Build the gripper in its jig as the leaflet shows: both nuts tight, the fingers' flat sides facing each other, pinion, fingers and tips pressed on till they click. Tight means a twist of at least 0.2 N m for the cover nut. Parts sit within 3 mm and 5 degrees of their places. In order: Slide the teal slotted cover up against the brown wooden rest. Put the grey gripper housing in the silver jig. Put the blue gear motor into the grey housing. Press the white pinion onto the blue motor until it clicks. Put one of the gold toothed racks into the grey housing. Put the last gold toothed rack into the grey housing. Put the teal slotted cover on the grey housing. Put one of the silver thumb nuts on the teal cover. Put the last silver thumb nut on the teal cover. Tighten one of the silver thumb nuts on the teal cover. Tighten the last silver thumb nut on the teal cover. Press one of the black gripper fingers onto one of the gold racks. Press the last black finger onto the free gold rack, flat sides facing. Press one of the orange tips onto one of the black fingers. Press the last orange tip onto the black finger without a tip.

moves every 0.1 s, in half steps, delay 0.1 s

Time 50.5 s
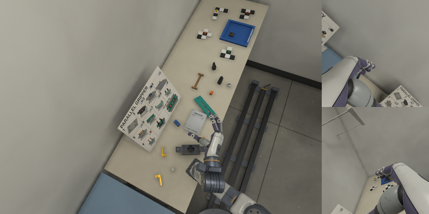C566 R522699312451532581574465558096t515488623i521606624m504606625r487607622l472604602e522773275 L444697214505521598596471501096t515512623i521394624m504394625r487393622l472396602e440744122

hold
R500498500 L500496500
R500490500e500490500 L500490500e500490500
R500478500e500478500 L500478500e500478500
R500466500e501466498 L500466500e501466498
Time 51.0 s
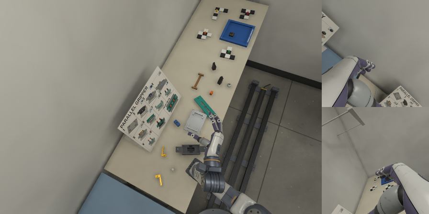C566 R521698312451532581574465558096t515488623i521606624m504606625r487607622l472604602e522773275 L443696214505521598596471501096t515512623i521394624m504394625r487393622l472396602e440743122

R500456500e500456500 L500456500e500456500
R500446500e496446502 L500448500e498448503
R500444500e493442503 L500446500e500448504
R500446500e494444501 L500446500e498448503
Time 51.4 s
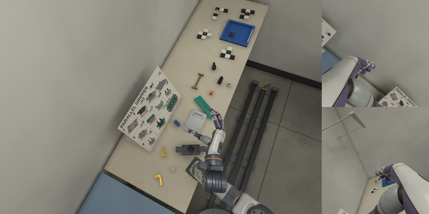C566 R521688312451532581574465558096t515488623i521606624m504606625r487607622l472604602e521764275 L443686214505521598596471501096t515512623i521394624m504394625r487393622l472396602e440735122

R500452500e497452501 L500450500e499452502
R500458500e502458501 L500456500e500456500
R500458500e500458500 L500458500e500458500
R500458500e500458500 L500458500e500458500
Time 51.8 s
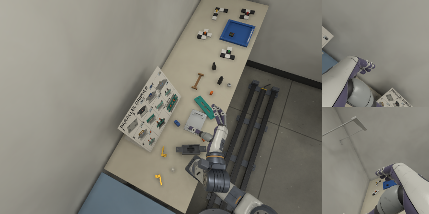C566 R521679312451532581574465558096t515488623i521606624m504606625r487607622l472604602e521754276 L443677214505521598596471501096t515512623i521394624m504394625r487393622l472396602e440725123

R500458500e501460498 L500460500e500460500
R500456500e503458499 L500458500e501456498
R501454498e503456499 L500454500e501454498
R501452498e500452500 L500450500e500450500
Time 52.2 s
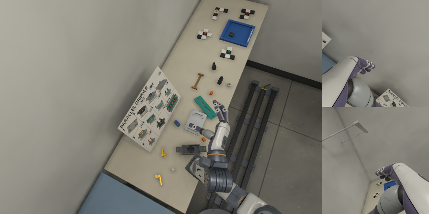C566 R521670312451532581574465558096t515488623i521606624m504606625r487607622l472604602e521745276 L443668214505521598596471501096t515512623i521394624m504394625r487393622l472396602e440716122

R500452500e500452500 L500452500e500452500
R499452502e500452500 L500452500e500452500
R500454500e500454500 L500454500e500454500
R500456500e500456500 L500454500e500454500
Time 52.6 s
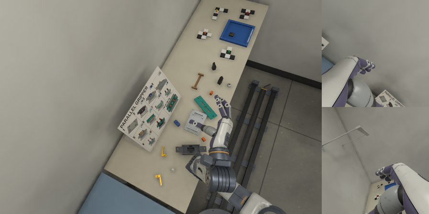C566 R521660312451532581574465558096t515488623i521606624m504606625r487607622l472604602e521736276 L443658214505521598596471501096t515512623i521394624m504394625r487393622l472396602e440707122

R500456500e500456500 L500456500e500456500
R500458500e501458498 L500458500e500458500
R500460500e504460498 L500462500e501460498
R500468500e509470496 L500468500e501466494
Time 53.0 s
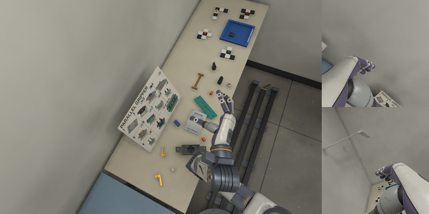C566 R522652312451532581574465558096t515488623i521606624m504606625r487607622l472604602e521727276 L443650214505521598596471501096t515512623i521394624m504394625r487393622l472396602e440698122

R500478500e507480497 L500478500e501476494
hold
L500498500
hold
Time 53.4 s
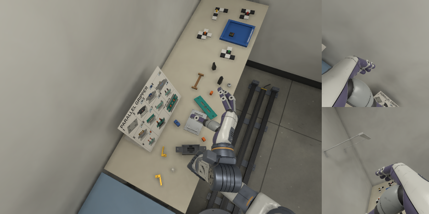C566 R522648311451532581574465558096t515488623i521606624m504606625r487607622l472604602e522723275 L444646214505521598596471501096t515512623i521394624m504394625r487393622l472396602e440693122

hold
hold
hold
B500498500
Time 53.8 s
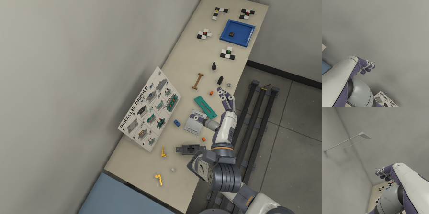C566 R522648312451532581574465558096t515488623i521606624m504606625r487607622l472604602e522722275 L443646214505521598596471501096t515512623i521394624m504394625r487393622l472396602e440693122

B500494500
B500487500
B500479500
B500471500
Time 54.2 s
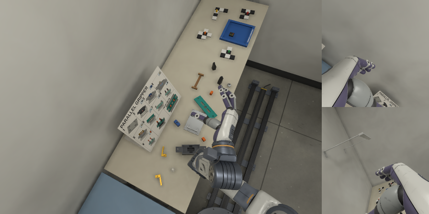C566 R523648314451532581574465558096t515488623i521606624m504606625r487607622l472604602e523722277 L445646217505520598596471501096t515512623i521394624m504394625r487393622l472396602e441693124

R505502508 B501464499
B501458499
B500453500
B500448500
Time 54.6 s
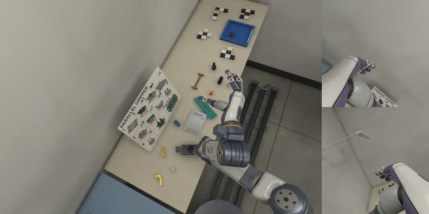C566 R530648330452532581574465558096t515488623i521606624m504606625r487607622l472604602e529722291 L452646233506521598596471501096t515512623i521394624m504394625r487393622l472396602e448693138

B501443499
B501438499
B501435499
B501431499
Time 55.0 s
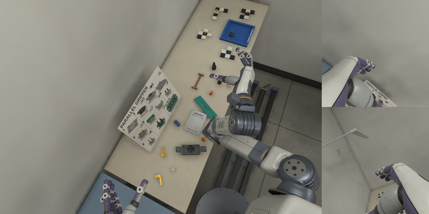C566 R542648352452532581574465558096t515488623i521606624m504606625r487607622l472604602e540722313 L463646255506520598596471501096t515512623i521394624m504394625r487393622l472396602e458693160

B501429499
B501429500
B501428500
B501427499
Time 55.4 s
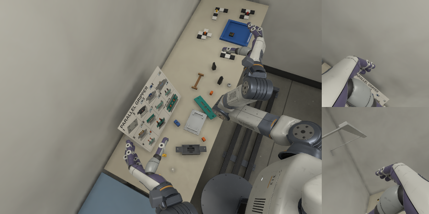C566 R555648380452532581574465558096t515488623i521606624m504606625r487607622l472604602e553722340 L477646284506521598596471500096t515512623i521394624m504394625r487393622l472396602e471693187

B501429499
B502430499
B502431499
B501435499
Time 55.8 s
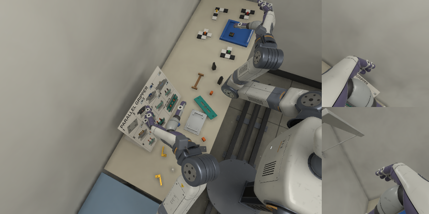C566 R569648409452532582574465557096t515488623i521606624m504606625r487607622l472604602e567722369 L490646312506521598596471500096t515512623i521394624m504394625r487393622l472396602e484693216

B501438500
B501442500
B501448499
B501453499
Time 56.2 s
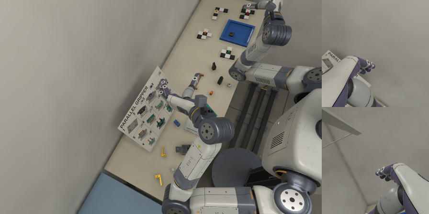C566 R581648432452532582574465557096t515488623i521606624m504606625r487607622l472604602e579722393 L502646336506521598596471500096t515512623i521394624m504394625r487393622l472396602e496693240

B501459500
B501465500
B500472500
B500479500
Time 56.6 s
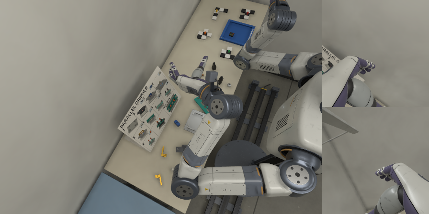C566 R588648448452532582574465557096t515488623i521606624m504606625r487607622l472604602e587722410 L509646352506521598596471500096t515512623i521394624m504394625r487393622l472396602e504693257

B501485500
hold
hold
hold
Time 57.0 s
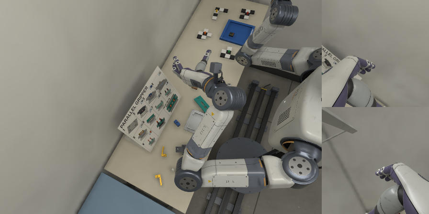C566 R590648453452532582574465557096t515488623i521606624m504606625r487607622l472604602e590722416 L511646357506521598596471500096t515512623i521394624m504394625r487393622l472396602e507693263

hold
hold
hold
hold
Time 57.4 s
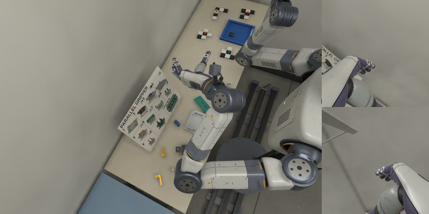C566 R590648452452532582574465557096t515488623i521606624m504606625r487607622l472604602e590722415 L511646355506521598596471500096t515512623i521394624m504394625r487393622l472396602e506693263

hold
hold
hold
hold
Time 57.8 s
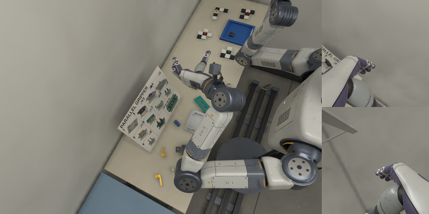C566 R590648452452532582574465557096t515488623i521606624m504606625r487607622l472604602e590722415 L511646355506521598596471500096t515512623i521394624m504394625r487393622l472396602e507693263

hold
hold
Li501500500r500513502l500503502
Li502500500m501500500r501546492l502524507
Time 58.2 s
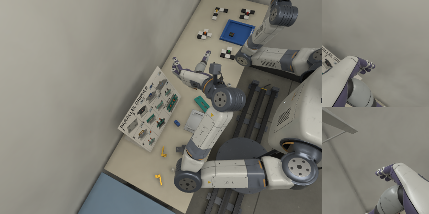C566 R590648452452532582574465557096t515488623i521606624m504606625r487607622l472604602e590722415 L511646356506521598596471500096t515512623i521394624m504394625r487394622l472396602e507693263

Li502500500m502500500r502561468l506556494
Lr502548450l507560465
Lr502520459l504536454
Ll501508468
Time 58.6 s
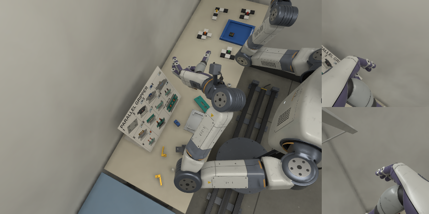C566 R590648452452532582574465557096t515488623i521606624m504606625r487607622l472604602e590722415 L511646356506521598596471500096t515512623i523394624m506394625r490460582l479460583e507693263

Ll500499486
Lr500500495
Rm500497500 Lr500499495
Ri498500500m500480498r500487501l500497502 Lr500500498
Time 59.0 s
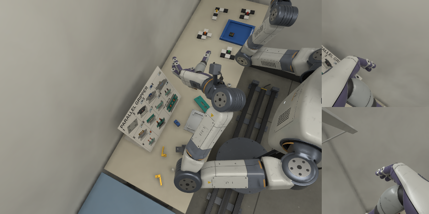C566 R590648452452532582574465557096t515488623i521606624m504606625r487607622l472604602e590722415 L511646356506521598596471500096t515512623i523394624m506394625r490460568l478461561e507693263

Ri496500500m501453483r500460494l502476507 Lr500500499
Ri495500500m502445459r502440468l506444494
Rm502462455r503450451l507440465
Ri498500500m501486469r503477455l504464454
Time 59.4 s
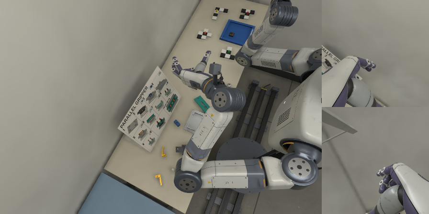C566 R590648452452532582574465557075t515488623i517605624m505550596r488551602l476559604e590722415 L511646356506521598596471500096t515512623i523394624m506394625r490460567l478461560e507693263

Rl501492468
Rm500500496l500501486
Rt500502501i500498501r500500497 Lt500498501i500503501m500502500
R480506502499494490500t500512501i500489501e492508486 L510516504494508499500t500488501i500515501m500512500
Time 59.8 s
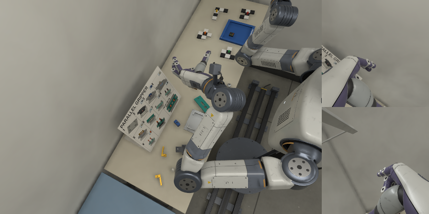C566 R590648452452532582574465557072t515488623i515605624m506544575r490540568l478539562e590722415 L511646356506521598596471500096t515512623i523395624m506394625r490460567l478461560e507693263

R454514502498484480500i500488501e492514479 L523540509487522499500t500489501
R423526502498472466500t500513501i500488498 L540568511478538498500t500489500m500512500
R401536500498464454500i500488488 L556586509473552498500t500491501i500501500m500504500r500500499l500499499
R388552494498458447500t500503497i500491490 L572596502475564499500t500498500i501500500
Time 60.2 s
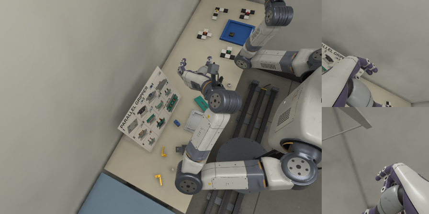C566 R579652452448542575559455566049t515502625i515589624m506544575r490540566l479539560e589725412 L517656357524531592594469486075t515499624i523409625m506408625r490460567l478461560e507696262

R382564488498452442500t500506492i499496492e518530486 L581600494479572499500t500499500m500501500
R385576481498450442500t500509487i500498494e523532489 L586598483487578502500
R391584475499450441500t500503494i500498496 L584592474498580503500
R398594467498448442500t499503492 L575590466514576508500
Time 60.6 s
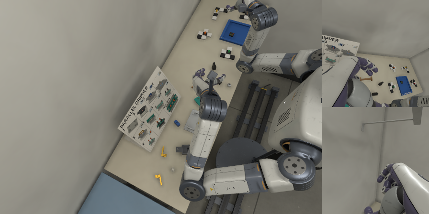C566 R556666449448564557514441579036t516511615i515581612m506544575r490540566l479539560e592730409 L535676354564541565577466446072t515497624i524409625m506409625r490460566l478460559e512708256

R405600463500446443500t499502499i500497499m500500499r500501499l500500499 L565594460527572514500
R416608457500446446500t500500499i500500499r500501500 L546606460536560525500
R423612453499446448500t500500499 L526622466544544539500e602602438
R436616448499444452500t500501497 L504632474540524549500e604584435
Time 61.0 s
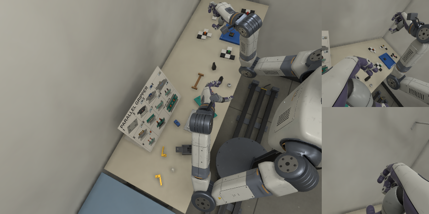C566 R538687441460582540463445575034t515512613i515579610m506544574r490540566l478539559e597737406 L547696346582541539548487413072t515496624i524409625m506409625r490460566l478460559e524727246

R443622444498442454500t500501497i500500501m500500501 L488640481532508558500
R454624441499442457500 L478640482519498564500
R462624436497442458500 L470640479508492566500
R473626434497440463500 L466636472497492569500
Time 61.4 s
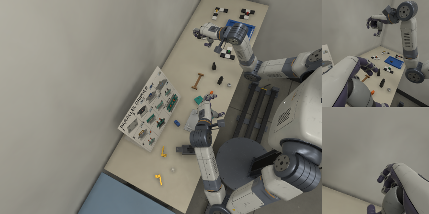C566 R528711429475593527423464553034t515513610i515580611m506544575r490541566l478539559e604743404 L544724342564563545540522411072t515496624i524409625m506409625r490460566l478460559e544740233

R482626430495440466500 L463632465489492571500
R490626428494440472500 L462626455483494574500
R499622426491440476500 L463620446476498572500e545486446
R507624424491440480500 L462612436471502574500
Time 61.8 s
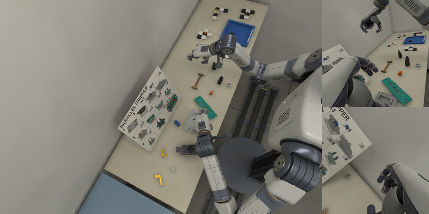C566 R525737414488598516403485517034t515513610i515580611m506544575r490541566l478539559e612748401 L535751334524588541531533411072t515496624i524409625m506409625r490460566l478460559e554740220

R513622421491442485500 L462600432466504573500
R521620421487444490500 L463584430464506569500
R528616421487446494500 L467568432464508562500
R534608427486452500500 L470552439466508554500
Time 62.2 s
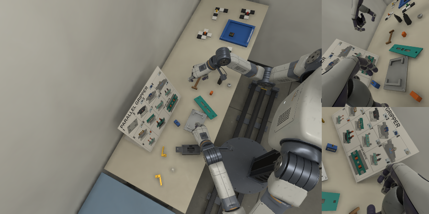C566 R528761398494600506403495478034t515513610i515580611m506544575r490541566l478539559e624753399 L526770320480596519513522403072t515496624i524409625m506409625r490460566l478460559e562736211

R536600431486458503500 L477538446469508547500
R534586441489466507500 L482526456472508537500
R532574449490472508500 L485518463478508529500
R527560460492478509500 L489512477486504519500
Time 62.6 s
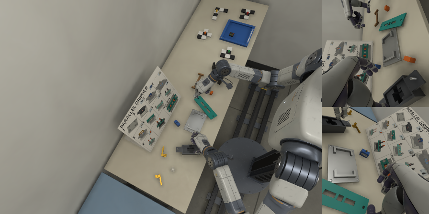C566 R535780384491599496413490452034t515513610i515580611m506544575r490541566l478539559e636756396 L520777309452588502503505400072t515496624i524409625m506409625r490460566l478460559e566733206

R523548470495484509500
R516530482496492507500
R507514493 L500500500
hold
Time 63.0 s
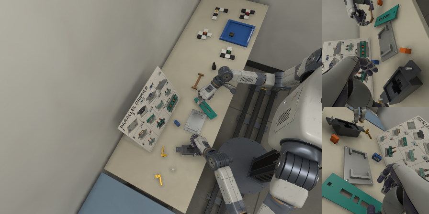C566 R539788379486599491418484445034t515513610i515580611m506544575r490541566l478539559e643757393 L519778307447585499502500400072t515496624i524409625m506409625r490460566l478460559e567733205

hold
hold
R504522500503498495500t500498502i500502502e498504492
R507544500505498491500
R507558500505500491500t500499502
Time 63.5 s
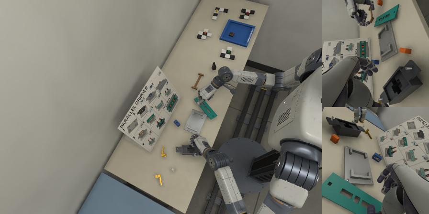C566 R539790379487599491418484445034t515513610i515581611m506544575r490541566l478539559e643757393 L519778307447585499502500400072t515496624i524409625m506409625r490460566l478460559e567733205

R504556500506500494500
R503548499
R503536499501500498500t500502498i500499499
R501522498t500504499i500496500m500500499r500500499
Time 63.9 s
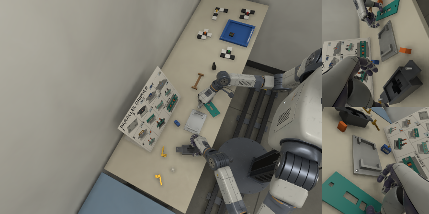C566 R540800379492600495418490444036t515512612i515582613m506544575r490541566l478539559e643757391 L519778307447585499502500400072t515496624i524409625m506409625r490460566l478460559e567733205

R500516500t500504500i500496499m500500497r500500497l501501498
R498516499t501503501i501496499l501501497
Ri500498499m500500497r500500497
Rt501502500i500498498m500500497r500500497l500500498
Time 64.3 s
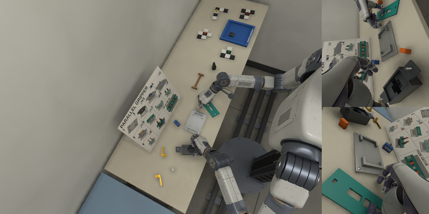C566 R540802379492600495418491444030t515516609i516578612m506544572r490541564l479539558e643758391 L519778307447585499502500400072t515496624i524409625m506409625r490460566l478460559e567733205

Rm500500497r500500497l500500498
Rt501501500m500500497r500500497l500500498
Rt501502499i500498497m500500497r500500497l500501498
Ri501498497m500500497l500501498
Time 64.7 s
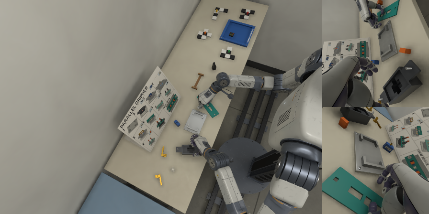C566 R540803379492600495418491444026t515519607i516576610m506544569r490541560l479540555e643758391 L519778307447585499502500400072t515496624i524409625m506409625r490460566l478460559e567733205

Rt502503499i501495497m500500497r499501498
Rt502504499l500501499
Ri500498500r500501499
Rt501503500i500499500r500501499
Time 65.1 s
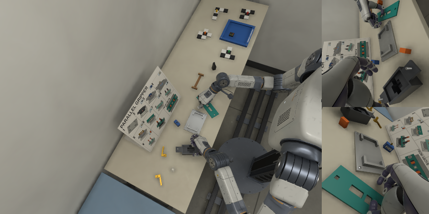C566 R540803379492600495418491444021t516522605i517571606m506544565r490541558l478541553e643758391 L519778307447585499502500400072t515496624i524409625m506409625r490460566l478460559e567733205

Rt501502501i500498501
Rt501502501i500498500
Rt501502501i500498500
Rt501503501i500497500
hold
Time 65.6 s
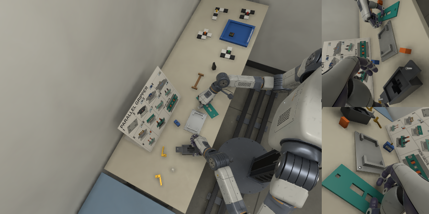C566 R540803379492600495418491444015t516526605i517568607m506544565r490542557l478541552e643758391 L519778307447585499502500400072t515496624i524409625m506409625r490460566l478460559e567733205

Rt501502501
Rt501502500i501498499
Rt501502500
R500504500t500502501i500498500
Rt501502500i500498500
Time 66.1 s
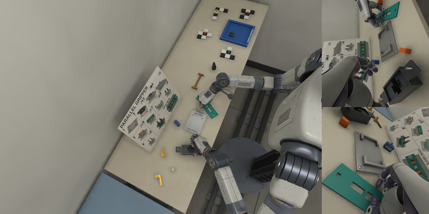C566 R540804379492600495418491444009t517530604i518565606m506544565r490542557l478541552e643758391 L519778307447585499502500400072t515496624i524409625m506409625r490460566l478460559e567733205

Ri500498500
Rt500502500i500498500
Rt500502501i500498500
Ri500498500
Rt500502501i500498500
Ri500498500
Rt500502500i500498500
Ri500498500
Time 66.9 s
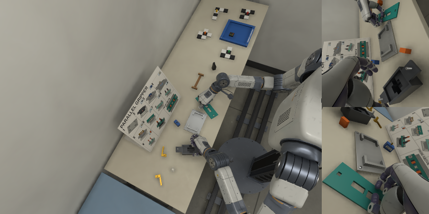C566 R540804379492600495418491444001t517536604i518559606m506544565r490542557l478541552e643758391 L519778307447585499502500400072t515496624i524409625m506409625r490460566l478460559e567733205

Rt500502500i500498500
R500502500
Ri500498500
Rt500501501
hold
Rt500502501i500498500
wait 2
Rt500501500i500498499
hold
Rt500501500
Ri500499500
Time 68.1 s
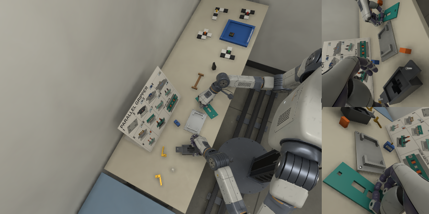C566 R540804379492600495418490444000t517541604i519554606m506544564r490542557l478541552e643758391 L519778307447585499502500400072t515496624i524409625m506409625r490460566l478460559e567733205

hold
Rt500501500i500499500
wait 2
R500494500t500499502i500501501m500500501r500500501
R500488500t499489506i498511503m500500504r500500503l501498502
R501484503501502498500t498479505i497522504r500499503l500499503
R504486505503502495500t498477503i496523503m500500508r500498507l500498506
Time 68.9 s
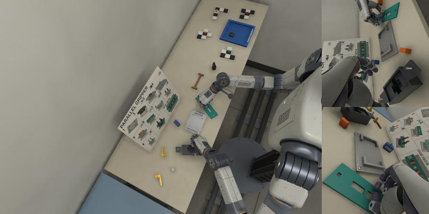C566 R540803379492600495418491444002t517535608i518561609m506544567r490542559l479540554e643758391 L519778307447585499502500400072t515496624i524409625m506409625r490460566l478460559e567733205

R506490506504504493500t499483501i498515501
R507494507505504491500t499491500m500500505l501499504
R507496507505504491500r500500502
R505496508507504493500t500499499
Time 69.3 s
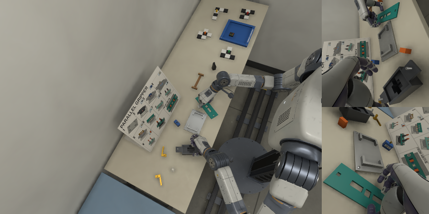C566 R542801380497600498416496446033t515514610i515580610m506544574r490540565l479539559e643757391 L519778307447585499502500400072t515496624i524409625m506409625r490460566l478460559e567733205

hold
R502500501
R500506500
R500512500
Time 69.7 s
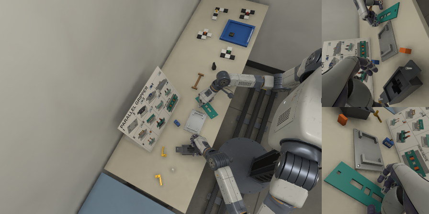C566 R542800381499600500415500447033t515514609i515580610m506544574r490540566l479539560e642757392 L519778307447585499502500400072t515496624i524409625m506409625r490460566l478460559e567733205

R500514500
R500514500
R500512500
R500510500
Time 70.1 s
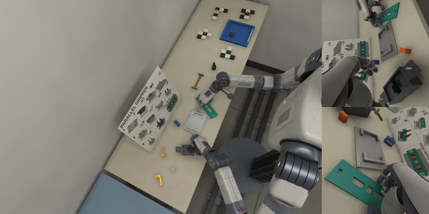C566 R542803381499600500415500447033t515514609i515580610m506544574r490540566l479539560e643757391 L519778307447585499502500400072t515496624i524409625m506409625r490460566l478460559e567733205

R500508500
R501506498
hold
R500506500499500497500
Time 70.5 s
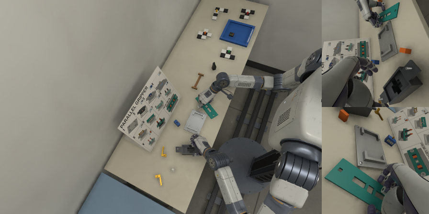C566 R542804381499600500415499447033t515514609i515580610m506544574r490540566l479539560e643757391 L519778307447585499502500400072t515496624i524409625m506409625r490460566l478460559e567733205

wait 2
R503506499t500501500i500499500
R503508499t500504500i500497500m500500499r500500499l500501499
Rt501505499i501495499m500500497r500500497l500500497
Rl501500497
Rm500500497r500500497l501500497
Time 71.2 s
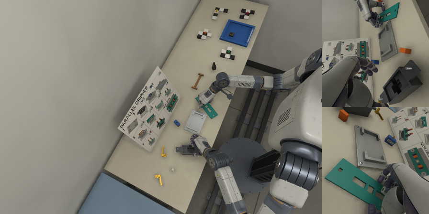C566 R542804381500600500415500447031t515515608i516579609m506544572r490540564l479539558e642757391 L519778307447585499502500400072t515496624i524409625m506409625r490460566l478460559e567733205

Rm500500497r500500497l501501497
hold
Rm500500497r500500497l500500498
hold
R503500499m500500497r500501498l500501498
R503490499
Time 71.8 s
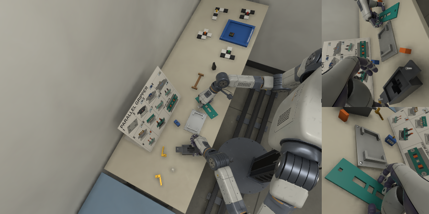C566 R542804381500600500415500447031t515515608i516578609m506544568r490540560l479539554e642757391 L519778307447585499502500400072t515496624i524409625m506409625r490460566l478460559e567733205

R498480503t500504499m500501497r500501499
R491474511500498500500
R483476520500496500500i500497499r499501499
R473486528500494500500
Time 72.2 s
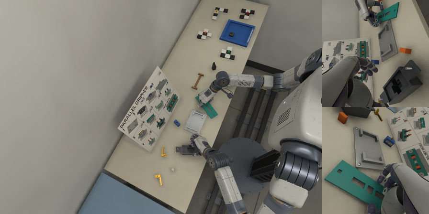C566 R542801382500600500415500447030t516516608i516578609m506545564r490541558l479541553e642757392 L519778307447585499502500400072t515496624i524409625m506409625r490460566l478460559e567733205

R470496533
R470500538500496500500e466494514
R474500538500502500500
R481498535500512500500
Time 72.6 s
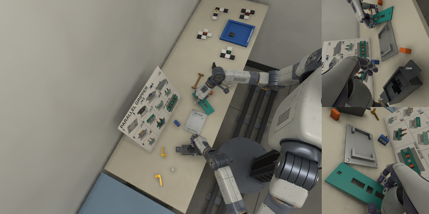C566 R536800388500600500417500444030t516516608i516578609m506545564r490542558l479541552e635756396 L519778307447585499502500400072t515496624i524409625m506409625r490460566l478460559e567733205

R484498533502522501500
R487500532502526501500
R491500530500526500500
R492500528500526500500
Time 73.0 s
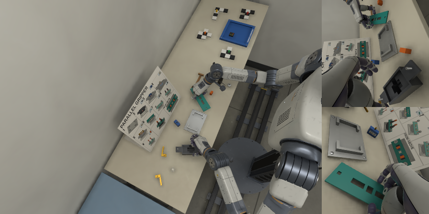C566 R533799395500600500411500455030t516516608i516578609m506545564r490542558l479541552e633755396 L519778307447585499502500400072t515496624i524409625m506409625r490460566l478460559e567733205

R493500526500524500500
R495502523502522501500
R496504518502516501500
R497506512500510500500
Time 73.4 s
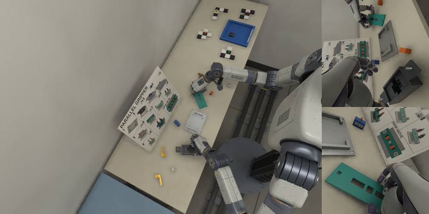C566 R531800400500600500405500470030t516516608i516578609m506545564r490542558l479541552e633756395 L519778307447585499502500400072t515496624i524409625m506409625r490460566l478460559e567733205

R497506508500504500500
R499504502
hold
hold
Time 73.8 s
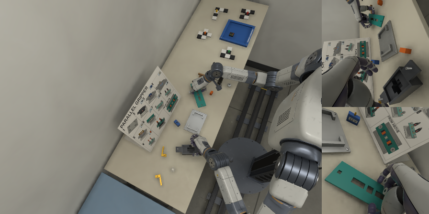C566 R531801402500600500403500474030t516516608i516578609m506545564r490542558l479541552e633756394 L519778307447585499502500400072t515496624i524409625m506409625r490460566l478460559e567733205

hold
Rt500502500 L504514500
Rt500501500i500499500 L508526503
Rt500499501i500501502 L508524503
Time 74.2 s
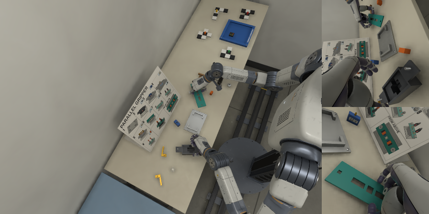C566 R531801402500600500403500474031t516516608i516578609m506545564r490542558l479541552e633756394 L520780307447585499502500400072t515496624i524409625m506409625r490460566l478460559e568733205

R500498500t499497505i499504506
R500484500
R502464501499502502500i500502503
R516440505498502511500t500498502m500499503r500500502l500499502
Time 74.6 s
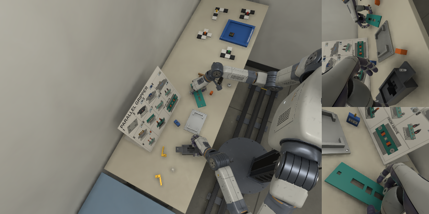C566 R531799402500600500403500474035t515513613i515582615m506545564r490542558l479541552e633756394 L520782307447585499502500400072t515496624i524409625m506409625r490460566l478460559e569734206

R534422507498504522500i500501500m500500506r500499504l501498503
R555410510493506534500t500498501m500500506l500499505e590502492
R564404511488506542500m500500506e604498484
R568406516481506542500t500499500m500499504r500500502l500500503e604492487
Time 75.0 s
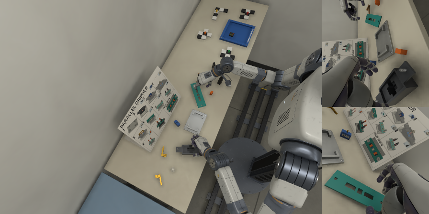C566 R538783403483598497404482478038t515511614i515583615m506544570r490541562l479539557e643756395 L520782307447585499502500400072t515496624i524409625m506409625r490460566l478460559e569734206

R563412516474504538500m500499503r500500502
R554424515471504532500r500500502l501500502
R545436514473502525500r500500502
R535450512474500519500r500500502
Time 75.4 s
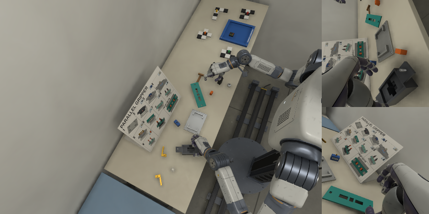C566 R549765406459589483411456486038t515510614i515583615m506543574r490541564l479539559e662754393 L520782307447585499502500400072t515496624i524409625m506409625r490460566l478460559e569734206

R525460509480500513500
R516478505488500509500
hold
hold
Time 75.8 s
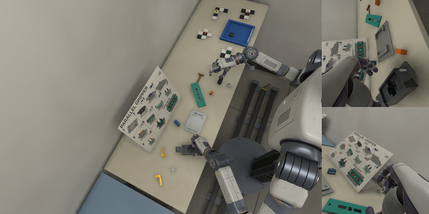C566 R553758407451583473415447492038t515510614i515583615m506543574r490540566l479539560e668752392 L520782307447585499502500400072t515496624i524409625m506409625r490460566l478460559e569734206

hold
hold
L490520501
L481540500
L479554499
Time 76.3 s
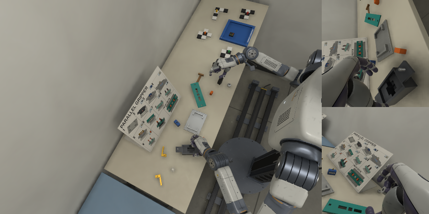C566 R553758407451583472415447492038t515510614i515583615m506543574r490540566l479539560e668753392 L519785307447585499502500400072t515496624i524409625m506409625r490460566l478460559e569735206

L484554499
L493546500
L500532500
L501518498
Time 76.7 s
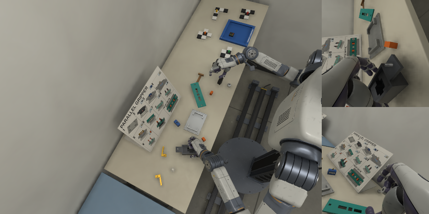C566 R553758407451583473415447492038t515510614i515583615m506543574r490540566l479539560e668753392 L516794307447585499502500400072t515496624i524409625m506409625r490460566l478460559e570737208

hold
hold
Lt500495500i500505500m500505500
hold
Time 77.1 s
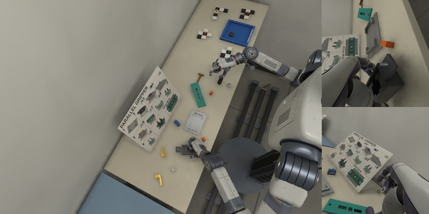C566 R553758407451583473415447492038t515510614i515583615m506543574r490540566l479539560e668753392 L517796307447585499502500400072t515496624i524410625m506409625r490460566l478460559e570738209

Li500505500m500505500
Lt500496500i500505500m500505500
Lt500496500i500505500m501505500
Lt500496500i500505500m501505500
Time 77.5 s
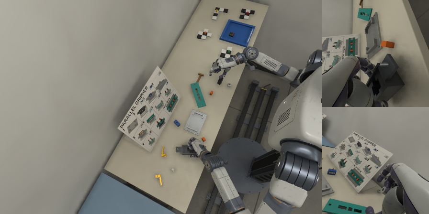C566 R553758407451583473415447492038t515510614i515583615m506543574r490540566l479539560e668753392 L517796307447585499502500400059t515490624i524417625m506416625r490460566l478460559e570738209

Lt500496500i500505500m500505500
Lt500496500i500505500m500505500
Lt500501500i499500500m500502500
Lt500492499i499503499m500503499
Lt501483498i499507499m500506498r500500497l501500498
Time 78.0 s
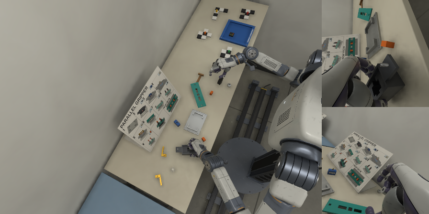C566 R553758407451583473415447492038t515510614i515583615m506543574r490540566l479539560e668753392 L517796307447585499502500400052t515488625i524421625m507421626r490460566l478460559e570738209

Lt501477496i499511498m499509497
Li499510499m499510498r500500497l501500497
Lt501478496i499512498m500512497r500500497
Ll500500498
Lr500500497l500500498
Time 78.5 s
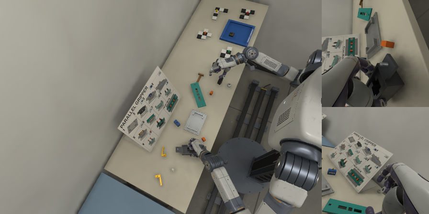C566 R553758407451583473415447492038t515510614i515583615m506543574r490540566l479539560e668753392 L517796307447585499502500400049t515485624i523422625m506422625r490460562l479460556e570738209

hold
Li499512499r500499497l500499498
L500490500
L500472500r500499498l500499498
L499454509495510497500
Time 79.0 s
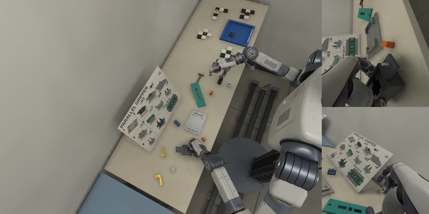C566 R553758407451583473415447492038t515510614i515583615m506543574r490540566l479539560e668753392 L517795307447585499502500400048t515486624i524422625m507422625r490460558l478459553e570738209

L502444523489524491500
L505450534483540485500m499511498r500499499l500499499
L505468541481554481500e396466532
L507482546479562480500
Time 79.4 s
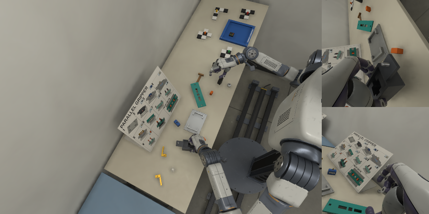C566 R553758407451583473415447492038t515510614i515583615m506543574r490540566l479539560e668753392 L517785312453588502483493402048t515486624i524422626m507422625r490459557l478458551e557732209

L509490550480564478500r499499499
L509490550484566481500
L506492551487568480500
L506492551490568482500
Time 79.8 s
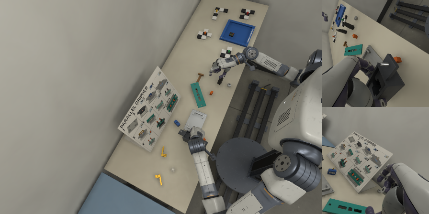C566 R553758407451583473415447492038t515510614i515583615m506543574r490540566l479539560e668752392 L519783321467594508441486420048t515486624i523422626m506422625r490458556l478458551e540729220

L506492551494568482500
L507492549502568482500
L506492548508566484500
L507492546514566485500
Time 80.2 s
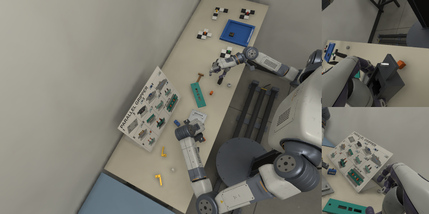C566 R553758407451583473415447492038t515510614i515583615m506543574r490540566l479539560e668752392 L521782332484597518410493456048t515486624i523422626m506422625r490458556l478458551e530730237

L506494544517566487500
L506494544522564490500
L506496544526564492500
L506498544526562495500
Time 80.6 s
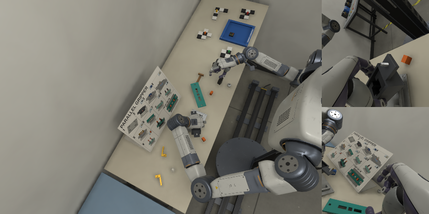C566 R553758407451583473415447492038t515510614i515583615m506543574r490540566l479539560e668752392 L523781341504594533400504500048t515486624i523422626m506422625r490458556l478458551e526731252

L505502541527556498500
L502512534524546499500
L503528525522536499500
L502538515513522501500
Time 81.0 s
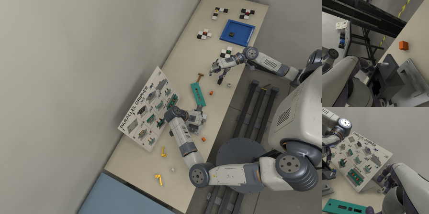C566 R553758407451583473415447492038t515510614i515583615m506543574r490540566l479539560e668752392 L524782349520587545407503536048t515486624i523422626m506422625r490458556l478458551e524731266

L500540507506510501500
L499530502
L500516500
hold
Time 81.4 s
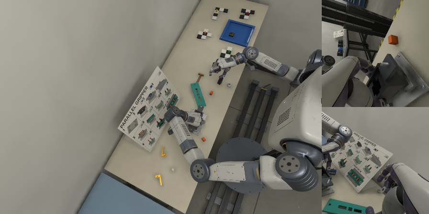C566 R553758407451583473415447492038t515510614i515583615m506543574r490540566l479539560e668752392 L525789351523585547410501543048t515486624i523422626m506422625r490458556l478458551e526732271

L501500498
L501500498
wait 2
L500500500
L500504500
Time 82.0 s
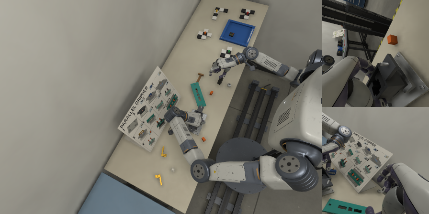C566 R553758407451583473415447492038t515510614i515583615m506543574r490540566l479539560e668752392 L525789351523585547410501543048t515486624i523422626m506422625r490458556l478458551e526732271

L500508500
L501510498
L501512498
L500512500
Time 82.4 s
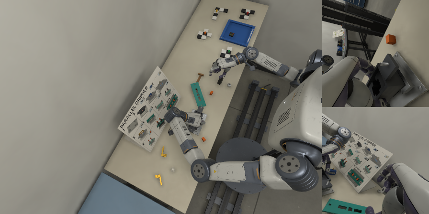C566 R553758407451583473415447492038t515510614i515583615m506543574r490540566l479539560e668752392 L525791351523585547410501543048t515486624i523422626m506422625r490458556l478458551e526733271

L500512500
L500510500
L500512500
L500510500
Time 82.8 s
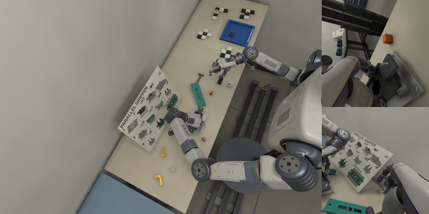C566 R553758407451583473415447492038t515510614i515583615m506543574r490540566l479539560e668752392 L525794351523585547410501543048t515486624i523422626m506422625r490458556l478458551e527733272

L500506500
L500498500
hold
hold
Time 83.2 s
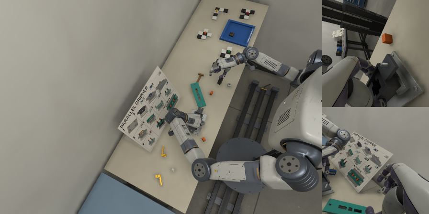C566 R553758407451583473415447492038t515510614i515583615m506543574r490540566l479539560e668752392 L525794351523585547410501543048t515486624i523422626m506422626r490458556l478458551e527733272

L500500500
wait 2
Ri500501501
Rt501495505i500506506
Rt503488509i500514509
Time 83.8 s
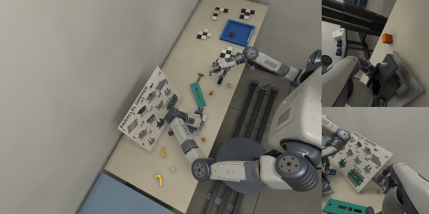C566 R553758407451583473415447492038t515510614i515583615m506543574r490540566l479539560e668752392 L525794351523585547410501543048t515486624i523422626m506422625r490458556l478458551e527733272

Rt501482508i500515507
Rt498484503i501511503
Rt500490500i501508500
Rt499495500
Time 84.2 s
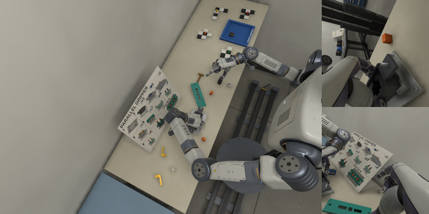C566 R553758407451583473415447492065t516492623i515601624m506543574r490540566l479539560e668752392 L525794351523585547410501543048t515486624i523422626m506422625r490458556l478458551e527733272

hold
hold
Rt500514502i500489502 Lt500489499i500506499m500506499
Rt500515502 Lt500501500i500501500m500501500
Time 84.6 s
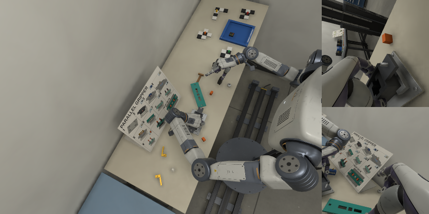C566 R553758407451583473415447492072t515487623i515606624m506543574r490540566l479539560e668752392 L525794351523585547410501543048t515486624i523422626m506422625r490458556l478458551e527733272

Rt500513501i499487501 Lt500502500i500498500m500498500
Ri499489500 Lt500503500i500496500m500496500
Ri500490499 Lt500505500i500492500m500492500r500501502l500501501
Rt500503498i500490499 Li500494500m500494500r500502506l501502505
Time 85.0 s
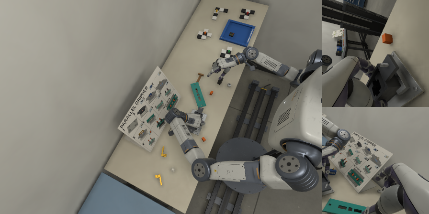C566 R553758407451583473415447492047t515504626i515589626m506543574r490540566l479539560e668752392 L525794351523585547410501543054t515489624i523420626m506420626r490458556l478458551e527733272

Rt500509500i500496500 Lt500502500i500497500m500497500r500501505l500501503
Rt500502500i500497500 Ll501502503
Rt500506500i501492500m500500498r500500498l500500498 Lr500500502l501502503
Rt500503500i500499500m500500501r500500501l500499500
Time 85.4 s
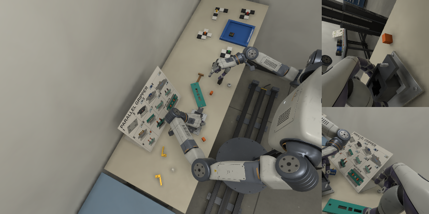C566 R553758407451583473415447492038t515509625i515581625m506543574r490540566l479539560e668752392 L525794351523585547410501543063t515492624i524415626m506414626r490459561l478460555e527733272

Rm500500501r500500501l500500501 Lr500500502
Rt500503500l500500501 Lr500500502l500500502
R494502494505496503500t500502500i500501500 Lr500500502
R484508483513486506500 Lr500500502
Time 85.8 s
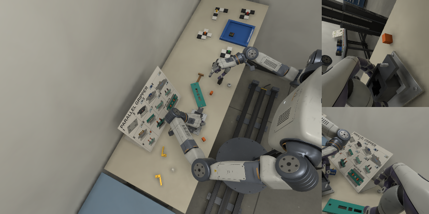C566 R553758407451583473415447492034t515512625i515580625m506543574r490540566l479539560e668752392 L525794351523585547410501543063t515492624i524415626m506414626r490460564l479462558e527733272

R472514469524476510500 L500490500l500499501
R461520457535466512500 L498474499r500500501
R452522449542458516500 L494458491497488498500
R449524445544454516500 L486454477490470496500
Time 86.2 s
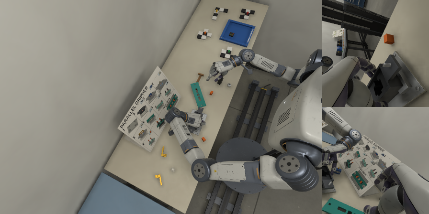C566 R548761401450584478422445471033t515514625i515580625m506543574r490540566l478539560e664753394 L525792351523585547410501543063t515492624i524415626m506414626r490460566l478461560e527733271

R447524441547454515500 L478458463488450493500
R447524441548454513500 L473464453488440493500
R447524441548454511500e428500521 L471472449491434492500
R447526441547452508500e420498519 L469474451494432491500
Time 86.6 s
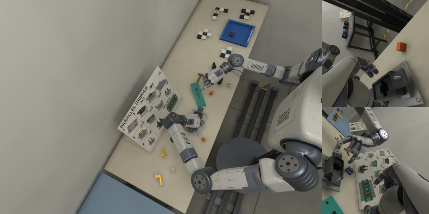C566 R538766391446584488442454433033t515514625i515580625m506543574r490540566l478539560e653753400 L521783344512588546401506515063t515492624i524415626m506414626r490460566l478461560e527733258

R445526440543448506500 L471474452496430491500
R442526441537446504500 L471474452498432492500
R440528442532442501500 L471476449504432490500e533486401
R438528440524438499500 L467476447507434488500
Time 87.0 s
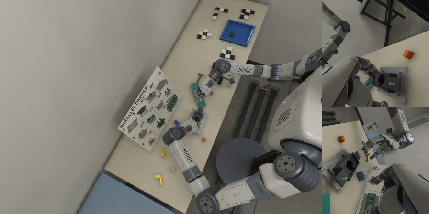C566 R526771379445584495473477406033t515514625i515580625m506543574r490540566l478539560e635752404 L514778334495589545406511467063t515492624i524415626m506414626r490460566l478461560e532732238

R438528440518436497500 L465474443511436483500
R438528440515434498500 L460470440514436478500
R439528443512436500500 L457468436517440473500
R440526444510438504500 L455468432518444467500
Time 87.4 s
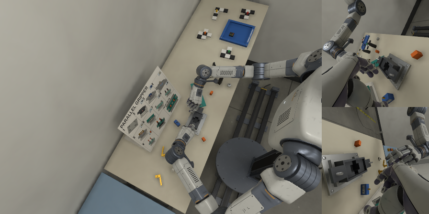C566 R514777367451585484516491402033t515514625i515580625m506543574r490540566l478539560e610746404 L507773323485588545432524431063t515492624i524415626m506414626r490460566l478461560e540728220

R449522450507444504500 L455468432518448464500
R455520455506450506500 L454470434519450462500
R463518465504460505500 L459472441517456466500
R470514472504468505500 L464476447513462468500e524478465
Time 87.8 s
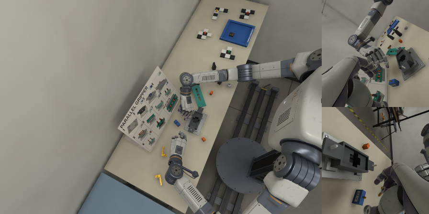C566 R504782356457585470554497416033t515514625i515580625m506543574r490540566l478539560e588736395 L498766310488585550470545416063t515492624i524415626m506414626r490460566l478461560e548724208

R480510483502480504500 L470480458510470473500e515478472
L478484467508476479500
R498502499 L485490479506484487500
L495496490501492494500
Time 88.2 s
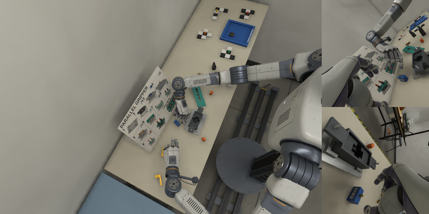C566 R499784351460585465566500425033t515514625i515580625m506543574r490540566l478539560e578729389 L491762301492583555499555417063t515492624i524415626m506414626r490460566l478461560e552720202

hold
L500500500
hold
R498504499
R493518493e485484493
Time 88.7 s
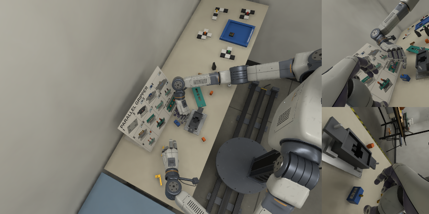C566 R499784351460585465566500425033t515514625i515580625m506543574r490540566l478539560e578729389 L491761300493583555503556417063t515492624i524415626m506414626r490460566l478461560e552719201

R487536487e474474481
R486548489e468470471
R491550492e468472464
R495540497e472474466
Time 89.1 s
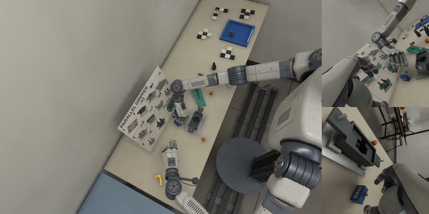C566 R498790349460585465566500425033t515514625i515580625m506543574r490540566l478539560e574725386 L491761300493583555503556417063t515492624i524415626m506414626r490460566l478461560e553719201

R498528499e478478470
R500516500e488488481
Re495496492
hold
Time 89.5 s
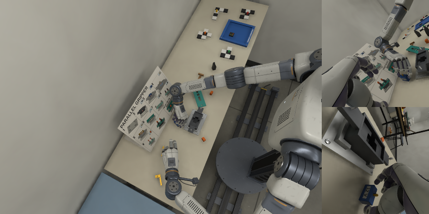C566 R497797349460585465566500425033t515514625i515580625m506543574r490540566l478539560e570721380 L491761300493583555503556417063t515492624i524415626m506414626r490460566l478461560e553719201

Rt500505500i500495500
hold
Ri500495500
Rt500504500i500495500
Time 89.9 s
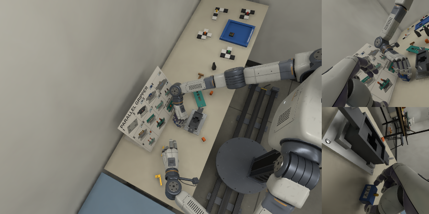C566 R497797349460585465566500425027t515518625i515576625m506543574r490540566l478539560e570721380 L491761300493583555503556417063t515492624i524415626m506414626r490460566l478461560e553719201

Rt500504500i500495500
Rt500505500i500495500
Rt500502500i500498500
Rt501507499i501493499m500500498r500500499l500500498
Rt501513497i502487497m500500497r500500497l501500497
Rt501515497i502486497m500500497
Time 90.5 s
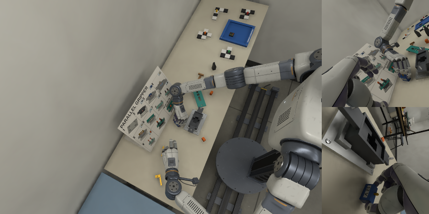C566 R497797349460585465566500425022t515521625i515572626m506543573r490540565l478539559e570721380 L491761300493583555503556417063t515492624i524415626m506414626r490460566l478461560e553719201

Rt501516496i502484496m500500497r500500497l501501497
Rt501515497m500500497r500500497
R499490502m500500497l501500498
R499472502m500500497r500500497l500500498
R501450503503502499500e528514565
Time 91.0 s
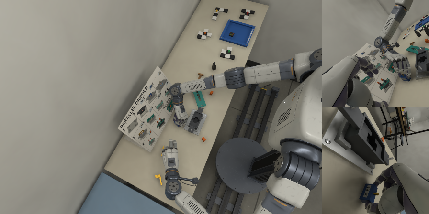C566 R497796349460585465566500425021t515522624i516571625m506543569r490540561l479540555e570721380 L491761300493583555503556417063t515492624i524415626m506414626r490460566l478461560e553719201

R509434501501510498500m500500497r500501497l500500498e536512586
R520430498500516496500e543510590
R533446499501532494500m500500497r500501498l500501498
R545466500504548490500
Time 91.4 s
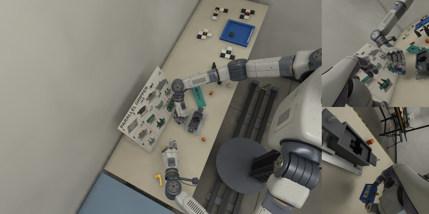C566 R498784350459586469561500421021t515522624i516571625m506543565r490541558l479540553e577724395 L491761300493583555503556417063t515492624i524415626m506414626r490460566l478461560e553719201

R555482499504560490500
R559488496501566494500i501485497m500502499r500501499l500501499e596540562
R563494497501570498500e601540553
R562494498501570503500e597536541
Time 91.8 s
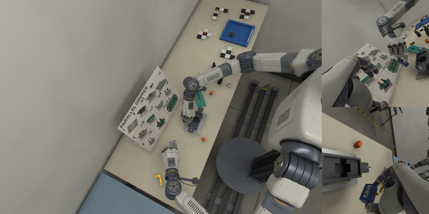C566 R508780350456589488527501404021t515522624i516571625m506544563r490542557l478541551e593731410 L491761300493583555503556417063t515492624i524415626m506414626r490460566l478461560e553719201

R560494497500568507500e595536526
R556498497501564510500e591544505
R549504497500556512500
R540512499499548513500
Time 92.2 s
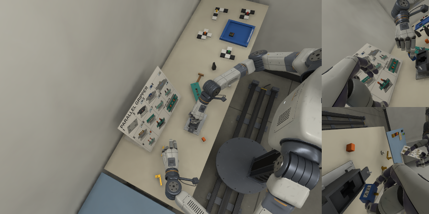C566 R520779351452587511481501402022t515522624i515571626m506545563r490542556l478542551e612739416 L491761300493583555503556417063t515492624i524415626m506414626r490460566l478461560e553719201

R528522501499534509500
R513532501501516506500
R502528501
R500516500
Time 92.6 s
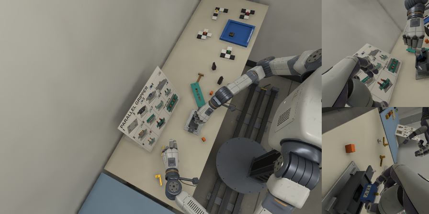C566 R526783351450584522458499409022t515522624i515571626m506545563r490542556l478542551e624746411 L491761300493583555503556417063t515492624i524415626m506414626r490460566l478461560e553719201

R500504500500500500500
hold
hold
hold
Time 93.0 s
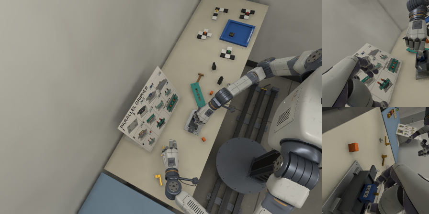C566 R526785351450584522458499409022t515522624i515571626m506545563r490542556l478542551e625747410 L491761300493583555503556417063t515492624i524415626m506414626r490460566l478461560e552719201

R497504501
R494506501499500497500
R497506501
hold
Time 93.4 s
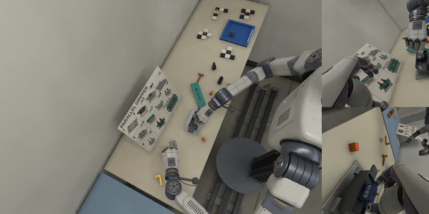C566 R526786352451584522458499409022t515522624i515571626m506545563r490542556l478542551e625747410 L491761300493583555503556417063t515492624i524415626m506414626r490460566l478461560e552719201

R501506498
R500510500
R500512500
R500512500
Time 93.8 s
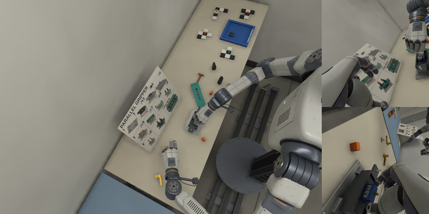C566 R526787352451585522458499409022t515522624i515571626m506545563r490542556l478542551e624747410 L491761300493583555503556417063t515492624i524415626m506414626r490460566l478461560e552719201

R500512500
R500512500
R500512500
R500512500
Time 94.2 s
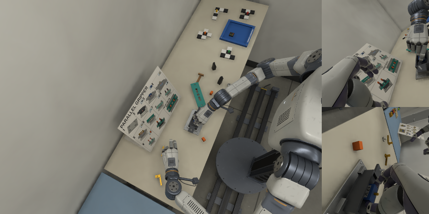C566 R526790352451585522458499409022t515522624i515571626m506545563r490542556l478542551e625747409 L491761300493583555503556417063t515492624i524415626m506414626r490460566l478461560e552719201

R500510500
R500500500
hold
hold
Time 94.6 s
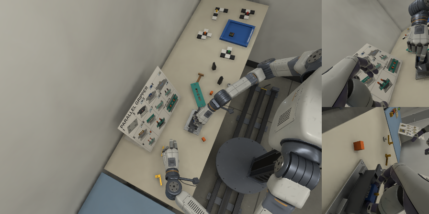C566 R526790351451584522458499409021t514522624i515571626m506545563r490542556l478542551e625748409 L491761300493583555503556417063t515492624i524415626m506414626r490460566l478461560e552719201

hold
hold
hold
hold
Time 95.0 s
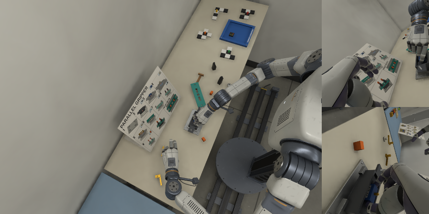C566 R526790351451585522458499409021t514522624i515571626m506545563r490542556l478542551e625748409 L491761300493583555503556417063t515492624i524415626m506414626r490460566l478461560e552719201

Lt500503501i499495501m499510497
Lt500510501i496488501m499530483
Lt500516499i494483498m499537465
Lt500516498i493486497m500527459
Lm501512471
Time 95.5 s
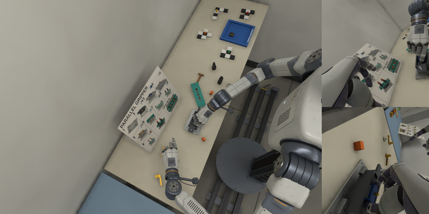C566 R526790351451585522458499409021t514522624i515571626m506545563r490542556l478542551e625747409 L491761300493583555503556417065t515505625i519400625m505450598r490460566l478461560e552719201

hold
Lm501502493
Lm500500495
Rt502509498i501490498 L501502498498500503500t500486502i500509502m500500497
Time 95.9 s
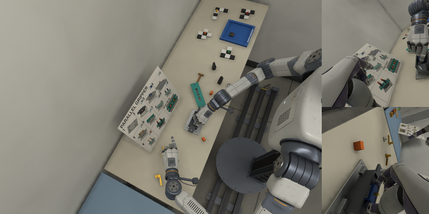C566 R526790351451585522458499409021t514522624i515571626m506545563r490542556l478542551e625747409 L491761300493583555503556417072t515512623i515394624m506457576r490460566l478461560e552719201

Rt500502500i500498500 L503510492491502511500t500483502i500512502
Rt500498500i500502500 L505520484484506523500i500513501
Rt500496500i500504500 L506528478476510532500t500491500i500512500
R500494500t500496500i500504500 L507536474470510538500t500491500i500511500
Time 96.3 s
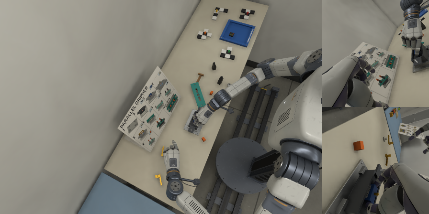C566 R526790351451585522458499409024t514520624i515573626m506545563r490542556l478542551e625747409 L491764298485586549496549413048t515496625i515408626m506456574r490460566l478461560e553718200

R502476501 L507544466463510541500t500490500i500511500
R507458511492506502500m500499503r500499502l500499502 L508550460460510541500t500491500i500511500
R520446531478518510500m500498507r500497503l500499503 L510556454460506539500t500492500i500512500
R537446551463528515500t501500500m500498507r500499506l501497504 L512558454467500531500t500492500i500512500e494454482
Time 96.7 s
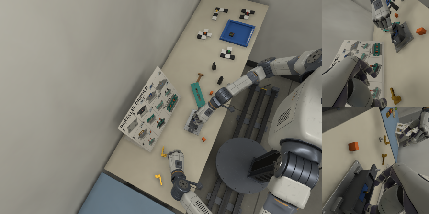C566 R526785353451585520455496411029t514517625i515576626m506544565r490541557l478541552e625747410 L492773290464589529479522405030t515485625i515423626m506457574r490460566l478461560e553711196

R549452566453536518500m500500506r500499504l501499505 L510554457476496523500t500491500i500506500e497464486
R555458571447540517500m500500505r500499503 L507548462483492516500t501498499e500480493
R555462574444542515500r500500502l500500503 L506540468486492510500t501493498i501509498m500500499r500500499l501500499e503492495
R552462575446542511500t500501500m500500502r500500502 L503528476490494508500t500497499i500503499m500499500r501500500l501500500
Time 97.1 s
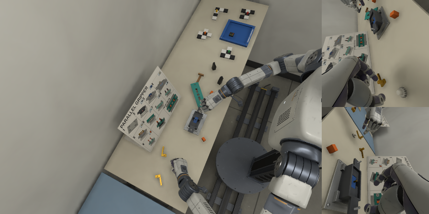C566 R536775365445583505437463431028t515517625i515577626m506543573r490539563l479539557e647745415 L493783281450585513481503402018t515477625i515431626m506457574r490460566l478461560e552704193

R551462577446544504500r500500502l500500502 Lt501489498i501509498m500500498r500500499l500500499
R552460575444544499500r500500502 L500504496t501484496i502513496m500500497r500500497l500500497
R554460576445544494500 Lt501482494i502517494l501500497
R552462575448544489500 Lt499507502i498492502m500500502r500500502l500500501
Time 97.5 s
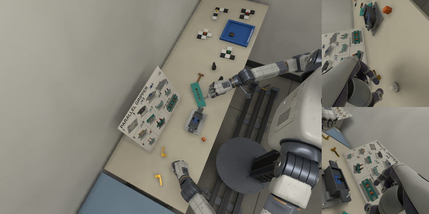C566 R546767379443581491424443470028t515517625i515577626m506543574r490540565l478539559e669741413 L493786278447585509482500402000t516463621i517445622m506456571r490460564l479461557e553703193

R549462573449542483500 Lm500500502r500500502l500500502
R545466568453538480500 Li498487504m500500502r500500502
R539470559462534481500e538498462 Lm500500501r500500501l500500501
R533476549468530483500
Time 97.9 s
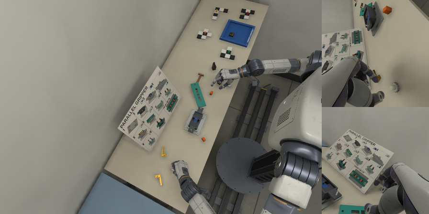C566 R556760393448582478415449511027t515517625i515577626m506543574r490540566l478539560e683738407 L493786278447585509482500402012t515472624i515434625m506456573r490460565l479461559e553703193

R526480537475524487500
R518486528483516489500
R508494514491508495500
hold
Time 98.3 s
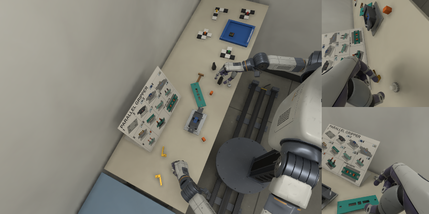C566 R561756400451583473414459531027t515517625i515577626m506543574r490540566l478539560e687738402 L493786278447585509482500402013t515473624i515433626m506456574r490460566l478461559e553703193

R500500500
hold
L500502500
L492516502
L483534504
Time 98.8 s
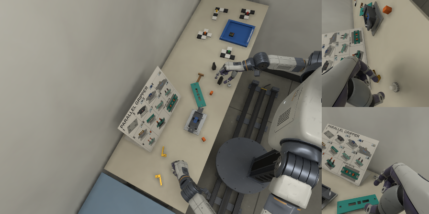C566 R561756400451583473414460531027t515517625i515577626m506543574r490540566l478539560e687738402 L493786278447585509482500402013t515473624i515433626m506456574r490460566l478461559e553703193

L482546503
L487550502
L494542501
L499532502
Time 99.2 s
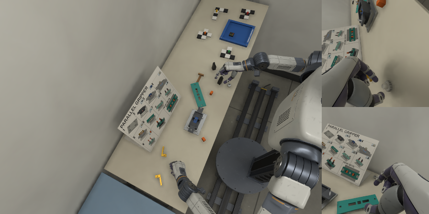C566 R561756400451583473414460531027t515517625i515577626m506543574r490540566l478539560e687738402 L490795279448585509482500402013t515473624i515433626m506456574r490460566l478461559e554712196

L500520500
hold
hold
Lt500496500i500504500
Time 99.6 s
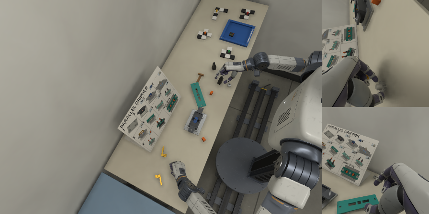C566 R561756400451583473414460531027t515517625i515577626m506543574r490540566l478539560e687738402 L490799279447585509482500402013t515473624i515433626m506456574r490460566l478461559e554716198

Lt500495500i500506500
Lt500495500
Lt500496500i501506500
Lt500496500i501506500
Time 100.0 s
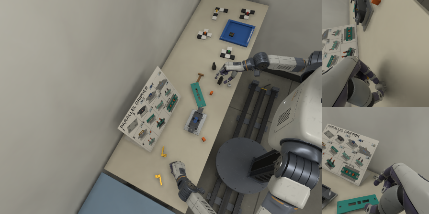C566 R561756400451583473414460531027t515517625i515577626m506543574r490540566l478539560e687738402 L490799279447585509482500402006t515468624i515439626m506456574r490460566l478461559e554716198

Lt500496500i501506500
Lt500499500i500503499
Lt500493498i501508497m500500499r500500499l501500499
Lt501487495i502513494m500500497r500500497l501500497
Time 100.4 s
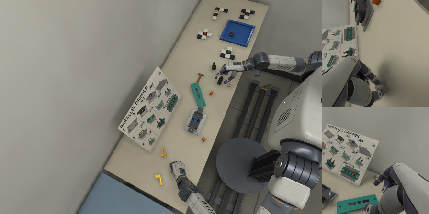C566 R561756400451583473414460531027t515517625i515577626m506543574r490540566l478539560e687738402 L490798279447585509482500402003t515467625i516442626m506456574r490460566l478461559e554715198

Lt502484494i503515494
Lm500500497r500500497l501500497
Lt502484495m500500497r500500497l501500498
L500494500i502515494m500500497r500500497l500500498
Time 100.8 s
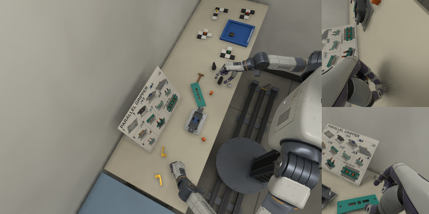C566 R561756400451583473414460531027t515517625i515577626m506543574r490540566l478539560e687738402 L490799279447585509482500402001t515466624i517443625m506456571r490460562l479461556e554715198

L500478500m500500497r500500497l500500498
L503456507500502500500
L510436522500506500500m500500497r500499497l500499498
L522432544499510497500
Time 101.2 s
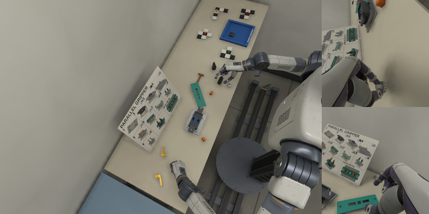C566 R561756400451583473414460531027t515517625i515577626m506543574r490540566l478539560e687738402 L490793280448585510482500402001t515466624i516443625m507456567r490460559l479461554e554712197

L536446574499516497500m500500497l500499498
L547466595499522497500
L552478605501524498500m500499498r499499499l500499499
L554482606501526498500
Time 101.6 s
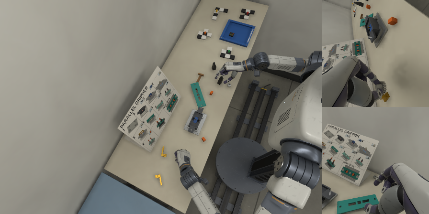C566 R561756400451583473414460531027t515517625i515577626m506543574r490540566l478539560e687738402 L498783295450585516470500405001t515466624i516443625m507456564r490459557l479459552e551713198

L556486607503526499500
L555486609503526499500r500498499
L555486609503526499500
L554486606503524499500
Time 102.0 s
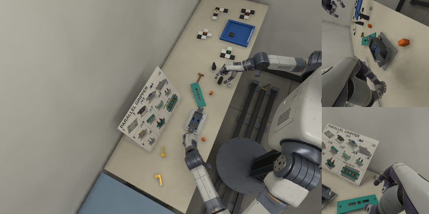C566 R561756400451583473414460531027t515517625i515577626m506543574r490540566l478539560e687738402 L509780317454585525453501412001t515466624i516443625m507455563r490458556l478459551e548725209

L554486606502524501500
L552488605502524501500
L549492599503524502500
L543502586503522502500e493538576
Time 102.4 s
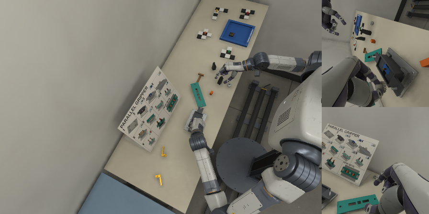C566 R561756400451583473414460531027t515517625i515577626m506543574r490540566l478539560e687738402 L520778339458585533439502420001t515466624i516443625m507455563r490457556l478459551e544736225

L534518566503516502500
L523534543502510501500
L511540521
L501532506
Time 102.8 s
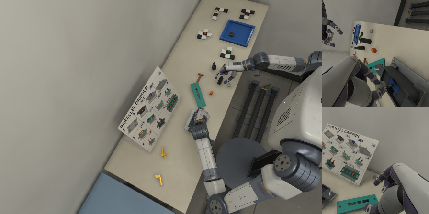C566 R561756400451583473414460531027t515517625i515577626m506543574r490540566l478539560e687738402 L526782351461584539432502427001t515466624i516443625m507455563r490457556l478459551e544742237

L500518500
L501506498
hold
Lt503484495i502515495
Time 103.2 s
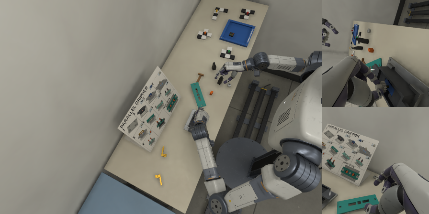C566 R561756400451583473414460531027t515517625i515577626m506543574r490540566l478539560e687738402 L526785351461583539432502427001t515466624i516443625m507455563r490457556l478459551e545743238

hold
L498500499501500498500
L497502501502500497500
L497506501
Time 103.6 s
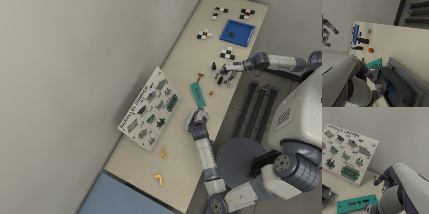C566 R561756400451583473414460531027t515517625i515577626m506543574r490540566l478539560e687738402 L526785351462584539432503427001t516465624i516443626m507455563r490457556l478459551e545743238

L499508502
L500512500
L500512500
L500512500
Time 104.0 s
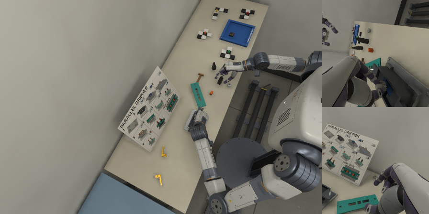C566 R561756400451583473414460531027t515517625i515577626m506543574r490540566l478539560e687738402 L526787351462584540432504427001t516465624i516443626m507455563r490457556l478459551e545743238

L500508500
L500508500
L500510500
L500514500
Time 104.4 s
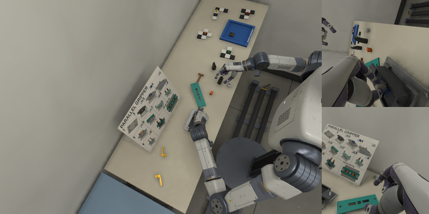C566 R561756400451583473414460531027t515517625i515577626m506543574r490540566l478539560e687738402 L526788352462584540432504427001t516465624i516443626m507455563r490457556l478459551e545744238

L500512500500500500500
L499500502
L500500500
hold
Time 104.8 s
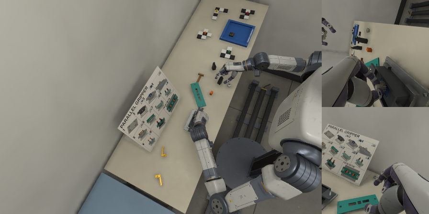C566 R561756400451583473414460531027t515517625i515577626m506543574r490540566l478539560e687738402 L526789352462583540432504427001t516465624i516443626m507455563r490457556l478459551e545744238

hold
hold
hold
Lt502486495
Lt500493498i501508498
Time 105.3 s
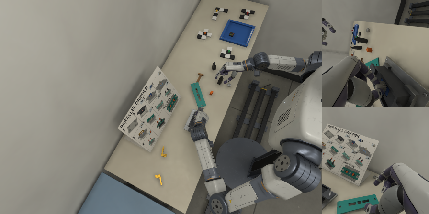C566 R561756400451583473414460531027t515517625i515577626m506543574r490540566l478539560e687738402 L526789351462583540432504427001t516465624i516443626m507455563r490457556l478459551e545744238

Lt500501500i500499500
Lt500502500i500498500
Lt500504500i499496500
Lt500506500i499492499m500501503r500502502l500501502
Lt500507500i499492499m500502504r500501504l500501503
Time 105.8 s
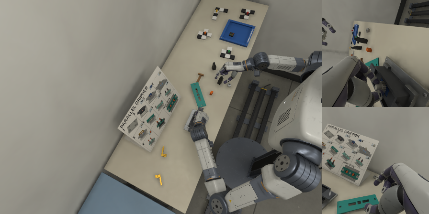C566 R561756400451583473414460531027t515517625i515577626m506543574r490540566l478539560e687738402 L526789351462584540432504427006t515469624i515440626m507455563r490457556l478459551e545744238

L500500500t500504500i500496499m500503505r500503504l501503504
Lt500499500m500500506r500501505l501501505
L500488500i500501500m500499505r500500504
L500470500r500500504l500500503
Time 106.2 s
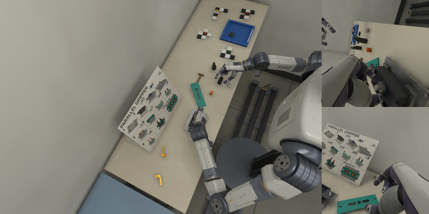C566 R561756400451583473414460531027t515517625i515577626m506543574r490540566l478539560e687738402 L526789351462584540432504427012t515473624i515434625m507457570r490460562l479461557e545744238

L488456485502496501500m500500502r500500502
L469454462503488499500i500501500m499500502r500500502l500500502
L446468436504480498500m499500502
L430488419504476498500
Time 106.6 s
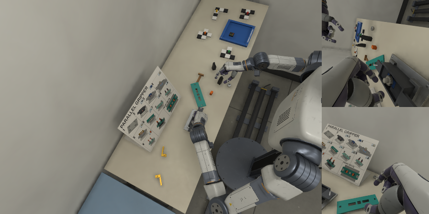C566 R561756400451583472414460531027t515517625i515577626m506543574r490540566l478539560e687738402 L522781347460583539436505424011t515471624i515434625m506457573r490459565l478461559e544741234

L422504409503474499500
L420510406503470499500
L420512406500470500500
L422512409498470499500
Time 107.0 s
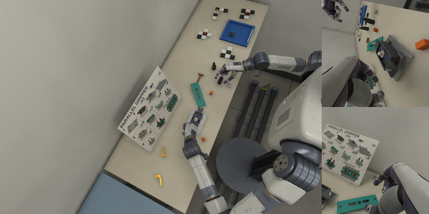C566 R561756400451583473414460531027t515517625i515577626m506543574r490540566l478539560e687738402 L506781328454583532451507413011t515471624i515435625m506457574r490459565l478461560e545734220

L423512412494470499500
L426512414492470497500e510476469
L432510423491472499500
L441508433493476500500
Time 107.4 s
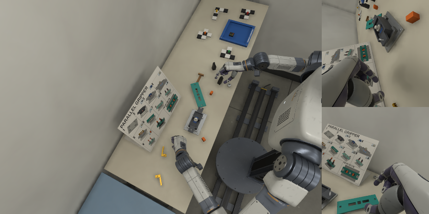C566 R561756400451583473414460531027t515517625i515577626m506543574r490540566l478539560e687738402 L491783310450585519470504405011t515471624i515435625m506457574r490459565l478461560e547727211

L453506447494480501500
L461506457494484501500
L476504474496490502500
L490502486
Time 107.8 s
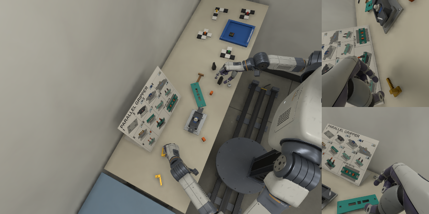C566 R561756400451583473414460531027t515517625i515577626m506543574r490540566l478539560e687738402 L482785300448585510483500402011t515471624i515435625m506457574r490459566l478461560e548724208

hold
hold
hold
L491518504
L482538506
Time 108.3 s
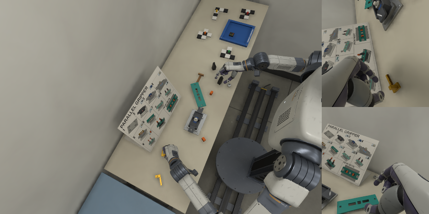C566 R561756400451583473414460531027t515517625i515577626m506543574r490540566l478539560e687738402 L481785299447585509484500401010t515471624i515435625m506457574r490459565l478461560e548724208

L482550506
L486548503500498500500
L494540501
L500530500
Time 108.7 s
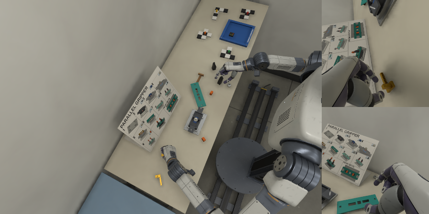C566 R561756400451583473414460531027t515517625i515577626m506543574r490540566l478539560e687738402 L478793300447585509484500401011t515471624i515435625m506457574r490459566l478461560e547728212

L500516500
hold
hold
Lt499496500i500504500
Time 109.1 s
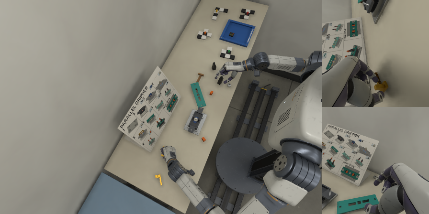C566 R561756400451583473414460531027t515517625i515577626m506543574r490540566l478539560e687738402 L478797300447585508484500401011t515471624i515435625m506457574r490459566l478461560e548730214

hold
Lt500496500i500504500
Lt500496500i500504500
Lt500496500i500504500
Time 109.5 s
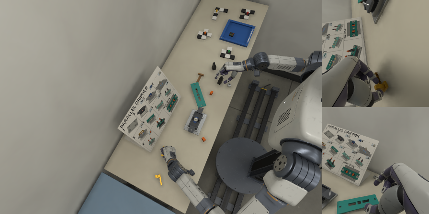C566 R561756400451583473414460531027t515517625i515577626m506543574r490540566l478539560e687738402 L478797300447585508484500401004t515467624i515439625m506457574r490459566l478461560e548730214

Lt500496500i500505500
Lt500496500i500505500
Lt500499500i500501500
Lt501495498i501505498m500500499l501500499
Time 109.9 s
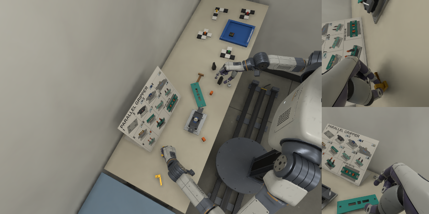C566 R561756400451583473414460531027t515517625i515577626m506543574r490540566l478539560e687738402 L478797300447585508484500401000t515465625i516442626m506457574r490459566l478461560e548730214

Lt501490496i502509496m501500497r500500497l501500497
hold
Lt501490497i502509497m500500497r500500497l501500497
Li501509497m500500497r500500497l501500497
Lm500500497
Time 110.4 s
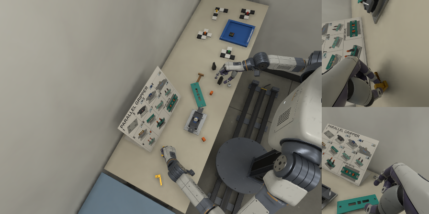C566 R561756400451583473414460531027t515517625i515577626m506543574r490540566l478539560e687738402 L478797300447585508484500401000t515463624i517443625m506456570r490459562l479461556e548730214

Lm500500497r500500497l500500498
Lm500500497r500499497l500500498
L500492500
L500476500m500500497r500499498l500499498
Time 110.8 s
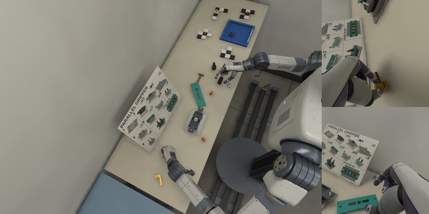C566 R561756400451583473414460531027t515517625i515577626m506543574r490540566l478539560e687738402 L478797300447585508484500401000t515463624i516443625m507456567r490459559l479461553e548730214

L505454503500502500500
L513434513m500499497r499499498
L532434532500506500500
L555446555500510500500r499499499l500499499
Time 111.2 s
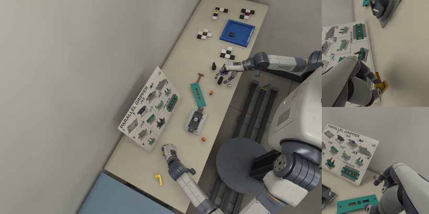C566 R561756400451583473414460531027t515517625i515577626m506543574r490540566l478539560e687738402 L479787301447585509483500401000t515463624i516443625m507456564r490458557l479460552e547727211

L573462571501514498500
L580474580501516498500
L583480579500516500500
L583482582500516500500
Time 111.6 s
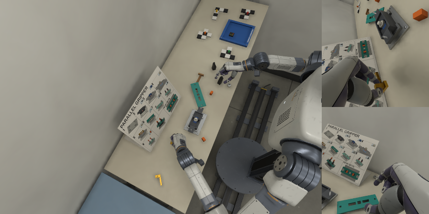C566 R561756400451583473414460531027t515517625i515577626m506543574r490540566l478539560e687738402 L494780315449585514474500404000t515463624i516443625m507455563r490458556l478459551e547729213

L581482578500514500500e508546547
L580482580500514500500e510548553
L578486576500514500500
L572490570500514500500
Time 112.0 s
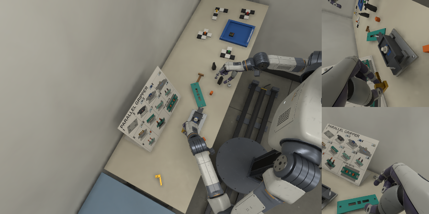C566 R561756400451583473414460531027t515517625i515577626m506543574r490540566l478539560e687738402 L510777332450585519464500407000t515463624i516443625m507455563r490458556l478459551e548738222

L559506557500512500500
L543522541502508501500
L526536523
L511538509500502500500
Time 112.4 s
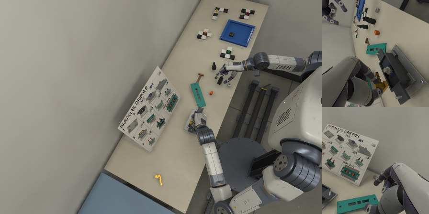C566 R561756400451583473414460531027t515517625i515577626m506543574r490540566l478539560e687738402 L521779342451584522458500409000t515463624i516443625m507455563r490458556l478459551e550744231

L502528501
L500514500
hold
hold
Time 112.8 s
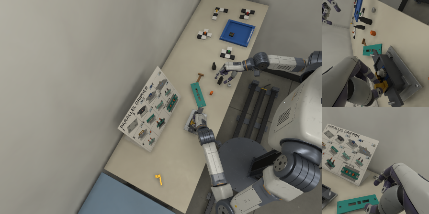C566 R561756400451583473414460531027t515517625i515577626m506543574r490540566l478539560e687738402 L521784343451584522457499410000t515463624i516443625m507455563r490458556l478459551e552745232

hold
L500500500503500502500
L498502499510502504500
L499504497511502505500
L499504497507502504500
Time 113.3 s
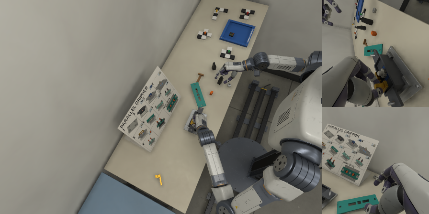C566 R561756400451583473414460531027t515517625i515577626m506543574r490540566l478539560e687738402 L521784343450583526457502410000t515463624i516443625m507455563r490458556l478459551e552745231

L500504500
L500508500
L500510500
L502512501
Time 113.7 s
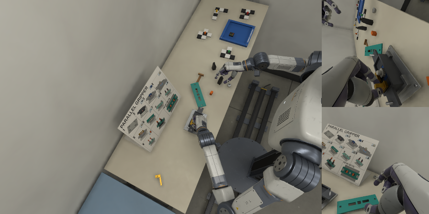C566 R561756400451583473414460531027t515517625i515577626m506543574r490540566l478539560e687738402 L521785343449582528456503410000t515463624i516443625m507455563r490458556l478459551e553745230

L502510501
L500510500
L500510500
L500510500
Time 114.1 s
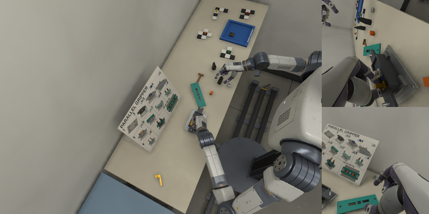C566 R561756400451583473414460531027t515517625i515577626m506543574r490540566l478539560e687738402 L521787343449582528456503410000t515463624i516443625m507455563r490458556l478459551e554745230

L500500500
hold
hold
hold
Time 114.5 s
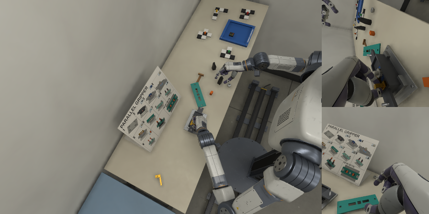C566 R561756400451583473414460531027t515517625i515577626m506543574r490540566l478539560e687738402 L521787343449582528456503410000t515463624i516443625m507455563r490458556l478459551e554745230

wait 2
Lt501492498i501508498l500499500
Lt501497499i501503499
Lt500501500i500499500l500501500
Lt500503500i500497500l500501500
Lt500504500i499496500
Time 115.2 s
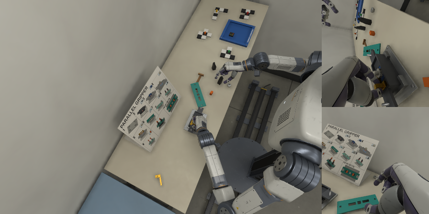C566 R561756400451583473414460531027t515517625i515577626m506543574r490540566l478539560e687738402 L521787343449582528456503410001t515464624i516441625m507455563r489457556l478459551e554745230

hold
Lt500503500m500500502r500501502l501500501
Li500499500m500503504r501503503l502502503
L500498500i500499500m500501507r500502506l501501505
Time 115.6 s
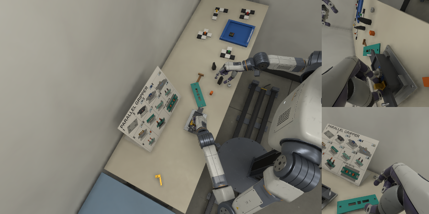C566 R561756400451583473414460531027t515517625i515577626m506543574r490540566l478539560e687738402 L521788343449582528456503410006t515468624i515438625m507455564r490458557l478459552e554745230

L500486500m500500504l500501503
L498468499m500500503r500500503l500500502
L487456483500494500500m500500502r500500502l500500502
L471454459500490500500r500500502
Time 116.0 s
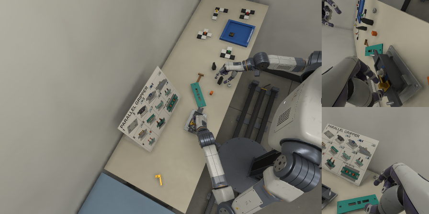C566 R561756400451583473414460531027t515517625i515577626m506543574r490540566l478539560e687738402 L521783343449581528456503410007t515469624i515437625m507457569r490460562l478461556e553745230

L453468431500484500500m500500502r500500502
L439486413501478498500t501503500i500498500m499500502r500500502l501500502
L432500404501474498500m499500502r500500502
L431504403500474500500t500502500m500500502
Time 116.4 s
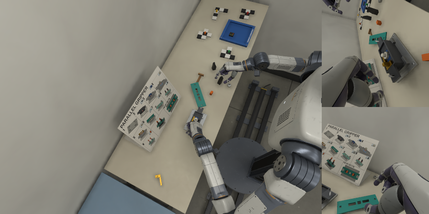C566 R561756400451583473414460531027t515517625i515577626m506543574r490540566l478539560e687738402 L511778328447582522468504405009t515470624i515436625m506457572r490460565l479461558e552739220

L431506403499476502500m500499502l500500501e514458443
L430506405499476502500
L428506404498474499500
L430506405499474497500
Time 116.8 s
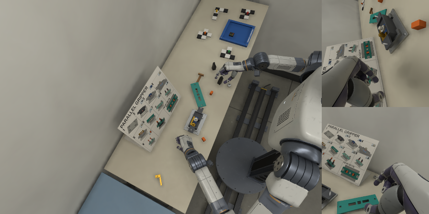C566 R561756400451583472414460531027t515517625i515577626m506543574r490540566l478539560e687738402 L497779309443582512484504401011t515471624i516435626m506456574r490460566l478461559e554729208

L430506405498474496500
L431506403496476495500
L432506409496476495500
L435508411496476495500
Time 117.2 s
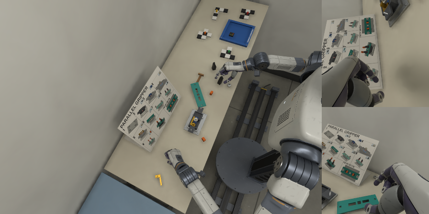C566 R561756400451583473414460531027t515517625i515577626m506543574r490540566l478539560e687738402 L483780289445584501502502400011t515471624i516435626m506456574r490460566l478461559e554720201

L442508422498478496500
L451508432497482498500
L464514452498486499500e501498498
L477518469e505510503
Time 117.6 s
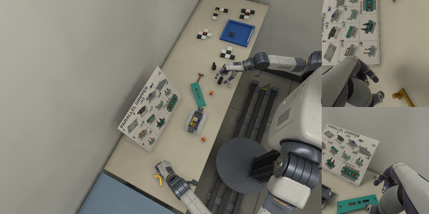C566 R561756400451583473414460531027t515517625i515577626m506543574r490540566l478539560e687738402 L472782273448585492516500401011t515472624i516435626m506456574r490460566l478461559e552713198

L489516484498496499500e504512505
Le501504503
L500502500
hold
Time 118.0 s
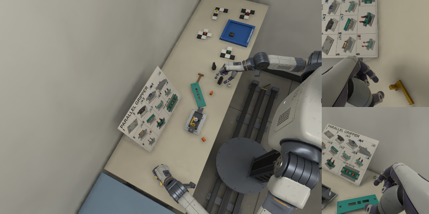C566 R561756400451583473414460531027t515517625i515577626m506543574r490540566l478539560e687738402 L470784270448585490519500402011t515471624i516435626m506456574r490460566l478461559e553714198

hold
L491518499
L482538498
L482550498
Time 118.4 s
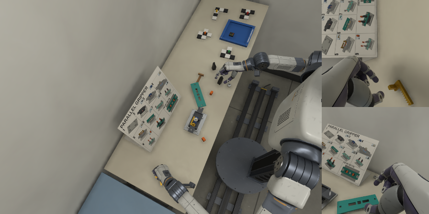C566 R561756400451583473414460531027t515517625i515577626m506543574r490540566l478539560e687738402 L469787270448585490519500402011t515471624i516435626m506456574r490460566l478461559e553715199

L487548499
L494540499
L500530500
L500516500501500503500
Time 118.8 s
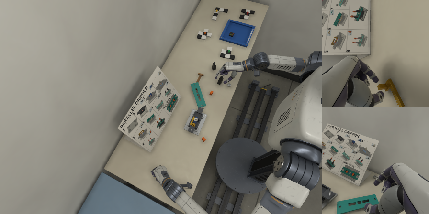C566 R561756400451583473414460531027t515517625i515577626m506543574r490540566l478539560e687738402 L467796270449585490519500402011t515471624i516435626m506456574r490460566l478461559e551720203

L500506500
L500502500500500500500
Lt500496500i500505500
hold
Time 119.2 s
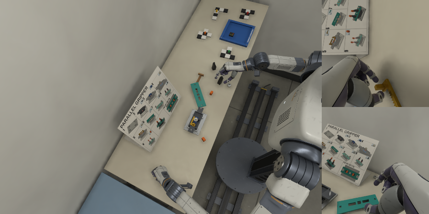C566 R561756400451583473414460531027t515517625i515577626m506543574r490540566l478539560e687738402 L467797270448585490519500402011t515471624i516435626m506456574r490460566l478461559e552721203

Lt500496500i500506500
Lt500496500i500506500
Li501506500
Lt500496500i501506500
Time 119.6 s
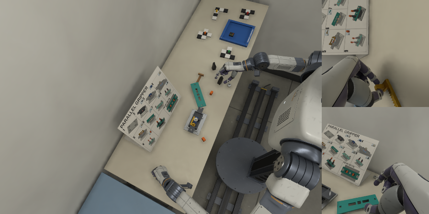C566 R561756400451583473414460531027t515517625i515577626m506543574r490540566l478539560e687738402 L467797270448585490519500402002t515466624i516442626m506456574r490460566l478461559e552721203

Lt500499500i500503499
Lt501495498i501507497m500500499r500500499l501500499
Lt501490497i502510496m500500497r500500497l501500497
hold
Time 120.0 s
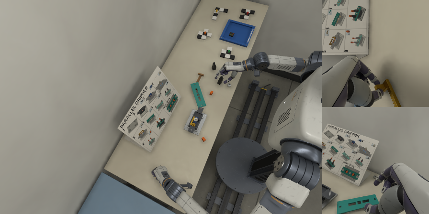C566 R561756400451583473414460531027t515517625i515577626m506543574r490540566l478539560e687738402 L467797270448585490519500402001t515466624i516445625m506456574r490460565l479461559e552721203

Lt501490497m500500497r500500497l501500497
Li501510497m500500497r500500497l501500498
Lm500500497l500500498
Lm500500497r500500497l500500498
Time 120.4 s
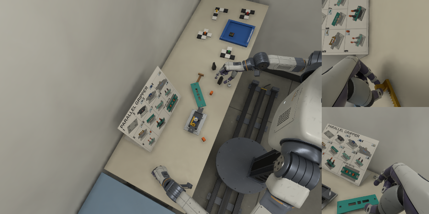C566 R561756400451583473414460531027t515517625i515577626m506543574r490540566l478539560e687738402 L467797270448585490519500402000t515465624i516445626m506456570r490460561l479461555e552721203

hold
Lm500500497r500499497l500499498
L500490500
L500472500m500500497r500499498l500499498
L506450509500502500500
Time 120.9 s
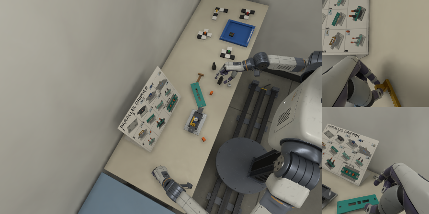C566 R561756400451583473414460531027t515517625i515577626m506543574r490540566l478539560e687738402 L467797270448585490519500402000t515465624i516445626m506456566r490460558l479460553e552721203

L519432526500506500500m500499498r500499499l500499499
L537436551501510498500
L554452576499516497500
L569472594499520497500m500500499r499499499
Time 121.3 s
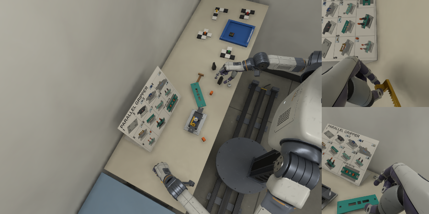C566 R561756400451583473414460531027t515517625i515577626m506543574r490540566l478539560e687738402 L471785275448585492515500401000t515465624i516445626m506455563r490459557l478459551e552717200

L572482604501522498500
L572488604501520498500
L572488604501520498500
L573488602501522498500
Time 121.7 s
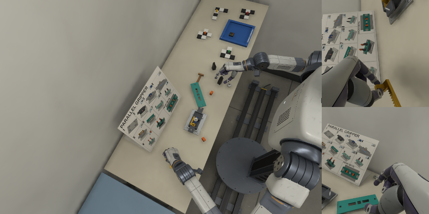C566 R561756400451583473414460531027t515517625i515577626m506543574r490540566l478539560e687738402 L484781295448586499501500400000t515465624i516445626m506455563r490458556l478459551e552723204

L572490601501522498500
L572490601500522500500e499556558
L573488602502520501500e500556564
L573488602502520501500e498552567
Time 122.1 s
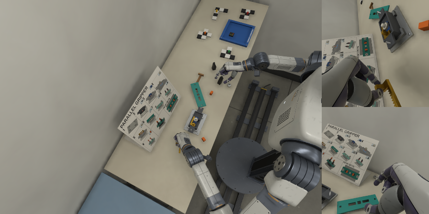C566 R561756400451583473414460531027t515517625i515577626m506543574r490540566l478539560e687738402 L499779316449586507486500401000t515465624i516445626m506455563r490458556l478459551e551733214

L572488604502522501500e494546574
L573488602502522501500
L573488602502520501500
L571490598502520501500
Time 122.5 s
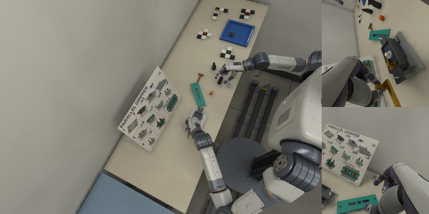C566 R561756400451583473414460531027t515517625i515577626m506543574r490540566l478539560e687738402 L513777336450585515472501404000t515465624i516445626m506455563r490458556l478459551e551743229

L565496592501520503500
L555508579501516503500
L543524560502512501500
L527536536502508501500
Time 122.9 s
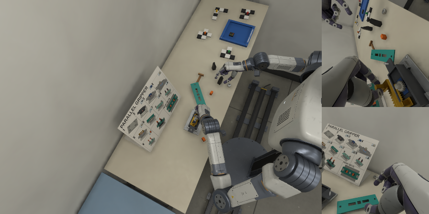C566 R561756400451583473414460531027t515517625i515577626m506543574r490540566l478539560e687738402 L527776355451584522460500408000t515465624i516445626m506455563r490458556l478459551e550749245

L514540516
L504530505
L500516500
hold
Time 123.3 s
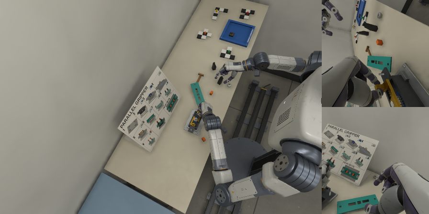C566 R561756400451583473414460531027t515517625i515577626m506543574r490540566l478539560e687738402 L530783360451584524457501410000t515465624i516445626m506455563r490458556l478459551e553751248

hold
hold
L498498499498500499500
L497500501497500493500
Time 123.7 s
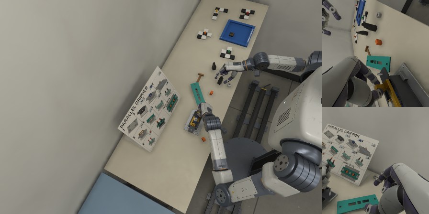C566 R561756400451583473414460531027t515517625i515577626m506543574r490540566l478539560e687738402 L530784360451584524457501410000t515465624i516445626m506455563r490458556l478459551e553751248

L494504501497500489500
L496504502499500490500
L497504501
L500506500
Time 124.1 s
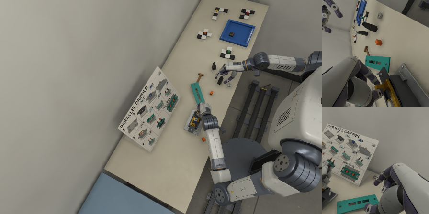C566 R561756400451583473414460531027t515517625i515577626m506543574r490540566l478539560e687738402 L530784361456587523457502410000t515465624i516445626m506455563r490458556l478459551e551751249

L501510498
L501512498
L500510500
L500510500
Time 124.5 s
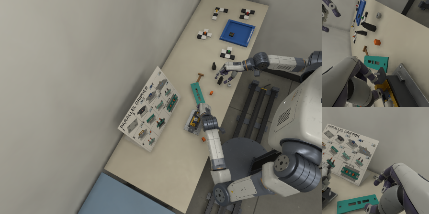C566 R561756400451583473414460531027t515517625i515577626m506543574r490540566l478539560e687738402 L530786360456587523457502410000t515465624i516445626m506455563r490458556l478459551e551751249

L500510500
L500510500
L500500500
hold
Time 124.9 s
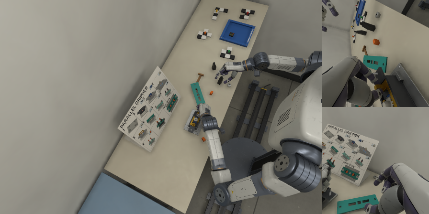C566 R561756400451583473414460531027t515517625i515577626m506543574r490540566l478539560e687738402 L530787361456587523457502410000t515465624i516445626m506455563r490458556l478459551e552751249

hold
hold
hold
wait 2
Rt500498500i500502500m500500502 L500500500
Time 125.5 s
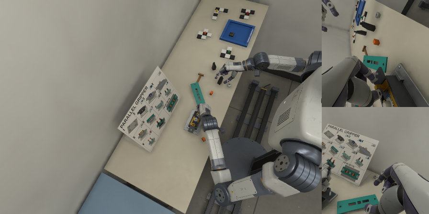C566 R561756400451583473414460531027t515517625i515577626m506543574r490540566l478539560e687738402 L530787361456587523457502410000t515465624i516445626m506455563r490458556l478459551e552751249

Rt500491501i501511501m499502516
Rt500481501i502520500m498514536
Rt500475499i505521499m498545546
Rt500480497i508517497m499558532
Rm502543512
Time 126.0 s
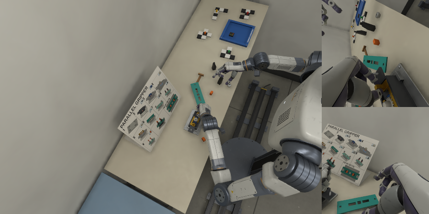C566 R561756400451583473414460531064t515499626i517596626m504559613r490540566l478539560e687738402 L530787361456587523457502410000t515465624i516445626m506455563r490458556l478459551e552751249

Rm502523501
Ri501502500
hold
hold
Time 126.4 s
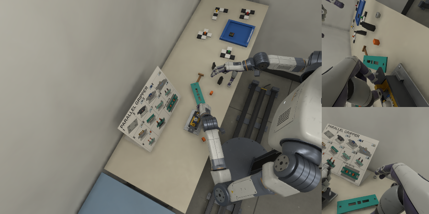C566 R561756400451583473414460531096t515488623i524606624m506605625r490540566l478539560e687738402 L530787361456587523457502410000t515465624i516445626m506455563r490458556l478459551e552751249

hold
R487512499511496497500t500510502i500494502m501494500 Lt501493498i501507497r500499500
R473528495524492496500t500518502i500488501m501488500 Lt500498499i500503499
R455544493536486494500i500488501m500488500 Lt500501500i500499500r500501500
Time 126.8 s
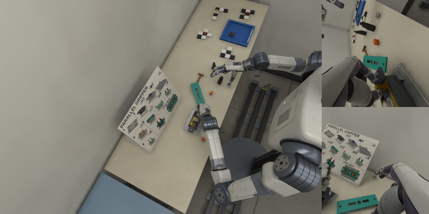C566 R560756400452584474414459530096t515490623i524605625m506605625r490540566l478539560e686738402 L530787361456587523457502410000t515465624i516445626m506455563r490458556l478459551e552751249

R444556491546482491500i500490499m500488500 L498498499t500503500i500497500r500501500
R433566491548478483500i500497500m500495500 L498484499t500505500i499495500
R427572492545474474500i500496500m500495500 L497466493501498498500t500506500i499491499m500502503r500500503l500501501
R427572492537472467500t500504500i500499500m500499500 L488452469510486492500t500502500i499494500m500501503r500501504l501502505
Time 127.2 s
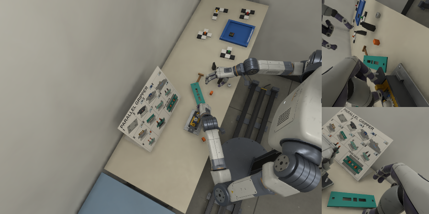C566 R550767399460591494409460508069t515506625i524591625m506590625r490540566l478539560e673745404 L530786360456587523457502410005t515469624i516442626m506455563r490458556l478459551e551751249

R433564494526472462500t501509500i500497500m500497500r500501499l501500499 L479448442518472486500t500499500m500501508r500501507l500501504
R445552494516476463500t501500500i500500499m500499500r500501500l501500500 L471452414525460478500m500500505l500501503
R454542495511480467500t500497500i500498500r500500501 L466454399528452473500i500501500r500500504l500500502
R463534496507484474500i500499500 L463460392531450470500m500500502e567480396
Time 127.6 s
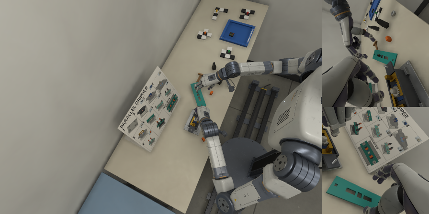C566 R537781398483598508403485483061t515511625i524588625m506587625r490540565l479539559e649747412 L526776350460588525473515405009t515470624i515435626m506457570r490460563l478460556e555749237

R471526498504488479500 L463462392532450468500m500500502r500500502l501500502
R484516499 L464464395532450468500m500500502
R496506500500498496500 L463464397531452465500m500500502l500500502
L464466398530454462500m500500502l500500502
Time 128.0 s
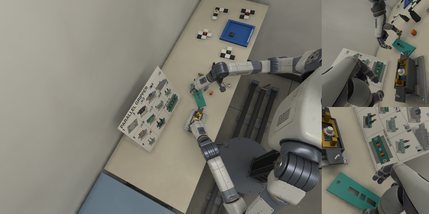C566 R532787398497599510403500475065t515507625i523587625m506587625r491540566l479539560e636746413 L519768329470590533512537408008t515470624i515436626m507457572r490460566l479461558e568744217

R500498500 L465466401531456461500m500500502
L466470406530458460500e559464450
L467472413526460462500e553468460
L472476424522466464500e542472470
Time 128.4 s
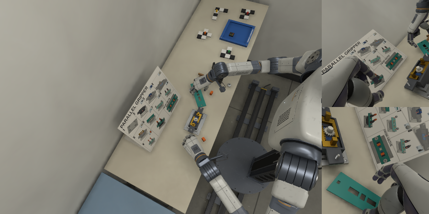C566 R532787398498599510403500475065t515507625i523587625m506587625r491540566l479539560e636746413 L513761310482588545549547427008t515470624i515436626m507457574r490460566l478461560e579735203

L476480436519472469500e532474475
L482484449513478475500e525480483
L486488461509484482500e516486489
L492494479505490489500e509494494
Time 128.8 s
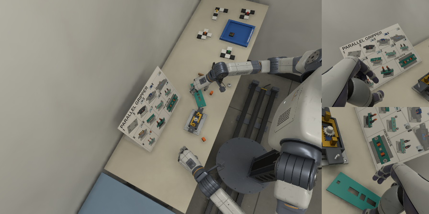C566 R532787398498599510403500475065t515507625i523587625m506587625r491540566l479539560e636746413 L508757297491584554572542445008t515470624i515436626m507457574r490460566l478461560e586729198

Le504498498
hold
hold
L500500500
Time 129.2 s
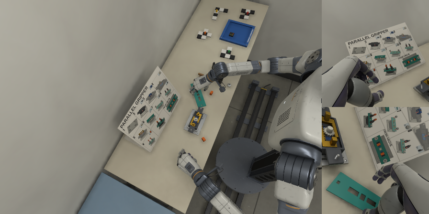C566 R532787398498599510403500475065t515507625i523587625m506587625r491540566l479539560e636746413 L508756294493583555577540450008t515470624i515436626m507457574r490460566l478461560e587728197

R500510500
R501530503
R500546504
R501550503
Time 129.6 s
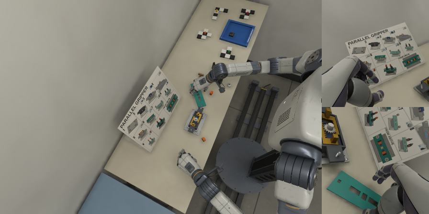C566 R532790398498599510403500475065t515507625i523587625m506587625r491540566l479539560e637747413 L508756294493583555577540450008t515470624i515436626m507457574r490460566l478461560e587728197

R500544500
R500536500
R499522502
R502512501
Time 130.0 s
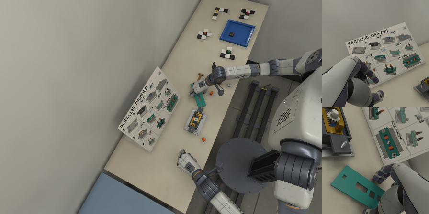C566 R532799398498599510403500475065t515507625i523587625m506587625r491540566l479539560e637748411 L508756294493583555577540450008t515470624i515436626m507457574r490460566l478461560e587728197

R500502500
hold
Rt500503500i500495500m500495500
hold
R500500500t500503500i500495500m500495500
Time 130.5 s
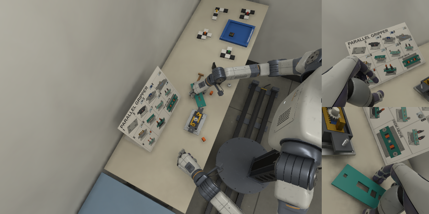C566 R532799398498599510403500475064t515507625i523586625m506586625r491540566l479539560e637748411 L508756294493583555577540450008t515470624i515436626m507457574r490460566l478461560e587728197

Rt500503500i500495500m500495500
Rt500503500i500495500m500495500
Rt500503500i500495500m500495500
Rt500504500i500495500m500495500
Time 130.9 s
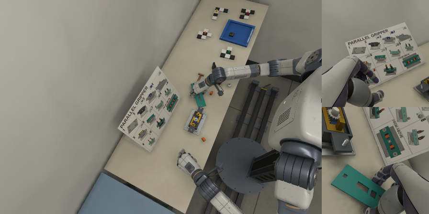C566 R532799398498599510403500475053t515511625i523579625m506579626r491540566l479539560e637748411 L508756294493583555577540450008t515470624i515436626m507457574r490460566l478461560e587728197

Rt500501500i500499500m500499500
Rt500508499i500498500m500497499r500500498l500500499
Rt501514498i500495499m500495498r500500497l500500497
Rt501515498i499494499m500494498
Rt501515498i499491499m500491498r500500497l500500497
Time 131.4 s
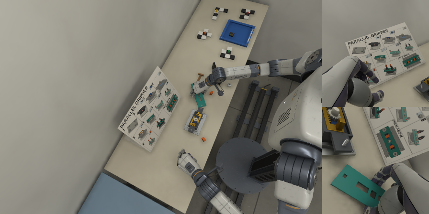C566 R532799398498599510403500475050t515513624i524578625m507577625r491540564l479539558e637748411 L508756294493583555577540450008t515470624i515436626m507457574r490460566l478461560e587728197

Rr500500497
Rl501501498
Rt500516498r499500497l501501498
R500496500
R500482500r500501497l500500498
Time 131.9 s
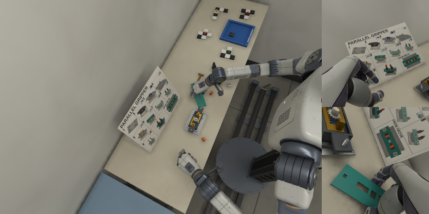C566 R532799398498599510403500475049t515512624i523577626m507577625r490540560l479540554e637748411 L508756294493583555577540450008t515470624i515436626m507457574r490460566l478461560e587728197

R500462500
R500436500t501516498r500501498l500500498
R499418494500502500500
R495412471497512501500
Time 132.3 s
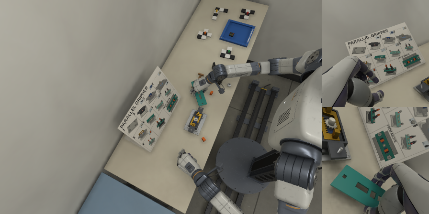C566 R532790398497599511403500475049t515512624i523577626m507577625r490541557l479540552e637747412 L508756294493583555577540450008t515470624i515436626m507457574r490460566l478461560e587728197

R490422440494524501500r499501499l500501499
R484448408494538501500
R482476392494546501500
R480494384493550500500r500502499l500501500
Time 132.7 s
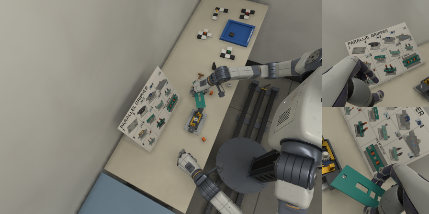C566 R530777385498600508400498494049t515512624i523577626m507577625r490542556l478541551e632750407 L508756294493583555577540449008t515470624i515436626m507457574r490460566l478461560e587728197

R482498385492550502500e457536391
R484500389493546500500e450516425
R486504402496542500500e444500461
R486512421496536500500e450494474
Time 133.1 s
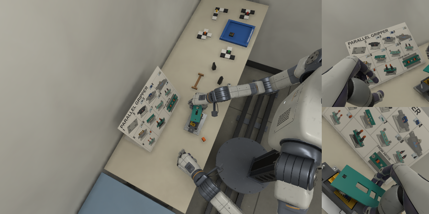C566 R526777363499600503404498527049t515512624i523577626m507577625r490543556l478542551e624757387 L508756294493583555577540450008t515470624i515436626m507457574r490460566l478461560e587728197

R488520439497528501500e467500466
R494528464
R501532484498504499500
R501522498
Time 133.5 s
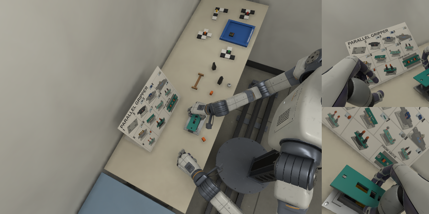C566 R524781352499600502409499542049t515512624i523577626m507577625r490543556l478542551e617757381 L507756294493583555577540450008t515470624i515436626m507457574r490460566l478461560e587728197

hold
hold
hold
hold
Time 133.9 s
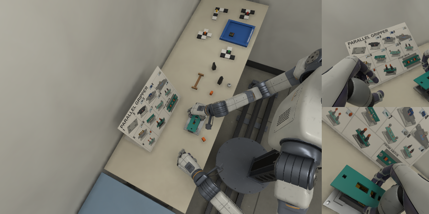C566 R525783352500600501409499542049t515512624i523577626m507577625r490543556l478542551e618757381 L508756294493583555577540450008t515470624i515436626m507457574r490460566l478461560e587728197

R500500500499502502500
R500502500497502501500
R500504500497502501500
R500504500
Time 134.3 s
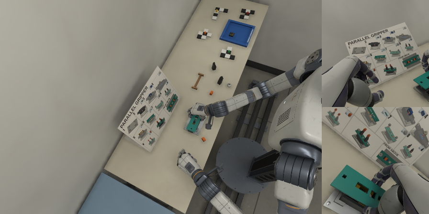C566 R524783352499600500410499543049t515512624i523577626m507577625r490543556l478542551e618757381 L508756294493583555577540450008t515470624i515436626m507457574r490460566l478461560e587728197

R500506500t502516498m499492498
R500508500
R500512500
R500512500
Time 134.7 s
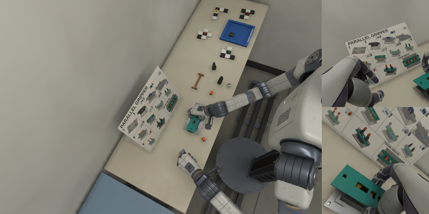C566 R524785352499600499410499543049t516512624i523577626m506577625r490543556l478542551e618757381 L508756294493583555577540450008t515470624i515436626m507457574r490460566l478461560e587728197

R500512500
R500512500
R500512500
R500512500
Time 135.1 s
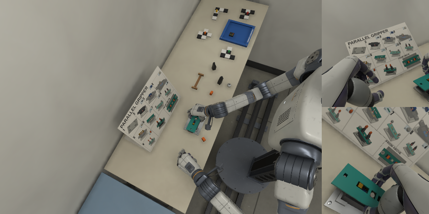C566 R524787352499600499410499543049t516512624i523577626m506577625r490543556l478542551e619757381 L508756294493583555577540450008t515470624i515436626m507457574r490460566l478461560e587728197

R500512500
R500512500
R500512500
hold
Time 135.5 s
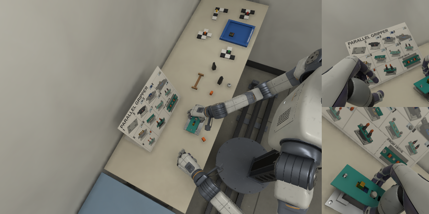C566 R524790352499600499410499543049t516513624i523577626m506576625r490543556l478542551e620758380 L508756294493583555577540450008t515470624i515436626m507457574r490460566l478461560e587728197

R500500500
hold
hold
Rt500516499m500493499
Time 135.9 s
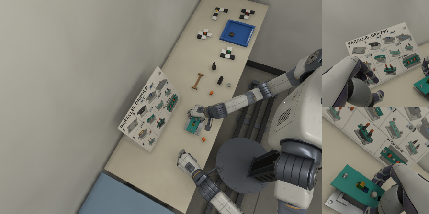C566 R524790352499600499410499543049t516512624i523576626m506576625r490543556l478542551e620758380 L508756294493583555577540450008t515470624i515436626m507457574r490460566l478461560e587728197

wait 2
Rt500513499i500494499m500494499
Rt500505500i500498500m500498500
Rt500499500i500501500m500501500
Rt500497500i500503500m500503500
Rt500495500i500505500m500505500
Rt500494500i500508500m500508500r500499502l500500502
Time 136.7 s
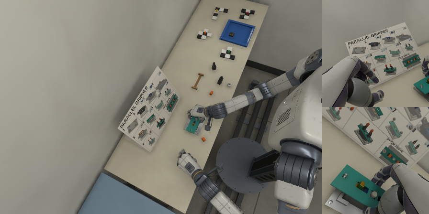C566 R524790352499600499410499543053t515510625i524578626m506578626r490543556l478542551e620758380 L508756294493583555577540450008t515470624i515436626m507457574r490460566l478461560e587728197

Rt500498500i500506500m500506500r500498506l501498505
Rt500501500r500498504l501497505
R500498500r500497504l501498505
R500482500r500498504l500500503
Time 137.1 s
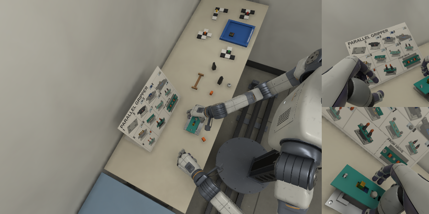C566 R524790352499600499410499543064t515507625i524586626m506585626r490541560l479540555e620758380 L508756294493583555577540450008t515470624i515436626m507457574r490460566l478461560e587728197

R501464503l500500502
R499442513501498503500l500500502
R499428532503494507500r500501502
R497438566506488513500
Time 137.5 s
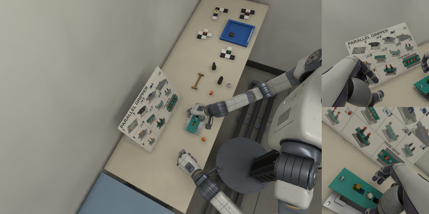C566 R524783353498600499410499543063t515508625i524586626m506586626r490539564l478539559e619757381 L508756294493583555577540450008t515470624i515436626m507457574r490460566l478461560e587728197

R498460598508482517500t500503500i500496500m500495500
R497480618511478521500t500510500i500489500m500488500e552476605
R497490623511478523500i500489500m500488500e561468606
R497494623514478523500t499510500i500489500m500494500
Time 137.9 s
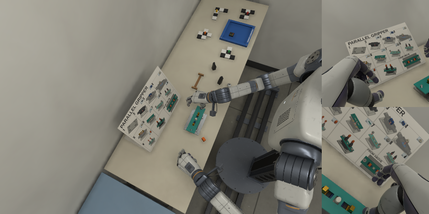C566 R523774370487599504406487532054t516511625i524581626m506580626r490540566l478540559e624754396 L508756294493583555577540450008t515470624i515436626m507457574r490460566l478461560e587728197

R495496622515478521500t499504500m500495500
R486498621514480518500t500504500
R474498618510482514500t500502499m500498499
R448498607506486506500t501507499i500497499m500496499r500500499l501500499
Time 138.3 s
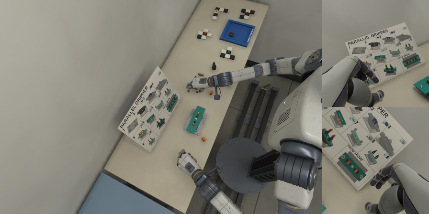C566 R521773395472595511406471516036t515520625i524570626m506571626r490540566l478540559e635746414 L508756294493583555577540450008t515470624i515436626m507457574r490460566l478461560e587728197

R423498594500492496500t500502500i500500499m500499500r500500501l501500500
R401500573495500485500i500501500r500500501
R386500554490504478500m500502500
R383502541488506474500m500501500
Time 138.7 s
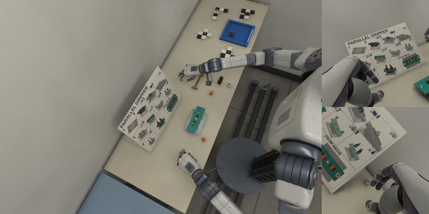C566 R508773414473596510404472510031t515524625i524570625m506569625r490540566l479539559e625737423 L508756294493583555577540450008t515470624i515436626m507457574r490460566l478461560e587728197

R391502536490506475500
R404500530490506478500
R416500526494506480500
R434502520494506482500
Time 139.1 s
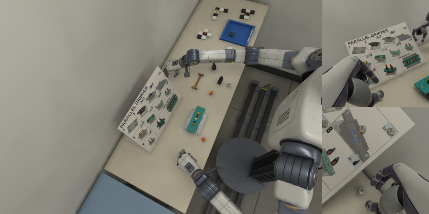C566 R486773422490599503402490515032t515523625i524571625m506570625r490540566l479540559e597727418 L507756294493583555577540450008t515470624i515436626m507457574r490460566l478461560e587728197

R449502513496504488500
R471502505
R489500503501500498500
hold
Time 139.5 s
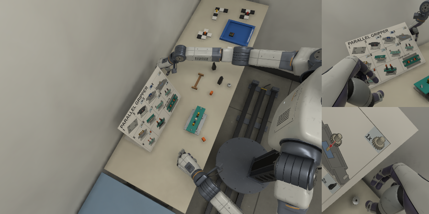C566 R476773425499600499402499517032t515523625i524571625m506570625r490540566l479540559e581717410 L507756294493583555577540450008t515470624i515436626m507457574r490460566l478461560e587728197

hold
hold
R499506497 L500504500
R499516497e499512502 L500516500e500516500
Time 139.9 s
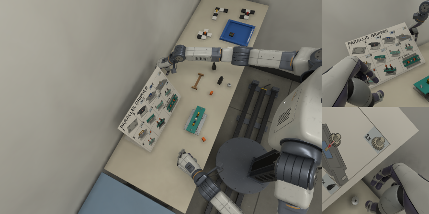C566 R476773425499600500402499517032t515523625i524571625m506570625r490540566l479540559e581717410 L508756294493583555577540450008t515470624i515436626m507457574r490460566l478461560e587728197

R500534500e499528502 L500534500e500532500
R501548503e497542501 L500548500e500544500
R499554502e498544496 L499554502e500546500
R498550499e498544496 L500550500e500544500
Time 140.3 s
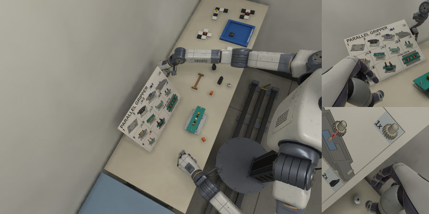C566 R476779425500600500402500517032t515523625i524571625m506570625r490540566l479540559e581722410 L508762294493583555577540450008t515470624i515436626m507457574r490460566l478461560e587733197

R499542497e500542500 L500542500e500544500
R501528498e501540506 L501528498e498542499
Re501524506 L500514500e498526499
Le498510499
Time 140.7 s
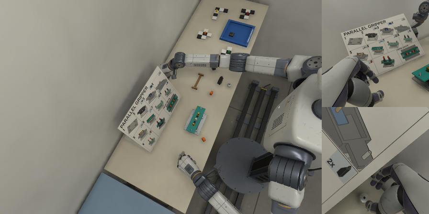C566 R476788425500600500402500517032t515523625i524571625m506570625r490540566l479540559e581731410 L508771294493583555577540450008t515470624i515436626m507457574r490460566l478461560e587742197

hold
hold
R500502500
hold
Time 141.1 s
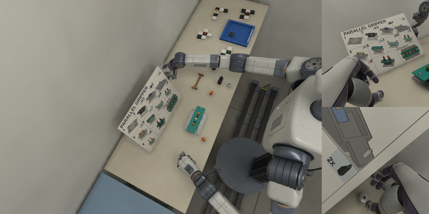C566 R476788425499600500402499517032t515523625i524571625m506570625r490540566l479540559e581732410 L508771294493583555577540450008t515470624i515436626m507457574r490460566l478461560e587743197

R500514500 L500500500
R500532500498502499500
R503544499
R500546500
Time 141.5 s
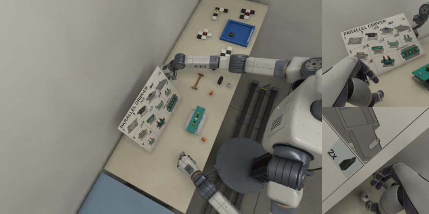C566 R476792425500600499402500518032t515523625i524571625m506570625r490540566l479540559e580732409 L508771294493583555577540450008t515470624i515436626m507457574r490460566l478461560e587743197

R500540500
R500530500
R500518500
hold
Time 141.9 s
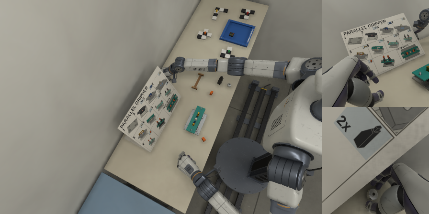C566 R476799425500600499402500518032t515523625i524571625m506570625r490540566l479540559e578733405 L508771294493583555577540450008t515470624i515436626m507457574r490460566l478461560e587743197

hold
Rt500504500i500497500m500498500
Rt500506500i500495500m500495500
Rt500506500i500495500m500495500
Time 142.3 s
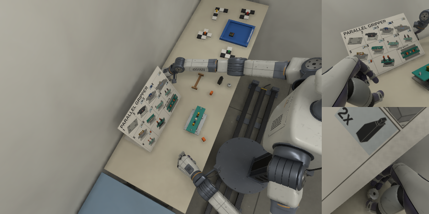C566 R476800425500600499402500518029t515525625i524569625m506569625r490540566l479540559e578733405 L508771294493583555577540450008t515470624i515436626m507457574r490460566l478461560e587743197

Rt500506500i500495500m500495500
Rt500505500i500495500m500495500
Rt500500499i500497500m500499500
Rt500506498i499498499m500498499r500500499
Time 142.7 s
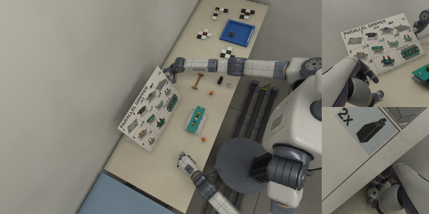C566 R476800425500600500402500518020t515529625i524564626m506564626r490540566l479540559e578733405 L508771294493583555577540450008t515470624i515436626m507457574r490460566l478461560e587743197

Rt501511497i499497499m500497498r500500497l500500498
Rt501514496i499495498m500495497
Rm500495498r500500497l500500497
Ri499494498m500494498r500500497
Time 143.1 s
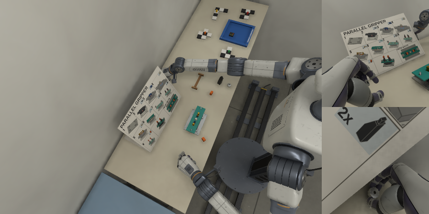C566 R476800425500600500402500518018t515531624i524564625m506565625r490540564l479540558e578733405 L508771294493583555577540450008t515470624i515436626m507457574r490460566l478461560e587743197

Rt501511497r500500497l501500498
Rr500500497l501501498
hold
R500498500t502511497r500501497l500500498 L500498500
R500486500e500484500 L500488500e500486500
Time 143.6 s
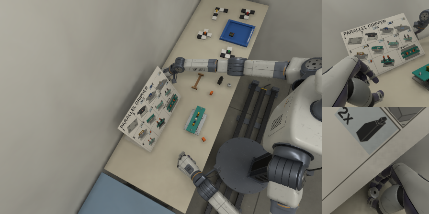C566 R476800425500600500402500518018t515531624i524564625m507565625r490540560l479540554e578733405 L508771294493583555577540450008t515470624i515436626m507457574r490460566l478461560e587743197

R500470500r500501498l500500498e498466499 L500470500e500470500
R500452500e499454502 L500454500e500456500
R501446498e502454504 L500446500e498452499
R503446499r499501499l500501499e502454504 L500446500e498452499
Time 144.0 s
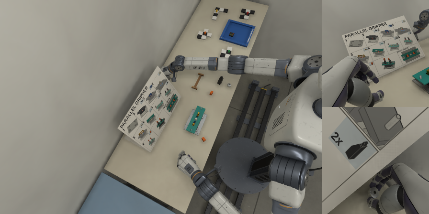C566 R476794425500600499402500518018t515531624i524564625m507565625r491541557l479540552e578728405 L508766294493583555577540450008t515470624i515436626m507457574r490460566l478461560e587738197

R500454500e500452500 L500454500e500452500
R499468502e494456494 L500468500e502460501
Rr500501499l500501499
hold
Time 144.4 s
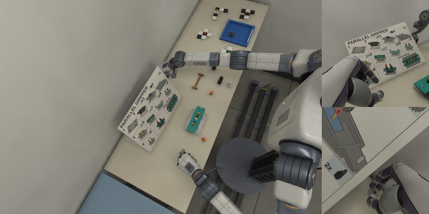C566 R476785425500600500402500518018t515531624i524564625m507565625r490542557l478541552e578718405 L508756294493583555577540449008t515470624i515436626m507457574r490460566l478461560e587729197

hold
hold
hold
R520496494502498504500
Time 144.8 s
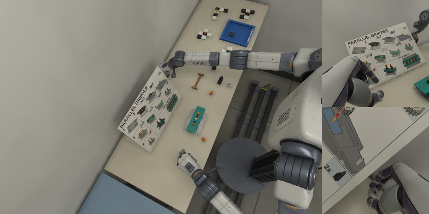C566 R476785425500600499402500518018t515531624i524564625m507565625r490542556l478542551e578718405 L508756294493583555577540450008t515470624i515436626m507457574r490460566l478461560e587728197

R541492483504496509500
R567490476506494513500
R579484471507494516500
R592484465507492519500
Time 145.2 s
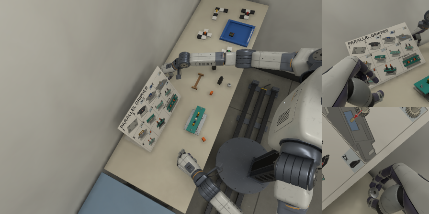C566 R482783422495600502401494516018t515531624i524564625m507565625r490542556l478542551e590726412 L507756294493583555577540450008t515470624i515436626m507457574r490460566l478461560e587728197

R601482459510490522500
R610480451510488525500
R611478446510490522500
R600480433508490517500
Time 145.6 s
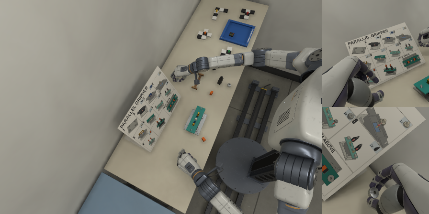C566 R501780415479597508403479509018t515531624i524564625m507565625r490542556l478542551e617736421 L508756294493583555577540450008t515470624i515436626m507457574r490460566l478461560e587728197

R580484416505490510500e577522494
R554490397503490502500e538522481
R526494389500494493500e496526469
R506498379497494486500
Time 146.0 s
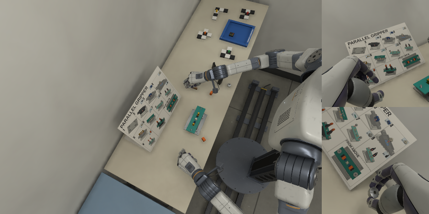C566 R518776399470595511405470501018t515531624i524564625m507564625r490542556l478542551e634741420 L508756294493583555577540450008t515470624i515436626m507457574r490460566l478461560e587728197

R496498377496494483500
R493498378496494483500
R494498381496496483500
R494500381494496482500
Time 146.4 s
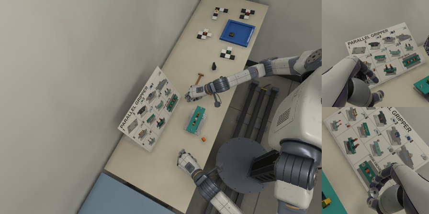C566 R519776375479598508402480498018t515531624i524564625m507564625r490542556l478542551e625747410 L508756294493583555577540450008t515470624i515436626m507457574r490460566l478461560e587728197

R492500380494496482500
R493500385496494483500
R494502393496496483500e443504436
R496510408497496486500
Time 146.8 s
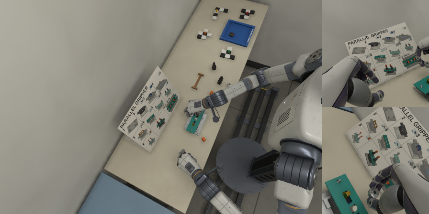C566 R518776351491599504400491496018t515531624i524564625m507564625r490542556l478542551e613751396 L508756294493583555577540450008t515470624i515436626m507457574r490460566l478461560e587728197

R495518424497496489500 L500500500
R498528450497498493500
R499532476
R500528496
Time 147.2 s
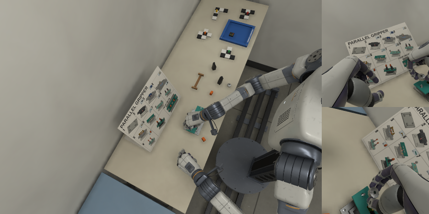C566 R517779335499600502400499494018t515531624i524564625m507564625r490542556l478542551e606751386 L508756294493583555577540450008t515470624i515436626m507457574r490460566l478461560e587728197

hold
hold
R500500500
hold
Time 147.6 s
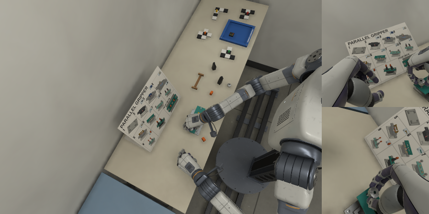C566 R517783335499600502400499494018t515531624i524564625m507564625r490542556l478542551e607752385 L508756294493583555577540450008t515470624i515436626m507457574r490460566l478461560e587728197

hold
R500502500
R500504500
R500508500
R500510500
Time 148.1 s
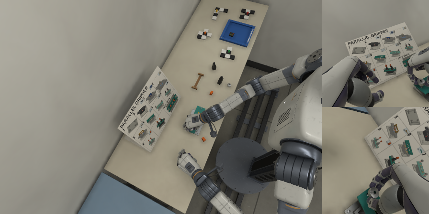C566 R517783335499600502400499494018t515531624i524564625m507564625r490542556l478542551e607752385 L508756294493583555577540450008t515470624i515436626m507457574r490460566l478461560e587728197

R500512500
R500508500
R500508500
R500508500
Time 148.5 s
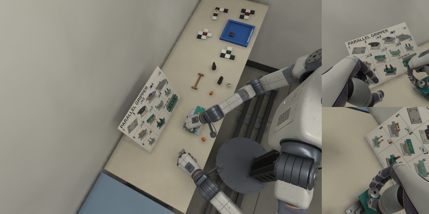C566 R517785335499600502400499494018t515531624i524564625m507564625r490542556l478542551e608752385 L508756294493583555577540450008t515470624i515436626m507457574r490460566l478461560e587728197

R502508501
hold
R500500500
hold
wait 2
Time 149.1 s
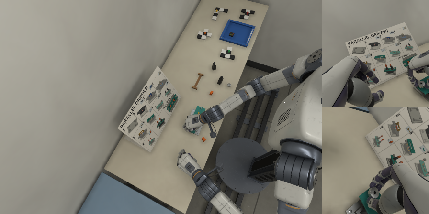C566 R517786335499600502400499494018t515531624i524564625m507564625r490542556l478542551e608753385 L508756294493583555577540450008t515470624i515436626m507457574r490460566l478461560e587728197

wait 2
Lt500501500i500498500m500500501
Rt501510498m499494498r500501500 Lt500510502i500488502m499499512
Lt500525503i502475502m498487534
Lt500535499i505467499m497459546
Lt500531497i505473497m500441536
Lt500519496i507483497m502456515
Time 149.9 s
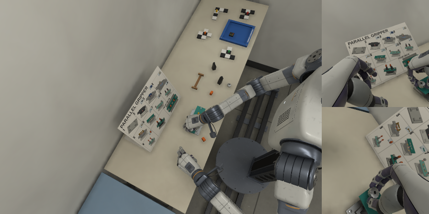C566 R517786335499600502400499494018t515531625i524564625m506564625r490543556l478542551e608753385 L508756294493583555577540450051t515493627i517411628m504443610r490460566l478461560e587728197

Lm502474502
hold
hold
hold
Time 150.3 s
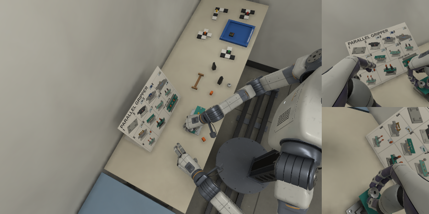C566 R517786335499600502400499494018t515531625i524564625m506564625r490543556l478542551e608753385 L508756294493583555577540450096t515512623i524395625m506395626r490460566l478461560e587728197

Rt501510497
Rt500505499i500497499m500497499
Rt500499500i500501500m500501500
Rt500498500i500503500m500502500
Rt500496500i500504500m500504500
hold
Rt500496500i500501500r500500501l500500501
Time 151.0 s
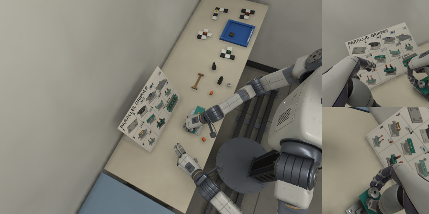C566 R517786335499600502400499494025t515528625i524567625m506567625r490543556l478542551e608753385 L508756294493583555577540450096t515512623i524395625m506394626r490460566l478461560e587728197

Rt500498500r500498504l500498503
Rr500499503l501497504
R500488500r500498506l500499503
R500468500m501500500r500499504l500500502
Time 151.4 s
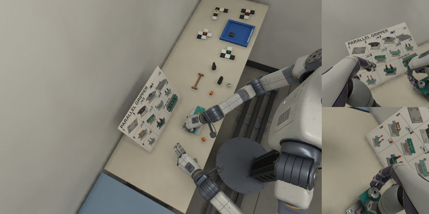C566 R517786335499600502400499494028t515525625i524568625m506569625r490542559l478540554e608753385 L508756294493583555577540450096t515512623i524395625m506394626r490460566l478461560e587728197

R514454516500508504500r500500504l500500502
R536450541499522513500r500500502
R561464568498536522500r500500502l501500502
R577482588497546528500i500501500m500501500r500500502
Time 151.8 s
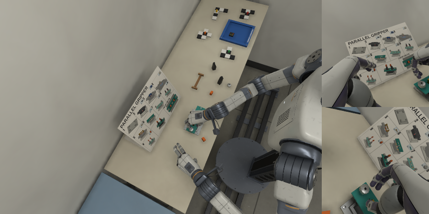C566 R521777340493600502400493504028t515525625i524568625m507569625r490541564l478540557e611753387 L507756294493583555577540450096t515512623i524395625m506394626r490460566l478461560e587728197

R587498596494552532500t500498500i500503500m500502500r500500502l500500502e638518531
R587504599493554534500e646508527
R585506598491552530500e643498520
R587506599489552526500e635488513
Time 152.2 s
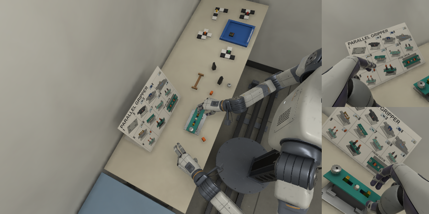C566 R537776359472596503411473538032t515523625i524570625m507570625r490541566l478540559e636757393 L508756294493583555577540450096t515512623i524395625m506394626r490460566l478461560e587728197

R584506599484550518500l501499501e619482510
R583506601483550508500e598478509
R581504602482552496500e574478506
R579504601482552484500e549482504
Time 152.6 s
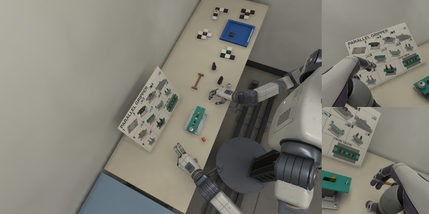C566 R554777379464593504433471568032t515523625i524571625m507570625r490541566l479539560e661754396 L508756294493583555577540450096t515512623i524395625m506394626r490460566l478461560e587728197

R577504600481554477500e530488505
R577504600483554471500e514494504
R575506598487554468500e502496504
R573508595489552468500e497500505
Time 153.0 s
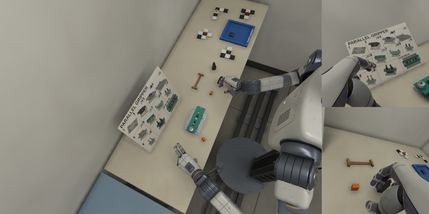C566 R570777399480598502459490591032t515523625i524571625m507570625r490541566l479539560e669750397 L508756294493583555577540450096t515512623i524395625m506394626r490460566l478461560e587728197

R565516585492546471500
R552528568494536475500
R534540544497524482500
R515544521
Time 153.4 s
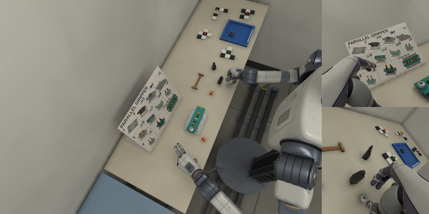C566 R583781414498600500486500599032t515523625i524571625m507570625r490541566l479539560e669750398 L508756294493583555577540450096t515512623i524395625m506394626r490460566l478461560e587728197

R506534506
R500518500
hold
hold
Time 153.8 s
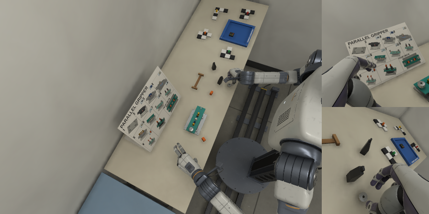C566 R584787415501600500489500599032t515523625i524571625m507570625r490541566l479539560e669751396 L508756294493583555577540450096t515512623i524395625m506394626r490460566l478461560e587728197

R500500500
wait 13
R500520500
R500540500
R500550500500502500500e506500494
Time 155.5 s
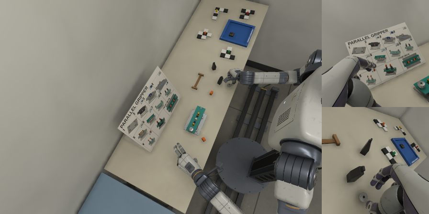C566 R584788416500600500488500599032t515523625i524571625m507570625r490541566l479539560e669751396 L508756294493583555577540450096t515512623i524395625m506394626r490460566l478461560e587728197

R500546500
R500538500
R500530500
R500516500
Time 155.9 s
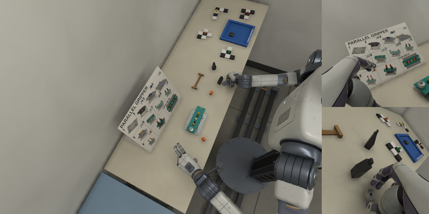C566 R584797416501600500489500599032t515523625i524571625m507570625r490541566l479539560e670751394 L508756294493583555577540450096t515512623i524395625m506394626r490460566l478461560e587728197

hold
hold
Rt500506500i500496500m500495500
hold
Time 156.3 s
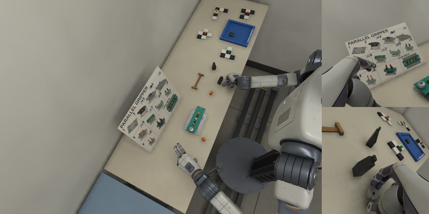C566 R584799415500600500489500599032t515523625i524571625m507570625r490541566l479539560e670751394 L508756294493583555577540450096t515512623i524395625m506394626r490460566l478461560e587728197

Rt500506500i500495500m500495500
Rt500505500i500495500m500495500
Rt500505500m500495500
Rt500502499i499500500m500499500
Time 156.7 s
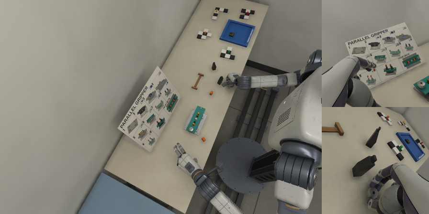C566 R584799416500600500489500599020t515529625i524565625m507564626r490541566l479539560e670751394 L508756294493583555577540450096t515512623i524395625m506394626r490460566l478461560e587728197

R500502500t501506498i499499499m500498499r500500499
Rt501511497i499496499m499496498r500500497l500500498
Rt501513496i500494498m499494497l501500497
Rt501512497r500500497
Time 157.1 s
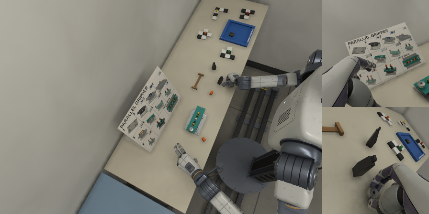C566 R584800415500600500489500599019t515531624i523565625m506564625r490541564l479539558e670751394 L508756294493583555577540450096t515512623i524395625m506394626r490460566l478461560e587728197

Rr500500497l501501497
Rt501509497i499495499r500500497
Rt501508498i499496499m500497499r500500497l500500498
Rr500500497l500500498
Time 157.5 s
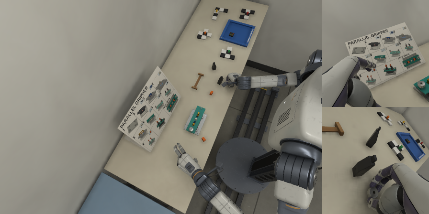C566 R584800416500600500489500599018t515531624i524564625m506564625r490541561l479540555e670751394 L508756294493583555577540450096t515512623i524395625m506394626r490460566l478461560e587728197

Rl500500498
Rr499501498l500501498
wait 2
Rt500508498r500501499l500501499
hold
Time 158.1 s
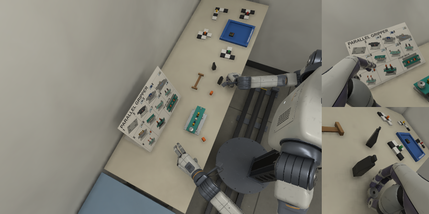C566 R584800416500600500489500599018t515531624i524564625m506564625r490541558l479540552e670751394 L508756294493583555577540450096t515512623i524395625m506394626r490460566l478461560e587728197

R500496500 L501502503t500490502i500506501m500506500
R500482500 L505510522497506501500t500483502i500512501m500512500
R500464500 L514520546493512500500t500485501m500511500
R498438499 L520530574489520503500t500490500i500506499m500511500
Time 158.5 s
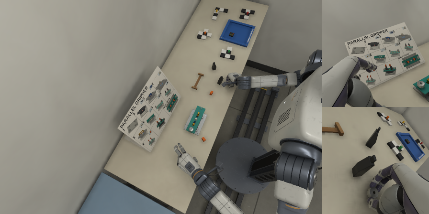C566 R584798415500600500489500599018t514531624i524564625m506564625r490542557l478541551e670751394 L508757296494583555576540448087t515503625i524402627m506400626r490460566l478461560e586729198

R495420497500496500500e490496520 L526540594487526502500t500491499i500507499m500511500
R475416480500480500500e478496529 L528546607489532495500t500488500i500510500m500512500
R454424457500462500500t502509498m500496499r500501499e464500532 L529548612491536485500t500488500i500510500m500512500e420548573
R434452440501446498500t502510497i499495499m500495498 L525548612496538472500t500490500i500511500m500512500e413542583
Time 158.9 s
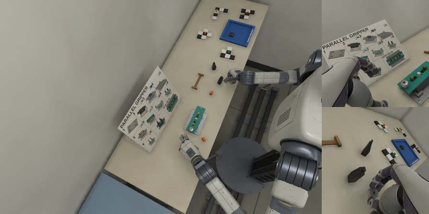C566 R582784414500600500484500599018t514531624i524564625m506564625r490542557l478541551e668750397 L513764313503588548566535433059t515489624i524414626m506415626r490460566l478461560e576738207

R424478429501438498500t502511497 L523550611503540462500t500492500i500511500m500512500e412536593
R420496427501436498500i499494499 L521548600507538455500t500498500i500506500m500506500e424530596
R420502424500436500500t501511497 L520544590510534454500t500497500i500506500m500504500e443530599
R420504424500434500500 L516542576512528458500t500498499i500503499m500502499
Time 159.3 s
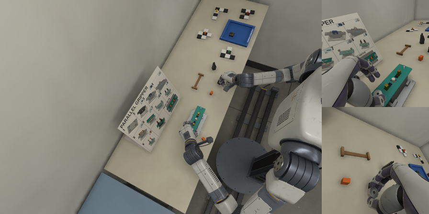C566 R568778401501600502447499585018t515531624i524565625m506564625r490543556l478541551e658751402 L519774334535583543552521417036t515478625i524426626m506429626r490460566l478461560e559745225

R420504424500434500500 L513540560511522467500t500493499i499505499m500505499r500500498l501500498
R420504424500434500500 L508538536508514479500t500499500i500501500m501500500r500501500l501500500
R420504424500434500500 L504532517r500500501
R425504430500440500500 L501522503m500498500r500500501
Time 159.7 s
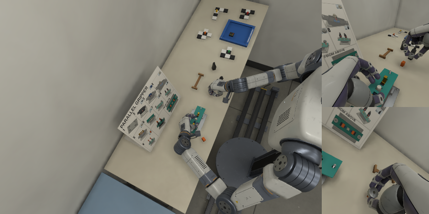C566 R552778386501600503415499553018t515531624i524564625m506564625r490543556l478541551e646752405 L523782347560569541542516411027t515474624i523431625m506432625r490460565l479461559e553750241

R431504436498446499500 L500508500
R442506445498454499500
R452510456498460499500
R468516471500474500500
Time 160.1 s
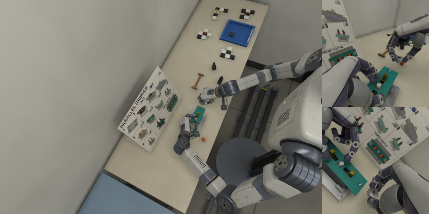C566 R538779373501600504402500518018t514531624i524564625m506564625r490543556l478541551e633751406 L523784347561568541542516411031t515476624i524430626m506430625r490460566l479461560e554751243

R482520484499484502500e487496506
R494516491t501509498e497496505
Rt501507498i499495498m500496499
hold
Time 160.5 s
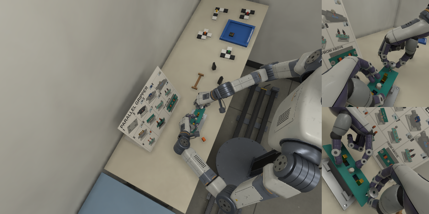C566 R534782369501600504400500504018t514531624i524564625m506564625r490543556l478541551e629750406 L523784347561568541542516411031t515476624i524430626m506430625r490460566l479461560e554751243

Ri499496499
Rm500497499
R499502502497500501500
R501502503494500501500
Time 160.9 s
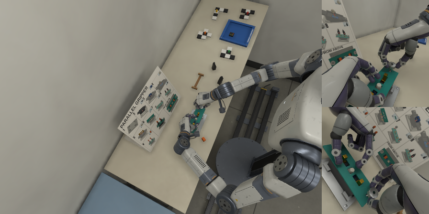C566 R534782369500600504400500504018t514530624i524564625m506564625r490543556l478541551e629750406 L523784347561568541542516411031t515476624i524430626m506430625r490460566l479461560e554750243

R502504504494500501500
R501508503
R499512502497500501500
R500512500
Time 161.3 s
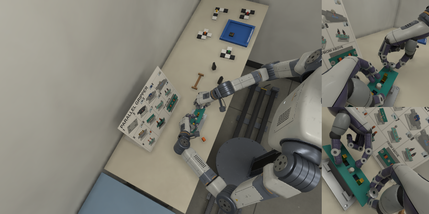C566 R534783369500600501400500504018t514530624i524564625m506564625r490543556l478541551e630750407 L523784347561568541542516411031t515476624i524430626m506430625r490460566l479461560e554750243

R500508500
R500508500
R500508500
R500500500
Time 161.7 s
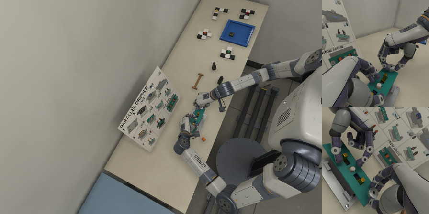C566 R534785369500600500400500504018t515530624i524564625m506564625r490543556l478541551e631750407 L523784347561568541542516411031t515476624i524430626m506430625r490460566l479461560e554750243

Rt500509498i499495499
Rm500496499
hold
hold
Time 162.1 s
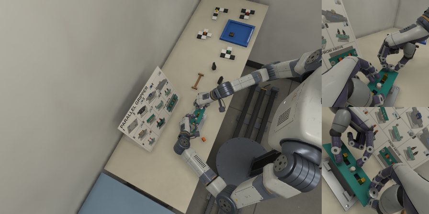C566 R534785369499600500400499504018t514530624i523564625m506564625r490543556l478541551e631750407 L523784347561568541542516411031t515476624i524430626m506430625r490460566l479461560e554750243

hold
R500500500500508500500t501508498 L500502500
R500502500501546498500t501512497i499494498m500495498 L500508500
R500502500501588498500t501515495i499492497m500493497 L500516500
R500500500501612498500t502516495i499492497 L500520500
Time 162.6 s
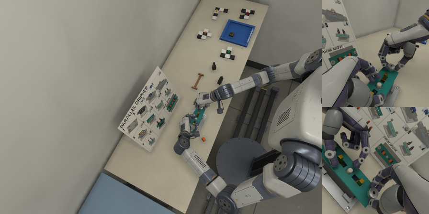C566 R534785369500600500403500523018t514531624i523564625m506563625r490543556l478541551e631752403 L523785347561568541542516411031t515476624i524430626m506430625r490460566l479461560e554751243

R499500502500618500500t502513496i499494498m500494498e459532373 L500520500
R499500502500620500500t501504499i499498499m500498499
R499500502501606498500t500498500i500501500m500501500e437502412 L503516499t496502500
R499502502503530499500t500497500i500503500m500503500e471494498 Lt495502500m499500501
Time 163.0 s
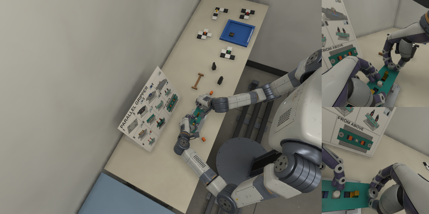C566 R534785369499600499449501586019t514530624i524565625m506564625r490543556l478541551e624759378 L523787347561568541542517411029t519475624i524430626m507430624r490460566l479461560e554751244

R496502502503444499500t500496500i500503500m500503500 Lt494503500
R499502502501392498500 Lt493503501
R497500501498380499500i500501500 Lt492503501
R497500498498378499500t501499500m500501500r500499502l500499502 Lt491503501m499500502
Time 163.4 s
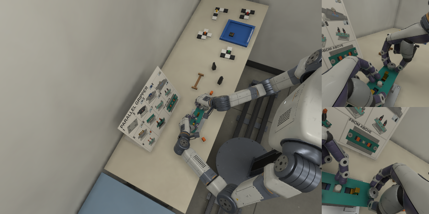C566 R534785369501600501423500564026t514526624i524568625m506567625r490543556l478541551e624758386 L523787347560568541542517411029t519475624i524430626m507430625r490460566l479461560e554751244

R497500498499378502500t501503500i500497500m500497500r500498510l501498508 Lt491504500
R497498501499378502500t502509499m500496499r500498508 Lt490504500
R499498502497394501500t501504500i500497500m500496500r500499506 Lt490504499m499499501
R496498502497472501500t500498500i500496500m501500500 Lt489504499
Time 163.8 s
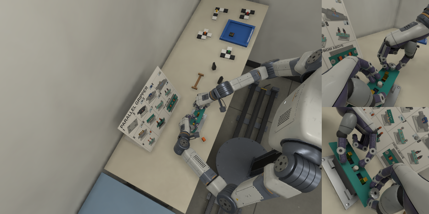C566 R534786369501600502401501487020t516530624i524565625m506566625r490540565l479539559e629748409 L523786347561568542542517411030t518475625i524430626m506431625r490460566l479461560e554751244

R496500500497554501500t499499500i500498500m500499500 Lt489504499
R497500498497604501500t501517495i499494498m499492497r500500499l500500499 Lt488504500
R497500501499618502500t503532487i498487495m499485493r500500497l500500497 Lt488504500m499498502
R496500502502620501500t505540480i497481492m499480490e475548374 Lt488504500
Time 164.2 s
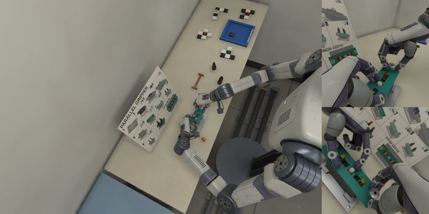C566 R534786369501600499402501522018t515531624i524563625m506564625r490540565l479539559e630751405 L523786347561568542543517411030t517475624i524430626m506431625r490460566l479461560e554751244

R496498502503622499500t503529487i498486495m499485493 Lt487505499m499498501
R496498502503620499500t501510498i499496499m500495499r500500501l500500501
R498498503503606499500t500498500i499502500m500502500r500500502l500500502e446506394 L501518498
R498498503501528498500t500496500i499503500m500504500 Lt486505500
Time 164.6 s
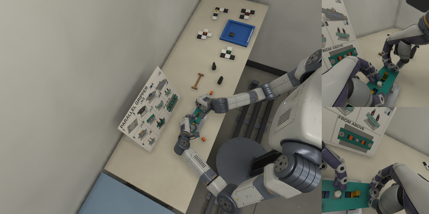C566 R533786369500600499449500586017t515531624i524563625m506564625r490540563l479539557e623759379 L523786347561568542543517411030t517475624i524430626m506430625r490460566l479461560e554751244

R498500503501442498500m500503500
R500502504500392500500i500501500e553490613 Lt486506500
R500502500500380500500 Lm500498501
R497500498500380500500 Lt485507500
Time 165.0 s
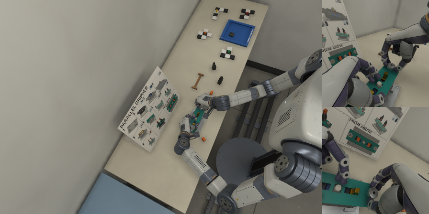C566 R534785369500600501423500564024t515528624i524566625m506568625r490540565l479539558e625758384 L523786347561568541542516411030t516475624i524430626m506430626r490460566l479461560e554751244

R495500497497378501500t499499501i500501501r500500501l500500501e521444633
R498500496497378501500t500507499i499498500m500496499 Lt485507499m500498500
R499500502497394501500t501519495i499492498m500491497r500501498l500500498
R499500502497470501500t503531488i498484495m500484494r500500497l501500497 Lt484508499m500499500
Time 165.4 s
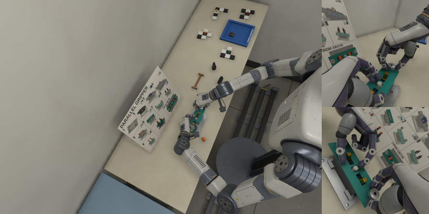C566 R533786369501600502401501487021t515530624i523565625m506566625r490540565l478539559e629748409 L523786347561568541542516411030t516475624i524430626m506429626r490460566l479461560e554751244

R496500500497554501500t504541478i498480492m499479490
R496500500499604502500r500500497l501501498 Lt484507499
R496500502499618502500t503539479i497481493m499479490l500500498 Lm500501500
R495498504500620500500t502536482i496484494r500500497l500500498e475548374 Lt483508499
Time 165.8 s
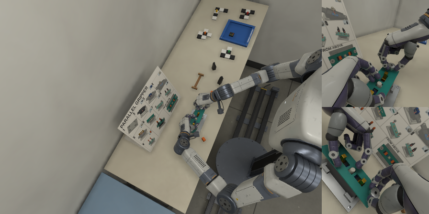C566 R534786368500600500402500522014t518534623i525561624m504564624r490540561l479540556e630751405 L523786347561568541542516411031t516475624i524430626m506428626r490460566l479461560e554751244

R497500505500618500500t500527489i497488496m502485494r500500498l500500499
R497500505503620499500t499509497i499495498m503496498r500500501 Lm500502500
R500500504503604499500t499499499i501500499m501503500l500500501e444506397 Lt482508499
R500500504503528499500t499498499i500503499m500505500 Lt482509499m500502499
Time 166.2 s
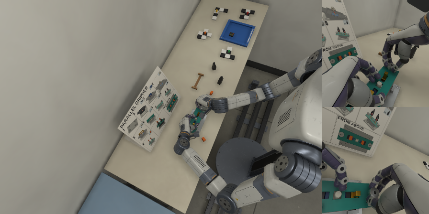C566 R533786369500600499450501587016t518532624i525562625m504564625r491540560l479540554e623759379 L523786347561568541542516411031t516475624i524430626m506429626r490460566l479461560e554751244

R498500503501442498500t499498500i500502500
R500500504501392498500t500499500 Lt481509498
R499500502500380500500m500499500e549476629
R497502498500376500500i500499500
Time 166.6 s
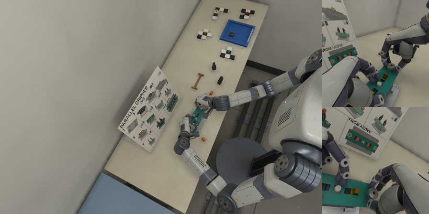C566 R534785369501600500423500564023t518529624i525565624m504568624r491540561l479540555e625758384 L523786348561568541543516411030t516476624i524430626m506431625r490460566l479461560e554751244

R498500496498376499500t496498501i499499501m503497501r500500505l500499504 Lt482509499m500499501
R498500496497376501500t498511498i498496500m502497499r500500504l500500503 Lm500499500
R498498499496392502500t500527491i497488497m501489496r499501500l500500501 Lt482509499
R497500501496470502500t504541479i497480492m499482491r500500497l501501497e500476538
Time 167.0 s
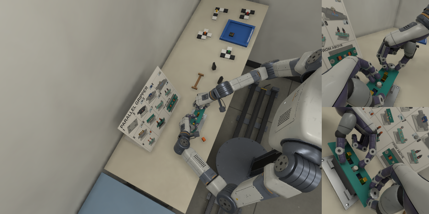C566 R533786369501600502401501487018t517530624i524563625m506565624r491540565l478539558e629749409 L523786348561568541543516411031t515476624i524430626m506430625r490460566l479461560e554751244

R496500500497554501500t504541478i497480491m500481491r500500497
R496498500499604502500t503539479i496479491r500500497 Lt483509499
R496498500499616502500t502537481i496480492m500483492r500500497l500500498
R496500500500618500500t502534483i497482493m498485493l500500498
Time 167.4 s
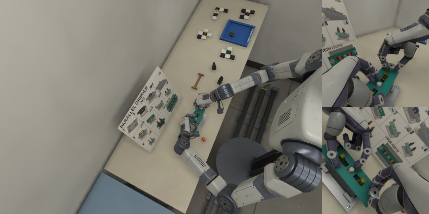C566 R534786369501600500402501522016t517532624i523563625m507564624r490541561l479540555e629751405 L523786348561568541542516411031t516476624i524430626m506430625r490460566l479461560e554751244

R496500502502620501500t501525490i499488496m499489496e458534370
R498498503503620499500t500509498i499496499m501496499r500500501l500500501
R498498503503604499500t500499500i499501500m501501500 Lt484510500
R499500502501528498500t500497500i499503500m501503500
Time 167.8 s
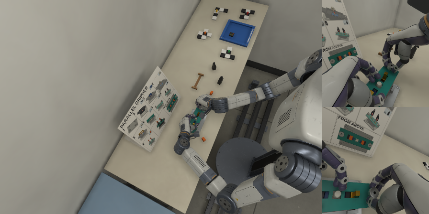C566 R533786369500600499449501586018t518531624i524563625m506564625r490540560l479540554e623758380 L523786348561568541543516411031t516476624i524430626m506430625r490460566l479461560e554751244

R499502502501442498500t500497500i500504500m501504500e528496562
R499502502500392500500t500498500i500502500
R500500500500382500500i500500499m500501500
R498500496500378500500t499500499i500499499m500498499e537460634
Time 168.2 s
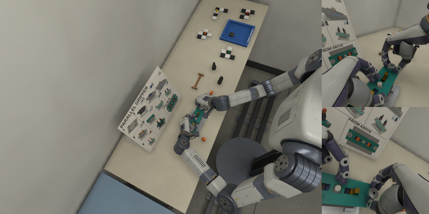C566 R533786369501600500423500564025t518527624i523567625m507568625r490540561l478540555e625758384 L523786348561568541543516411031t516476625i524430626m506430625r490460566l479461560e554751244

R496500495499376502500t497502500i501498500m499497500r500500505l500499505 Lt484510499
R498500496497376501500t498508498i500498500l500499504
R500500500496394500500t500520495i499493499m499493498r499501501l501500501
R499498502497470501500t503532487i498487496m499487494r500500497l501501497
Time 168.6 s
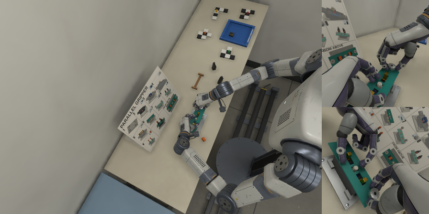C566 R533786369501600502401501487020t516530624i523565625m506565625r490540565l478539559e629748409 L523786348561568541543516411031t516476625i524430626m506430625r490460566l479461560e554751244

R496500500497554501500t504540479i498481492m499481490r500500497 Lt485511499
R496500500499604502500r500500497l500500498 Lt485510498
R494498501499618502500t502539479i497480492m499479491r500500497l500500498
R495498504501620503500i497482493l500501498e475550374 Lt485511499
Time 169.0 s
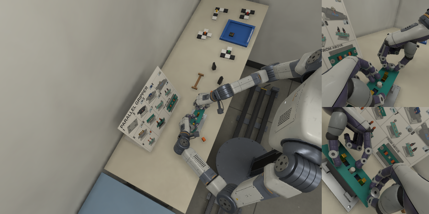C566 R534786369501600500402501521014t518534623i524562624m506565624r490540561l479540555e630751405 L523786348561568541542516411030t516476624i524430626m506430625r490460566l479461560e554751244

R497498505502622501500t500529487i498486496m500485494l500500499
R498498503503620499500t499511497i500496499m501496498r500500501l500500501 Lt495501501i500503500m500502500
R500498504501612498500t499499500i500501500m501503500e440504388 Lt498492499i499506499m500505499r500500497l500500498
R501500503501572498500t499498500i500503500m501504500 Lt499485497i499508498m499508498
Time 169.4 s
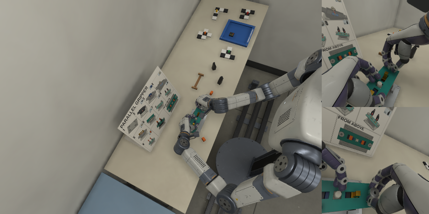C566 R533786369500600499450501586016t519532624i525563624m504564624r490540560l478540554e623759379 L523787347561568541542516411029t517475624i524432626m507430625r490460566l479461560e554751244

R501500503503532499500t500499499 Lt498488497i499505498m499507498r500500497l501500497
Lt499497499i500499500m499505499r500500497
Rm501498499 Lt499513503i501493502m499499501r500500502l500500502
Ri499498499 Lt499516504r500500502l500500502
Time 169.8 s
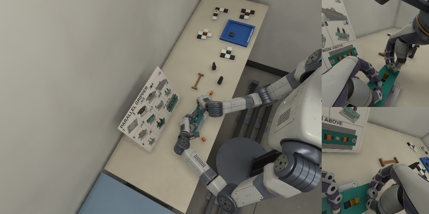C566 R534785369500600500471500596023t519528624i525565624m505567624r490540561l478540555e618758370 L523787348560568542542517411016t516465622i523436624m508431624r490460562l479461556e554751244

R497502501500488500500t499503499m500498500 Lt498514503m498498502
R497502501498448499500 Lt496512502r500500502l500500501
R497502501498408499500e549498592 Lt495511501
R499500502500386500500 Lt494511501m498499502
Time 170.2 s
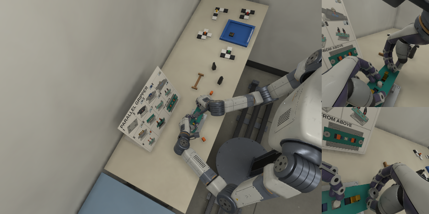C566 R533786369500600500451500587020t519529623i524564624m506565624r490540561l478540555e620759374 L523787347561568542542517411027t519473624i524431626m507430625r490460565l479461559e555751244

R499500502500382500500t499503500i500498500 Lt493511501
R497500501498378499500e537458634 Lm498498502
R497502501497378501500t496498501i500504501m501502501r500500505l501499505 Lt492510500
R499502502497380501500t497511497i499498500m500495499r500500504l501499503
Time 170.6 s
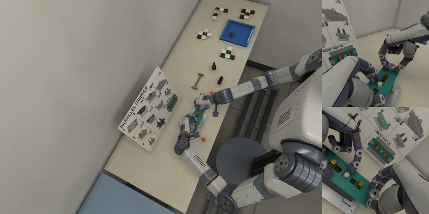C566 R533786369501600501403501525019t520530624i524563624m505565624r490540561l478540555e628754397 L523786348561568542542517411030t518476625i524431626m506431625r490460566l479461559e554751244

R499500502497400501500t499526490i498490497m500488495r500501500l501500500 Lt491508500m499497501
R496498502497480501500t503539480i497481493m499481491r500500497 Lt491507500
R494500501497562501500t503538480m499481490l500500497 Lt490507500
R494498501499610502500t502539479i497481493m500479490r499500497l500500498 Lt489506500
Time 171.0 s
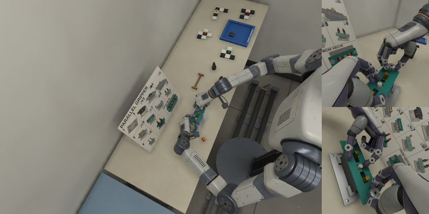C566 R534786369501600501401501485015t519533623i523562624m505564624r491541562l479540556e628745414 L523786348561568541542517411032t518478624i524431626m506431625r490460566l479461559e554751244

R495498504501620503500t501538480l500500498e489560380
R497498505502622501500t500537481m500480491r500500497l500501498 Lt489506500m500497502
R498500503500620500500t500527489i499488496m496485494 Lt488506500
R500500504501622498500t500509497i500497499m498495498r500500501l500500501e444518374 Lm500496501
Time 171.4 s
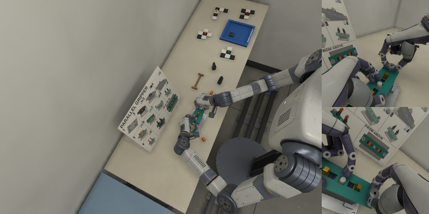C566 R533786369500600499420500561015t519532623i523562624m510564624r490540559l479540553e628756392 L523786348561568542542517411031t518477624i524431626m506431625r490460566l479461559e554751244

R500500504501598498500t500499500i500502500m500501500 Lt487506500
R501500503503520499500t500498500i499504500m501504500 Lt486506500
R499500502501436498500 Lt486506499
R501500503500390500500e552488617 Lt485506499
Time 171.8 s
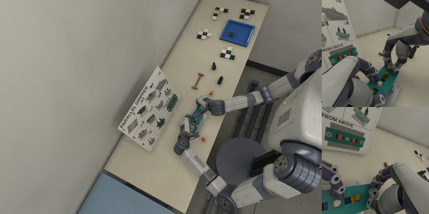C566 R533786369500600500451500587021t520529624i523565624m509567625r490540560l478540555e620759374 L523786347561567541542516411031t518476625i524431626m506429626r490460566l479461559e554751244

R499500502500378500500t499500499m500499500 Lt484506499m500499501
R498502499500378500500i500498500
R497502498498378499500t495498501i501501501m498500501r500500506l501499505 Lt484505499
R498500496497376501500t497513497i500496499m497495498r500500504l501499504e503428629 Lm500501500
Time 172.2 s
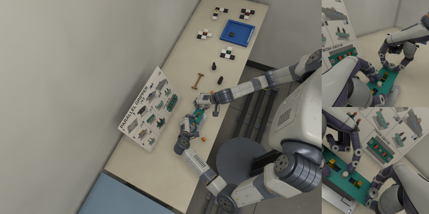C566 R533786369501600502403500526022t519529623i523565625m509567625r490540561l478540555e629754397 L523786347561568541542516411032t517477624i524431626m506428626r490460566l479461559e554751244

R498498499496398502500t500529490i499488496m497487495r500501500l501500500 Lt483505499
R497500501496478502500t504542478i498480492m498480490r500500497
R494500501497562501500t503539479r500500497 Lm500501499
R496498500497608501500t502540478i497480492m500481491r500500497l500500498 Lt482504498m500502499
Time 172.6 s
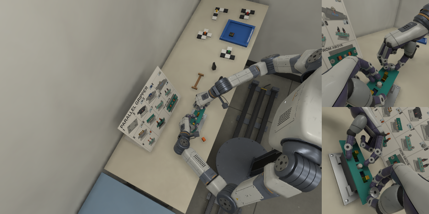C566 R534786369501600501401501485015t518533623i524563624m504563623r490540562l479539556e629745414 L523786348561568541542515411032t517477625i524431626m506429626r490460566l479461559e554751244

R494498501499618502500t502539479m501482492l500500498
R493498503502620501500t502538480r500500497l500501498e471548372
R495498504502620501500t501527488i498487496m501488495
R495498504502620501500t500509497i499496499m500497498r500500501l500500501 Lt482505499
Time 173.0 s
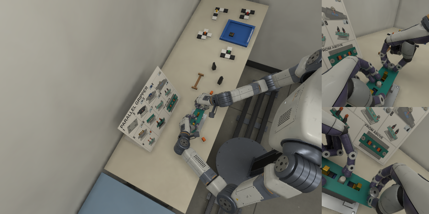C566 R534786369500600499421501561015t518533623i524563624m505563624r490540559l479540554e628756392 L523786347561568541542515411031t516476624i524431626m506430625r490460566l479461559e554751244

R496498502501598498500t500499500i500502500m499501500e446506401 Lt481505499
R496500502501520498500t500498500i500504500m499503500
R498500503501438498500
R500502504500390500500t500500499i500501500e553488615 Lt480505498
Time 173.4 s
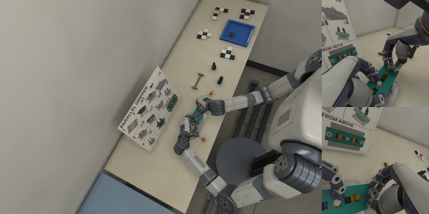C566 R533786369500600500451500587021t518529624i524566624m505565624r490540560l478540555e620759374 L523786347562567541542516411030t517476625i524431626m506430625r490460566l479461559e554751244

R499502502500380500500i500498500m500499500
R497502498500380500500t499502499e536458633 Lt480505497
R495500497497378501500t497497501i499498501m502499501r500500506l501499505
R497500498497378501500t498509499i499498500m502498500r500500504l501499504
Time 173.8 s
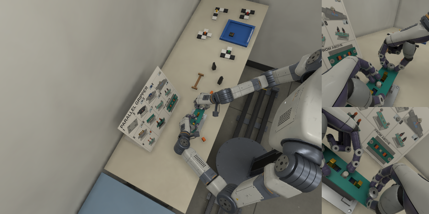C566 R533786369501600501403500526021t518529623i524565624m505565624r490540561l478540555e628754398 L523786347561568541542515411031t516477624i524431626m506430625r490460566l479461559e554751244

R498500499497398501500t500525492i498491497m501491496r500501501l500500501 Lt480504498
R498500499497478501500t504540481i497482493m499482492r500500497l501500497
R497500498497560501500t504540479i497480492m499480491 Lt481504499
R496500500497608501500t504540479i497478492m499480491r500500497l501501497
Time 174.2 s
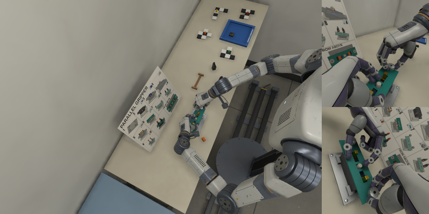C566 R534786369501600501401501485016t517533623i523564624m506563624r490540562l479539557e628745414 L523786348561568541542515411031t516477624i524431626m506430625r490460566l479461559e554751244

R496500500499618502500i497479492r500500497l500500498e490560379
R494500501499620502500t503537481i497481492m500482491l500500498
R496500502502622501500t502526489i498487495m501489495l500500499 Lt481505498
R496500502501620498500t500508498i500496499m500497499r500500501l500501500e444518374
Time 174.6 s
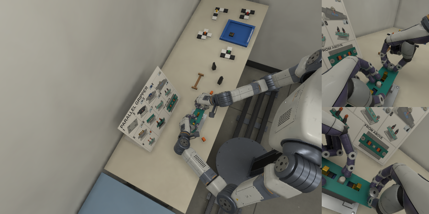C566 R534786369500600499421501561015t517532624i524563624m506562624r491540559l479539554e628756392 L523786347561568541542515411030t516476625i524431626m506430625r490460566l479461559e554751244

R497500501501598498500t500499500i500502500m498501500l500500501 Lt482505498
R496500502503518499500t500498500i500504500m499503500
R497502501503438499500t500498499i500504500m500504500
R498502503500390500500e552488614
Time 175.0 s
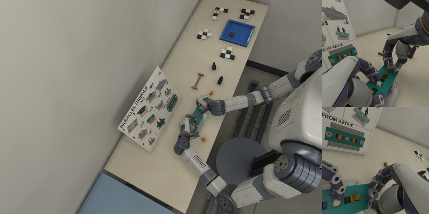C566 R533785369500600500451500587022t517529624i524566625m505565624r491540561l479539555e620759375 L523786347562567541542515411030t516476624i524431626m506430625r490460566l479461559e554751244

R497502501498380499500i500499500m499500500
R497502498498378499500m500499500e535458637
R498502496497378501500t498498501i499497501m501498501r499500506l500500505 Lt483505499
R499500497497378501500t499509499i499498500m501498500r499500504l500500504
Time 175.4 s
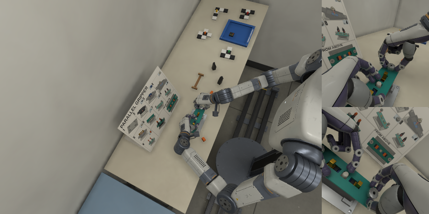C566 R533786369501600501403501525023t517527623i524566625m505566624r491540561l479539555e628754398 L523786347561568541542515411031t516477624i524431626m506430625r490460566l479461559e554751244

R498500499497400501500t501522494i498491498m501491497r500501500l500501500
R497500501497480501500t504535485i498484494m500484493r500500497
R496500500497562501500t504541478i497479491m499480490r500500497
R497500498499608502500t503540479r500500497l501501498
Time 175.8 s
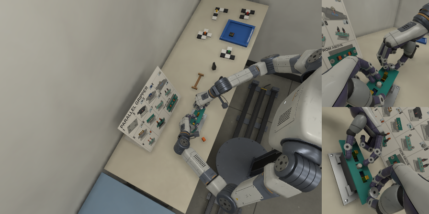C566 R534786369501600501401501485016t517532623i524564625m506563624r490540562l478540556e628745414 L523786348561568541542515411031t516477625i524431626m506430625r490460566l479461559e554751244

R496500500499618502500i497479492m500481491l501501498 Lt483504499
R494500501500620500500t505537481i497480492m501483492r500501497l501501498e473546373 Lt484505499
R496500502500620500500t503527489i498487496m501488495l500500499
R496500502502620501500t501509497i498497499m499496498r500500501l500500501
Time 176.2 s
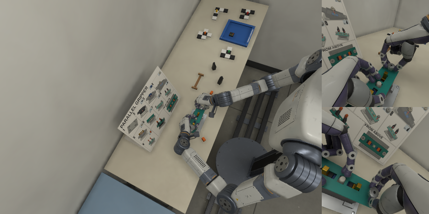C566 R534786369500600499421501561015t515532623i524563624m505562624r490541559l479541554e628756392 L523786347561568541542515411030t516476625i524431626m506430625r490460566l479461559e554751244

R498500503503598499500t500499500i500502500m499501500e447506399
R496500502503518499500t500498500i499504500m498503500
R496500502501438498500m499503500
R499502502500392500500m499502500e552488614
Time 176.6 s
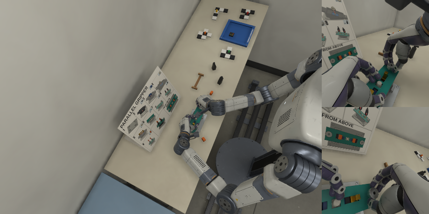C566 R533786369500600500451500587022t515528624i523566625m504564624r490541560l479541555e620758375 L523786347561567541542515411030t517476625i524431626m506430625r490460566l479461559e554751244

R499502502500380500500t500501499i500499500m500499500
R498502499500376500500m500499500 Lt484506498
R497500498498376499500t500499500i501498500m503499501r500499506l500498505
R498500496498378499500t501508499i500499500m502499500r500499505l500498504
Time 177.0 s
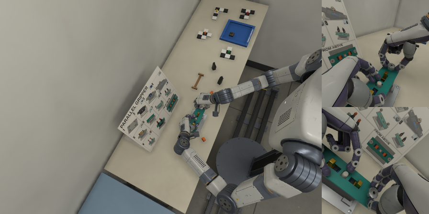C566 R533786369500600502403500526022t515528623i523566625m504565624r490541561l479541555e629754398 L523786347561568541542515411031t517476624i524431626m506430625r490460566l479461559e554751244

R498500499497398501500t502523493i499492498m501492497r500500501l500499501e489434601
R498500499496480502500t504538483i498484494m500484492r500500497l501500497 Lt484505499m500499500
R496500500496560502500t504541478i498480492m500481490
R495500497497608501500i497479492m499481491r500500497l501501498
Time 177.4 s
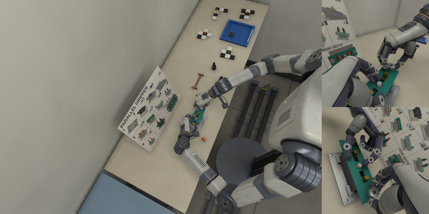C566 R534786369500600501401500485016t516533623i524564624m506563624r490540563l479539557e629745415 L523786348561568541542515411031t517477624i524431626m506430625r490460566l479461559e554751244

R494500499499618502500t505540479r500500497l501501498 Lt485504500
R494500501500622500500t506538480i496482493l500501498e471548372
R495500504500622500500t504527489i497487496m502488495
R495500504501620498500t500509497i500496499m501497499r500500501l500500501 Lt485505499
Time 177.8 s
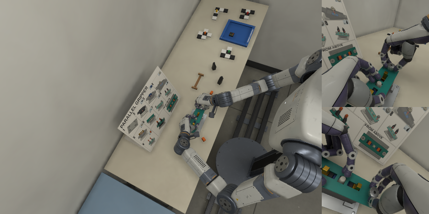C566 R534786369500600499421501561014t516533623i524563624m502561623r491540560l479540554e628756392 L523786347561568541542515411030t517476624i524431626m506430625r490460566l479461559e554751244

R496500502503608499500t499499500i501501500m501503501
R497500501503570499500t499498499i501503500m500505500e458498434
Ri500504500
Ri500502500 Lt484505499m500501500
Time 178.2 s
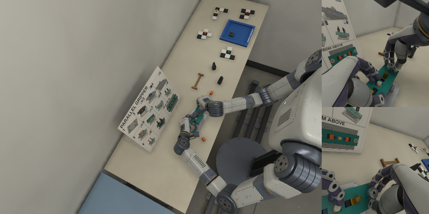C566 R534786369500600500470500595021t514529623i525566625m504565624r491540561l479540555e618758371 L523786347561568541542515411030t517476624i524431626m507430625r490460566l479461559e554751244

Ri500499500m500499500
R497502501t500501500
hold
hold
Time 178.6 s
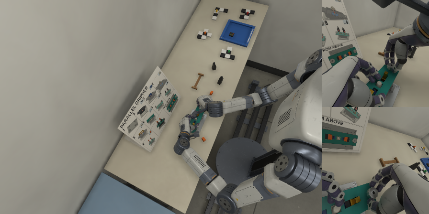C566 R534786369500600500470500596022t515528623i525565625m504565624r491540561l479540555e618758371 L523786347561568541542515411031t517476624i524431626m507430625r490460566l479461559e554751244

R493504503
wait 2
Rt500502500
Rt501502500
Lt484504499
R497502501500472500500t501503499
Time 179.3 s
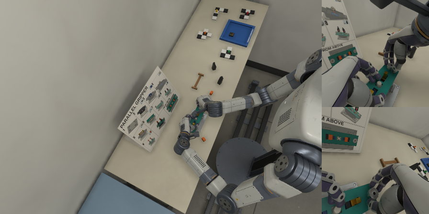C566 R533786369500600500470500595022t514528623i525565625m504564624r491540561l479540555e617758371 L523786347561568541542515411030t517476624i524431626m506431625r490460566l479461559e554751244

R496502502500428500500
R498502503500396500500t501503499e554494606
R498502503498382499500t500504499
R499502502498380499500
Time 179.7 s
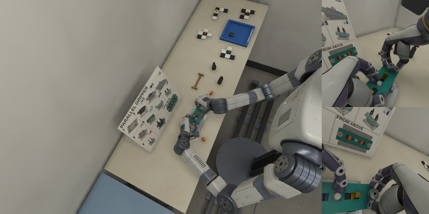C566 R533786369500600500435500576022t516528623i525565625m504564624r491540561l479540555e624758382 L523786347561568541542516411030t517476624i524431626m507430625r490460566l479461559e554751244

R497502501500380500500t498503499i499501500m501501500r500500502l500499502e529452631
R497502501499380502500t499502500i498500500m502501501r500500505l500499504
R498500503497382501500t500514497i498494499m502495499r499501502l500500502
R497500505497438501500t502529489i498486496m501487495r499501499l500501499
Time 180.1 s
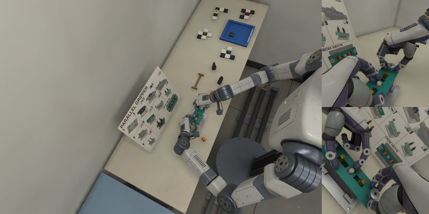C566 R533786368500600501400500504022t516529623i524566625m505565624r491540563l479539557e629750407 L523786347561568541542515411030t517476624i524431626m507431625r490460566l479461559e554751244

R495500504497526501500t504540480i497481493m500481491r500500497
R494500501497590501500i497482493r500500497l501501498
R493500503500616500500t503540479i497480493m499480491r500500497l501501498
R493500503500622500500l501501498e479554374
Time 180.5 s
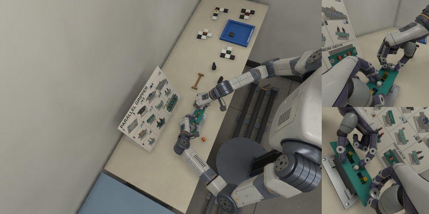C566 R533786369500600500400500503016t518532623i523562624m507563624r490540562l479540556e630749408 L523786347561568541542515411030t517476624i524431626m507431625r490460566l479461559e554751244

R495500504500622500500t502536483i498483493m498482492r500500498
R498502503503620499500t500519493i499492497m498491496r500500499
R498502503501620498500t500501500i500501500m499500500r500500501l500500501e439512375
R499500502501564498500t500499500i500503500m499503500
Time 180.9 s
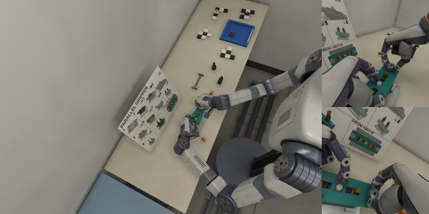C566 R533786369500600499434501575017t518530624i523561624m508563624r490541559l479541554e624758382 L523786347561568541542515411030t517476624i524431626m507431625r490460566l479461559e554751244

R496502502501476498500t500498500i499504500m500503500 Lt484504500m500499501
R498502503503408499500m500502499 L500518500499500502500
R499502502500384500500i500501500m500500499e552482624
R498502499500380500500t500500499i500499500 Lt484505499
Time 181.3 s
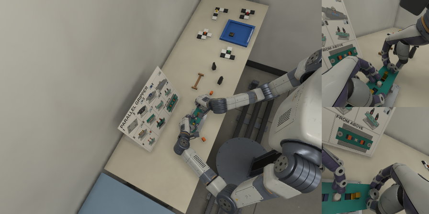C566 R533786369501600500435500576024t518527624i522565625m508566624r490541561l479541555e623758382 L523786347561568541542515411030t517476625i524431626m507430626r490460566l479461559e554751244

R496502500498378499500t499500500i501502501m499500501r500500503l500499502
R498500499497378501500t497504500i501501501m498501501r500500505l500498504 Lm500500499
R498498499497380501500t498517496i500494499m498494499r500500502l500498502 Lt484505498
R499500502497436501500t501528490i499487495m499488495r500501498l501500498e494454567
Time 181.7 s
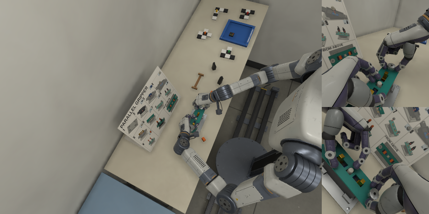C566 R533786369501600501400501505025t517527624i523567625m507567625r490540563l478540557e629750407 L523786347562568541542515411030t517476625i524431626m507430626r490460566l479461559e554751244

R495500504497524501500t503538481i498482493m499483492r500500497
R493500503497590501500t502539479i497482493m499483492r500500497
R493498503499616502500t502540479i497481493m499481492r500500497l500500498 Lt484505499
R492498505501622503500l500500498
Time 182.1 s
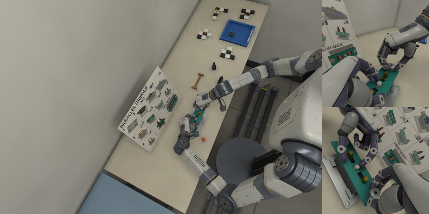C566 R534787369501600500400501503014t519533623i523562624m505563623r490541561l479540556e629749408 L523786347561568541542515411031t517476624i524431626m507430625r490460566l479461559e554751244

R494498506502622501500t500536482i498483493m501483492e463542369
R496498507503622499500t499518493i498493497m501492496e448526376
R497500508501620498500t499500500i499501500m501501500r500500501l500500501e437510381
R499500506503562499500t499498500i499503500m500503500 Lm499501501
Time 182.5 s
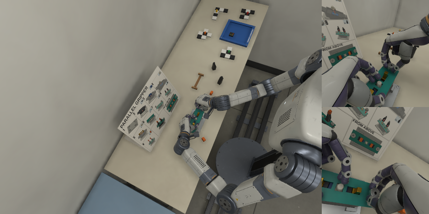C566 R533786369500600499435501576014t520533623i524561624m504562624r490541559l479540554e624758382 L523786347562567541543515411031t517476624i524431626m507430625r490460566l479461559e554751244

R498500503503474499500t499498499i500504500m500504500
R498500503500408500500
R499502502498384499500i500501500m500499500e552482624
R498502499500378500500t499502499i500499500m500499500
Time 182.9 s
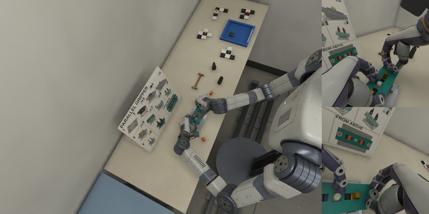C566 R533786369500600500436500577023t520528623i523565624m504566624r490541560l478540555e623758382 L523786347561567541543516411031t517477624i524431626m506431625r490460566l479461559e554751244

R497502498500376500500t497501500i500503501m501500500r500500503l501499503
R498500499498376499500t495502501i500502501m502501501r500500505l501499505
R498500499497378501500t498517496i499494499m502494498r500500503l500500502 Lt484504499m500499500
R497500501496436502500t500528490i498487496m501488495r499501498l500501498
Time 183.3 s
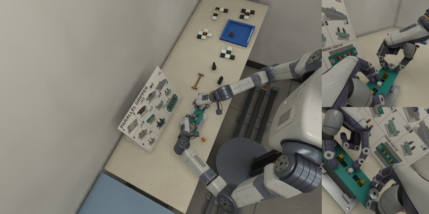C566 R533786369501600502400501505024t518527624i523567625m505566624r490541563l479539557e629750407 L523786347561568541543516411031t517477624i524431626m506431625r490460566l479461559e554751244

R496500500496524502500t503538481i498481493m500483492r500500497
R494500499497590501500t502539480i498482493r500500497e508552418
R494498499499614502500t503540479i497480492m499482492r500500497l501501498
R493498500499620502500l501501498
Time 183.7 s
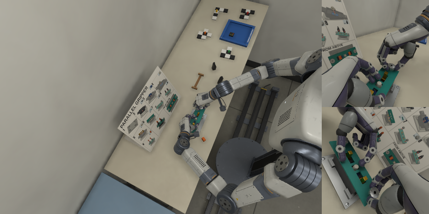C566 R533786369501600500400501504016t517532623i524563624m507562623r490541561l479540556e630750407 L523786347561568541543515411031t517476624i524431626m506430625r490460566l479461559e554751244

R493500503500620500500t503537482i497483494m499483493l500500498e463542369
R494500501500620500500t501519493i500492497m500492497l500499500
R496500502503618499500t500501500i501500500m500501500r500500501l500500501e438510379
R496500502503562499500t500498500i501503500m500503500
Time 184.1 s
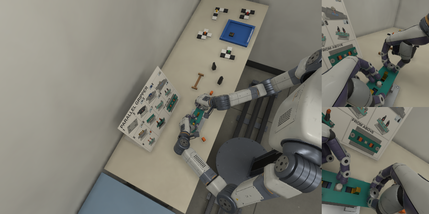C566 R533786369500600499435501576016t517531624i523562624m507562624r490541559l479540554e624758382 L523786347561568541543515411031t517476624i524431626m506430625r490460566l479461559e554751244

R494500501503474499500i500503500m500503499l500500501 Lt485504499
R496502502500408500500t501500499e545494594
R499502502498384499500i500499500m500501500
R498502499498378499500i500499500m500499500
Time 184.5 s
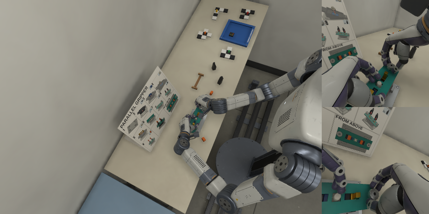C566 R533786369500600500436500577023t517527624i524565624m506565623r490541560l478540555e623758382 L523786347561567541543515411030t517476624i524431626m506430625r490460566l479461559e554751244

R497500498498378499500t498500500i500502501m500503502r500499503l501499503e528450633
R497500498497378501500t497503500i500501501m500502501r500499505l501499504
R498500499497380501500t499517496i499494499m499495499r500500503l500500502
R498500499497436501500t502528490i498487496m499488495r500501498l500501498
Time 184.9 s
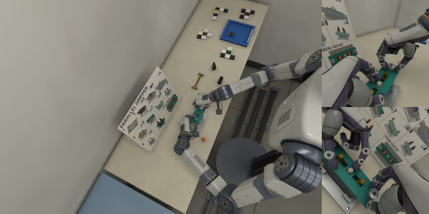C566 R533786369501600501400501505025t516527624i524566625m506567625r490540563l479539557e629750407 L523786347561568541542515411031t517476624i524431626m506430625r490460566l479461559e554751244

R496500502497524501500t504539481i497482493m499482492r500500497
R493500500497590501500t502539480i497482492r500500497
R493500503499616502500t502539479i497480492m500481492r500500497l501501498 Lm500500501
R492500505501620503500l501501498e481554375
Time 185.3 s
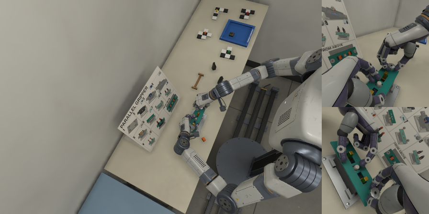C566 R533786369501600500400501503015t519533623i522562624m505563623r490540561l479540556e629749407 L523786347561568541542515411031t517476624i524431626m506430625r490460566l479461559e554751244

R494500506502622501500t501536482i499481493m499483493l500500498e463540374
R495500504502622501500t500519493i500491497m498492497l500499500e450526372
R497500505501620498500t500501500i499501500m499501500r500500501l500500501
R498500503501562498500t500498500i498504500m500503500
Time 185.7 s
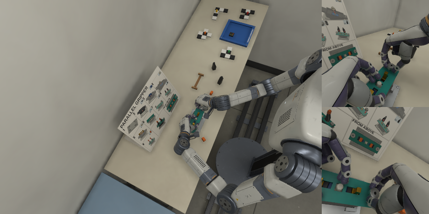C566 R533786369500600499435500576015t518532623i524561624m506563624r490541559l479541554e624758383 L523786347561568541543516411030t517476624i524431626m506430626r490460566l479461559e554751244

R498500503501476498500l500500501
R498502503500408500500t500500499e546492597
R499502502500384500500m500499500 Lm500499500
R497502501500380500500i500499500
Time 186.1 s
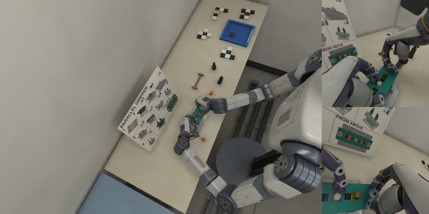C566 R533786369500600500435500576022t519528624i522565624m506566624r491541560l478540555e624758382 L523786347561567541543516411030t517476624i524431626m507430626r490460566l479461559e554751244

R497502498500378500500t498501500i501501501m501502501r500500503l500499503e528452633
R497502498497378501500t496506499i501500500m500499500r500500505l501499504
R498500499497380501500t498521494i500493498m500492497r499500502l501499502 Lm499500500
R499498502497438501500t500530489i499487496m499486495r499501498l501500498
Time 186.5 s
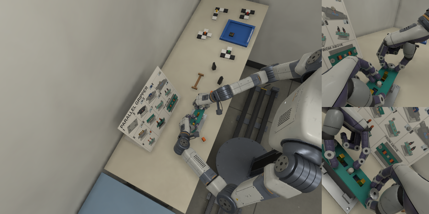C566 R533786369501600502400501504023t518528624i523565625m506566625r491540563l479539557e629750407 L523786347561568541543515411031t517476624i524431626m507430625r490460566l479461559e554751244

R495498504497524501500t502540479i498482493m499482491r500500497
R493500503497590501500r500500497
R493500503499616502500t501539479i497481492m500479490r500500497l500500498
R492498505502620501500t500537480m501480491l500500498e481554375
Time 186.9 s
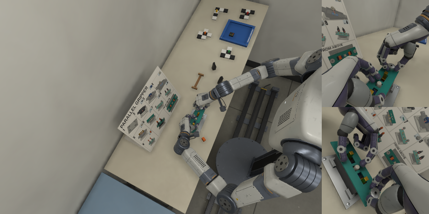C566 R534787369501600500400501503014t520534623i523562624m505563624r490541561l479539556e629749408 L523786347561568541542515411031t517476624i524431626m506430625r490460566l479461559e554751244

R494498506500620500500t499534484i498483494m500482492e462538375 Lt485504500
R497500505500620500500t499518493i500492497m498490496e449526374
R497500505501618498500t500501499i500501500m497499499r500500501l500500501
R498500503503592499500t500499499i500503500m499503499
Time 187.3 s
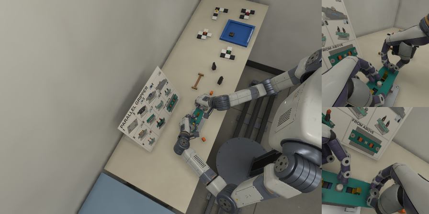C566 R533786369500600499435501576015t521532623i523561624m507563624r490541559l479540554e624758383 L523786347561567541542515411030t517476625i524431626m506430625r490460566l479461559e554751244

R499500502503548499500t500499499i499504500m499504500 Lt484505499
Lm500501500
Rt500501500m499500500
Ri500499500m500499500 Lm500501499
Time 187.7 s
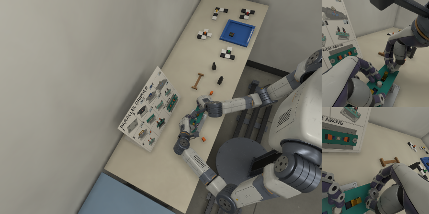C566 R533786369500600500471500596022t522529623i523565624m505566624r490541560l478540555e617758370 L523786347561567541542515411030t517476625i524431626m506430625r490460566l479461559e554751244

R497502501500488500500t499502500i500498500
R496502502498448499500e528500553 Lt484505498
R496502502498408499500t499502499
R498502503500386500500t499502499e555488621 Lm500499501
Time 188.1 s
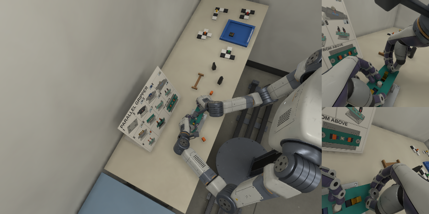C566 R533786369500600500459500591020t521529623i522564624m505565624r490541560l478540555e619759374 L523786347562567541542515411030t517476625i524431626m506431624r490460566l479461559e554751244

R499502502500382500500
R497502501500380500500t498503499 Lt484505499
R497500501498380499500t492496501i501503501m501502501r500500506l501499505e521442630
R499500502497380501500t495512497i500496499m501495498r500500505l501500504 Lm500499501
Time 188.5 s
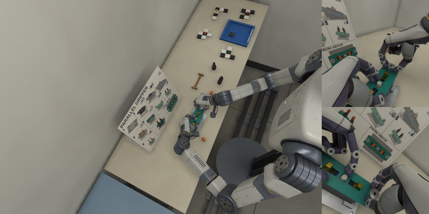C566 R533786369501600501406500535020t522530623i522564624m505565624r490541560l478540555e628754397 L523786347561568541543515411030t517476624i524431626m506431625r490460566l479461559e554751244

R498500503497400501500t499529489i499488496m500487495r500501501l500501500
R496500502497480501500t504541480i498481493m499481492r500500497l501500497
R493500503497562501500t502538481r500500497l501500497
R493500503499608502500t500538480i497481493m500481492r500500497l501501498 Lm500498501
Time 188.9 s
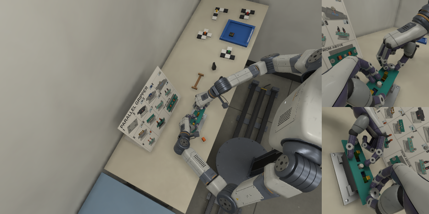C566 R533786369501600501402501478015t520532623i523562624m506563623r490541563l479540557e628745414 L523786347561568541543515411031t517477624i524431626m506431625r490460566l479461559e554751244

R494500506499620502500m500481491r500500497l500500498
R494500506500622500500t499536481m500482491l500500498e472548374
R496502507500622500500t498526489i499488496m500488495r500500499l500500499e456534374
R497502505503620499500t499508498i500496499m501497499r500500501l500500501e444518378
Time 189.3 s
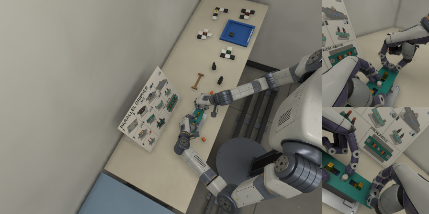C566 R533786369500600499415501552014t521533623i522561624m505562624r490540559l479540554e627756392 L523786347561567541543515411030t517476624i524431626m507430625r490460566l479461559e554751244

R500500504503598499500t500499500i500502500m500502500
R498500503501520498500t499498500i500504500m500504500
R498502503501438498500
R499502502501390498500m500502500e552488614
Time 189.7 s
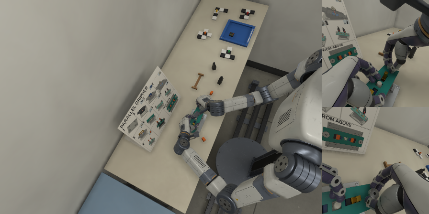C566 R533786369500600500457500590020t521530624i522564624m506565624r491540560l479540555e620759375 L523786347562567541543516411030t517476624i524431626m507430625r490460566l479461559e554751244

R499502502500380500500t499500499i500499500m500500501
R497502501498376499500t499501499i500498500m500499500 Lm499498500
R497502498498378499500t494498501i501502501m500501501r500500506l500499505e521444633
R497500498497376501500t495509499i501500500m500497499r500500505l500500504
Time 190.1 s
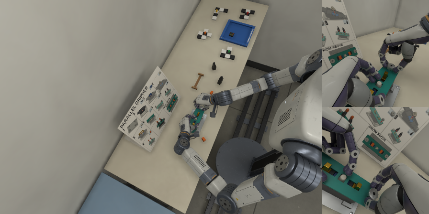C566 R533786369501600501407501536022t521527623i523564624m506566625r491540560l479540555e628754397 L523786347561568541543515411031t517476624i524431626m506430626r490460566l479461559e554751244

R498500499496400502500t498525492i499491497m499490496r499501501l500500501 Lt485505500
R497500501496480502500t503540481i498482493m499482491r500500497l501501497
R496500500497562501500t503540479i498482493m499483492r500500497 Lm500500501
R494498499499606502500t503540478i497481492m500483492r500500497l501501498
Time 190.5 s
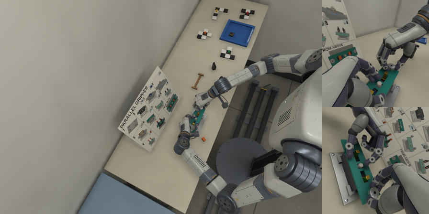C566 R533787369501600501402501479016t518531623i523563624m506562623r490541563l479540557e628745414 L523786347561568541542515411032t517477625i524431626m506429625r490460566l479461559e554751244

R493498500499618502500i497481493r500500497l500500498 Lt485504499m500501500
R494498501501618503500t502539479l500500498e472546374
R494498501502618501500t501529488i498487496m498488495l500500499
R493498503500620500500t500509498i498497499m499496499r500500501l500500501
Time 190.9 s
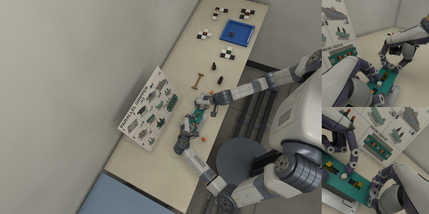C566 R533787369500600499415501553016t518532623i524562624m508562623r490540560l479540554e628756392 L523786347561568541543515411031t517476625i524431626m506429626r490460566l479461559e554751244

R494498501501600498500t501499500i499502500m500501500 Lt485505499
R496500502503520499500t501498500i500504500m501503500e486500482 Lm500502500
R494500501503436499500t501499499
R498502503500392500500i500501499e551486616 Lm500502499
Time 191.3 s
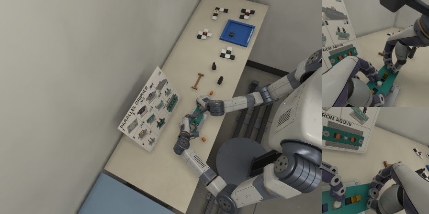C566 R533786369500600500457500590021t518529624i523565624m507565624r490540561l478540555e620759374 L523786347562567541542515411031t517476625i524431626m506429626r490460566l479461559e554751244

R497502501498382499500i500497500 Lm500502499
R498502499498378499500t499502499m500499500 Lt485505498
R497500498497378501500t496498501i500500502m499500502r500500505l500499505e521444630
R498500499497378501500t496503500i500503501m499501501 Lm500500501
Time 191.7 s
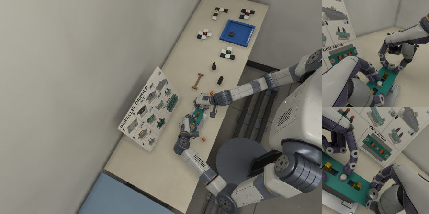C566 R533787369501600501406501535022t519527623i523564624m507565624r490540561l478540555e628754397 L523786347561568541543515411030t517476624i524431626m506431625r490460566l479461559e554751244

R497500501497400501500t499520495i499494498m499493498r500500502l500500502 Lm500499501
R497500501497480501500t503537484i498483493m499483492r500500497l501500497
R497500498497560501500t505542478i497479492m499480491l501501497
R496500495499608502500i497479492m499484492r500500497l501501497
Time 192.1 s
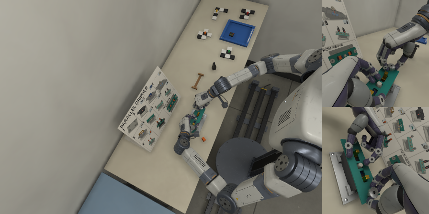C566 R533787370501600502402501478017t517531623i524564625m506561623r491540564l479539558e628745415 L523786348561568541543515411031t517477624i524431626m507432625r490460566l479461559e554751244

R495498497499618502500t505541478i497478491r499500497l501501498e490560379 Lt485503500m499498501
R494498499499620502500t505539480i497479492m501486494l500500498
R491500499500620500500t503527489i497485495m501491496r500500499l500500499
R493500500502620501500t502508498i499496499m500497499r500500501l500500501e442520370 Lm500498500
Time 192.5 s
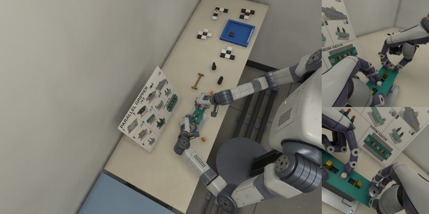C566 R534787369501600500415501552014t514532623i524563625m504559623r490540560l479540554e628756393 L523786347561568541543515411030t516476624i524431626m506430625r490460566l479461559e554751244

R493500500502600501500t501499500i500502500m499501500
R493500500502520501500t501498500i500504500m499503500r500500501 Lm500499500
R493500500501438498500t502499499i500504500m500503500e527496563
R496502502501392498500i500502500
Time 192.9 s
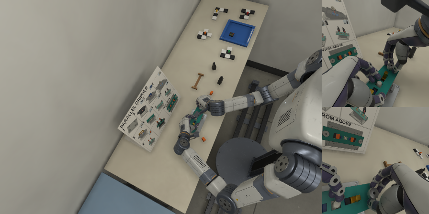C566 R533786369500600500457500590020t514528624i524565625m504562624r490540561l479540555e620759375 L523786347562567541542515411030t517475624i524431626m506429625r490460566l479461559e554751244

R497502501500380500500i500499500
R497502498498378499500e538458632 Lt485505499
R497500498498378499500t499498501i500498501m502502502r500500505l500499504
R497500501497380501500t500511498i499497499m502498499r500500504l500499503 Lm500501500
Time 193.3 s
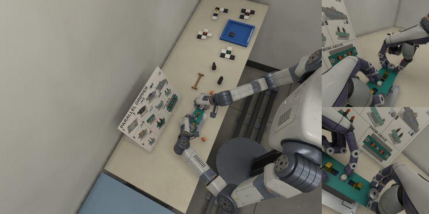C566 R533787369501600501406500535023t516527623i524566625m504563624r490540561l479540555e628754398 L523786347561568541542515411031t517476624i524431626m506429625r490460566l479461559e554751244

R497500501497400501500t502528491i498488497m501489496r500501501l500500501
R497500501497480501500t505542480i498481493m500481491r500500497l501500497
R494500501497562501500t503540480i498481493m499481491r500500497 Lt485505499
R494500499497608501500t502541479i497480492m499480491r500500497l501501498
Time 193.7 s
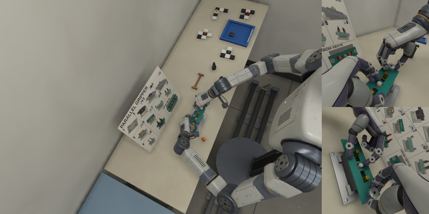C566 R533787369501600502402501478016t518531623i523563624m506562624r490541563l479540557e628745414 L523786347561568541543515411031t517477624i524431626m506430625r490460566l479461559e554751244

R494500499499620502500t502540479m499481491r500500497l500501498e490560379
R494500501499622502500t502537482i497483493m500483492l500500498
R494500501500620500500t501526490i498489496m499488495l500500499
R496500502501622498500t500508498i500497499m501497499r500500501l500500501e443520371
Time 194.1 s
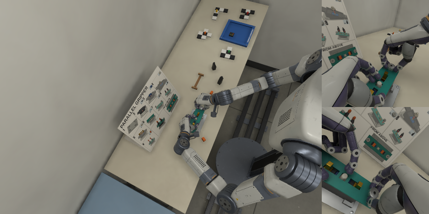C566 R533787369500600500415500552016t517531624i523562624m506561624r491540560l479540554e628756392 L523786347561568541543515411031t517476624i524431626m506430625r490460566l479461559e554751244

R496500502503600499500t500499500i500501500m500501500
R494500501503520499500t500498500i500504500m500504500
R496502500500438500500t500498499i500504500
R499502502500392500500e552488614
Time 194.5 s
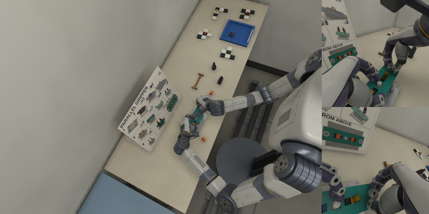C566 R533786369500600500456500590021t517527624i523564624m507564625r491540561l479540555e620758375 L523786347562567541542515411031t517476624i524431626m507430625r490460566l479461559e554751244

R499502502500382500500i500499500 Lm499501500
R497502498500378500500
R498502496498380499500t498498501i500498501m500499501r499500505l500499505
R498500499497380501500t499510499i500498500m499496499r499500504l500499504 Lt485504499
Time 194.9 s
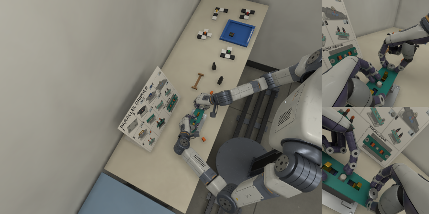C566 R533787369501600501406500535024t517526623i523565624m507565624r491540561l479540555e628754398 L523786347561568541542515411031t517477624i524431626m506430625r490460566l479461559e554751244

R497500501496400500500t500523493i499492497m499490496r500501500l501500500e489434601
R497500501497480501500t503536485i498484494m499483492r500500497
R496500500497562501500t504541479i497480492m499480490r500500497
R494500499497608501500m499482491r500500497l500500498
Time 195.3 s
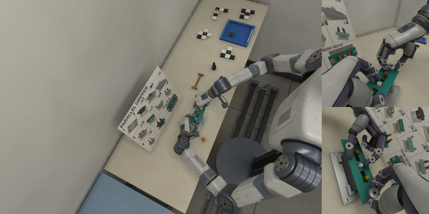C566 R533787369501600501402501478016t517531623i524563624m506562623r490541563l479540557e628745415 L523786348561568541542515411031t517477624i524431626m506431625r490460566l479461559e554751244

R494500501499618502500i497480492m500481491l500500498 Lt485503499
R493500503500622500500t503538480m502483492r500501497l500500498e472548370
R493500503500624500500t501527489i498486496m503489496
R493500503502624501500t500508498i498496499m502499500r500500501l500500501
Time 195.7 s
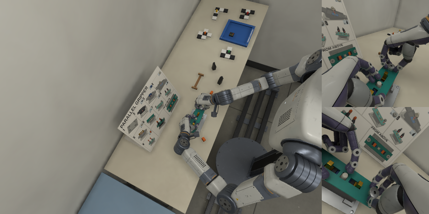C566 R534787369500600499414501551012t517532623i524563624m501556622r490541559l479540554e628756392 L523786347561568541542516411031t517476624i524431626m506430625r490460566l479461559e554751244

R494500501503610499500t500499500i499501500m500504501e437506388
R494500501501572498500t500498500i499504500m499506500
R494500501501530498500
hold
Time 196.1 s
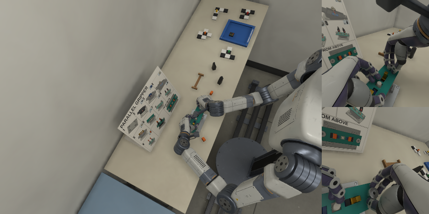C566 R533786369500600500468500595020t516528624i523565625m502561623r490541560l478540555e618758372 L523786347561567541542516411031t517476624i524431626m506430625r490460566l479461559e554751244

Rt501501499i500498499
Rt501501499 Lm501500500
R496502500500472500500i500498500
R496502500500428500500t501502499
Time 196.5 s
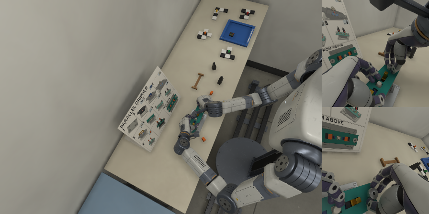C566 R533786369500600500470500596022t517527623i523565624m502563623r490541560l478540555e617758371 L523786347561568541542515411031t517476624i524431626m506430625r490460566l479461559e554751244

R499504502500394500500t499499500i501504501m503503501r500500506l501499504e556494610
R499502502500382500500t498498501m504505502
R499502502498380499500t497498502i501503501m503504502 Lm499500501
R497502501498378499500t498498501m502501501l500500501 Lm499500500
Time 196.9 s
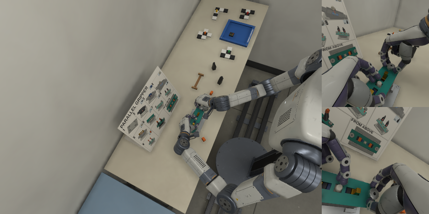C566 R533787369500600501421500562026t517526623i523567625m504566624r490540565l479539558e626757388 L523786347561568541543515411030t517476624i524431626m507430625r490460566l479461559e554751244

R498502499498380499500t500504500i500498500m501498500e512436629
R498502499497382501500t501518495i499491498m500491497r500500498l500501498
R499502502497438501500t503533488i498484495m499484494r500500497l501500497
R496500502497524501500t505542478i497479492m499480490r500500497l501500497
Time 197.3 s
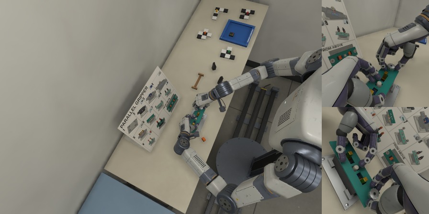C566 R533787369501600502401501484021t516529624i523565625m506565625r490541566l479539559e628746413 L523786347561568541542515411031t517476624i524431626m506430625r490460566l479461559e554751244

R494500501497590501500r500500497l501500498 Lt484503500
R493500503499618502500t503541478i497481492m500480490r500500497l500500498
R494500506500622500500t502539480i498482493m500480491r500500497l500500498e482556374
R494500506500622500500t501535483i498484494m499482492e462540371
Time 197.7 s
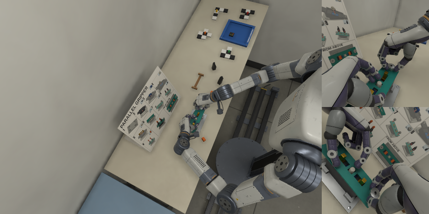C566 R533787369500600500403500523015t518532623i523562624m506563624r490540562l479539556e630753402 L523786347561568541542515411030t517475625i524431626m506430625r490460566l479461559e554751244

R495500504500620500500t500519493i499492497m497491496r500500499e449526374 Lt484505499
R497500505503622499500t501501500i499501500m499500500r500500502l500500501 Lt484505498
R498500503503564499500t501499500i499503500m499502500
R498500503503476499500t501498499i499504500m500503500r500500501 Lt484506498m500501500
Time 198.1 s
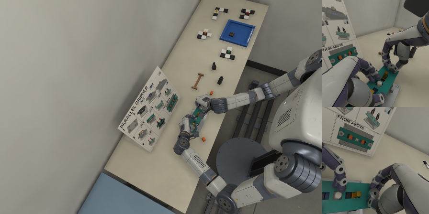C566 R533787369500600499451501587018t517530624i524562624m507563624r491540561l479539554e621759377 L523786347562568541542515411030t517475625i524431626m506430625r490460566l479461559e554751244

R498502503501408498500e546492597
R501502503500384500500i500501500
R499502502498380499500i500499500
R497502498498380499500t498500500i501503501m500501501r500500503l500500502e527452632
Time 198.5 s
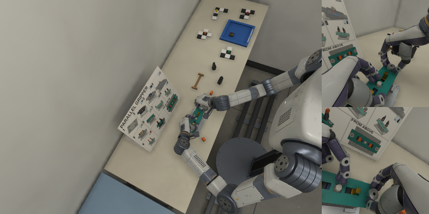C566 R533787369500600501421500561024t518527623i523565624m506566624r491540562l479539555e626757388 L523786347561568541543515411030t517476624i524431626m506431625r490460566l479461559e554751244

R497500498498380499500t497502500i501502501m500499500r499500504l500500504 Lm500499501
R498500499497380501500t499517496i500494499m499492498r499500502l500500502
R499500502496436502500t501528490i499487496m499487494r500500497l500501498
R496500502496526502500t504539481i498482493m499483491r500500497l501501497
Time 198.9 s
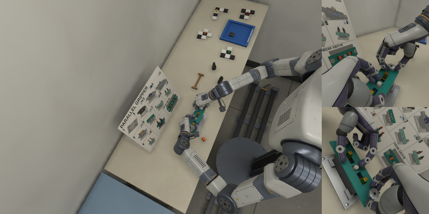C566 R533787369501600502401501484021t517529623i523565625m506564624r490540565l478539558e628746413 L523786347561568541543515411030t517476624i524431626m506431625r490460566l479461559e554751244

R494500499497592501500t503538480i497483493m499483491r500500497
R493500500500616500500t503539480i497482493m499481492r500500497l501501498e496562385 Lm500498501
R492498505500620500500m500480491l500500498
R495498509502622501500t502536482i498484494 Lt484504500
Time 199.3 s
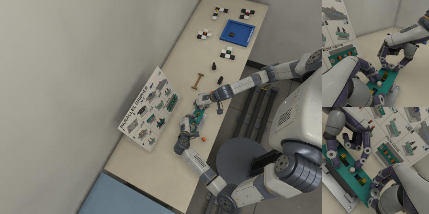C566 R533787368501600500403501523014t518533623i523561623m504563624r490540561l479540555e629753401 L523786347561568541543516411030t517476624i524431626m506431625r490460566l479461559e554751244

R497500508502624501500t501519493i499493498m501491496e451528371 Lm499499500
R499500506503622499500t501501499i499502500m499500499r500500501l500500501e438512379
R500500507501564498500t504499500i499504500m499501499
R498500503501476498500m499502500 Lt484506499
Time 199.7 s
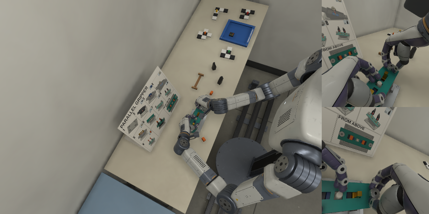C566 R533787369500600500451500587017t513530623i524561624m504563624r490540560l478540554e621759377 L523786347561567541543515411030t517475625i524431626m506430626r490460566l479461559e554751244

R498502503501410498500
R498502503500386500500t501502499m499500500e550480620
R497502501500380500500 Lt484506498
R497502501498378499500
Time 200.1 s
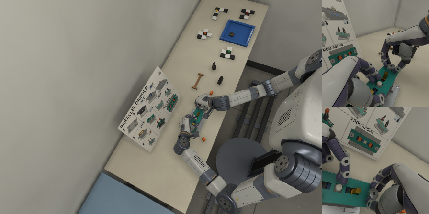C566 R533786369500600501422500562021t519528623i523564624m503565624r490540561l478540555e626757388 L523786347561568541543515411030t517476625i524431626m506430625r490460566l479461559e554751244

R498502499498380499500t498503499m500499500
R497500501497380501500t496498501i501505502m503503501r500500506l501499505 Lm501499501
R497500501496408502500t497501500i500503501m503501500r500500505l501499504
R496498502496452502500t498506499i500499500m502499500r500501501l500500501
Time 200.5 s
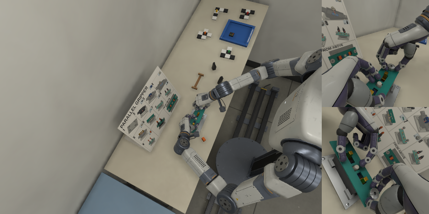C566 R533787369501600502401501484022t518528623i523565624m504565624r490540562l479540556e628746412 L523786347561568541543515411031t517476624i524431626m506430625r490460566l479461559e554751244

R497500498t498498501i500501500m501502501r500500501l500500501
hold
R496502500498500499500t499496501 Lm499500500
R496502502t500499500
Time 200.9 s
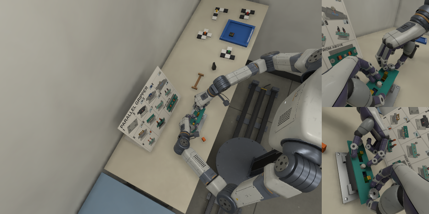C566 R533786369499600501407500464026t515526624i523567625m506568625r490540565l479539559e627742418 L523786347561568541543515411031t517476624i524431626m507429626r490460566l479461559e554751244

Lm499501499
R497502501500510500500t500506500i500496500m500495500
R498502499501550498500 Lt484504500
R498502499501590498500t500505500i500496500m500495500
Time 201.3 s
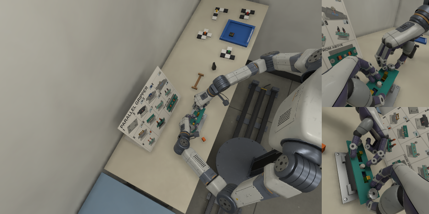C566 R533786369500600500406500466026t515526624i523567625m506567625r490540566l479539559e628742417 L523786348561568541542515411031t517477624i524431626m506430625r490460566l479461559e554751244

R497502498500614500500t501499500i500496501m500497500e507566394
R496502500500620500500t502509497i500498499m500496498 Lt484504499
R497502501500620500500t503523492i499492497m499490495r500500498l500500498
R499500502502622501500t502520494m499492496e459536369
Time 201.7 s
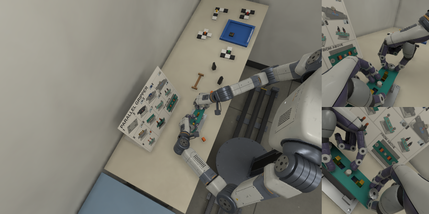C566 R533786369500600500406501533020t514528625i524563626m506563625r490540566l479539559e629754399 L523786347561568541542515411030t517476625i524431626m506430625r490460566l479461559e554751244

R497500501503622499500t502504500i500499501m500499500r500500499l501500500 Lm501500501
R496500500503600499500t503495501i500502501m501503501r500500502l500500501
R494500499501522498500t505493501i499504501m501506501r500500502 Lt484506499
R496502500501438498500t503494500i499504500r500500501l500500501e528494565
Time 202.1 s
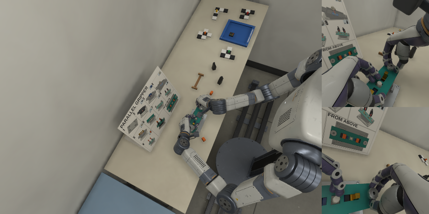C566 R533786369500600499457501590020t511528624i524563626m506563625r490540565l479539558e620759375 L523786347561568541542515411030t517476625i524431626m507430626r490460566l479461559e554751244

R500502504501390498500t501498500i500503500
R501502503500382500500i500503500m500502500 Lt484506498
R498502499499380502500t500501500e536460633 Lt484506498
R497502498497378501500t501502500i500498500m499499500
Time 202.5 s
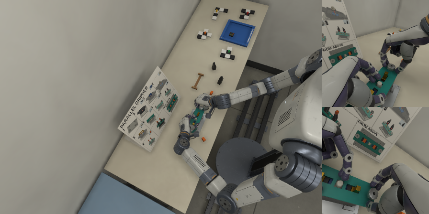C566 R533786369501600501415500553029t514524624i523568626m507568625r490540566l479539559e627756391 L523786347561568541543515411031t517476625i524431626m507430626r490460566l479461559e554751244

R498502499498380499500t501511498i500493499m499495499r500501499l500500499 Lm499500500
R497500501497402501500t502522494i499488497m499490497r500500497l500500498 Lm499500499
R497500501497480501500t504533487i498483494m499484493l501500497
R494500501497562501500t505541478i497480491m499481490r500500497
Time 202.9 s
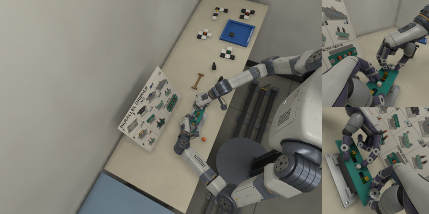C566 R533787369500600501402501478018t516530624i523563625m506564624r490540565l479539558e628745414 L523786348561568541543515411031t517477624i524431626m506430625r490460566l479461559e554751244

R496500500500608500500m500483492r500500497l501501498 Lt484504499
R493500503502618501500t506540479i497480492m500482492r500500497l500500498
R494500506502622501500t510538481i497482493r500500497l500500498e473546373
R495500509500624500500t510527490i498489496m500486494l500500499e456532374 Lt484505500m500501501
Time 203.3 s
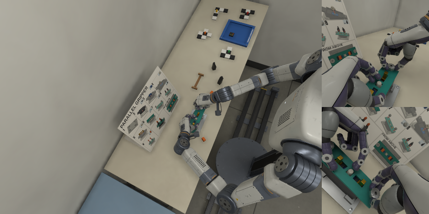C566 R533787368500600500405501532015t508532623i523560624m506564624r491540561l479540555e629754398 L523786347561568541543515411031t517476624i524431626m506429625r490460566l479461559e554751244

R496500510501624498500t506507498i499498499m501496498r500500501l500500501e443518375
R501500510503602499500t503498500i499504500m501501499e448506397
R500500504503522499500t503497500i499504500m501505500e488500478
R496500500501438498500t503497501i499503500m501506501
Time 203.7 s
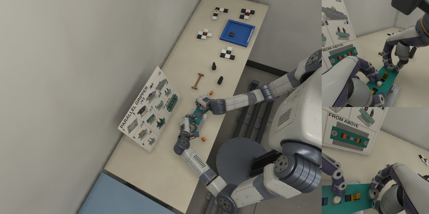C566 R533787369500600499457500590016t506531622i524562624m505562624r491540561l479539555e620759375 L523786347561567541543515411030t517476625i524431626m506430626r490460566l479461559e554751244

R496502502501392498500t502498500m501502501
R497502501500380500500i500499500e548474628
R497502498500380500500t501500500i500499500
R497500498498378499500m500499500
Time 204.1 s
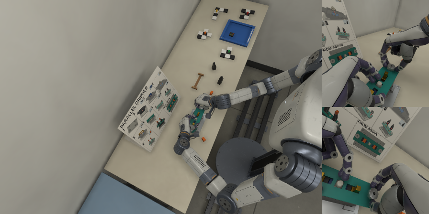C566 R533787369500600501415500553023t509527623i523565624m506567625r491540561l479539555e627756391 L523786347561568541543515411030t517476625i524431626m506430626r490460566l479461559e554751244

R498500499496378500500
R497500501496390500500t500501500
R496498502496432502500 Lm500500499
hold
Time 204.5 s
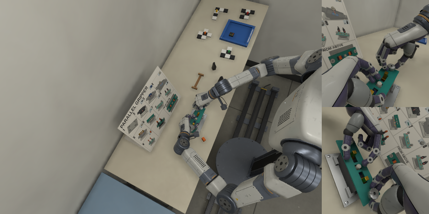C566 R533787369501600501403501476023t509527623i523564624m506566625r491540561l479539555e628744415 L523786347561568541543515411030t517476625i524431626m506430626r490460566l479461559e554751244

hold
Lt484505498
Rt502500500i501502501r500500502l500500502
R497502501t506499501i501496501m501494501r499500505l500500504 Lm500500501
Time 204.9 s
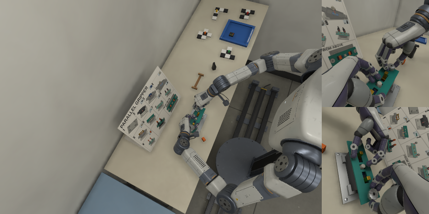C566 R533786369500600500407500464023t509527623i523564624m506566625r491540561l479539555e627742418 L523786347561568541542515411030t517476624i524431626m506430625r490460566l479461559e554751244

Rt507512498i500497499m500495498r499501503l500500503
Rt506525492i498490496m500489495r500501499l500500499
Rt505533487i497486494m499487493r500500497l501500497 Lm500499501
R497502498500506500500r500500497
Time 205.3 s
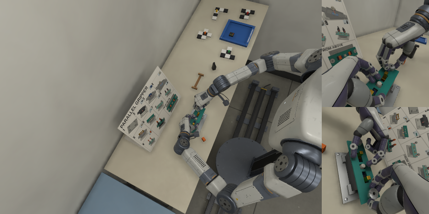C566 R533786369500600500407500464018t513529623i524562624m506562624r490540564l478539558e627742418 L523786348561568541543515411031t517477624i524431626m507431625r490460566l479461559e554751244

R497500498500516500500t505530488r500500497l501501498
R497500498500530500500r500500497l501501498 Lt484504500
R495502497500544500500l500500498 Lm499498501
R495502497500552500500r500501497l500500498e504530455
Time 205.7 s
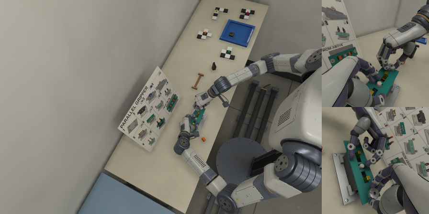C566 R533786369500600500403500474016t511531623i523562624m506563624r490540560l479540555e629744415 L523786347561568541543515411031t517477624i524431626m507431625r490460566l479461559e554751244

R495500497500554500500 Lt484504499m499498500
R495500497500542500500t511530488i498488496l500501498
Lm500499500
R497500498500508500500t515529488r499501499
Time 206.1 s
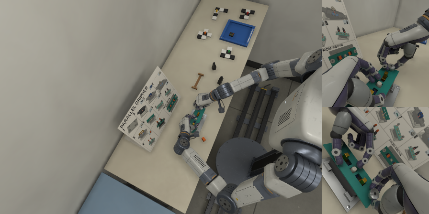C566 R533786369500600500400500507015t506532622i523560624m506563624r490541558l479540552e630750407 L523786347561568541542515411031t517476625i524431626m506430625r490460566l479461559e554751244

hold
hold
R495500497499514497500t517529488m499486494r500501499l500501499
R493500496499526497500 Lt485505499
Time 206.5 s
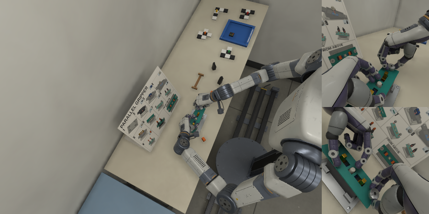C566 R533786369499600500401499510014t506532622i523560624m506563624r490542557l478541552e630750406 L523786347561568541542515411031t517476625i524431626m506430625r490460566l479461559e554751244

R493500496500522500500
Rt518530487i498488495m500487494
Lm500501500
hold
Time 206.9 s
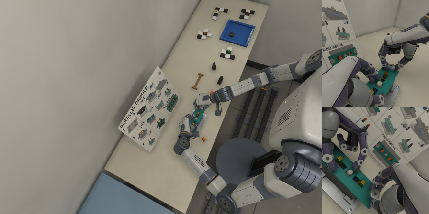C566 R533786368500600500403500522015t509531623i523560624m505563624r490543556l478542551e629752402 L523786347561568541542515411031t517476624i524431626m506429625r490460566l479461559e554751244

hold
R492502497500514500500
R492502497500524500500
R492500497500520500500
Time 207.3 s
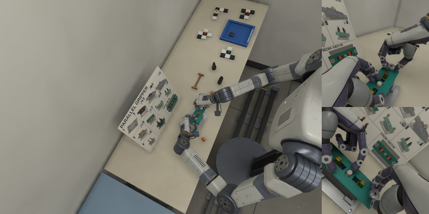C566 R533786368500600500404500527016t510530623i523559624m505563624r490543556l478542551e629753401 L523786347561568541543515411031t517476624i524431626m506430625r490460566l479461559e554751244

Ri498490497
Lm501501500
hold
hold
R495502504t508517495i499495498m500492497 Lm499500500
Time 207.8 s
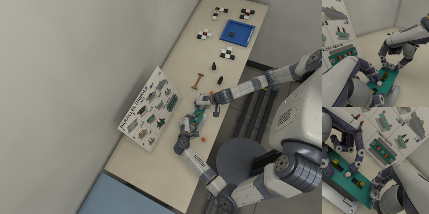C566 R533786368500600501405500533016t509531623i523559624m505563624r490543556l478542551e628754398 L523786347561568541542515411030t517476624i524431626m507431625r490460566l479461559e554751244

R499502506t500501500i500500499m500499500
Rt500498500i500502500m500502500
R499502506t501496500i500504500m500504500 Lm500499500
hold
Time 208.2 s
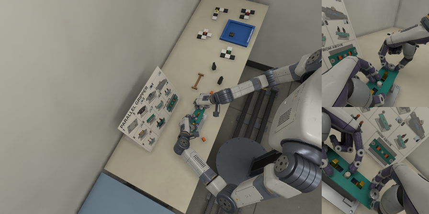C566 R533786369500600500405500533020t508528623i524561624m505565625r490543556l478542551e629754399 L523786347561567541542515411030t517476624i524431626m506431625r490460566l479461559e554751244

R498502503498502499500m500501500 Lt485506499
Rt500499500m500499500
hold
R497494501 L501508498t485508499i500497500m500497500
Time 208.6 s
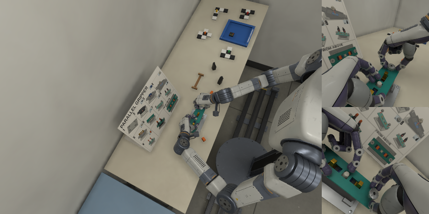C566 R533786369500600500406500534024t509526623i524564624m505566625r490543556l478542551e629754399 L523786347561568541543515411030t517476624i524431626m506430625r490460566l479461559e554751244

R497478501 L501490498
R495466497494494499500 L499470497493494503500t486509499
R494464491480484495500t501499500i500501500r500499502l500499501 L496452491479482503500m499500500
R491472488465474495500t503499501i500502501m501501501r500497503l501497503 L497450489465470507500t503501500m500501500
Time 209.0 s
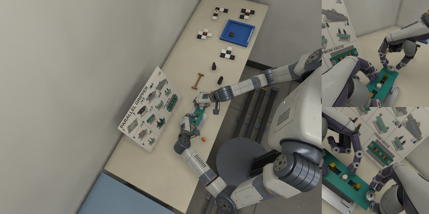C566 R533782369501600497405502531024t509526623i524564624m505566625r490542556l478542551e628754399 L523783347560570540545512411040t504483623i524428626m506427625r490460566l479461559e554750242

R488482485454468495500t504500501i500503501m501502501r500498506l500499504 L497460486459460510500t510495501
R489492484449466499500t504500501i500503501r500499504l500499503 L498476487456452510500t511494501e502496489
R487496483447466502500r500500503l501499505 L494484487458448511500e514512511
R488498481447466510500r500500502l501499504 L492486486457444513500
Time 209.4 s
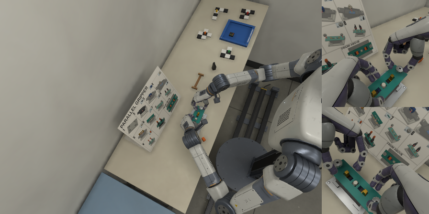C566 R531778364507594468401510508027t514525624i524567625m506568625r490540562l478540555e627751405 L522776344545583533568492427036t513480624i524428626m506428625r490460566l479461559e551747236

R487500480447468517500r500500502l501500504 L493488484458442514500
R489502479450472521500r500500502l500500502 L495488485461440514500
R492506483456476522500r500500502 L494488487464440513500
R492516486463482522500r500500502 L494488487467438512500
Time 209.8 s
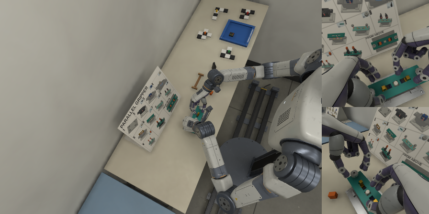C566 R528777359508579439401498484028t514525624i524568625m506568625r490540564l479539559e628749407 L520774340525594523591484463035t514479624i524428626m506428625r490460566l479461559e554751243

R493528489471488517500 L494488487467438512500
R495536492482492510500t501499500i500502500m500502500 L494492487469440512500t501497500i500503500m500501500
R498536496 L494494487471442513500t501489498i499507499m500505499r500499498l500500499
R499526497 L496504488475446513500t501495499i500503499m500502499r500500499l501500500
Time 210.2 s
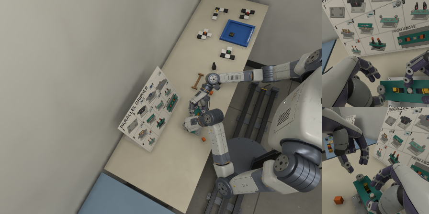C566 R527782356507568427404485477029t515525624i524569625m506569626r490540566l478539560e628752403 L518771337510599510599489507032t515477624i524430626m506429625r490460566l479461559e556754258

R500514500500500500500 L496514491480454513500t500501500i500499500m500501500r500500501e525510555
L500530493486468510500i500498500r500500501l500500501e545516542
L502542497492484505500e542516519
L501538498
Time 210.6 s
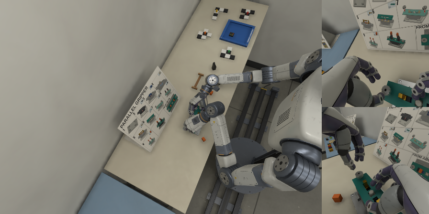C566 R527785356507568427404485477031t515524624i524570625m506570626r490540566l478539560e628752402 L517775335500600501594500535029t515475624i523431625m506431625r490460566l479461560e560756268

hold
hold
L500502500500500500500
hold
hold
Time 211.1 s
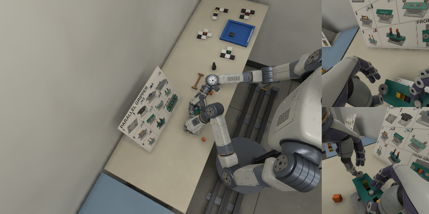C566 R527785356507568427404485477031t515524624i524570625m506570626r490540566l478539560e628752402 L517779335500600500593500536029t515475624i523431625m506431625r490460566l479461560e563757268

hold
R503500499
hold
R503500499
hold
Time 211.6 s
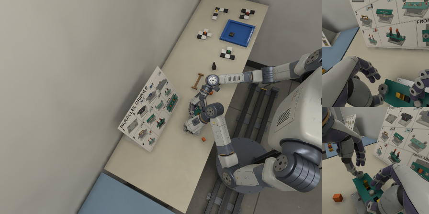C566 R527785356507568427404485477031t515524624i524570625m506570626r490540566l478539560e628752402 L517779335500600500593500536029t515475624i523431625m506431625r490460566l479461560e563757268

hold
hold
R500508500 L500514500
R500516500 L500528500t500497500i500503500m500503500
R501520498 L501534498t501492499m500504499r500500499l500500499
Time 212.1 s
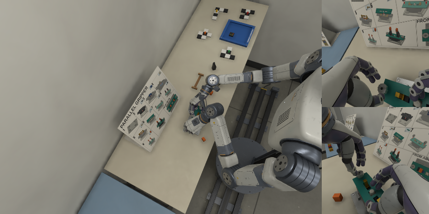C566 R528786356507568427404485477031t515524624i524570625m506570626r490540566l478539560e628753402 L517780335500600500593500536029t515475624i523431625m506431625r490460566l479461560e564758268

R501520498 L501528498t500498500m500502500r499500500l501500500
Rt497499500 L500518500t500491498i500504499m500504499r500500499l500500499
R501518498 Lt501482494i499508498m499508497r500500497l500500497
Rt495498500 Lt502481494i499508498m499508497l501500497
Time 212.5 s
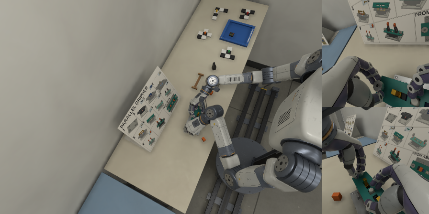C566 R527787356506568427404484477030t518525624i524570625m507570625r490540566l478539560e628753401 L517785335500600500593500536020t515470623i523435625m506436624r490460565l479461559e566758267

Rt494498500 Lt501488497i499505499m500504499r500500497l501499497
Lt502483495i499508498m500506498r500500497l501499498
Rt493498500m498500501 L496502500500506500500t502478492i499511497m500509497l500500498
Rt492498500 L494502501500544500500t504465483i498518494m499516493r500500497l500500498
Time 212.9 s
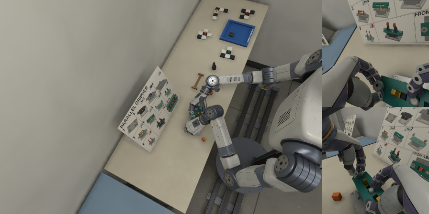C566 R527787356506568426404484477030t518525624i524570625m507570625r490540566l478539560e628753401 L517785335500600500593500536017t515469623i523435625m506437624r490460561l479460555e566758267

Rt491497500 L494502501500588500500t505463481i497519493m499516492l500500498e458480404
L496502500500614500500t505461480i497520492m500518491r500499497l500499498
Rt491497500 L496502500501620498500t505463482i497519493m500517493l500499498
Rt490497500 L496502502501620498500t504465483i498518493m500516493r500499498e425436390
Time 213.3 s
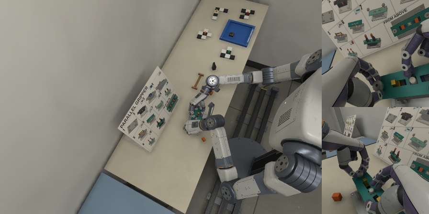C566 R527786356506568427404484477030t517524624i524570625m506569625r490540566l478539560e628753401 L517785334499600499598500478016t515468623i524437625m507438624r490459558l478459553e559755252

L498502503501622498500t503474489i498513495m499512495
Rt490497500 L498502503501622498500t501491497i500504499m501504498r500500501
Rt489497500 L500502504501604498500t500501500i500499500m501499500l500500501
L501502503503528499500t500503500i500496500m501497500
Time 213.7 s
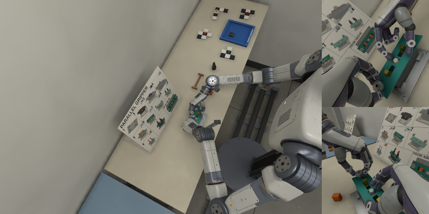C566 R527786356506568426404484477030t517524624i524570625m506569625r490540566l478539560e628753401 L517785334499600499550499414018t515469623i524437625m506437624r490459557l478459552e544741233

Rt488498500 L501502503503444499500i500496500m500497500
Rm499502502 L501502503501394498500
Rt487498500 L496500502500380500500i500501500m500499500e579578577
L493500500500378500500
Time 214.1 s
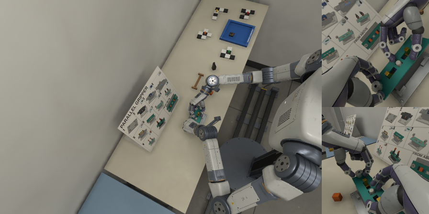C566 R527786356506567426404484477030t517525625i524570625m506569625r490540566l478539560e628753401 L518785335500600500577499436024t515472623i524433625m507433625r490459558l478459553e547744236

L494500499499378502500t500499501i500502501m499499501r500501508l501502507
Rt486497499m500502501 L497500498499378502500t501492499i499502500m499504499r500501507l501502506e564546624
L498500499499392502500t502478493i498508497m499511496r500500502l501501502
L496500500499468502500t504466485i498516494m499518493r500500497l500500498
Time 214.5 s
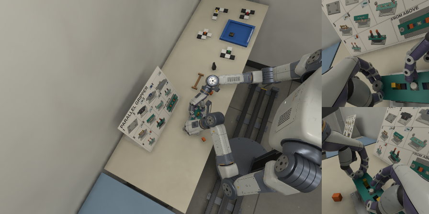C566 R527786356506567426404484478030t517525625i524570625m506569626r490540566l478539560e628753401 L517785335501600501599499512020t515469624i524435625m506435624r490460565l479461558e561756256

Rt485496498 L494500499497552501500t506460478i497522491m499520490e473486445
L494500499499604502500t506464481i498519493m500518492r500500497l501499498
Rt484496498 L494500501500616500500t505462481i497520493m500518492r500500497l501499498
L494500501502620501500t504462480l501499498e425436390
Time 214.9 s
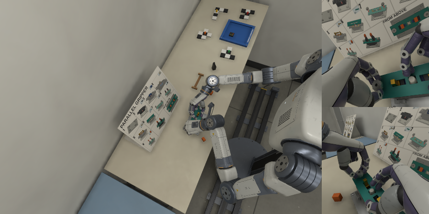C566 R527786356506567426404484478030t516524624i524570625m506570626r490540566l478539560e628753401 L517785334500600499597500478015t516467623i524436624m506437624r490460561l479460555e559755252

Rt485496499m500502500 L495500504503618499500t503471487i497515495m499514494
L498500503501618498500t501489496i500505498m500505498r500500501l500500501
Rt484496499 L498500503501604498500t500501500i501499500m501499500
L498500503503528499500t501502500i501496500m501497500
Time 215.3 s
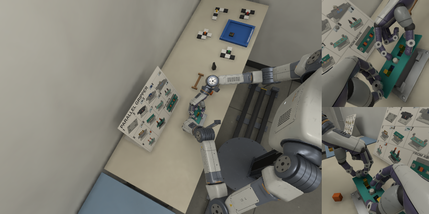C566 R527786356507567426404485477031t516524624i524570625m506571625r490540566l478539560e628753401 L517785334499600499551499414017t515468623i524436625m506436624r491460560l479460554e544741233

Rt494500500i500499500m500498500 L498500503503444499500t501502500
Rt498506499i500496499m500496499r500501498l501501498 L501500503501394498500i500498500m500498500
Rt499511498i499494499m499493498r500500497 L496500502500380500500i500502500e579578577
Rr500500497l501500497 L493502500499376502500
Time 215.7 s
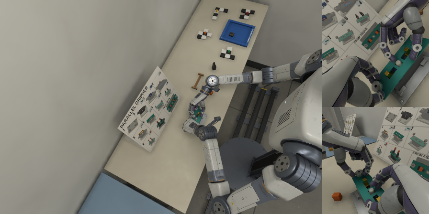C566 R527787356506568427404485477028t518526624i524567625m508571625r490540565l479539559e628753401 L517785335501600500577499436023t516471624i524432625m506433624r491460560l479460555e547744235

Rt499504499i500499500m499494499r500500497l500500497 L494500499499378502500t499500501i500503501m500498501r499500506l500501505
Rt499498501i500502501m499496500r500500497 L497500498499378502500t500489497i499503499m500504499r499500504l500501504e562546623
Rt499496501m499498500r500500497l500500498 L498500499499392502500t502476492i498508497m499511496r500499500l500500501
Rt499495501i500503500r500501498l500501498 L498500499497466501500t504465484i497514494m499517493r500500497l501500497
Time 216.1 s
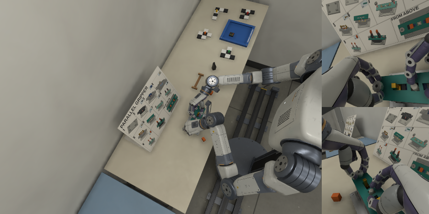C566 R527787356505568427404483477019t516534622i523566625m508570625r490540561l479540555e628753400 L517785335501600501599499512020t514470624i524436625m506435624r490460564l479461559e561756256

Rt499494501m498498500l500501499 L496500500497552501500t506460479i497519493m499518492r500500497
Rt498493501m498498500r500501501l500500501 L495500497499604502500r500500497l501499498e445466391
Ri500501500r500500502 L494498499502616501500t506461479i498521492m500519491l500500498
Rr500500503l501499502 L494498501502618501500m500518492r500499497l500500498
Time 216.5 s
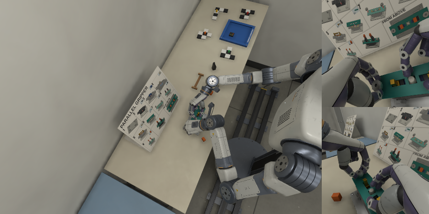C566 R527787356505568427404483477023t517531623i523568625m507570624r490541560l478540555e628753401 L517786335500600499597500477015t515467623i523436624m505437624r490460560l479460555e559755252

Rm499499501l501500502 L496498502500618500500t503470487i498515495m500513495l500500499e418422405
Rr500500502 L498500503501618498500t501489497i498504499m499504499r500500501
Rl500500501 L496500502503604499500t500501500i499498500m500499500l500500501
L496498502503528499500t501502499i499496500m500497499
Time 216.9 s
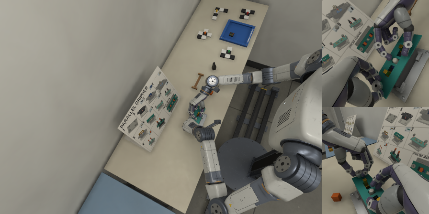C566 R527787356506568427404483477024t517530623i523568625m507570624r490541563l479540557e628753401 L517785335500600499551499414017t515469624i523437624m505437624r490460559l479460554e543741234

Rt498496501 L498500503503444499500t500501499
L499500502501394498500i500498500m500498500
L497500501500380500500i500502500m500501500
Rt498496501 L496500500499376502500t500502501i501497501m501497502r500500506l500501505e577574600
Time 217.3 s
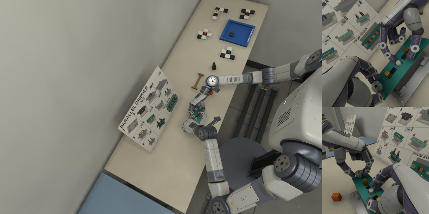C566 R527787356506568427404483477024t517530623i523568625m508570625r490541563l479540557e628753401 L517785335501600500576500436023t515471623i523433624m505434624r490460560l478460555e547744235

L496500500499376502500t501495499i500501500m501500500r500500505l501501504
L496500500499376502500t502479494i499508498m500507498r500499501l501500501
Ri501501500 L498500499497392501500t503474491i499512497m500512496r500500497l501499497e549528615
Rr500500501l500500501 L497500498497468501500t505466485i498515495m500514494r500500497
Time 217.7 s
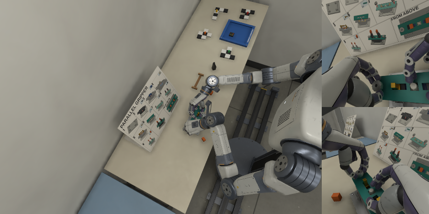C566 R527787356506568427404483477024t517530623i523568625m508570625r490541563l479540557e628753401 L517785335501600501599499512018t514468623i523435624m506435624r490459564l479461558e561756256

L494500499499554502500t506462480i498519493m499518492r500500497l500500498
L494500499499604502500t506461479i497521492m499520491r500500497l500500498e446468389
L494500499499616502500l500500498
Rt498497501i500499500r500500499l500500499 L494500501500618500500r500499497l500499498
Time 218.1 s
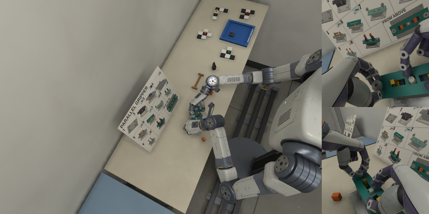C566 R527787356505568427404483477025t518529623i524569625m508570625r490541564l479540558e628753401 L517785335500600499597500477015t515467623i523436624m505437624r490460560l479460554e559755252

Rt498498501m499498500 L496500502501618498500t503470486i499515495m500513494r500500498e421422404
L496500502503620499500t501489497i500505499m500504499r500500501l500500501
Rr500500499 L496500502503612499500t500501500i500498500m500499500
Rt497497500 L496500502503572499500t500502500i500496500m500497500
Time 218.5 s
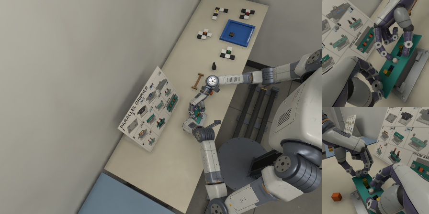C566 R527787356506568427404484477025t518529624i524568625m508570625r490541563l478540557e628753401 L517785334499600499550499414017t515469624i523436625m505437624r491460559l479460554e543740233

Ri500501500m499499500 L498500503501532498500i500497500
Rt497496501r500500501 L499500502501506498500i500499500
Li500503500m500501500
Rt497498501 L496502500t500498499
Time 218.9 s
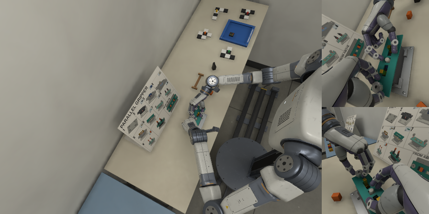C566 R527787356506568426404483477025t518529623i524569625m508570624r490541563l478539557e628753401 L517785335500600500529500404023t515472624i523433624m505434624r491459560l478460554e537733231

Ri499499500 L497502501500476500500i500502500
Rt497497500r500500499 L497502501500432500500
L499502502500396500500
Rt497496501i500501501 L497500501500382500500t500498499
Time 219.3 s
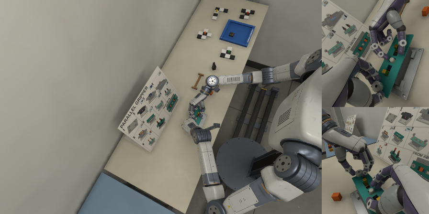C566 R527787356506568427404484477025t518529623i523568625m508570624r490541563l478539557e628753401 L517785335500600500555500416021t515471623i523435624m505435624r491459560l479460554e540737231

Rr500500501 L494500501499378502500e576578590
Rt497498501i501500500 L494500501499378502500
Rt497497501r499500500 L497500501497378501500t501497500m501500500r499500506l500501505
L499500502497378501500t503481495i499508498m501507498r499500504l500500503
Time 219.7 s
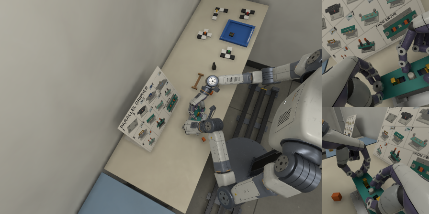C566 R527787356506568427404484477025t518530624i524569625m508570624r490541564l478539557e628753401 L517785334500600501598500483022t514472623i523435625m505435624r491459560l479460555e556752247

Rt497496501 L501500503497428501500t505466487i498515495m500514494r500499500l500499500
R503514499501500498500 L498500503499516502500t507460480i498520492m500517492r500500497l501499497e487494483
Rr500500501 L494502501499586502500i498521492r500500497
Rl501500501 L494500501500614500500t510461480i497523491m499518492r500500497l501499498
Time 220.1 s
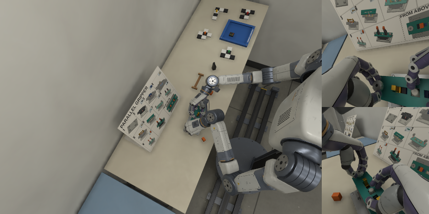C566 R527787356506568426404483477025t518530624i524568625m508571625r490541563l478539557e628753400 L517785334500600500600500508015t511467623i524436624m506438623r490459561l479460555e563757260

L498500503500622500500t510462481i496521492l500499498e428442385
L497500505500622500500t510465483i496520493m499515494r500499497l500500498
Ri500501500 L500500504501620498500t505481493i499510497m502506497r500500499l500500499
Rt497495500 L500500504501620498500t499499500i501500500m501499500r500500501l500500501
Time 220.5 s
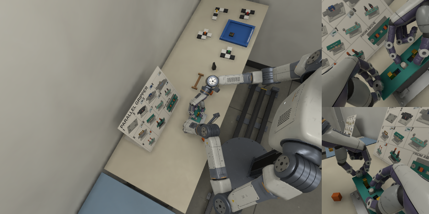C566 R527787356506568427404483477025t518530624i524568625m508570624r490541564l479539558e628753401 L517785334499600499574500433014t512468623i524437625m504441623r490459558l479459553e549747238

L501502506503570499500t499502500i501498500m501496500
Rm499499501 L501502503503482499500t500503500i500496500m501496500
Rt497497501 L502502501501414498500r500500501e559560534
Rt497500501i499498500m498498501 L500500500501384498500i500500499
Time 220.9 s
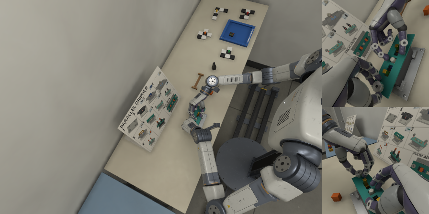C566 R527787356506568427404483477026t518528623i524569625m508570624r490541564l479539558e628753401 L517786335500600499555500416022t510472623i525434625m505436623r490459560l478459554e541738232

Rt497501500r500500498l500500498 L496498500500378500500
Rt497500500r500500497 L496500500499376502500i500502500e573568606
Rt497499500m499498500 L496500500499376502500t505496500i499499501m501500501r500501506l501502505
Rt497498500i500501500 L496500500499376502500t506481495i498506499m500506498r500500503l501502503
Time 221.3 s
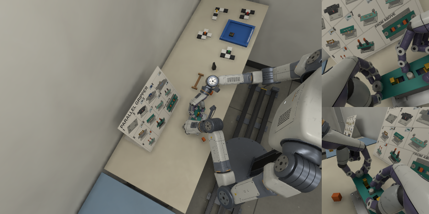C566 R527787356505568426404483477025t518529624i523567625m507570625r490541562l478540556e628753401 L517785335501600501598499482022t511472623i525435624m506435624r490459561l478459554e556752247

Rt497497500r500501500 L498500499497426501500t507466486i497514495m500514494r500499500l501500500
Rm499499500r500500501 L497500501496514502500t508459479i497519493m499518492r500500497e490496486
Rl501500501 L494500499498584503500t508462480m499518491r500500497l500500498
Rt497496501r500500502 L494500499500614500500t509461479i498520492m499520491r500500497l500500498
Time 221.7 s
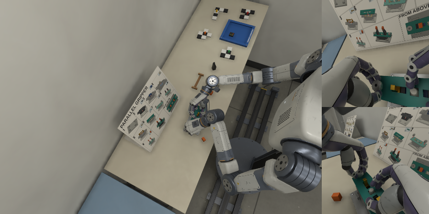C566 R527787356505567426404483477025t518529623i523568625m508571625r490541562l478539556e628753400 L517786335500600499600500507016t512467623i523436624m506436624r490459562l479460556e562757260

Rl500500501 L494500499500618500500l500500498e428440385
Rt497497501 L494500501500618500500t507463481i497519493m500518492r500500497l500499498
Rm499498500 L496500502503618499500t503480492i498509497m500509496r500500499l500500499
L498500503503620499500t500499500i499499500m499500500r500500501l500500501
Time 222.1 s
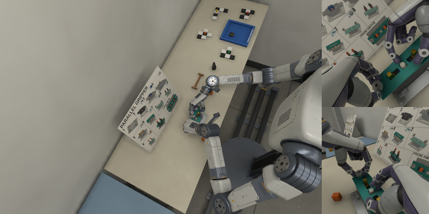C566 R527787356506568427404483477026t518529623i523568625m507570625r490541564l478539557e628753401 L517786334499600498574499433016t512468623i524437624m506437624r490459558l479460553e549747239

L498500503503570499500t501502500i500497500m499498500
L496500502501482498500t501502500i500496500m500497500
Rm499499501 L499500502501414498500
Rt497497501l501500501 L499500502500386500500i500501500m500500499
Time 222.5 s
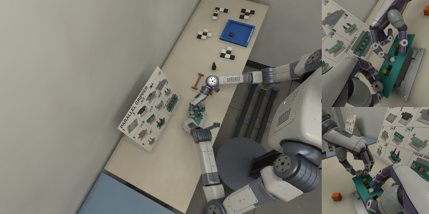C566 R527787356506568427404483477026t518528624i523568625m508570625r490541564l478539557e628753401 L517786335500600499555499417023t512472623i524433624m505434624r491459560l479460554e540738232

Ri500501500 L496500500500378500500e577576585
L496500500499376502500t501499499m500501500
L497500498499376502500t503502501i500496501m501496502r500501506l500501505
L498500499499378502500t504486497i499503500m501503500r500500505l500501504e559540626
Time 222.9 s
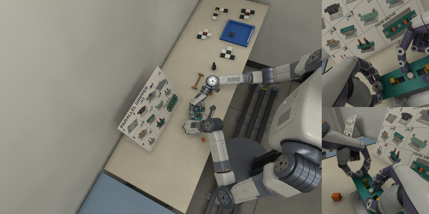C566 R527787356506568427404483477026t518529624i523569625m508570625r490541564l479539558e628753401 L517785335501600500598499483022t512472623i524435624m505435623r491459560l479460555e555752247

R503516499r500500501 L498500499497428501500t504475492i499510497m500509497r499499500l501500500
L496500500496514502500t506463483i498518494m499517493r500500497
L494500499499584502500t507462479i498520492m499519491r500500497
L495500497501612503500t508461479i497520493m500520491r500500497l500500498e439456382
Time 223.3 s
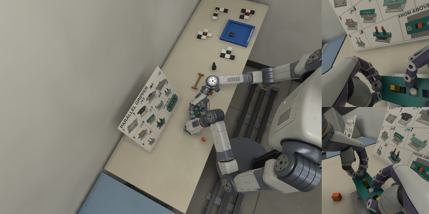C566 R527787356505567426404483477026t518529624i523569625m508570625r490541565l479539558e628753400 L517786335500600499600500507016t514467623i524436624m505436624r490459562l479460556e562757260

L494500499502618501500t506460479l500500498
L494500501500620500500t506461479r500500497l500499498
L496500502501618498500t502478492i498510497m498510496r500500499l501500500
L498500503501618498500t500499500i501500500m499500500r500500502l500500501
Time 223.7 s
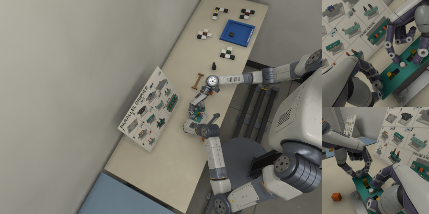C566 R527787356505568427404483477026t518529624i523569625m508570625r490541565l479539558e628753401 L517786334499600499574500432016t515468623i524437624m508436624r490459559l479460554e549746238

L498500503503570499500t500501500i501497500m499498500r500500502
L496500502503484499500t500501499m500497500l500500501
L499502502501414498500t500499499
L497500501500384500500i500501500m500500499e576580563
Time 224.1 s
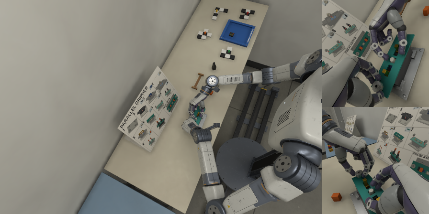C566 R527787356506568426404483477026t518528624i523569625m508570625r490541565l479539558e628753401 L517786335500600500555500416022t514471623i525434624m506434624r490459561l479460555e540737232

L496500500499376502500m500501500
L496500500499376502500
L496500500499376502500t501497500i499500500m500499501r500500505l500501504e567554619
L496500500499376502500t503482495i498507498m500506498r500500503l500501503
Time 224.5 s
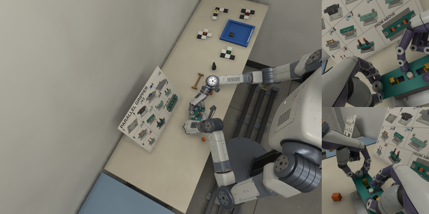C566 R527787356505568426404483477026t518529624i523569625m508570625r490541565l479539558e628753401 L517786335501600500598499482021t514471623i525435625m506434624r490459561l479460555e555752247

L497500498497426501500t504468487i497514495m499513495r499499499l500500499
L497500498497512501500t507459479i497519493m499517492r500500497l501499497
L494500499499584502500t507462480i497520492m499517492r500500497e454476411
L494500499501612503500t507461479i497522492m500519492r500500497l501499498
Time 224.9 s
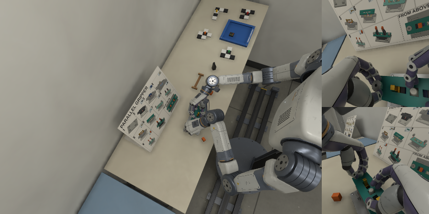C566 R527787356505567426404483477026t518529624i523569625m508570625r490541565l479539558e628753400 L517786335501600500600499507015t514467623i524437624m505436623r490459561l479460555e562757260

Rt497496500 L494500499500618500500i497521492m500518492l500499498
L494500501500620500500t506463481i496519493m501516493r500499497l500500498e422426398
L496500502500620500500t502479493i497509497m500508497r500500499l500500499
L497500501503618499500t500499500i499499500m500500499r500500501l500500501
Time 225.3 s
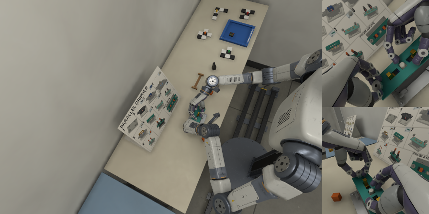C566 R527787356505568427404483477026t518528624i523569625m508570625r490541565l479539558e628753401 L517786335499600499574499432015t514468623i525438624m506437624r490459558l479460553e549746238

Lt500502500i500497500m499498500
L496500502503484499500t500502500i500496500m500497500
Rt497498500i500499500r500500499 L498502503501412498500t500501499r500500501
L497500501500384500500i500499500m500500499
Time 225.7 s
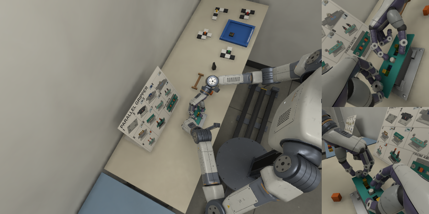C566 R527787356505568426404483477027t518528623i523569625m508569625r490541565l479539558e628753401 L517786335500600500555500416022t514472624i524434624m505434624r490459560l478459554e540737231

Rl500500499 L496500500500378500500i500501500m500502500e576576587
Rt497499501m499498500r500500499 L496500500499378502500
Rt497500501i500499500r500500498l500500498 L496500500499378502500t501499501i499499501m501497502r500501506l501502505
L498500499497378501500t502484496i498506499m501504499r500501504l501501504e559540628
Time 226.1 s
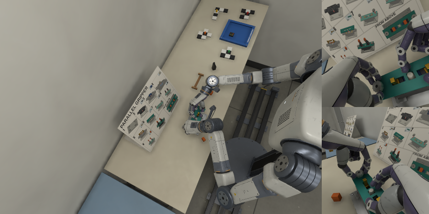C566 R527787356505568426404483477026t518528623i523568625m508570625r490541564l479539557e628753400 L517786335500600500598500482022t514472623i524435625m505436624r490459560l478460554e555752247

Rt497499500 L498500499497426501500t504473490i498512496m501510496r500499500l501500500
Rt497498500i500501500m499498500 L497500501499514502500t506461481i497519493m500517492r500500497
Rt497497500 L494500501499584502500t507462480i497520492m499517492r500500497
Rm498498500r500500501l500500501 L496500500499614502500t508460479i497522491m499518491r500500497l500500498e438456384
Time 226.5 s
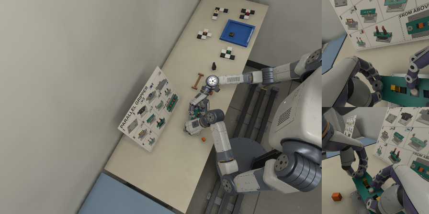C566 R527787356505567426404483477025t519529624i523568625m508570625r490541562l479539556e628753400 L517786335500600500600500508016t513467623i523436625m506437623r490459562l479460556e562757260

L494500501500620500500m500517492l500500498
Rt497497501 L496500502501620498500t508462481i497522492m501516493r500500497l500500498
Rm499499501r500500501l501500501 L498500503501620498500t503479492i498511497m501508497r500500499l500500499
L500500504503620499500t500499500i499500500m499500500r500500501l500500501
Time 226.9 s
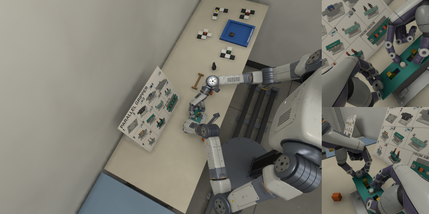C566 R527787356505568427404483477026t518528624i523569625m507570625r490541563l478539557e628753400 L517786334500600499574499432015t513467623i523436625m505438624r491460559l479460553e549746238

Rr500500501 L500500504503592499500t500502500i500498500m499498500
L498500503503548499500t501502500i500497500m499498500
Lr500500501
Lt501499499i500501500
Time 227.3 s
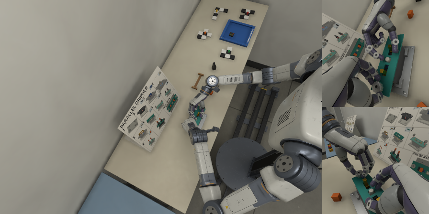C566 R527787356505568426404483477026t518528624i523569625m508570625r490541564l479539558e628753401 L517785335499600500530500404023t512472624i523434625m504436624r491460560l479460555e537733230

Lt501498499i500501500m500501500
Lt501497499
Lm500501499
hold
L496502502
Lt500497499
Lt500496499
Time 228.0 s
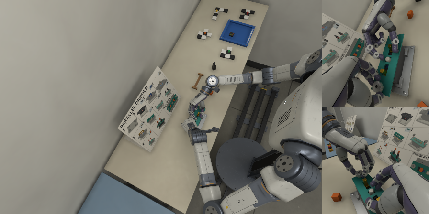C566 R527787356505568426404483477026t518528624i523569625m508570625r490541564l479539558e628753400 L517786335499600500530500405021t513472623i523434625m504436623r491460561l479460555e536733230

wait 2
L497502501498456499500
L497502501498410499500
L499500502500384500500t500496499e574582551
L498500503502380501500t502496499
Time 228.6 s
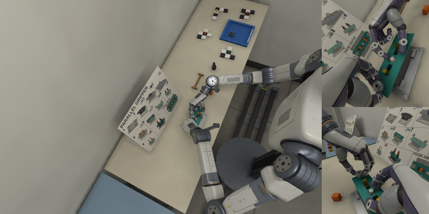C566 R527787356505568426404483477026t518528624i523569625m508570625r490541564l479539558e628753400 L517786335500600499555499416020t512471623i523434625m504436623r491460561l479460555e542739232

L496500502501378503500t502496499
L496500502499378502500t504502501i500501500m502499502r499500505l500501505e570562614
L498500503497380501500t505494500i500503500m502499501r499500504l500501504
L500500504497396501500t506482496i499508498m501505499r500499501l500500501
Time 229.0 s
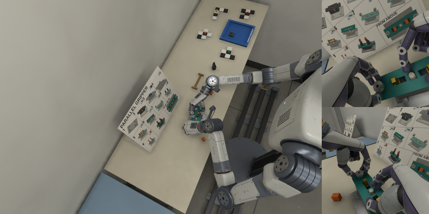C566 R527787356505568427404483477026t518528624i523569625m508570625r490541564l479539558e628753401 L516786334500600500599500484021t511472623i523434625m505436624r490460562l479461556e557753249

L501502503497470501500t506468488i498514495m500512494r500500497l501500497e511508535
L496502502499554502500t508459479i497520491m499517491r500500497l501499497
L493502500500604500500t508462480r500500497l501499498
L494500501500618500500t509460479i498522491m500517493r500500497l500499498e433448383
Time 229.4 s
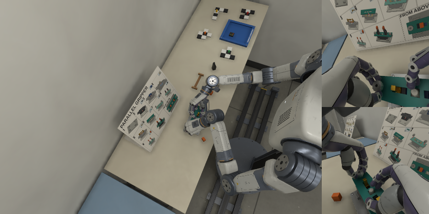C566 R527787356505567426404483477026t518528624i523569625m508570625r490541564l479539558e628753400 L517786335500600499600500508016t512468623i523437624m505438623r490460562l479461556e560756257

L495500504500620500500m501514494l500500498
L497500505501622498500t506470487i498516494m501510496r500500498
L500500504501620498500t503489497i497505498m500503498r500500501l500500501
L500500504503606499500t502501500i498497500m499499499
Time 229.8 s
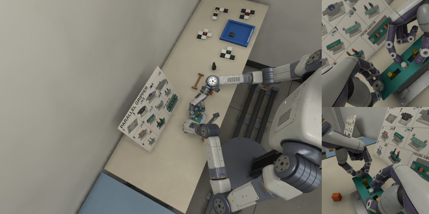C566 R527787356505568427404483477026t518528624i523569625m507570625r490541564l479539558e628753401 L517786334500600498575499433013t510468623i526438624m505440623r490460559l479460554e546744237

L498500503504530498500t502503500i498496500m499498499
L499500502504444498500m499498500
L501502503501394498500e569576548
L497500501500380500500i499501500
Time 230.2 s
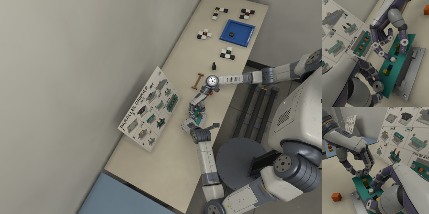C566 R527787356506568426404483477026t518528624i523569625m508570625r490541564l479539558e628753401 L517786335500600500555500416021t511472623i523434624m504438622r490460560l478460555e542739232

L496500500499376502500
L496500500499376502500t504502501i501501501m502499502r500500506l500501505e572562612
L496502500499378502500t504495500i501499501m502498502r500500505
L498502499497392501500t505478494i500507498m502506498r500500502l501500502
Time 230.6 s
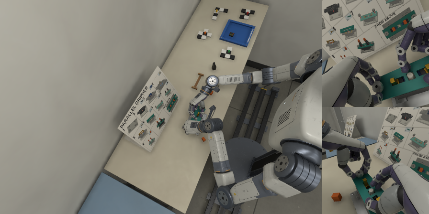C566 R527787356505568426404483477026t518528624i523569625m508570625r490541564l479539558e628753401 L517786335501600501598499482022t512473623i523435625m504436623r490460562l478460556e556753249

L498502499497468501500t506462484i498516494m500515493r500500497l501499497e511508535
L496500500498552503500t507459479i498518493m499518491l501500497
L492500497499604502500t507460478i498520492m499521490r500500497l500500498
L494500499500616500500m500519491r500500497l500500498e435448385
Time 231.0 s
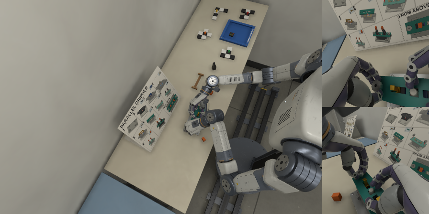C566 R527787356505567426404483477026t518528624i523569625m508570625r490541564l479539558e628753400 L517786335500600500600500507016t514468623i523437624m505437624r490460562l479460556e560756257

L493498500500618500500t505461480i497518493l500499498
L494500501502618501500t503470487i497513496m500513495
L496500502503616499500t501489497i498504499m499505498r500500501l500500501
L496500502503604499500t500501500i500499500m499499500
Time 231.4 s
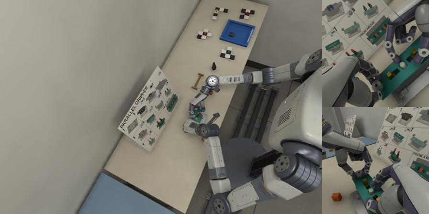C566 R527787356505568427404483477026t518528624i523569625m508570625r490541564l479539558e628753401 L517786335500600499574499433015t515468623i525438624m506437624r490460560l479460554e546744236

L496500502503532499500t501503500i500497500m499497500
L496500502501450498500i501497500e530532516
L499500502501398498500m500499500
L496500500500380500500i500501500
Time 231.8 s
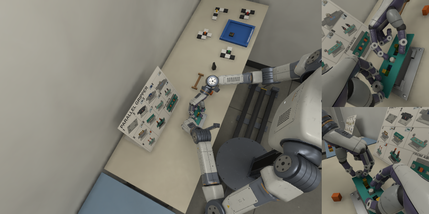C566 R527787356506568426404483477026t518528624i523569625m508570625r490541564l479539558e628753401 L517786335500600499553500415022t516472624i525435624m505435624r491460561l478460555e541738232

L496500500499376502500t500499499e576578594
L496502500499376502500t499501501i498501501m501501501r500500505l500501504
L496500500499378502500t500494499i498500500m501501500r500500504
L497502498497386501500t501482496i498505499m501506498r499499501l501500500e551534619
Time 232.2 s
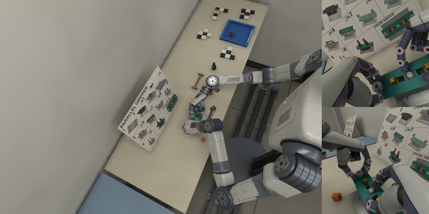C566 R527787356506568426404483477026t518528624i523569625m508570625r490541564l479539558e628753401 L517786335501600501598499480022t515473624i525436625m505435624r491460562l478460556e555753249

L498500499496460502500t503469489i498513496m500512495r500500497
L496500500498548503500t507458479i497520492m499519491r500500497
L494500499499602502500t507460479i497520492r500500497l500500498e449466393
L494500499500618500500i498520492m500519491r500500497l500500498
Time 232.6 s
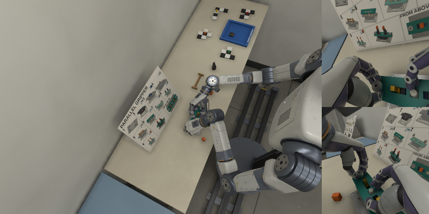C566 R527787356505567426404483477026t519528624i523569625m508570625r490541564l479539558e628753400 L517786335500600500600500509016t514468624i523437625m505437624r490460562l479460557e560756258

L494500501500620500500t504463481m501516492l500499498
L496500502500618500500t502470487i498515495m500512495r500500498e422422405
L496500502503616499500t501488496i498505498m499505498r500499500l501500500
L496500502501610498500t501501500i499498500m499500500r500500501l500501501
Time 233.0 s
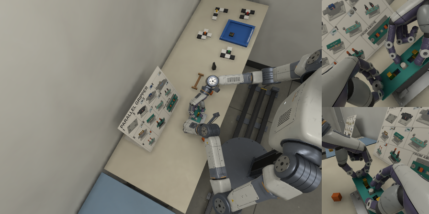C566 R527787356505568427404483477026t518528624i523569625m508570625r490541564l479539558e628753401 L517786335499600499575500434015t516468624i524438624m506438624r490460559l479460554e547744237

L496500502503542499500t501503500i499496500m499497500
L496500502503456499500i499496500r500500501
L499502502501400498500i499498500
L497500501500382500500i500501500
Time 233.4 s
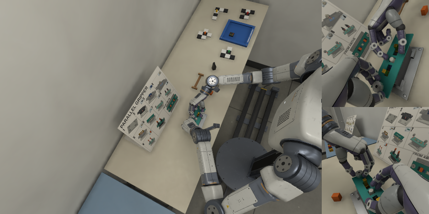C566 R527787356506567426404483477027t518528624i523569625m508570625r490541564l479539558e628753401 L517786335500600500552500415023t516473624i523434625m504436624r491460561l478461555e540737232

L496500500499378502500e575576591
L494500499499378502500t499499500i501500501m502500501r499500505l500500504
L494502499499376502500t499495499i501499500m502500500
L497502498497382501500t500484496i500505499m502505498r500500501l501500501e554536623
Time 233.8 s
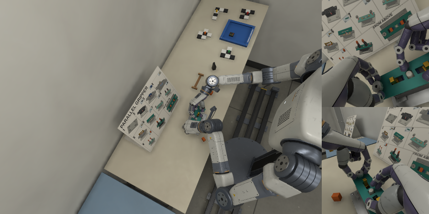C566 R527787356506568426404483477026t519528624i523569625m508570625r490541564l479539558e628753401 L517786335501600500598499478023t516473624i523434625m504435624r490460562l478461556e555752248

L498500499497452501500t503472490i499511496m500511495r500500497l501499497
L494500501498540503500t506461481i498518494m499517492l501500497
L493500500499598502500t507460479i497519493m499519491r500500497l500500498e449468396
L494500499500616500500t507459478i497519493m500520491r500500497l500500498
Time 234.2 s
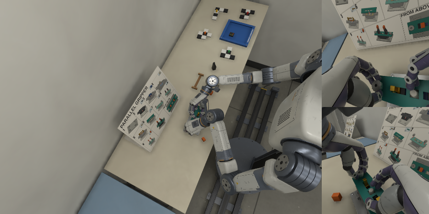C566 R527787356505567426404483477026t519528624i523569625m508570625r490541564l479539558e628753400 L517786335501600500599500511016t514468623i524437624m505437624r490460562l479460556e560756258

L493500500500620500500t506460479m501519492l500499498
L494500501502620501500t504466483i498516494m500515493r500500498e422422402
L496500502503616499500t501484495i499507498m499506497r500499500
L496500502501614498500t500500499i500499500m499500500r500500501l500501501
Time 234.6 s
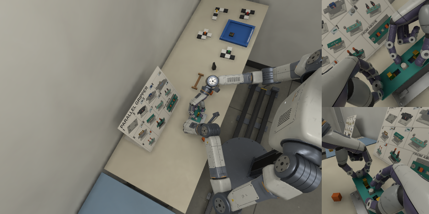C566 R527787356505568427404483477026t518528624i523569625m508570625r490541564l479539558e628753401 L517786334499600499577500436016t515468624i523437624m506438624r490460559l478460554e547745237

L496500502501552498500t500502500i500497500m500497500
L496500502503464499500t500502500i500497500
L499500502503402499500
L497500501502382501500i500501500m500500499
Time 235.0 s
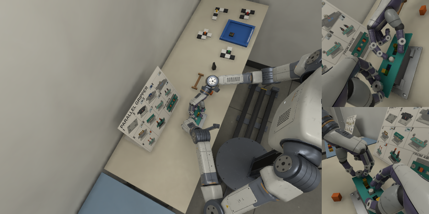C566 R527787356506568426404483477027t519528624i523569625m508570625r490541564l479539558e628753401 L517786335500600499550499414022t515472624i523434624m505436624r490460560l478460555e540737232

L494500501499378502500i500502500m500501500e575578591
L493500500499378502500i501499501m501499501r500500505l501500505
L496500500499376502500t501493499i500501500m501500501
L497500498497380501500t502479494i499507498m501506498r500499502l500500501e554538625
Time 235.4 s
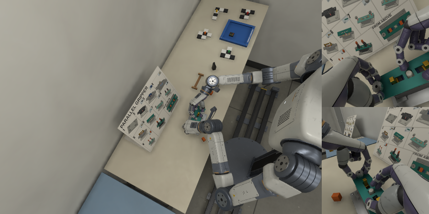C566 R527787356506568426404483477026t519528624i523569625m508570625r490541564l479539558e628753401 L517786335500600501597500476023t515473624i523434625m505435624r490460562l478461556e554752247

L498502499497444501500t504468488i498513496m500512495r500500497l500500497
L494500501497532501500t507459478i498519492m500518491r500500497l501500497
L493500500499594502500t508461479r500500497l501499498e451468401
L493500500500616500500t507460478i497520492m499520491r500500497l501499498
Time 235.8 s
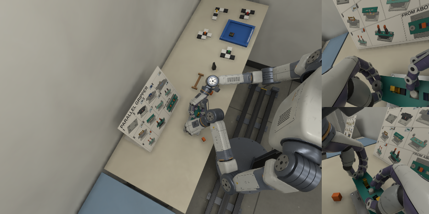C566 R527787356505567426404483477026t519528624i523569625m508570625r490541564l479539558e628753400 L517786335501600500599499513016t514468623i523436624m506436624r490460562l479461556e560756258

L493500503502620501500t507461479i496519493m498519491l500500498
L493500503502620501500t505465483i497517494m499516493r500500498l500500498
L494500501502618501500t501483494i500508498m501507497r500499500l500499500e419414422
L495500504501616498500t499500500i501500500m501499500r500500501l500500501
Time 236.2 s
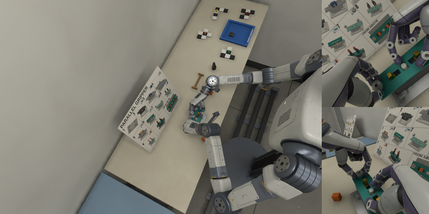C566 R527787356505568427404483477026t518528624i523569625m507570625r490541564l479539558e628753401 L517786334500600499578500438015t516468623i523436624m504438623r490460559l479460554e547745237

L495500504501586498500t499502500i501497500m501496500
L496500502503544499500t499502500m501496500
Lt499500499
Lt499499499i500502500m501500500
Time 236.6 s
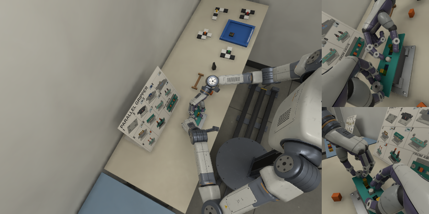C566 R527787356506568426404483477026t519528624i523569625m508570625r490541564l479539558e628753401 L517786335499600500530500405023t515472624i524434624m506435624r491460560l479460554e535732230

hold
hold
L497502501500492500500t499498500m500501500
L497502501498454499500
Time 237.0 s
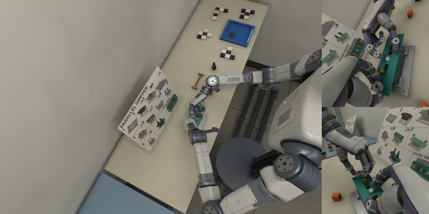C566 R527787356505568426404483477026t519528624i523569625m508570625r490541564l479539558e628753401 L517786335499600500529500404022t515472623i524436624m507434624r491460560l479460554e535732230

L499502502498414499500t499498499
L498500503500388500500t500498499
L496500502502380501500
L494500501501378503500e573574595
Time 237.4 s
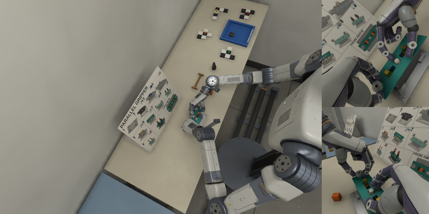C566 R527787356506568426404483477026t519528624i523569625m508570625r490541564l479539558e628753401 L517786335500600499570499429021t513472623i525436624m506435624r491460560l479460555e544742235

L496500500499380502500t502501501i499497501m500498501r499500506l500501505
L497500501497378501500t503492499i499502500m500502500r499500505l500501504
L499500502497394501500t504477493i498509497m499509497r500499501l500500501e548532617
L501502503497470501500t506462484i497518494m499517493r500500497l501499497
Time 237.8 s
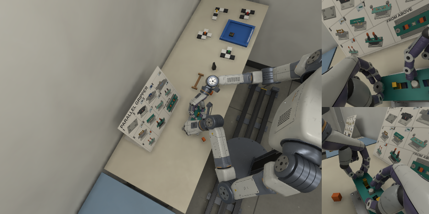C566 R527787356505568427404483477026t519528624i523569625m508570625r490541564l479539558e628753401 L516786334500600501600500503023t514473624i524435625m506434624r490460564l478461558e558755255

L495502504499556502500t508460479i497520492m499516492r500500497
L494500501500606500500t509460479i497522491m499517492r500500497l501499498e444464393
L494500501500618500500r500500497l500499498
L495500504500622500500t509462481i497521492m501514494l500500498
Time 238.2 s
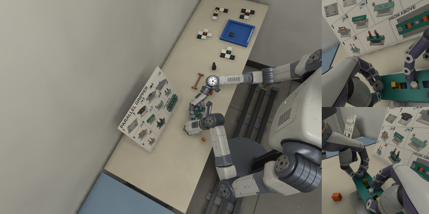C566 R527787356505568427404483477026t518528624i523569625m508570625r490541564l479539558e628753401 L517786334500600500599500489014t512468623i523437624m505440623r490460561l479460555e556754251

L497500505500622500500t506472488i498516494m501509496r500500498l500500499e420418408
L500500504501620498500t502490497i499505499m500503499r500500501l500500501
L500502504501606498500t500501500i500499500m499499500
L498500503503532499500t500503500i500497500m499497500
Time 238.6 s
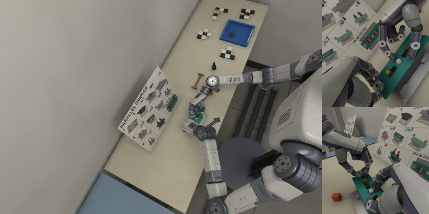C566 R527787356505568427404483477027t518528624i523569625m508570625r490541564l479539558e628753401 L516786334499600499559499419015t512469623i524437625m504441623r490460559l478460554e541739233

L499502502503448499500i500496500m500497500
L500502500501396498500i500497500
L497500501500382500500i500501500
L494500501500378500500e573576595
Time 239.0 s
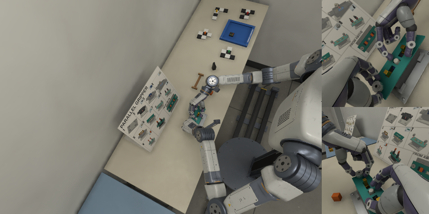C566 R527787356506568426404483477026t519528624i523569625m508570625r490541564l479539558e628753401 L517786335500600500569500427022t511472623i523433625m504437623r490460560l478460555e544742234

L496500500499376502500t504502501i500502501m502499502r500500506l501501505
L496500500499378502500t504490498i500502499m502501500r500500505l501501504
L497500498497388501500t505475493i499509497m501508497r500499501l500500501e550534618
L497500498497460501500t506461483i498517494m500516492r500500497l500500497
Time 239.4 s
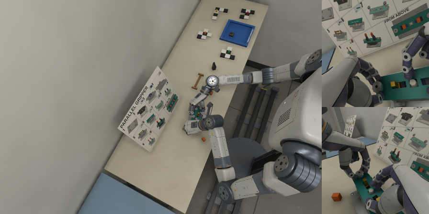C566 R527787356506568426404483477026t519528624i523569625m508570625r490541564l479539558e628753401 L517786335501600501600499501022t514473624i523435625m505436624r490460565l479461558e558755255

L494500499498546503500t507459479i497518493m500519491r500500497
L494500499501600503500i497520492m500521490r500500497l501499498e449464393
L494500499500616500500i497518493m499520491r500500497l501499498
L494500501500618500500t507462481i498517494m496519491l501499498
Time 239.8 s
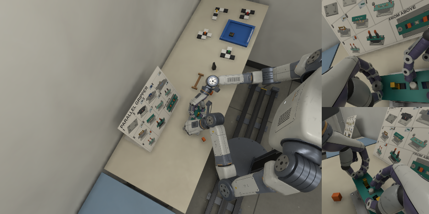C566 R527787356505568426404483477026t519528624i523569625m508570625r490541564l479539558e628753401 L517786335500600500599500489016t514469623i523438624m509437624r490460561l479460555e556754251

L496500502500620500500t506470488i498512496m495515494r500500498e424420406
L497500501502620501500t502488497i499504499m500505498r500499500l500500501
L496502502503610499500t500501500i500499500m503499500r500500501
L496502502503538499500t500503500i500497500m503497500
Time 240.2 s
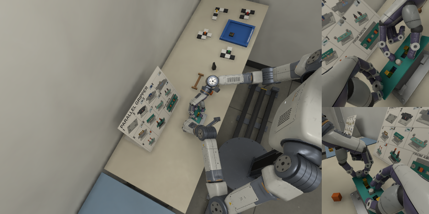C566 R527787356505568427404483477027t518528624i523569625m508570625r490541564l479539558e628753400 L517786335499600499560499420017t514469624i524438624m507437624r491459559l479459554e541739233

L497500501501454498500t500503500i500496500m502496500
L500502500501400498500m502497500
L496500500502382501500i500499500
L494500499499378502500t500502500i500501500m500499500r500500502l500501501e572576589
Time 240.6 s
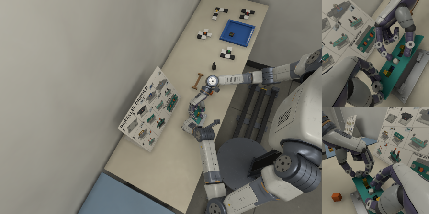C566 R527787356506568426404483477027t519528624i523569625m508570625r490541564l479539558e628753401 L517786335500600500567499426024t513473624i524434624m511433625r491460560l479459555e543741234

L494500499499376502500t502498500i499501501m496501501r499500506l500502505
L496500500499378502500t502494499i499500500m495502500r499500505l500501504
L497500501499384502500t501498500i500500501m496502500e552536621
L498500499497452501500t501501500i500504500m499505500r500500501
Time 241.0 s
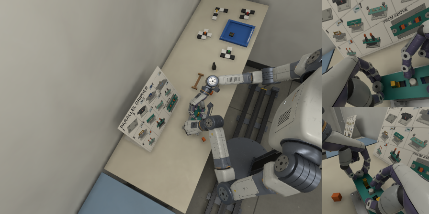C566 R527787356506568426404483477027t519528624i523569625m508570625r490541564l479539558e628753401 L516786335501600501600499499023t514473624i524435625m508433625r490460565l479461559e558754254

L496500500496540502500i500503500
L495502497499598502500t501493499m500503499
L497500498500616500500t502476493i498509497m499508496r500500498l501500498e438450384
L498500499500620500500t504462483i497516493m499514492r500500497
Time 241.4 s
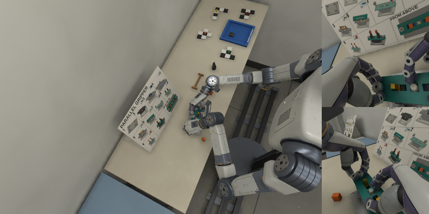C566 R527787356505567426404483477026t519528624i523569625m508570625r490541564l479539558e628753400 L516786335500600499600500492021t515473624i524437625m507437625r490460566l478461559e556754252

L497500501500618500500t503465484m499515492r500500498
L496498502503618499500t501486496i499507498m500506498r500500501l500500501
L496498502504612498500t500503501i501499501m501499501r500500502
L494498501503546499500t500505501i501497501m501496501e462456479
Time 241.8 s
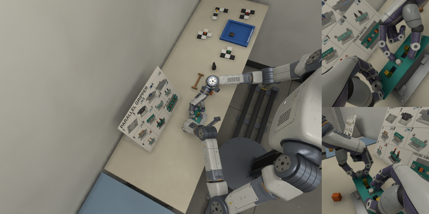C566 R527787356505568426404483477027t519528624i523569625m508570625r490541564l479539558e628753401 L517786335499600498562499421016t516469624i523437625m505438624r490460564l479461558e542740234

L494500501501462498500t499504500
L499502502501404498500
L497500501502384501500t499500500i500498500m500498500
L496500500499378502500l500500501
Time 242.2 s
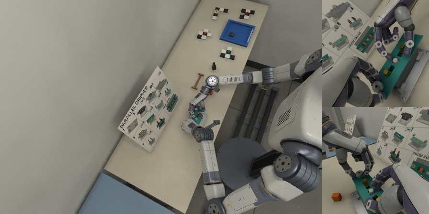C566 R527787356506568426404483477027t519528624i523569625m508570625r490541564l479539558e628753401 L517786335500600499566499425024t516474624i524435626m506434625r490460566l479461559e542740234

L496500500499378502500t499497500i500501500m500502500e567568608
L497500501499376502500t500495499i500503500m500502500
L497500501499380502500t501488497i499507499m500505499r500499498l501500498
L497500501497444501500t503477492i498512496m499510496r500500497
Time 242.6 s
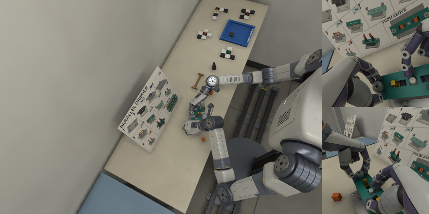C566 R527787356506568426404483477027t519528624i523569625m508570625r490541564l479539558e628753401 L516786335500600501600500497023t515473624i524435626m506435625r490460566l478461560e557754253

L494500501497532501500t505464484i498517493m499515493r500500497l501500497e480490469
L494500499499594502500t506464482i497519492m499516492r500500497l501500497
L494500499500616500500t506463483m500516493r500500497
L494500501500620500500t505465484i497517494m500514494r500500497l500500498e430434389
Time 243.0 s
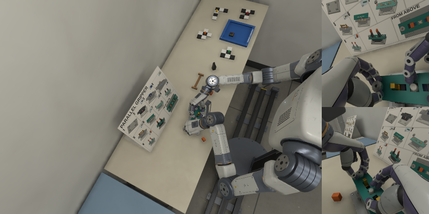C566 R527787356505567426404483477026t519528624i523569625m508570625r490541564l479539558e628753401 L517786335500600499600500494016t515469623i524438625m505438624r490460562l479461556e556754253

L494500501500620500500t503469487i498516495m500512495l500500498
L496500502501620498500t501485495i500507498m500505498r500499500l500500499
L498500503501618498500t499500500i500499500m500499500r500500502l500500501
L496500502503556499500t500502500i500497500m500497500
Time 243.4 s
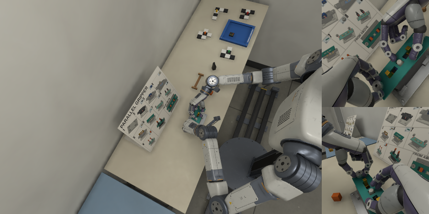C566 R527787356505568427404483477027t519528624i523569625m508570625r490541564l479539558e628753401 L517786335499600498564499423016t516469624i523437625m505438624r490460560l479461554e542740234

L496500502503468499500t500503500i499497500m500497500r500500501
L499500502501408498500e559566534
L497500501503386499500m500499500
L494500501502378501500
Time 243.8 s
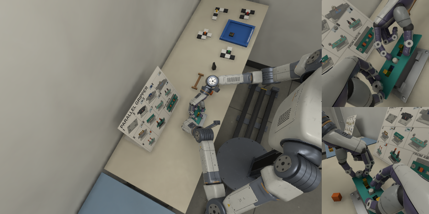C566 R527787356506568426404483477027t519528624i523569625m508570625r490541564l479539558e628753401 L517786335500600499564499424023t516473624i523434625m505435624r490460561l479461555e542740234

L496502500499376502500t499500500i501500500m501499501r500500504l500500504e569570606
L496500500497378501500t500496500i501501500m501500501
L496500500497380501500t501486497i500506499m500505499r500500501l500500502
L497500501497436501500t503475492i499511497m500511496r500500498l501499498
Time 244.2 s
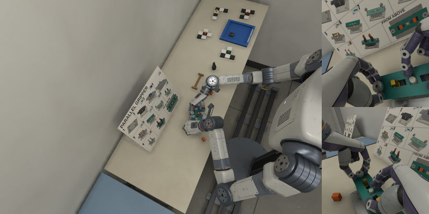C566 R527787356506568426404483477027t519528624i523569625m508570625r490541564l479539558e628753401 L516786335500600501600500495024t515473624i523434625m506434625r490460564l478461558e556754252

L496500502499522502500t506462482i498517493m499516492r500500497e486492477
L494500501499590502500t507460480i497520492m499517491r500500497l501499498
L494500501500616500500t508461480i497521492m499517492r500500497l500500498
L493500503500620500500t508462481i497520492m500515493l500500498e430436389
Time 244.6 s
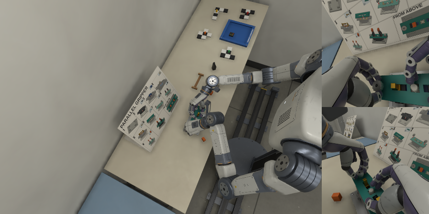C566 R527787356505568426404483477026t519528624i523569625m508570625r490541564l479539558e628753401 L517786334500600500600500496015t512468623i523437624m505439623r491460562l479460556e556754253

L495500504500620500500t507466484i498519493m500512495r500500498
L497500505503620499500t503483494i499509497m500506497
L500500504501620498500t500500499i499500500m500499500r500500501l500500501
L498500503503590499500t500502500i499497500m500498500
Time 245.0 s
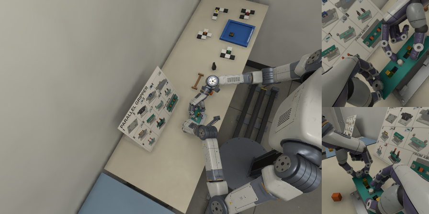C566 R527787356505568427404483477027t519528624i523569625m508570625r490541564l479539558e628753401 L517786334499600499565499424015t512468623i524437625m504440623r491460559l479460554e542740234

L496500502503546499500t501503500i499496500m500497500
hold
Li500501500
L497500501t500499500i500501500
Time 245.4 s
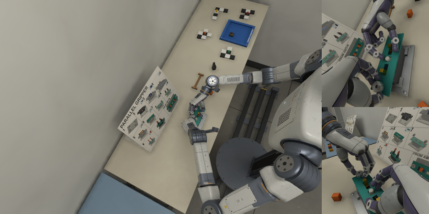C566 R527787356506568426404483477027t519528624i523569625m508570625r490541564l479539558e628753401 L517786335499600500529500404023t512473623i523433625m504436623r491460561l479460555e535731230

L497500501499490497500i500501500
L497502501498452499500
L499502502500412500500
L499502502500390500500
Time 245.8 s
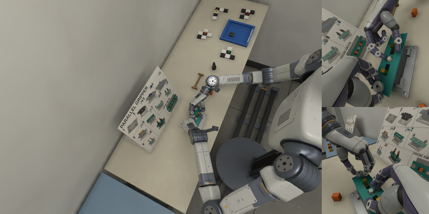C566 R527787356506567426404483477027t519527624i523569625m508570625r490541564l479539558e628753401 L516786335500600499540499409022t512473624i523434625m504436623r491460561l479460555e537734231

L497500501500382500500e572580573
L496500500499380502500
L497500501499378502500t503501501i501499501m502497502r499500505l500501504
L497500501499378502500t503492499i500502500m502500501r499500504e561550622
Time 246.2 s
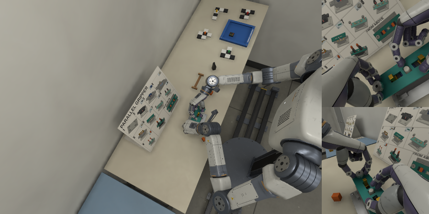C566 R527787356506568426404483477027t519528624i523569625m508570625r490541564l479539558e628753401 L516786335501600500593499463022t512473624i523434625m504436623r491460561l479460555e551749243

L499502502497394501500t504481495i499508498m501506498r500499501l501500500
L497502501496472502500t505469488i498514495m500513494r500500497
L494500501497554501500t507459478i498519492m499518491r500500497
L493500500499606502500r500500497l500500498e444462393
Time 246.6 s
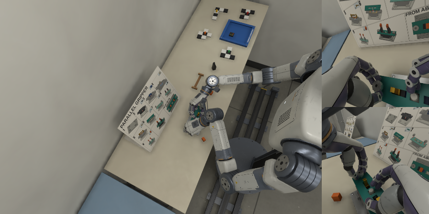C566 R527787356505567426404483477026t519528624i523569625m508570625r490541564l479539558e628753400 L517786335501600500597499522017t513469623i523436624m506437624r490460563l479460557e560756261

L494500501502618501500t507459478i497520492m499518492r500500497l500500498
L493500503502620501500t507461479l500500498
L495500504500620500500t505470487i497514495m500513495e422418409
L496500502501620498500t502489497i500505499m500504498r500500501l500500501
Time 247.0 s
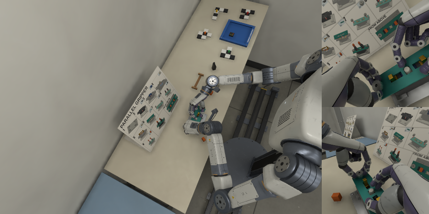C566 R527787356505568427404483477027t518528624i523569625m508570625r490541564l479539558e628753401 L517786335500600499586500450015t513468623i524437624m505438624r490460560l479460554e549747240

L496500502501606498500t500501500i501499500m500499500
L496500502503530499500t500503500i501497500m500497500
L498500503503448499500
L499500502503398499500
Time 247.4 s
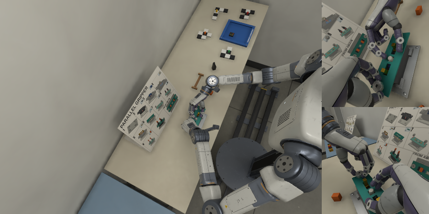C566 R527787356506568426404483477027t519527624i523569625m508570625r490541564l479539558e628753401 L516786335499600499542499409020t514472624i525436624m506437624r490460561l478460555e537734231

L497500501500384500500i500501500m500501500
L494500501499378502500e571576594
L494502501499378502500t502498500i499501501m501500501r500500505l501501504
L497500501499380502500t502494499i499500500
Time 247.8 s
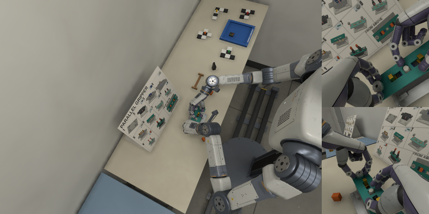C566 R527787356506568427404483477027t519528624i523569625m508570625r490541564l479539558e628753401 L517786335501600500592499461022t513472624i525435624m506436624r490460561l478460555e551749243

L500502500497390501500t504483496i498505499m500504499r500499501l500500501e551536616
L499500502497462501500t504471490i498511496m499511495r500500497l500500498
L494500501499548502500t507460480i497518493m499518491r500500497
L493500500499604502500t508460479i497520492m499518491r500500497l501499498e446464394
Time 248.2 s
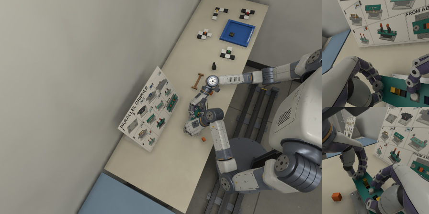C566 R527787356505567426404483477026t519528624i523569625m508570625r490541564l479539558e628753400 L517786335500600500597499524018t513469623i523436625m506436624r490460563l479461558e560756261

L494500501500618500500t508459478i497521492m499518491r500500497l501499498
L493500503500620500500t507461479i498521492m500517492l501499498
L495500504500620500500t505468486i499517494m501511495r500500498e425418409
L497500505503622499500t502487496i499507498m500504498r500499500
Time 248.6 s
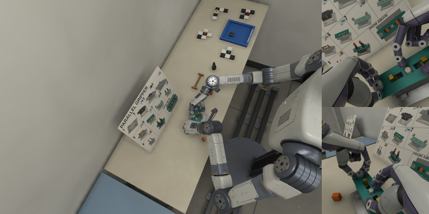C566 R527787356505568427404483477027t518528624i523569625m508570625r490541564l479539558e628753401 L517786334500600499588500452015t513468623i523436624m505440623r491460560l479460555e549747241

L499500506501610498500t501501500i499499500m499499500r500500501l500500501
L498500503503538499500t501503500i499496500m499497500
L498500503503456499500
L499502502501402498500
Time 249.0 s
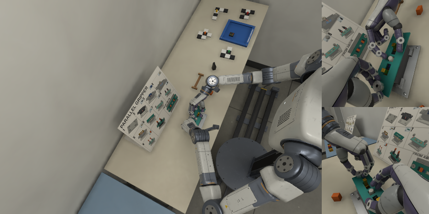C566 R527787356506568426404483477027t519527624i523569625m508570625r490541564l479539558e628753401 L516786335499600499541500409020t513472624i523435624m505438623r491460560l479460555e536733231

L497500501500382500500i500502500e571582568
L496500500499376502500
L496500500499378502500t502501501i501500501m502499502r499500506l500501504
L497500501499378502500t503497500m502498501e563554619
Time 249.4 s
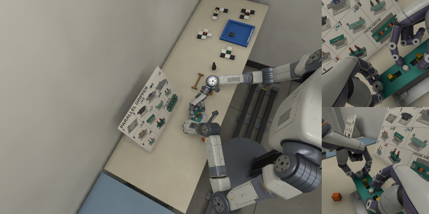C566 R527787356506568426404483477027t519528624i523569625m508570625r490541564l479539558e628753401 L517786335500600500591500459022t513473624i523434624m504436624r491460560l479460555e550748242

L497500501499384502500t503483496i500505499m501505499r500499502l500500501
L497500501499452502500t504471489i499512496m500511495r500500497l500500497
L496502500497540501500t506460480i498518493m499517492r500500497
L492500497499598502500t507461479i497518493m499519490r500500497l501499498e447464396
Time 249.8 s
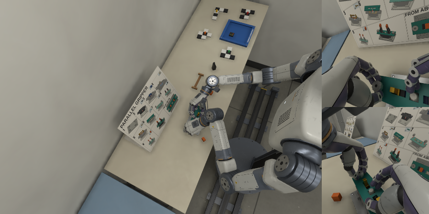C566 R527787356505567426404483477027t519528624i523569625m508570625r490541564l479539558e628753400 L517786335501600501597499524017t513468623i523436624m506436624r490460564l479460557e560756261

L493500500499616502500t506460479i497519493m500520491r500500497l501499498e432446385
L493500500500620500500t505461480m501518492l501499498
L493500503501620498500t503467484i498516494m500515493r500500498l500500498
L498500503503620499500t501485495i499506498m498507497r500499500l500500501
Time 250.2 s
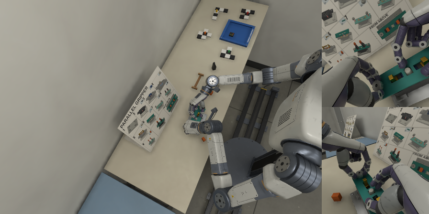C566 R527787356505568427404483477027t518528624i523569625m508570625r490541564l479539558e628753401 L517786334500600499588499453016t516468624i524437624m508438624r490460560l479460554e548747241

L498500503503614499500t499500500i499499500m499500500r500500502
L498500503503546499500t497502500i500497500m499496500
L498500503503462499500t496502500r500500501e520524510
L497502501500404500500t497500499
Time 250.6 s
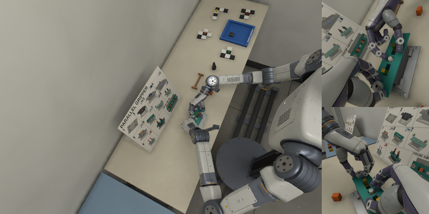C566 R527787356506568426404483477027t519527624i523569625m508570625r490541564l479539558e628753401 L517786335499600499541500409020t520471624i523435624m506437624r490460561l479460555e537733231

L496500500500384500500i500501500m499500500
L496500500500378500500i500502500m500501500
L496500500499378502500e570568604
L496502500499378502500
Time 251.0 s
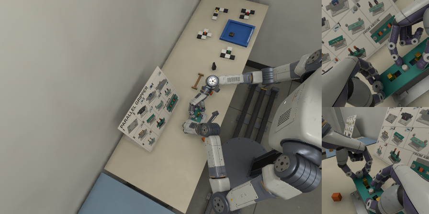C566 R527787356506568426404483477027t519528624i523569625m508570625r490541564l479539558e628753401 L517786335501600500590499457022t516472624i523435624m504435624r490460562l479460555e549748242

L496500500499378502500
L498500499497410501500e537522596
L498500499496454502500t500498500
hold
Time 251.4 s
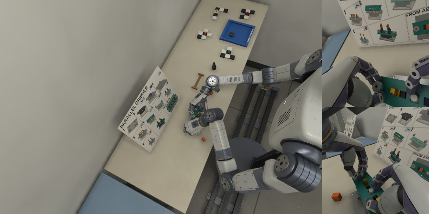C566 R527787356506567426404483477027t519528624i523569625m508570625r490541564l479539558e628753400 L517786335501600501595499531021t516472623i523435624m505436624r490460562l479460555e560756263

hold
hold
Lt499502501i501505501m502505502r500500505l500501504
Lt499492498i500502500m501501500r500500504
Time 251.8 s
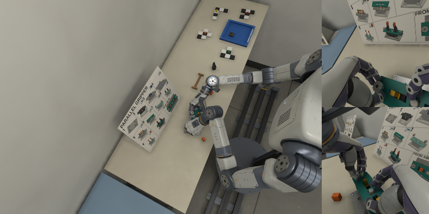C566 R527787356505568426404483477027t519528624i523569625m508570625r490541564l479539558e628753400 L517786335500600500593500536022t516472624i523435624m505436624r490460562l479460555e560756265

Lt501476492i499509497m500508496r500499500l500501501
Lt504462483i497515493m499514492r500500497l501500497
L496502500500504500500t504463483i497516493
L496500500500512500500t504463483i497518493m500516493r500500497
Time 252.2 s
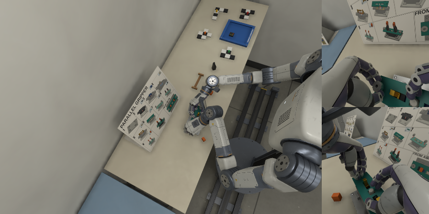C566 R527787356505567426404483477027t519528624i523569625m508570625r490541564l479539558e628753400 L517786335500600500593500536016t516469623i523438624m505438623r490459563l479461557e561756265

L494500501500524500500l500500498
L494500501500538500500t504463482r499500497l500500498
L495502504500550500500r499500497l500499498
L497502505500554500500
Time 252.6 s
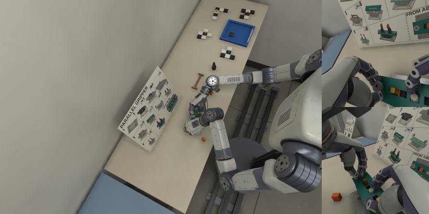C566 R527787356505568426404483477027t519528624i523569625m508570625r490541564l479539558e628753400 L517786335500600499598500522016t518469624i523438624m506439624r490460560l479461554e559756261

L496500507501550498500t500463482r500499498l500499498
L497500508501532498500
Lt496463482i498520492m499513494r500499498
L496500510502504501500
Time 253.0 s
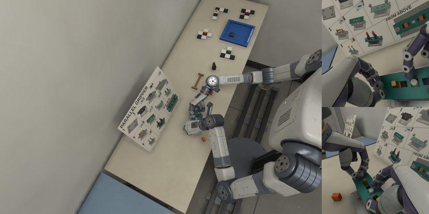C566 R527787356505568427404483477027t519527624i523569625m507570625r490541564l479539558e628753401 L517786334500600499600500492015t522469624i522437625m506441623r490459557l478459552e555753252

Lt494463482m500512494r500499499l500499499
hold
L497500508500516500500e485492486
L496500510501532498500t494463482r500499499e476484471
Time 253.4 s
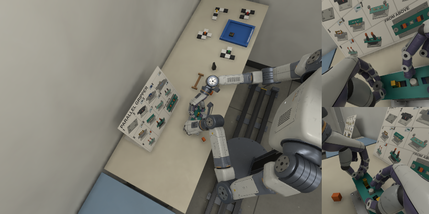C566 R527787356505568427404483477027t519528624i523569625m507570625r490541564l479539558e628753401 L517786334500600499600500491014t521469624i522437625m504442623r490458556l478458551e555753252

L496500510503532499500
Lt493463482
hold
hold
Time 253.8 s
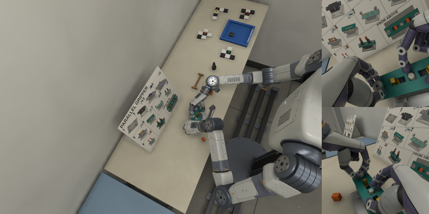C566 R527787356505568427404483477027t519528624i523569625m507570625r490541564l479539558e628753401 L517786334500600500597500475015t521469624i522437625m505441623r490457556l478458551e552751247

L497500508500516500500t492463481
L499500509500528500500
L497500508500524500500
Lt491463481m501512494
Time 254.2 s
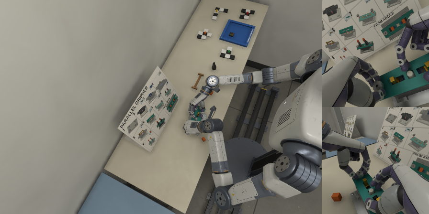C566 R527787356505568427404483477027t519528624i523569625m507570625r490541564l479539558e628753401 L517786335500600499595500467015t520469624i522437625m505441624r490457556l478458551e551750245

hold
hold
L497500505t495480493i500510497m500507497
L496502502t501500500i499500500m500501500
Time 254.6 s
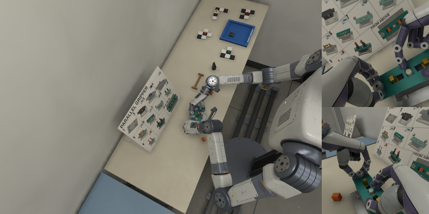C566 R527787356505568427404483477027t519528624i523569625m507570625r490541564l479539558e628753401 L517786335500600499593500464015t519469624i522437625m505440624r490457556l478458551e550749244

L496502502t500502500i500498500m500498500
Lt499503500i499496500m500496500
Lt499503500i500496500m500496500
Li500498500
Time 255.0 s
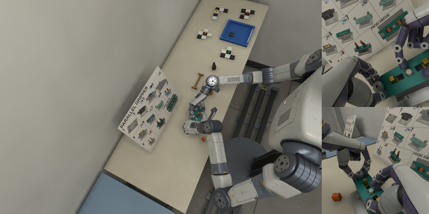C566 R527787356505568426404483477027t519528624i523569625m508570625r490541564l479539558e628753401 L516786335500600499593500463021t520472624i522435625m505438624r490457556l478458551e550749244

L498500499i500502500
Lt498501500i501501500m500498500r500502503l500501501
Lt497501500i502500500m501497501r500502506l501502505
R503508499t496497500i500501500m499500500r500500501l500500501 L497502501t496500500i502498500m501497501r500501504l500502504
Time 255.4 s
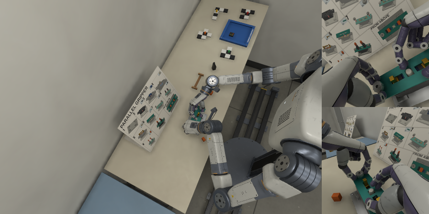C566 R527787356505567426404483477027t519528624i523569625m508570625r490541564l479539558e628753400 L517786335500600499593500463025t519474624i522434625m505435624r490458556l478458551e550749243

R503496499t496496500i500502500m499501500 Lm501498501r499499505l501502504
R502482501t497495500m499501500r500500501l500500501 Lr500500505l501501504
R500468500t498495500i500502500m499501500r500500501l500500501 Lr500501505
R500466500 Ll500500503
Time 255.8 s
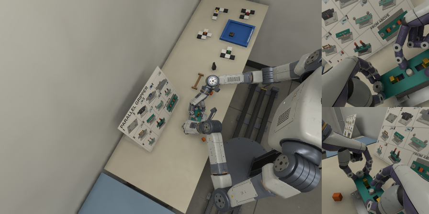C566 R527786356506568427404484477031t516525624i523570625m507571625r490541565l479539559e628753401 L516786335500600499593500463027t516475624i524432625m506433625r490459563l479461557e550749243

Rm500501500
hold
hold
R500500500
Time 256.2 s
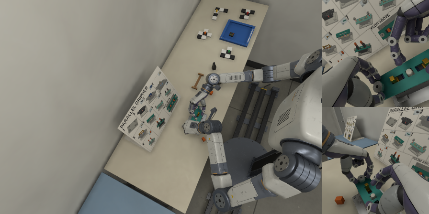C566 R528781356506568427404484477035t515522624i523572625m506572625r490541566l479539560e629752403 L516786335500600499593500463027t516475624i524432625m506432625r490460566l479461560e550749243

Rt500496501i500505501m500496498
Rt500486502i498516502m499483487
Rt500475501i496527500m499476471
Rt500472498i493526497m500478457
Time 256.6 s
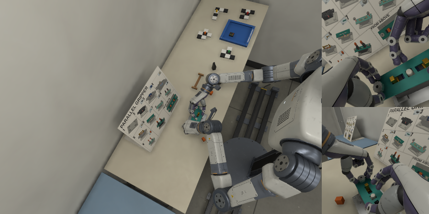C566 R528781356506568427404484477040t515517625i523578627m506565621r490541566l479539560e629752403 L516786335500600499593500463027t516475624i524432625m506432625r490460566l479461560e550749243

Rt500479497i494517496
Rt500489498i496508498m501497484
Rm500499494
Rm500500496
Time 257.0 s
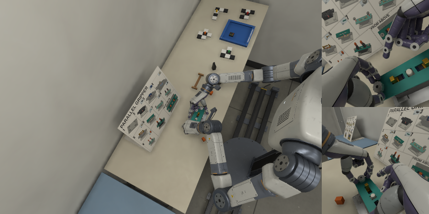C566 R528781356506568427404484477071t515488623i516605624m506543579r490541566l479539560e629752403 L516786335500600499593500463027t516475624i524432625m506432625r490460566l479461560e550749243

hold
R501498503t500510502i500494502 L500498500
R506488513507504500500t500517502i500488502 L500482500
R513480529515512502500t500515501i500489501 L498466496503504502500
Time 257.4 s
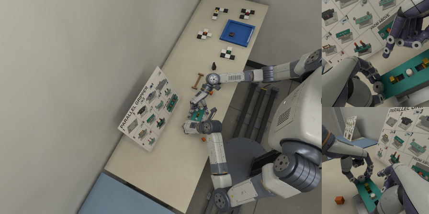C566 R528781356506568427404484477069t515490624i515605624m506543575r490541566l479539560e629752403 L516786335500600499593500463027t516475624i524432625m506432625r490460566l479461560e550749243

R527480555527522502500t500510500i500489500 L489456484510516511500
R539484578536530503500t500509499i500489499 L481454467518530520500
R545488594542538507500t500512500i500488500 L472460450523540531500
R548492598543542510500t500512500i500488500 L469468443525544536500e498420367
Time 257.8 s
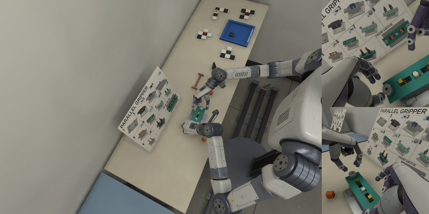C566 R532778367496579439402486488043t515507625i515588625m506543575r490541566l479539560e638749409 L514778332493600506588509454027t516475624i524432625m506432625r490460566l479461560e549745235

R549492599541544514500t500501500i500495500e599492493 L466472441523548538500
R550494602540544515500t501510499i501488499m500500498r500500499l500500499e596500470 L462472439522552537500
R549496603533546516500t500501500i500496500m500500499r500499500l501500500 L458472434518556532500
R546498604524550515500t499503500i499496500 L453472431516560524500
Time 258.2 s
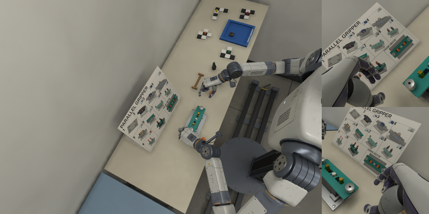C566 R541776388475591468403477512028t515517624i516576625m506543574r490541566l478539559e658747410 L506772321473593527563538432027t516474624i524432625m506432625r490460566l479461560e548727210

R543500597512550512500t500506499i500493499 L455472437513558513500
R539502590501546510500t501523494i502478494m500500498r500501498l500500498 L454472446511550505500
R538502594491548506500t500506499i500495499m500501500r500501500l499500500 L456474449509546501500
R543502602479552503500t499493501i499509502m500500501r500500501l500500501 L460476451510542499500e472442499
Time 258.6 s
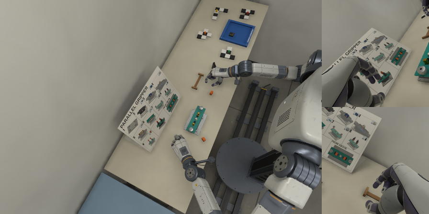C566 R549775408459590488415467540010t516528623i516564623m506543573r490540565l479539559e671749398 L498766310477586545529550418027t516475624i524432625m506432625r490460566l479461560e544704199

R545500606470556503500t499487503m500500502 L468480457508538498500
R545500606467556501500 L478488467507532497500
R543500602467554501500i500502500 L483490478506522499500
R539502597468550499500
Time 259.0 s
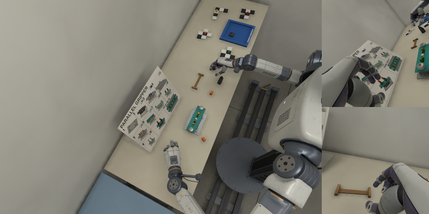C566 R557775429453587489436475573021t515522624i515572625m506543574r490540566l479539560e673752389 L492761301490584554507555417027t516474624i524432625m506432625r490460566l479461560e539696199

R534502589468546499500
R530502577472540499500
R524508560479530499500
R518516539487522499500 L500500500
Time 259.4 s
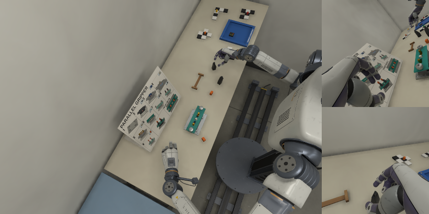C566 R564775446449585485463493593022t515521624i515572625m506543574r490540566l479539560e667754388 L491761300493583555503556417027t516474624i524432625m506432625r490460566l479461560e539696199

R510516522492512497500
hold
R501502503
hold
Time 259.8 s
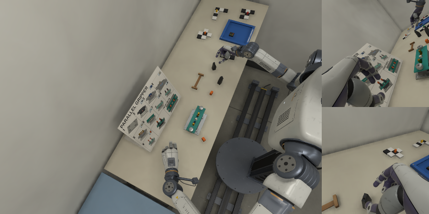C566 R566777452448584485472500596022t515521624i515573625m506543574r490540566l479539560e665755388 L491761300493583555503556417027t516474624i524432625m506432625r490460566l479461560e539696199

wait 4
L501498498
hold
hold
hold
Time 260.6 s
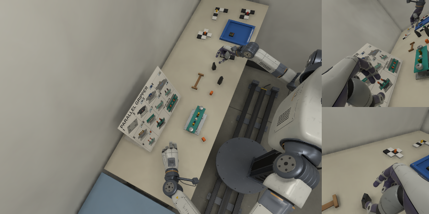C566 R567777452448584485472500596022t515521624i515573625m506543574r490540566l479539560e665755388 L491761300493583555503556417027t516474624i524432625m506432625r490460566l479461560e539696199

R489524498
R480546495
R476562492499500502500
R483562494
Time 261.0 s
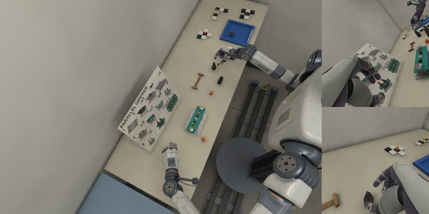C566 R564783451448584485472500596022t515521624i515573625m506543574r490540566l479539560e663756387 L491761300493583555503556417027t516474624i524432625m506432625r490460566l479461560e539696199

R490554496
R497540498 L502500501
R500522500
hold
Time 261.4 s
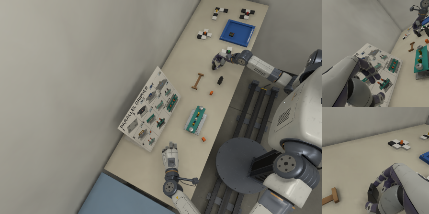C566 R562793451447584484472500596022t515521624i515573625m506543574r490540566l479539560e661757384 L491761300493583555503556417027t516474624i524432625m506432625r490460566l479461560e539696199

hold
Rt501506500i500496500
hold
Rt500505500
Rt500504500i500496500
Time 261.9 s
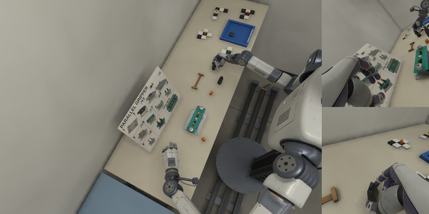C566 R562793451447584485472500596016t515525624i515570625m506543574r490540566l479539560e661757384 L491761300493583555503556417027t516474624i524432625m506432625r490460566l479461560e539696199

Rt500504500i500496500
Rt500504500i500496500
Rt500504500i500496500
Rt500504500i500496500
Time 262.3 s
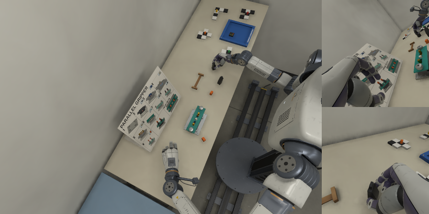C566 R562793451447584485472500596009t515530624i516566625m506543574r490540566l479539560e661757384 L491761300493583555503556417027t516474624i524432625m506432625r490460566l479461560e539696199

Rt500503499i500497499
Rt501509497i501491497m500500498r500500498l500500498
Rt501515495i502485495m500500497r500500497
Rt501516495i502485495m500500497r500500497l501500497
Rt501516495i502484495m500500497r500500497
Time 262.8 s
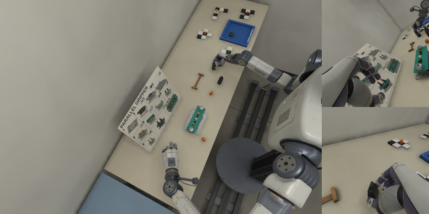C566 R562793451447584485472500596007t515532624i516564625m506543573r490540565l479539558e661757384 L491761300493583555503556417027t516474624i524432625m506432625r490460566l479461560e539696199

Rm500500497r500500497l501501497
Rm500500497r500500497
Rm500500497r500500497l500500498
Rm500500497r500500497l500500498
hold
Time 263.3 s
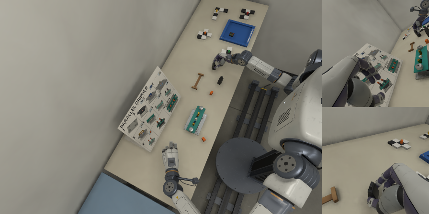C566 R562793451447584485472500596007t515532624i515563625m506544567r491540560l479540554e661757384 L491761300493583555503556417027t516474624i524432625m506432625r490460566l479461560e539696199

R500490500m500500497r500501498l500501498
R500472500
R496456488501498498500
R487446464501490498500m500501498r499501499l500501499
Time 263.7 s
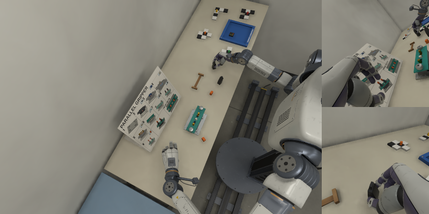C566 R562790451447584485472500596007t515532624i515563625m506544564r491541557l479541552e661757384 L491761300493583555503556417027t516474624i524432625m506432625r490460566l479461560e539696199

R474448435502482497500
R465458408502474497500
R459472392502470497500r500501499
R458478389500470496500
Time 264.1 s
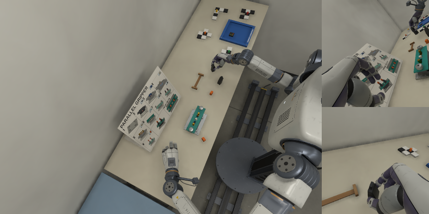C566 R557780436452585479460499592007t515532624i515563625m506545562r490541557l478542551e661757384 L491761300493583555503556417027t516474624i524432625m506432625r490460566l479461560e539696199

R458480389499470497500e493502496
R456482388501468498500
R458482389500468500500
R456482388498468499500
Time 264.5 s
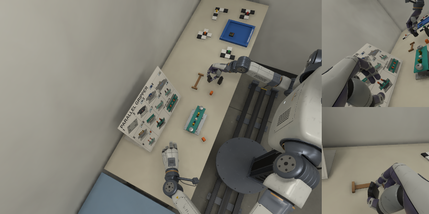C566 R549777414459586471441499581007t515532624i515563625m506545562r490542556l478542551e660758382 L491761300493583555503556417027t516474624i524432625m506432625r490460566l479461560e539696199

R457482387497468501500
R458482389497468501500
R456480388496468502500
R456480388496468502500e459506498
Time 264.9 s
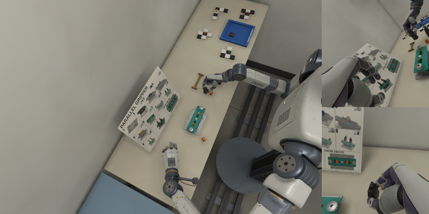C566 R541773391466586462425500566007t515532624i515563625m506545562r490542556l478542551e654759380 L491761300493583555503556417027t516474624i524432625m506432625r490460566l479461560e539696199

R459484392498470503500e462500519
R463488400495472504500e463500522
R468494412495476504500e464500508
R473502427495480504500e471500505
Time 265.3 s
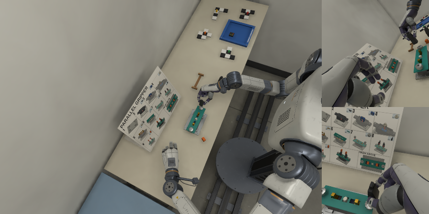C566 R533770369473584454413500550007t515532624i515563625m506545562r490542556l478542551e646760382 L491761300493583555503556417027t516474624i524432625m506432625r490460566l479461560e539696199

R480514448498486503500e482498506
R491528476
R497528493
hold
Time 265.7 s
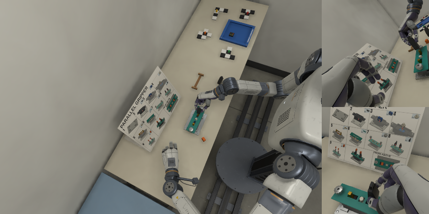C566 R530774360476583451410499543007t515532624i515563625m506545562r490542556l478542551e642760382 L491761300493583555503556417027t516474624i524432625m506432625r490460566l479461560e539696199

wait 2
R500500500
R500504500498500499500
R500506500
R500510500
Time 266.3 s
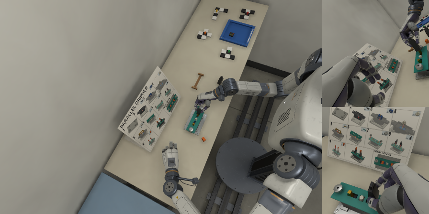C566 R530775360476583450410499543007t515532624i515563625m506545562r490542556l478542551e643760382 L491761300493583555503556417027t516474624i524432625m506432625r490460566l479461560e539696199

R500510500
R500512500
R500512500500502500500
R500514500
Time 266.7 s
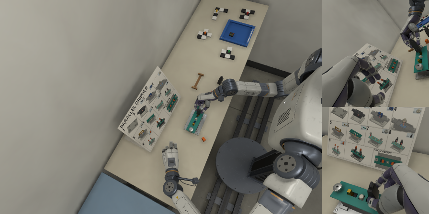C566 R530777360476583450410499543007t515532624i515563625m506545562r490542556l478542551e643760382 L491761300493583555503556417027t516474624i524432625m506432625r490460566l479461560e539696199

R501512503
R501512503
R501512503
R500512500
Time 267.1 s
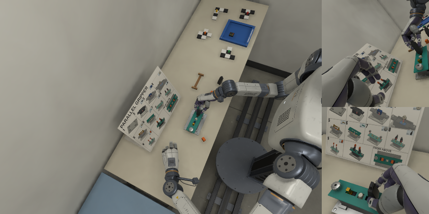C566 R530779361475583450410499544007t515532624i515563625m506545562r490542556l478542551e644760381 L491761300493583555503556417027t516474624i524432625m506432625r490460566l479461560e539696199

R500512500
hold
R500510500
hold
hold
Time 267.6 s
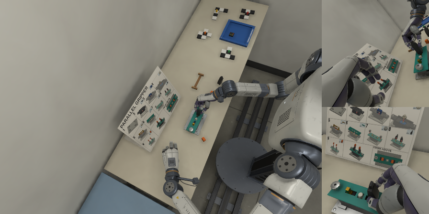C566 R530780361475583450410499544007t516532624i515563625m506545562r490542556l478542551e644760381 L491761300493583555503556417027t516474624i524432625m506432625r490460566l479461560e539696199

R499500502500500500500
hold
R497502501
hold
hold
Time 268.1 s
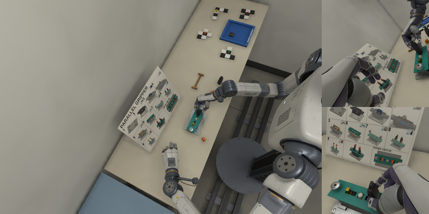C566 R529780361475583450410499543007t516532624i515563625m506545562r490542556l478542551e644760381 L491761300493583555503556417027t516474624i524432625m506432625r490460566l479461560e539696199

R500502500
R500500500
hold
hold
hold
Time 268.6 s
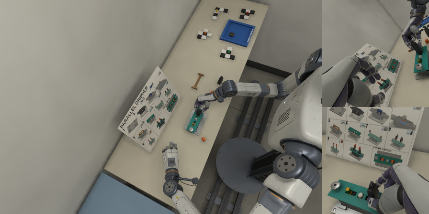C566 R529780361475583450410499544007t516532624i515563625m506545562r490542556l478542551e644760381 L491761300493583555503556417027t516474624i524432625m506432625r490460566l479461560e539696199

Rt500511497i502490497r500501500
Rt500503499i500498499r500501500
Rt500498500i500502500r500499500
Rt500496500i500503500r500499500
Rt500496500i500504500
hold
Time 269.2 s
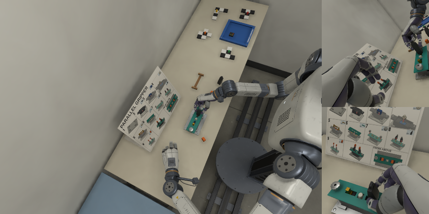C566 R529780361475583450410499544012t515529624i515566625m506545562r490542556l478542551e644760381 L491761300493583555503556417027t516474624i524432625m506432625r490460566l479461560e539696199

Rt500497500i500501500m500499504r500500503l500499501
Rm500498507r500499504l501498505
R500496500t500498500i500500501m500499509r499501505l500499504
R502484501501502498500r500499505l500499503
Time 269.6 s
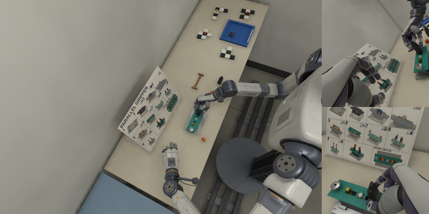C566 R529780361475583450410499544015t515526624i515568625m506543568r490541560l479540554e644760381 L491761300493583555503556417027t516474624i524432625m506432625r490460566l479461560e539696199

R510474511506504499500i500501500m500501504r500499505l500500502
R528472538517508499500
R548480567531514500500m500500502r500500502l500500502 L500500500
R563488588538520503500r500500501
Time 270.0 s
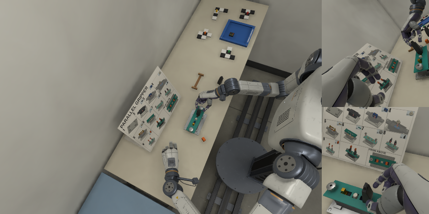C566 R533775366473586457412496547017t515525624i515570625m507543573r490540565l478540557e646760382 L491761300493583555504556417027t516475624i524432625m506432625r490460566l479461560e539696199

R570498595539522501500t500496500i500503500l500500502
R570504600536520499500
R569506601532520494500t500497500
R566508602525518487500l501499501
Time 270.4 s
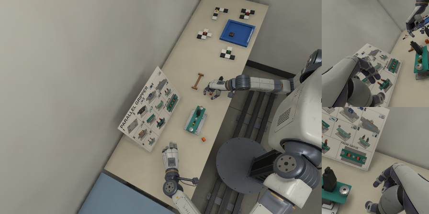C566 R546775386469594485419482556021t515522624i515572625m507543574r490540566l478540559e660757384 L491761300493583556503556417027t516474624i524432625m506432625r490460566l479461560e539696199

R564506601515516479500e535476543
R562506602510516473500e519476557
R558506597505514470500
R550506583503512472500
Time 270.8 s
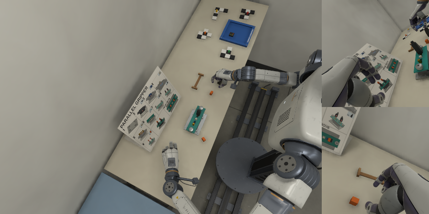C566 R560776407482598498424488564022t515521624i515573625m507543574r490540566l479539560e668753392 L491761300493583555503556417027t516474624i524432625m506432625r490460566l479461560e539696199

R541504570501510475500
R533502553503508480500
R522500540502506485500
R512500522
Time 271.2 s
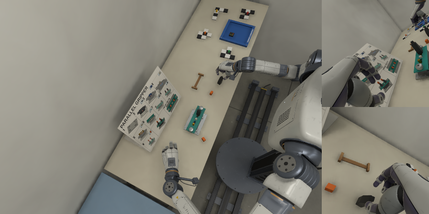C566 R568777420497600500427498568022t515521624i515573625m507543574r490540566l479539560e668749400 L491761300493583555503556417027t516474624i524432625m506432625r490460566l479461560e539696199

hold
hold
hold
R501526498
R500550500
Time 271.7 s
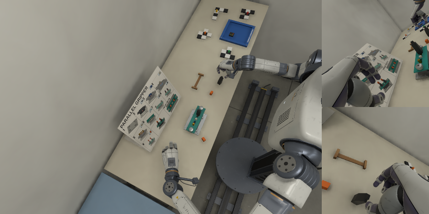C566 R569777422500600500428500569022t515521624i515573625m507543574r490540566l479539560e668749401 L491761300493583555503556417027t516474624i524432625m506432625r490460566l479461560e539696199

R501564498
R500560500
R500550500500500500500
R500538500
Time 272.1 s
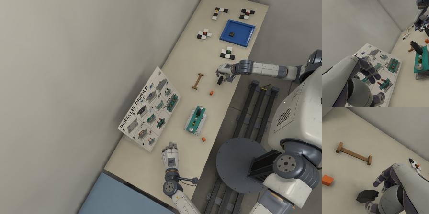C566 R569788422500600500428500569022t515521624i515573625m507543574r490540566l479539560e670750398 L491761300493583555503556417027t516474624i524432625m506432625r490460566l479461560e539696199

R500520500
R502516497t500505500i500495500
hold
hold
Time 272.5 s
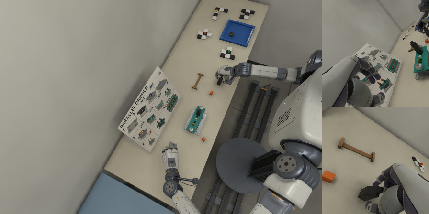C566 R569793421500600500428500569020t515522624i515572625m507543574r490540566l479539560e670750396 L491761300493583555503556417027t516474624i524432625m506432625r490460566l479461560e539696199

Rt500504500i500495500
hold
Rt500503500i500495500
Rt500504500i500495500
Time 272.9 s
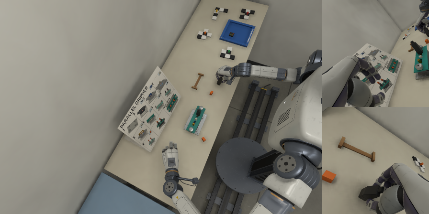C566 R569793421500600500428500569011t515528624i515565625m507543574r490540566l479539560e670750396 L491761300493583555503556417027t516474624i524432625m506432625r490460566l479461560e539696199

Ri500495500
Rt500502499i500496499
Rt501509498i502491497m500500498r500500498l500501498
Rt501515495i502485494m500500497r500500497l501500497
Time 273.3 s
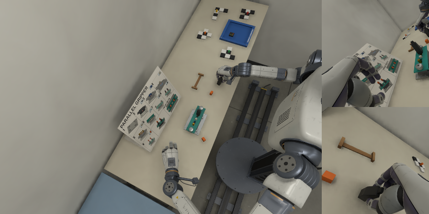C566 R569793422500600500428500569009t515529625i515563626m507543574r490540566l479539560e670750396 L491761300493583555503556417027t516474624i524432625m506432625r490460566l479461560e539696199

Rt501517495i502485495m500500497r500500497l501500497
Rt501518495i502484495m500500497r500500497l501500497
Ri503484495m500500497r500500497
Rt502517495m500500497r500500497l500500498
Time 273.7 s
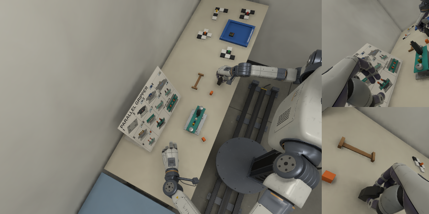C566 R569793422500600500428500569007t515530624i515561625m507543571r490540562l479539556e670750396 L491761300493583555503556417027t516474624i524432625m506432625r490460566l479461560e539696199

Rm500500497r500500497l500500498
hold
Ri502483494m500500497r500501498l500501498
R500490500
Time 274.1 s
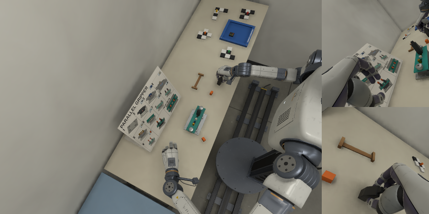C566 R569793422500600500428500569007t515530624i516562626m507543567r491540559l479539554e670750396 L491761300493583555503556417027t516474624i524432625m506432625r490460566l479461560e539696199

R500472500m500500497r499501498l500501498
R500444500
R498416499e490490531
R491400485500496500500m500501499r500502499l500501499
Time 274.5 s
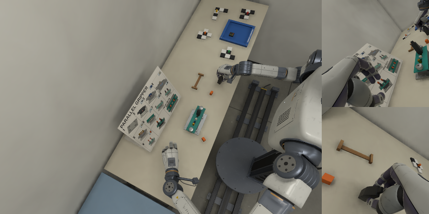C566 R569787422500600500428500569007t515530624i515562625m507543564r490541557l479541552e670750398 L491761300493583555503556417027t516474624i524432625m506432625r490460566l479461560e539696199

R477398462500490500500
R458416434498482499500
R444440411498476499500
R436462399500472500500
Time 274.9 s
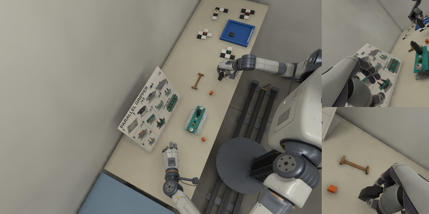C566 R565768415499600500423500564008t515530624i515562625m507544563r490542556l478542551e662750403 L491761300493583555503556417027t516474624i524432625m506432625r490460566l479461560e539696199

R431474394500472500500
R433478395500474500500
R433480392500478500500
R434480393499484502500
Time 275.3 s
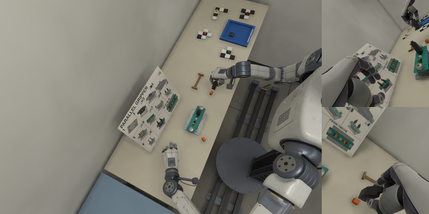C566 R552762394500600500413500549008t515530624i515562625m507544563r490543556l478542551e644754400 L491761300493583555503556417027t516474624i524432625m506432625r490460566l479461560e539696199

R433480392497490501500
R431478391e397496465
R433478392499500502500e390476491
R434482393499504502500e394474481
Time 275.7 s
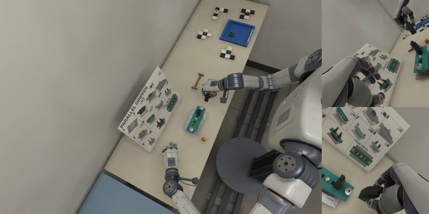C566 R538758372500600499409500542008t515530624i515562625m507544563r490543556l478542551e624756391 L491761300493583555503556417027t516474624i524432625m506432625r490460566l479461560e539696199

R433490395499506502500e405480448
R440510404499506502500
R452540421
R471564449500502500500
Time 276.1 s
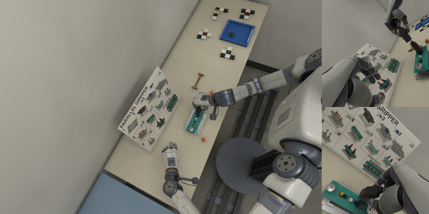C566 R525756352499600499411499545008t515530624i515562625m507544563r490543556l478542551e605752383 L491761300493583555503556417027t516474624i524432625m506432625r490460566l479461560e539696199

R488574478
R498568496
R502556501
R502536501
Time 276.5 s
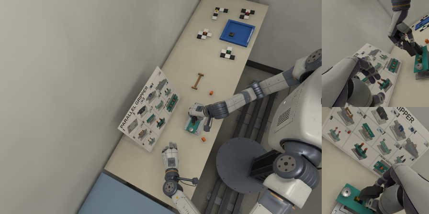C566 R521770345499600500411499546008t515530624i515562625m507544563r490543556l478542551e607754378 L491761300493583555503556417027t516474624i524432625m506432625r490460566l479461560e539696199

R500516500
R500506500
hold
hold
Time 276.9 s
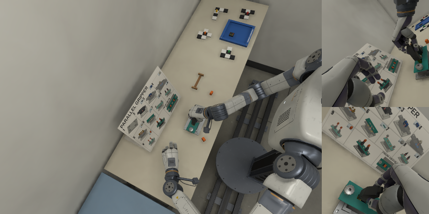C566 R521774345499600500411499546008t515530624i515562625m507544563r490543556l478542551e609754378 L491761300493583555503556417027t516474624i524432625m506432625r490460566l479461560e539696199

hold
R502502501497498501500
R501506503
R501510503497498501500
R499510502
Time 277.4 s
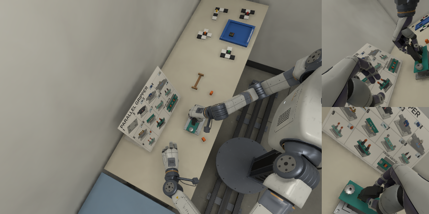C566 R521775345498600498411499545008t515530624i515562625m507544563r490543556l478542551e610755379 L491761300493583555503556417027t516474624i524432625m506432625r490460566l479461560e539696199

R500512500
R500512500
R501512498
R501512498e501500506
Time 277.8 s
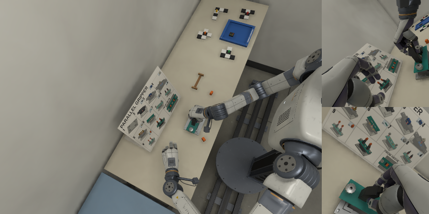C566 R521777345498600498411500545008t515530624i515562625m507544563r490543556l478542551e611755379 L491761300493583555503556417027t516474624i524432625m506432625r490460566l479461560e539696199

R501512498
R500512500
R500512500
R500514500
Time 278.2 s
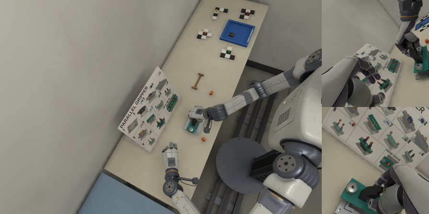C566 R521779345498600498410499545008t515530624i515562625m507544563r490543556l478542551e611755380 L491761300493583555503556417027t516474624i524432625m506432625r490460566l479461560e539696199

hold
R497500501500500500500
R500500500
hold
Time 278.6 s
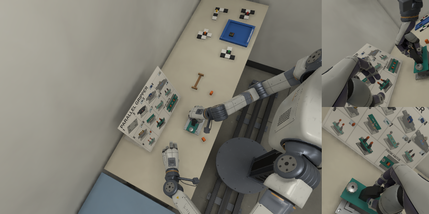C566 R521779345498600498411499545008t515530624i515561625m507544563r490543556l478542551e612755380 L491761300493583555503556417027t516474624i524432625m506432625r490460566l479461560e539696199

hold
hold
hold
Rt503516495i503484494
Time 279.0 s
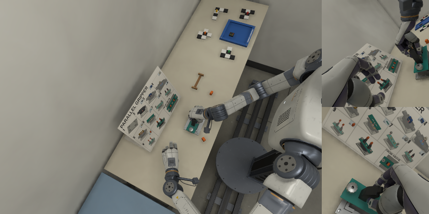C566 R521779345497600498411499545008t515530624i515562625m507544563r490543556l478542551e612755380 L491761300493583555503556417027t516474624i524432625m506432625r490460566l479461560e539696199

R500502500501500498500t501508498i501492498
Rt500499500i500501500
R501502498t500498500i500502500
Rt500496500i500504500
Rt500494500i500506500m500500502r500499502l500499502
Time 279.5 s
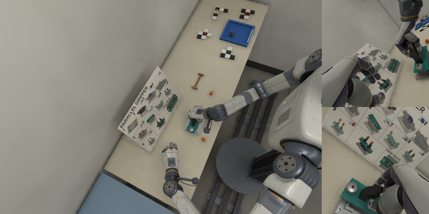C566 R521779345498600498410499545010t515529624i515564626m507544563r490543556l478542551e611755379 L491761300493583555503556417027t516474624i524432625m506432625r490460566l479461560e539696199

Rt500496500i500506500m500499505r500499504l500499503
Ri500503500m500498507r500497505l501498506
Rm499499507r500499506l500499504
R500488500m499500506l500500502
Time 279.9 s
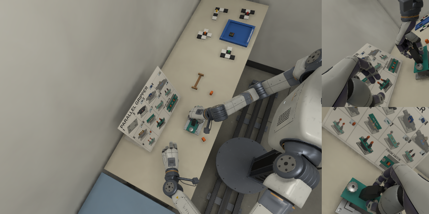C566 R522780345498600498410499545017t515524624i515570626m507543568r490541560l478540554e612755379 L491761300493583555503556417027t516474624i524432625m506432625r490460566l479461560e539696199

R500472500m500501504r500501503l500500502
R500444500r500500502
R500420500500502500500r500500502
R511416490494510510500l501500501
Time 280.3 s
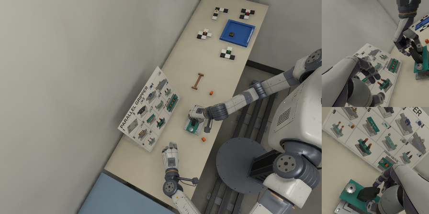C566 R522774345498600498411499545018t515524624i515570626m507543574r490541565l478540558e610755379 L491761300493583555503556417027t516474624i524432625m506432625r490460566l479461560e539696199

R526430476487522525500t500499500i500501500l501500501
R542464462480532537500e555524475
R550500453475538541500l500499501
R555528449468542537500t500499500
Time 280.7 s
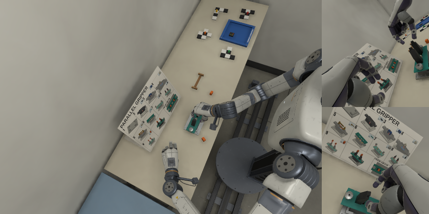C566 R525761341483598491418491556019t515523624i515571626m507544574r490541566l479540559e613756375 L491761300493583555503556417027t516474624i524432625m506432625r490460566l479461560e539696199

R558540444462544531500l500500501
R553552445461542521500
R544568452465534511500e579508460
R529580468475522506500e558502482
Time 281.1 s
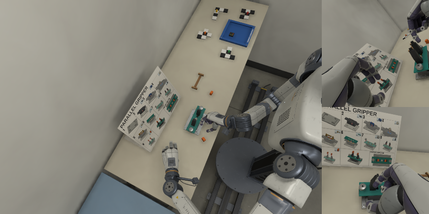C566 R535767330458588478440492580020t515522624i515571626m507544574r490540566l479539560e633761365 L491761300493583555503556417027t516474624i524432625m506432625r490460566l479461560e539696199

R516580486486512503500e537500502
R504570498
R500556500
R500536500
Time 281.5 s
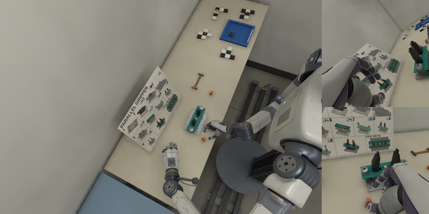C566 R539782325453584472449500586020t515522624i515571626m507544574r490540566l479539560e641762363 L491761300493583555503556417027t516474624i524432625m506432625r490460566l479461560e539696199

hold
R500504500
hold
hold
R490518496
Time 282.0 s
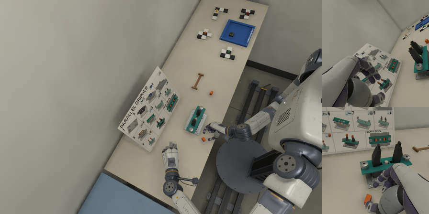C566 R539787325453584472449500586020t515522624i515571626m507544574r490540566l479539560e642762364 L491761300493583555503556417027t516474624i524432625m506432625r490460566l479461560e539696199

R484536492
R485548491
R490548494
R495540497e492500505
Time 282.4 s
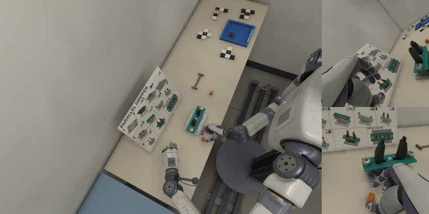C566 R537793324453584472449500586020t515522624i515571626m507544574r490540566l479539560e641762363 L491761300493583555503556417027t516474624i524432625m506432625r490460566l479461560e539696199

R498530499
R500516500
hold
hold
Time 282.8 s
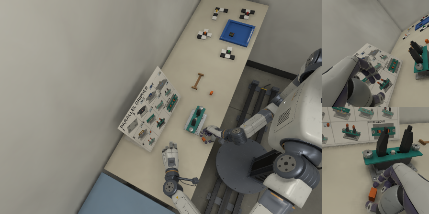C566 R536799324453584472449500586020t515522624i515571626m507544574r490540566l479539560e640762363 L491761300493583555503556417027t516474624i524432625m506432625r490460566l479461560e539696199

Rt500505500i499494500
hold
Ri500494500
Rt500504500i501493500
Ri501493500
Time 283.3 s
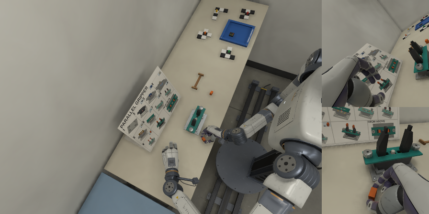C566 R536799324453584472449500586012t515527624i515565626m507544574r490540566l479539560e640762363 L491761300493583555503556417027t516474624i524432625m506432625r490460566l479461560e539696199

Rt500504500i501493499
Rt500504499l500500499
R500502500t501509498i501491497m500500497r500500498l500500498
Rt501514496i502488495r500500497l501500497
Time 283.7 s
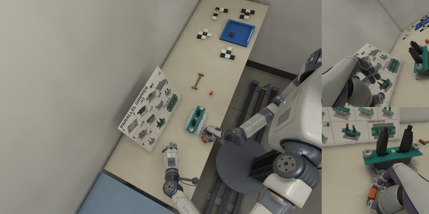C566 R536799324453584472449500586010t515528625i516561626m507544574r490540566l479539560e640762363 L491761300493583555503556417027t516474624i524432625m506432625r490460566l479461560e539696199

Rm500500497r500500497
Rt501515496i502486496m500500497r500500497l501501497
Rm500500497r500500497
Rm500500497r500500497l500500498
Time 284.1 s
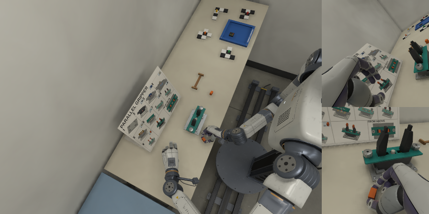C566 R536799324453584472449500586008t515529624i516561625m507544570r490540562l479540556e640762363 L491761300493583555503556417027t516474624i524432625m506432625r490460566l479461560e539696199

Rt501513496m500500497r500500497l500500498
R500490500
R500470500m500500497r500501497l500501498
R500442500
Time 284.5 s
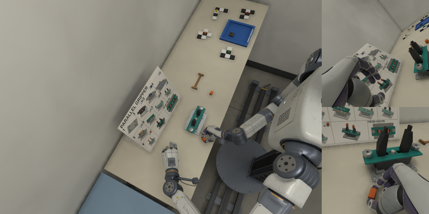C566 R536799324453584472449500586008t515529624i515560626m507544566r490540559l479540554e640762363 L491761300493583555503556417027t516475624i524432625m506432625r490460566l479461560e539696199

R500414500m500500497l500501498e491500495
R493394507501494498500m500501498r499501499e477500502
R482384522500482493500e460498515
R467388546497468489500e443496542
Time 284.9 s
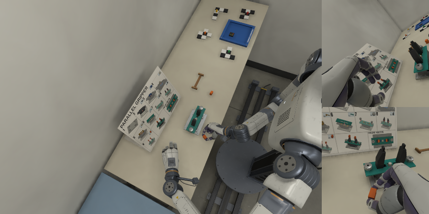C566 R536783324454584471448500586009t515529624i515560626m507544563r490541557l478541551e638762363 L491761300493583555503556417027t516474624i524432625m506432625r490460566l479461560e539696199

R452402567496450488500r500502499e429488581
R443418580496442495500e423476621
R442426582497442505500e436466634
R454456570498452511500
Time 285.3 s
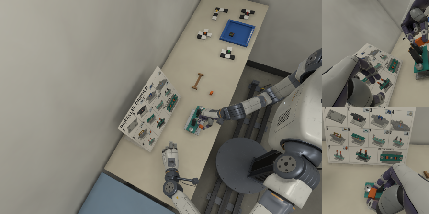C566 R528763335470586458426506567009t515529624i515560626m507545563r490543556l478541551e625759377 L491761300493583555503556417027t516474624i524432625m506432625r490460566l479461560e539696199

R469502549498466511500
R484538526499482506500
R494548510
R498536503
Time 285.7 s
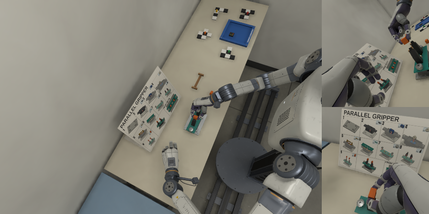C566 R522761345476584451411502546009t515529624i515560626m507545563r490543556l478541551e623755394 L491761300493583555503556417027t516474624i524432625m506432625r490460566l479461560e539696199

hold
hold
hold
R500500500499502502500
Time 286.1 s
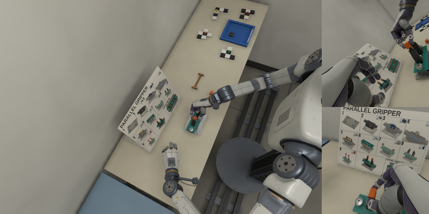C566 R521766346476584451411501545009t515529624i515560626m507545563r490543556l478541551e625755394 L491761300493583555503556417027t516474624i524432625m506432625r490460566l479461560e539696199

R500502500500504504500
R502502501501506506500
R502502501
R500502500
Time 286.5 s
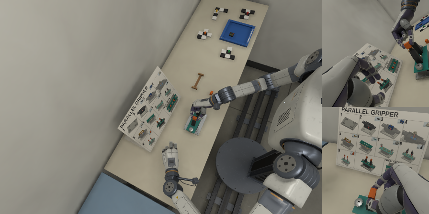C566 R521766346473583451412499548009t515529624i515560626m507545563r490543556l478541551e626756393 L491761300493583555503556417027t516474624i524432625m506432625r490460566l479461560e539696199

R498506499
R500510500
R500512500
R500514500
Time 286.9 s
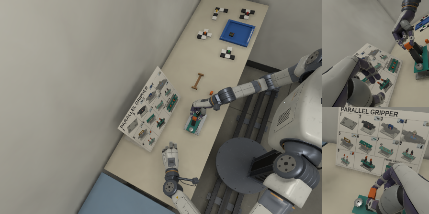C566 R521767346472583452412499548009t515529624i515560626m507545563r490543556l478541551e627756392 L491761300493583555503556417027t516474624i524432625m506432625r490460566l479461560e539696199

R500514500
R502514501500498500500
R502516501
R500520500
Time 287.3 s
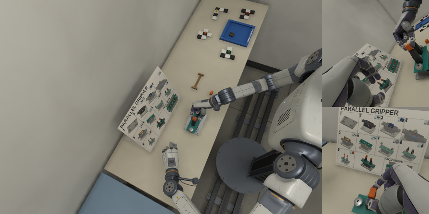C566 R521769346472583451412498547009t516529624i515560626m507545563r490543556l478541551e628756392 L491761300493583555503556417027t516474624i524432625m506432625r490460566l479461560e539696199

R500520500
hold
R500500500500500500500
hold
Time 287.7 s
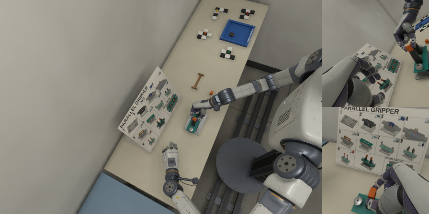C566 R521770346472583451412498547009t516529624i515560626m507545563r490543556l478541551e629756392 L491761300493583555503556417027t516474624i524432625m506432625r490460566l479461560e539696199

R498502499501500498500
hold
R500502500
hold
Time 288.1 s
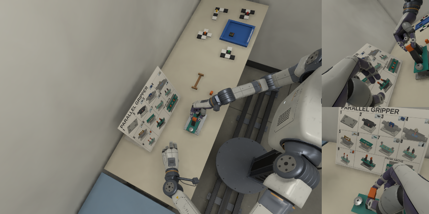C566 R521770346472583451412498547009t516529624i515560626m507545563r490543556l478541551e628756392 L491761300493583555503556417027t516474624i524432625m506432625r490460566l479461560e539696199

Rt500511498i502488496
Rt500505499i501495498
Rt500499500i500501500
Rt500498500i499503500
Rt500496500i499505500
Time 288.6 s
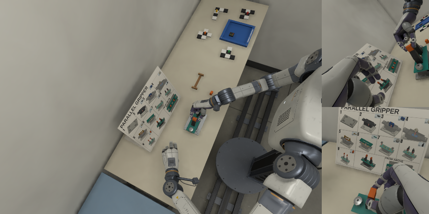C566 R521770346472583451412498547011t516527624i515562626m507545563r490543556l478541551e628756392 L491761300493583555503556417027t516474624i524432625m506432625r490460566l479461560e539696199

Rt500493500i500510500m500498503r500498503l500500502
R500500500t500495500i500507500m500497505r500499503l500499503
Rt500501500i500503500m499499507r500498506l501498506
Rm499500506r500499503
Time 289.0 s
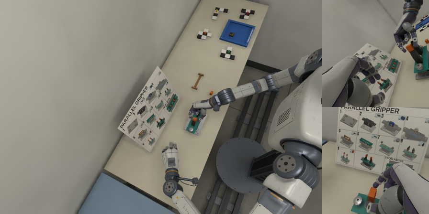C566 R521770346473583451412498547020t515521624i515570626m507542567r490542559l478541553e628756392 L491761300493583555503556417027t516474624i524432625m506432625r490460566l479461560e539696199

R500486500m500501506l500500503
R500468500r500500502l500500502
R504444505503506499500
R509428512504512498500t499500500r500500502l500500502
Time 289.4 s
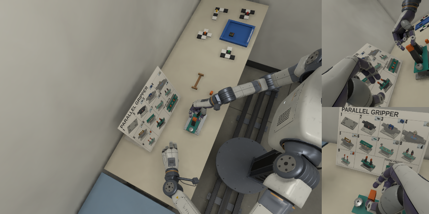C566 R521766346472583452412498547017t516524624i515570626m507543573r490541562l478539558e627756392 L491761300493583555503556417027t516474624i524432625m506432625r490460566l479461560e539696199

R523442528508530498500r500500502
R535474545514548497500t500498500i500501499r500500502l501500501e512510472
R546508554515560498500t500498500e534516467
R549522558515564502500r500499501e537510485
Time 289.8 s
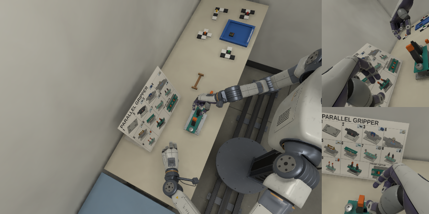C566 R526757353464586465426496567018t515524624i515570625m507543574r490541565l479539560e626757389 L491761300493583555503556417027t516474624i524432625m506432625r490460566l479461560e539696199

R549532561513566506500i500501500r500499501e541508490
R548532563511566509500e545508481
R548536563505566510500e547512466
R548536563502564508500e543512461
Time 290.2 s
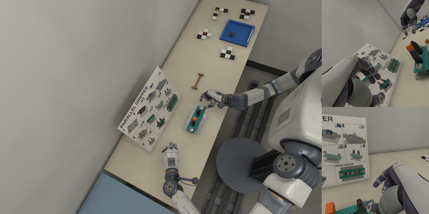C566 R535762366450586491462487592019t515523624i515571625m507543574r490540566l479539560e634759386 L491761300493583555503556417027t516474624i524432625m506432625r490460566l479461560e539696199

R551536567499566506500e534510460
R548536570493566503500e524506461
R548538570489566503500e515506460
R547538572489566503500e508506460
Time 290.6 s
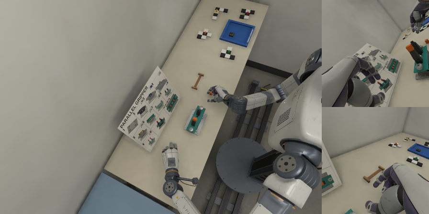C566 R545769381447584512506490599019t515523624i515571625m507543574r490540566l479539560e642761378 L491761300493583555503556417027t516474624i524432625m506432625r490460566l479461560e539696199

R548538570489564503500e505504465
R544538565491560504500e500502469
R538544552493550503500
R527550540495538504500
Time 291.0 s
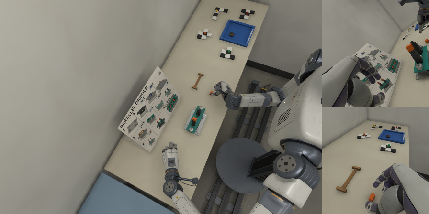C566 R554777395453584527547498588019t515523624i515571625m507543574r490540566l479539560e643761371 L491761300493583555503556417027t516474624i524432625m506432625r490460566l479461560e539696199

R516550524498522503500
R508546510
R502530501
hold
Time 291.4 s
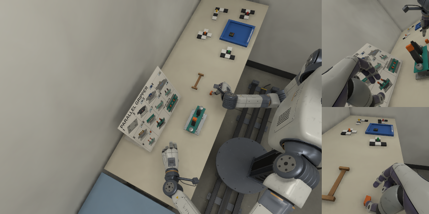C566 R557786399455584532558500581019t515523624i515571625m507543574r490540566l479539560e645762368 L491761300493583555503556417027t516475624i524432625m506432625r490460566l479461560e539696199

hold
hold
R492518505
R486536510e489500510
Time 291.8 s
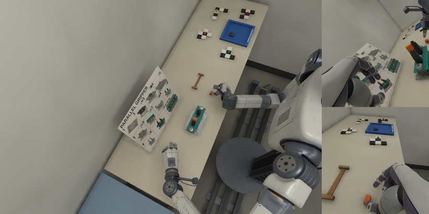C566 R557787399455584532558500581019t515523624i515571625m507543574r490540566l479539560e645762368 L491761300493583555503556417027t516474624i524432625m506432625r490460566l479461560e539696199

R485548512
R488548509
R493540503498500499500
R498530499
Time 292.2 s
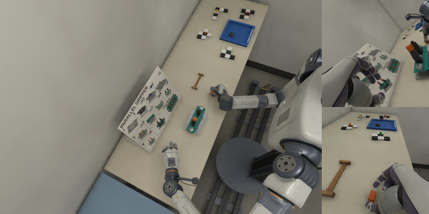C566 R554796401456584532558500581019t515523624i515571625m507543574r490540566l479539560e643762369 L491761300493583555503556417027t516474624i524432625m506432625r490460566l479461560e539696199

R501516498
hold
hold
Rt500505500i500496500
hold
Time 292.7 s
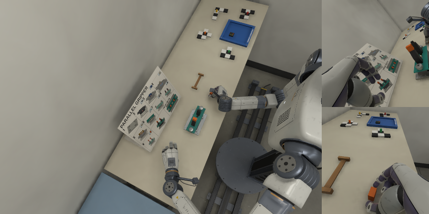C566 R554799401456584532558500581019t515523624i515571625m507543574r490540566l479539560e643762368 L491761300493583555503556417027t516474624i524432625m506432625r490460566l479461560e539696199

Rt500505500i500496500
Rt500504500i500496500
Rt500504500i500496500
Rt500504500i500496500
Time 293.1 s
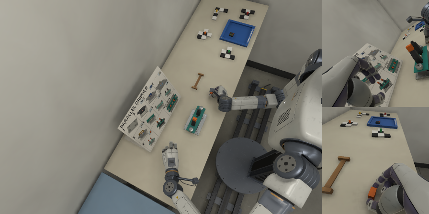C566 R554799401456584532558500581011t515528624i515567625m507543574r490540566l479539560e643762368 L491761300493583555503556417027t516474624i524432625m506432625r490460566l479461560e539696199

Rt500504500i500496500
Rt500503499i500496499
Rt500508497i501492497m500500498r500500498l500500498
Rt501512496i502488496m500500497r500500497
Rm500500497r500500497l501500497
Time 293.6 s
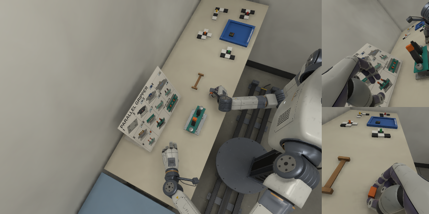C566 R554799401456584532558500581008t515531624i515564625m507543573r490540565l479539559e643762368 L491761300493583555503556417027t516474624i524432625m506432625r490460566l479461560e539696199

Rm500500497r500500497
Rm500500497r500500497l501500498
Rm500500497r500500497l500500498
hold
Rm500500497r500500497l500500498
R500490500
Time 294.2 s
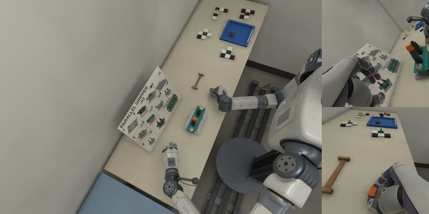C566 R554799401456584532558500581007t515531624i515563625m507544568r490540560l479539555e643762368 L491761300493583555503556417027t516474624i524432625m506432625r490460566l479461560e539696199

R500472500m500500497r500501498l500501498
R494454491500488493500
R481444477497470482500m499501498l500501498e489498521
R473446464495454474500r499501499e483498532
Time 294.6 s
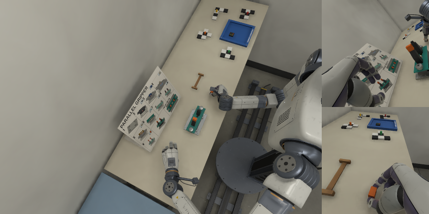C566 R554794400456585530556499583007t515531624i515563625m507544564r491540558l479540553e643762369 L491761300493583555503556417027t516474624i524432625m506432625r490460566l479461560e539696199

R466452456492444471500e478496536
R467458451491438473500e478496536
R465458450487434475500r500502499l500501499e477494537
R463460449487432480500e477494537
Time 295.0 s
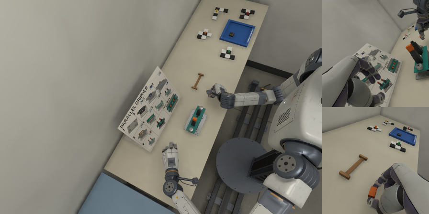C566 R548785391465593512523496597008t515531624i515563625m506545563r490541557l478541551e639761375 L491761300493583555503556417027t516474624i524432625m506432625r490460566l479461560e539696199

R462460451485432486500e479492538
R463460449485430493500e483492539
R465460450487432502500e489490540
R465460446488430509500e493490542
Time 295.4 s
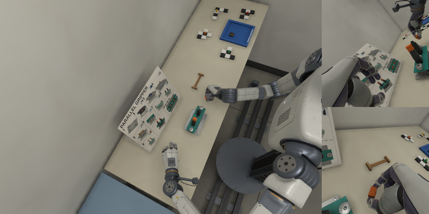C566 R542777380475596489476505597008t515531624i515563625m506545563r490543556l478542550e635760383 L491761300493583555503556417027t516474624i524432625m506432625r490460566l479461560e539696199

R467460447487432513500e499488544
R466462448487434518500e499486544
R468464452487440520500e500484542
R470470458489448521500e501486540
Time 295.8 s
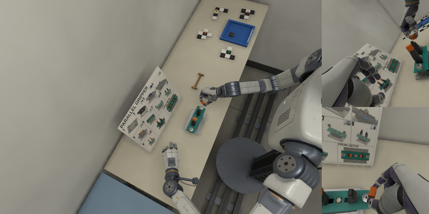C566 R535769369478593470434508575008t515531624i515563625m506545563r490543556l478542550e633757391 L491761300493583555503556417027t516474624i524432625m506432625r490460566l479461560e539696199

R475476464490456520500
R482490472492466516500
R489506484495478511500
R494512491496490507500
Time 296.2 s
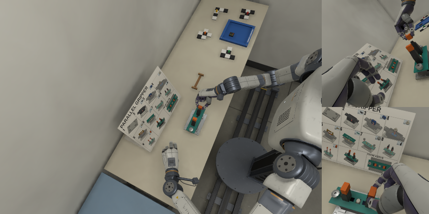C566 R530764361478588458413502549008t515531624i515563625m506545563r490543556l478542550e633755398 L491761300493583555503556417027t516474624i524432625m506432625r490460566l479461560e539696199

R498510496
hold
hold
hold
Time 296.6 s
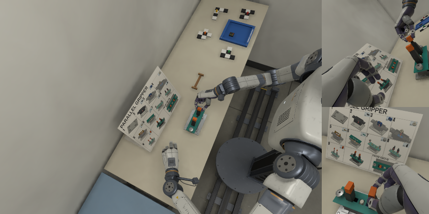C566 R529766359478587456411500545008t515531624i515563625m506545563r490543556l478542550e634755399 L491761300493583555503556417027t516474624i524432625m506432625r490460566l479461560e539696199

R499500502497500501500
R500502504492502505500
R500504504490504505500
hold
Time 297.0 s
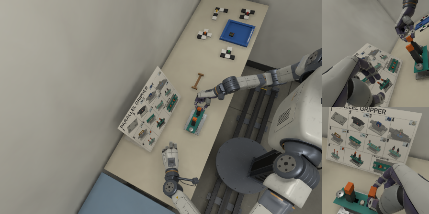C566 R529766360476585453411500546008t515531624i515563625m506545563r490543556l478542550e635755399 L491761300493583555503556417027t516474624i524432625m506432625r490460566l479461560e539696199

R500504500
R500508500
R500512500
R500514500
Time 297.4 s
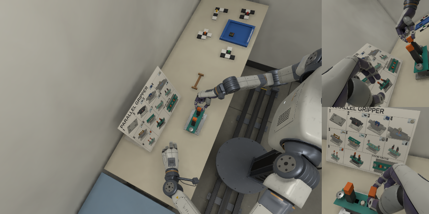C566 R529767360475584452412501547008t515531624i515563625m506545563r490543556l478542550e637755398 L491761300493583555503556417027t516474624i524432625m506432625r490460566l479461560e539696199

R502514501500498500500
R502514501
R500514500500498500500
R500516500
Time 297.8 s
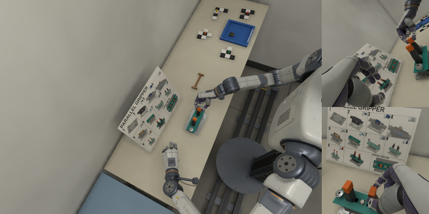C566 R529769360475584451411500546007t516531624i516563625m506545563r490543556l478542550e638755398 L491761300493583555503556417027t516474624i524432625m506432625r490460566l479461560e539696199

R500518500
R500518500
hold
hold
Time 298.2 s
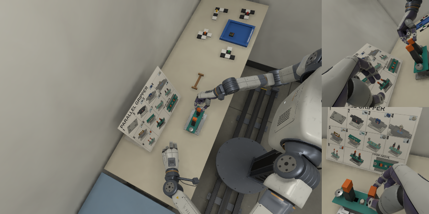C566 R529770360474583451411500546007t517531624i516563625m506545563r490543556l478542550e639755398 L491761300493583555503556417027t516474624i524432625m506432625r490460566l479461560e539696199

R500500500
hold
hold
R500502500500500500500
R500502500
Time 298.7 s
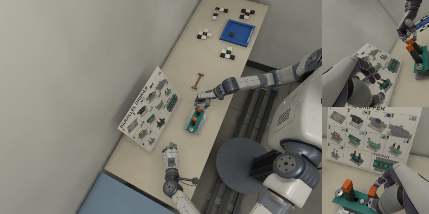C566 R529770360475584451411500546008t516531624i516563625m506545563r490543556l478542550e638755398 L491761300493583555503556417027t516474624i524432625m506432625r490460566l479461560e539696199

hold
R500502500t500506499i501494499
Rt501500500i500499500
Rt500498500i500502500
Rt500496500i500504500
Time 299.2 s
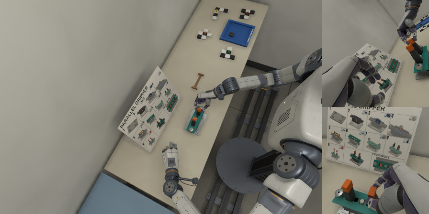C566 R529770360475584451411500546009t517530624i516564625m506545563r490543556l478542550e639755398 L491761300493583555503556417027t516474624i524432625m506432625r490460566l479461560e539696199

hold
Rt500497500i500502500m500500501
Rt499498500m500499505r500499502l500499501
Rt499498500i499501500m500498507r500498506l501498505
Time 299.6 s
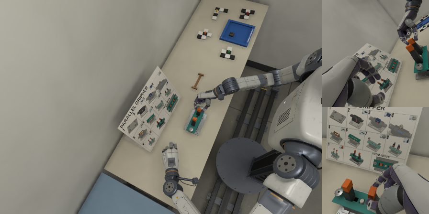C566 R529770360475584451411500546015t516526624i516567625m506545564r490543556l478542550e639755398 L491761300493583555503556417027t516474624i524432625m506432625r490460566l479461560e539696199

R500492500m500499507r500499504l500498504
R500478500m500500505r500497504l501499506
R506462506505500503500i500501500r500498504
R519448519512500507500m500500502l501500504
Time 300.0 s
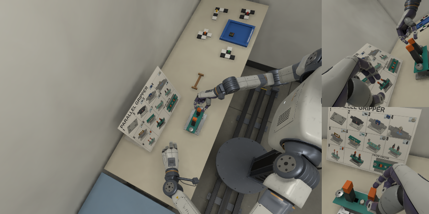C566 R529768360475584451411500546016t515525624i515569625m506543572r490540562l479539557e638755399 L491761300493583555503556417027t516474624i524432625m506432625r490460566l479461560e539696199

R533442537521500515500m500501502l500500502
R551444555529500522500r500501501
R557450564526500523500r500501501
R554454564517496518500r500501501
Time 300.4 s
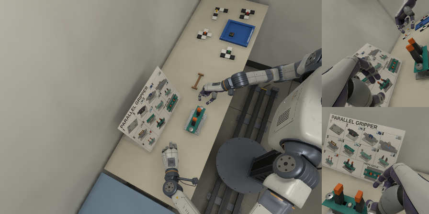C566 R536757369465587465412483545017t515525624i515570625m506544574r490540565l479539559e644752404 L491761300493583556503556417027t516475624i524432625m506432625r490460566l479461560e539696199

R547460557507494511500
R539466550500492504500r500500501
R531472541494492501500e544444558
R524476534494494501500e535448550
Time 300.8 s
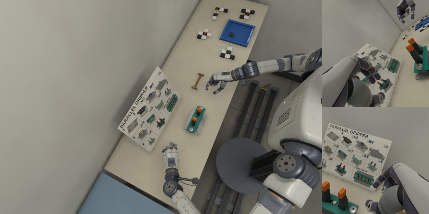C566 R545749380460586467412475540017t515525624i515570625m506544574r490540566l479539559e658744415 L491761300493583556503556417027t516474624i524432625m506432625r490460566l479461560e539696199

R519486523
R510494511
hold
hold
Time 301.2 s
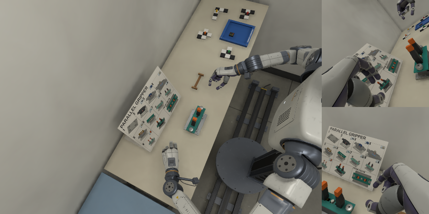C566 R548746384460585464411475539017t515525624i515570625m506544574r490540566l479539559e663736422 L491761300493583555503556417027t516474624i524432625m506432625r490460566l479461560e539696199

hold
hold
hold
hold
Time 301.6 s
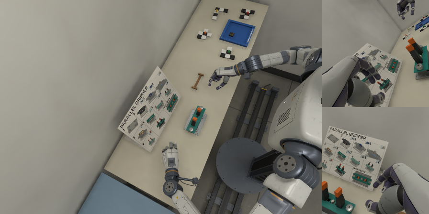C566 R548746384461585464411475539017t515525624i515570625m506544574r490540566l479539559e663736422 L491761300493583555503556417027t516474624i524432625m506432625r490460566l479461560e539696199

hold
hold
hold
hold
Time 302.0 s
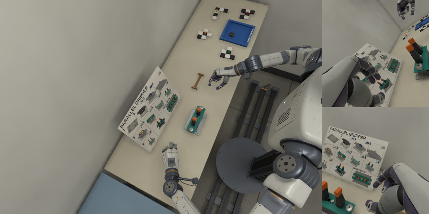C566 R548746384461585464411475539017t515525624i515570625m506544574r490540566l479539559e663736422 L491761300493583555503556417027t516474624i524432625m506432625r490460566l479461560e539696199

done
